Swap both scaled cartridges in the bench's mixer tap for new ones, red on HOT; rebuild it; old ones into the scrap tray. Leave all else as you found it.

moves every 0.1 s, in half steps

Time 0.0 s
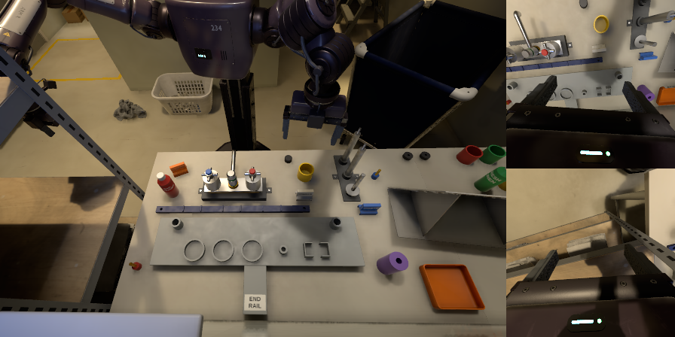C558 R332646379500600500598501479110e348560451 L532615342500600500598500479110e554543415

R500498503 L500500503
R512490514 L492508521e504498508
R531480533e501482528 L480522550e523498527
R546468549e504470545 L471532576e539506534
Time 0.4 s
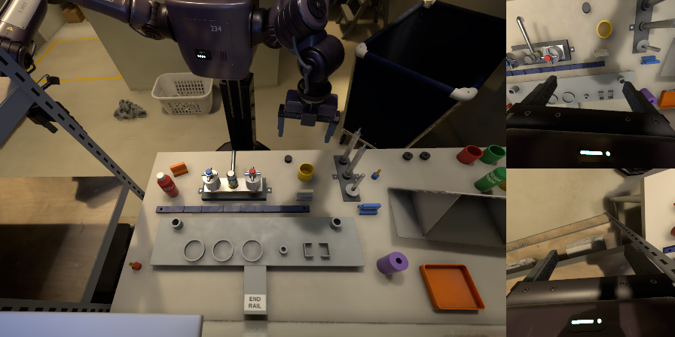C558 R336643383499600500598501479110e348558455 L529618349500600500598500479110e557543419

R556462559e508466550 L467536588e538508536
R558462560e514464552 L467538585e529506534
R559462558e515468554 L468538576
R557464557e518470553 L478526551
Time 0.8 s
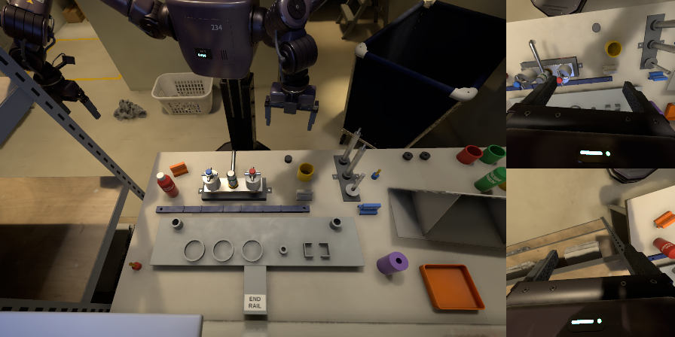C558 R348634396499600500598501479110e350551469 L522626366500600500598500479110e565545427

R556464556501500498500e518474553 L490510520
R551466552e514484548 L499502504
R547468547e519482544
R533478537e520480530
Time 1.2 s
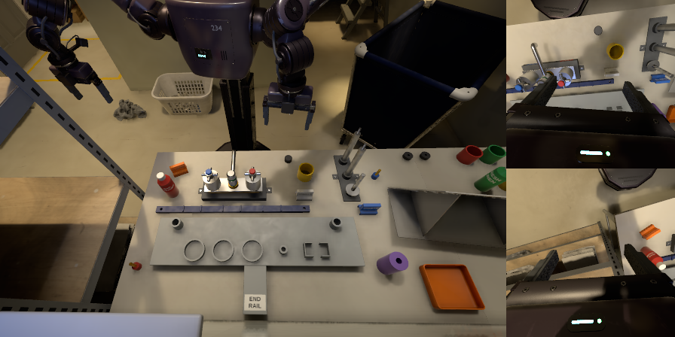C558 R359628406499600500598500479110e353546481 L521627367500600500598500479110e567546427

R514490518
hold
hold
hold
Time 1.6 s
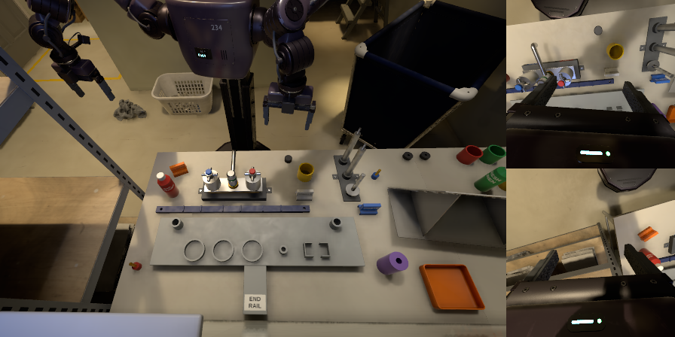C558 R359627407500600500598500479110e355545483 L521627367500600500598500479110e567546427

hold
L504496505499500502500
R502498504 L508496503498500503500
L510496500498502506500
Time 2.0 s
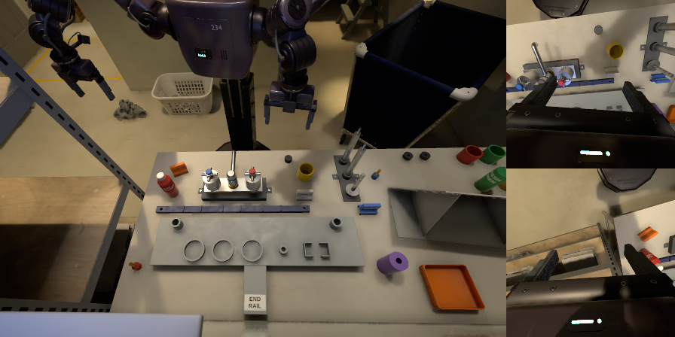C558 R360627408500600500598500479110e355545483 L522627367498600499598502479110e568546428

L513494500497502508500
L514494501496502509500
L516494502496504512500e521516518
L517494500496506515500
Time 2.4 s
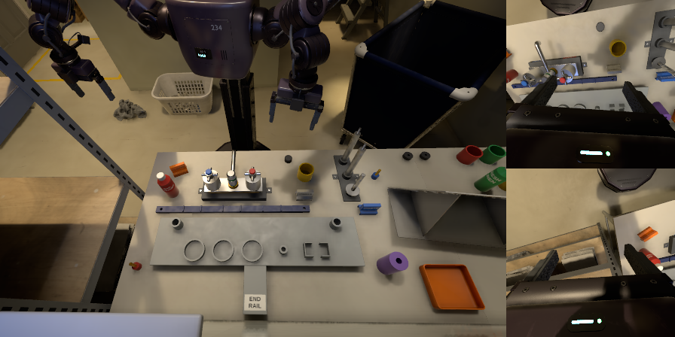C558 R360627407500600500598500479110e355545483 L525626367490599497597509476110e573550432

L517494500495508516500
L514496501494508518500
L510498503493510520500
L506500502492514521500e533544522
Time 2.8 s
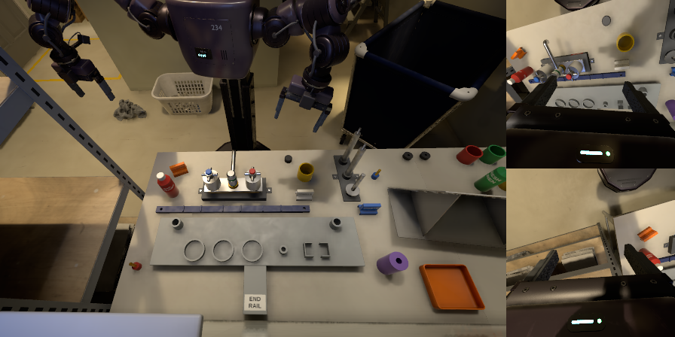C558 R360627407500600500598500479110e355545483 L528625366475597494592522468110e581559437

L499502502491516523500
L492504501489520524500
L482504501487524528500
L473506500487526528500
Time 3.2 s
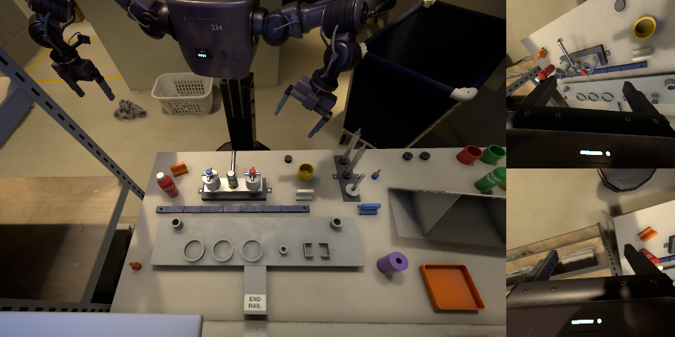C558 R360627407500600500598500479110e355545483 L525626366455589491580536451110e588573440

L463506500484530528500
L451504499483532530500e513576482
L440502498483534530500e507580468
L431504499483536527500e498578456
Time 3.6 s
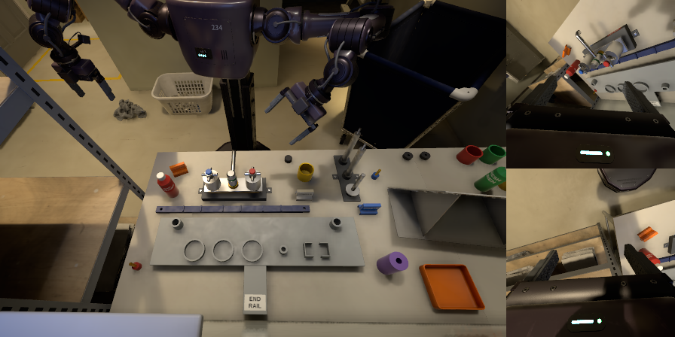C558 R360627407500600500598500479110e355545483 L513627365434575495555543429110e591589436

L424504498483536527500e491574448
L418504499484538525500e481566441
L413502500483538523500e473556433
L402502502482542521500e462548420
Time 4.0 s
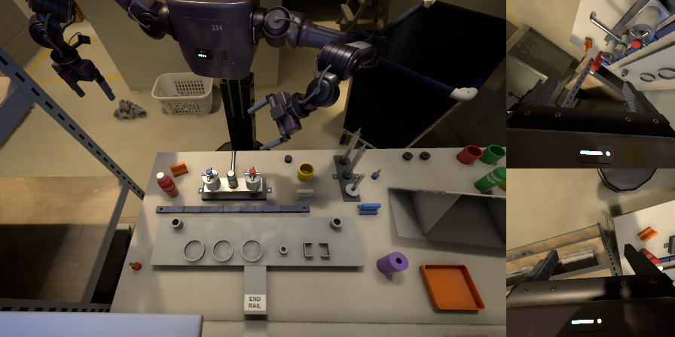C558 R360627407500600500598500479110e355545483 L495628364422562508523540411110e588603424

L398504507483542517500e455532417
L400504511482542511500e449514418
L403506517482542507500e444500418
L406506523480542503500e438490422
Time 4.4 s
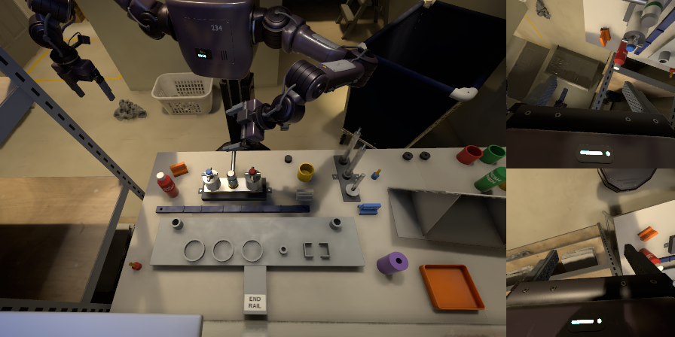C558 R360627407500600500598500479110e355545483 L473630366423558526490528405110e577607406

L411508526477542501500e436476425
L421512526476542495500e430464433
L429516525474540491500e428454439
L441520523474538488500e431444449
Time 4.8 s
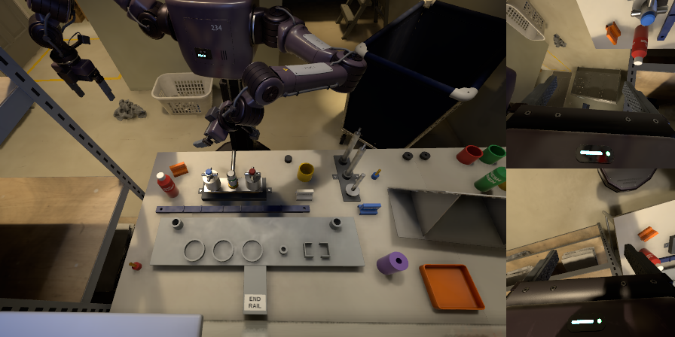C558 R360627407500600500598500479110e355545483 L457633370434566536463514408110e562600391

L454522518472536487500e431438462
L466522509472534484500e431432469
L479524502471532481500e428430476
L489522494473530480500e434430486
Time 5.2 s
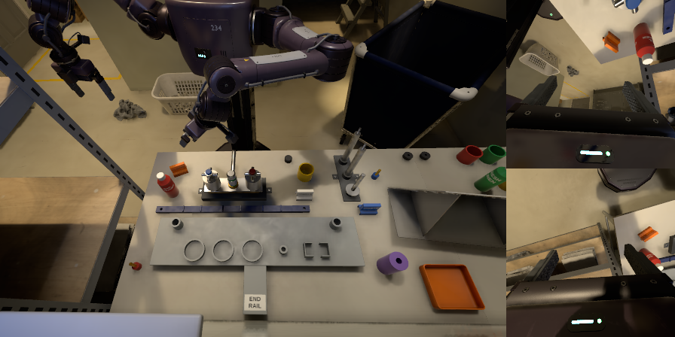C558 R359627407500600500598500479110e355545483 L448639372456582536438501422110e547585384

L498520486473526480500e438432494
L505516479471522479500e444436501
L515510474471520479500e447436508
L520504470475518479500e449440512
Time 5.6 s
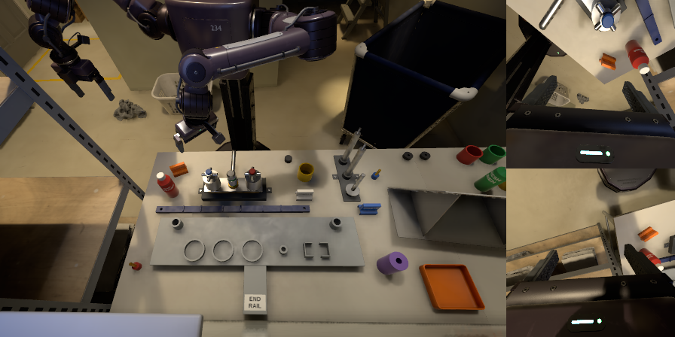C558 R359627407500600500598500479110e355545483 L449642368474593525426497433110e535570384

L522498467477516481500e454446515
L523496465477514481500e457450518
L525492466480510483500e463458517
L523490469484508485500e468464516
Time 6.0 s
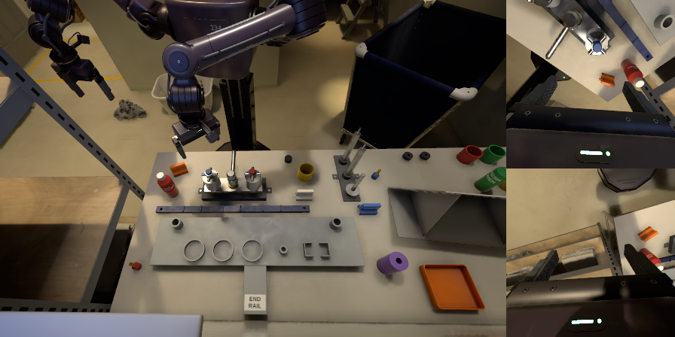C558 R359627407500600500598500479110e355545483 L454641359491599510419499442110e527559388

L522490474485508486500e471472516
L519488477486506489500e476476515
L516488482489504492500
L513492490494502495500
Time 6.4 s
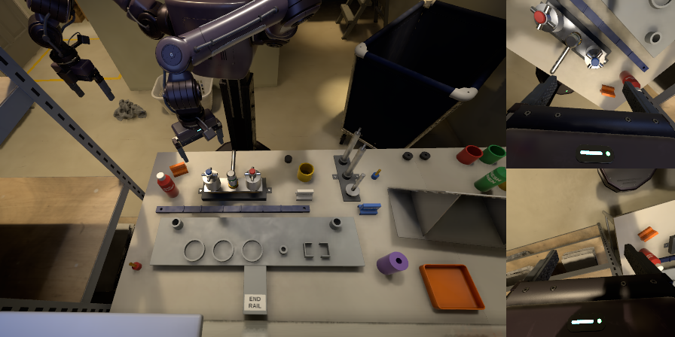C558 R359627408500600500598500479110e355545483 L458639354499600501416500445110e522553392

L508496496497500498500
L506498499498500499500
hold
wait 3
L503498502
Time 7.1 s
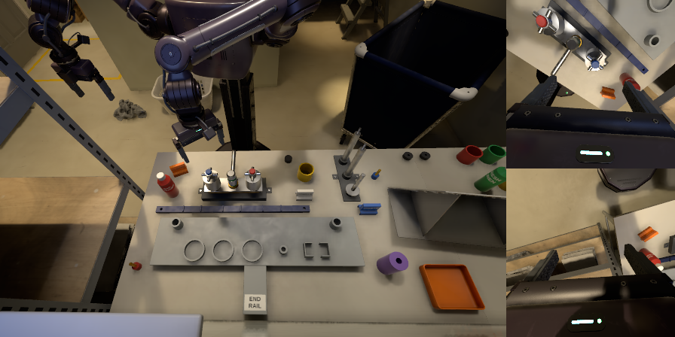C558 R359627407500600500598500479110e355545483 L458639353500600500416500445110e522553392

L505498504
hold
hold
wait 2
R500498503498500499500
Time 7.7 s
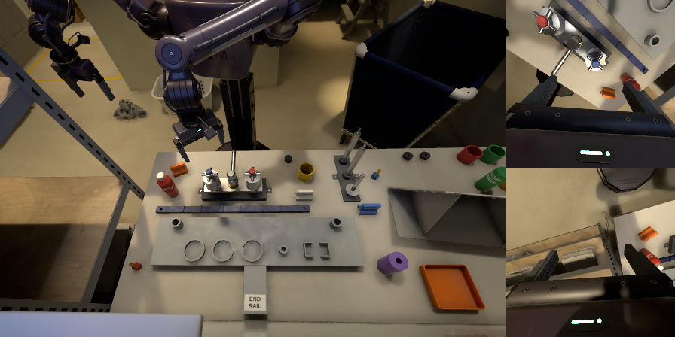C558 R359627407500600500598500479110e355545483 L458638353500600500416500445110e522553392

R499498504
R498498506497500498500
R495498506496500495500
R494498508495498494500
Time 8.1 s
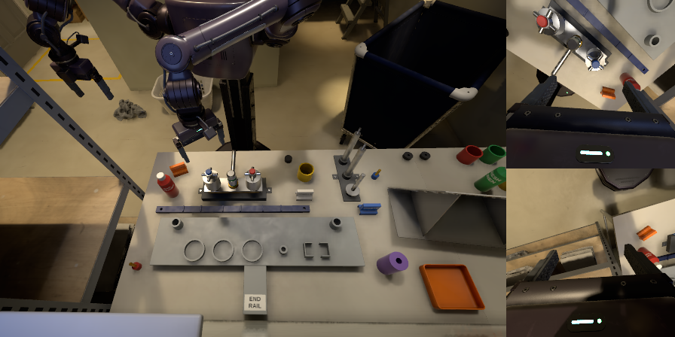C558 R358627408503600498598497479110e353547485 L458638353500600500416500445110e522553392

R493500510492498491500
R493502510490498490500
R496504509491496488500
R498506509491494488500 L503498502
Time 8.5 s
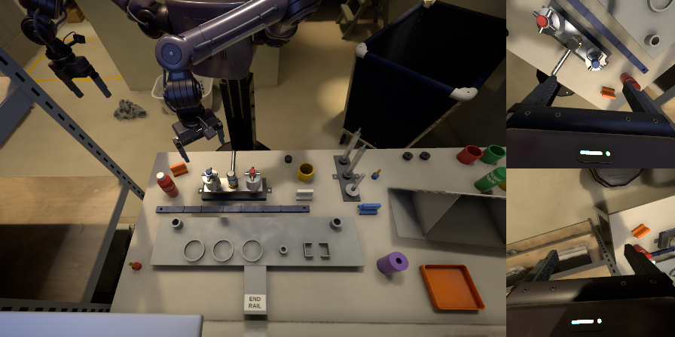C558 R356628410511599492598488482110e350553492 L458638353500600500416500445110e522553392

R500508507488494486500
R504512505486492485500
R509514502486488485500
R517516497485484484500e477552518
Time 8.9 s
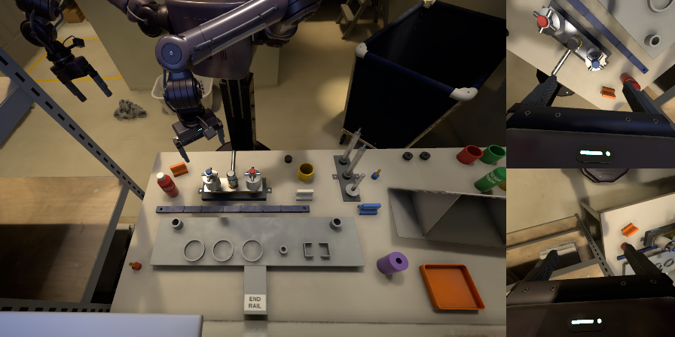C558 R356631410523596483596475490110e346562498 L458638353500600500416500445110e522553392

R525516493483482483500e473562513
R531518488483480483500e474564505
R539518484480478483500e477566498
R548516479480474483500e474572488
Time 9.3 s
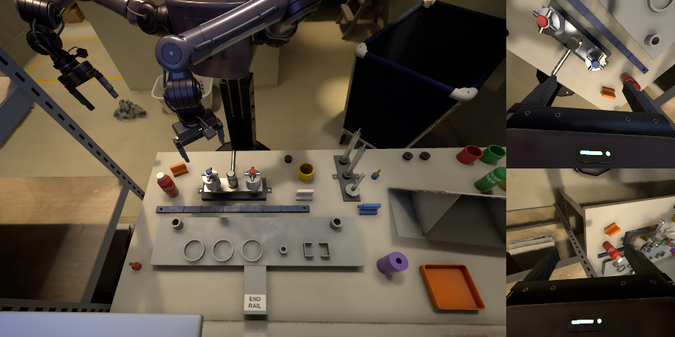C558 R363635407539589475592462509110e340576501 L458638353500600500416500445110e522553392

R556512474479470485500e475568477
R566512472478466486500e478566466
R574508470477462488500e479562457
R580502470477460491500e480558446
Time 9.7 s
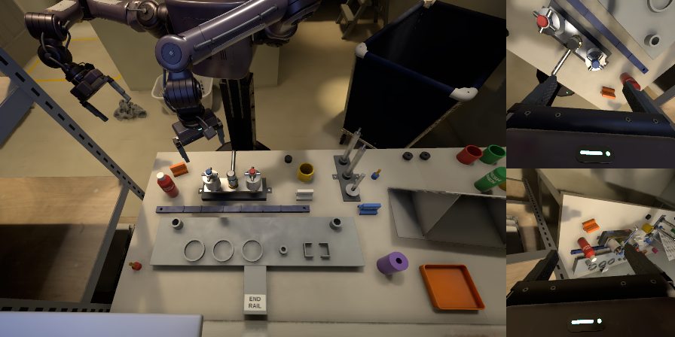C558 R376638401555579474581456539110e336590495 L458638353500600500416500445110e522553392

R584498470476458492500e485550436
R589494474476454495500e490542433
R588492478477454498500e490528426
R587490483476452502500e497516420
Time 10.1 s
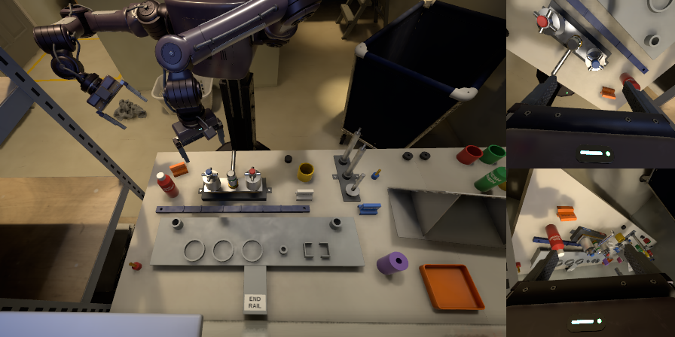C558 R395637394566573482560463571110e333599480 L458638353500600500416500445110e522553392

R586492489476452505500e498500422
R582490494477452508500e504490421
R577492497477452511500e510482420
R569496501479454515500e513470422
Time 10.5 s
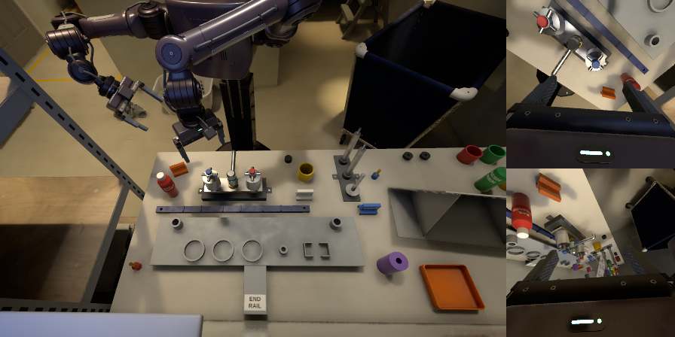C558 R413636392567574494530480593110e334597463 L458638353500600500416500445110e522553392

R558498506480456517500e520458430
R547502507480456520500e523450435
R537504507482458521500e527448440
R527506507482462524500e527446450
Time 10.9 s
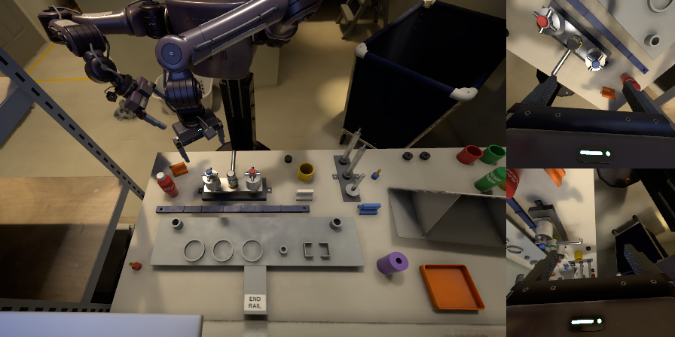C558 R423637393555583504498497600110e339587449 L458638353500600500416500445110e522553392

R517508507484464525500e531438458
R506508505487466525500e533436465
R498506503488470526500e534438471
R490506503488474526500e534442478
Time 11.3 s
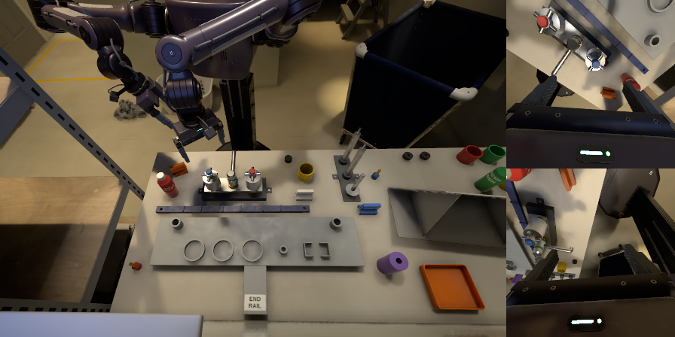C558 R425639393537593506472505596110e346573442 L458638353500600500416500445110e522553392

R484506501489476524500e535442486
R480504497492480524500e536446489
R478500496492482524500e534452491
R477498498492484521500e532456497
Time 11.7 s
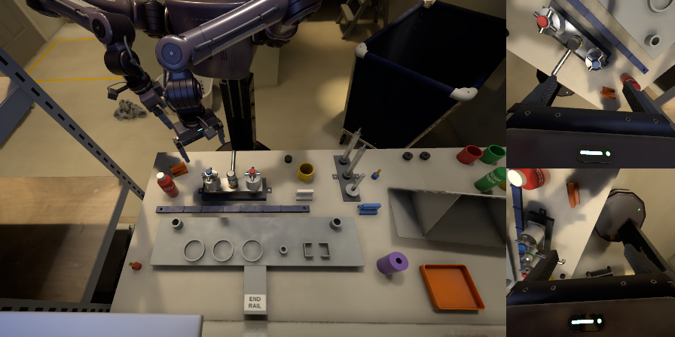C558 R420640393518598504456504589110e353561440 L458638353500600500416500445110e522553392

R477496498494488518500e527460500
R478496496495490516500e526466499
R480496497496492515500e524472498
R484496498496494512500e520478500
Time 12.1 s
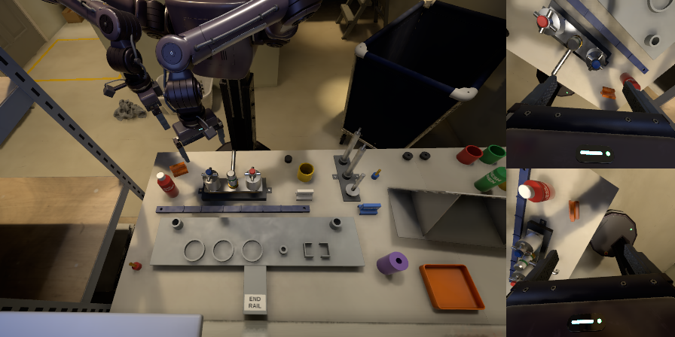C558 R415639392505600501448501585110e358553441 L458638353500600500416500445110e522553392

R488496499498496509500e516484499
R492496501498496506500e511490498
hold
hold
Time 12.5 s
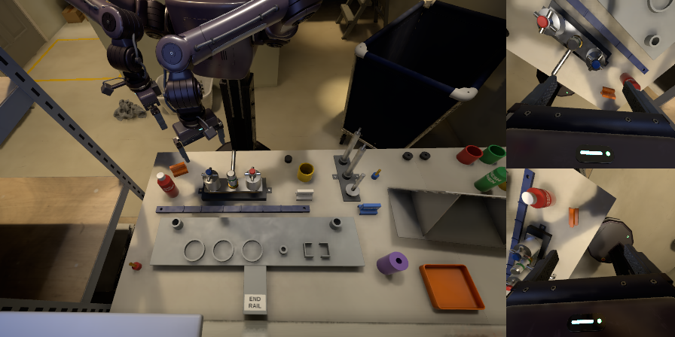C558 R413639391500600500445500584110e360551442 L459638353500600500416500445110e522553392

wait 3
R503498502
hold
R502498504
R502498504
hold
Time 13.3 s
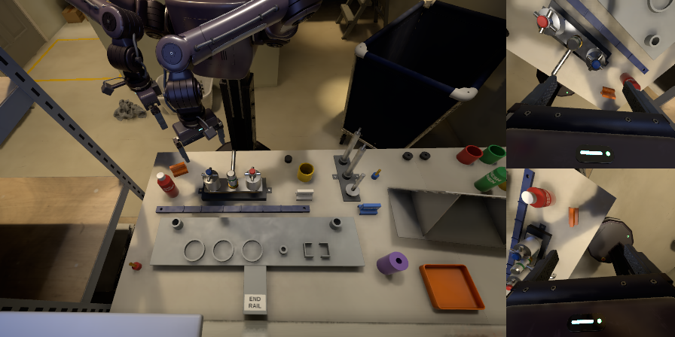C558 R413638391500600500445500584110e360551442 L459638353500600500416500445110e522553392

R502498501
R507508480
R513520455
R519530437
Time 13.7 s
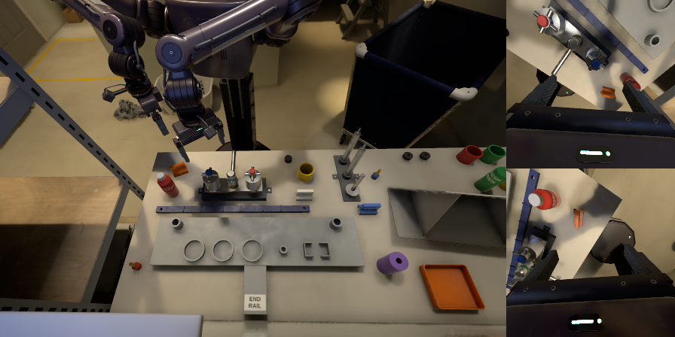C558 R415641385500600500445500584110e363551438 L458638353500600500416500445110e522553392

R522532429
R522532427
R521532428e553516445
R519530434
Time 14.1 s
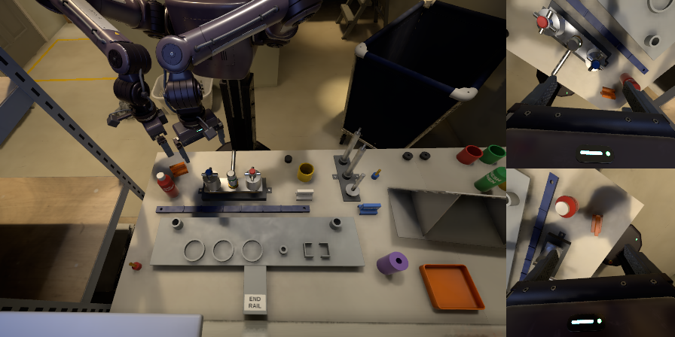C558 R419649368500600501445500584110e373555425 L459638353500600500416500445110e522553392

R518526441
R512516464
R504504488
hold
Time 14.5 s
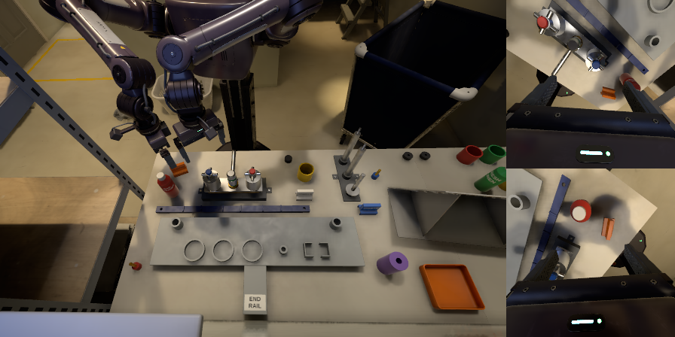C558 R421652361500600500445500584110e379558419 L459638353500600500416500445110e522553392

R499498504
hold
hold
B500501503
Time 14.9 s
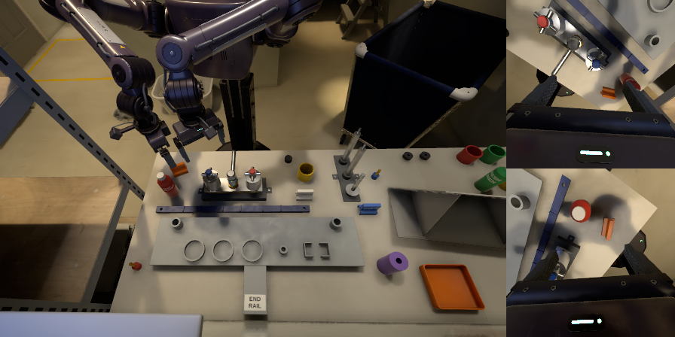C558 R421652361500600500445500584110e379557420 L459638353500600500416500445110e522553392

B501506516
B503514533
B504520547
B504522552
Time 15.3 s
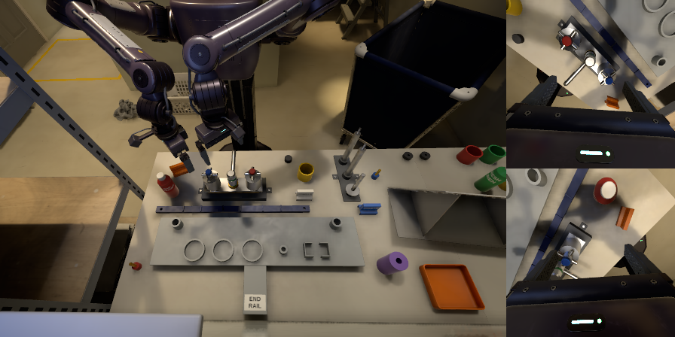C558 R440652354501600500437500577110e390558410 L478638351500600500423500437110e535553395

B503520549
B502515535
B501507515
hold
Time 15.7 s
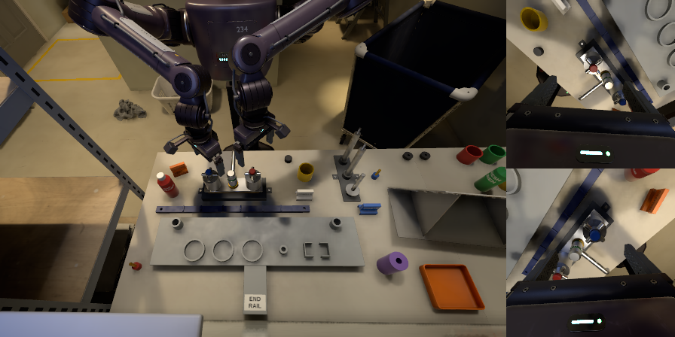C558 R459652351499600500430500571110e404557400 L497638350499600500429499430110e551553401

hold
hold
hold
hold
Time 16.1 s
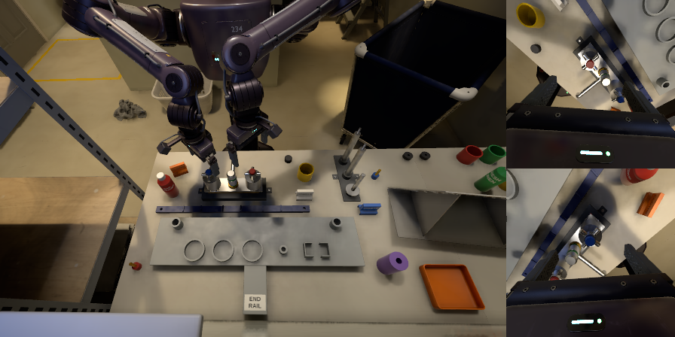C558 R456652351500600500430500572110e403558400 L494638350500600500428500430110e549553401

hold
hold
hold
hold
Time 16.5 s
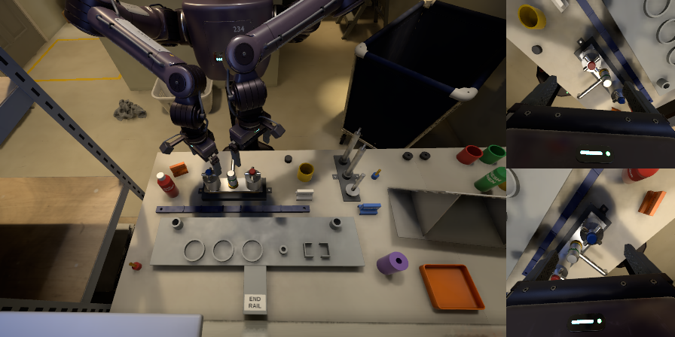C558 R457652351500600500430500572110e404557400 L495638350500600500428500430110e550553401

R493526502500500500460 L493534502500500500460
R492550501500500500460 L490572503500500500460
R493556500500500500460 L495586504500498500460
R497546500500500500460 L499582502
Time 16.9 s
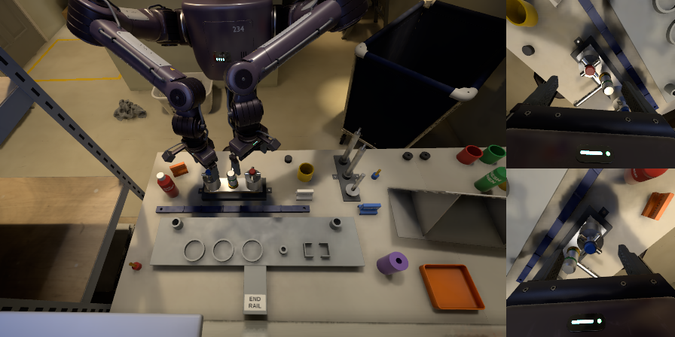C558 R455661351500600500430500572090e403562398 L493651350500600500429500430106e549559396

R499530504500500500460 L500574503500500500460
R501516506498500499460 L501560506500500500460
R499506504498500499460 L499538504497500500461e491518488
R500502503500500500460 L500520503
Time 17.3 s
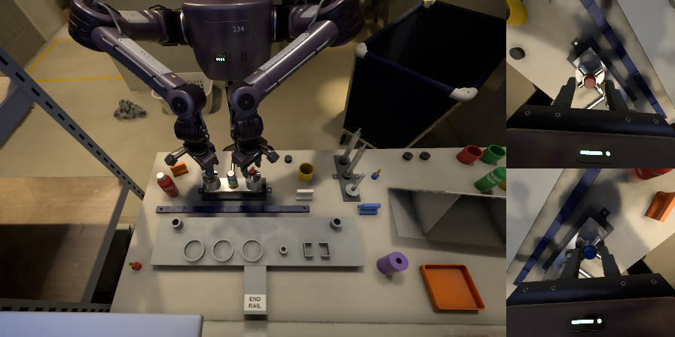C558 R455666351501600500430500572026e402564396 L493665351500600500429500430041e549565393

R499500502500500500468 L500506503500500500500
hold
hold
L499498502500500500462
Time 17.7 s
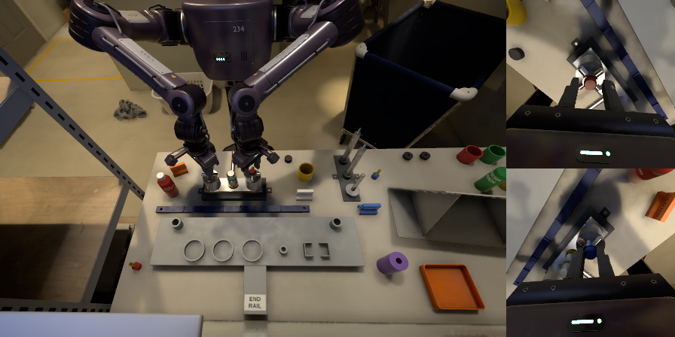C558 R455666351501600500430501572020e402564396 L493666350500600500429500430031e549566392

hold
L500500503
hold
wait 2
R499490504 L497490500
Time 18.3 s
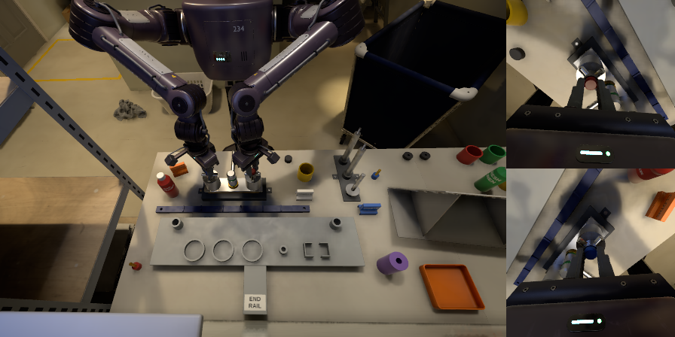C558 R455666351501600500430501572020e402564396 L494666351500600501429501430020e549566392

R499480504 L497480500
R499466504 L497466500
R495458506499508502500 L502464501
R484474515500548500500e487496508 L531486498
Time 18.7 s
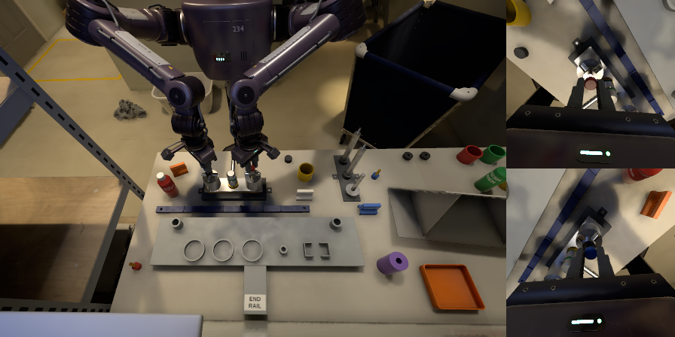C558 R454660352500600500436500577020e402562398 L494660350500600500429500430020e549563394

R472490521500588500500e465512507 L560510487
R455516531502604501500e445528507 L574534480
R440542540502604501500e433540510 L576554482
R439566542500594500500e436550510 L571570485e542554491
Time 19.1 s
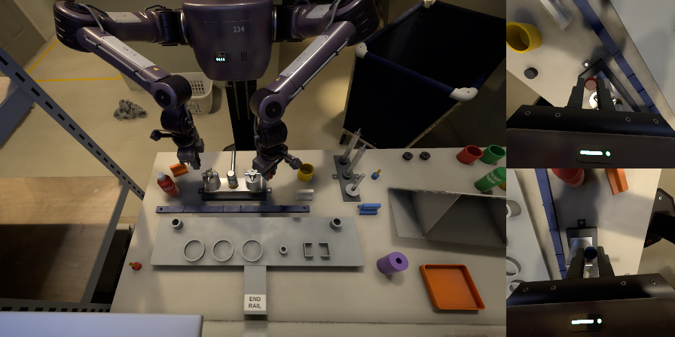C558 R444665358500600500507500600020e390567400 L510669346500600500429500430020e558566395

R446578540500584500500e448554506 L560576487e541572485
R459586532500576500500e464558498 L546578492e522564487
R472590524500568500500e478558493 L529576494e510560487
R481588516500558500500e491556488 L513574500e502560487
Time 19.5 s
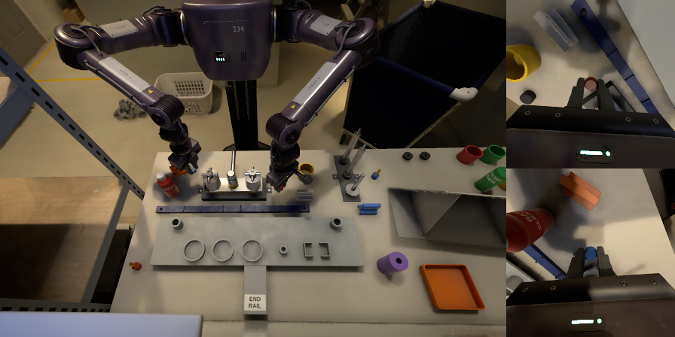C558 R435685365500600500559500581020e380579401 L519687344500600500429500430020e564581392

R490580507500546500500e504552485 L503568502
R496564505500526500500e508540486 L500554503
R499548504e508530489 L500542503
R500530503e509518492 L500528503
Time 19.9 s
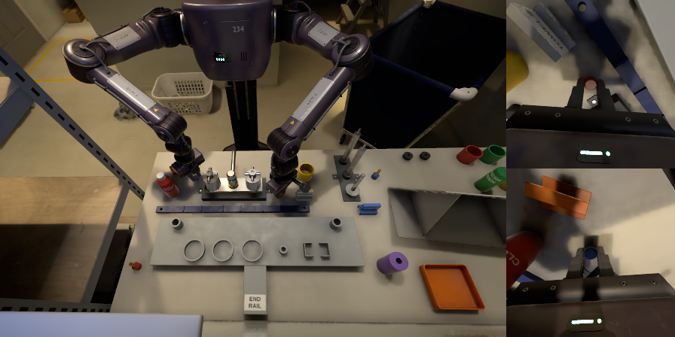C558 R434698365500600500571500570020e381588398 L519698344500600500429500430020e563589390

R500518503500500500518 L500518503500500500518
R502508501 L500508503
hold
hold
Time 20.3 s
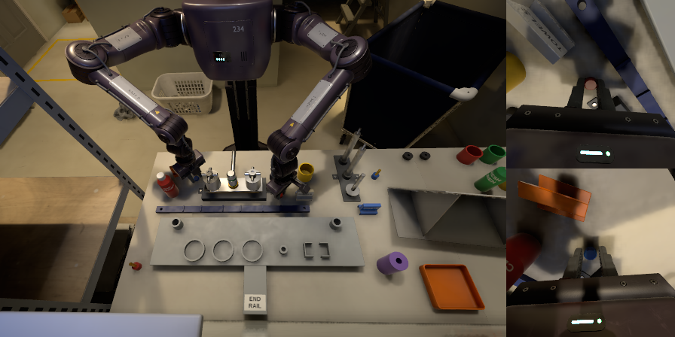C558 R434700365500600500571500570027e382589398 L519700344500600500429500430020e563590390

hold
L499500502
R500498503
hold
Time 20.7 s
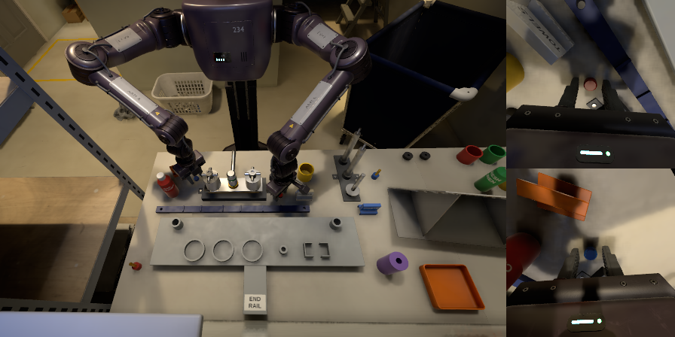C558 R434701365500600500571500570038e382590398 L519700344500600500429500430038e563591390

hold
L502498501
hold
R500494503 L500494503
R500478503 L500476503
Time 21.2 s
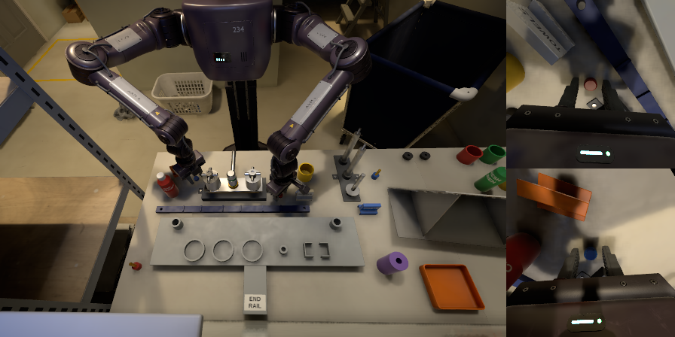C558 R434700365500600500571500570038e382589398 L519700344500600500429500430038e563590390

R500458503498498499516 L500452503
R502436501498480499500 L500432503
R506420499500460500500e504450508 L499418504500500500516
R517408490500446500500 L494414505
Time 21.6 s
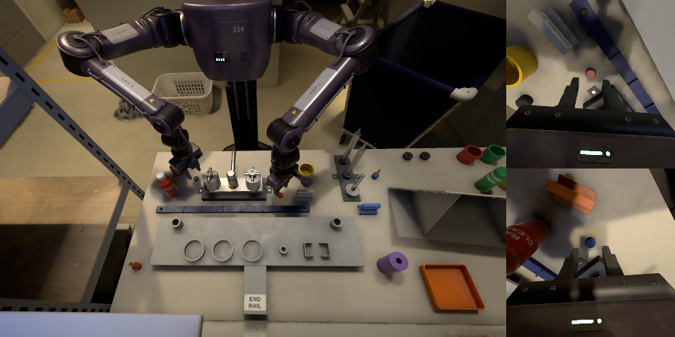C558 R435687365501600500559500580038e380582400 L519686344500600500429500430038e566583392

R527406483499436502500 L485416506
R538408476499428502500 L466418509500502500500
R548414469500422500500e554446490 L446422515
R557430463500412500500e571450485 L430434520
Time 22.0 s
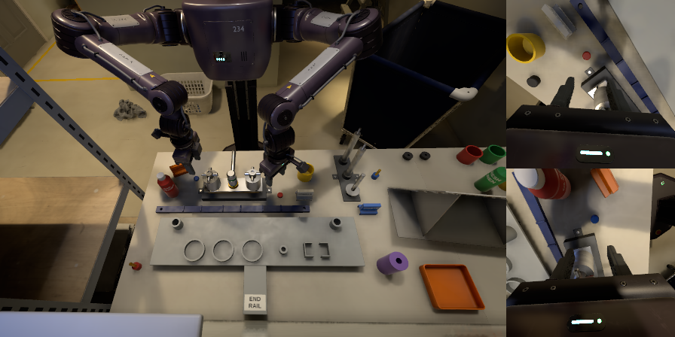C558 R443667359500600500510500600054e387569400 L512668346500600500428500430054e564575394

R561448461500402500500e579460481 L421450523e444464491
R554482468500394500500e573476482 L421478523e438470489
R537514477500396500500e560492482 L431506519e445492487
R518542489498436499500 L459534512
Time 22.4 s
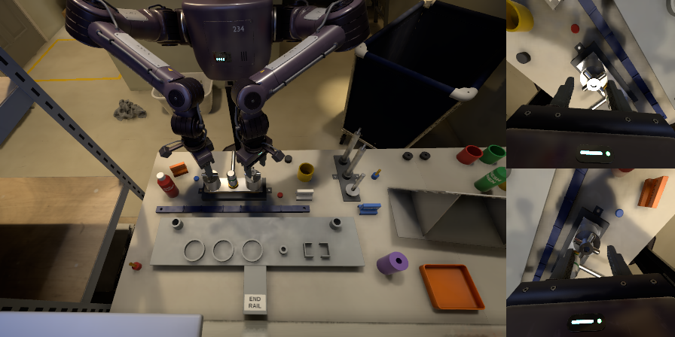C558 R454662352500600500445500583054e402563397 L497662350500600500428500430054e552569392

R505552496498478499460 L486548505500500500460
R499542502500496500460 L500540503500500500460
R500522503499500502460 L502522501499500502460
R502508504 L502508504
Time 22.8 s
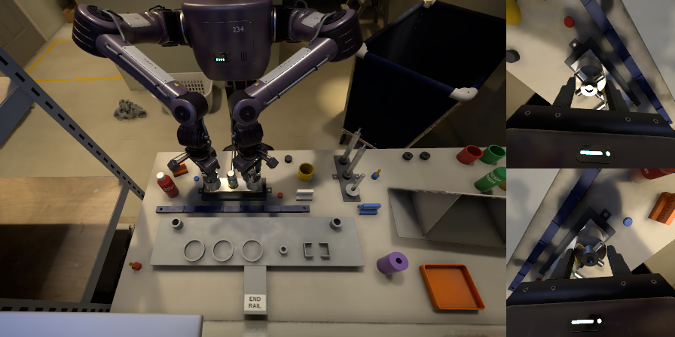C558 R455671351500600501430500571054e404567395 L493671350500600500428500430048e551574390

R501500506498502499500 L502500504500500500460
R498498503498502499460
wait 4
L498498503
L496498502
hold
hold
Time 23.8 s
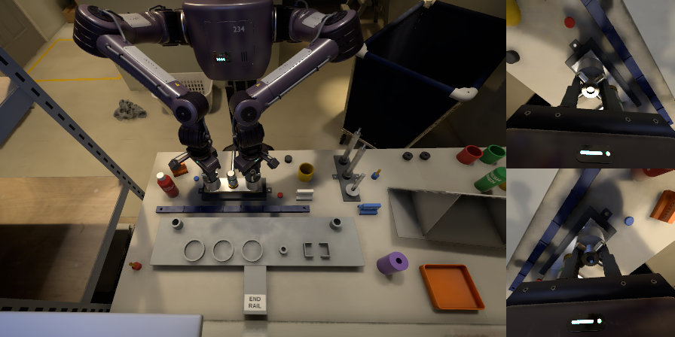C558 R456672351500600499430500572034e403567395 L494672350500600500428500430033e551574390

R498488503 L495488504
R498478503 L495476504
R498460503 L496464502
R495460506500500500500 L498460506
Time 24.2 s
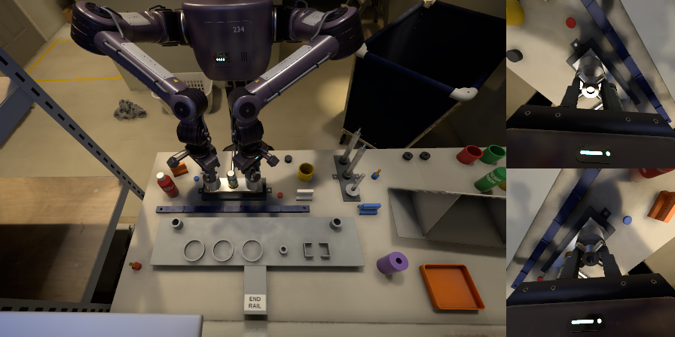C558 R455669351500600500430500572034e403565396 L494669350501600500428501430033e551572390

R484472525 L511464523
R473488547e466486519 L529480541
R468510561 L540512554
R464532568 L545544561
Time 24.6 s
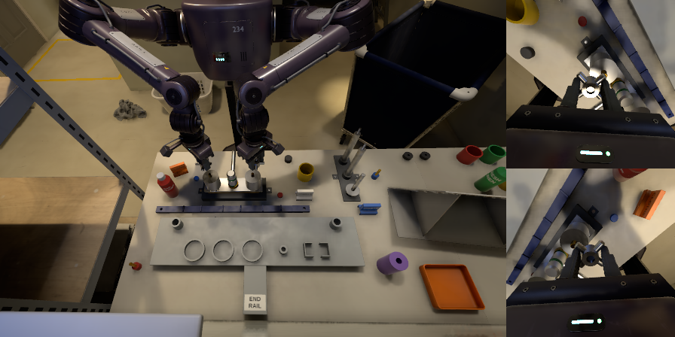C558 R450665359500600499430501572034e395562400 L498665358500600500428500430033e559570394

R462546569 L544566562e544526508
R460550567e448538509 L540572557e537528507
R461554566e450546508 L536574552e532536504
R462556564e457542508 L533576547e526540502
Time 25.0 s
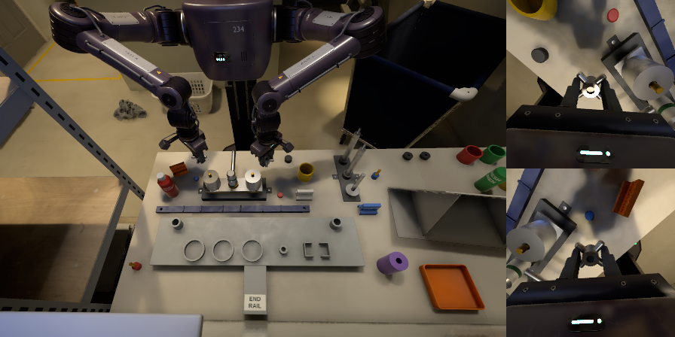C558 R441676374500600500430500572033e383570403 L508680370500600500428500430033e568577396

R466558559e458552506 L526576539e515540496
R470560555e458566506 L520572530
R475560544e464572505 L511560516e503546492
R483560533e474570505 L504546505e508548493
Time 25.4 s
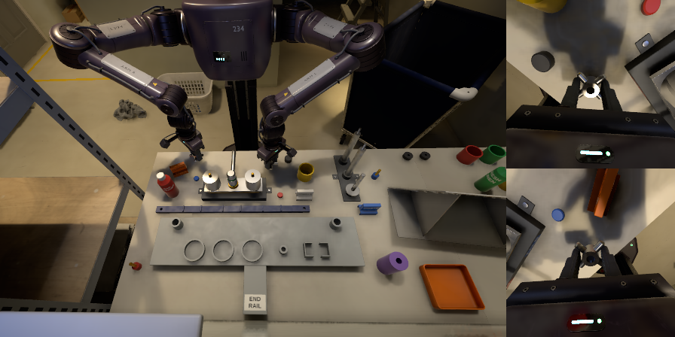C558 R435688384500600500430500572033e374583405 L512695376500600500428500430033e571586395

R490554520e488552499 L502530501
R497544508 L500518500498500499521
R502530501 L500508503
R502518501500500500521 L500502503
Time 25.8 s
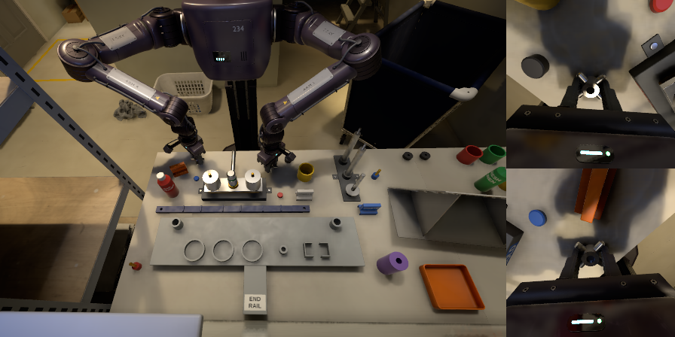C558 R433700387500600500430500572033e373591404 L512701376501600500428500430033e571590394

R500508503
R499504502
hold
hold
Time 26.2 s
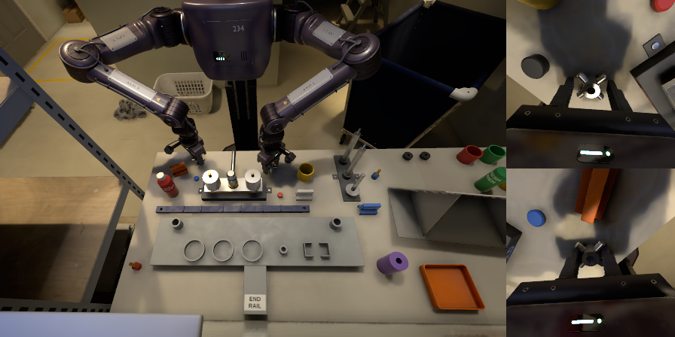C558 R433701388500600500430500572042e373592404 L512701377501600500428500430054e570591394

hold
hold
R502498501
hold
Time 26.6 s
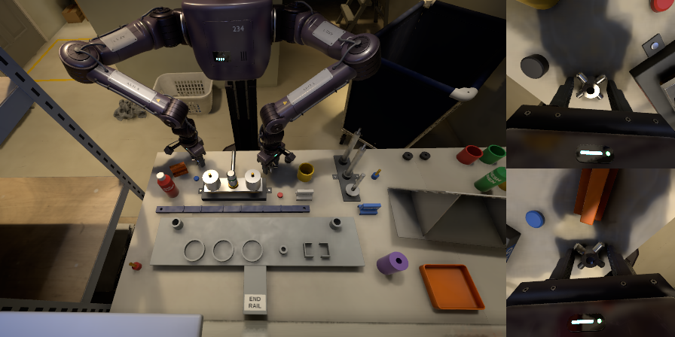C558 R433702388500600500430500572054e373592404 L512701376501600500428500430054e570591394

hold
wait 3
L503500502
hold
hold
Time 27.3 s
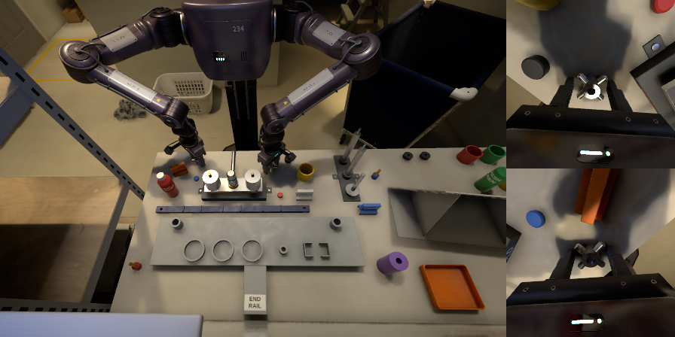C558 R433701387500600500430500572054e373592404 L512701376501600500428500430054e571590394

hold
R500486503 L502486501
R500472503 L502472501
R500460503 L500460503
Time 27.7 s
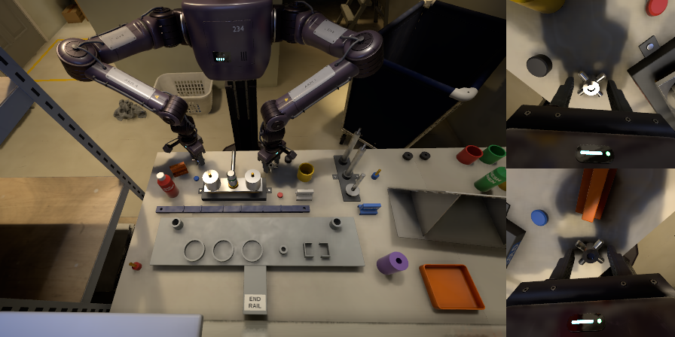C558 R433698388500600500430500572054e373590404 L512697376501600500428500430054e572589395

R502454501500500500519 L499452504500500500519
R508444489 L497434498
R516434475e512462497 L492420491
R524430461 L485410479
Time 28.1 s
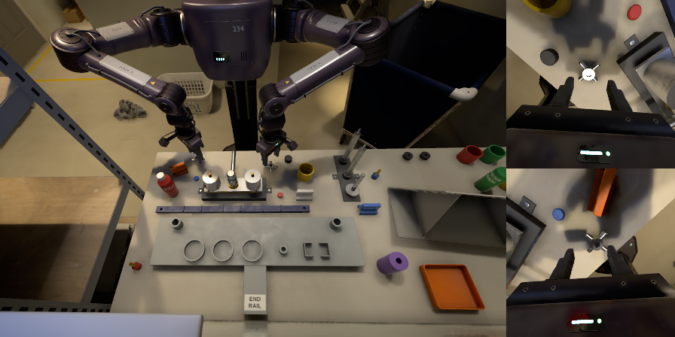C558 R435686385500600500430500572054e373584406 L511684375501600499428500430054e574582397

R532432449 L477408468502500501500e480452503
R536434442 L463416453
R536438437500498500500 L455430439500500500500
R539442434 L447452431e429468478
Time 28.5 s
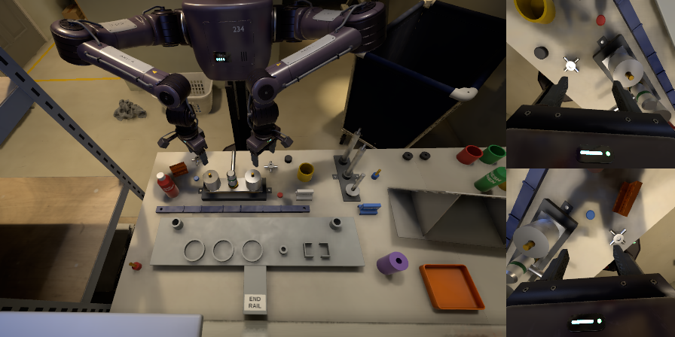C558 R444670370500600500430500571073e380577402 L503665363500600500428500430073e567573396

R542450434e562462476 L444476428e416472475
R545462429e572460476 L454514438e426498472
R542478429e572480474 L469544457
R535512446 L487554480
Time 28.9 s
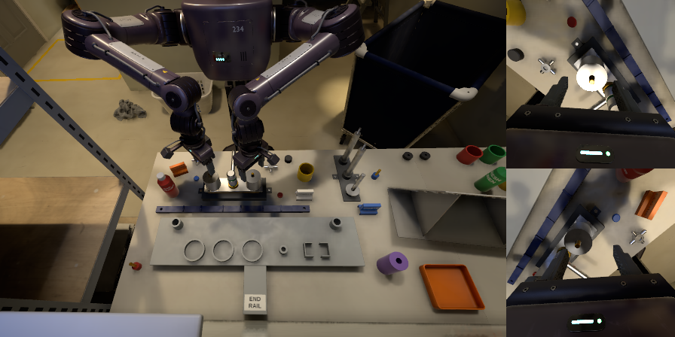C558 R453664354500600500430500571073e395570396 L493670351500600500428501430073e551572391

R525544466 L498548496e489538484
R511552486 L502538504
R502546497 L501528506499500502460
R498536503e503532490 L499520504500500500460
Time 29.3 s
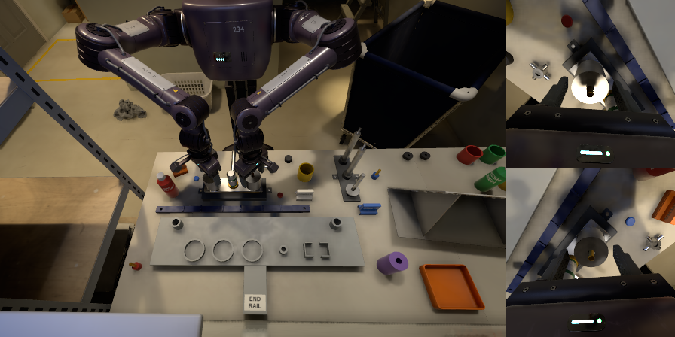C558 R456674351500600500430500571073e400576392 L494677350500600500428500430073e551578389

R498528503498500499460 L500516503500500500460
R499522502498500499460
R500516503500500500460
L500500503500500500460
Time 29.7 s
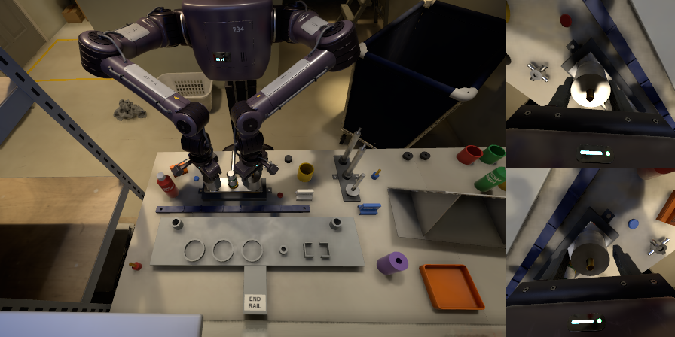C558 R455679351500600500430500571065e400580391 L494679350500600500428500430056e551579388

R500502503 L500500503500500500490
R499500502500500500460 L500500503500500500490
R499500502500500500490 L500500503500500500490
R500500503499500502490
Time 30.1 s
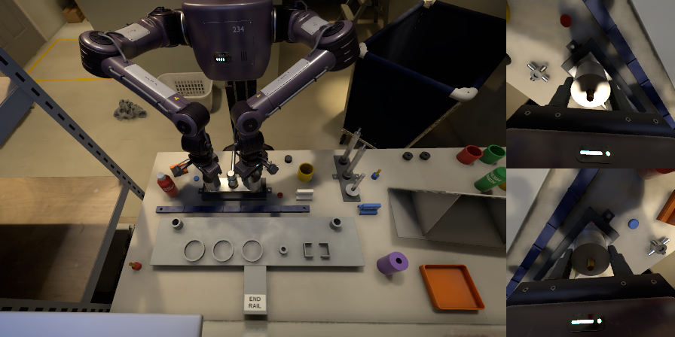C558 R455679351500600500430500571056e400580391 L494679350500600500428500430056e550579388

R500500503499500502490
hold
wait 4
R500478503 L500478503
R500456503 L500456503
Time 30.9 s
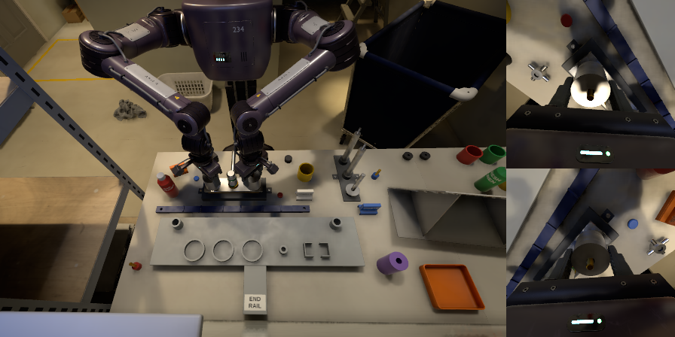C558 R455678351500600500430500571056e400579391 L494678350500600500428500430056e551578388

R500436503 L500434503
R499424504 L500424503
R499420504e502458514 L499420502
R500426507e507446520 L498426506e493452517
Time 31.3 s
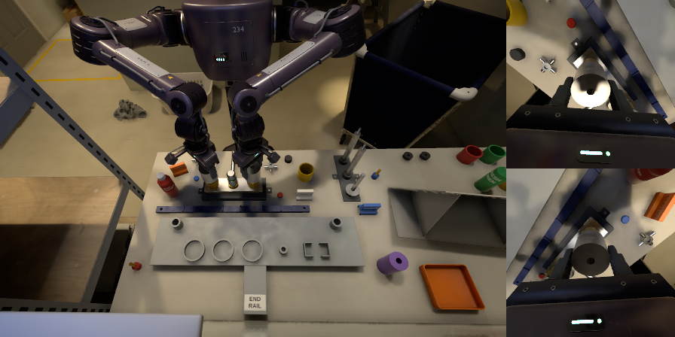C558 R455662351500600500430500571056e399571395 L494662350500600500428500430056e552571391

R499454534e495460521 L500450530e500454520
R501486566e476486515 L497478558e514476515
R503516584e468506509 L497510575e521500505
R502536591e472516504 L496536576e518516499
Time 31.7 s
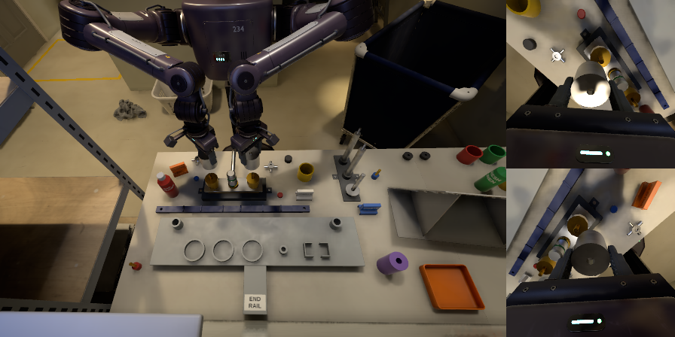C558 R455657360500600499430500571056e394566399 L493656359500600500428500430056e556564395

R502552588e478524499 L497558568e512528491
R502562581e485530494 L499570559500500500500e504534485
R501570573e494536488 L500578547e501550478
R502576561 L498580536
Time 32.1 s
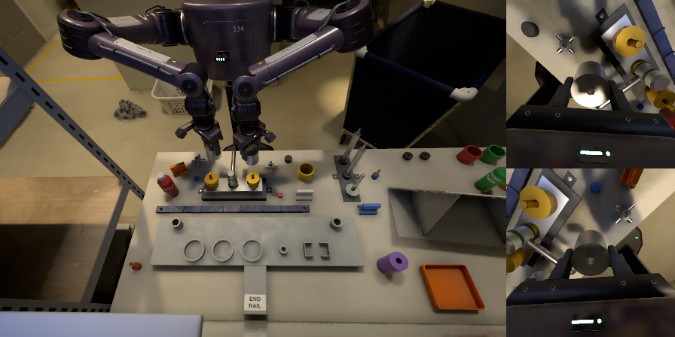C558 R456672381500600499430500571056e391572397 L492672374500600500428500430056e557572392

R502578544 L499578522
R501574528 L499572512
R499562514 L500560507
R499548504 L500544503
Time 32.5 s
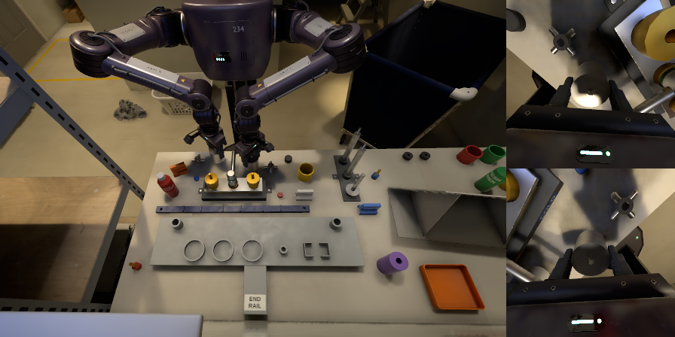C558 R456688387500600500430500571056e393582393 L492688377500600500428500430056e555582389

R500530500 L502530501
R500518503500500500517 L500518503500500500517
R500508503 L500508503
R500504503
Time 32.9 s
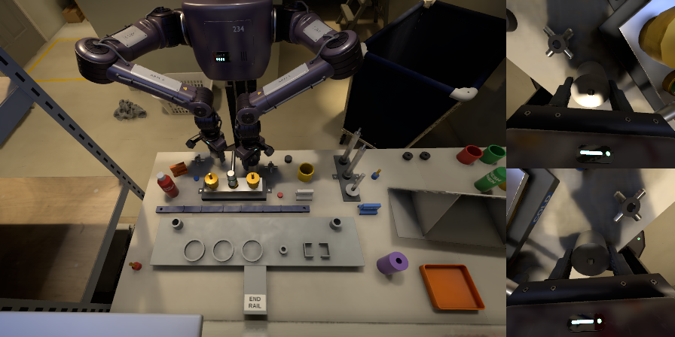C558 R456693387500600500430500571056e394585392 L492693377500600500428500430059e555585388

hold
L500500500
hold
hold
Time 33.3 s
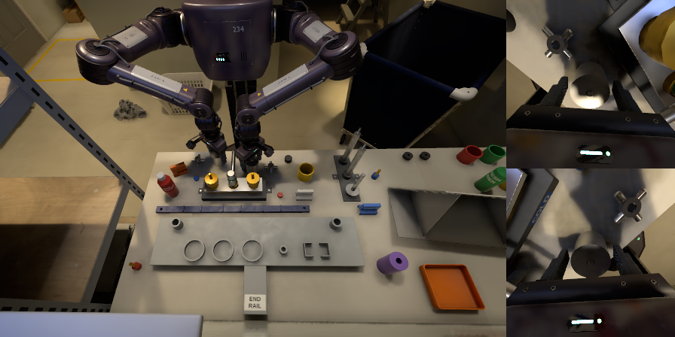C558 R456694387500600500430500571073e394585392 L492694376500600500428500430073e554585388

hold
hold
R499482502 L500484503
R499466502 L500466503
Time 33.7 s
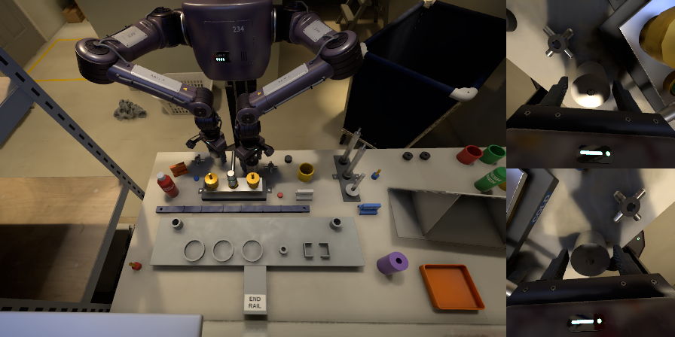C558 R456692387500600500430500571073e393584393 L492692377500600500428500430073e555585388

R500454503 L500452503e507470508
R502446501500506500485 L499446502500508500485e506464509
R501438486500538500500 L500450493500548500500e500460510
R499434467500572500500 L502456484500592500500e496458512
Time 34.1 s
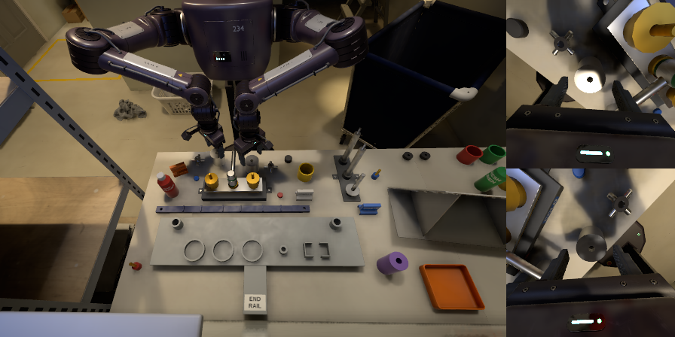C558 R456682387500600500434500575073e391578395 L492683376500600500423500436073e556577390

R498436446500580500500 L503454472500610500500e489452514
R498440432500578500500e505474506 L501450461500614500500e486450515
R498448419500576500500e519468501 L503450452500614500500e481452516
R499460414500576500500e528478496 L504452448500614500500e476456515
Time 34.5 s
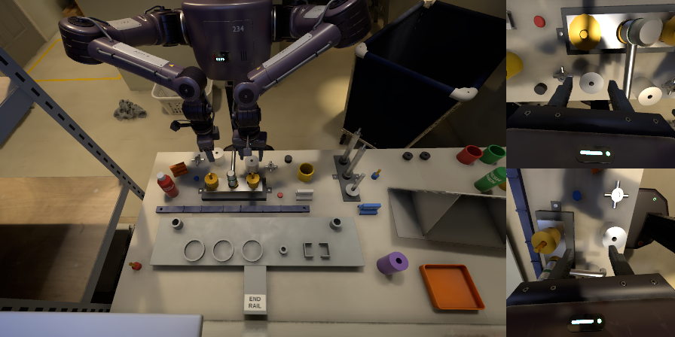C558 R455668371500600500495500600058e391573397 L493671368500600500403500524058e553566394

R500478413500584500500e537486490 L503460445500616500500e470462513
R499500414500588500500e539506481 L502472447500616500500e466468509
R498532436500584500500e529532477 L503490452498614499500e462478504
R499558464500572500500 L502508457497614500500e464492498
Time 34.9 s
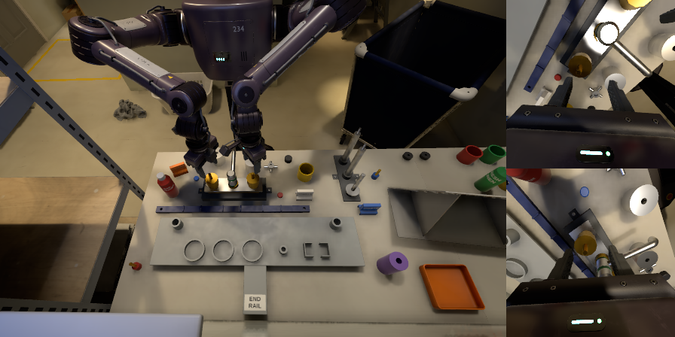C558 R455668353500600501557499582058e398574394 L493665356500600500456500590058e546558396

R500562487497544500500 L500532470500614500500e484528481
R500552500 L500550483500604500500e503562465
R500538503 L504556495500564500500e509568467
R503528502 L503550500e504552478
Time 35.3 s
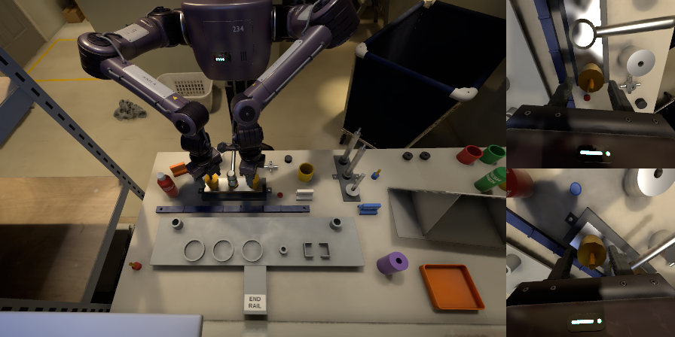C558 R455680351500600500572500570058e399581391 L493675350500600500525500597058e546567391

R502514504 L500538503e498536486
L499526504e498530489
R498498503500500500500 L500514503e498518493
hold
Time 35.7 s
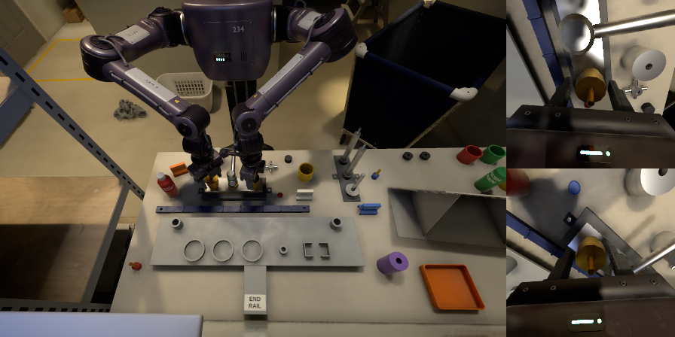C558 R455682351500600500572500570058e400582391 L494682350500600500526500596058e546573389

hold
L500498503500502500500
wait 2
R500498503500500500460 L500498503500500500460
R500498503500500500460 L500498503500500500460
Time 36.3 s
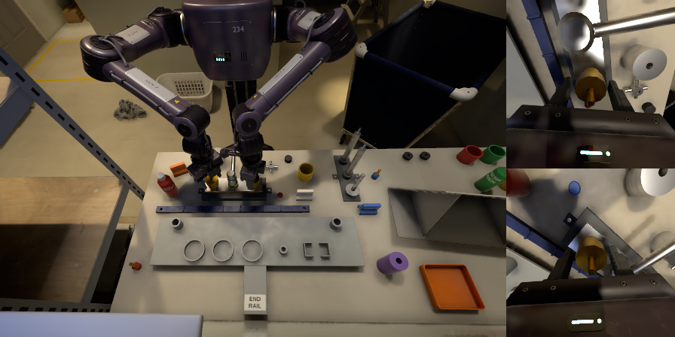C558 R455682351500600500572500570058e400582391 L494682350500600500527500596058e546573389

R500498503500500500460 L499498502500500500460
hold
R500498503500500500460
R500498500500500500490 L500500503499500502460
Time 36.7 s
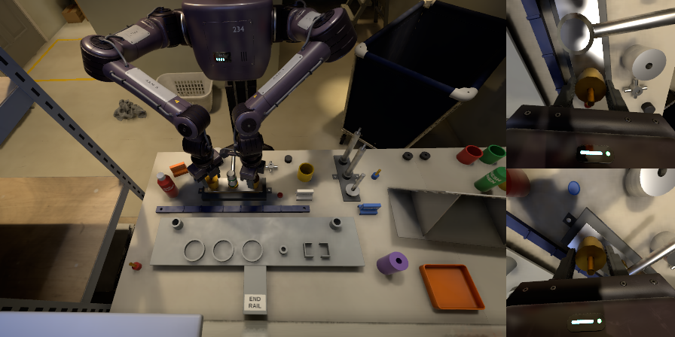C558 R455682351500600500571500570048e400582391 L494682351500600500527500596047e546573389

R500498500500492500490 L502500501499492502490
R500498500500452500490 L502500501498452499490
R500498500500410500500 L502500501498410499490
R500498500500392500500e519472501 L500500503499390502500
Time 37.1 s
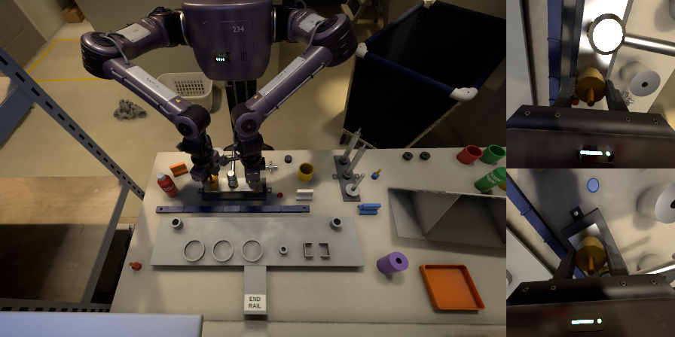C558 R455682351500600500534500594047e401580391 L494681350500600500481500598047e548576388

R499498502500388500500 L500500503499388502500
R499498502498388499500 L500500503499388502500
R500498503498388499500e512488501 L500500503499388502500
R500498503498388499500 L500500503500388500500
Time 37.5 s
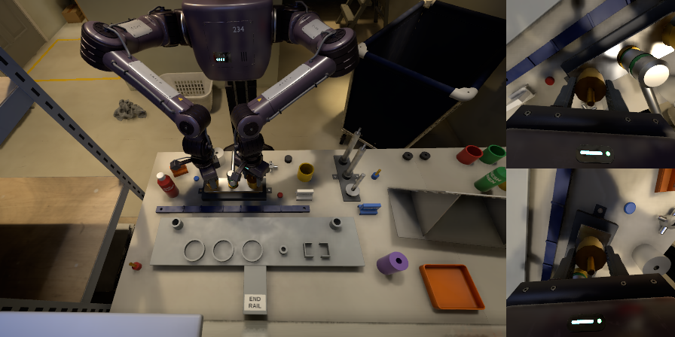C558 R455682351500600500461500592047e404575392 L494681350500600500419500559047e551583387

R500498503498388499500e506498499 L500500503500388500500e505524496
R500498503498388499500e498508496 L500500503500386500500e496508499
R500498503498390499500 L500500503500388500500
R499498504498390499500e501502498 L499500504500388500500e496502499
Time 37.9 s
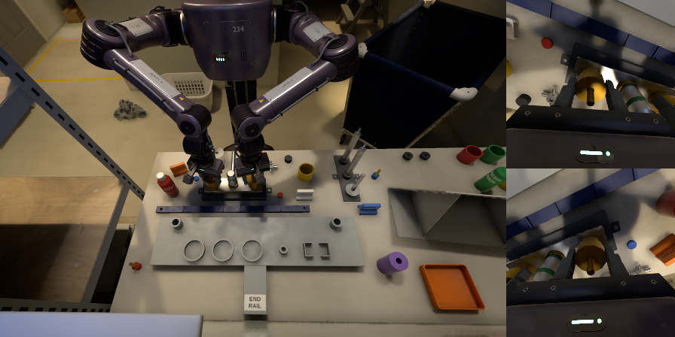C558 R456682351499600500402499521047e405574392 L494681350500600500405500467047e553586387

R499498504498388499500e494510498 L499500504500388500500e493496500
R499498504500388497500 L498500503500388500500e496498499
R498498503500390497500e500502500 L498500503500388500500e497506498
R498498503500388497500e494510498 L498500503500388500500e494504498
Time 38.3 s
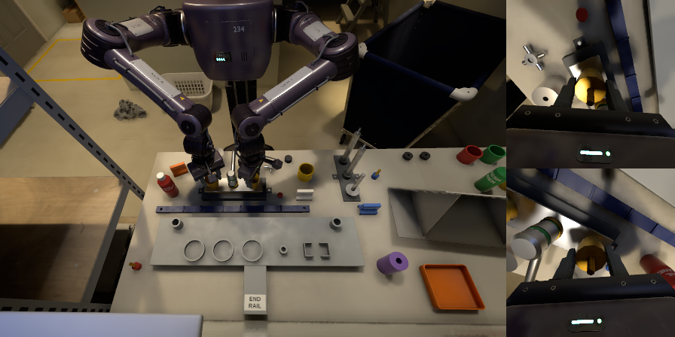C558 R456681351499600500420499441047e405574392 L494681350500600500463500407047e552585387

R498498503500388497500e498506499 L498500503500388500500e496500499
R498498503500390497500e498506499 L499500502500388500500e497504498
R498498503501390498500e501504498 L499500502500386500500e497504498
R498498503501388498500e503502500 L499500502500386500500e498504496
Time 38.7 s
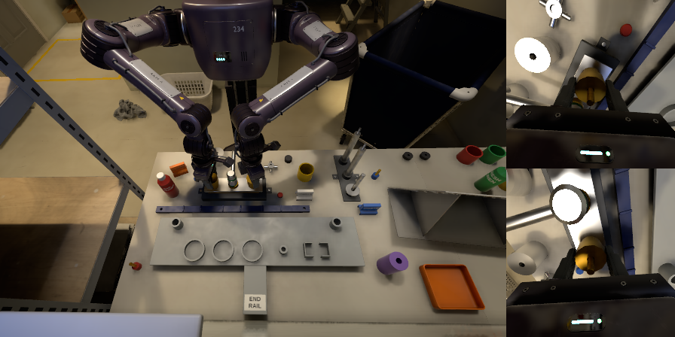C558 R456681351500600499491499400047e404574392 L494681351500600500546500411047e553585387

R496498502501388498500e501506498 L499500502500388500500e494500498
R496498502500388500500 L499500502500388500500e498504499
R496498502500396500511 L499500502500396500511
R496498502500436500500 L499500502500434500500
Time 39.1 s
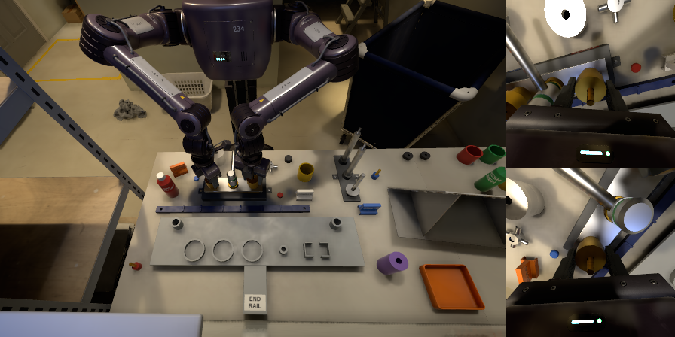C558 R456681351500600500564500423047e406572392 L494681351500600500595500469047e553587387

R496498502500478500500
hold
L499500502500500500500
L499498502
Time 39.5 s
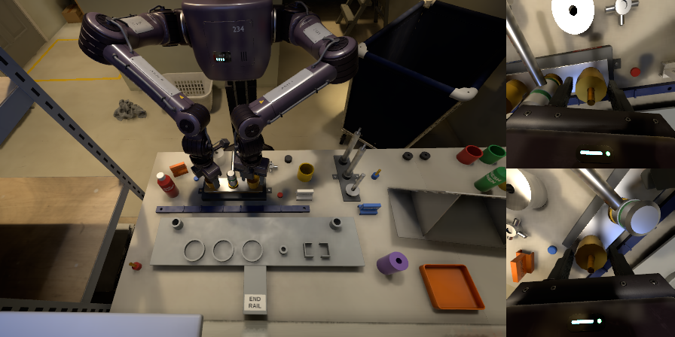C558 R455681351500600500567500426058e406571393 L494682350500600500596500474058e553588387

R500498503500510500500 L500496503500508500500
R500498503500550500500 L500498503500548500500
R500500503500592500500 L500498503500592500500e487478500
R500500503500610500500 L499498502500612500500
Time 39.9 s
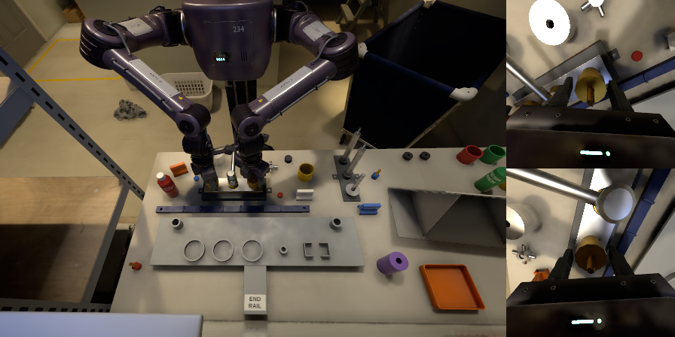C558 R455681351500600500526500403058e404574392 L494681350500600500574500433058e552585387

R499498502500612500500 L499498502498614499500
R500498500500614500500 L500498503500614500500e483472503
R502498501500614500500 L500498503500614500500
R502500504500614500500 L500498503500614500500
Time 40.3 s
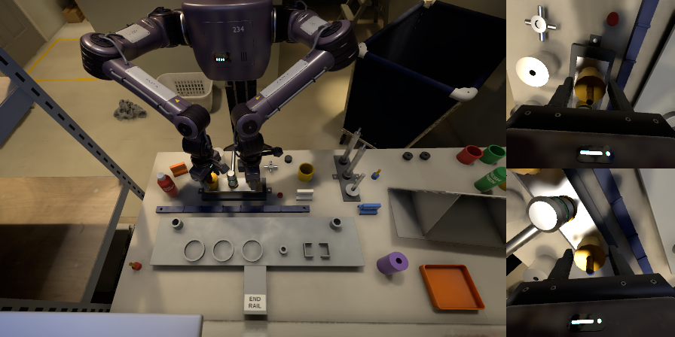C558 R455681351500600500452500412058e400581391 L494681350500600500507500400058e550579388

R500500503500614500500 L500498503500614500500e479470505
R499498502500614500500 L499498502500614500500
R499498502500614500500e502512497 L500498503500614500500e489490502
R500500503502614501500e507502498 L500498503500614500500e501506498
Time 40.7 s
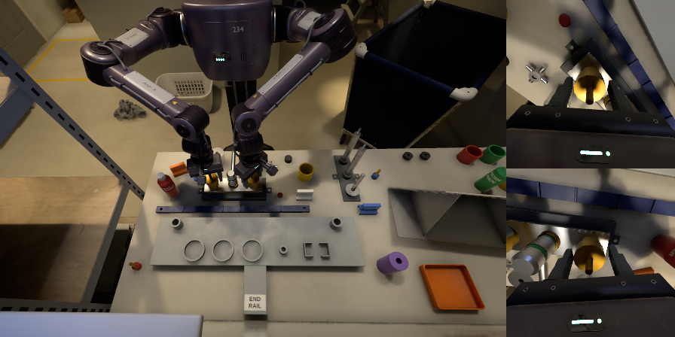C558 R455681351500600500402500481058e398586391 L493681350500600500428500431058e546573389

R502498504502614501500e507498498 L503500502500614500500
R502498504500614500500e504504498 L502500501500614500500e494500498
R500498503500614500500e504502498 L499498502499614502500e502510497
R499500502500614500500e506500499 L499498504500614500500e502512497
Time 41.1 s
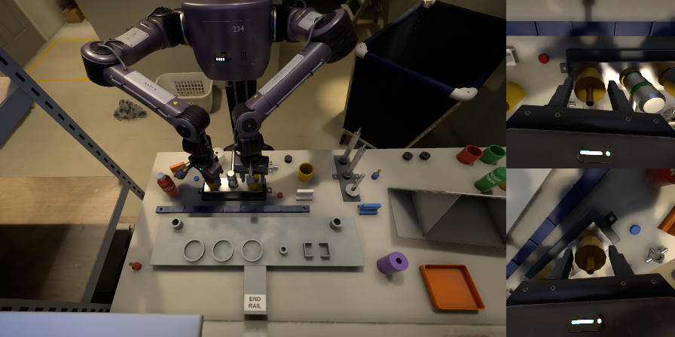C558 R455681351500600500422500562058e398586390 L494681350500600500401500510058e547573389

R499498502500614500500e507502498 L500498503498614499500
R500498503500614500500e504504498 L500498503500614500500e496502499
R500498503500614500500e504504498 L500498503500614500500e502512497
R500500503500614500500e507498498 L502500501500614500500e497506498
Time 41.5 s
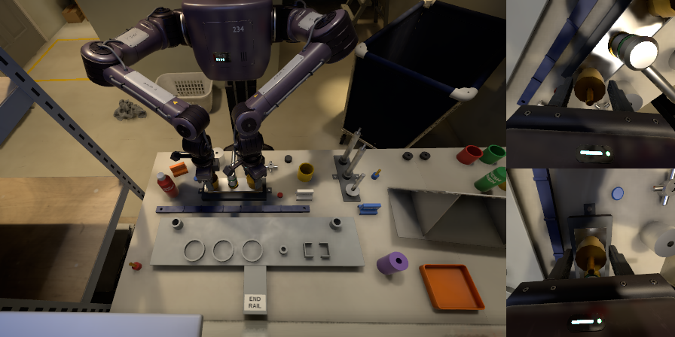C558 R455681351500600500498500600058e398586391 L493681351500600500444500583058e547574389

R500500503502614501500e505502496 L502498501500614500500e494502498
R500498503501614498500e507502498 L500498503500614500500e494502498
R500498503500614500500e503506500 L500500503500614500500e494500498
R500498503500614500500e504502498 L500498503500614500500e496504499
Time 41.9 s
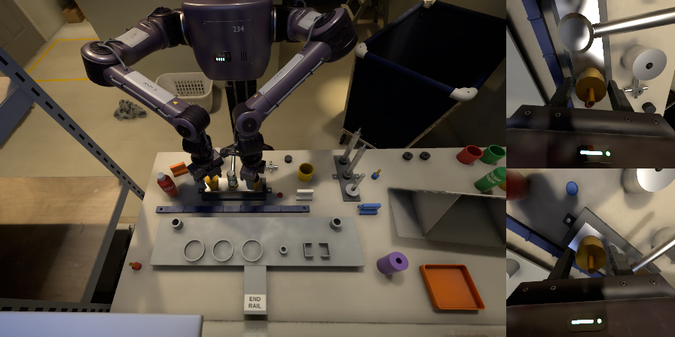C558 R455681351500600500582500558058e398586390 L494681350500600500538500593058e546573389

R500498503500608500460e504504498 L500498503500606500460
R500498503500566500460 L500498503500566500460
R499500502500522500460 L499498502500522500460
hold
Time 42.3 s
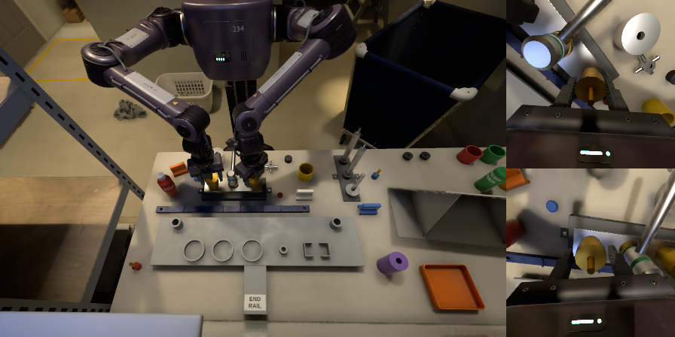C558 R455681351500600500598500521050e398586390 L494681351500600500571500570048e545571389

L500498500500500500460
R499498502500500500460 L500498500500500500490
R499498502500492500490 L500498500500492500490
R499498502500452500490 L500498500500450500490
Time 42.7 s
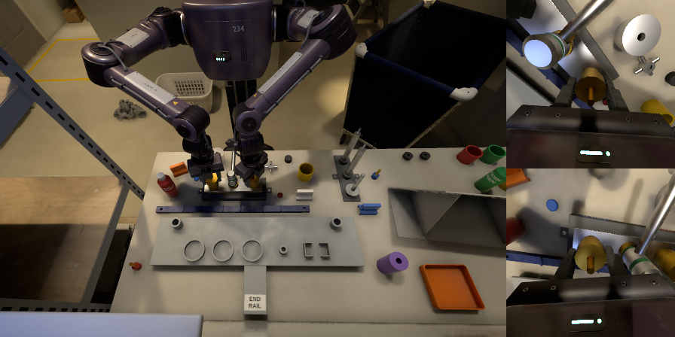C558 R456681351500600500596500528047e398586390 L494681351500600500566500575047e545572389

R499498502500408500490e512474501 L500498500500408500500
R499498502500388500500 L499498502500388500500
R499498502500386500500 L500498503500384500500
R498498503500386500500e516472502 L500498503500386500500
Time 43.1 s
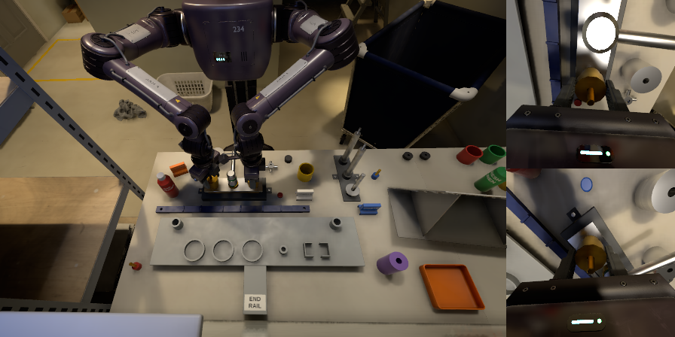C558 R456681351500600500544500590047e400581391 L494681350500600500489500599047e549578388

R498498503500386500500 L500498503500386500500
R498498503500386500500 L500498503500386500500
R498498503498386499500 L500498503500386500500
R498498503498386499500e514486501 L500498503500386500500e504520498
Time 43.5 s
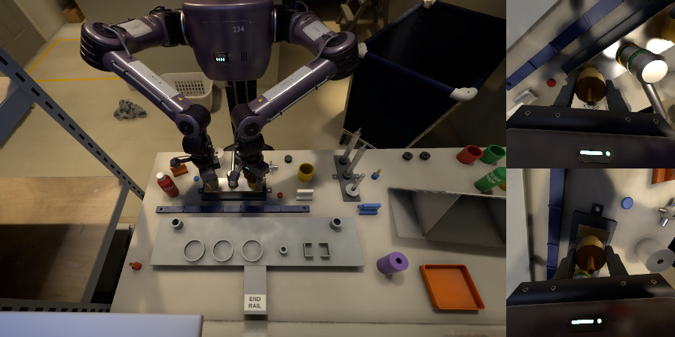C558 R456681351500600500470500595047e403575392 L494681350500600500423500564047e552585387

R499498502497386500500e506500499 L500498503500386500500e500508497
R499498502497386500500 L500498503500386500500e496500499
R499498502498386499500e504500498 L500498503500386500500e496502499
R499498502498386499500e497510498 L499498502500386500500e494498498
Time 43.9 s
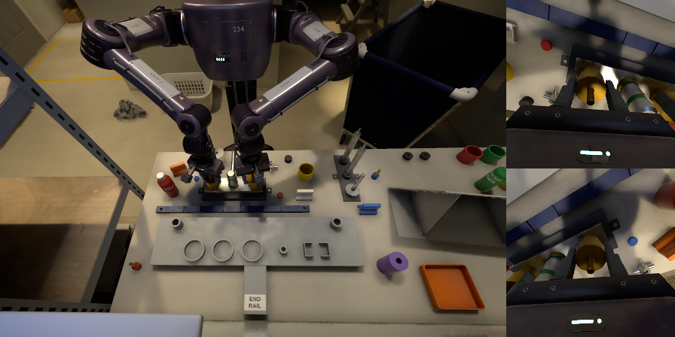C558 R456681351500600500404499528047e405574392 L494681350500600500404500472047e553585387

R499498502498386499500e498506499 L498498503500386500500
R499498502498386499500e501502498 L498498503500386500500e496502499
R499498502500384497500e501502498 L498498503500384500500e494498498
R499498502500384497500e503500500 L498498503500384500500e494500498
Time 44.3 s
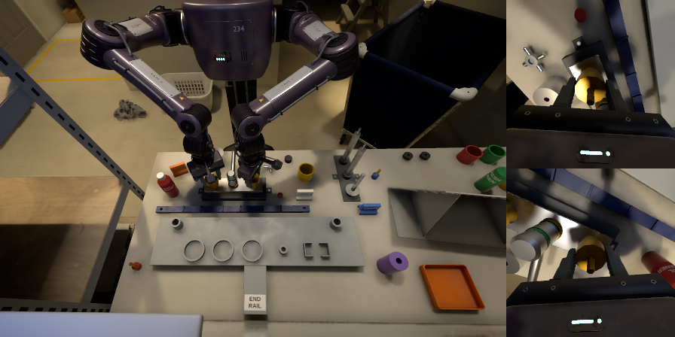C558 R456681351499600500411499454047e404574392 L494681350500600500450500413047e553585387

R499498502500386497500e501504498 L499498502500386500500e496504499
R499498502500386497500e498508499 L499498502500386500500e497500498
R499498502501386498500e503502500 L499498502500386500500e494500498
R499498502501386498500e504502498 L499498502500386500500e496504499
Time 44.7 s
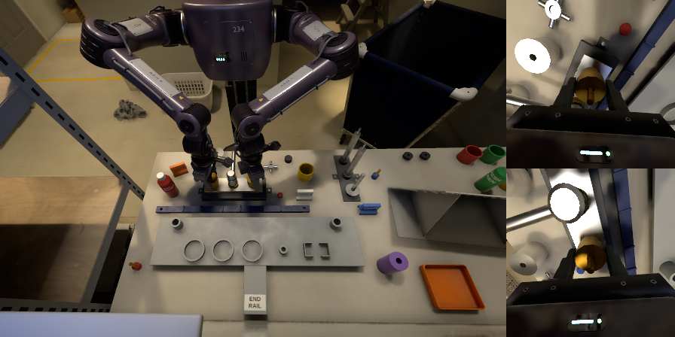C558 R456681351500600500489500401047e404574392 L494681351500600500545500410047e553585387

R499498502500386500500e501504498 L499498502500386500500e497504498
R499498502500386500500e506500499 L499498502500386500500e497504498
R499498502500394500511 L499498502500392500511
R499498502500434500500 L499498502500434500500
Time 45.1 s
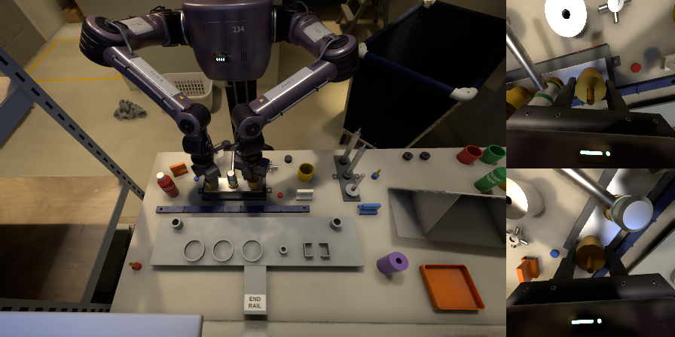C558 R456681351500600500563500423047e405572392 L494681351500600500595500470047e553587387

R498498503500476500500 L499498502500478500500
hold
L500500503500500500500
L500500503
hold
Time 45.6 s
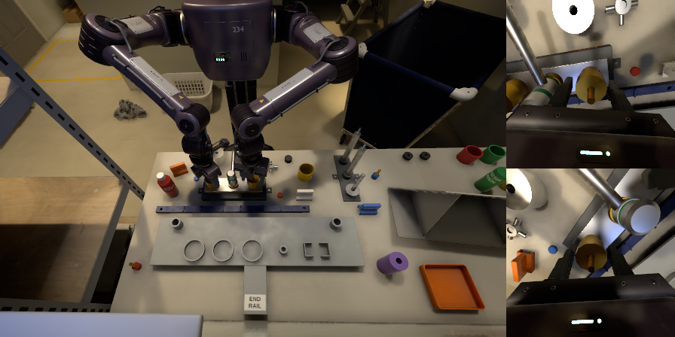C558 R455681351500600500567500426058e405571392 L494681350500600500596500474058e553587387

hold
hold
R500498503500548500500 L500498503500548500500e488486499
R502498501500598500500 L500498503500598500500
R499500502500614500500 L499498502498614499500
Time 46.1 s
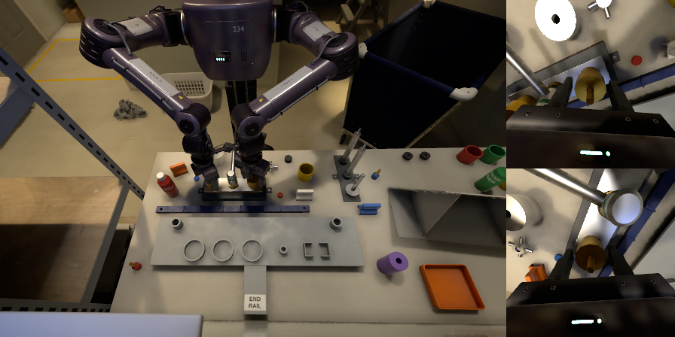C558 R456681351500600500536500407058e404574392 L494681350500600500581500441058e552585387

R499500502500614500500 L499500502498614499500e482474501
R499498502500614500500 L499498502500614500500
R500498503500614500500 L500496503500614500500
R500498503500616500500 L502498504500614500500e482470504
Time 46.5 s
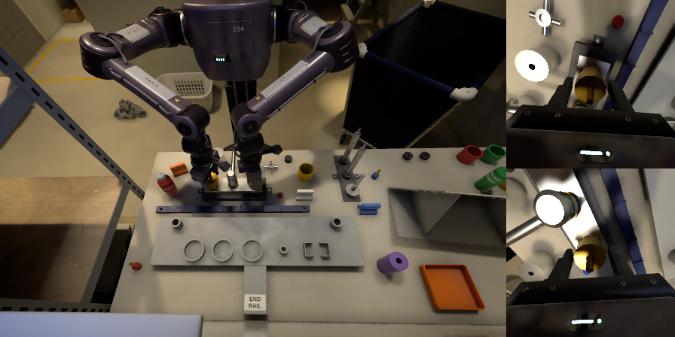C558 R455681351500600500461500408058e400581391 L494681350500600500517500401058e550579388

R500498503500614500500 L500498503500614500500
R500500503500614500500e501522496 L500498503498616499500
R499500502502614501500e505506496 L500498503500616500500e487492500
R500498503502614501500e505504496 L500498503500614500500e497508498
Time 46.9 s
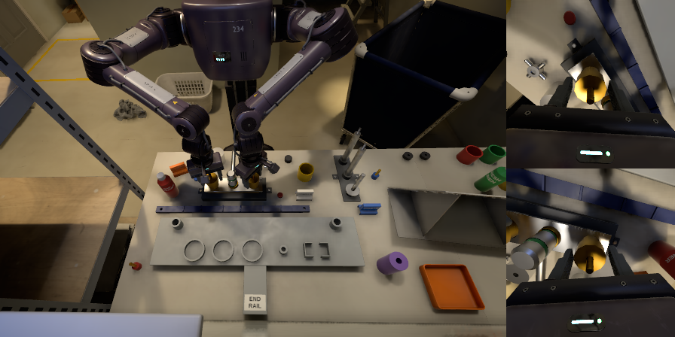C558 R455681351500600500402500481058e398585391 L493681350500600500427500432058e547573389

R500498503500614500500e504502498 L502500501500614500500e500510497
R500498503500616500500e507502498 L500500503500614500500
R500498503500614500500e507500498 L500498503500614500500e496500499
R500500503500614500500e507502498 L500498503498614499500e500508497
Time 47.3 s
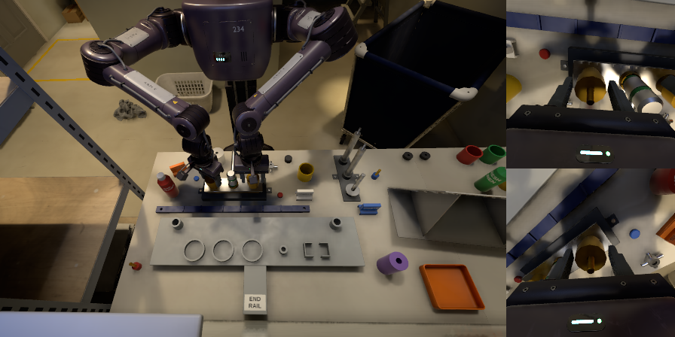C558 R455681351500600500423500563058e398585391 L494681350500600500401500512058e546573389

R500498503500616500500e505504496 L500498503500614500500e496502499
R500498503500614500500e505504496 L502498501500614500500e498504499
R500498503502614501500e505504496 L502498501500616500500e500508497
R500498503502616501500e507500498 L500500503500616500500e497504498
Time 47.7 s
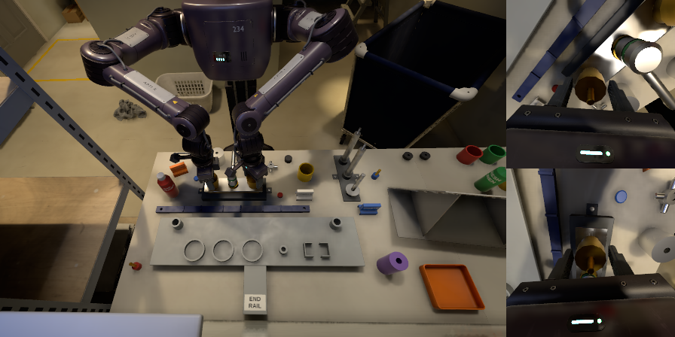C558 R455681351500600500499500600058e398585391 L494681350500600500446500584058e547573389

R500500503500616500500e504504498 L499498502500614500500e496502499
R500500503500614500500e504502498 L500498503500614500500e497506498
R499498502500614500500e504504498 L500498503500616500500e493498500
R499498502500614500500e506498499 L500500503500616500500e491500498
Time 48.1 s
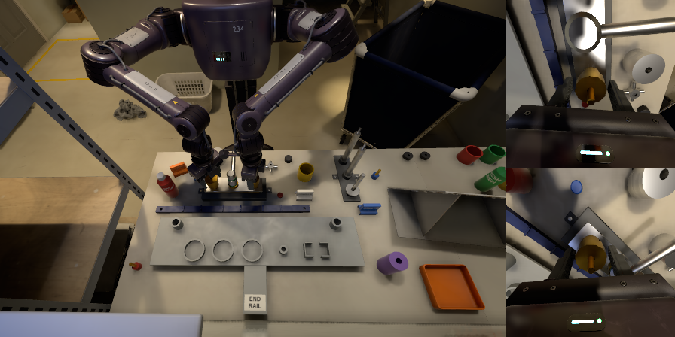C558 R455681351500600500576500565058e398585391 L494681350500600500530500595058e546573389

R500500503501608498460 L500498503500606500460
R500498503500566500460 L500498503500566500460
R499498504500522500460 L499498502498524499460
hold
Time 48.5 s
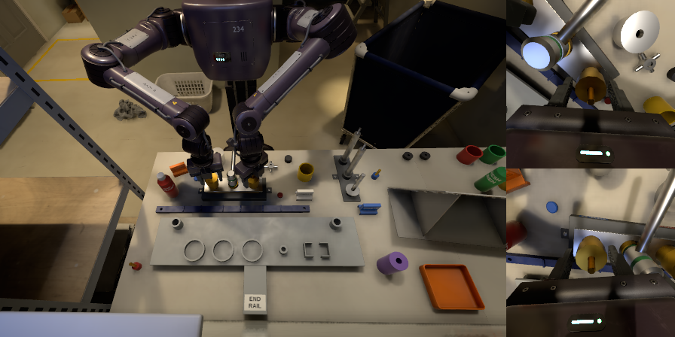C558 R455681351500600500598500519052e398587391 L494681350500600500573500568053e545571390

R502498501500500500460 L500498503500498500460
R499498502500500500490 L499498502500498500490
R499498502500492500490e508490499 L499498502500492500490
R499498502500452500490 L499498502499452502490
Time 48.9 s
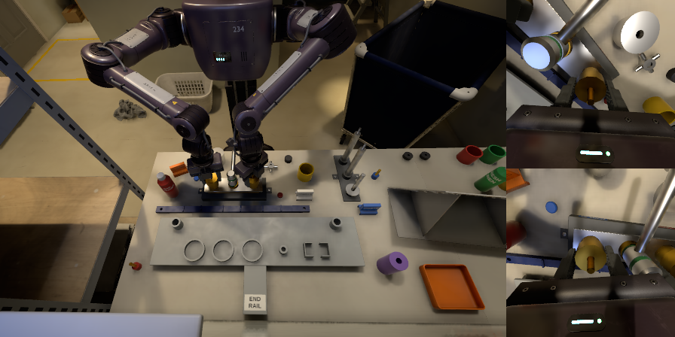C558 R455681351500600500598500521047e398586391 L494681351500600500572500570047e545571390

R499498502500408500500 L499498502499408502500
R499498502500388500500 L499498502499388502500
R499498502498386499500e517472500 L499498502499384502500
R499498502498386499500 L499498502499386502500
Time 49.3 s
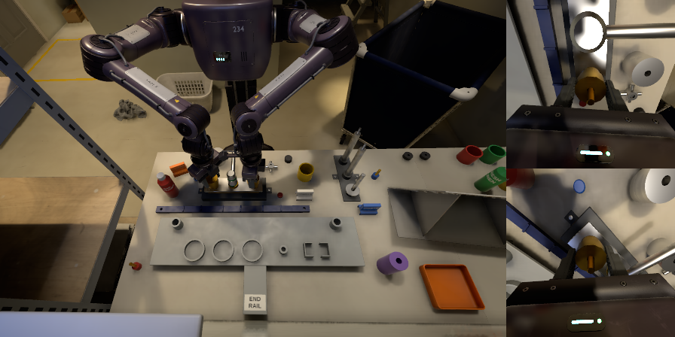C558 R455681351500600500555500583047e400581391 L494681350501600500502500600047e549577388

R499498502498384499500 L499498502499386502500
R499498502498384499500e520472503 L500498503499384502500
R499498502498386499500 L500498503499384502500
R499498502497386500500e513490500 L500498503499386502500e504520498
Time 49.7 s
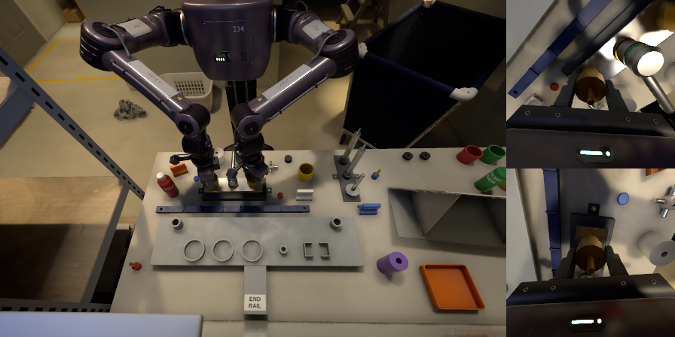C558 R455681351500600500471500596047e404574392 L494681350500600500424500565047e552584387

R499498502497386500500e506502499 L500498503500386500500e500506497
R499498502498386499500e504502498 L499498502500384500500e496500499
R499498502498384499500e501504498 L499498502500384500500e497506498
R499498502498384499500e498506499 L499498502500386500500e496504499
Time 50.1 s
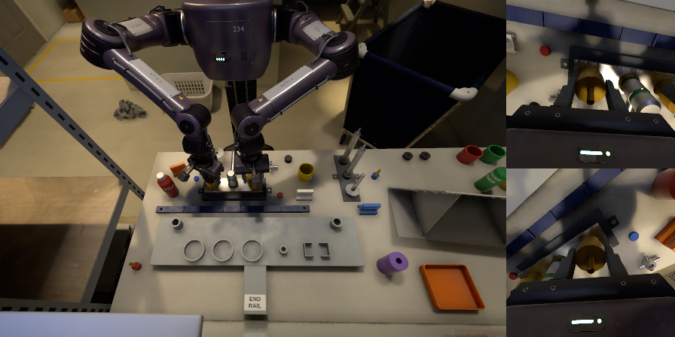C558 R456681351500600500408499539047e404574392 L494681350500600500401500484047e552585387

R499498502498384499500 L499498502500386500500e498506499
R498498503498386499500e501500498 L499498502500386500500e494500501
R498498503500386497500e494510498 L499498502500384500500e494498498
R498498503500386497500e498506499 L499498502500384500500e496500499
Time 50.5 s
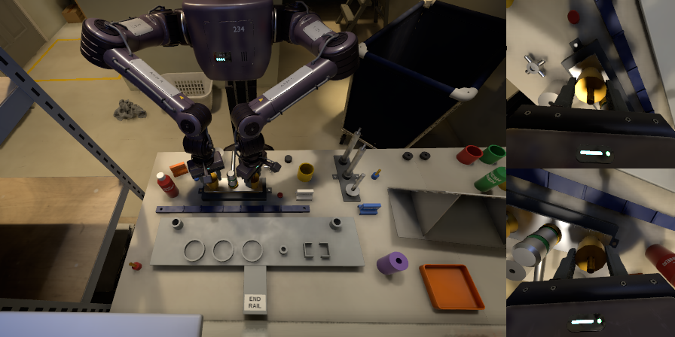C558 R456681351499600500411499455047e404573392 L494681350500600500449500414047e552585387

R498498503500384497500e500504497 L499498502500384500500e497504500
R498498503501386498500e501504498 L499498502500386500500e497502498
R498498503501386498500e504500498 L499498502500386500500e496500499
R498498503501384498500e501504498 L499498502500384500500e496504499
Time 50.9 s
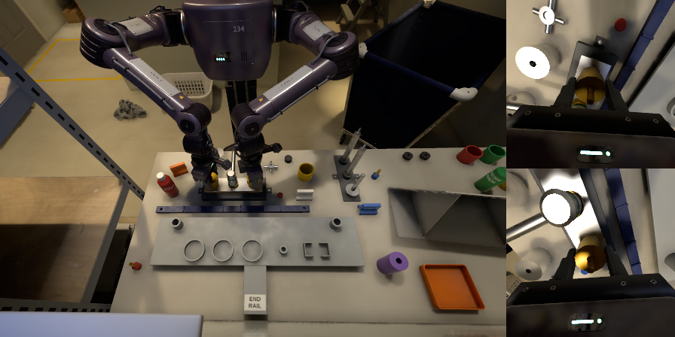C558 R456681351500600500478499402047e404573392 L494681351500600500534500406047e553585387

R498498503501384498500e500508497 L499498502500384500500e496502499
R498498503500386500500e504500498 L499498502500386500500e497504500
R498498503500394500511 L499498502500392500511
R498498503500434500500 L499498502500432500500
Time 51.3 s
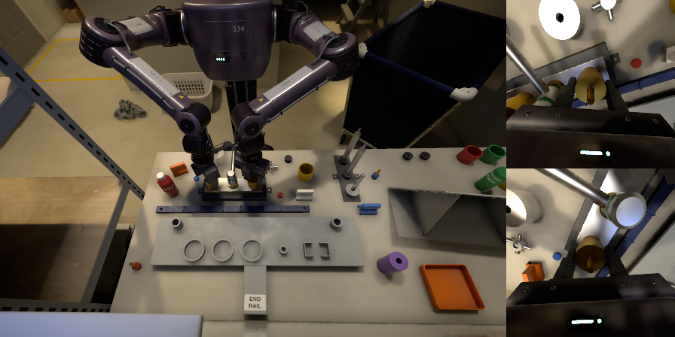C558 R456681351500600499551500414047e405572392 L494681351500600500589500455047e553586387

R496498502500476500500
hold
L499498502500500500500
hold
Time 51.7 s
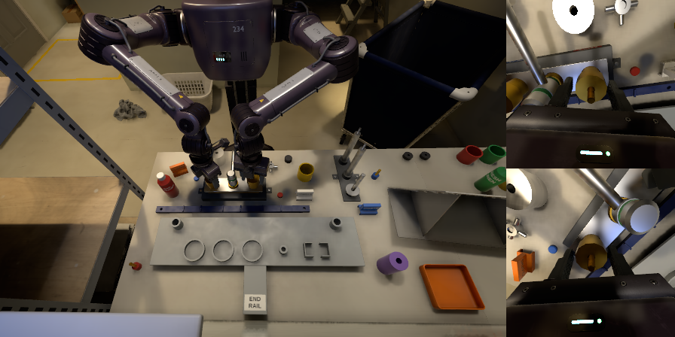C558 R455681351500600500567500426058e405571392 L494681350500600500596500474058e553587387

R503498502500508500500 L500500503500508500500
R503498502500548500500 L500500503500548500500e490484500
R500500503500592500500 L500498503500592500500
R499500502500610500500 L500496503498612499500
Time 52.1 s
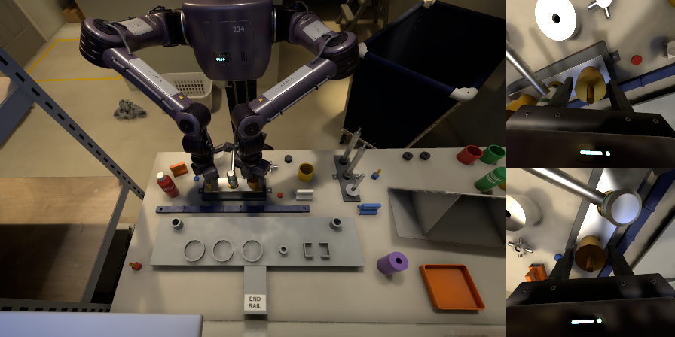C558 R456681351500600500536500407058e404574392 L494681350500600500581500441058e552584387

R498498503500614500500 L499498504498614499500
R500498503500614500500 L499500504500614500500e482474501
R500500503500614500500 L499498502500614500500
R500500503500614500500 L502498501500614500500
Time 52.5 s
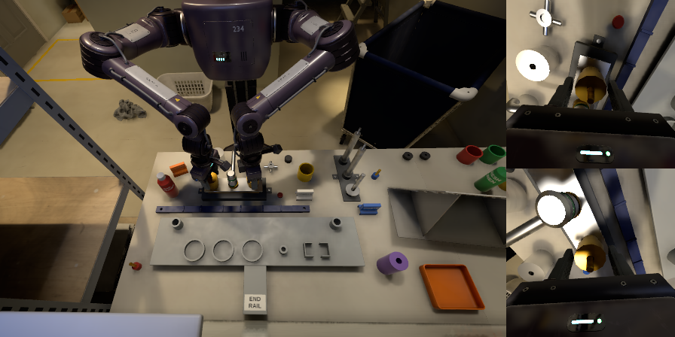C558 R455681351500600500452500412058e400581391 L493681350500600500507500400058e550578388

R500498503500614500500 L500500503500614500500e479472505
R502498501500614500500e497520498 L500498503500612500500
R499498502500614500500e504504498 L500496503498612499500e484490501
R499498502500614500500 L500498503498614499500e497506498
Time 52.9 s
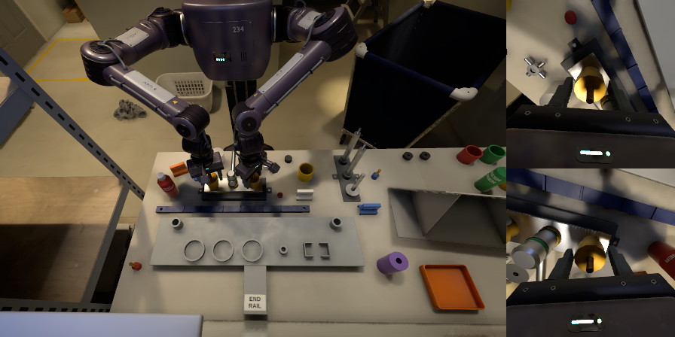C558 R455681351500600500402500481058e398585391 L493681350500600500428500430058e547573389

R500498503500614500500e507502498 L503500502500614500500e497506498
R500500503502614501500e507502498 L502500501500614500500e497504498
R502498504500614500500e507500498 L499498502500614500500e497506498
R500498503500614500500e506498499 L500498503500614500500e495506496
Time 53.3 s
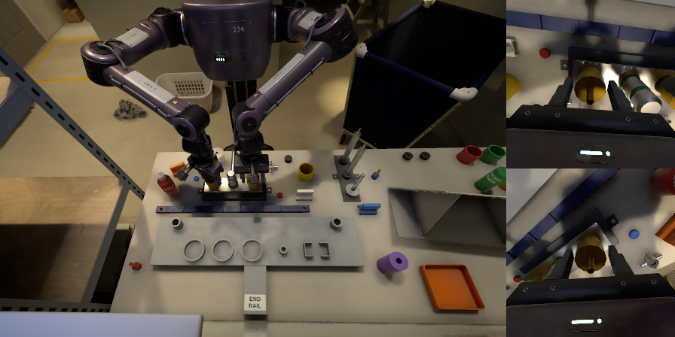C558 R455681351500600500422500563058e398585391 L494681350500600500401500510058e547573389

R499498502500614500500e507500498 L500498503500614500500e494502498
R500498503500614500500e505504496 L500498503500616500500e497504498
R500500503500614500500e504504498 L500500503500614500500e494502498
R500498503500614500500e507498498 L502498501500614500500e493500500
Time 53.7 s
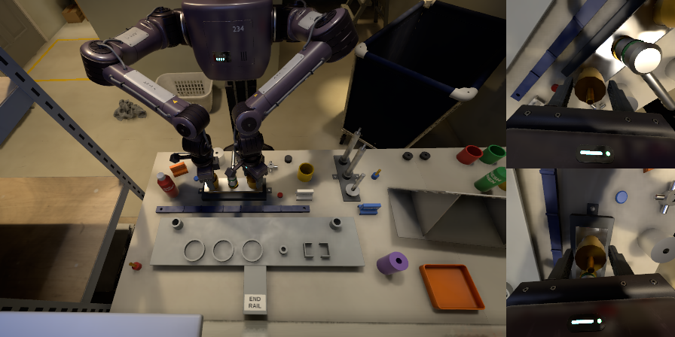C558 R455681351500600500487500599058e398585391 L494681350500600500435500576058e547573389

R500498503500614500500e506504499 L500498503500614500500e497504498
R500498503501614498500e505502496 L500498503500614500500e497506498
R499500502501614498500e504506498 L500500503500614500500e494502498
R499498502502614501500e507502498 L500500503500614500500e497504498
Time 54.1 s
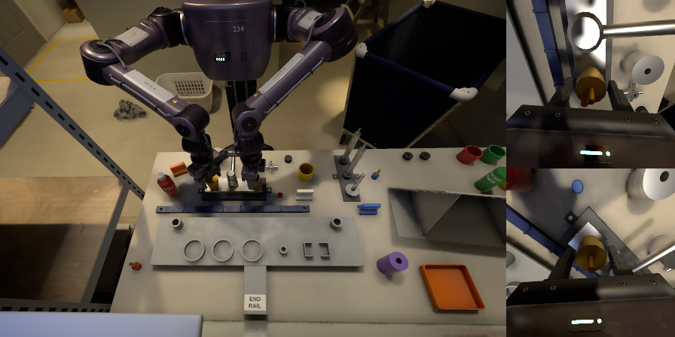C558 R455681351500600500575500566058e398585391 L494681350500600500527500596058e546573389

R500498503502606501460e507502498 L500498503500606500460
R500498503500566500460 L502498501500566500460
R500500503500524500460 L500498503498524499460
hold
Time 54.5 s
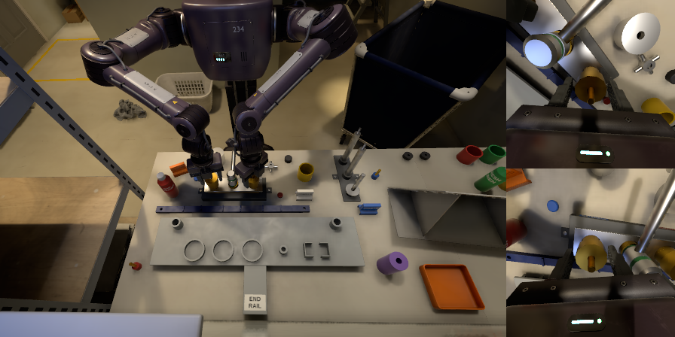C558 R455681351500600500598500521050e398586391 L494681350500600500571500570055e545571390

R500498503500500500460 L499498502500500500460
R498498503500500500490 L500498500500498500490
R499498502500500500490 L500498500500498500490
R499498502500500500490 L500498500500500500490
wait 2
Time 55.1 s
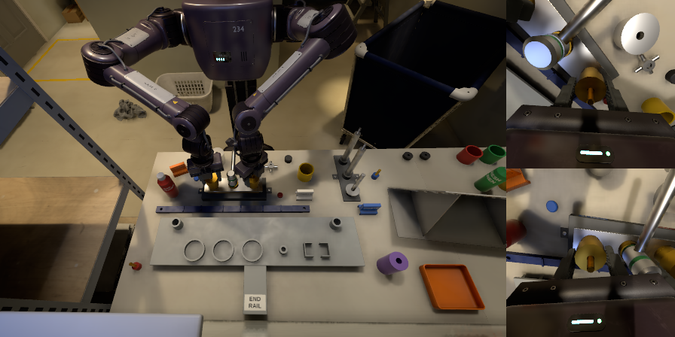C558 R456681351500600500598500520047e398586391 L494681351500600500571500570047e545571390

hold
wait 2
R498498503500452500500 L500498500500452500500
R498498503500404500500 L500498500499404502500
R498498503498388499500e514472501 L500498500499388502500
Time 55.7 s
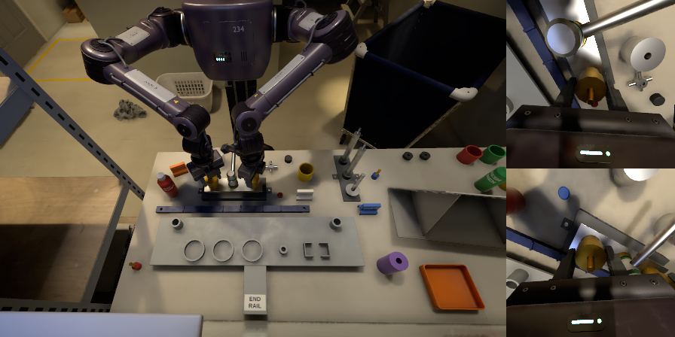C558 R456681351500600500585500553047e399584391 L494681351500600500543500590047e547574389

R498496503498386499500 L500496503500388500500
R498496503498386499500 L500496503499390502500
R498496503498386499500e518472503 L500496503499390502500
R498496503498388499500 L500496503500388500500
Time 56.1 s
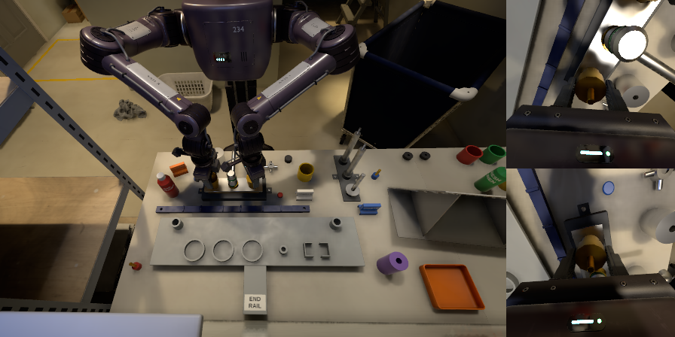C558 R456681351500600500515500599047e402577391 L494681350500600500461500592047e551581388

R496496502498386499500 L500496503500388500500
R496496502498386499500e514486501 L500496503500390500500e502516497
R496496502497386500500e507496498 L500496503500388500500e497504500
R497494500497386500500e506498499 L500494503500388500500e496502499
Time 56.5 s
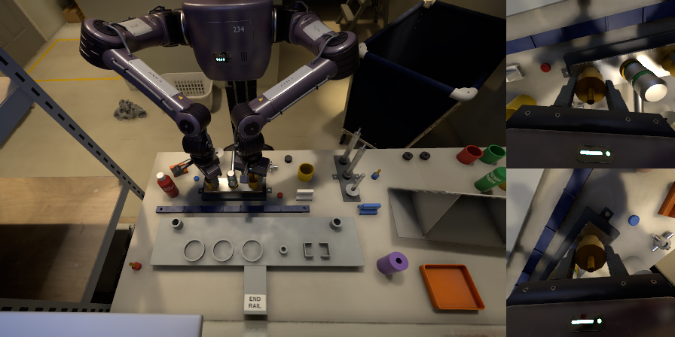C558 R456681351500600501435500576047e404574392 L494681350500600500405500531047e552584387

R497494500498386499500e503502500 L500494503500388500500e497500498
R497494500498388499500e501502498 L499494504500388500500e496502499
R497494500498386499500e501500498 L499494504500388500500e496502499
R497494500498386499500e500500500 L498494503500390500500e494496498
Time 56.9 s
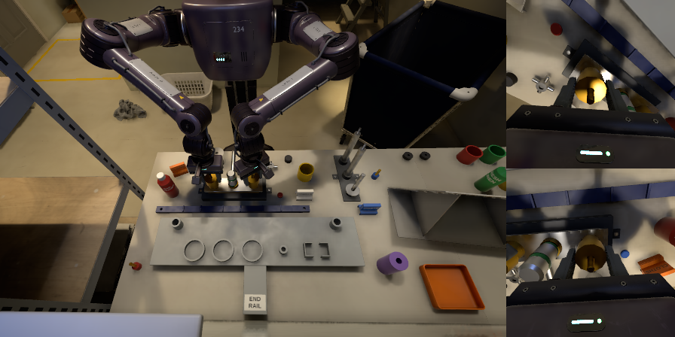C558 R456681351499600501401499490047e404573392 L494681350500600500420500440047e553585387

R499494502500388497500e500500500 L498494503500390500500e496500499
R499494502500388497500e500500500 L498492503500388500500e496500499
R499492502500386497500e500502500 L498492503500388500500e497504498
R499492502500386497500e500500500 L498492503500390500500e496500499
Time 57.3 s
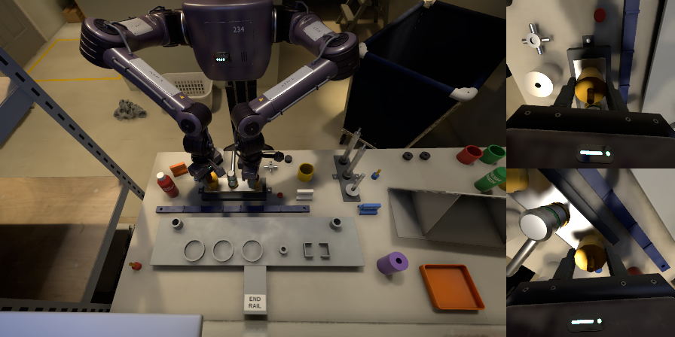C558 R455680351499600500443499418047e405573392 L494680350500600500492500400047e553585387

R499492502500388497500e500502500 L498492503500390500500e496500499
R499496502501388498500e500508497 L499498502500388500500e494498498
R500498503500396500500 L499500502500396500500
R500500503500434500500 L499498502500436500500
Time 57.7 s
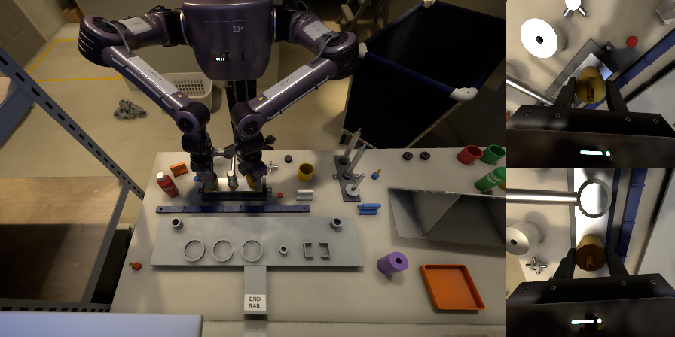C558 R455680351500600500511500401047e404572392 L494680350500600500560500420047e553585387

L499498502499478502500
Le497496500
hold
hold
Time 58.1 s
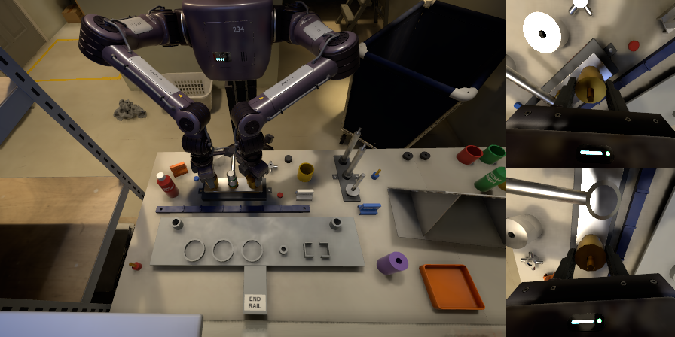C558 R455680351500600500521500402047e405572392 L494680350500600500567500426047e553585387

L499498502500500500500
hold
R499486502 L499486502
R499464502 L499464502e492470504
R499440504 L498440503e496452509
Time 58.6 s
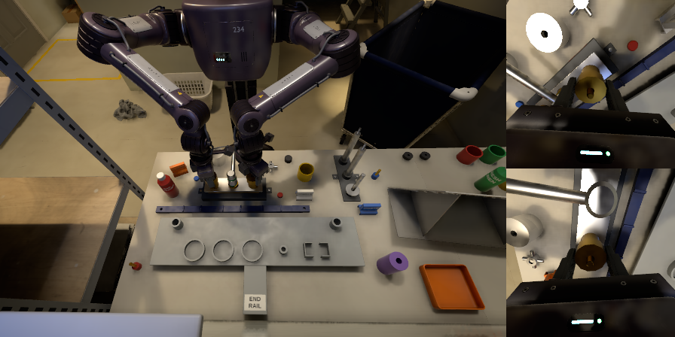C558 R455678351500600500521500402047e404570393 L494678350500600500568500426047e553582388

R499424504 L499422504e500460510
R497430510500524500500 L517434507500504500500e516476512
R492452521500570500500 L545468513500512500500
R484486535502600501500 L567504517500516500500
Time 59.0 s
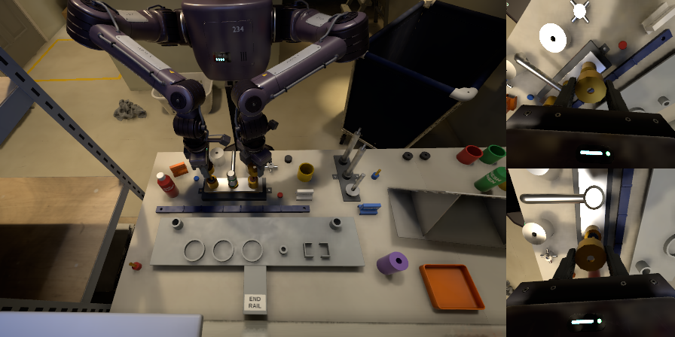C558 R454663353500600499496499400047e400564397 L498664352500600499564500423047e558575391

R478518553502608501500 L574530518500514500500
R472546564500608500500 L575548520501512498500
R470564565500600500500 L569558521501510498500
R472576559500594500500 L561566518500510500500e539528514
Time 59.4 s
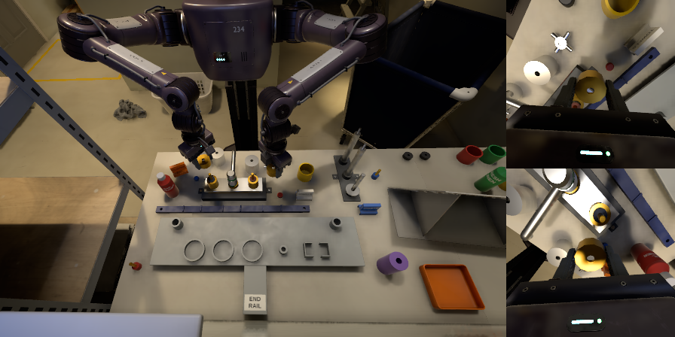C558 R450669363500600500432500427047e388574398 L512672355500600500557500418047e571580396

R479584549500590500500 L552572514500510500500e530530510
R485586536500582500500 L539574511498510499500e516534502
R491582523500574500500 L524574508498508499500e504536495
R493570512500554500500 L512566504500506500500e494532491
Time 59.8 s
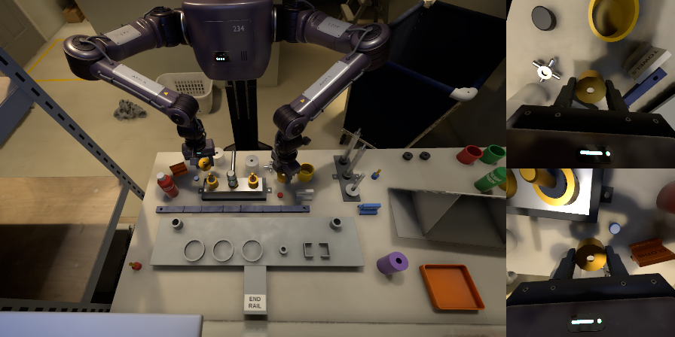C558 R445690373500600500401500490047e384587397 L523691358500600500550500414047e575587397

R495556506500526500500 L505552504e488524489
R500538503 L500536503
R500524503 L499522502
R500512503500500500511 L499512502500500500511
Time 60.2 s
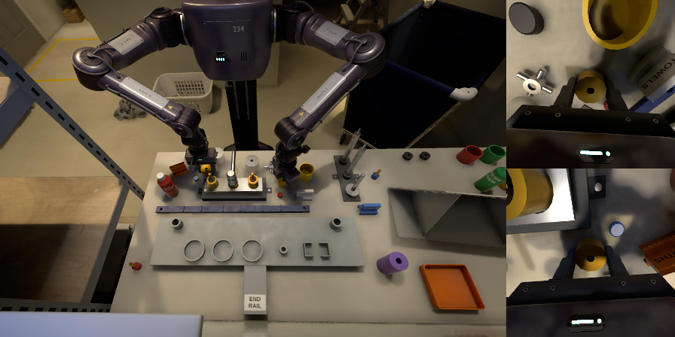C558 R445700374500600500400500501047e385593395 L524700358500600500549500413047e574591396

R499504502 L499504502
hold
R499502502
L500500503
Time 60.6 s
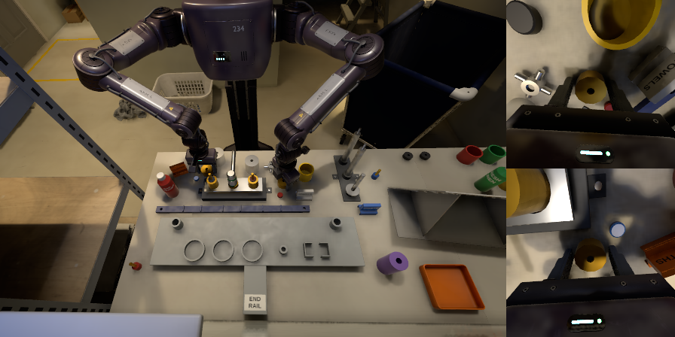C558 R445701374500600500400500501058e385593395 L523701358500600500549500413058e574592395

hold
hold
hold
L499498502
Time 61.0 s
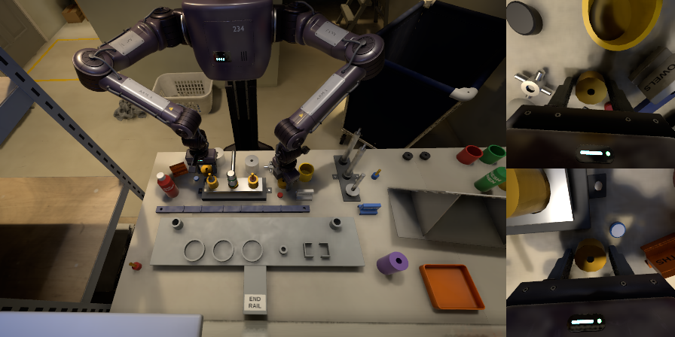C558 R445701374500600500400500501058e385593395 L524701358500600500549500413058e574592396

hold
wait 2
R500486503 L500474503
R500470503 L500448503
R499456502 L499426502
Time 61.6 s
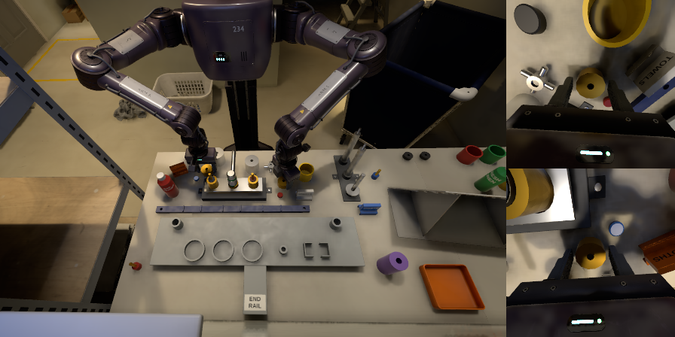C558 R445698374500600500400500501058e385591396 L523696358500600500549500413058e575589397

R498450503 L498416503500504500470
R488448503e485468514 L482414501500530500500e494452505
R475448504e477466521 L466420499500558500500e475448497
R459450502 L441428496498568499500e454454485
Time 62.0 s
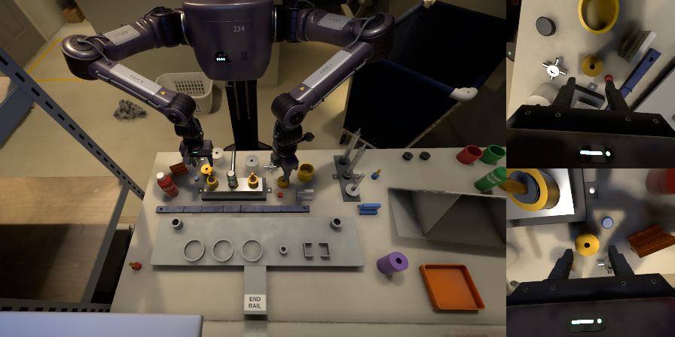C558 R442687374500600500400500501058e381585399 L520678357500600500528500404042e575579399

R449454502 L419438495500566500500e435458477
R445466504 L405448494501564498500e421466472
R450478503 L399456492500560500500e414474471
R470490503 L396466493500556500500e409480475
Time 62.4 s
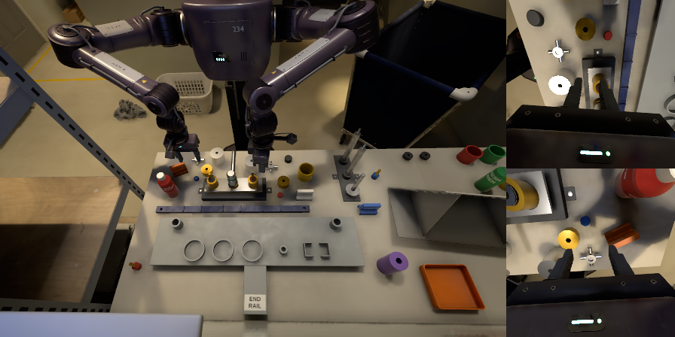C558 R431679374500600500400500502058e372581407 L500666355500600500479500402028e559571393

R490496503 L394472491500556500500e403482480
L394478491500556500500e398486487
L397482491499556502500e396490493
L396490493499562502500
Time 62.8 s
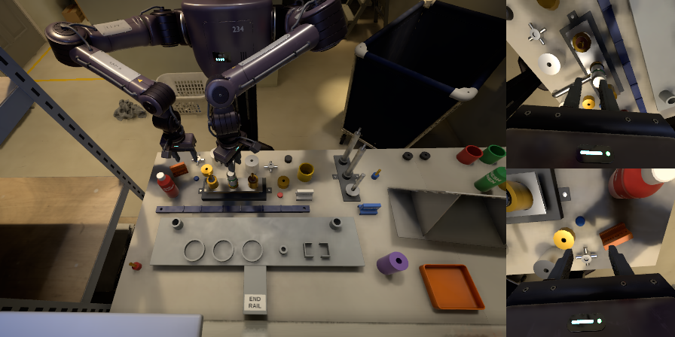C558 R429679374500600500400500501058e371581408 L476661353500600500440500420028e537567390

L400498493499568502500
L415514494500580500500
L434524496500586500500
L464518498499556502500
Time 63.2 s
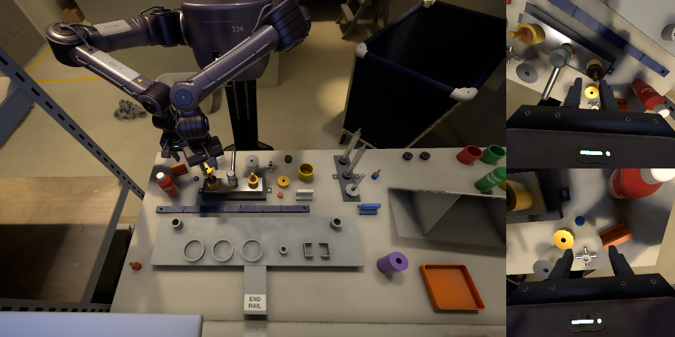C558 R429679374500600500400500501058e371581408 L458663351501600501409501459028e516568392

hold
L506498502499502502500
L506498502
hold
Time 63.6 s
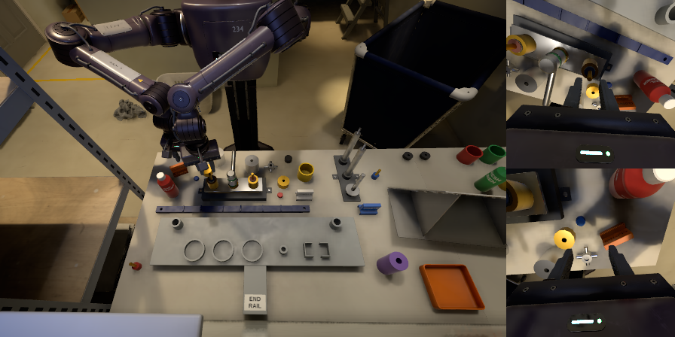C558 R430679374500600500400500501058e371581408 L455664351500600500403500475028e515568392

hold
hold
hold
hold
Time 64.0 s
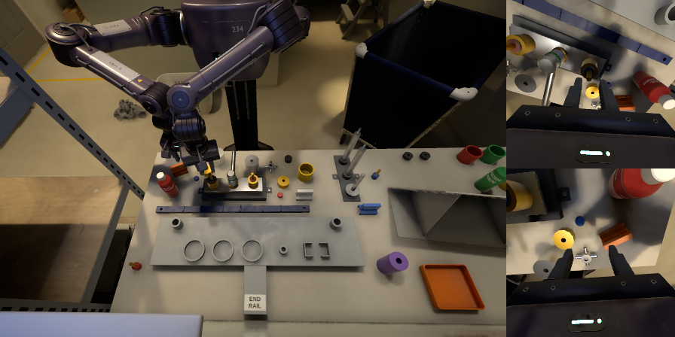C558 R429679374500600500400500501058e371581408 L455664351500600500403500475028e515569392

L505498504
hold
hold
hold
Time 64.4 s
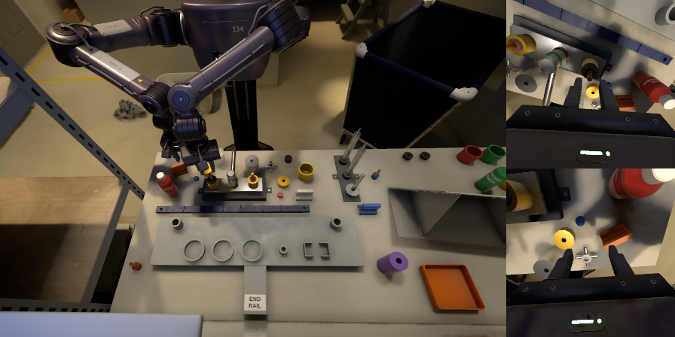C558 R429679374500600500400500501058e371581408 L455664351500600500403500475028e515568392

L505520504
L505538504
L505542504
L503536502500500500472
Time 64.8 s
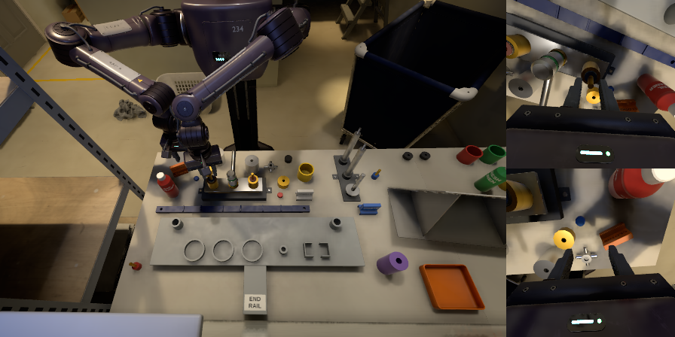C558 R429679374500600500400500501058e371581408 L456672351500600500403500475028e515572391

L502526504
L502518504
L503510502
hold
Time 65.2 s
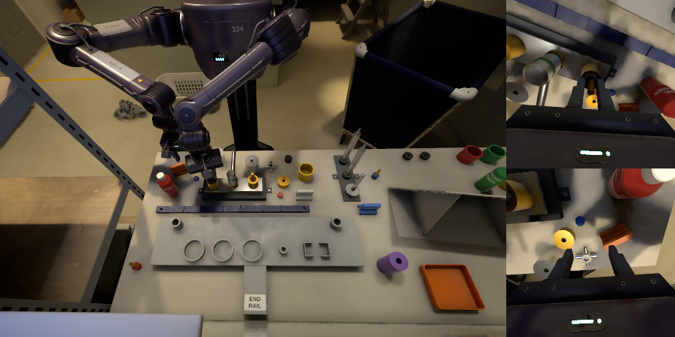C558 R429679374500600500400500501058e371581408 L456676351500600500403500475019e514575390

hold
hold
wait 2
L503488502
L503476502
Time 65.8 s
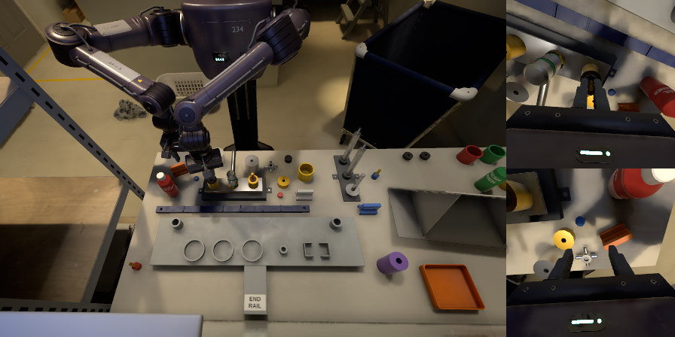C558 R429679374500600500400500501058e371581408 L456675351500600500403500475009e515575390

L503458502e496476509
R508494503498502499470 L504444501498502499500
R533482509498522499500 L520432497498510499500
R562468516500542500500 L538438493500520500500
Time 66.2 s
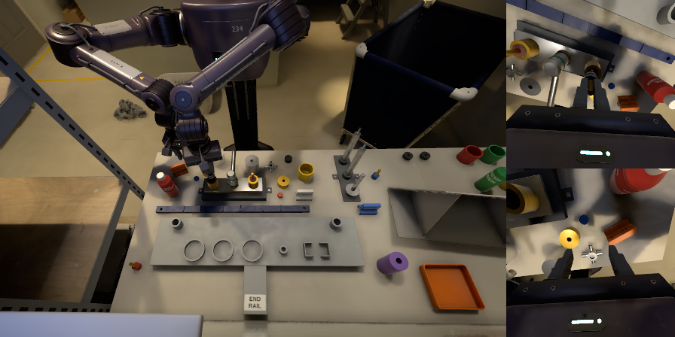C558 R432677375501600500400501509058e372581407 L457665351501600499402500478009e516567392

R584460517502544501500e555472463 L561456481502524501500
R591456518502536501500e566458464 L579472471502522501500
R596454519500532500500e572464466 L588482468500520500500
R593454522500532500500e577460473 L587488470500520500500
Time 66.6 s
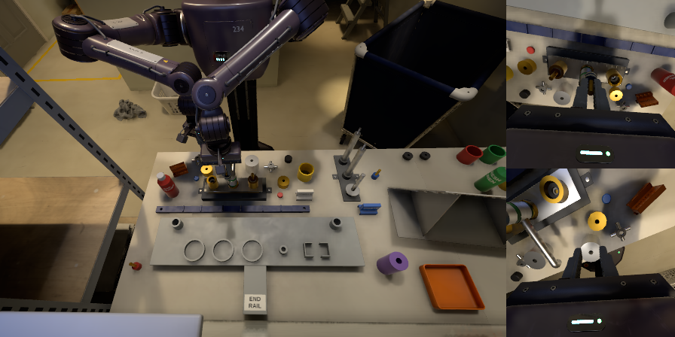C558 R454667379500600500408500540028e386573400 L475657344500600500400500497009e527561394

R591456522500532500500e579462477 L586496471500520500500e550502497
R591460522500534500500e580464482 L587500470498520499500e553516492
R586468519500542500500e577470487 L587510470498520499500e552528486
R572476516500546500500e564486488 L583516469500520500500e547530487
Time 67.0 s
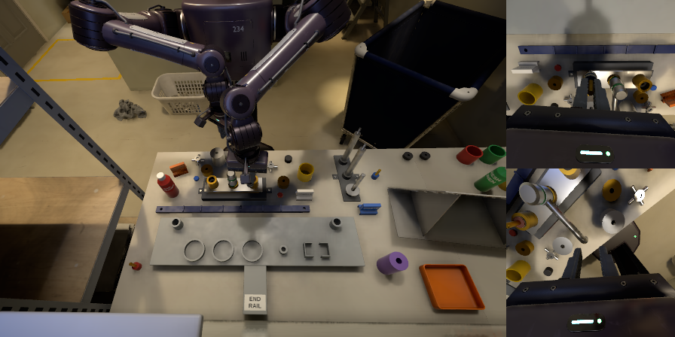C558 R473659383500600499424500565028e403565396 L494658337500600500401500513009e540563393

R543486509501530498500e536498492 L569524477500524500500e537534487
R514496505501512498500e511502496 L552528484500526500500e527536487
L526518492498516499500e512524491
hold
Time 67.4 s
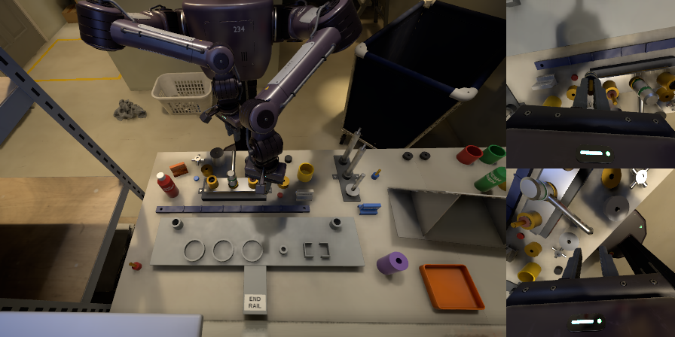C558 R477658384500600500430500572028e408564395 L504663333500600500404500527009e547568391

hold
L498498503500500500500
R499498502
L500500503
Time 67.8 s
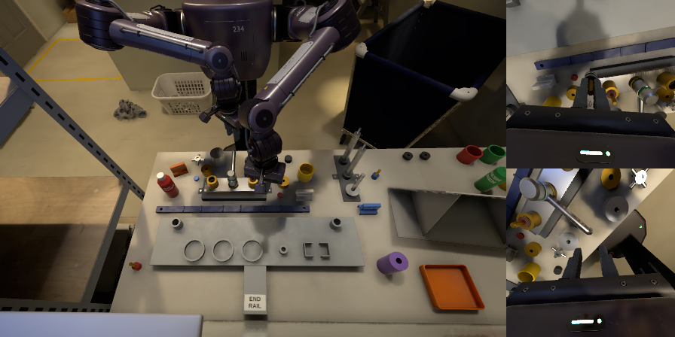C558 R477658384500600500430500572028e407564395 L504663333500600500404500527009e547568391

hold
hold
R497498500
hold
R499500502
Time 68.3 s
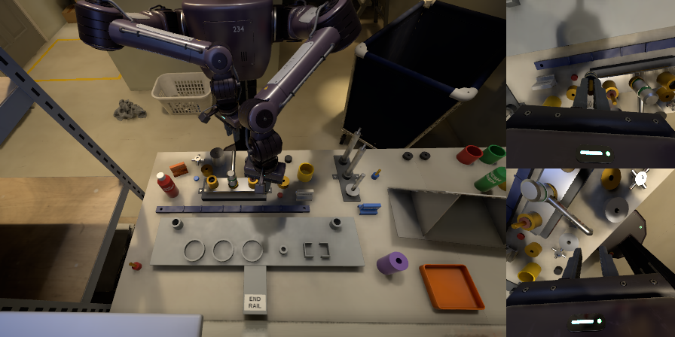C558 R477658383500600500430500572028e407564395 L504663333500600500404500527009e547568391

hold
hold
B501502500
B503507500
B506514500
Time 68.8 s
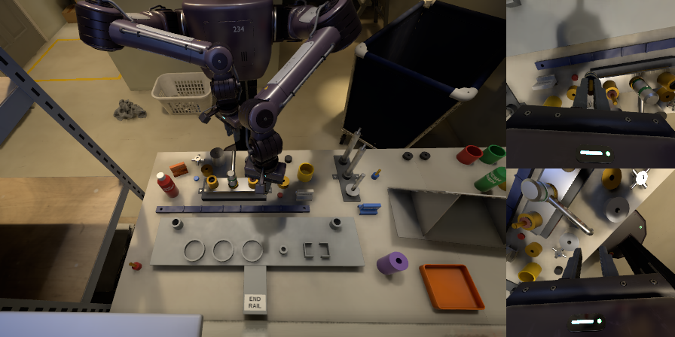C558 R477658383501600500430500572028e408564394 L504663333500600499404500527009e548568391

B509521500
B512528501
B514535501
B517541500
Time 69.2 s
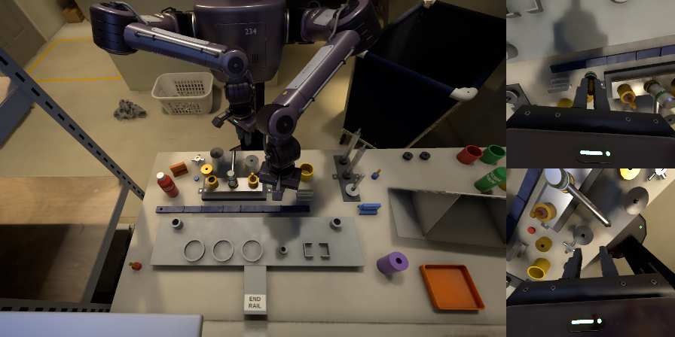C558 R489658378501600500430500572028e420564389 L517663327500600500404500527009e560568385

B519546500
B521551500
B523554500
B524557500
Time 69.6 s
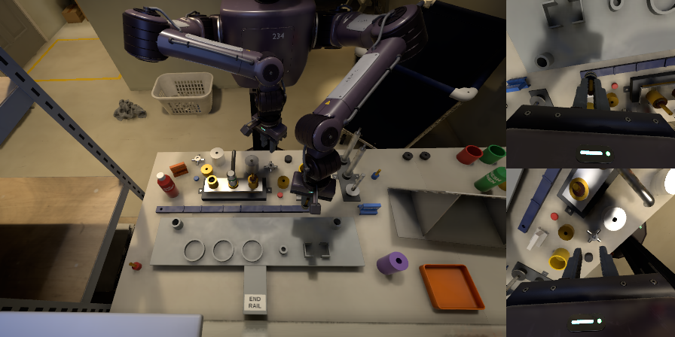C558 R511658368501600500430500572028e442564380 L539663318500600499404500527009e582568376

B525560501
B525562501
B526563501
B526562500
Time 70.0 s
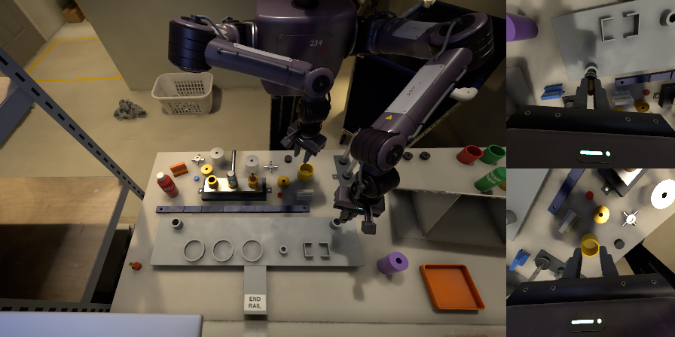C558 R539658356500600500430500571028e470564368 L566663306500600500404500527009e610568364

B526561500
B525560501
B524557501
B522553500
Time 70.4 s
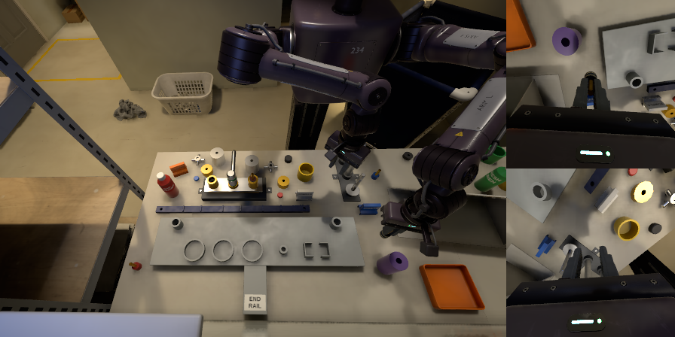C558 R566658345500600500430500571028e496564356 L593663294500600500404500526009e636568353

B520549500
B518545500
B516539500
B514532500
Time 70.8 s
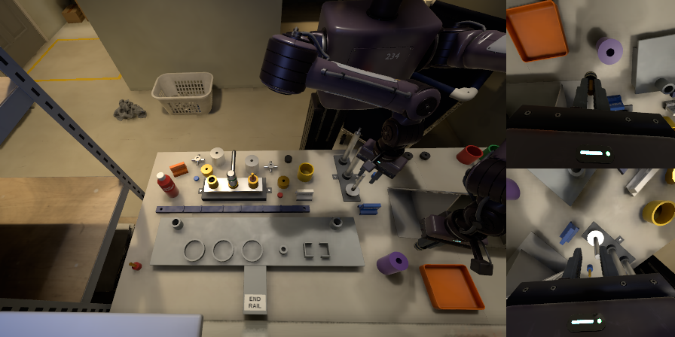C558 R586658336500600500430500571028e516564348 L613663286500600500404500526009e656568344

B511526501
B508519500
B505512500
B502505500
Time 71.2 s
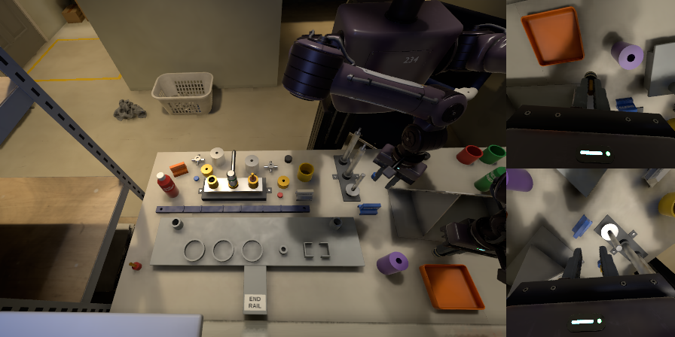C558 R595658332500600500430500571028e525564344 L622663282500600500404500526009e665568341

hold
hold
hold
hold
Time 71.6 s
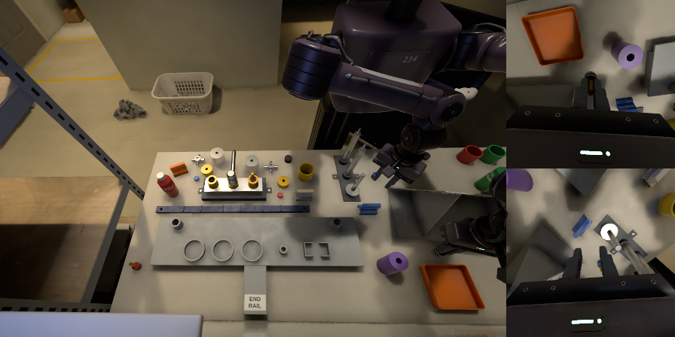C558 R594658333501600500430500571028e525564344 L622663282500600499404500526009e665568341

hold
R519504529 L518524489
R536510559 L535548476e503546482
R545518573 L543560472e504558481
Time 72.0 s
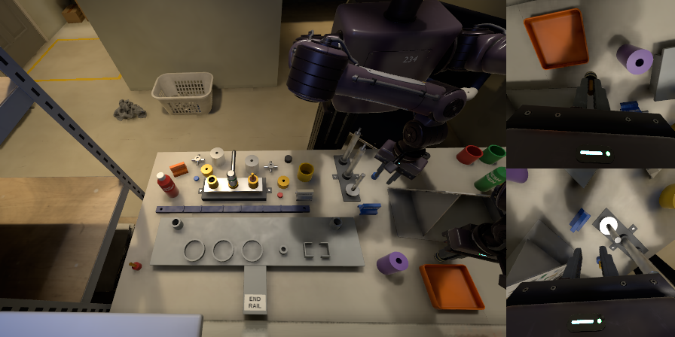C558 R597659336500600500430500571028e529565343 L625667280500600500404500526009e666573339

R548526576 L547562470e503562482
R547534575 L542564474e495558484
R544542572 L533556479500502500500e492554487
R537554565500500500500 L516532489
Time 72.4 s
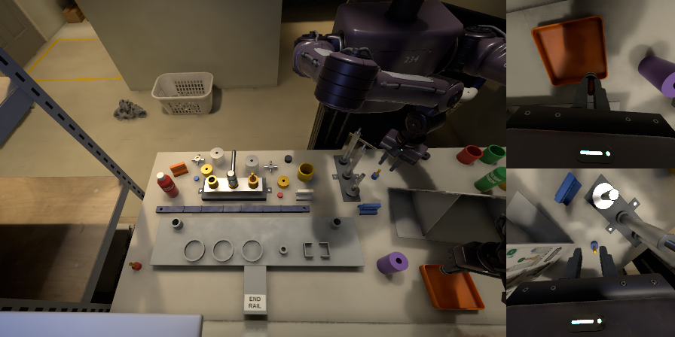C558 R609667354500600500430500571028e542569340 L635683273500600500404500527009e667585336

R531564555 L504510498
R520570537
R509566522500500500500
R503540510
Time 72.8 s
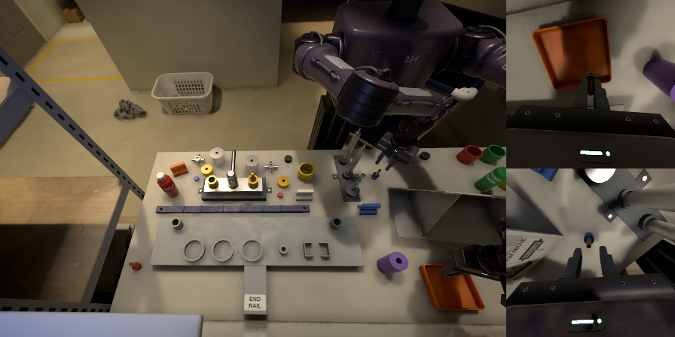C558 R615682363500600500430500571028e554579338 L636684272500600500404500527009e667586336

hold
R499500502
hold
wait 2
R496498502 L498496503
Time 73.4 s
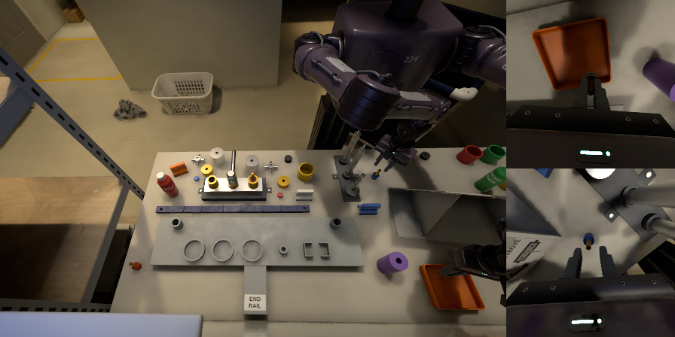C558 R615684363500600500430500571028e555580338 L636684272500600500404500527009e667586336

L495496504
L492498504
L495498504
hold
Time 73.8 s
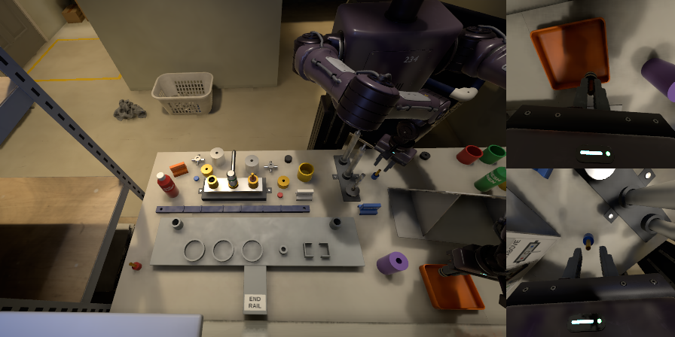C558 R614684363500600500430500571028e554580338 L635684272500600500404500527009e666586336

hold
R503520500 L499530504500470500500
R505538496e517520500 L498556503500446500500
R505540496e511516498 L498550503500462500500
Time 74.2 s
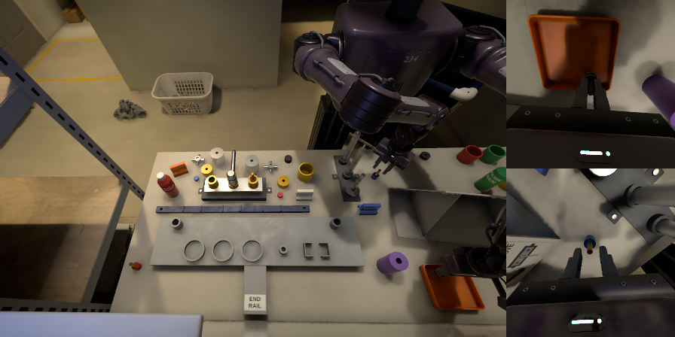C558 R615689362500600500430500571028e556582338 L635692273500600501400499503009e666591335

R501534498500500500472 L499526502498486499519
R496528505 L499510504
R496520505
R499510502
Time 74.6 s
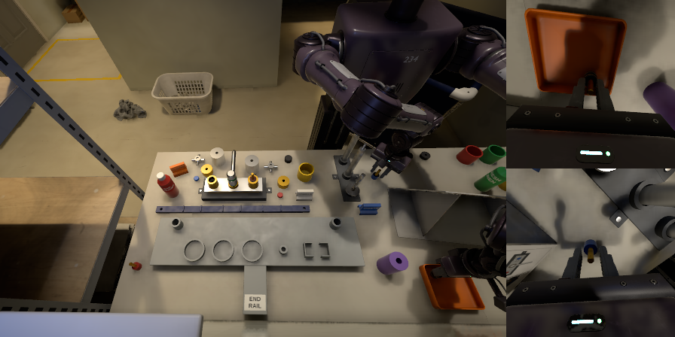C558 R615695362500600500430500571023e558586338 L635694273500600500400500501024e666594335

hold
L499498502
hold
hold
hold
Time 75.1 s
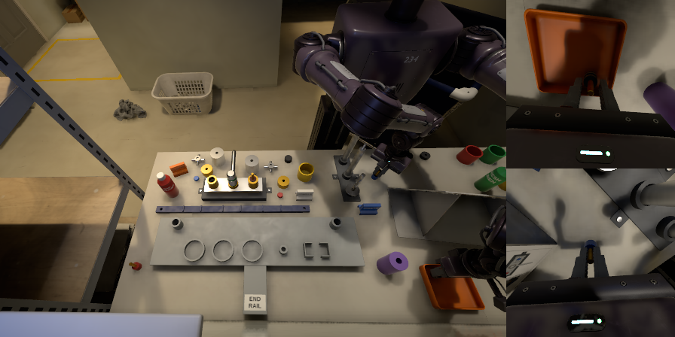C558 R616695362500600500430500571009e559586338 L635694273500600500400500501028e665594335

R499474502
R499448502
R494428501500506500500
R491414498500510500500 L498496503
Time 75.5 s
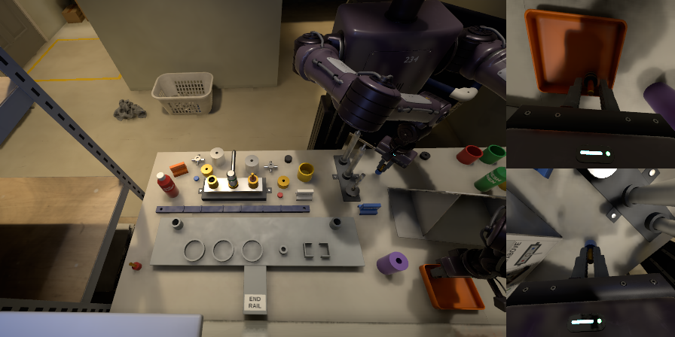C558 R615683362500600500432500573009e555581338 L635694272500600500400500501028e665594335

R483406493500512500500 L498482503
R474404485500514500500e446446510 L498466503
R459410477500516500500e436432520 L499454504
R447416468500518500500e425432527 L495446506
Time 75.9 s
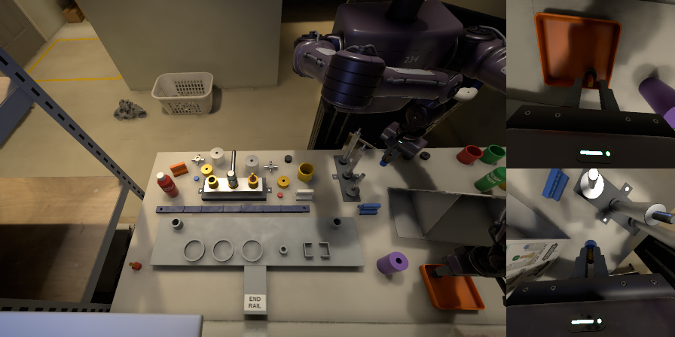C558 R608662357500600500441500581009e544568341 L635687273500600500400500501028e667590335

R435428460500518500500e414450526 L477448521
R425444454500518500500e408472524 L454454538
R416460448500518500500e409474532 L440462550
R413472443500518500500e417474541 L431466556
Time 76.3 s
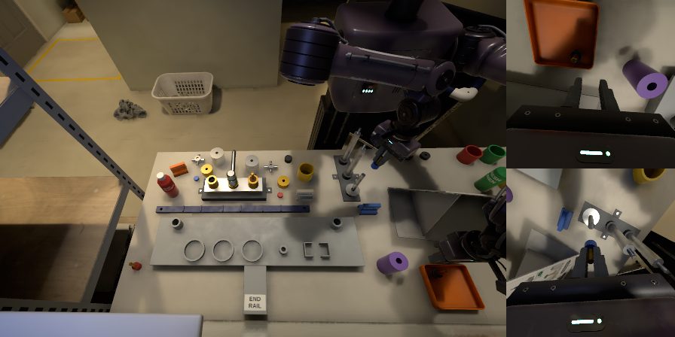C558 R592651346501600500453500588009e523559347 L625677281500600500400500501028e669584336

R413484443499518502500e424488536 L428468561
R411494442499518502500e429504529 L425470564
R411504442500516500500e434514526 L425472564e470472500
R413510443500516500500 L426474562e464472501
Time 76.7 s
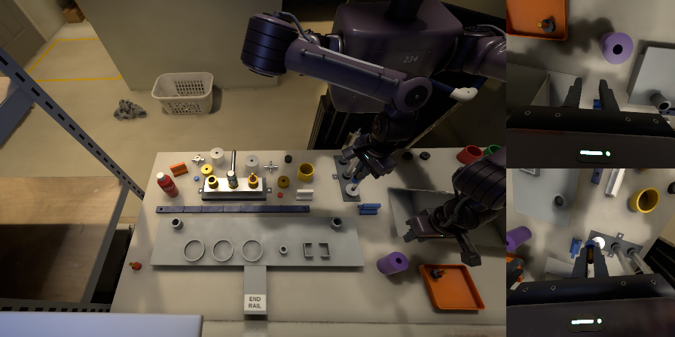C558 R572651333501600501464500593009e506559355 L608671294500600499400500501028e665579337

R413514443499516502500 L424474563e463480500
R413518443499516502500 L425474564e453474503
R416524445499518502500 L426476562e452474504
R418528446499520502500 L428478564e453486503
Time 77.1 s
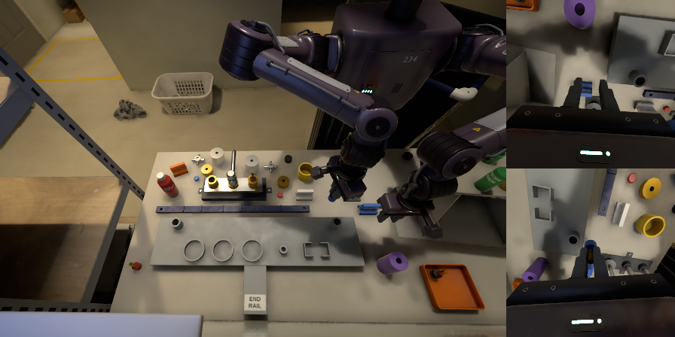C558 R553656320500600501477499597009e495563359 L591666308500600500400500501028e656573338

R422530447497520500500 L429480562e448482506
R428532449498522499500 L432482559e444476511
R438532456500526500500 L436486557e447488508
R451528469499528502500e490530493 L446492550e455500504
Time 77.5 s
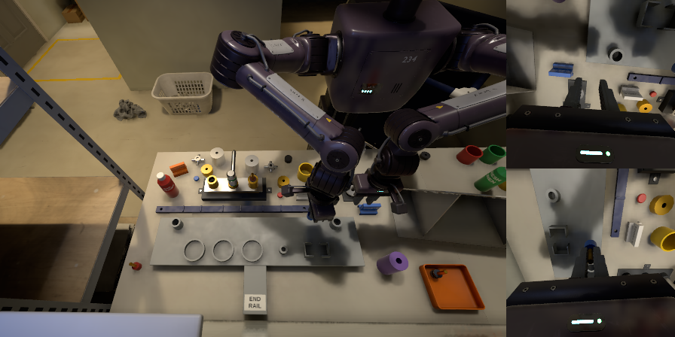C558 R537663309501600501496499600009e490569361 L575662320501600500400501501028e645569339

R475516484499518502500 L470496530
R495504496 L492498511
hold
hold
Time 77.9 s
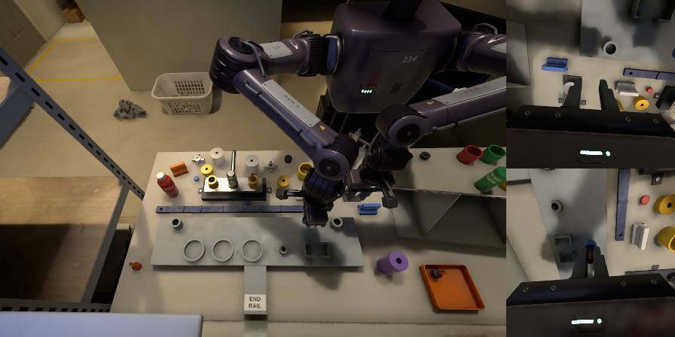C558 R535665307500600500501500600009e489571361 L573662322500600500400500501028e642569340

hold
hold
R502498504
R505498504 L504500501
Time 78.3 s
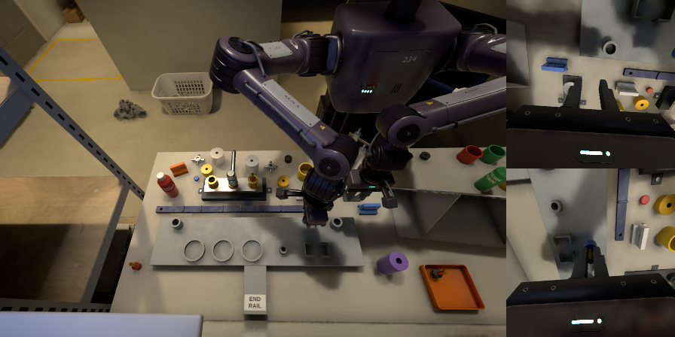C558 R535665308500600500501500600009e489571361 L573662322500600500400500501028e642569340

hold
hold
hold
hold
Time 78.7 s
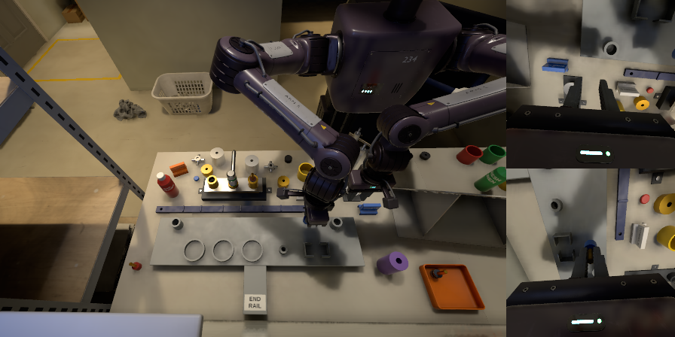C558 R535665308500600500501500600009e489571361 L573662322500600500400500501028e642569340

B499498500
B497492500
B495484500
B492475500
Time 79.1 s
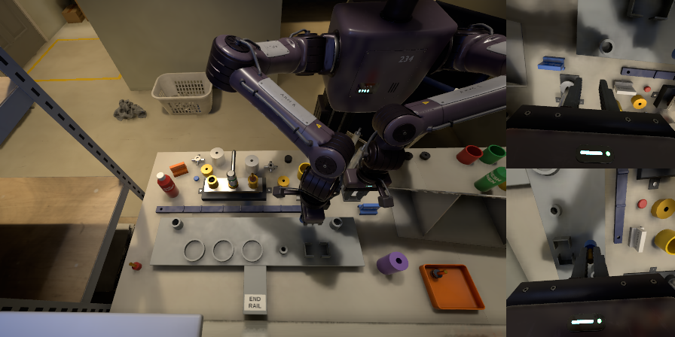C558 R531664309500600500501500600009e485571362 L569662323500600500400500501028e638569341

B489467500
B486460500
B485455500
B483451501
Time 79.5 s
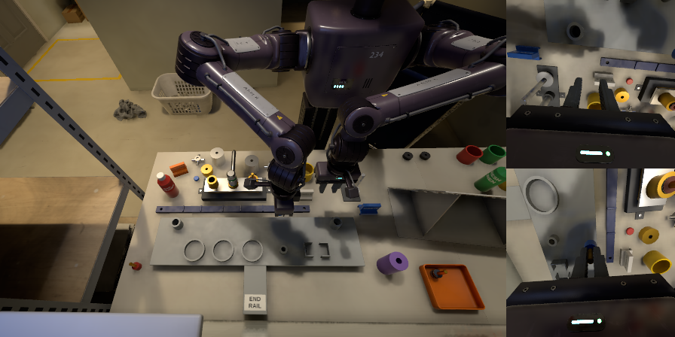C558 R512664316500600500501500600009e468571368 L550662330500600500400500501028e622569347

B482448501
B482445501
B482444500
B481445500
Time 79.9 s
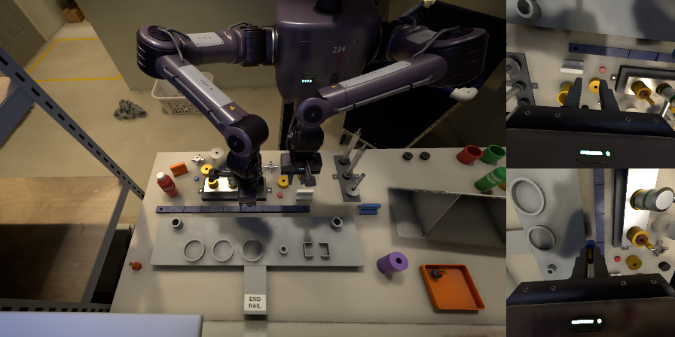C558 R488665324500600500500500600009e444571376 L526662338500600500400500500028e598569355

B482447500
B483450501
B485454501
B486459500
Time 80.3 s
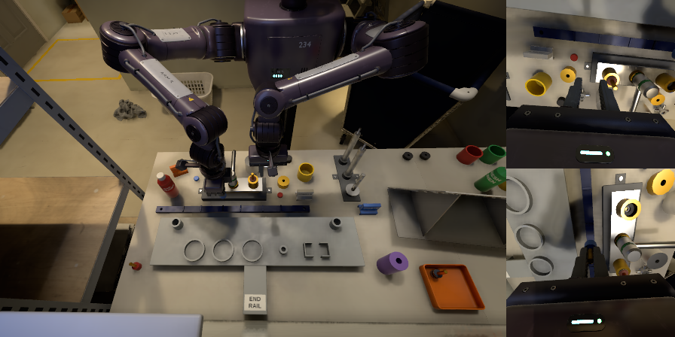C558 R466664331500600500500500600009e422571383 L504662346500600500400500500028e576569363

B488465500
B491473500
B494481500
B496490500
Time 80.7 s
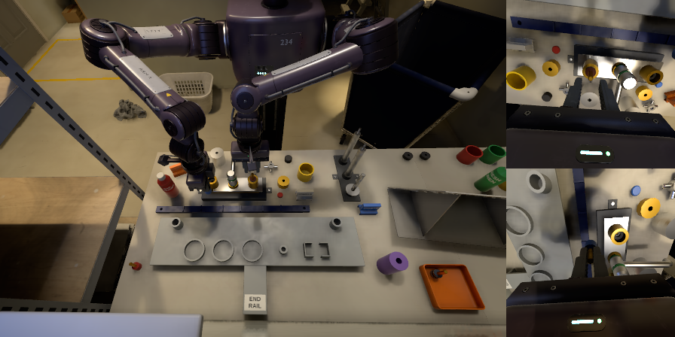C558 R455665335501600500500500600009e410571387 L493662350501600500400501500028e563569367

hold
hold
hold
hold
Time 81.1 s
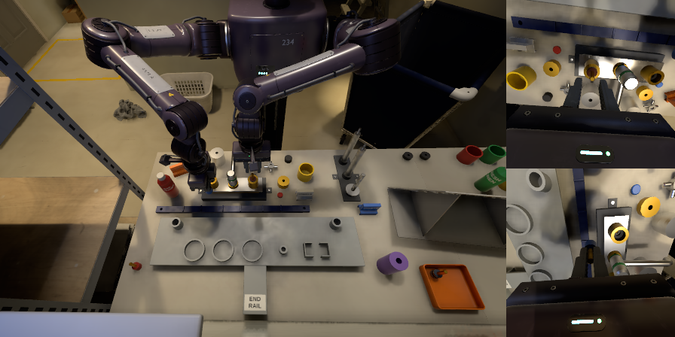C558 R457664335500600500500500600009e409571388 L495662349500600500400500500028e563569368

hold
R498498503
hold
hold
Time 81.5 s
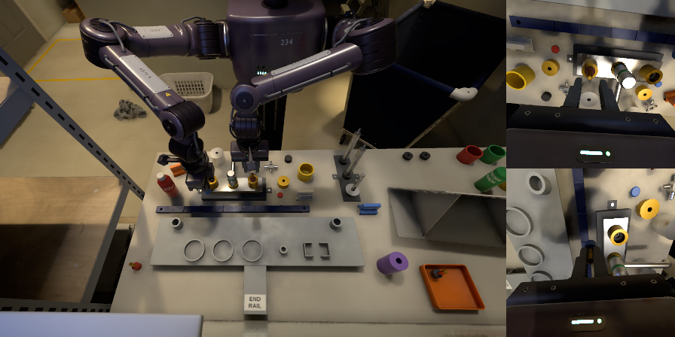C558 R455664335500600500500500600009e409571388 L493662350500600500400500500028e562569368

R504492535 L505524504
R504490568 L506548505
R501502576 L502550507500502500500
R501518566500502500500 L501542506500502500472
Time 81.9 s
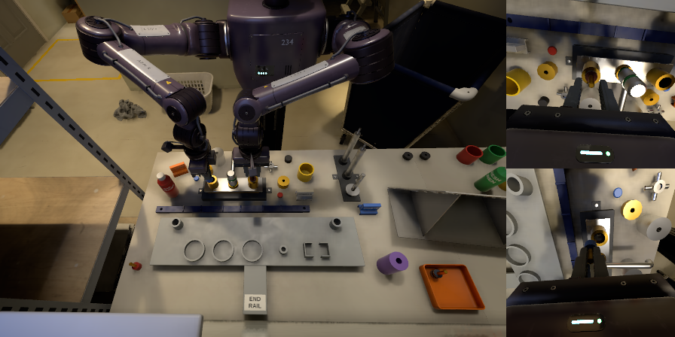C558 R456664346500600500500500600009e403573394 L494670350500600500400500501028e561573366

R503530540 L502532501
R503532512502500501500 L504522498
R504520501 L504510498
Re504498495 L503502502
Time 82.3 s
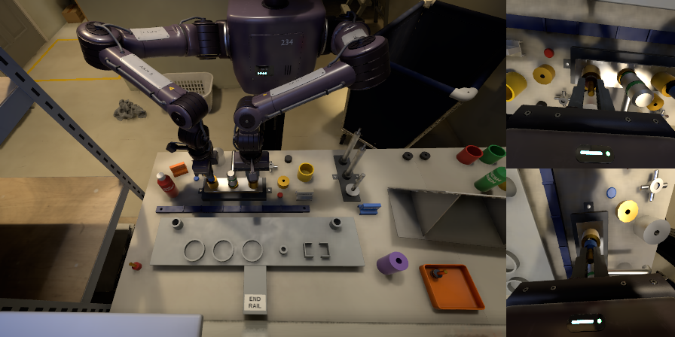C558 R456670351500600500501500600009e402576394 L494676350500600500400500501011e561576365

hold
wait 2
R500498503
hold
hold
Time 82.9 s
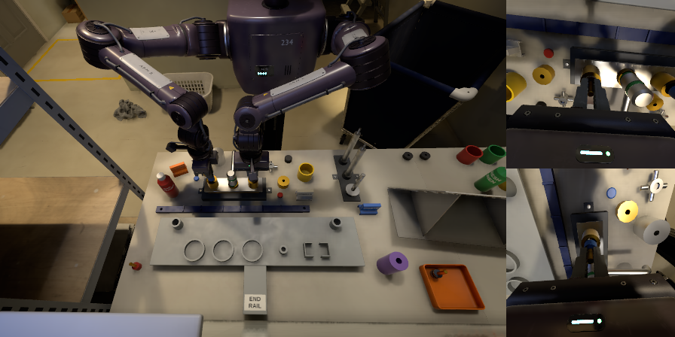C558 R456670351500600500501500600009e402575394 L494676350500600500400500501009e561576365

hold
hold
R503498502
hold
R505498504
hold
R503498502
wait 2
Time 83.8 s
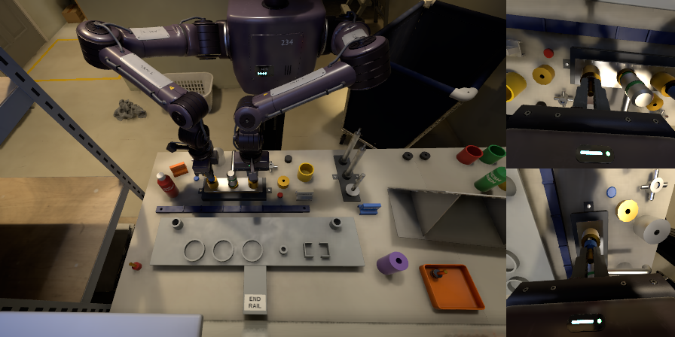C558 R456670351500600500501500600009e402575394 L494676350500600500400500501009e561576365

R500502503
R498506503
R499508504
R500508503
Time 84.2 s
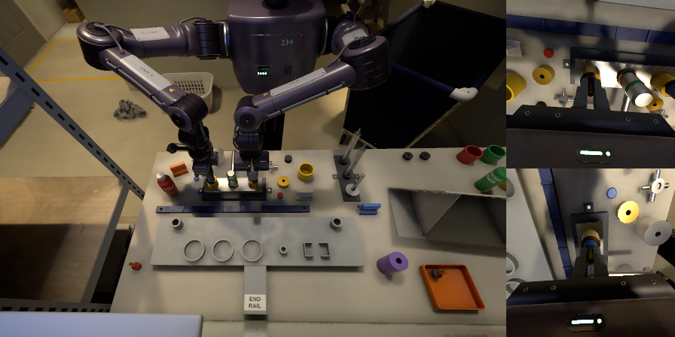C558 R456672351500600500501500600009e402576394 L494676350500600500400500501009e561576365

R502506501
hold
hold
hold
R502506504
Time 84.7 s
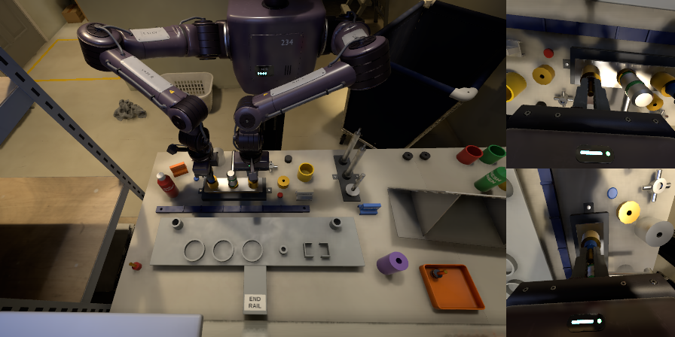C558 R456673351500600500501500600009e402576394 L494676350500600500400500501009e561576365

R502516504
R503516502
R503510502498500499519
hold
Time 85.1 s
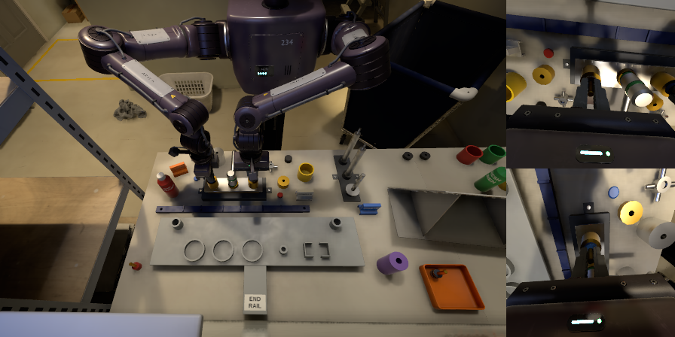C558 R456676351500600500501500600009e402578393 L494676350500600500400500501009e561576365

R502500504
hold
hold
R502500501
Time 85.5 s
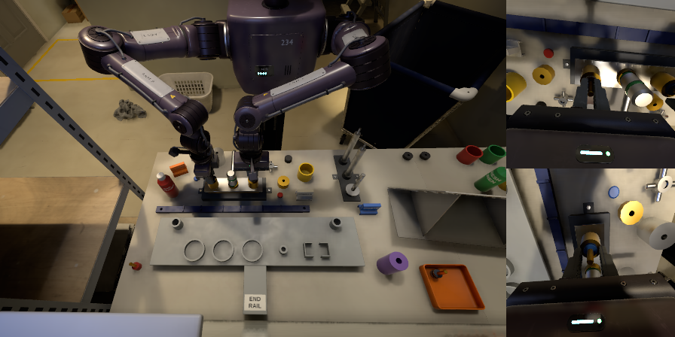C558 R456676351500600500501500600028e402578393 L494676350500600500400500501009e561576365

hold
hold
hold
R503482502 L504488505
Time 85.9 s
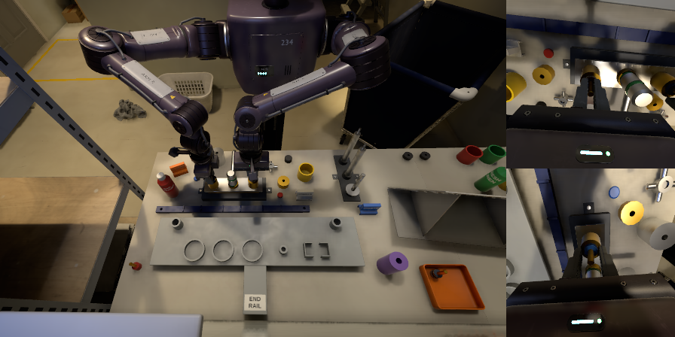C558 R456677351500600500501500600028e402578393 L494676350500600500400500501009e561576365

R503464502e504482505 L504476505
R502450504 L504458505
R499446504499492502500 L509444502
R485458494499452502500 L536444492500504500500
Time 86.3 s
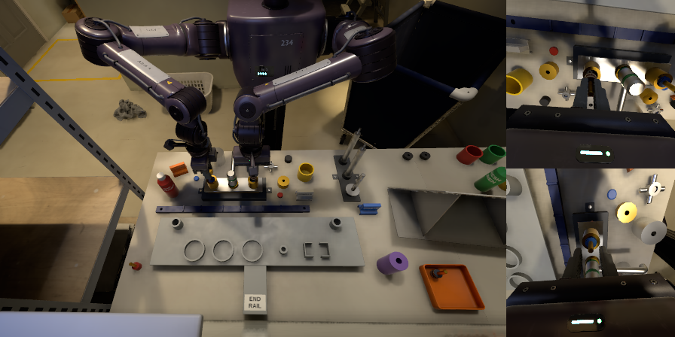C558 R455667351500600499498501600028e401574396 L494668350500600500400500501009e563573366

R468476479502410501500e500486507 L566462482500510500500
R449490462502398501500e500488507 L585486473500510500500
R434498451500400500500e498494506 L593494469500508500500
R422504447500404500500e498498503 L597494470500506500500
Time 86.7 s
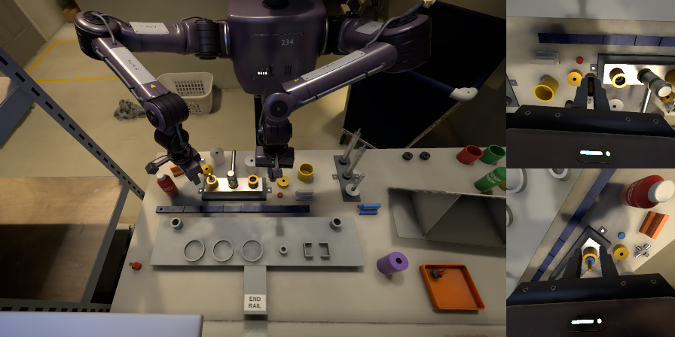C558 R442664341500600500427500568028e401572398 L514663343500600500400500508009e578568368

R414508444497406500500e504498495 L600490469500506500500
R413514443497408500500e504510488 L604492470500506500500
R413516443499410502500e504526478 L604494470500506500500e565490523
R416522445499406502500e511524471 L605496469501506498500
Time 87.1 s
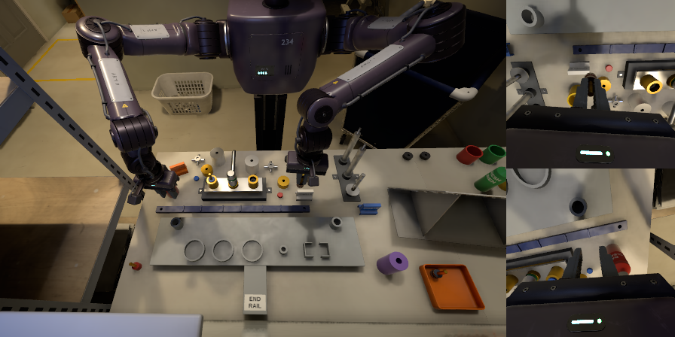C558 R425667330500600500401500515028e401574396 L534662337499600500401499513009e595566373

R421528449499400502500 L605496466501504498500
R437532458497396500500e521516465 L604496467500504500500
R455530469497392500500e515524469 L603496469498506499500
R476522485499422502500e511522478 L601498471498506499500
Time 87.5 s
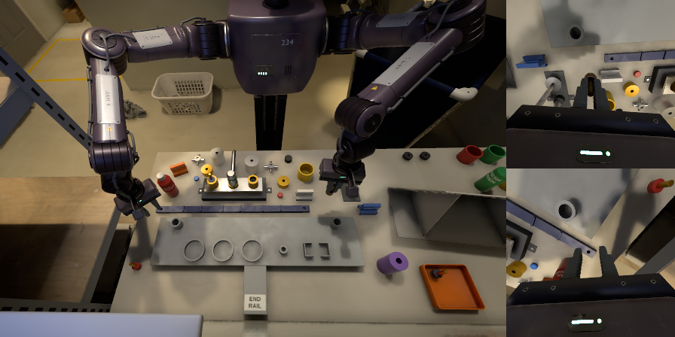C558 R410675320500600500419500441028e404578391 L556662330500600500401500517009e607565379

R492508497499468502500 L601498471500506500500
L603500469500506500500e534516515
L601502471500506500500e530522510
L595506473500508500500
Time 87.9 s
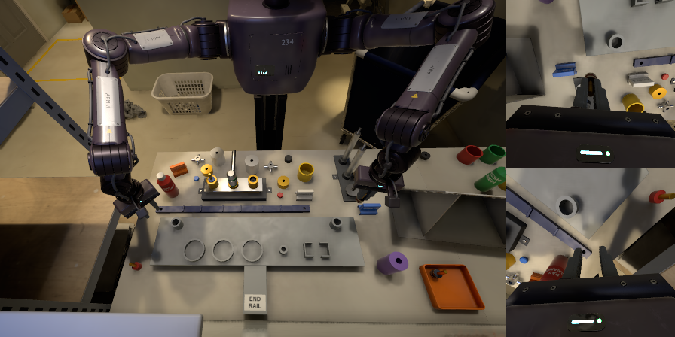C558 R409676319500600500429500430028e404579390 L581662322499600501402499522009e616568383

R503498502500500500500 L583508475498510499500
R500498503 L555506483498508499500
L522500494
hold
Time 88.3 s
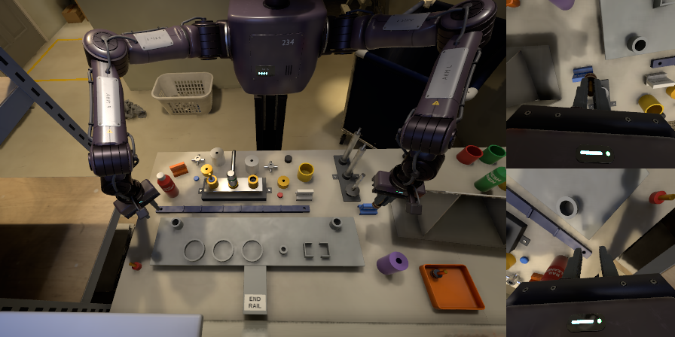C558 R409676319500600500429500430028e404579390 L591663318500600500404500526009e618570385

hold
hold
hold
B501501500
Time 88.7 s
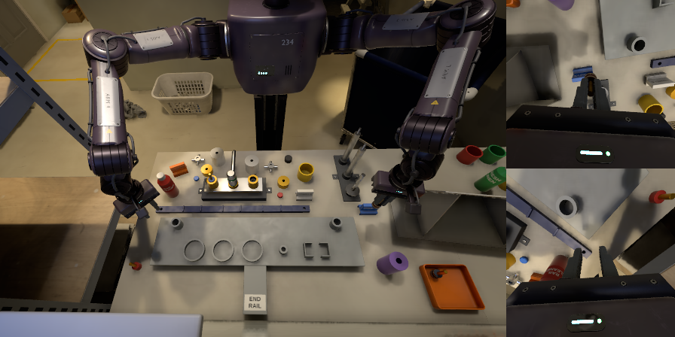C558 R409676319500600500429500430028e404579390 L591663318500600500404500526009e618570385

B506503500
B515507500
B524512500
B532516500
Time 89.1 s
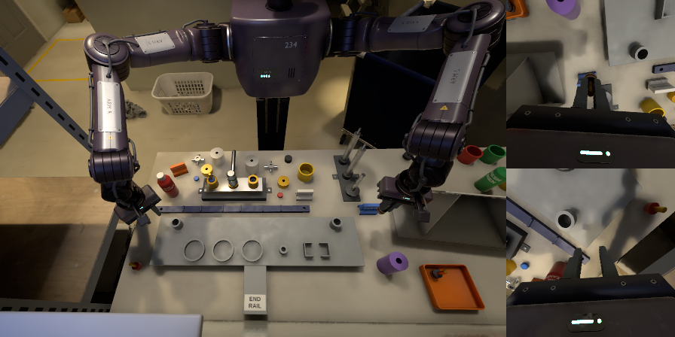C558 R412676312500600500429500430028e407579384 L594663311500600500404500526009e621570378

B537518500
B540520500
B541520500
B540519500
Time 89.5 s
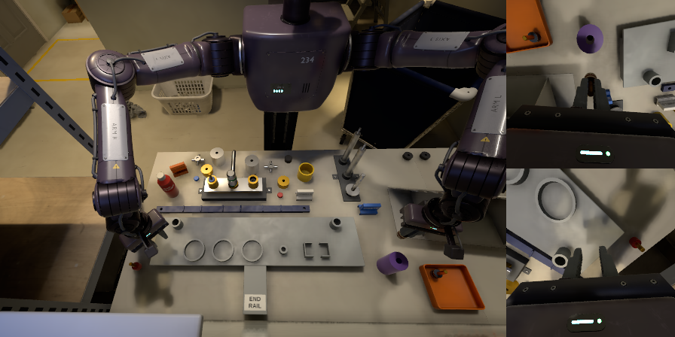C558 R421676296500600500429500430028e415579366 L602664295500600500404500526009e630570361

B537518500
B531516500
B524512500
B516508500
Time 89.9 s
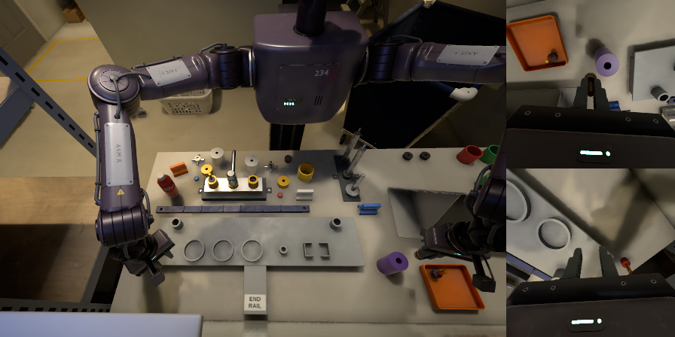C558 R428676281500600500429500430028e422579353 L609664280500600500404500526009e637570347

B508504500
hold
R498498506
hold
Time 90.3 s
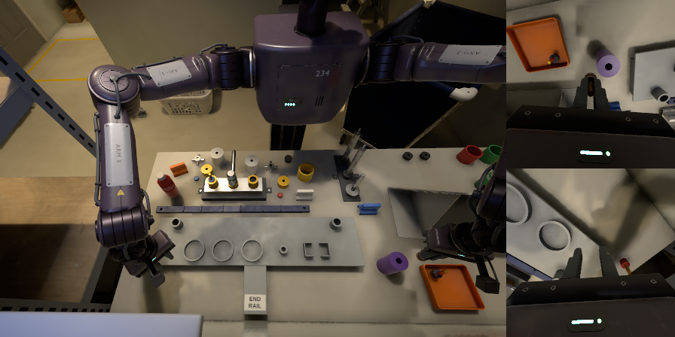C558 R428675281500600500429500430028e423579351 L610663279500600500404500526009e638569346

hold
hold
hold
hold
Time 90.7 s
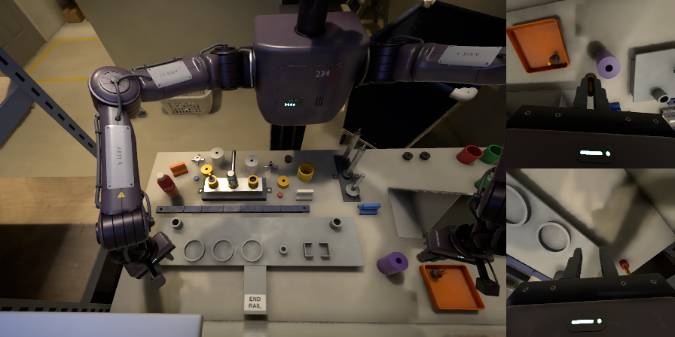C558 R429676280500600500429500430028e423579350 L610664279500600500404500526009e637570345

hold
hold
R470502503e498516496 L534506495e506520495
R440508503e491530498 L571516485e514530498
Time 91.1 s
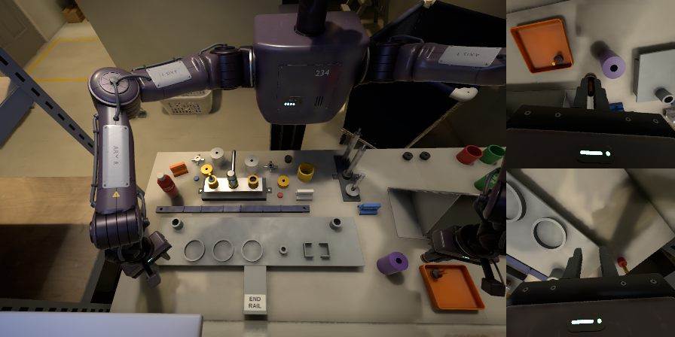C558 R424676280500600500429500430028e423580351 L615664278500600500404500526009e639571345

R425512504e493532500 L589522484
R422512504e498528496 L593522482
R418514506e503530490 L595526483e504532491
R420516508 L589528484e499536484
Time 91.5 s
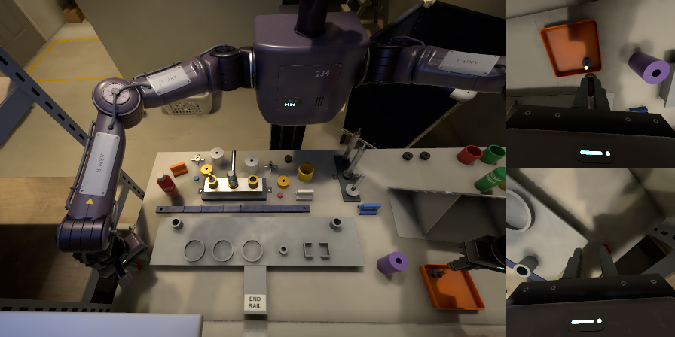C558 R408679280500600500429500430028e421587351 L633669274500600500404499526009e642577345

R428520506 L578536486e494542481
R440520503 L564544488498502499500e491544478
R466512502 L536548495e491542481
L510544500e492538484
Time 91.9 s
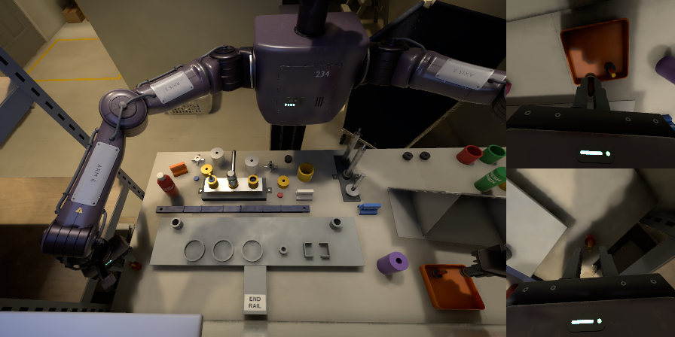C558 R395684281500600500429500430028e423591348 L646680271500600500404500527009e641585343

L501532506
R501498506 L501518506
hold
L499500502
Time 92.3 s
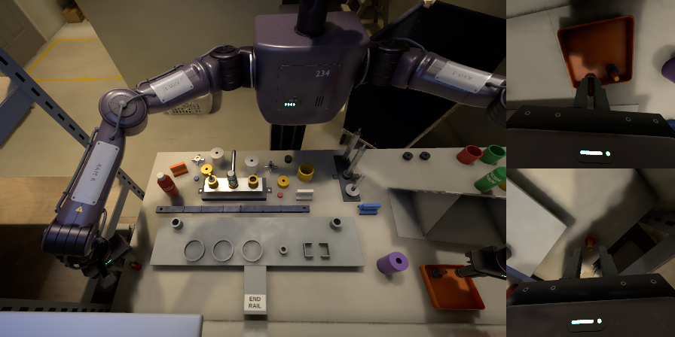C558 R395683281500600500429500430028e423591348 L646684271500600500404500527009e642589342

hold
hold
R502518504500528500500 L500530503
R502536507500554500500 L499558504e485542484
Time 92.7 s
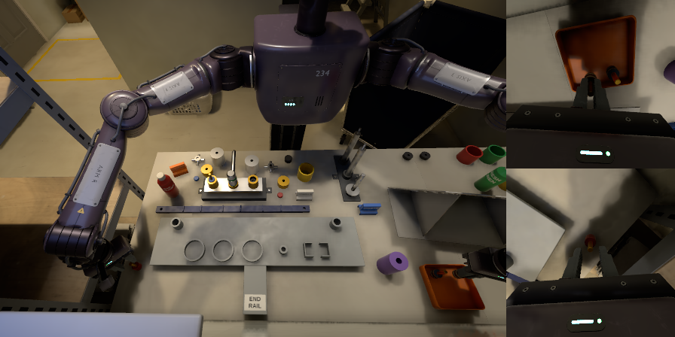C558 R395686281500600500419500441028e423592348 L646689271500600500404500527009e641590342

R501542506500540500500 L499550504e488540486
R500534503498514499472e508530489 L500526503500500500519e490526487
R502526504e508532493 L502512504e489512494
R500520507
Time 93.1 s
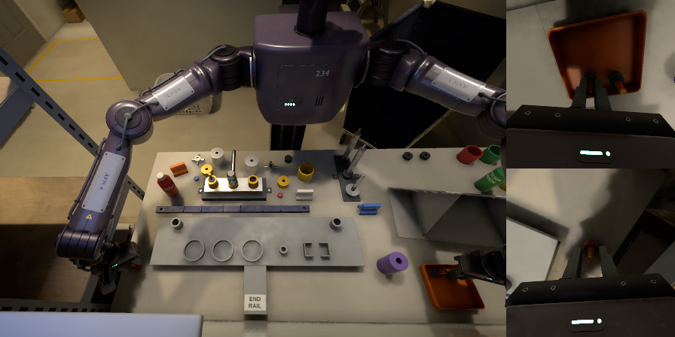C558 R395694281501600500413501451028e423598347 L646694271500600500404500527019e640596341

R502506501499498502500 L500500503
hold
hold
hold
hold
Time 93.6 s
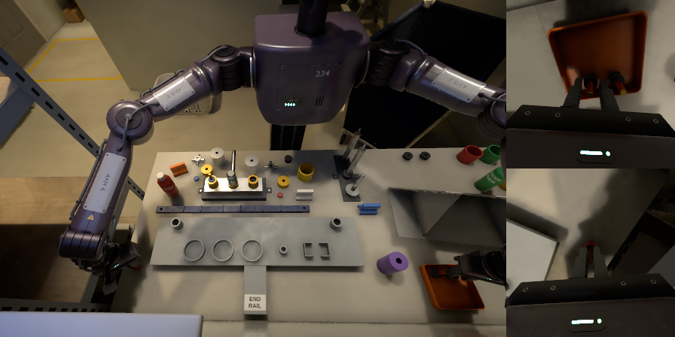C558 R395695281500600500413500451009e423598347 L646694271500600500404500527028e640596340

hold
hold
R502474504 L500482503
R508450503500506500500 L500464503
R531440505500530500500 L499450504
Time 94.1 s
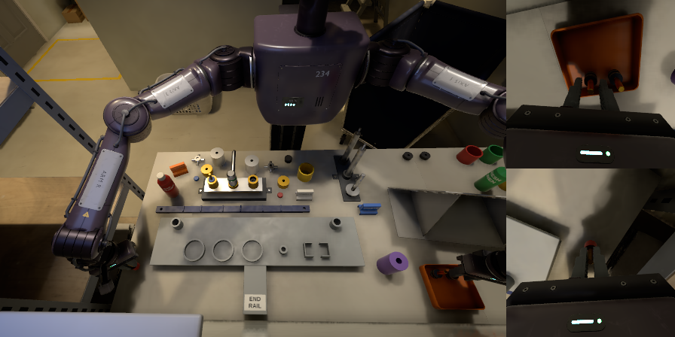C558 R395691281500600500413500451009e422595348 L646692271500600500404500527028e641594341

R558444508501556498500 L498446506500492500530
R581452508501558498500 L487452508500454500500
R597464507500550500500 L471462509500414500500
R605470506500542500500e499482504 L449468512500398500500
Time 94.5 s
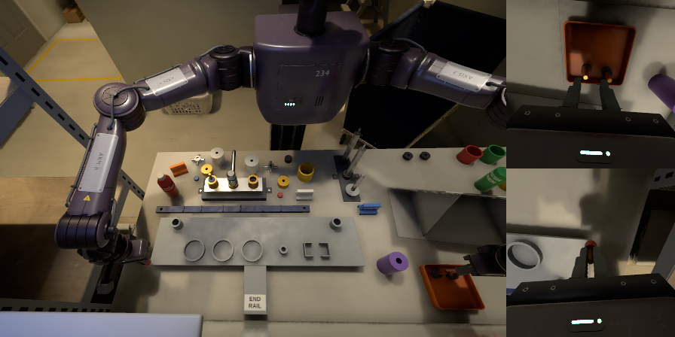C558 R412680282500600499400500490009e418591354 L643680272500600500400500494037e643590344

R607472507501538498500e508478493 L430468518500396500500
R604474507501534498500e514480485 L417470521500400500500
R603478509501532498500e517478480 L412472522500404500500e492488497
R601480508501530498500e523478475 L412474522502406501500e484476488
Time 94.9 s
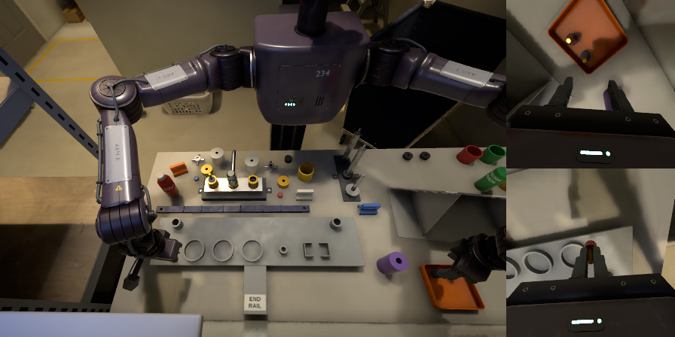C558 R432675283500600500401500514009e419586353 L628675275501600500426500433058e645589345

R602480506500528500500e529478471 L412476522500406503500e479472482
R604482507500528500500e532478467 L416482520500404500500e477480483
R604482507501528498500e539476464 L423486520500402500500e477488481
R604482507501528498500e543480462 L438492516500398500500e476478485
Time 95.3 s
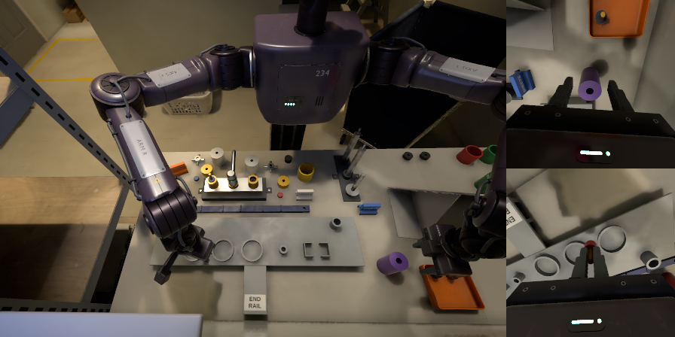C558 R455671284500600500406500535009e425581348 L609670278501600500489500401058e641584343

R607484507500528500500e550478460 L457498511499396502500e474470485
R608484508500528500500e555478459 L477500508499426502500e481480489
R608484508500528500500e561482458 L494500505502468501500
R610484507500528500500e567480460
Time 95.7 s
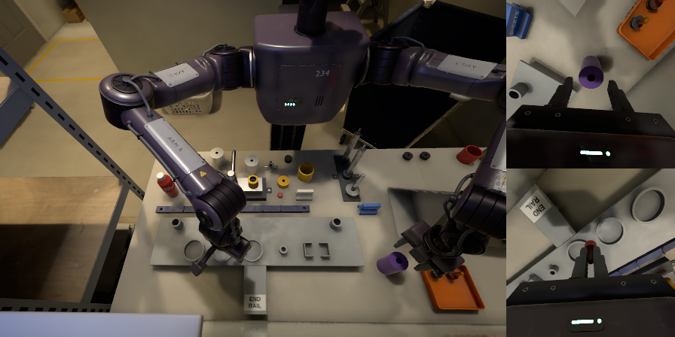C558 R479668285500600500416500554009e436576340 L601670280500600500549500413058e638580341

R608486505500528500500e571484461
R607488507500530500500e572490464
R606488509501530498500e578488468
R607488507498530499500e581492471 L498498503
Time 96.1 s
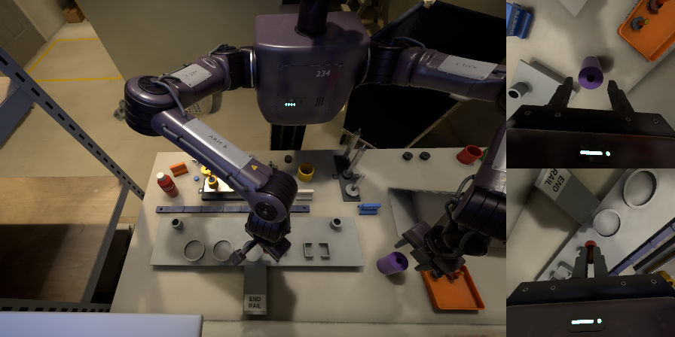C558 R506665286500600500432499573009e452572332 L601670280500600500550500413058e638580341

R608488505498532499500e585498473
R607492507500534500500e593494479
R604494507500534500500e595502483
R604494507500538500500e593508489
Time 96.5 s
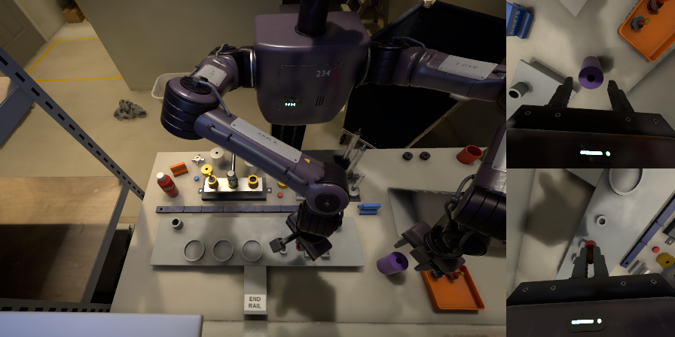C558 R530663287499600500452500588009e471571328 L601670280500600500549500413058e638580341

R601496508500542497500e598506495
R591502505498554499500e590514499
R576510504500566500500e580520502
R548510506500550500500e556514504
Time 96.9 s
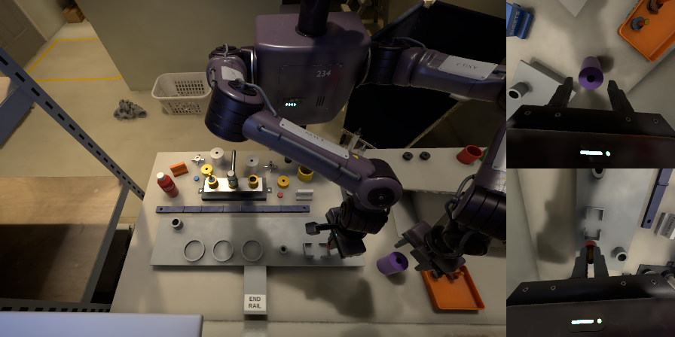C558 R551664288500600500491500600009e490574328 L601670280500600500549500413058e638580341

R518502503498522499500e523506502
Re507502500
hold
hold
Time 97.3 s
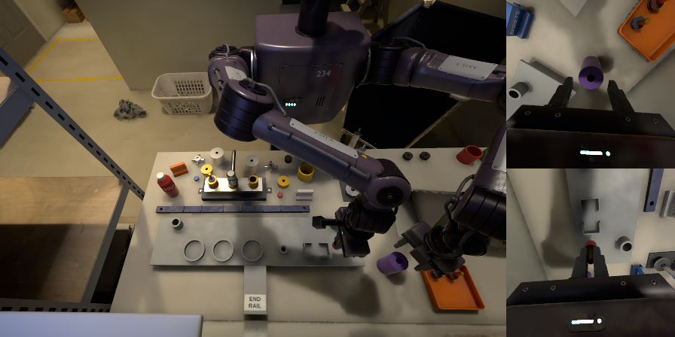C558 R554664288500600500501500600009e493574328 L601670280500600500549500413058e638580341

hold
hold
R496500502
R493500502
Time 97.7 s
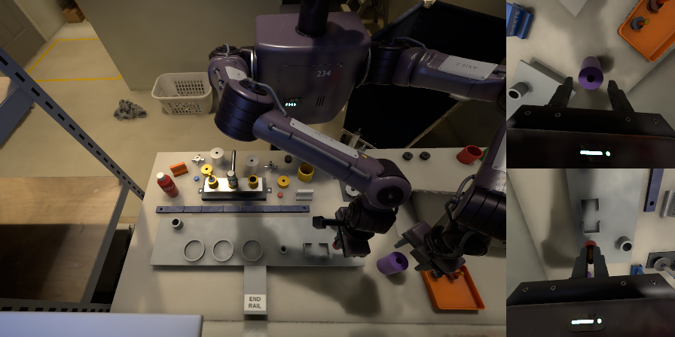C558 R554664288500600500501500600009e493574328 L601670280500600500549500413058e638580341

hold
hold
hold
B499499500
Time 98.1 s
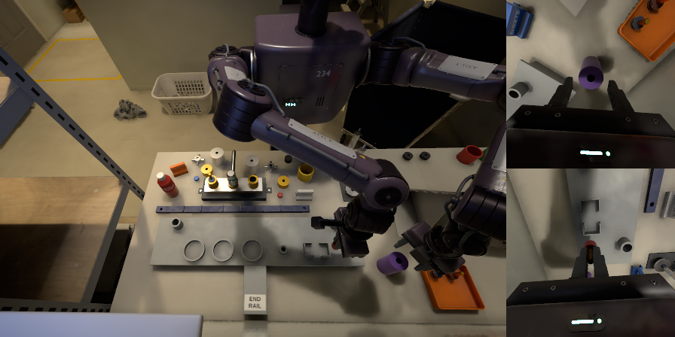C558 R553664288500600500501500600009e492574328 L601670280500600500549500413058e638580341

B495495500
B488488500
B480480500
B473473500
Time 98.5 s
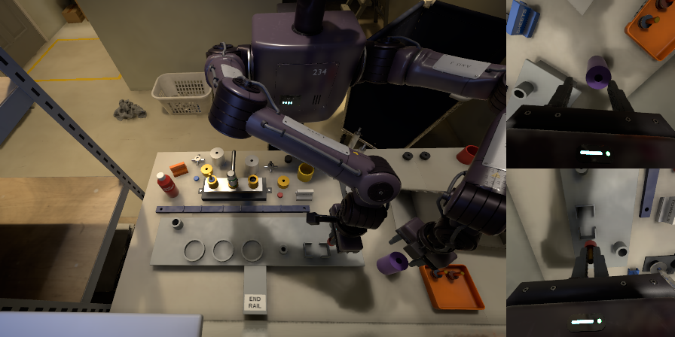C558 R551665291500600500500500600009e487573333 L599671283499600501550501413058e633580346

L492494507498500499500 B466467500
L496496505 B461462500
B458458500
B456456501
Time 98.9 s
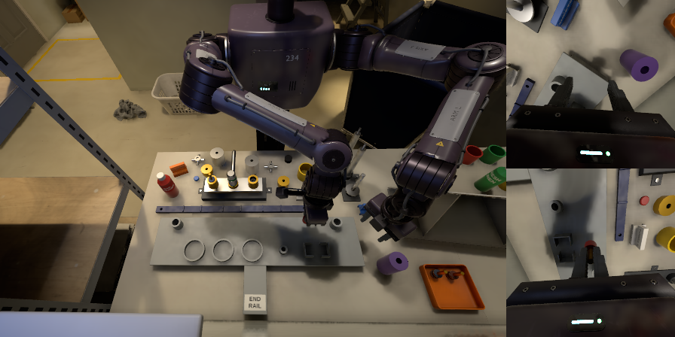C558 R535664308500600500501500600009e471573350 L582670300500600500549500413058e617580363

B454455501
B454454500
B455455500
B457458500
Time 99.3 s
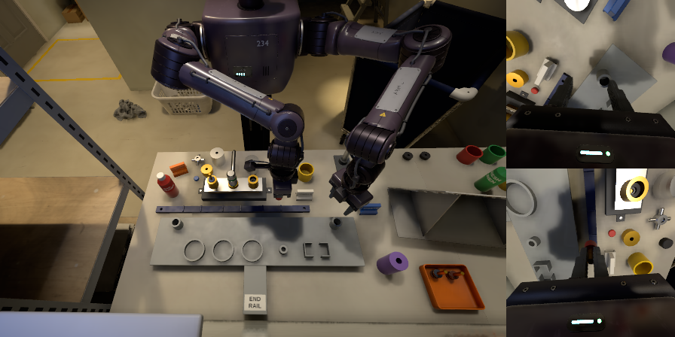C558 R512664331500600500500500600009e451574370 L560670323500600500550500413058e597580384

B461461500
B466465500
B472472500
B478479500
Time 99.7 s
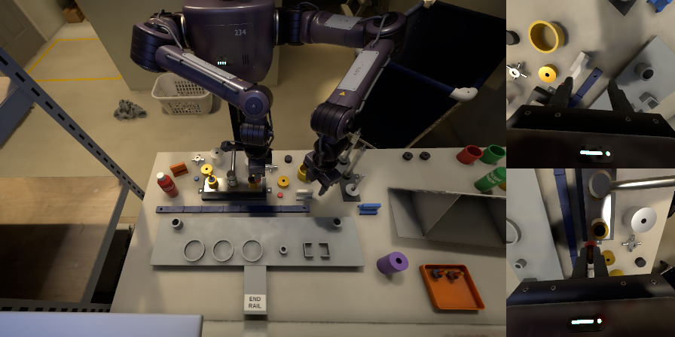C558 R498664345500600500500500600009e436574386 L546670337500600500550500413058e582580399

B485485500
B492492500
hold
hold
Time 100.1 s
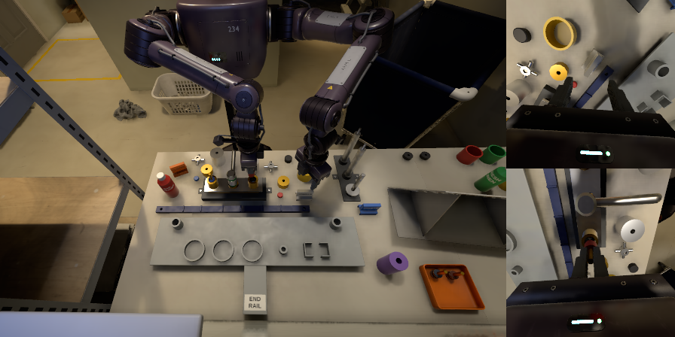C558 R492664351500600500500500600009e432574390 L540670343500600500550500413058e577580403

hold
hold
hold
hold
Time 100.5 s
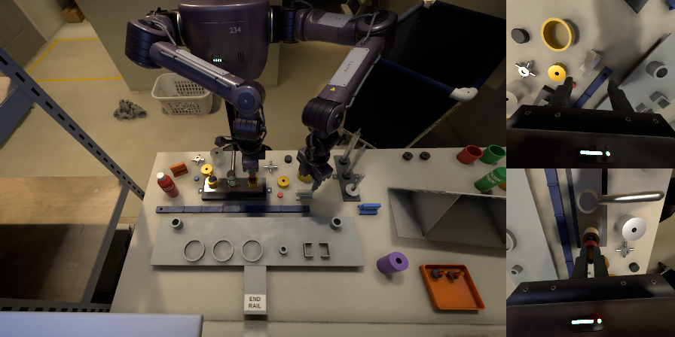C558 R493665350500600500500500600009e432574390 L541670342500600500550500413058e578580403

hold
hold
hold
R500506503
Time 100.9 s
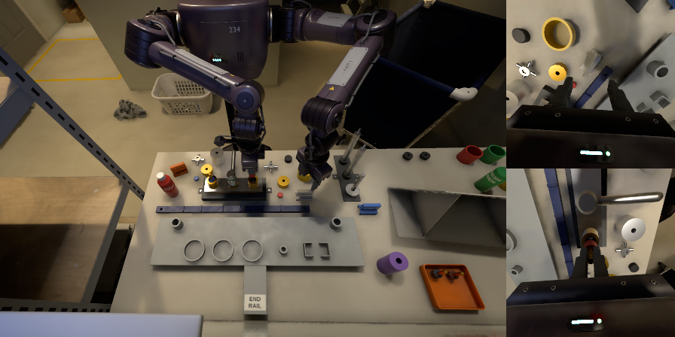C558 R493664350500600500500500600009e432574390 L541670342500600500550500413058e578580403

R503512502
R502522504
R499528504500502500500
R496520502
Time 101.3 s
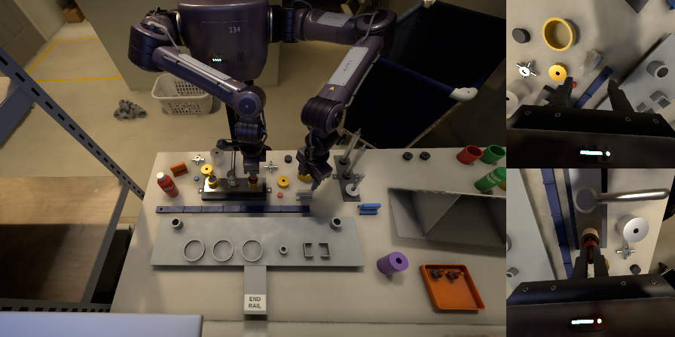C558 R494669351500600500501500600009e433577389 L541670342500600500550500413058e578580403

hold
R498498503
hold
hold
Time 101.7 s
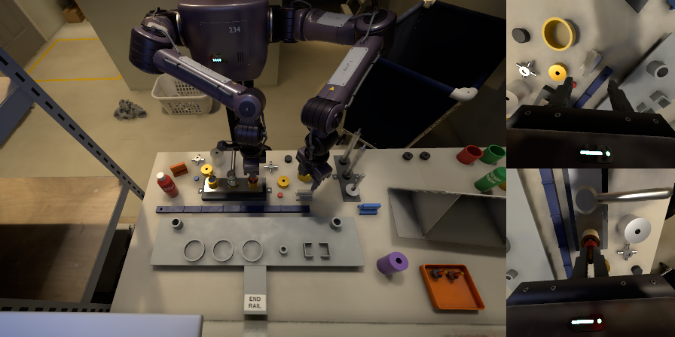C558 R494670350500600500501500600009e433577389 L541670342500600500550500413058e578580403

hold
R497504500
R497508500
R496510502
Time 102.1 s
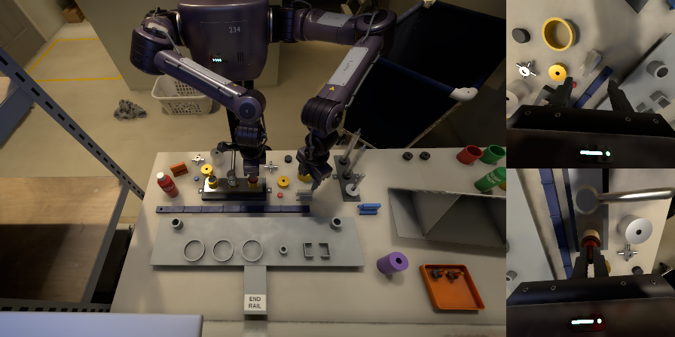C558 R494672350500600500501500600009e433578389 L541670342500600500550500413058e578580403

R498508503
R498506503
hold
hold
hold
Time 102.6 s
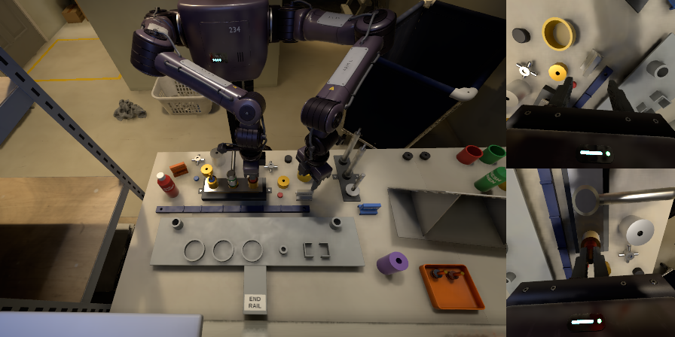C558 R494673350500600500501500600009e433579389 L541670342500600500550500413058e578580403

R498508503
R498516503
R499516502
R499510502500500500519
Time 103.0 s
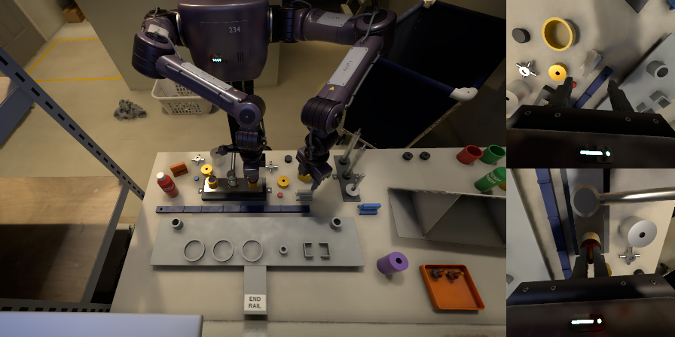C558 R494676350500600500501500600009e434580388 L541670342500600500550500413058e578580403

R499504502
R498504503
L499498502
hold
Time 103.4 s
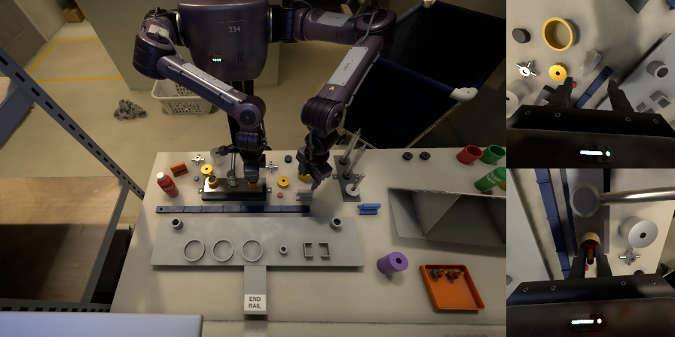C558 R494676350500600500501500600023e434581388 L541670342500600500550500413058e578580403

hold
hold
hold
hold
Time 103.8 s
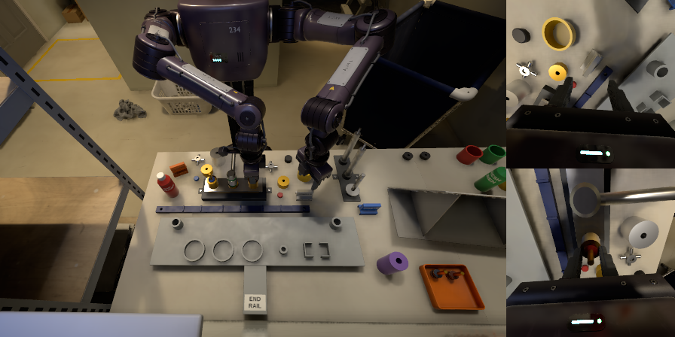C558 R494677350500600500501500600028e434581388 L541670342500600500550500413058e578580403

hold
R499480502 L475512524
R498462503 L449528545
R496444505 L440538555
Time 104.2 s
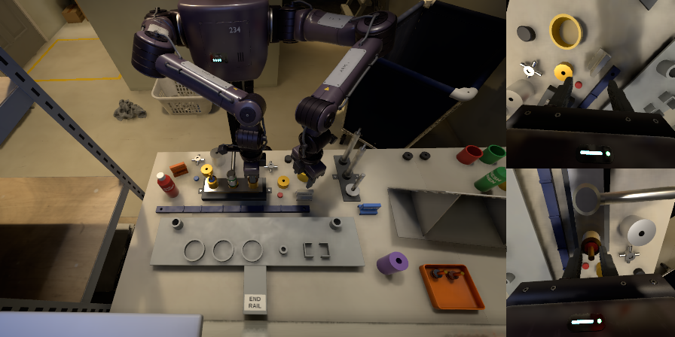C558 R494673350500600500501500600028e433579389 L536673347500600500550500413058e578581403

R492438507500492500530 L438542556500498500500
R469446515500458500500e474452511 L447548548
R444460528500424500500 L458554536
R421482539500420500500 L476548522
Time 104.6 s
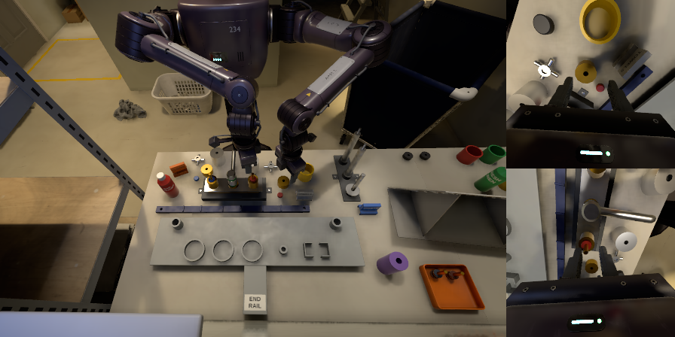C558 R488661353500600500471500596028e426568391 L525684357500600500551500414058e576587401

R408500544501428498500 L490538510
R403514547501436498500 L496526502
R404524549500440500500e421482519 L500518500
R407532548500442500500 L502508501
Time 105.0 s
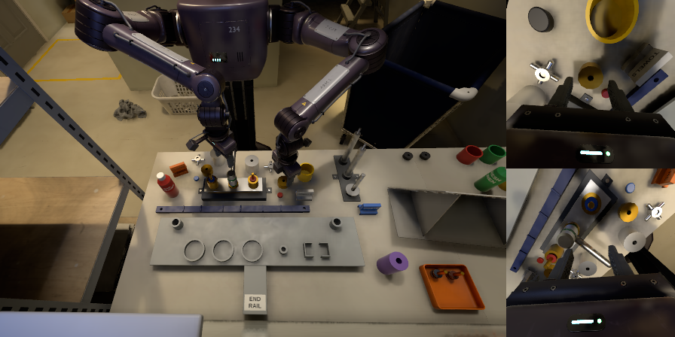C558 R467664363500600500428501569058e406563394 L523691357500600500551500414058e575590400

R411540546500442500500
R417552541500440500500
R427562535500438500500e448532504
R445570527500438500500e454558491
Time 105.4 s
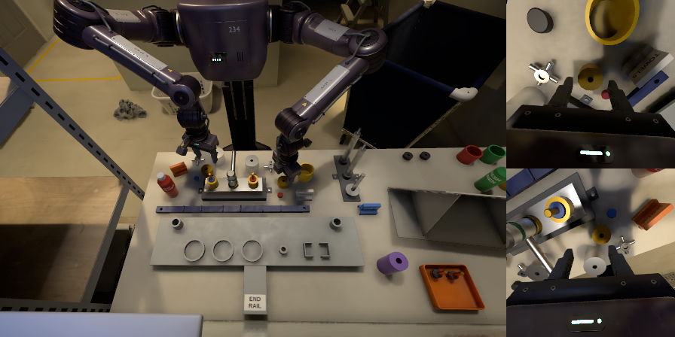C558 R449675371501600500404501530058e391565397 L524691358500600500551500414058e576590400

R467572518500444500500e476558485
R484558508499466502500e493550482 Le492494497
R496542505499488502500e496546485
R500528503500498500500
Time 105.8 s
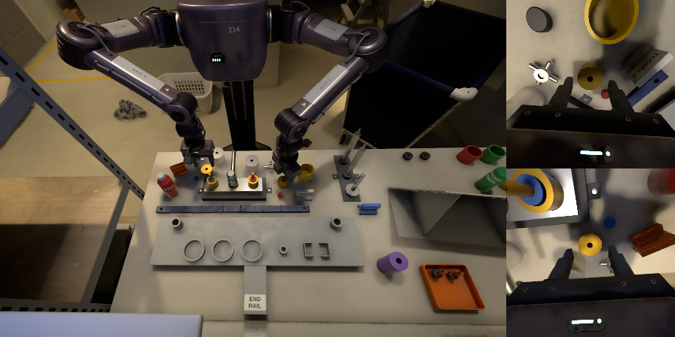C558 R445689373500600500400500503058e387576394 L523691357500600500550500414058e575589400

R499516502
R499506502
hold
hold
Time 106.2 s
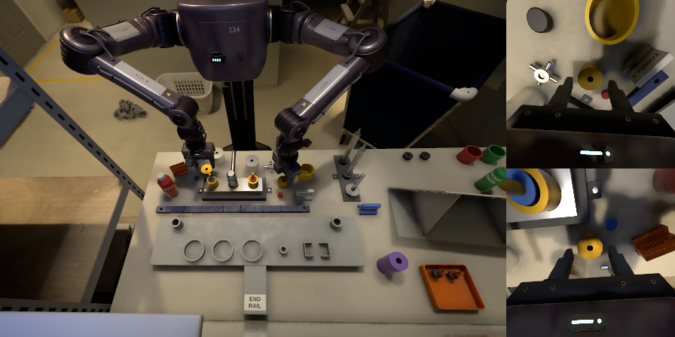C558 R445691373500600500400500503058e387578394 L523691357500600500550500414058e575589400

R500528503 L499528502
R502554501500500500460 L498552503500500500460
R502548501500500500460 L499548502500500500460
R500526500500500500460e499524494 L500526500498500499460
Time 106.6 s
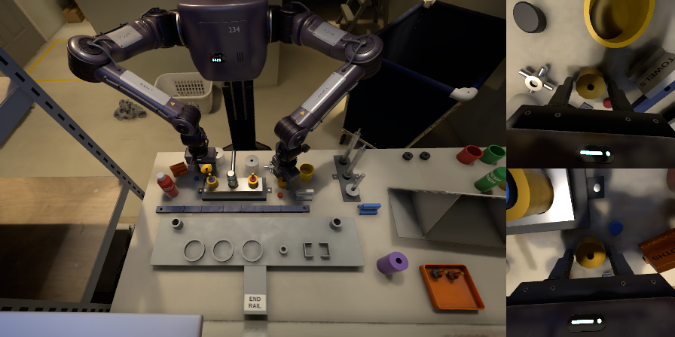C558 R445699373500600500400500503058e389583392 L523699357500600501551500414058e574594398

Re497518498 L499510504
R499500504
R499498504498500499460 L500498503500500500460
R499498502498500499490 L499498502500500500490
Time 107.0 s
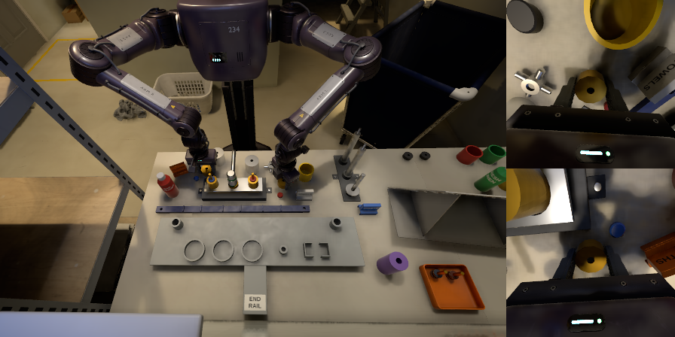C558 R445701374500600500400500503048e388586392 L523701358500600500550500414047e574595398

R499498502500500500490 L499498502500500500490
R499498502500500500490 L499498502500500500490
hold
hold
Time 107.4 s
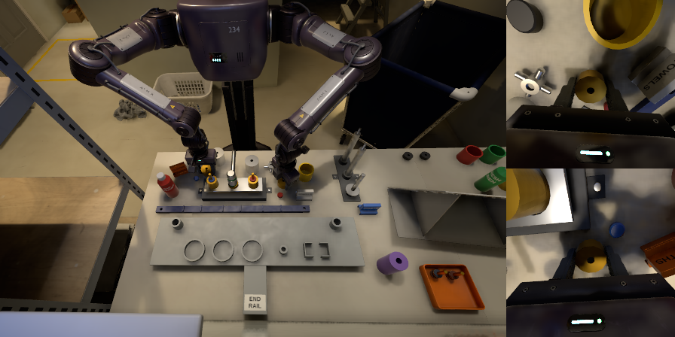C558 R445701373500600500400500503047e388586392 L523701358500600500550500414047e574595398

R499478502 L499476502
R500454500500494500500 L499452502500498500500
R504432495500460500500 L490434500500492500500
R507416488500422500500 L480426500500486500500e491464498
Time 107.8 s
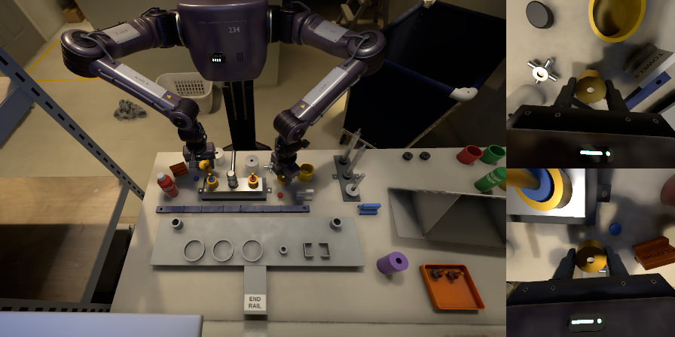C558 R445692373500600500401500490047e387580393 L523692357500600500553500415047e575591399

R513408472500408500500 L466420495500482500500
R519408461500406500500e532430514 L452420491500480500500e466458485
R523410452500404500500e543432512 L440422488500480500500e450448480
R525416446500400500500e549442511 L435428487500482500500e440440480
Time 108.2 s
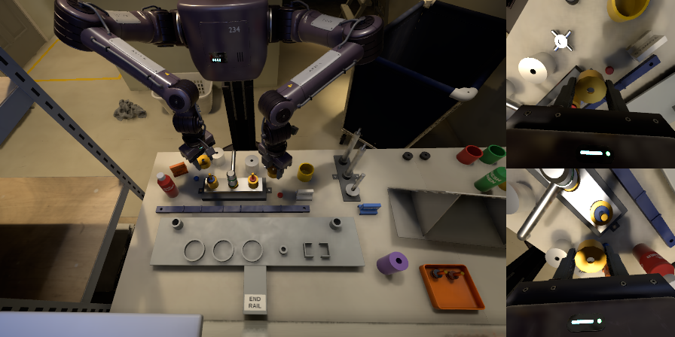C558 R449672364500600500432500427047e393564397 L513675355500600500565500424047e569581397

R526430445498394499500e554452508 L431434486500480500500e434450481
R525448446498388499500e555468503 L428444486500478500500e430456483
R521484458498386499500e536508485 L434470488500476500500e436476482
R513516472500394500500e521532475 L446494490500474500500e449500482
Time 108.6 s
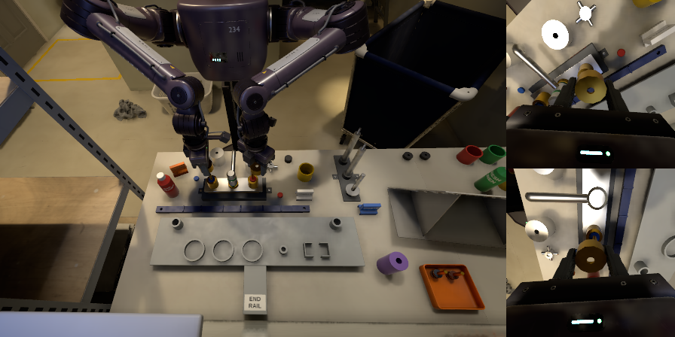C558 R455662352500600500519500402047e402558398 L496664351500600500578500438047e555571393

R505522486500434500500e510530480 L468506493500482500500
R502516497e502522487 L488508499
R501526506e501524486 L499524504
R500540507 L502542507499500502500
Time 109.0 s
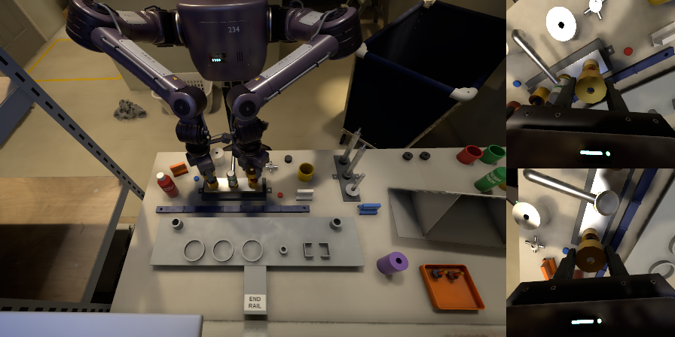C558 R456668351500600500538500407047e403563394 L493669351500600500582500442047e551573391

R500530503 L502532504
hold
hold
hold
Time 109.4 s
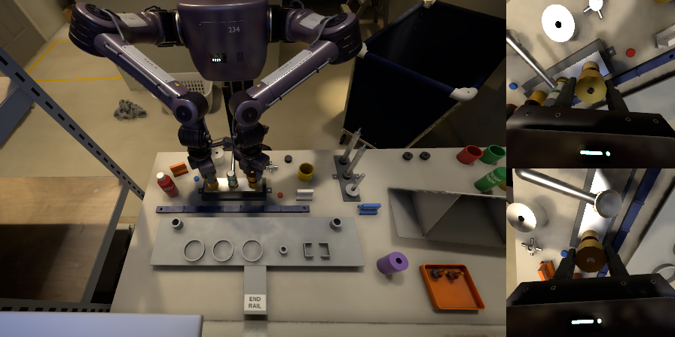C558 R456671351500600500537500407047e403566393 L494672350500600500582500442047e551575390

hold
hold
R500504503 L500502500
R502508504 L500508500
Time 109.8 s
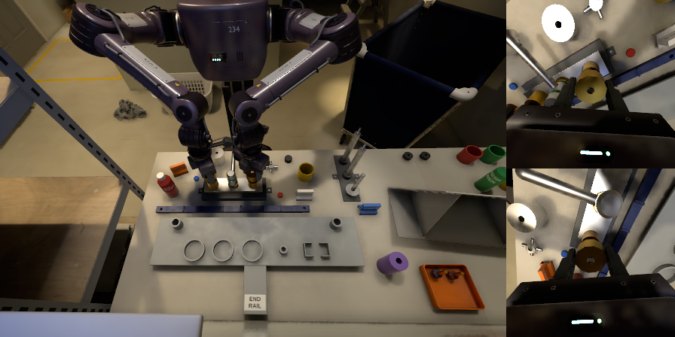C558 R456672351500600500537500407047e403566393 L494672350500600500582500442047e551576390

R500510503 L500512503
R500510503 L500510503
R499506504 L500506503
hold
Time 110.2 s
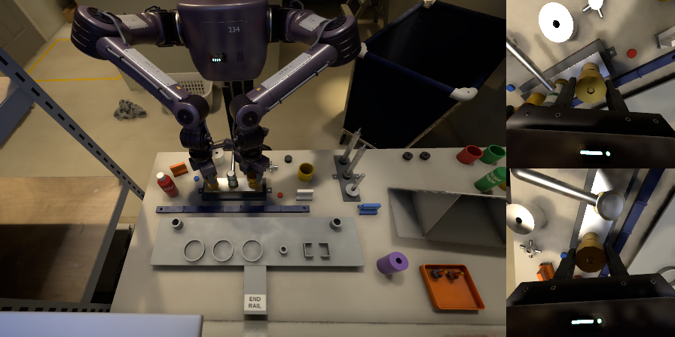C558 R456674351500600500537500407047e404567392 L494674350500600500582500442047e551577390

R499498502
hold
hold
R500516503 L500516503
R500534503e502532487 L500532503
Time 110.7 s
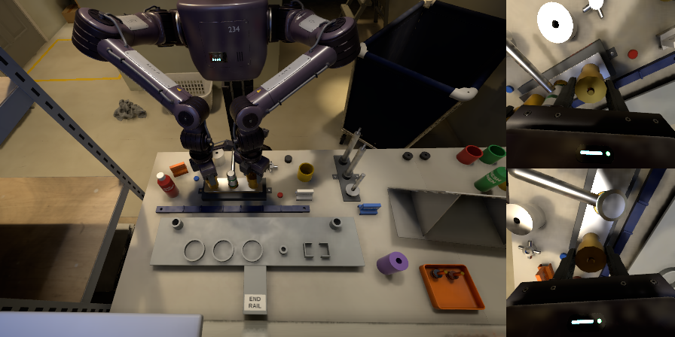C558 R456675351500600500537500407047e404568392 L494676350500600500582500442047e551578390

R500534503e501538486 L499534502
R499522502498508499500e498532489 L499524502500508500500
R496510502498548499500 L499510504500550500500
R494502501500592500500 L500502503498594499500e482478501
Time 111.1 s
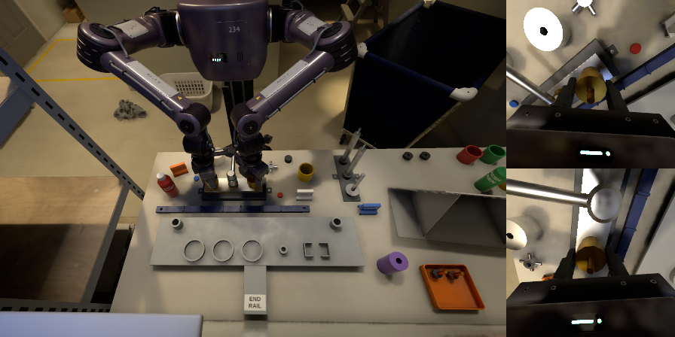C558 R456681351500600500513500401047e402575390 L494681350500600500564500423047e549580389

R494502501500614500500 L500502503498614499500
R496502502500618500500 L500502503500616500500e480476503
R496502502500618500500 L500502503500616500500e486484502
R495502504500618500500e495522496 L500502503500618500500e493496500
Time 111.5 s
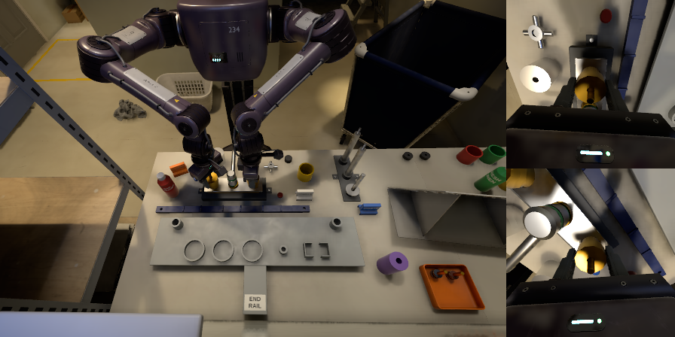C558 R456681351500600500440500420047e399582389 L494681350500600500493500400047e546574390

R496502505502618501500 L500502503500618500500e494502498
R496502505502618501500 L502502501500618500500e497506498
R498502506502616501500e498522496 L500502500500618500500e500508497
R498502506503618500500e504504498 L500502500500618500500e495504496
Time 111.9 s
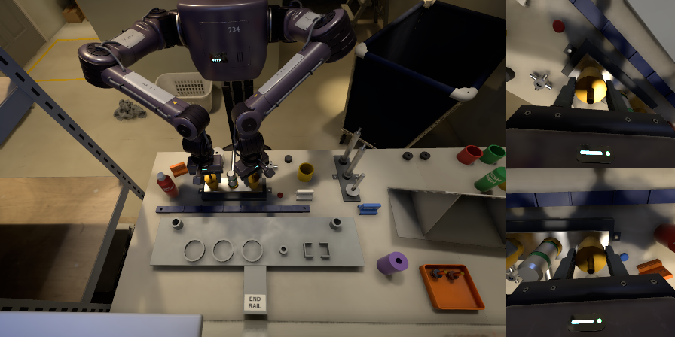C558 R455681350500600499400500507047e397586388 L494681351500600500412500453047e546574390

R498502506501618498500 L500502500500616500500e495506496
R501502506501616498500e504504498 L499502502500616500500e494504498
R501502506501618498500e506500499 L499502502500618500500e491502498
R501502506501618498500e506500499 L499502502500618500500e492504497
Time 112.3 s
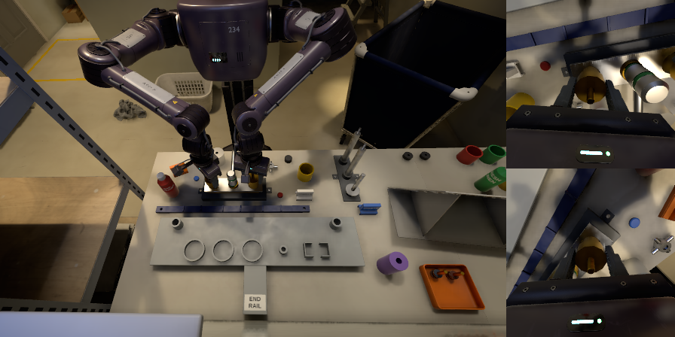C558 R455681351500600499443500582047e397585389 L494681351500600500407500538047e546573390

R502502504501616498500e504502498 L499502502500618500500e494508495
R502502504501616498500e504504498 L497502500500618500500e492506497
R502502504501618498500e504506498 L497502500501618498500e491508496
R503502502501618498500e504506498 L497502500501618498500e491504496
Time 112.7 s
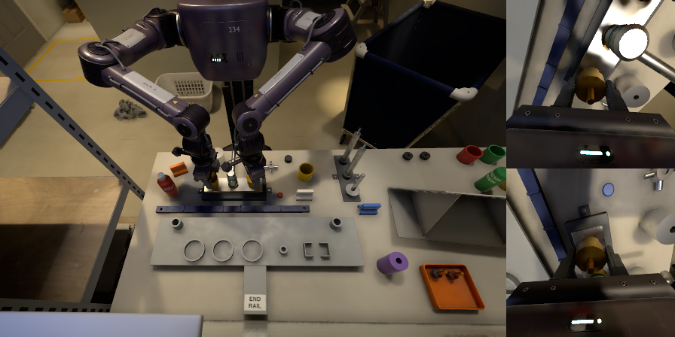C558 R455681351499600500527501596047e397585389 L494681351500600500471500596047e546574390

R503502502501616498500e504500498 L497502500500618500500e490500497
R502502501501618498500e504506498 L499502502500618500500e492504497
R503502500500618497500e504506498 L498502503500618500500
R501502498500610497511e501508498 L498504503500610500511
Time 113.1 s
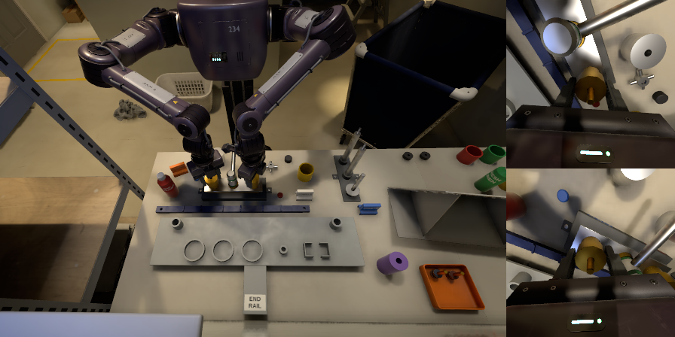C558 R455681351499600500592501540047e397585388 L494681350500600500556500583047e545572390

R501502498500568497500 L498504503498570499500
R501502498500524497500
hold
L499498502500500500500
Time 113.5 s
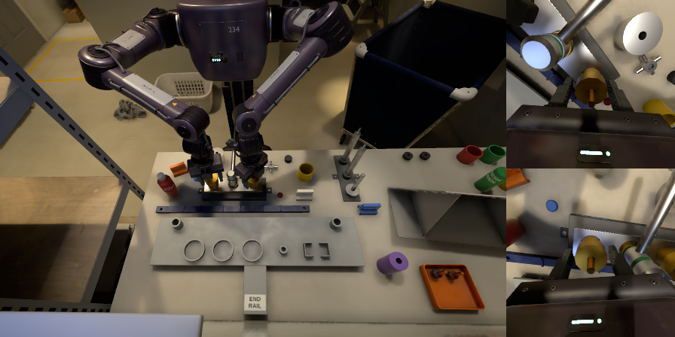C558 R455682351500600500598500521058e397587388 L494682350500600500571500570058e543570390

R499498504500500500500 L500496503
R501496506500492500500 L502496504500492500500
R502498504500450500500 L500498503500452500500
R500500503500408500500e514476501 L500498503500408500500
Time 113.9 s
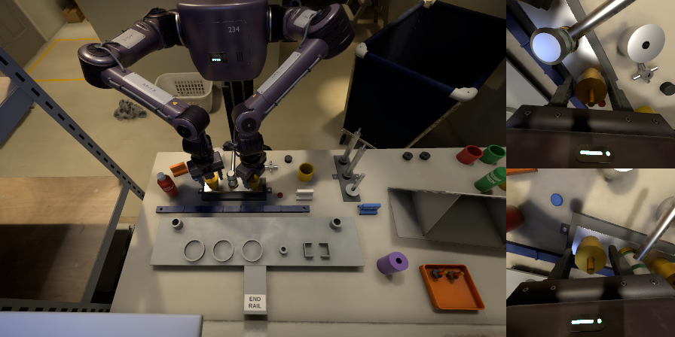C558 R455681351500600500593500536058e397586388 L493682350500600500560500580058e544571390

R499500502500390500500 L502500501500388500500
R499498502498386499500 L502500501500386500500
R500496503498386499500e516472502 L500498503498386499500
R499498504499386502500 L498498503498386499500
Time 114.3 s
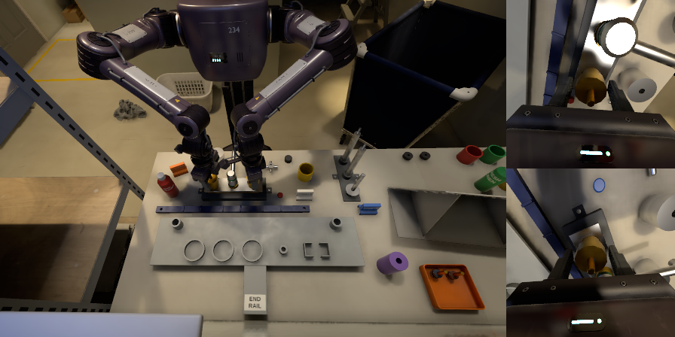C558 R455681351500600500523500597058e400579389 L494682350500600500467500595058e549578389

R500498503499386502500e523470502 L500498503500386500500
R500500503500386500500 L500500503500386500500
R499498502500386500500e512488501 L500500503499386502500
R499498502500386500500e504502501 L500500503499386502500e501514496
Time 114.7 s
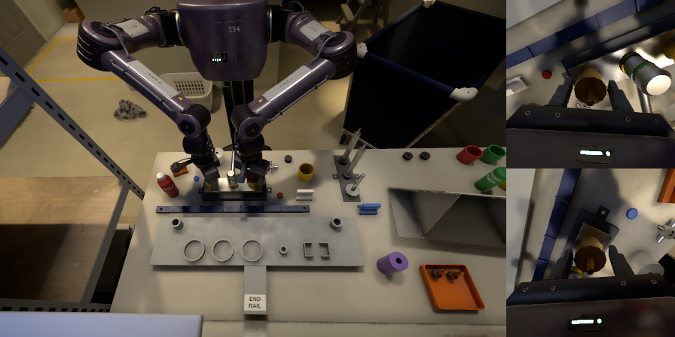C558 R455682351500600500440500580058e403574390 L494682350500600500407500536058e552585388

R499498502498386499500e503502500 L499498502500386500500
R499498502498386499500e503502500 L499498502500386500500e492502497
R499498502500386500500e502506497 L500498503500386500500
R500500503500386500500 L500498503500386500500e494500498
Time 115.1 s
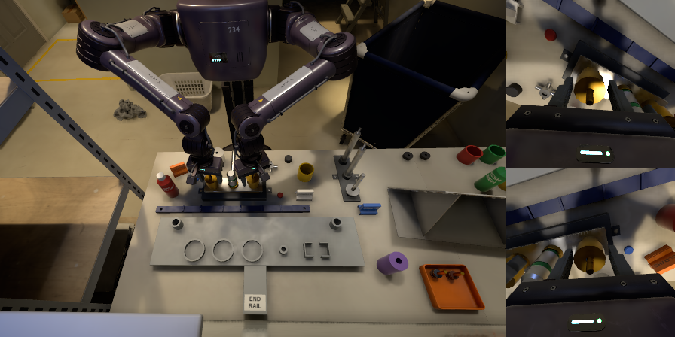C558 R455681351500600500401500517058e403574390 L494681350500600500408500461058e552586388

R500500503500386500500e506502499 L500500503500386500500e492500497
R500498503500386500500e500510497 L499498502500386500500e491498498
R499500502500386500500e501504498 L499500504500386500500
R499498502498386499500e504502498 L500498503500386500500e494502498
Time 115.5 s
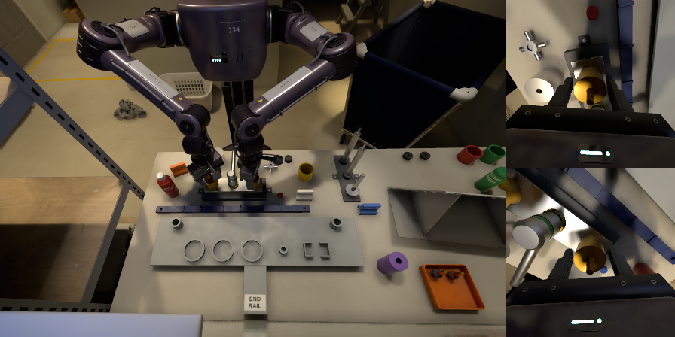C558 R455682351500600500431500427058e403573390 L494682351500600500481500402058e552586388

R500498503500386500500e500506497 L500498503500386500500e491496498
R499500504500386500500e502506497 L499498502500386500500e491500498
R499500504500386500500e504502498 L500500503500386500500e494506498
R499498502500386500500e506502499 L500498503500386500500e497504498
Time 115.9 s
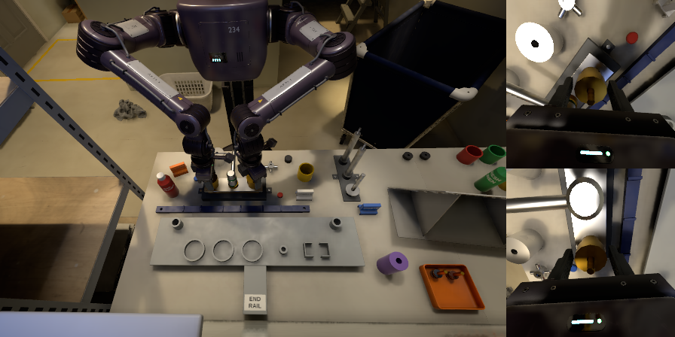C558 R455682351500600500511500401058e403574390 L494682350500600500563500422058e552585388

R499498502500386500500 L500498503500386500500e496498499
R500498503500394500460e514488501 L500498503500394500460e494502498
R500498503498434499460 L500498503500434500460
R499500502500476500460 L500500503500476500460
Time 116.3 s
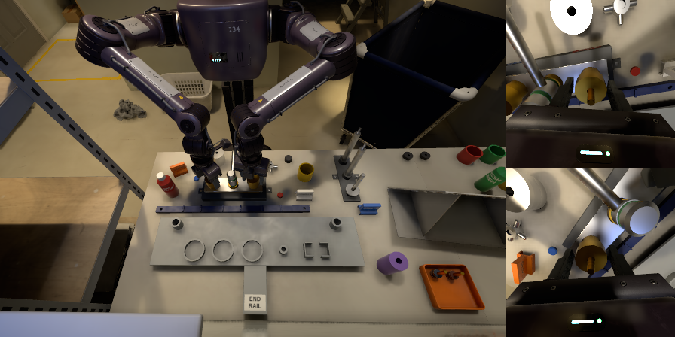C558 R455682351500600500567500426058e404571391 L494682350500600500596500473048e552586388

R499498502 L499500502500496500460
R500498503 L499498502500500500490
R500498503500502500460 L499498502500500500490
R499500504500500500490 L499498502500502500490
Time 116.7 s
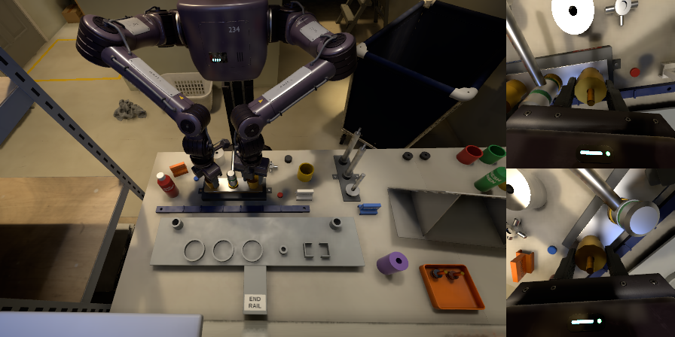C558 R455681351500600500567500426047e405571391 L494682350500600500597500474047e552586388

R499500504500500500490
R499498504500508500490 L499498502500508500500
R500498503500548500500 L499498502500548500500
R500496503500592500500 L499496502500592500500e487478500
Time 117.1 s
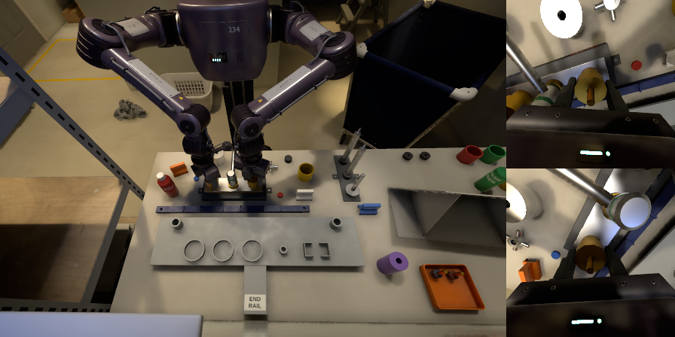C558 R455681351500600500547500412047e404572390 L494682350500600500587500450047e551585388

R500496503500612500500 L499496502500610500500
R500496503500616500500 L499496502500614500500e482472501
R500496503500614500500 L499496502500616500500
R500496503500614500500 L499496502500616500500e476470502
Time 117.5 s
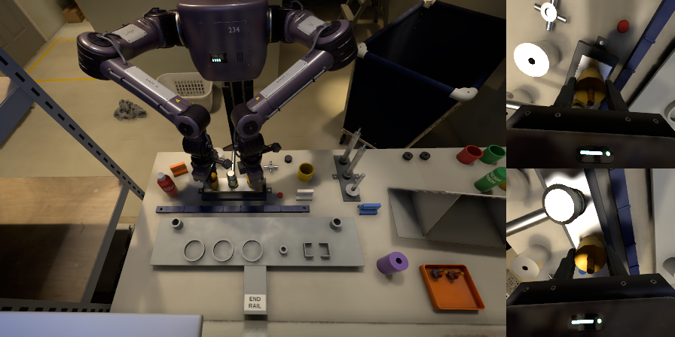C558 R455681351500600500462500407047e400579389 L494682350500600500518500402047e549579389

R502496501500614500500 L499496502500614500500
R502496501500614500500e495524496 L499496502500614500500
R500496500500616500500 L499496502500614500500e486492499
R500496500500616500500e501510498 L499496502500614500500e495506496
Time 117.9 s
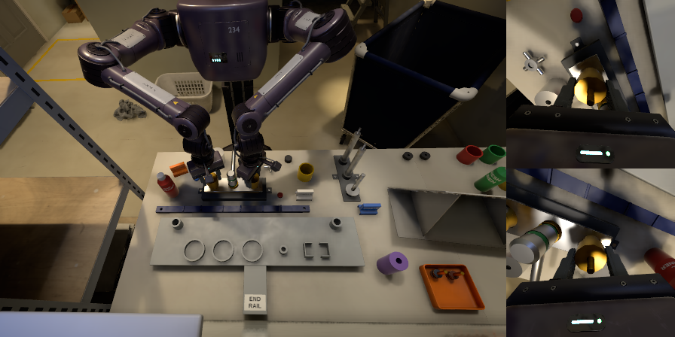C558 R455682351500600500405500470047e397585389 L494682350500600500436500423047e546574390

R500496500500614500500 L499496502500614500500e497506498
R500496500500614500500e504502498 L499496502500614500500e494500498
R500496500500616500500e506498499 L499496502500616500500e495504496
R499496502500614500500e506496499 L499496502500616500500e495506496
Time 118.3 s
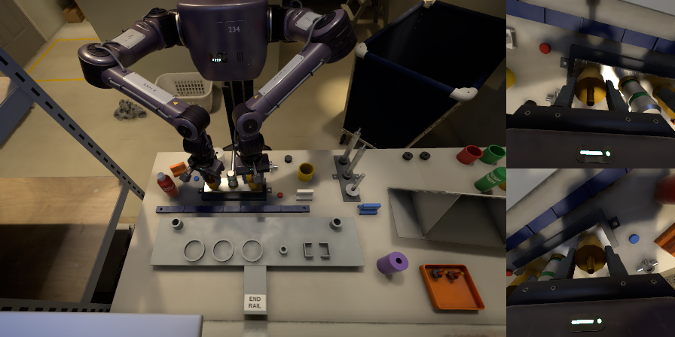C558 R456682351500600500410500544047e397586388 L494682350500600500401500489047e546574390

R497496500500614500500e504502498 L499496502501614498500e491500498
R497496500500614500500e506500499 L499496502500614500500e494502498
R497496500500614500500e506498499 L499496502498614499500e497506498
R497496500500614500500e506500499 L499496502498614499500e494502498
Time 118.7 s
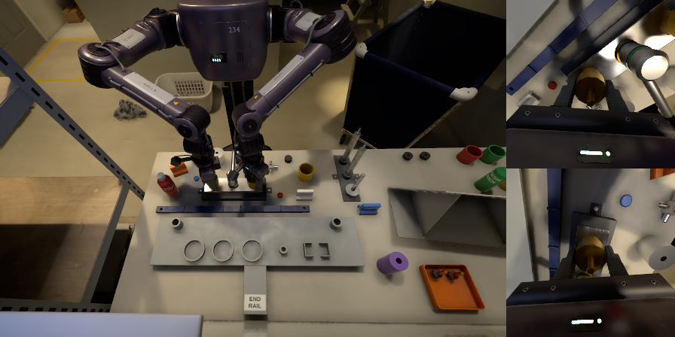C558 R456682351500600500486500599047e397585388 L494682350500600500435500576047e546574390

R497496500500614500500e504502498 L499496502500614500500e494502498
R498496503500616500500e504502498 L499496502498614499500e494500498
R498496503501616498500e506498499 L499496502498614499500e491498498
R498496503501614498500e503502500 L499496502500614500500e497506498
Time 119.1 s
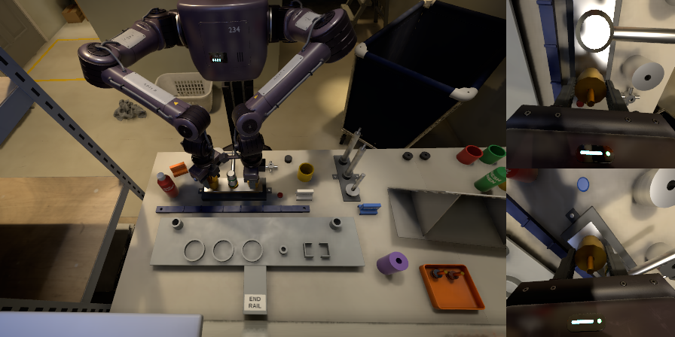C558 R456682351500600499567501574047e397585388 L494682350500600500517500599047e546573390

R498496503501614498500e503500500 L499496502500614500500
R498496503501606498511 L499496502500606500511
R498496503501566498500e501508498 L499496502498566499500
R498496503501524498500 L499496502498524499500
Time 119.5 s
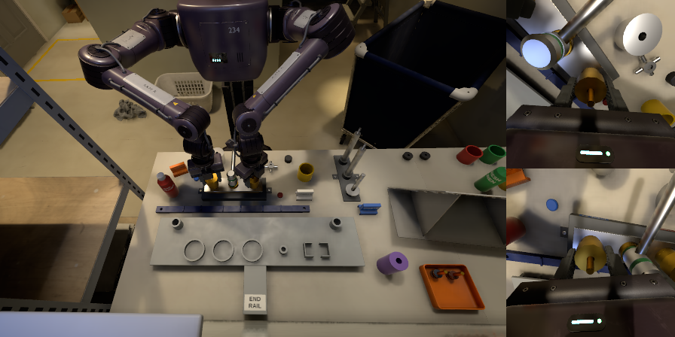C558 R456682351500600500598500521048e397586388 L494682350500600500571500571047e544571390

hold
hold
hold
hold
hold
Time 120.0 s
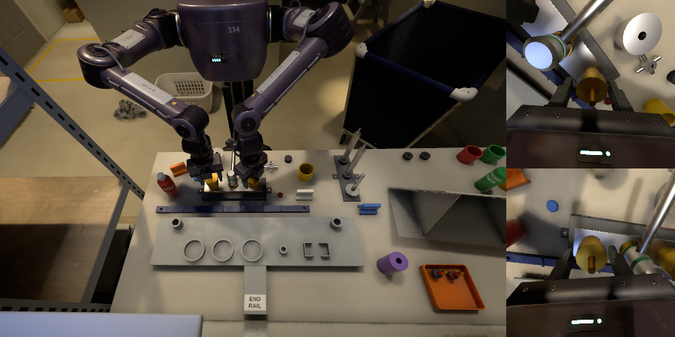C558 R455681351500600500598500521058e397586389 L493681350500600500571500570058e544571390

hold
hold
R502498504
L502498504
hold
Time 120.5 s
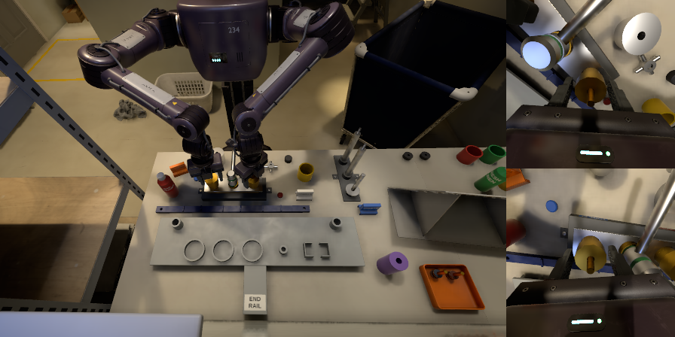C558 R456681351500600500598500521058e397586388 L494682351500600500571500570058e544571390

hold
hold
R500500503500452500500 L502498501500452500500
R500498503499404502500 L500498503500404500500
R502498501497386500500e517472500 L500500503500388500500
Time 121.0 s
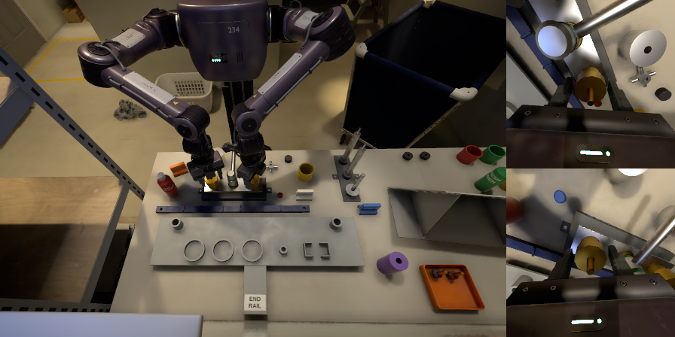C558 R456682351500600500584500554058e398584389 L494681350501600500542500591058e546574390

R500498503500386500500 L500500503499386502500
R499498502500386500500e519472501 L500498503499386502500
R499498502500386500500 L500498503500386500500
R499498502500386500500e522472504 L499498502500386500500
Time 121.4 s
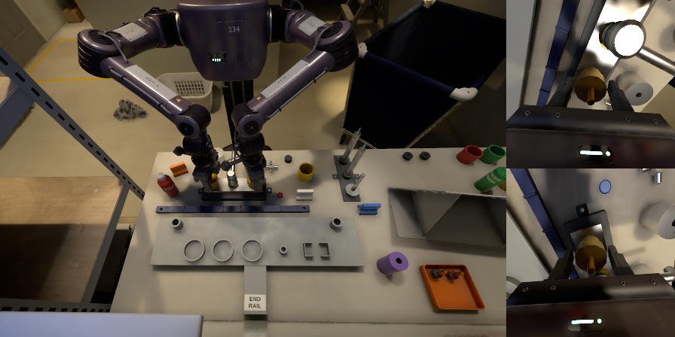C558 R456681351500600500512500599058e401577389 L494681350500600500457500591058e550580389

R500498503498386499500 L499500502500386500500
R500498503498386499500e512488501 L500498503500386500500
R500498503500386500500e506500499 L500498503500388500500e498508496
R498498503500386500500e507502498 L500498503498386499500
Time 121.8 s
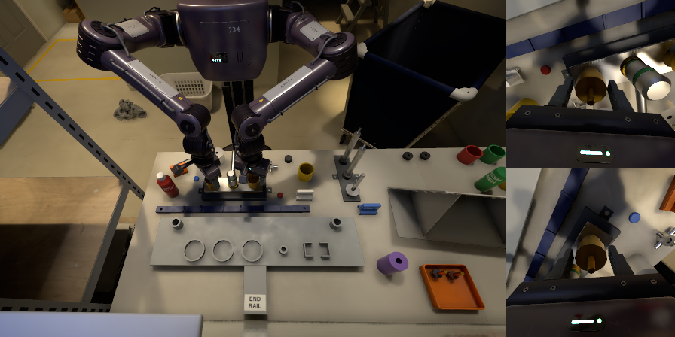C558 R456681351500600500440500580058e403573390 L494681350500600500407500536058e552585388

R498498503500386500500e504504498 L498498503498386499500e494502498
R499498502498386499500e501508498 L500500503500386500500e495498496
R499500502498386499500e502506497 L499498502500386500500e493498500
R500498503500386500500e504502498 L500498503500386500500e497506498
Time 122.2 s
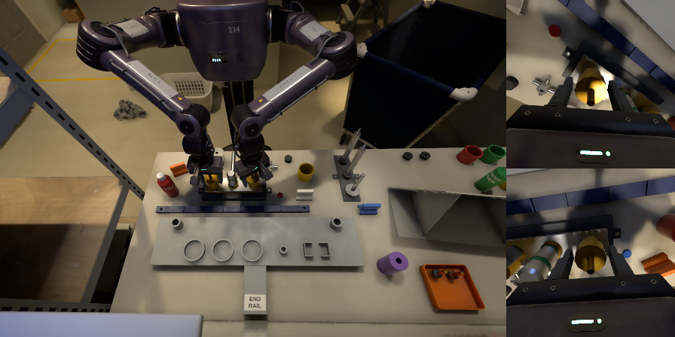C558 R456681351500600500400500495058e403574390 L494682350500600500418500443058e552585388

R500498503500386500500e504506498 L500498503500386500500e495502496
R500498503498386499500 L500500503500386500500e498504499
R499498502498386499500e506500499 L499498502500386500500e494502498
R499498502500384500500e501510496 L500498503500386500500e493500500
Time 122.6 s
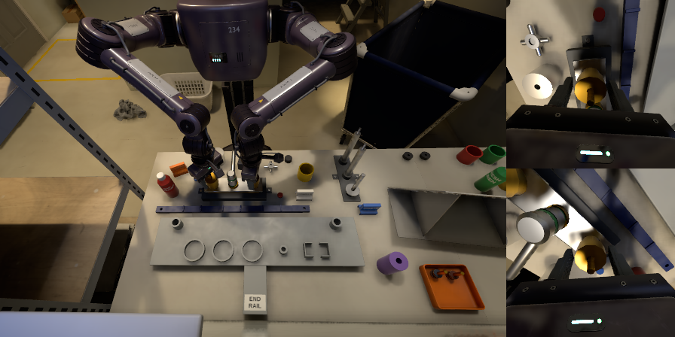C558 R456681351500600500431500427058e403573390 L494682350500600500480500402058e552586388

R500500503500386500500e502508497 L500498503498386499500e496500499
R499500502500386500500e504502498 L500500503500386500500e496502499
R499498502498386499500e502504497 L499498502500386500500e497504500
R500498503498386499500 L500498503500386500500e494500498
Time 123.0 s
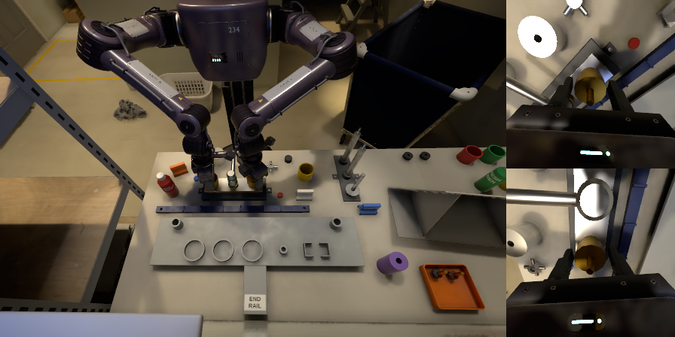C558 R456681351500600500512500401058e403573390 L494682350500600500562500422058e552585388

R499498504500394500460e517486500 L499500504500394500460e494502501
R500498503500434500460 L500498503500434500460
R500498503500476500460 L500498503500478500460
hold
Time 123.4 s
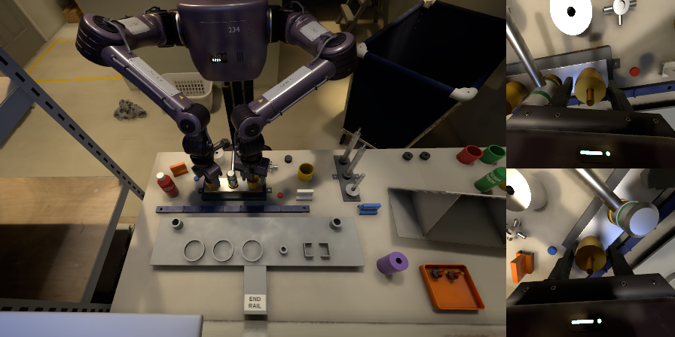C558 R456681351500600500567500426058e405571391 L494681351500600500596500472058e552586388

hold
R499500502500502500460 L502498501498500499460
R499500502500510500490 L502498501500508500490
R499500502500548500490 L500498503500548500490
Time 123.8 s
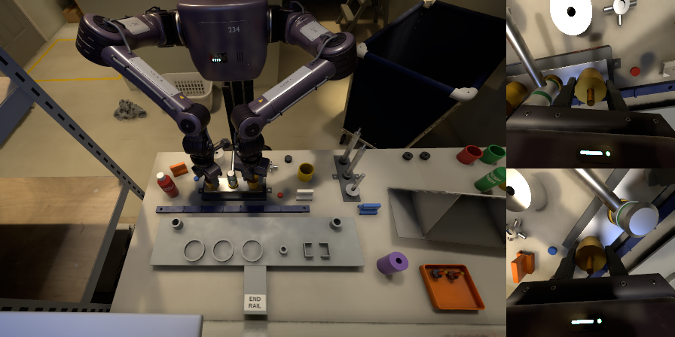C558 R456681351500600500566500425047e405571391 L494682351500600500595500470047e552586388

R499500502500592500490 L500498503500590500490e487478500
R499500502500612500500 L500498503500610500500
R499500502500614500500 L500498503500614500500
R500500503500614500500 L500498503500614500500e483472503
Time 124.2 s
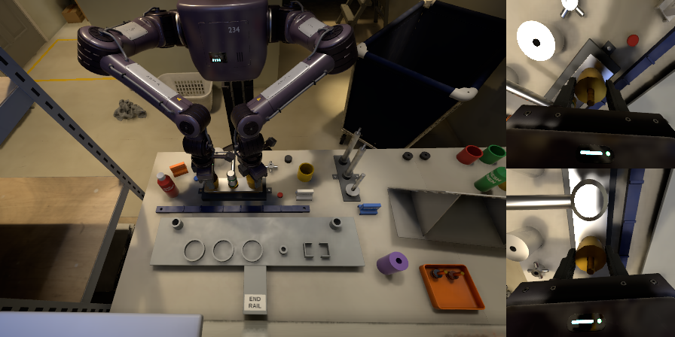C558 R456681351500600500494500400047e401577389 L494682351500600500548500412047e550581389

R500500503500614500500 L500498503500614500500
R500500503500614500500 L500498503500614500500
R500500503500614500500 L500498503500614500500
R500500503500614500500e495526496 L500498503500614500500e486490499
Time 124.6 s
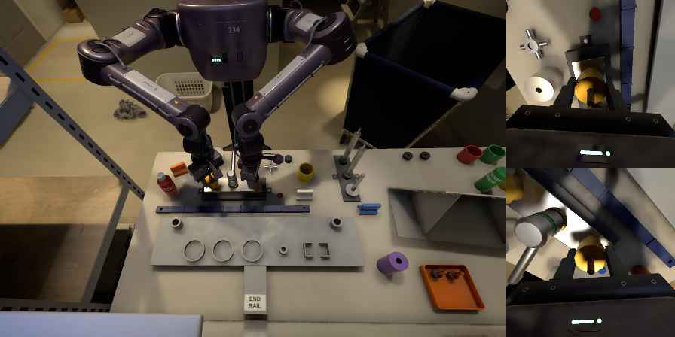C558 R456681351500600500420500440047e398584389 L494682350500600500464500407047e547574390

R500500503500614500500e501512498 L500498503500614500500e494502498
R500500503501614498500e503506500 L500498503500614500500e497504498
R500500503501614498500e506500499 L500498503500614500500e490500497
R500500503501614498500 L500498503500614500500e497504498
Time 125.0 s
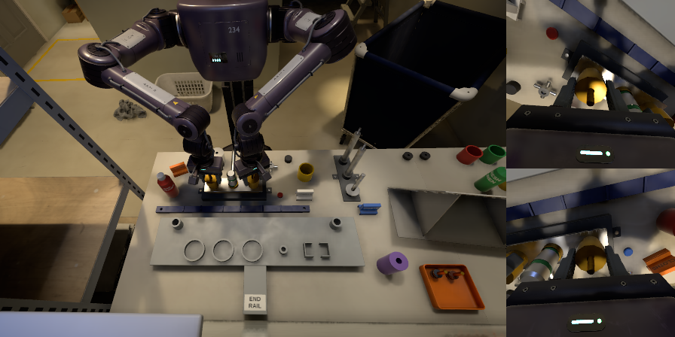C558 R455681351500600500403500523047e397585388 L494682350500600500405500468047e546574390

R500500503501616498500e504504498 L500498503500614500500e500508497
R500500503501616498500e504502498 L500498503500614500500e494502498
R500500503500614500500e506500499 L500498503500614500500e492502497
R500500503500614500500e504506498 L500498503500614500500e494504498
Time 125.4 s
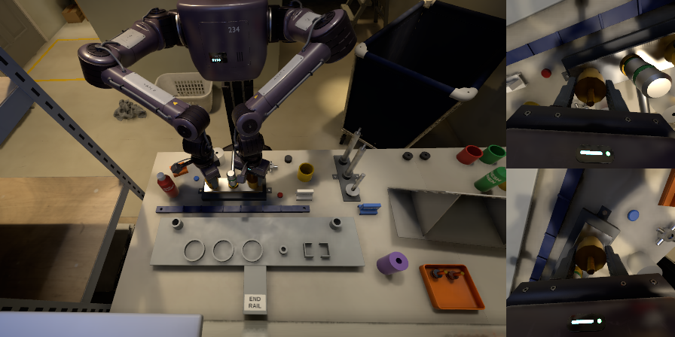C558 R455681351500600500455500589047e397585388 L494682350500600500414500552047e546574390

R500500503500614500500e504504498 L500498503500614500500e494502498
R500500503500614500500e507502498 L500498503500614500500e497506498
R502500501500614500500e507502498 L500498503500614500500e494502498
R502500501500616500500e507504498 L500498503500616500500e494502498
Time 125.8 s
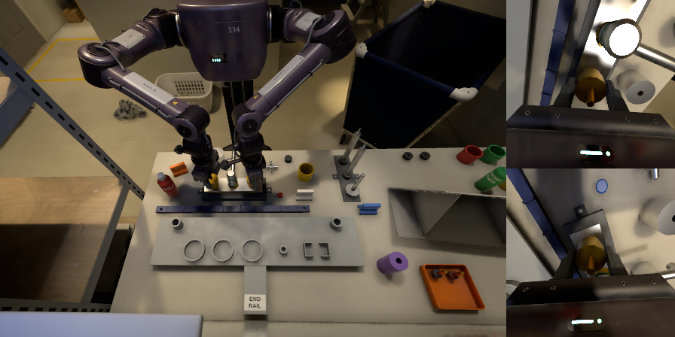C558 R455682351500600500529500596047e397585388 L494682350500600500473500596047e546574390

R502500501500616500500e504506498 L500498503500616500500e497504498
R502500501500614500500e507502498 L500498503500614500500
R502500501500606500511e507504498 L502498501500604500511
R502500501500566500500 L502498501500566500500
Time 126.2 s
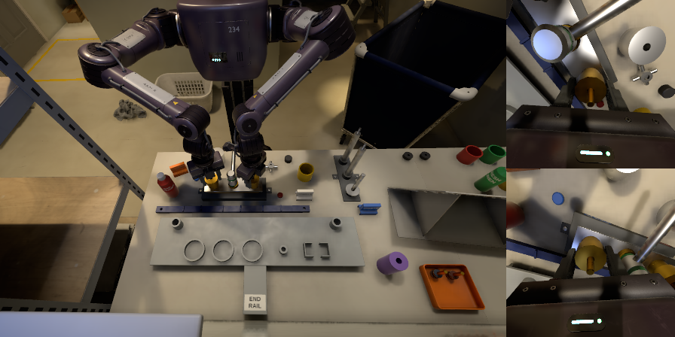C558 R455682351500600500595500531047e397586388 L494682351500600500563500577047e544572390

R502500501500524500500
hold
L502498501498500499500
hold
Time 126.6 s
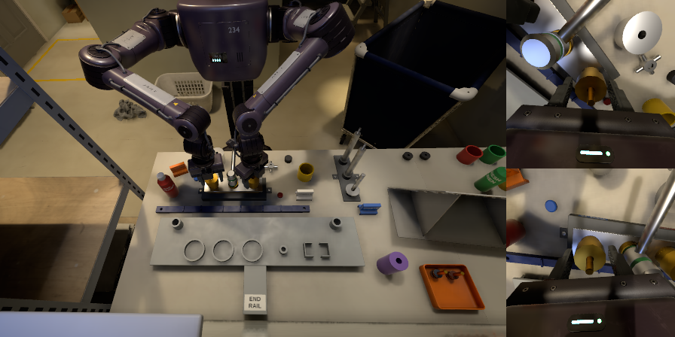C558 R456682351500600500598500521058e397586388 L494682350500600500571500570058e544571390

R499498504500490500500 L499500504500492500500
R498498503500450500500 L499498504500452500500
R499498502500408500500e512476501 L500498503500408500500
R500498503500390500500 L502500501500388500500
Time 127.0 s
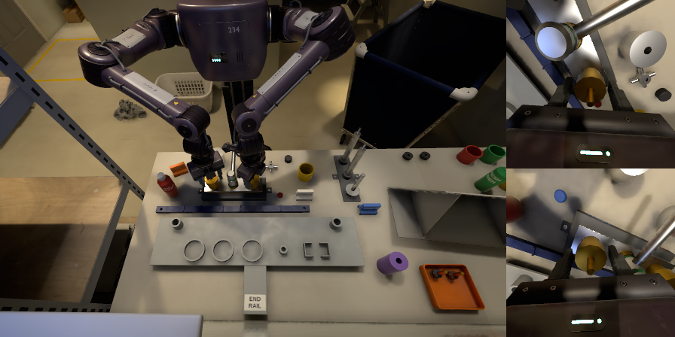C558 R455682351500600500584500555058e398584389 L494682350500600500542500591058e546573390

R500498503500386500500e516472502 L500500503500386500500
R500498503500386500500 L500498503499386502500
R500498503500386500500e520472503 L500498503499386502500
R500498503500386500500 L500500503500386500500
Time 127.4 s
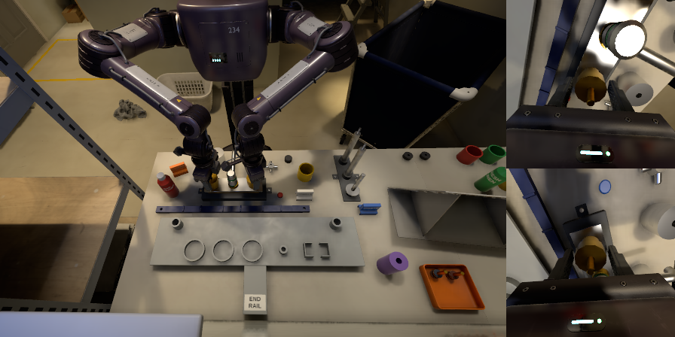C558 R456682351500600500523500597058e401577389 L494682350500600500467500594058e550581389

R499498502498386499500 L499498502500386500500
R499498502498386499500e509488502 L499498502500386500500
R499498502500386500500e504502498 L500500503500386500500e497512498
R500498503500386500500e505506496 L500500503498386499500
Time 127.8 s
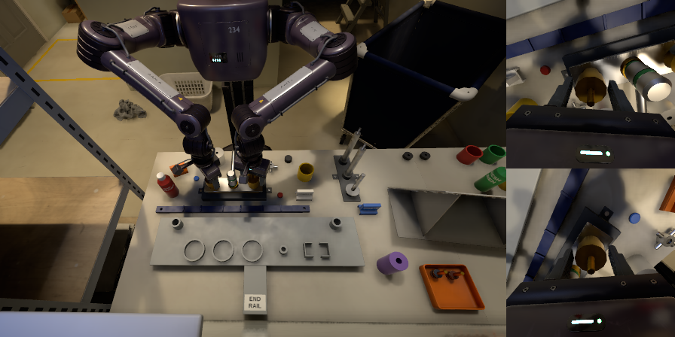C558 R456682351500600500432500573058e403574390 L494682350500600500403500525058e552586388

R499500504500388500500e506502499 L499498502498388499500e494500495
R500498503498386499500e504502498 L500498503500386500500e494500498
R499498502498386499500e504502498 L500498503500386500500e493498500
R499498502500386500500e506502499 L500500503500386500500e497504498
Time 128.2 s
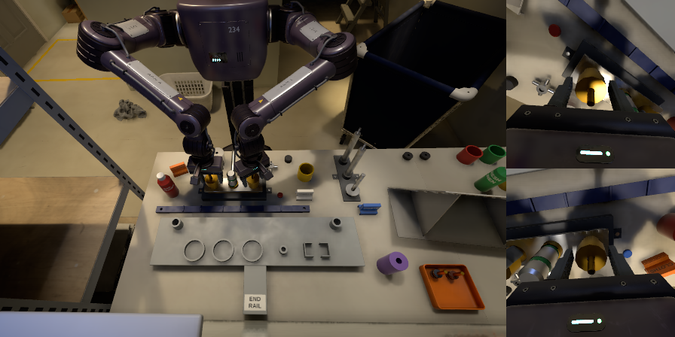C558 R456682351500600500400500495058e403574390 L494682350500600500418500442058e552585388

R500498503500386500500e504506498 L499498502500386500500e497502498
R499500502498386499500e502506497 L500498503500386500500e494500498
R499500502498386499500e504502498 L500498503500386500500e494500498
R499498504500384500500e506502499 L499500504500384500500e495504496
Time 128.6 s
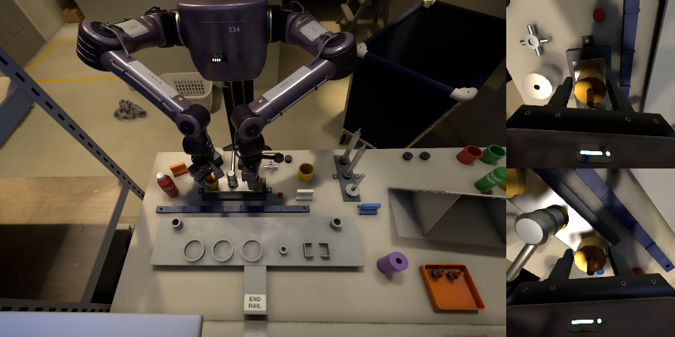C558 R456682351500600500439500420058e403574390 L494682350500600500492500400058e552585388

R499498504500386500500e507502498 L500498503500386500500e496504499
R499498502500386500500e506502499 L500498503500386500500e495504496
R499498502500386500500e502506497 L499498502500386500500e496504499
R499500502498386499500 L499500502500386500500e494500498
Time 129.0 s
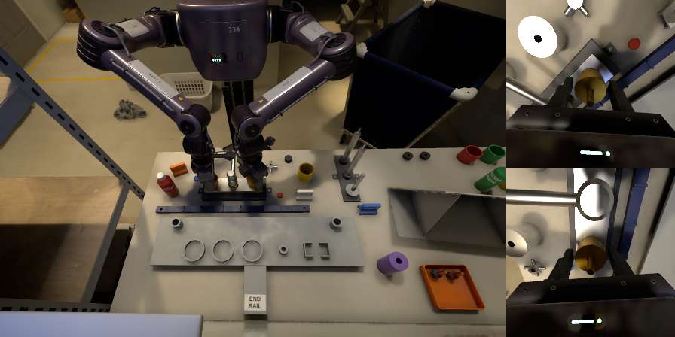C558 R456682351500600500522500402058e403574390 L494682350500600500571500429058e552586388

R499500502498394499460 L500498503498394499460e494502498
R500498503500434500460 L500498503498434499460
R502498504500476500460 L500498503500476500460
L499498502
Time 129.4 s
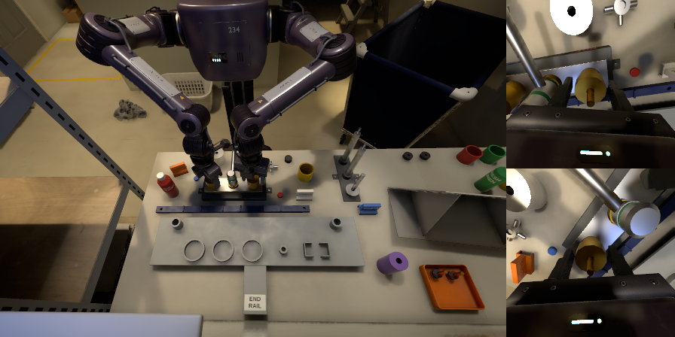C558 R456682351500600500567500426051e405570391 L494682350501600500596499474056e552586388

R499498502500500500460 L499498502499500502460
R499498502500502500490 L500500503500500500490
R499498502500502500490 L500500503500500500490
R499498502500500500490 L500500503500502500490
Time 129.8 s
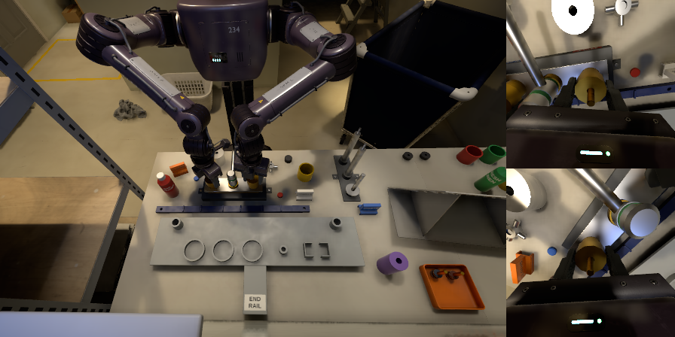C558 R456682351500600500567500426047e405570391 L494682350500600500597500474047e552586388

hold
L500500503500500500500
hold
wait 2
R499498502500550500500 L500500503500550500500e488486499
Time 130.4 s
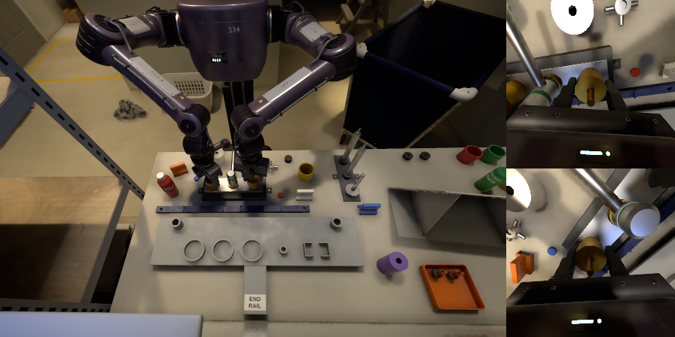C558 R456682351500600500567500426047e405570391 L494682350500600500596500474047e552586388

R499498502500598500500 L500500503500598500500
R499498502500614500500 L500500503500614500500
R499498502500616500500 L500500503500616500500e482474501
R499498502500616500500 L500500503500616500500
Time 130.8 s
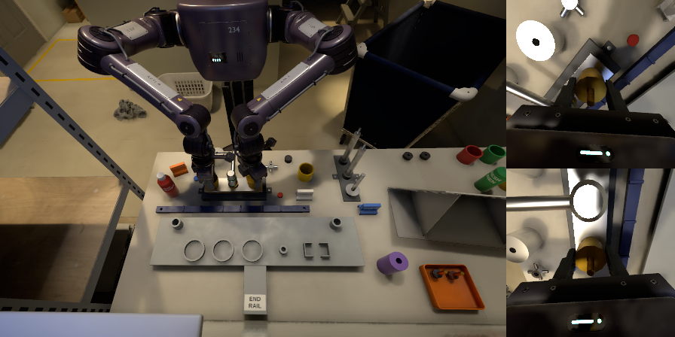C558 R456682351500600500504500400047e401577389 L494682350500600500557500418047e550580389

R499498502500616500500 L500500503500616500500
R498498503500616500500 L500500503500614500500e476472502
R499498504500616500500 L500500503500616500500e480482500
R499498504501614498500 L500500503498616499500e488494499
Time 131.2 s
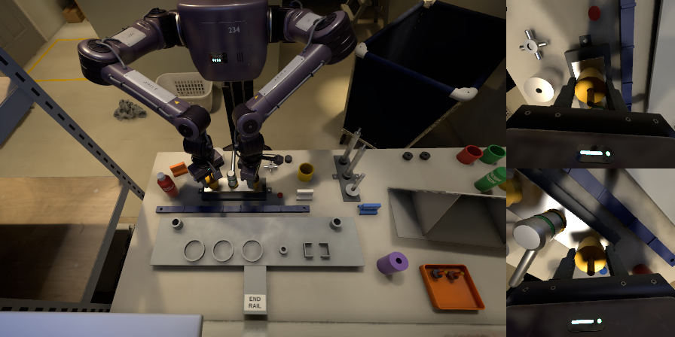C558 R456682351500600499418500442047e398584389 L494682350500600500462500408047e547575390

R499498504501614498500e500516497 L500500503498616499500e492502497
R499498504501616498500e504508498 L500500503498616499500e495508496
R501498506501616498500e507504498 L500500503500614500500
R502498504501616498500e504504498 L500500503500616500500e494502498
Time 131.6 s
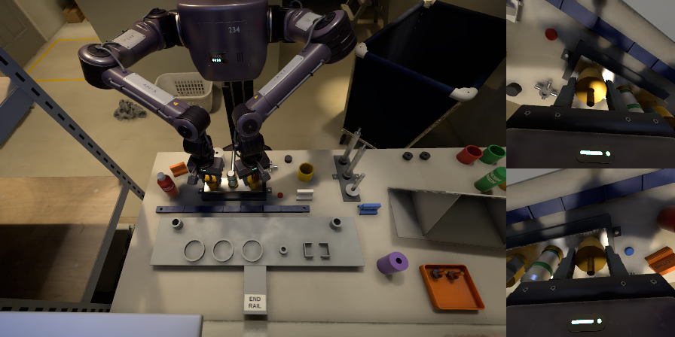C558 R455682351500600499404500526047e397586388 L494682350500600500405500470047e546573390

R502498504501616498500e506500499 L500500503498616499500e498512496
R502498504501616498500e503504500 L500500503498616499500e495508496
R502498504501616498500e504502498 L500500503500616500500e494504498
R502498504501616498500e504500498 L500500503500616500500e495506496
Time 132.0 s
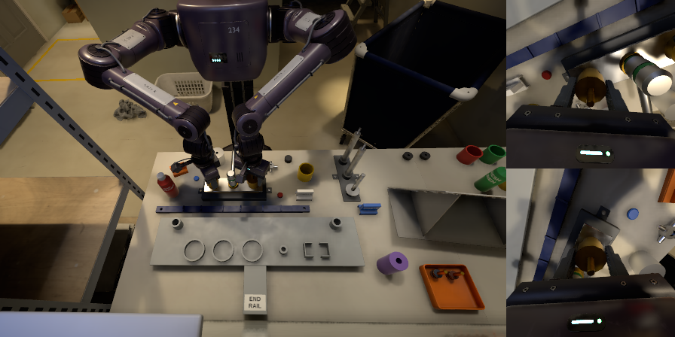C558 R455682351500600500460500591047e397586388 L494682350500600500417500555047e546574390

R502498504501610498500e504502498 L500500503498612499500e492502497
R503498502501590498500 L500500503498590499500
R500498503500566500500e504506498 L500500503500566500500e492506497
R498498503500536500500 L500500503500540500500
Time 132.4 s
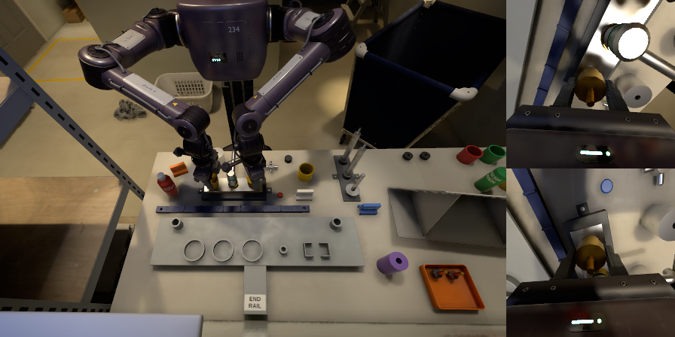C558 R456682351500600500524500597047e397586388 L494682351500600500468500595048e546574390

hold
hold
R498498503502508501511 L500498503500504500511
hold
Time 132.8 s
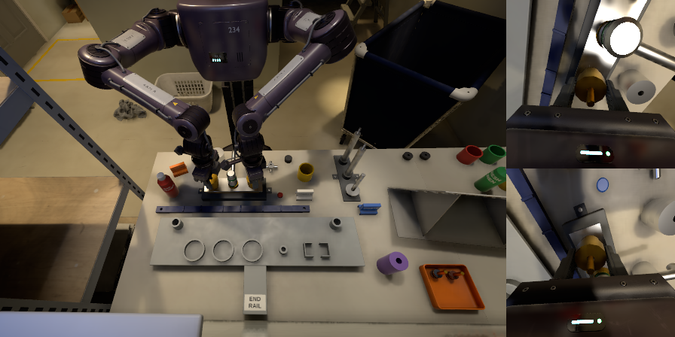C558 R456682351500600500528500596047e397586388 L494682351500600500473500596047e546574390

R498498503500506500500
hold
R500498503 L499498502
hold
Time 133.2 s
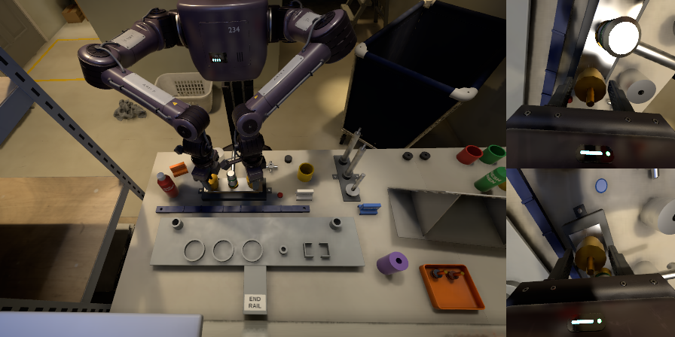C558 R455682351500600500530500595058e397586388 L494682351500600500475500597058e546574390

hold
hold
R500486503 L500474503
R499472502 L500448503
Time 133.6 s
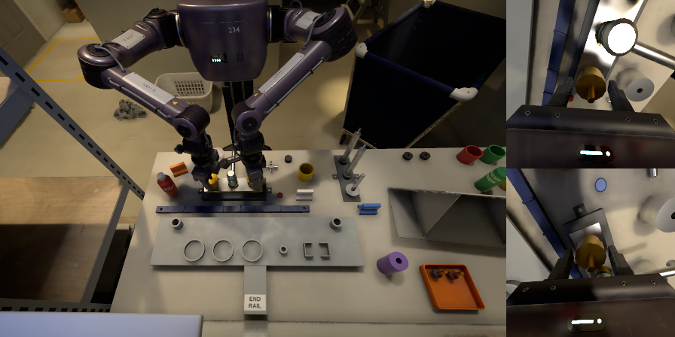C558 R456680351500600500531500595058e397586389 L494678350500600500475500597058e546573390

R498458503e506466505 L500424503
R500450507500494500515e508452509 L498418509498494499515
R501440516500462500500e506448512 L499442532498470499500
R499440532500426500500e498450516 L497476558500446500500
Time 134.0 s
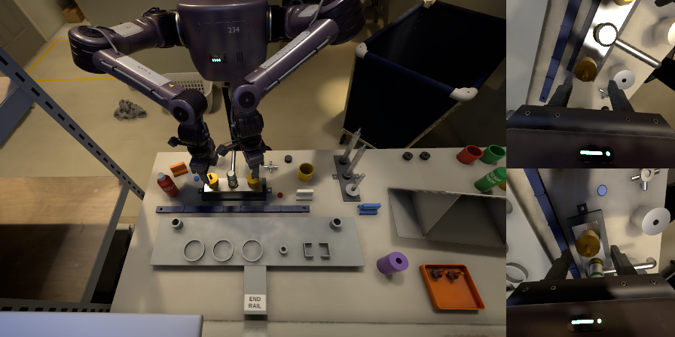C558 R456669353500600500511500599072e397576391 L494665355500600499460501592058e550565394

R501458556500404500500e486458519 L498506573502442501500
R502486581500398500500e483472517 L497528578500448500500
R502514591500400500500e483484513 L497544575500452500500
R499534592500404500500e492494507 L497556568500454500500
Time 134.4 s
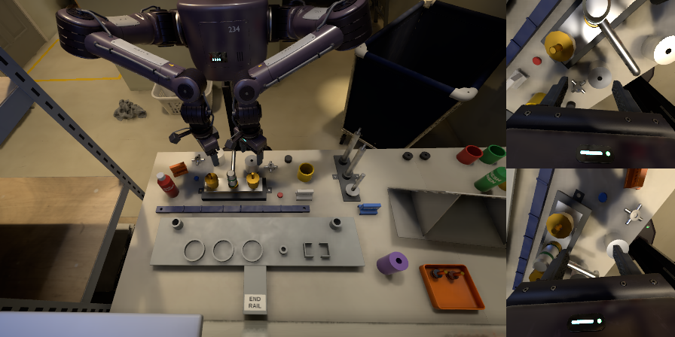C558 R456668370500600500439500579073e393569395 L493672371500600500428500569073e556570394

R500548587500408500500 L498564550500456500500
R500554580500408500500 L497560530500462500500
R501556563500404500500 L498538516500478500500
R499552544500406500500e521508488 L500512507500492500500
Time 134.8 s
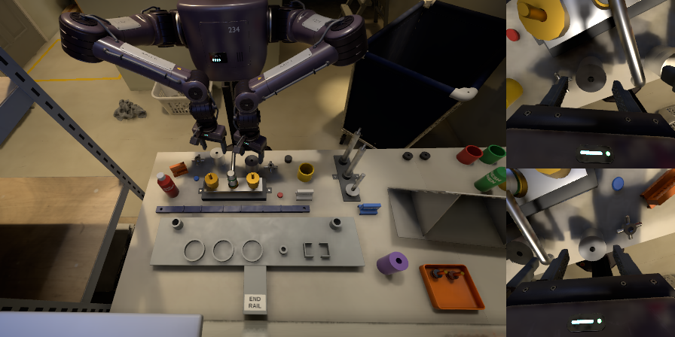C558 R456678384500600500404500527073e393570394 L492682377500600500414501551073e556578391

R501530526500440500500
R500508510500480500500
hold
hold
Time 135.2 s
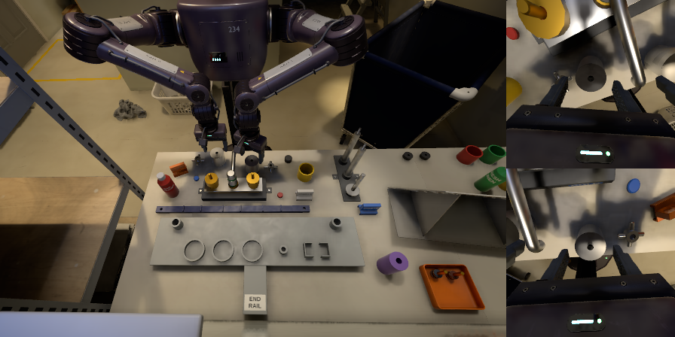C558 R456682387500600500400500501073e395570393 L493682377500600500414501551073e556578391

hold
R500498500500500500500
L500498500
hold
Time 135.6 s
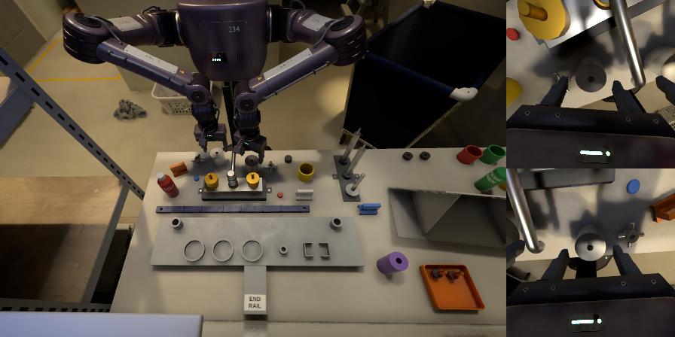C558 R456682387500600500400500501073e395570393 L493682376500600500414500551073e556578391

hold
L499498502
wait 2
R500532503 L499532502
R500562503500500500460 L499562502500500500460
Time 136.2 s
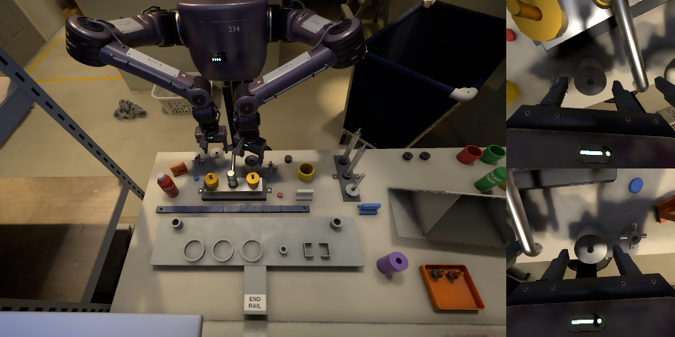C558 R456687388500600500400500501073e396572392 L492687377501600500414501551073e555579391

R500554500500500500460 L502554501502500501460
R500528500500500500460 L500528500500500500460
R499510504 L500510503500500500460
L499502504499500502460
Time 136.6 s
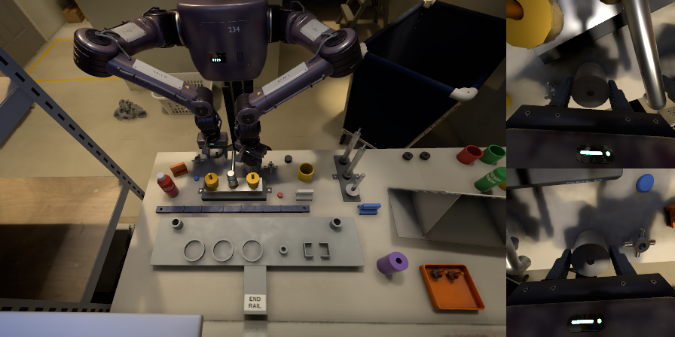C558 R456693387500600500400500501057e398578390 L492693376500600500414500551056e554584389

R500500503498500499460 L499502504500500500490
R502500501500500500490 L499502504500500500490
R500500500500500500490 L500502503500500500490
R500500500500500500490
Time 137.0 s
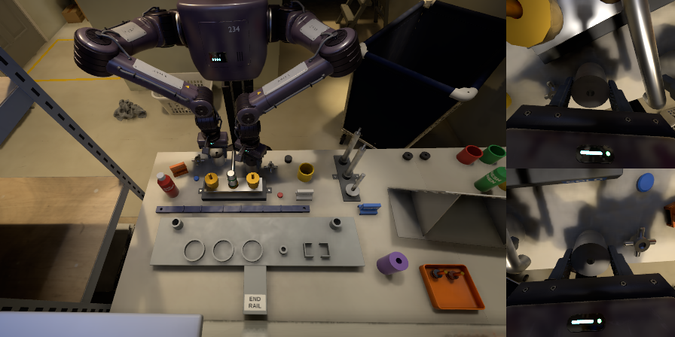C558 R456693387500600500400500501056e398578390 L492693376500600500414500551055e554584389

hold
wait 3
R500478503 L500480503
R500454500 L500456503
R499432494e486456519 L498432499500494500500
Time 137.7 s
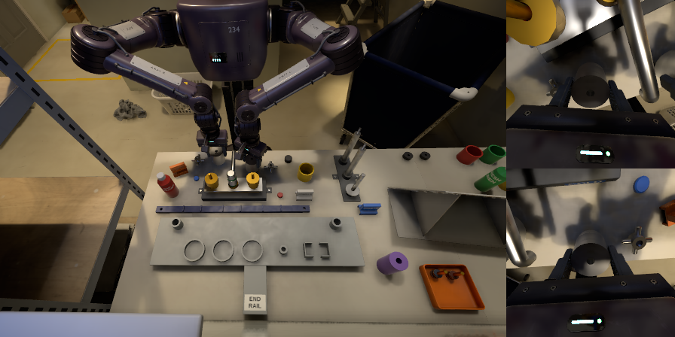C558 R456688387500600500400500501056e397575391 L492688376500600500414500551055e555582390

R501420486e485450524 L499418494500486500500
R499416467e487454525 L502408484500480500500
R499418447e491460523 L504408468500478500500
R498424432e500466517 L502414450500476500500e495458514
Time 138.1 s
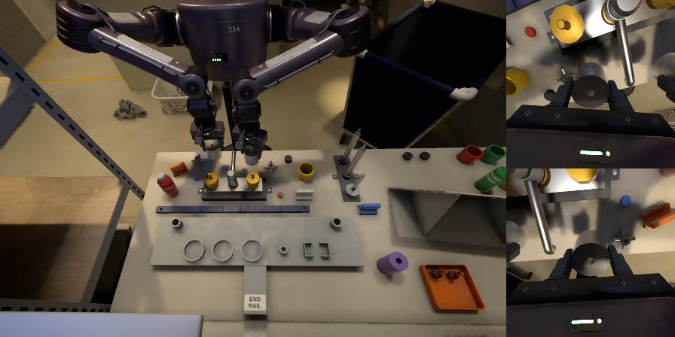C558 R456671379500600500400500501056e393564397 L493669372500600500408500539055e558573394

R500432423e509472512 L501422438500474500500e479448515
R499442417e519480504 L504436428500470500500e471460509
R497452416e528486499 L505454426500468500500e470482497
R498472419498500499500e534496491 L504482438500466500500
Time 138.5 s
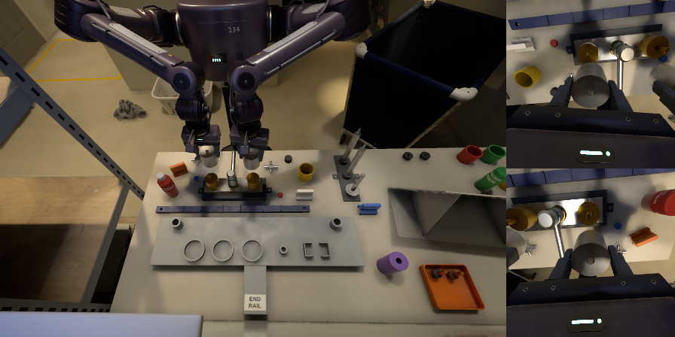C558 R456658361500600501400500501056e397559398 L493655356500600500401500517055e553565396

R498492429 L503506455498466499500
R500510460 L501520478498478499500
R501522488 L501524496
R499538504 L501536506
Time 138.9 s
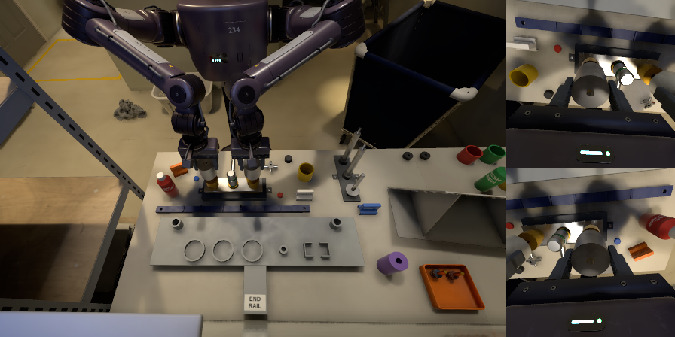C558 R456658351500600501400500501056e401561396 L494658350500600500400500500055e551567393

R498546506 L501544506
R499530504 L500532503
R502508501
hold
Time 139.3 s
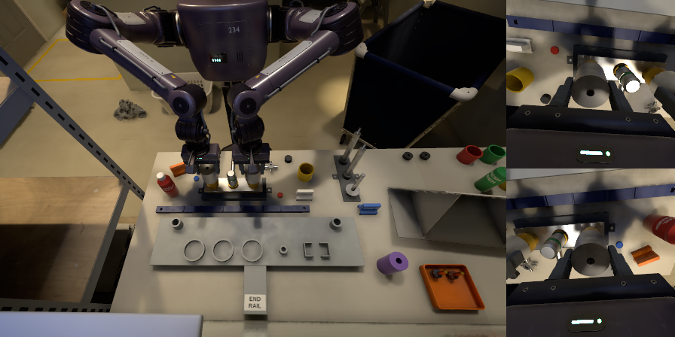C558 R456666351500600500400500501056e401565394 L494666350500600500400500501055e551571392

R499498504
hold
hold
hold
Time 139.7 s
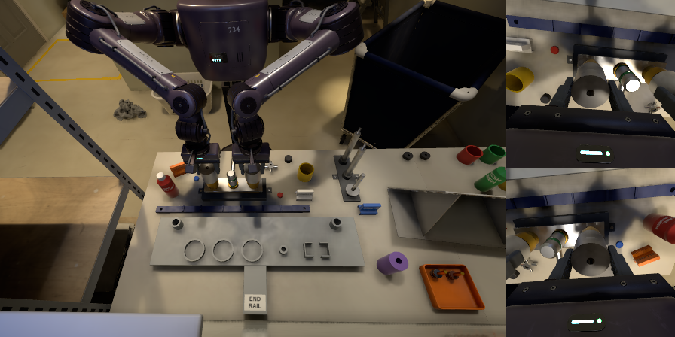C558 R456666351500600500400500501056e401565394 L494665350500600500400500501055e551571392

R500500500
R499498502
hold
hold
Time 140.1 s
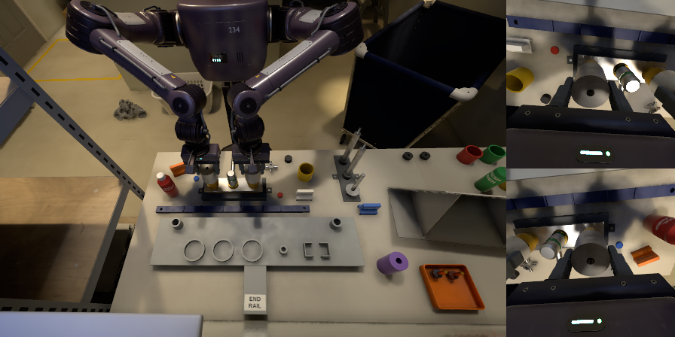C558 R455666351500600500400500501056e401565394 L494665350500600500400500501055e551571392

hold
R499504502 L499504502
R500514500 L499512502
R500530503 L500528503
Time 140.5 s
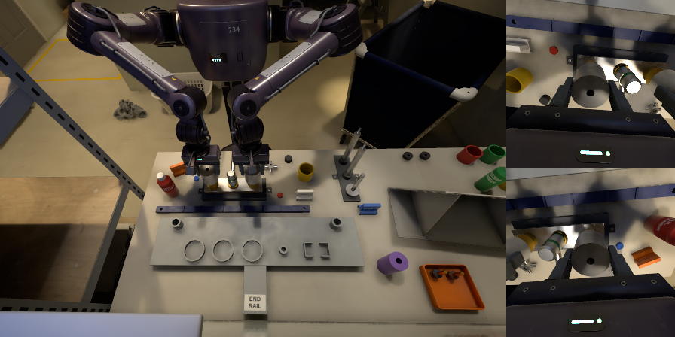C558 R455668351500600500400500501056e401566394 L494668350500600500400500501055e550572391

R500540503 L500540503
R500534503 L500536503
R499522502 L500522500
L500510503
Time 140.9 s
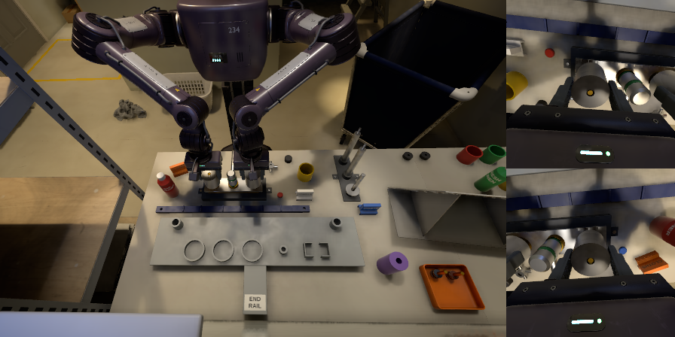C558 R455675351500600500400500501056e402570392 L494675350500600500400500501055e550576390

hold
R500498503
hold
hold
hold
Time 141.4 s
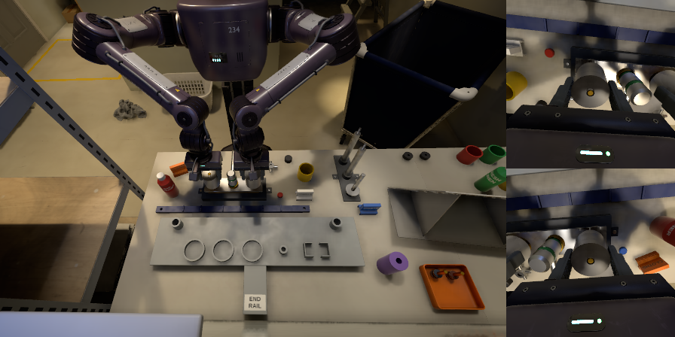C558 R456675351500600500400500501056e402570392 L494675350500600500400500501055e550576390

R499510502 L500510503
R500520503 L500520503
R500520503 L500520503
R500516503500500500517 L499516502500500500518
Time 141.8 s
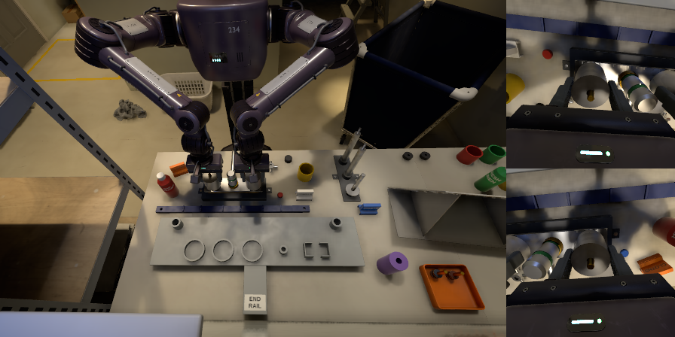C558 R456679351500600500400500501056e403572391 L494679350500600500400500501055e550578389

R500508503 L499508504
L499502504
hold
R499502502
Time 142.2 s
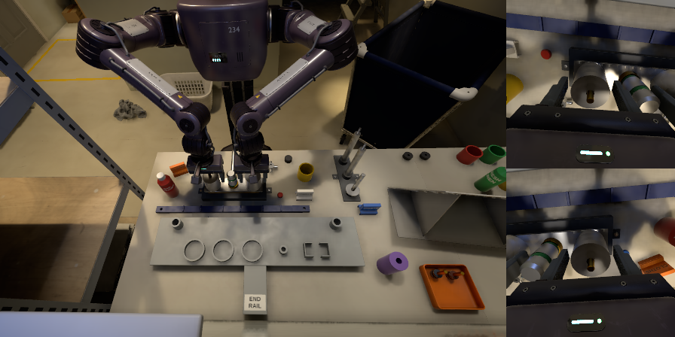C558 R456680351500600500400500501073e403573390 L494680350500600500400500501073e549579389

hold
L500498503
hold
hold
R500482503 L500484503
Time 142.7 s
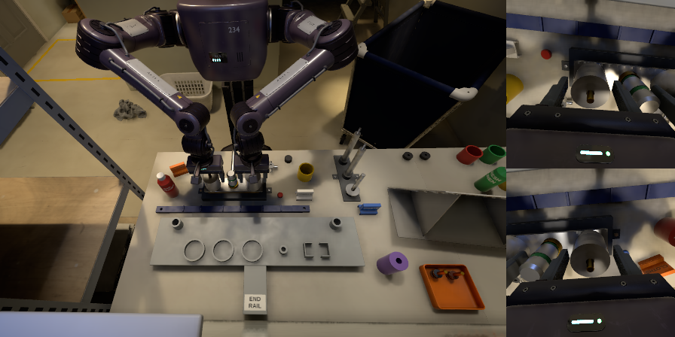C558 R455680351500600500400500501073e403573390 L494679350500600500400500501073e549579389

R500466503e504478508 L499468502
R500452503 L499454502
R497448508500500500471 L502446507500500500471e503470510
R483460530 L513448520e516470515
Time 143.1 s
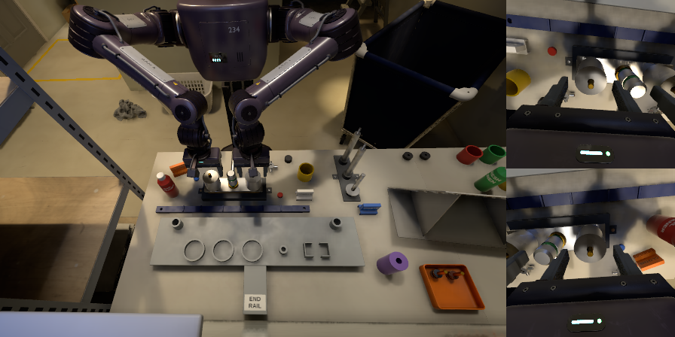C558 R455670352500600500400500501073e402567393 L494669351500600500400500501073e550574391

R468480553 L524460538e535476521
R458506571 L536490556
R453528580 L543520567
R455542581 L546544566
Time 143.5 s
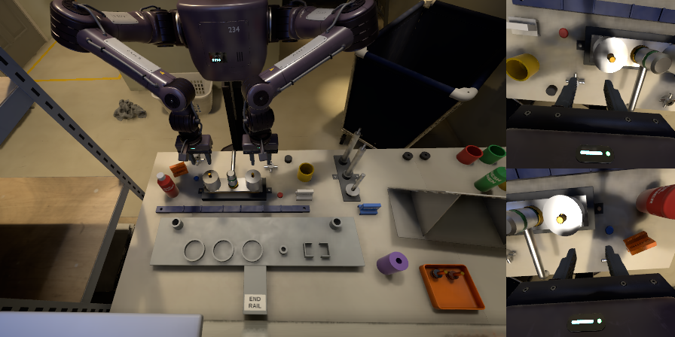C558 R447672365500600500400500501048e389565398 L501668361500600500400500501044e561571396

R456548579e444538511 L542558561
R457554575e446546510 L538566556
R458556571e450552510 L533568549
R465558561e454562508 L524570538
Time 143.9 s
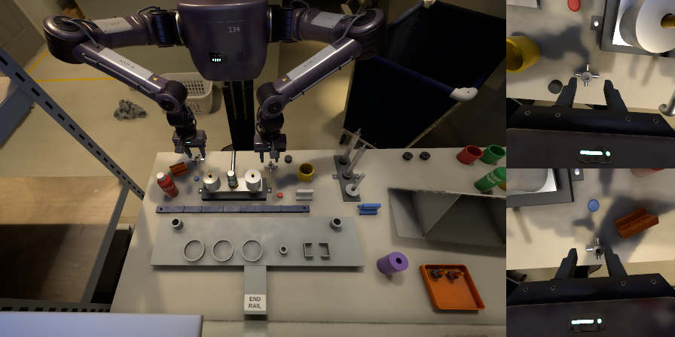C558 R437683381500600500400500501044e377574401 L510682373500600500400500501044e570578398

R473556547e464568505 L517564525
R484534525e480544503 L508538513
R496512509e496516499
R500500503
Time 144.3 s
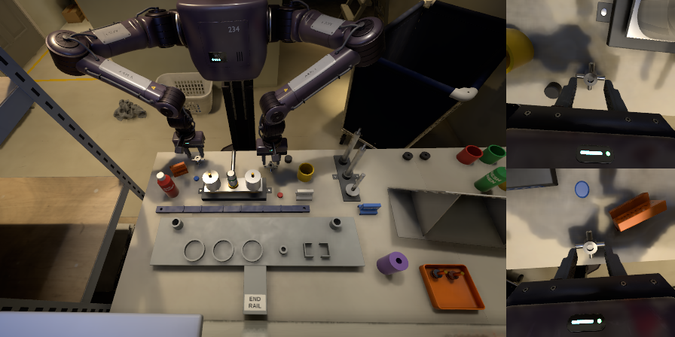C558 R433691388500600500400500501044e372584402 L512691376500600500400500501044e571583398

hold
hold
hold
R499512502 L499512502
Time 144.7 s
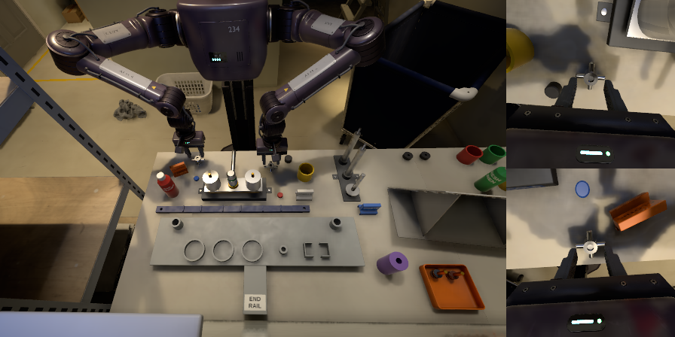C558 R433691387500600500400500501044e372584402 L512691376500600500400500501044e571583398

R500524500 L499524502e498524493
R502524501 L500526503e505530496
R502518501e502522494 L502520501e506526499
R500510503e502518497
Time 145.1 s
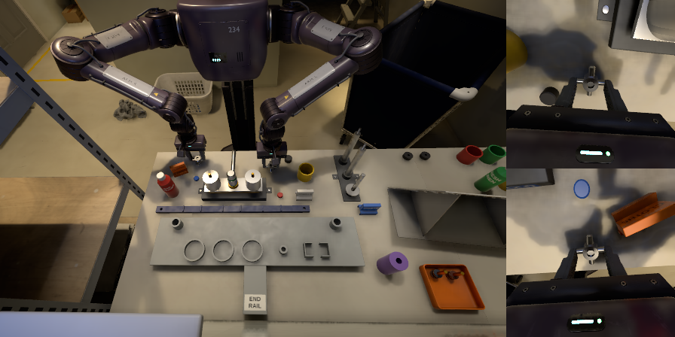C558 R434697387500600500400500501044e372587401 L512697376500600500400500501044e571588397

Re501506498
hold
R500498503500498500460 L500500503499500502460
R499500502500498500460 L502502501499500502460
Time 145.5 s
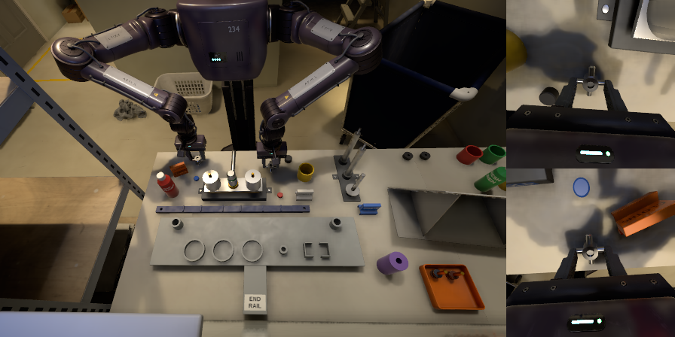C558 R433697388500600500400500500044e372588401 L512697376500600500400500501044e571588397

R500500500500500500460 L502500501500500500460
R502500501500502500461
L499498502
L499498502500500500467
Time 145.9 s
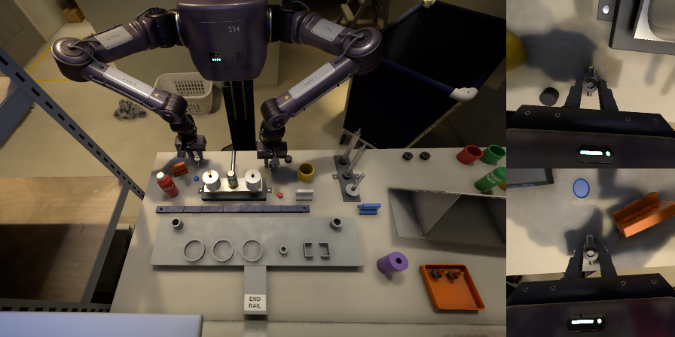C558 R433697387500600500400500501025e372588401 L512697376500600500400500501025e571588397

hold
hold
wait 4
R500478503 L500478503
R500456500 L499454502
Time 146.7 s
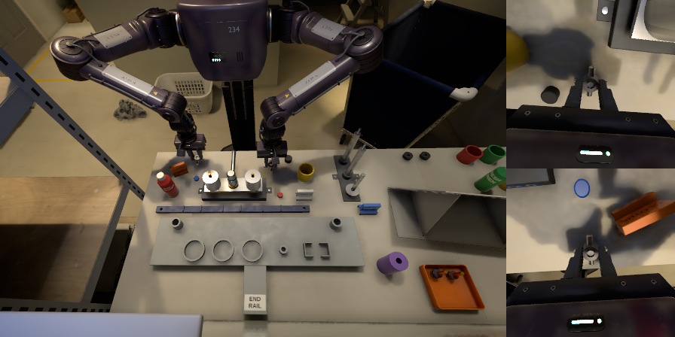C558 R434694387500600500400500501025e372587401 L512694376500600500400500501025e572588397

R508442486 L497434498
R517438473 L492424491
R527434460 L482418477
R531436448 L475418464
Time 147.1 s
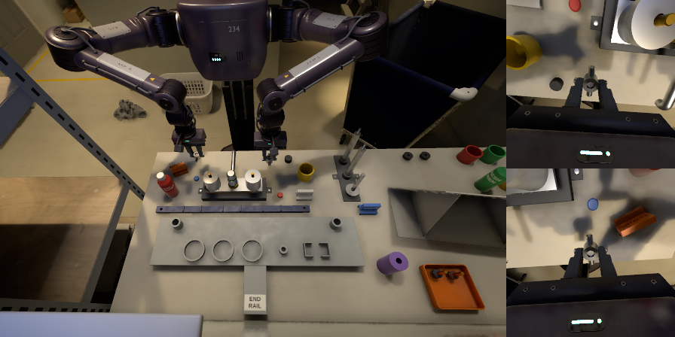C558 R438680380500600500400500501025e373581401 L509677372500600500400500501025e572580399

R534436443 L467422453e463458490
R536436442 L460426446e451456486
R536440442 L457434443e438450486
R537442440e556458484 L455446439e434458486
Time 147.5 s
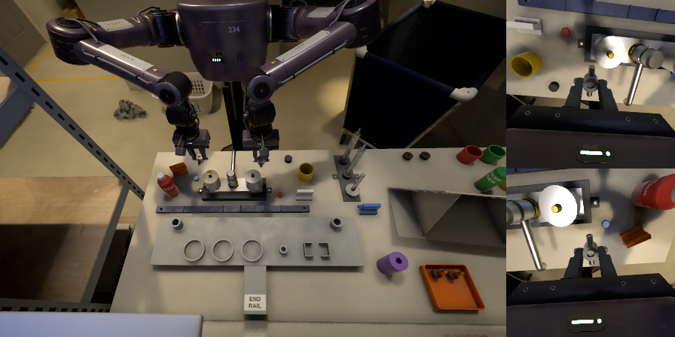C558 R446667367500600501400500501025e382574398 L500662360500600500400500501025e562570397

R538446439e564450488 L457466441
R538450439497500500500 L462486447
R537472443 L480508470
R531492451 L493522492
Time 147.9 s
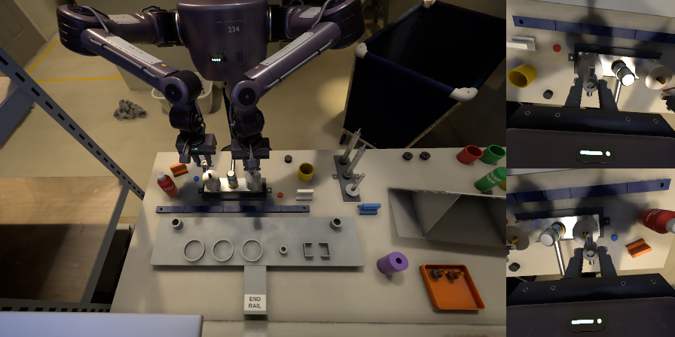C558 R454659353500600500400500501025e395567395 L494660350500600500400500501025e551568393

R519512474 L500518503
R506522495
R498516503
hold
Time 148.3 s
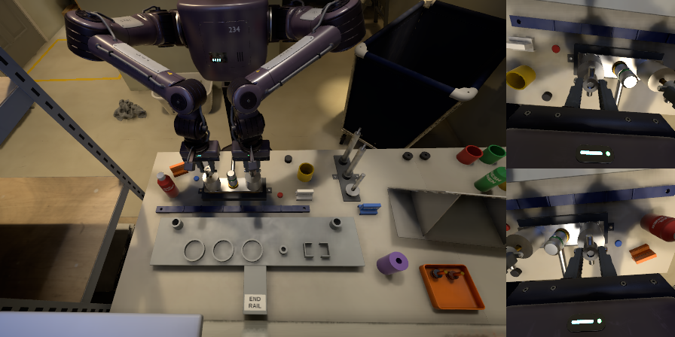C558 R456662351500600500400500501025e398569393 L494662350500600500400500501025e551569393

hold
hold
R502504501 L502504501
R500510503 L500510503500502500500
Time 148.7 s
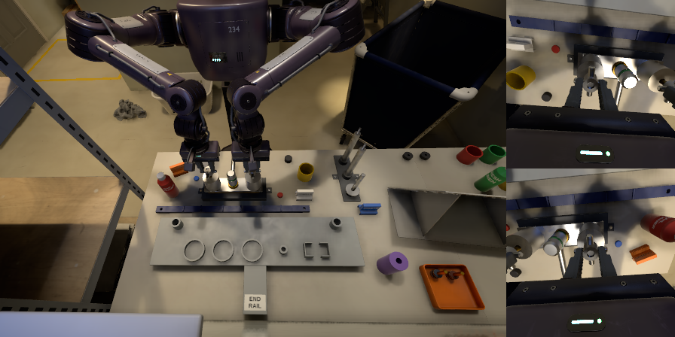C558 R456663351500600500400500501025e398569393 L494663350500600500400500501025e551569393

R500514503 L500514503
R499512502 L500512503
R500508503 L500508503
hold
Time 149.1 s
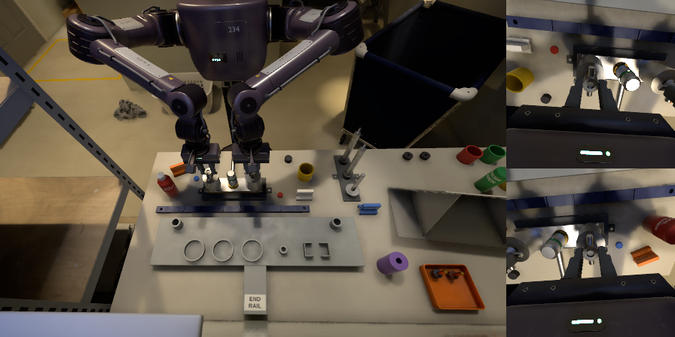C558 R456665351500600500400500501025e398571392 L494665350500600500400500502025e551571392

hold
hold
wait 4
R500508503 L500508503
R500518503 L500518503
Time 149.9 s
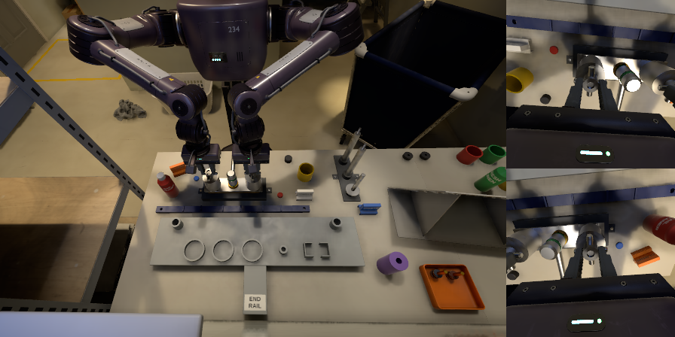C558 R456666351500600500400500501025e398571392 L494666350500600500400500502025e551571392

R500522503 L500522503
R500520503 L500520503
R500526503 L502526501
R500534503 L502534501
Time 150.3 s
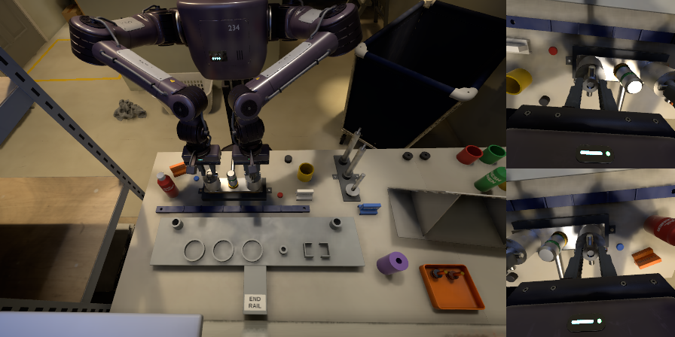C558 R456668351500600498400500501025e399572391 L494668350500600499400500501025e551572391

R500536503 L502536501
hold
hold
R500514503 L502514501
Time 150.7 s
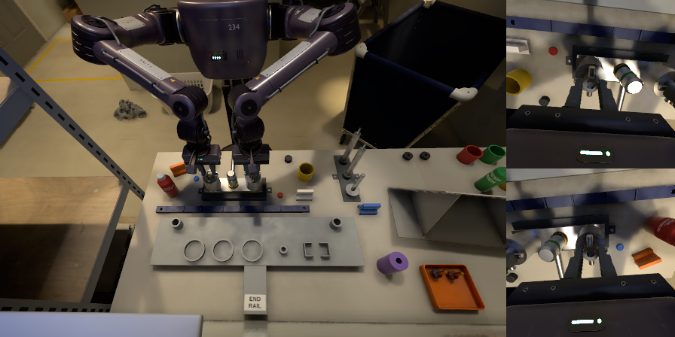C558 R456668351500600498400500501025e399573391 L494668350500600499400500502025e550573391

R500496503 L502496501
R502492504 L502492501
hold
hold
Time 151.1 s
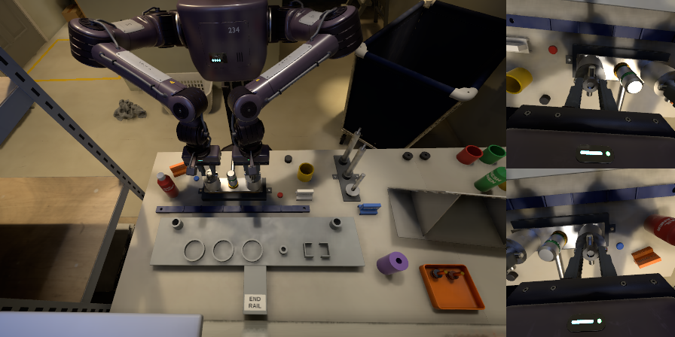C558 R456668351500600500400500501025e399572392 L494668350500600501400500502025e551573391

hold
hold
hold
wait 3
R500494503500500500519 L502494501497500500519
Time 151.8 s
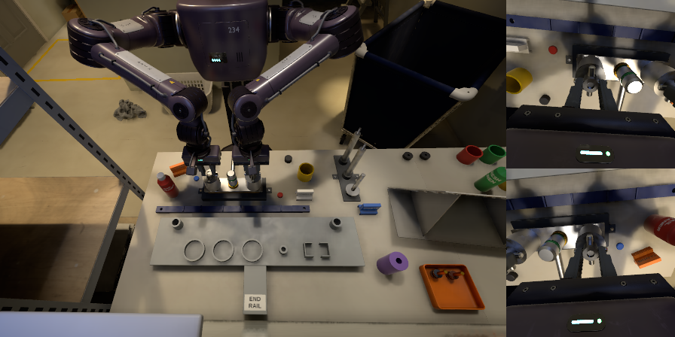C558 R456668351500600500400500501025e398572392 L494668350500600501400500502025e551572391

R500496503 L502496501
hold
hold
hold
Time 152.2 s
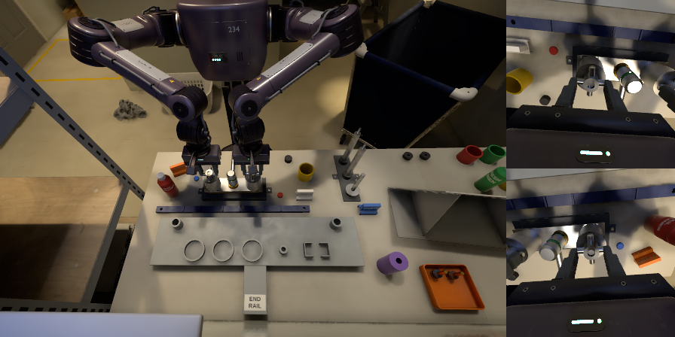C558 R456667351500600500400500501044e399572392 L494667350500600500400500502044e551572392

hold
hold
hold
hold
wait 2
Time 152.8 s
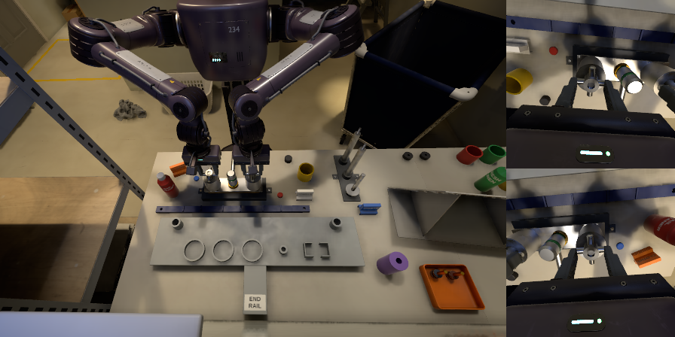C558 R456667351500600500400500501044e399572392 L494667350500600500400500502044e551572392

hold
hold
L499500504
hold
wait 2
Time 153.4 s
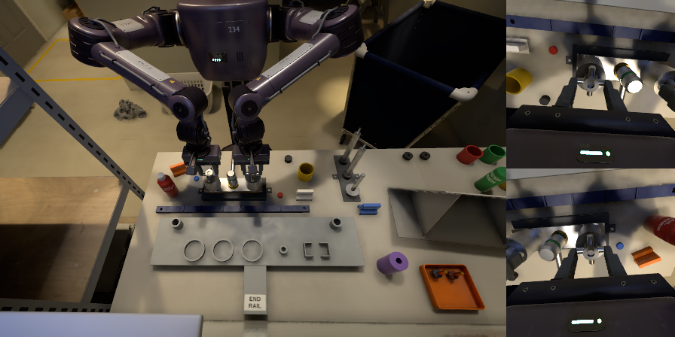C558 R456667351500600500400500501044e399572392 L494668350500600500400500502044e551572392

R500480503e505488504 L500480503
R496464505500498500494e500478510 L504462501500496500494
R477462521500490500500 L525456496500480500500
R454474535500482500500 L550466490500464500500e526488515
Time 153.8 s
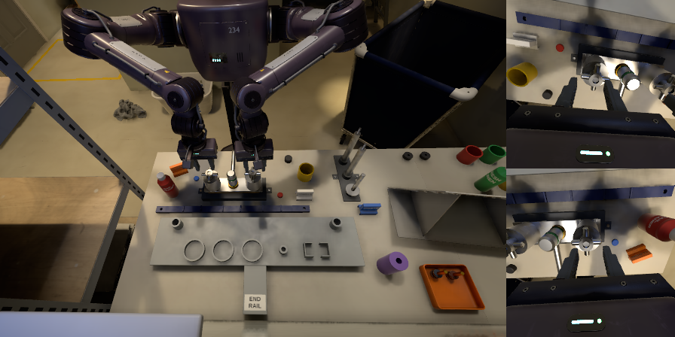C558 R452661353500600500400500496038e396568394 L498660349500600500400500491044e553570393

R438502544500480500500 L569500484500460500500
R432534544500482500500 L577538483500464500500
R441562539500484500500 L570566482500468500500
R455578531500486500500 L559582484500474500500
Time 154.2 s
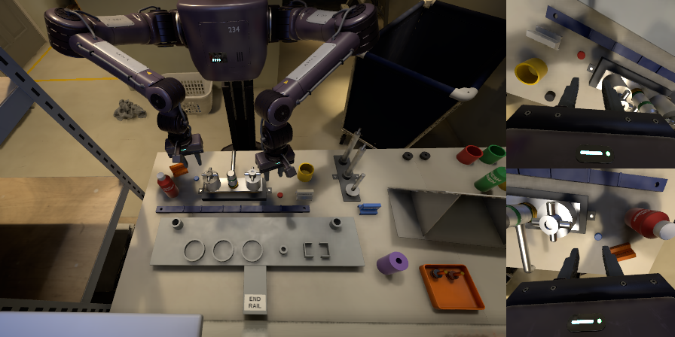C558 R440668361500600500401500483038e383570399 L512668346499600500405499468038e562574395

R468588523500490500500 L544592491501478498500
R478588516500492500500e498540486 L529592494498480499500
R487584510500492500500e509538482 L516588499498484499500
R494574508500494500500e511538481 L509576502500488500500
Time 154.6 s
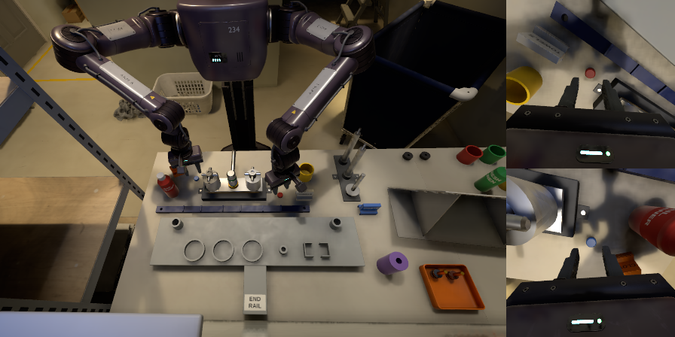C558 R435690365500600500403500476038e380579397 L519690344500600501412501453038e564585393

R499546504e507532488 L503544502
R499518502e499524494 L500512503497498500500
Re500512497
hold
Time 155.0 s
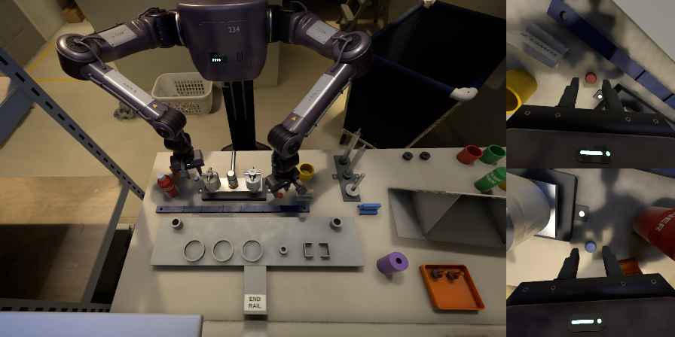C558 R434694365500600500403500475038e381583396 L519694344500600500413500451038e564588393

R500498503
hold
hold
hold
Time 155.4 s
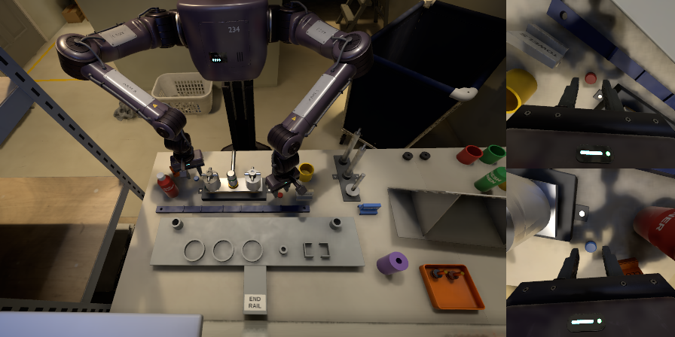C558 R434694365500600500403500475038e381583396 L519694344500600500413500451038e564588393

R500512503 L499512502
R500526503 L499526502
R499528502 L500528503
R500518500498500499500 L500520503
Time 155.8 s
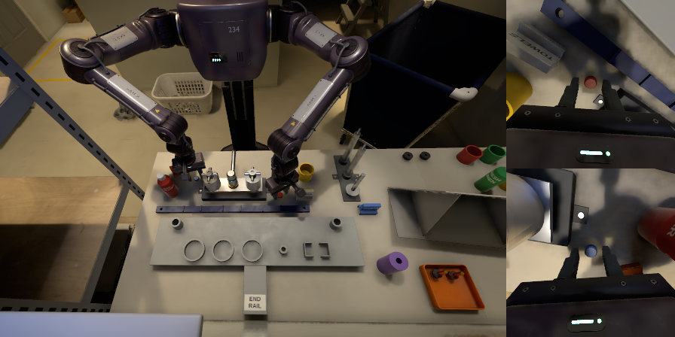C558 R434699365500600500403500475038e382586395 L519699344500600500413500451038e563591392

R500508503 L500508503500500500500
L500500503
R499498502
R499500502500500500462 L500498503500500500462
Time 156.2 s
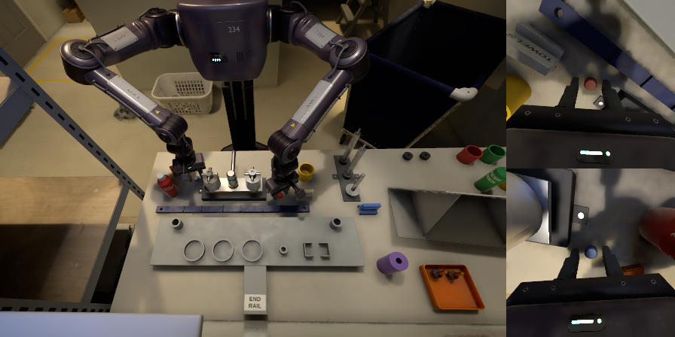C558 R434700365500600500403500475038e381587395 L519700344500600500413500451038e563591392

L500500503
hold
L499500502
hold
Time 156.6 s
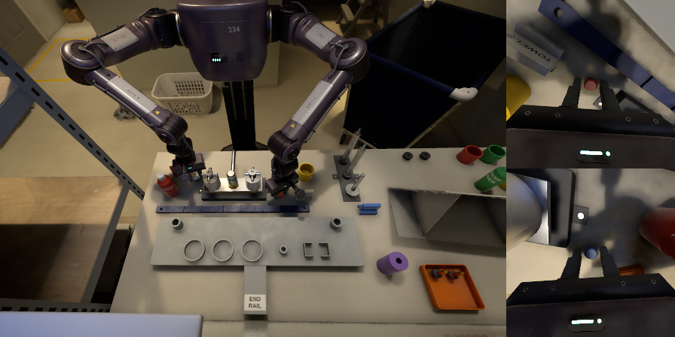C558 R434700365500600500403500475031e381587395 L519700344500600500413500451031e562592391

hold
L500498503
hold
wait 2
R499476502 L500478503
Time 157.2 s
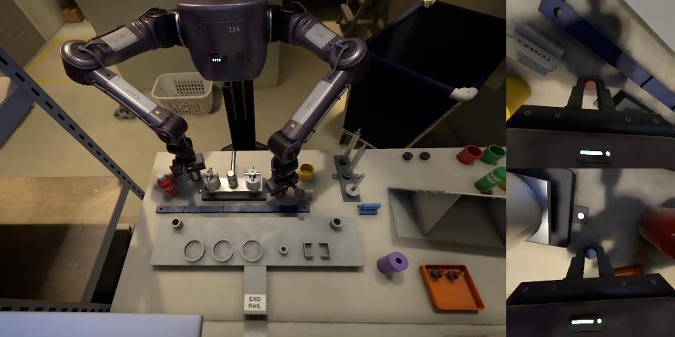C558 R434700365500600500403500475020e381587395 L519700344500600500413500451020e562592391

R499452502 L500454503
R500432503 L495430504500506500500e501462506
R503422502 L491414506500514500500e495450506
R508418499500506500500 L480406507500520500500
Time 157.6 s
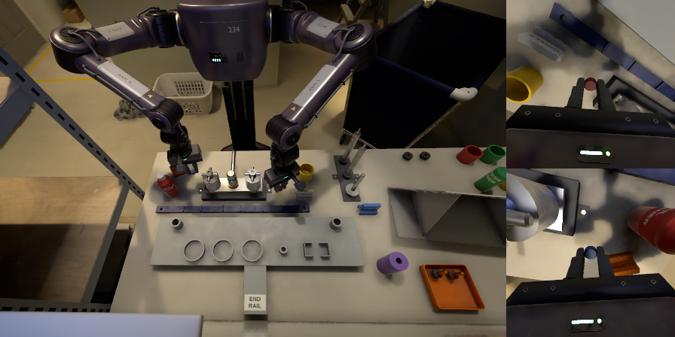C558 R435684364500600499403500476020e379580398 L518683344500600500410500457020e564583394

R517418490500512500500e514460505 L467404511500522500500
R531420481502514501500 L452408514501524498500
R546422472502514501500 L443416517501526498500
R555430466500514500500 L433430520500528500500
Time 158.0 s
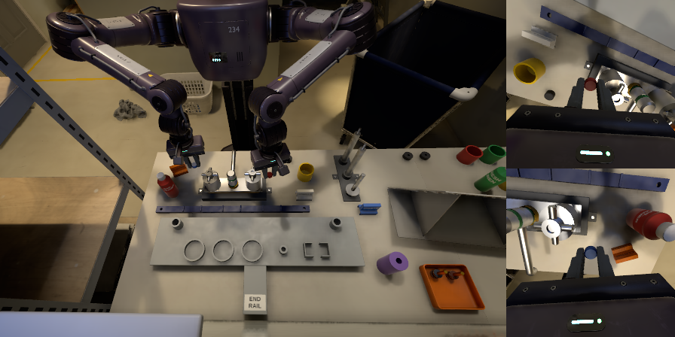C558 R443667359500600500401500486020e383572398 L506664347500600500403500475020e560573395

R563438462500514500500 L426444522502532501500
R562460464500518500500 L436472520502534501500
R555482466500522500500 L455496514500534500500
R534506481500514500500 L476518509500522500500
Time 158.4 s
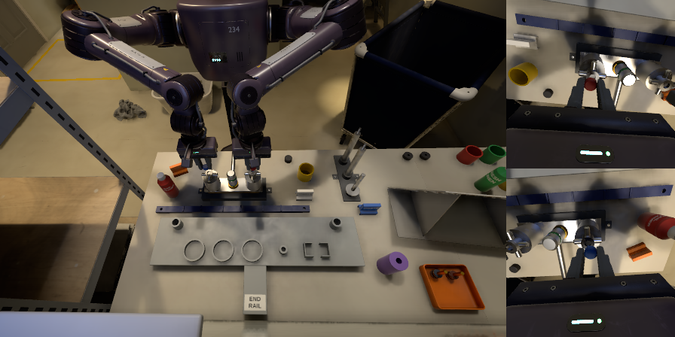C558 R455660351500600500400500500020e396569394 L494659350500600500400500500020e552568393

R511520496 L492526504e488508493
R499516502 L499516502
R498506503498500499500 L500502503
hold
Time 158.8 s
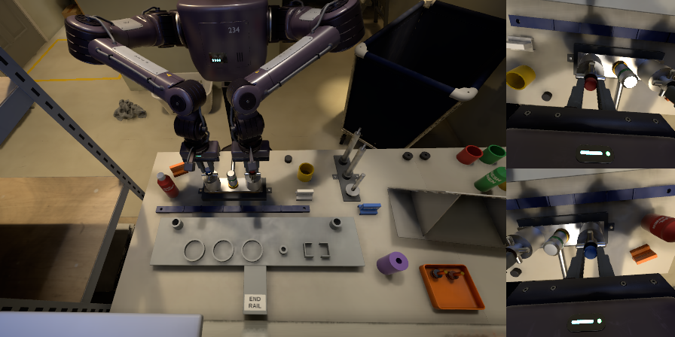C558 R456663351500600500400500501020e398571392 L494663350500600500400500501020e551569393

hold
R500502503 L500504503
R500508500 L500508500
R500510500 L499510502
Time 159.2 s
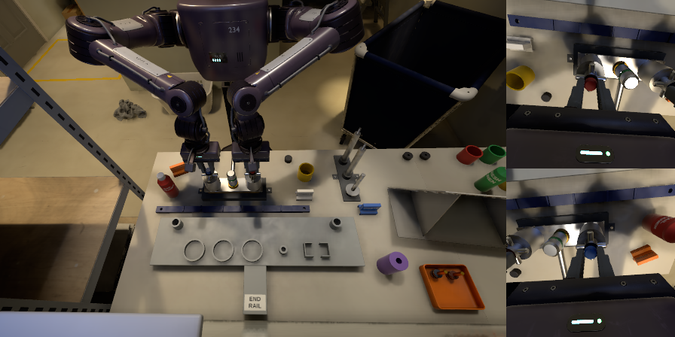C558 R456664351500600500400500501020e398571392 L494664350500600500400500501020e551570392

R499510502 L500510503
R499506504 L500506503
L500502503
hold
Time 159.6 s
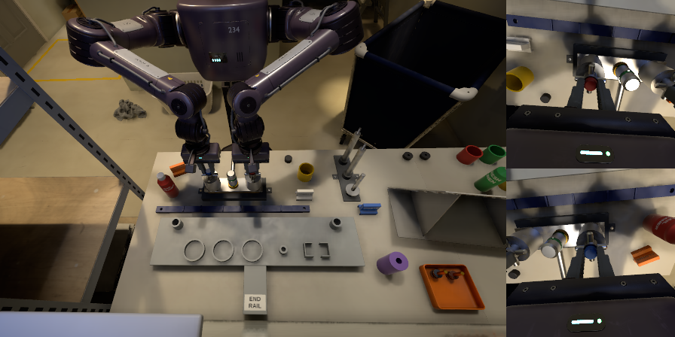C558 R456665351500600500400500501020e398572392 L494665350500600500400500501020e551571392

hold
R500508503 L500508503
R500518503 L500518503
R500524503e509508494 L500526503
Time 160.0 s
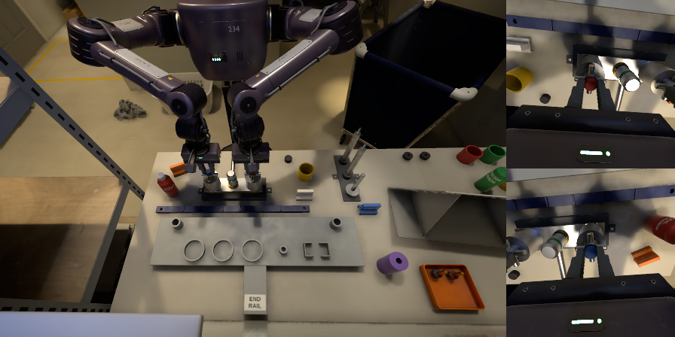C558 R456665351500600499400500501020e398573392 L494666350500600500400500501020e551571392

R500532503 L500532503
R500532503 L500532503
R500530503
hold
hold
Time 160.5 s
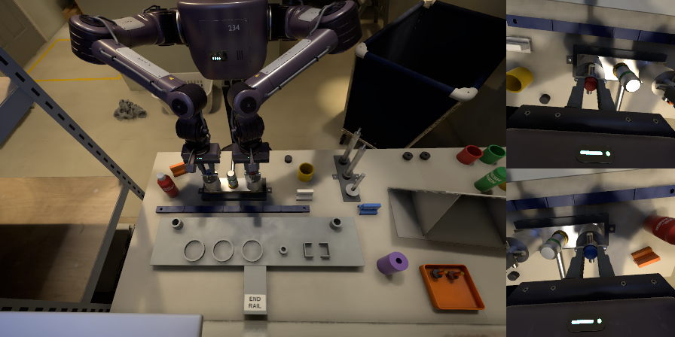C558 R456666351500600498400500501020e399572392 L494666350500600499400500500020e550572391

R500512503 L500512503
R500496503 L500496503
R500492503 L500492503
hold
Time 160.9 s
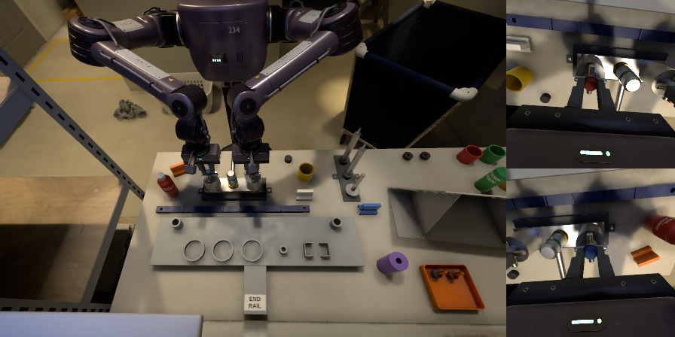C558 R456666351500600500400500501020e398572392 L494666350500600501400500501020e550571392

hold
hold
hold
hold
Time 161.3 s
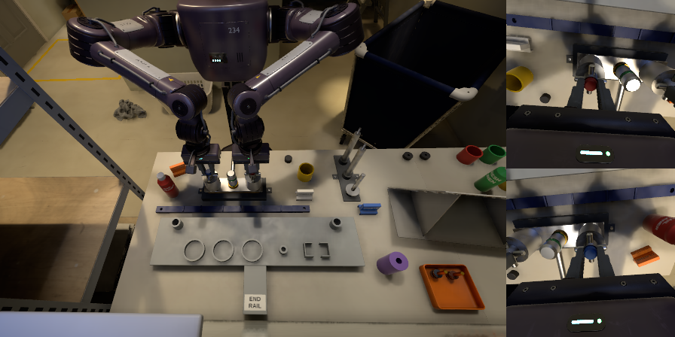C558 R456666351500600500400500501020e398572392 L494666350500600501400500501020e551571392

hold
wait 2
R500494503500500500518 L500494503500500500518
R500496503 L500496503
hold
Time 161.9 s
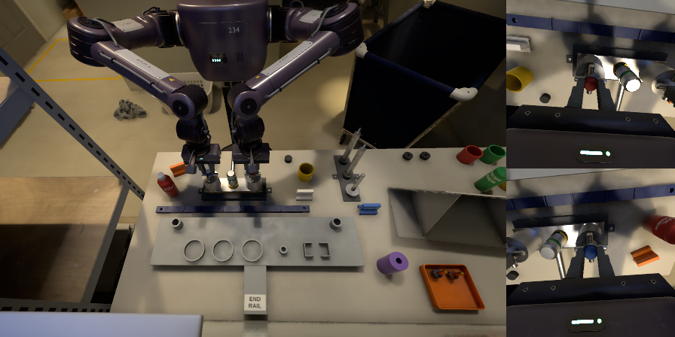C558 R456666351499600500400499501020e398572392 L494666350500600501400500501020e551571392

hold
hold
hold
hold
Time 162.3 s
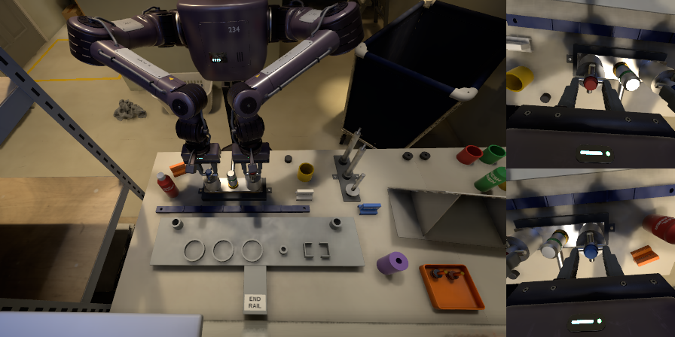C558 R456665351500600500400500501038e398572392 L494665350500600500400500501038e551571392

hold
hold
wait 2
R500480503 L500480503
R499458504500500500540 L499460504498500499540
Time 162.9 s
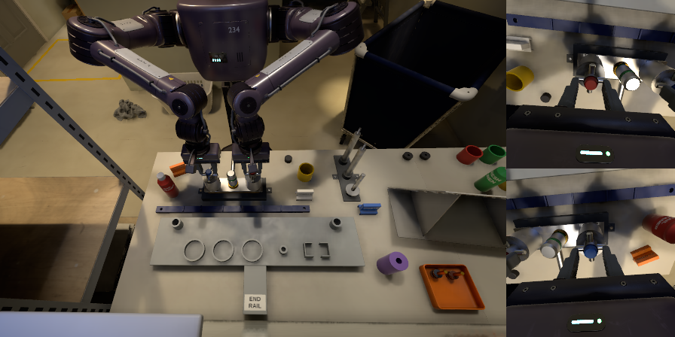C558 R456664351500600500400500501038e398571392 L494664350500600501400500501038e551570392

R497442518498500499540e493468517 L504444518497500500540
R494436535500500500540e488452526 L507434535500500500540e514456525
R489434552500500500540e483448533 L509432552500500500540e515446534
R488440560500500500540e479448539 L513438560500500500540e520446540
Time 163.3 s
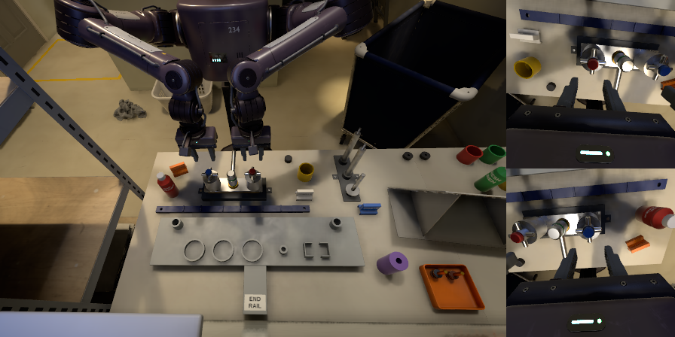C558 R454651357500600499400500501053e394561398 L495651357500600500400500501048e555561398

R487450565500500500527e477460538 L514450562500500500532e522454541
R489464559e476476529 L512464558e523470532
R492482534 L508482536
R497494510
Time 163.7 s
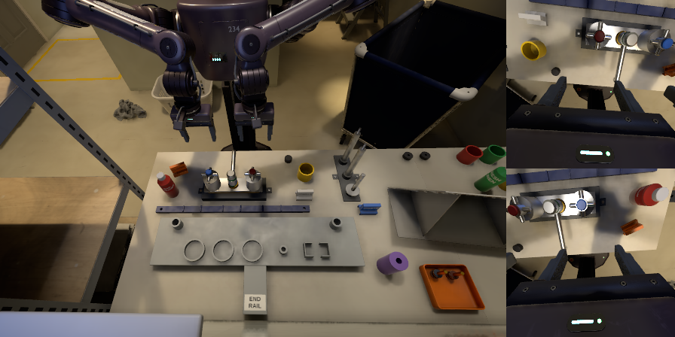C558 R452643368500600499400500501078e389555405 L497643368500600499400500501078e560554406

hold
R500500500
hold
hold
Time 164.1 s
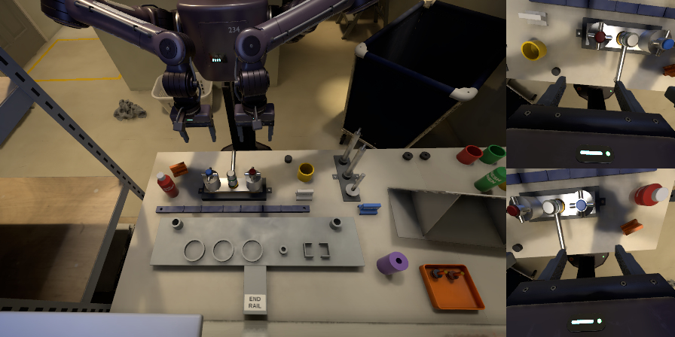C558 R452643368500600500400500501080e389555405 L498643368500600500400500501080e560554406

hold
hold
hold
hold
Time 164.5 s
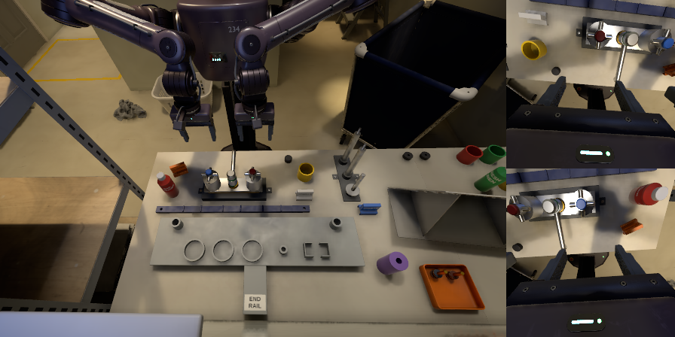C558 R452643368500600499400500501080e389555405 L498643368500600500400500501080e560554406

hold
hold
hold
hold
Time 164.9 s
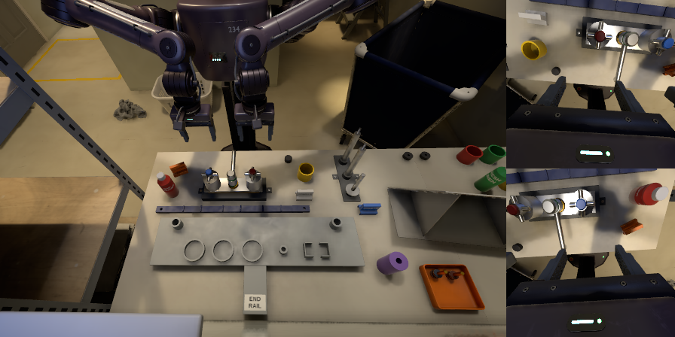C558 R452643368500600499400500501080e389555405 L498643368500600500400500501080e560554406

hold
hold
hold
hold
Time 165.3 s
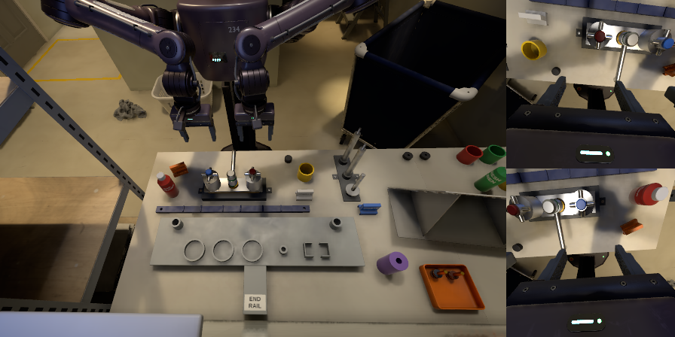C558 R452643368500600499400500501080e389555405 L498643368500600500400500501080e560554406

hold
hold
hold
hold
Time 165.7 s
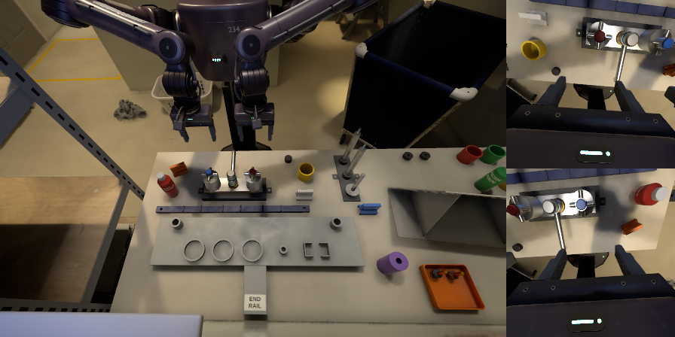C558 R452643368500600499400500501080e389555405 L498643368500600500400500501080e560554406

done
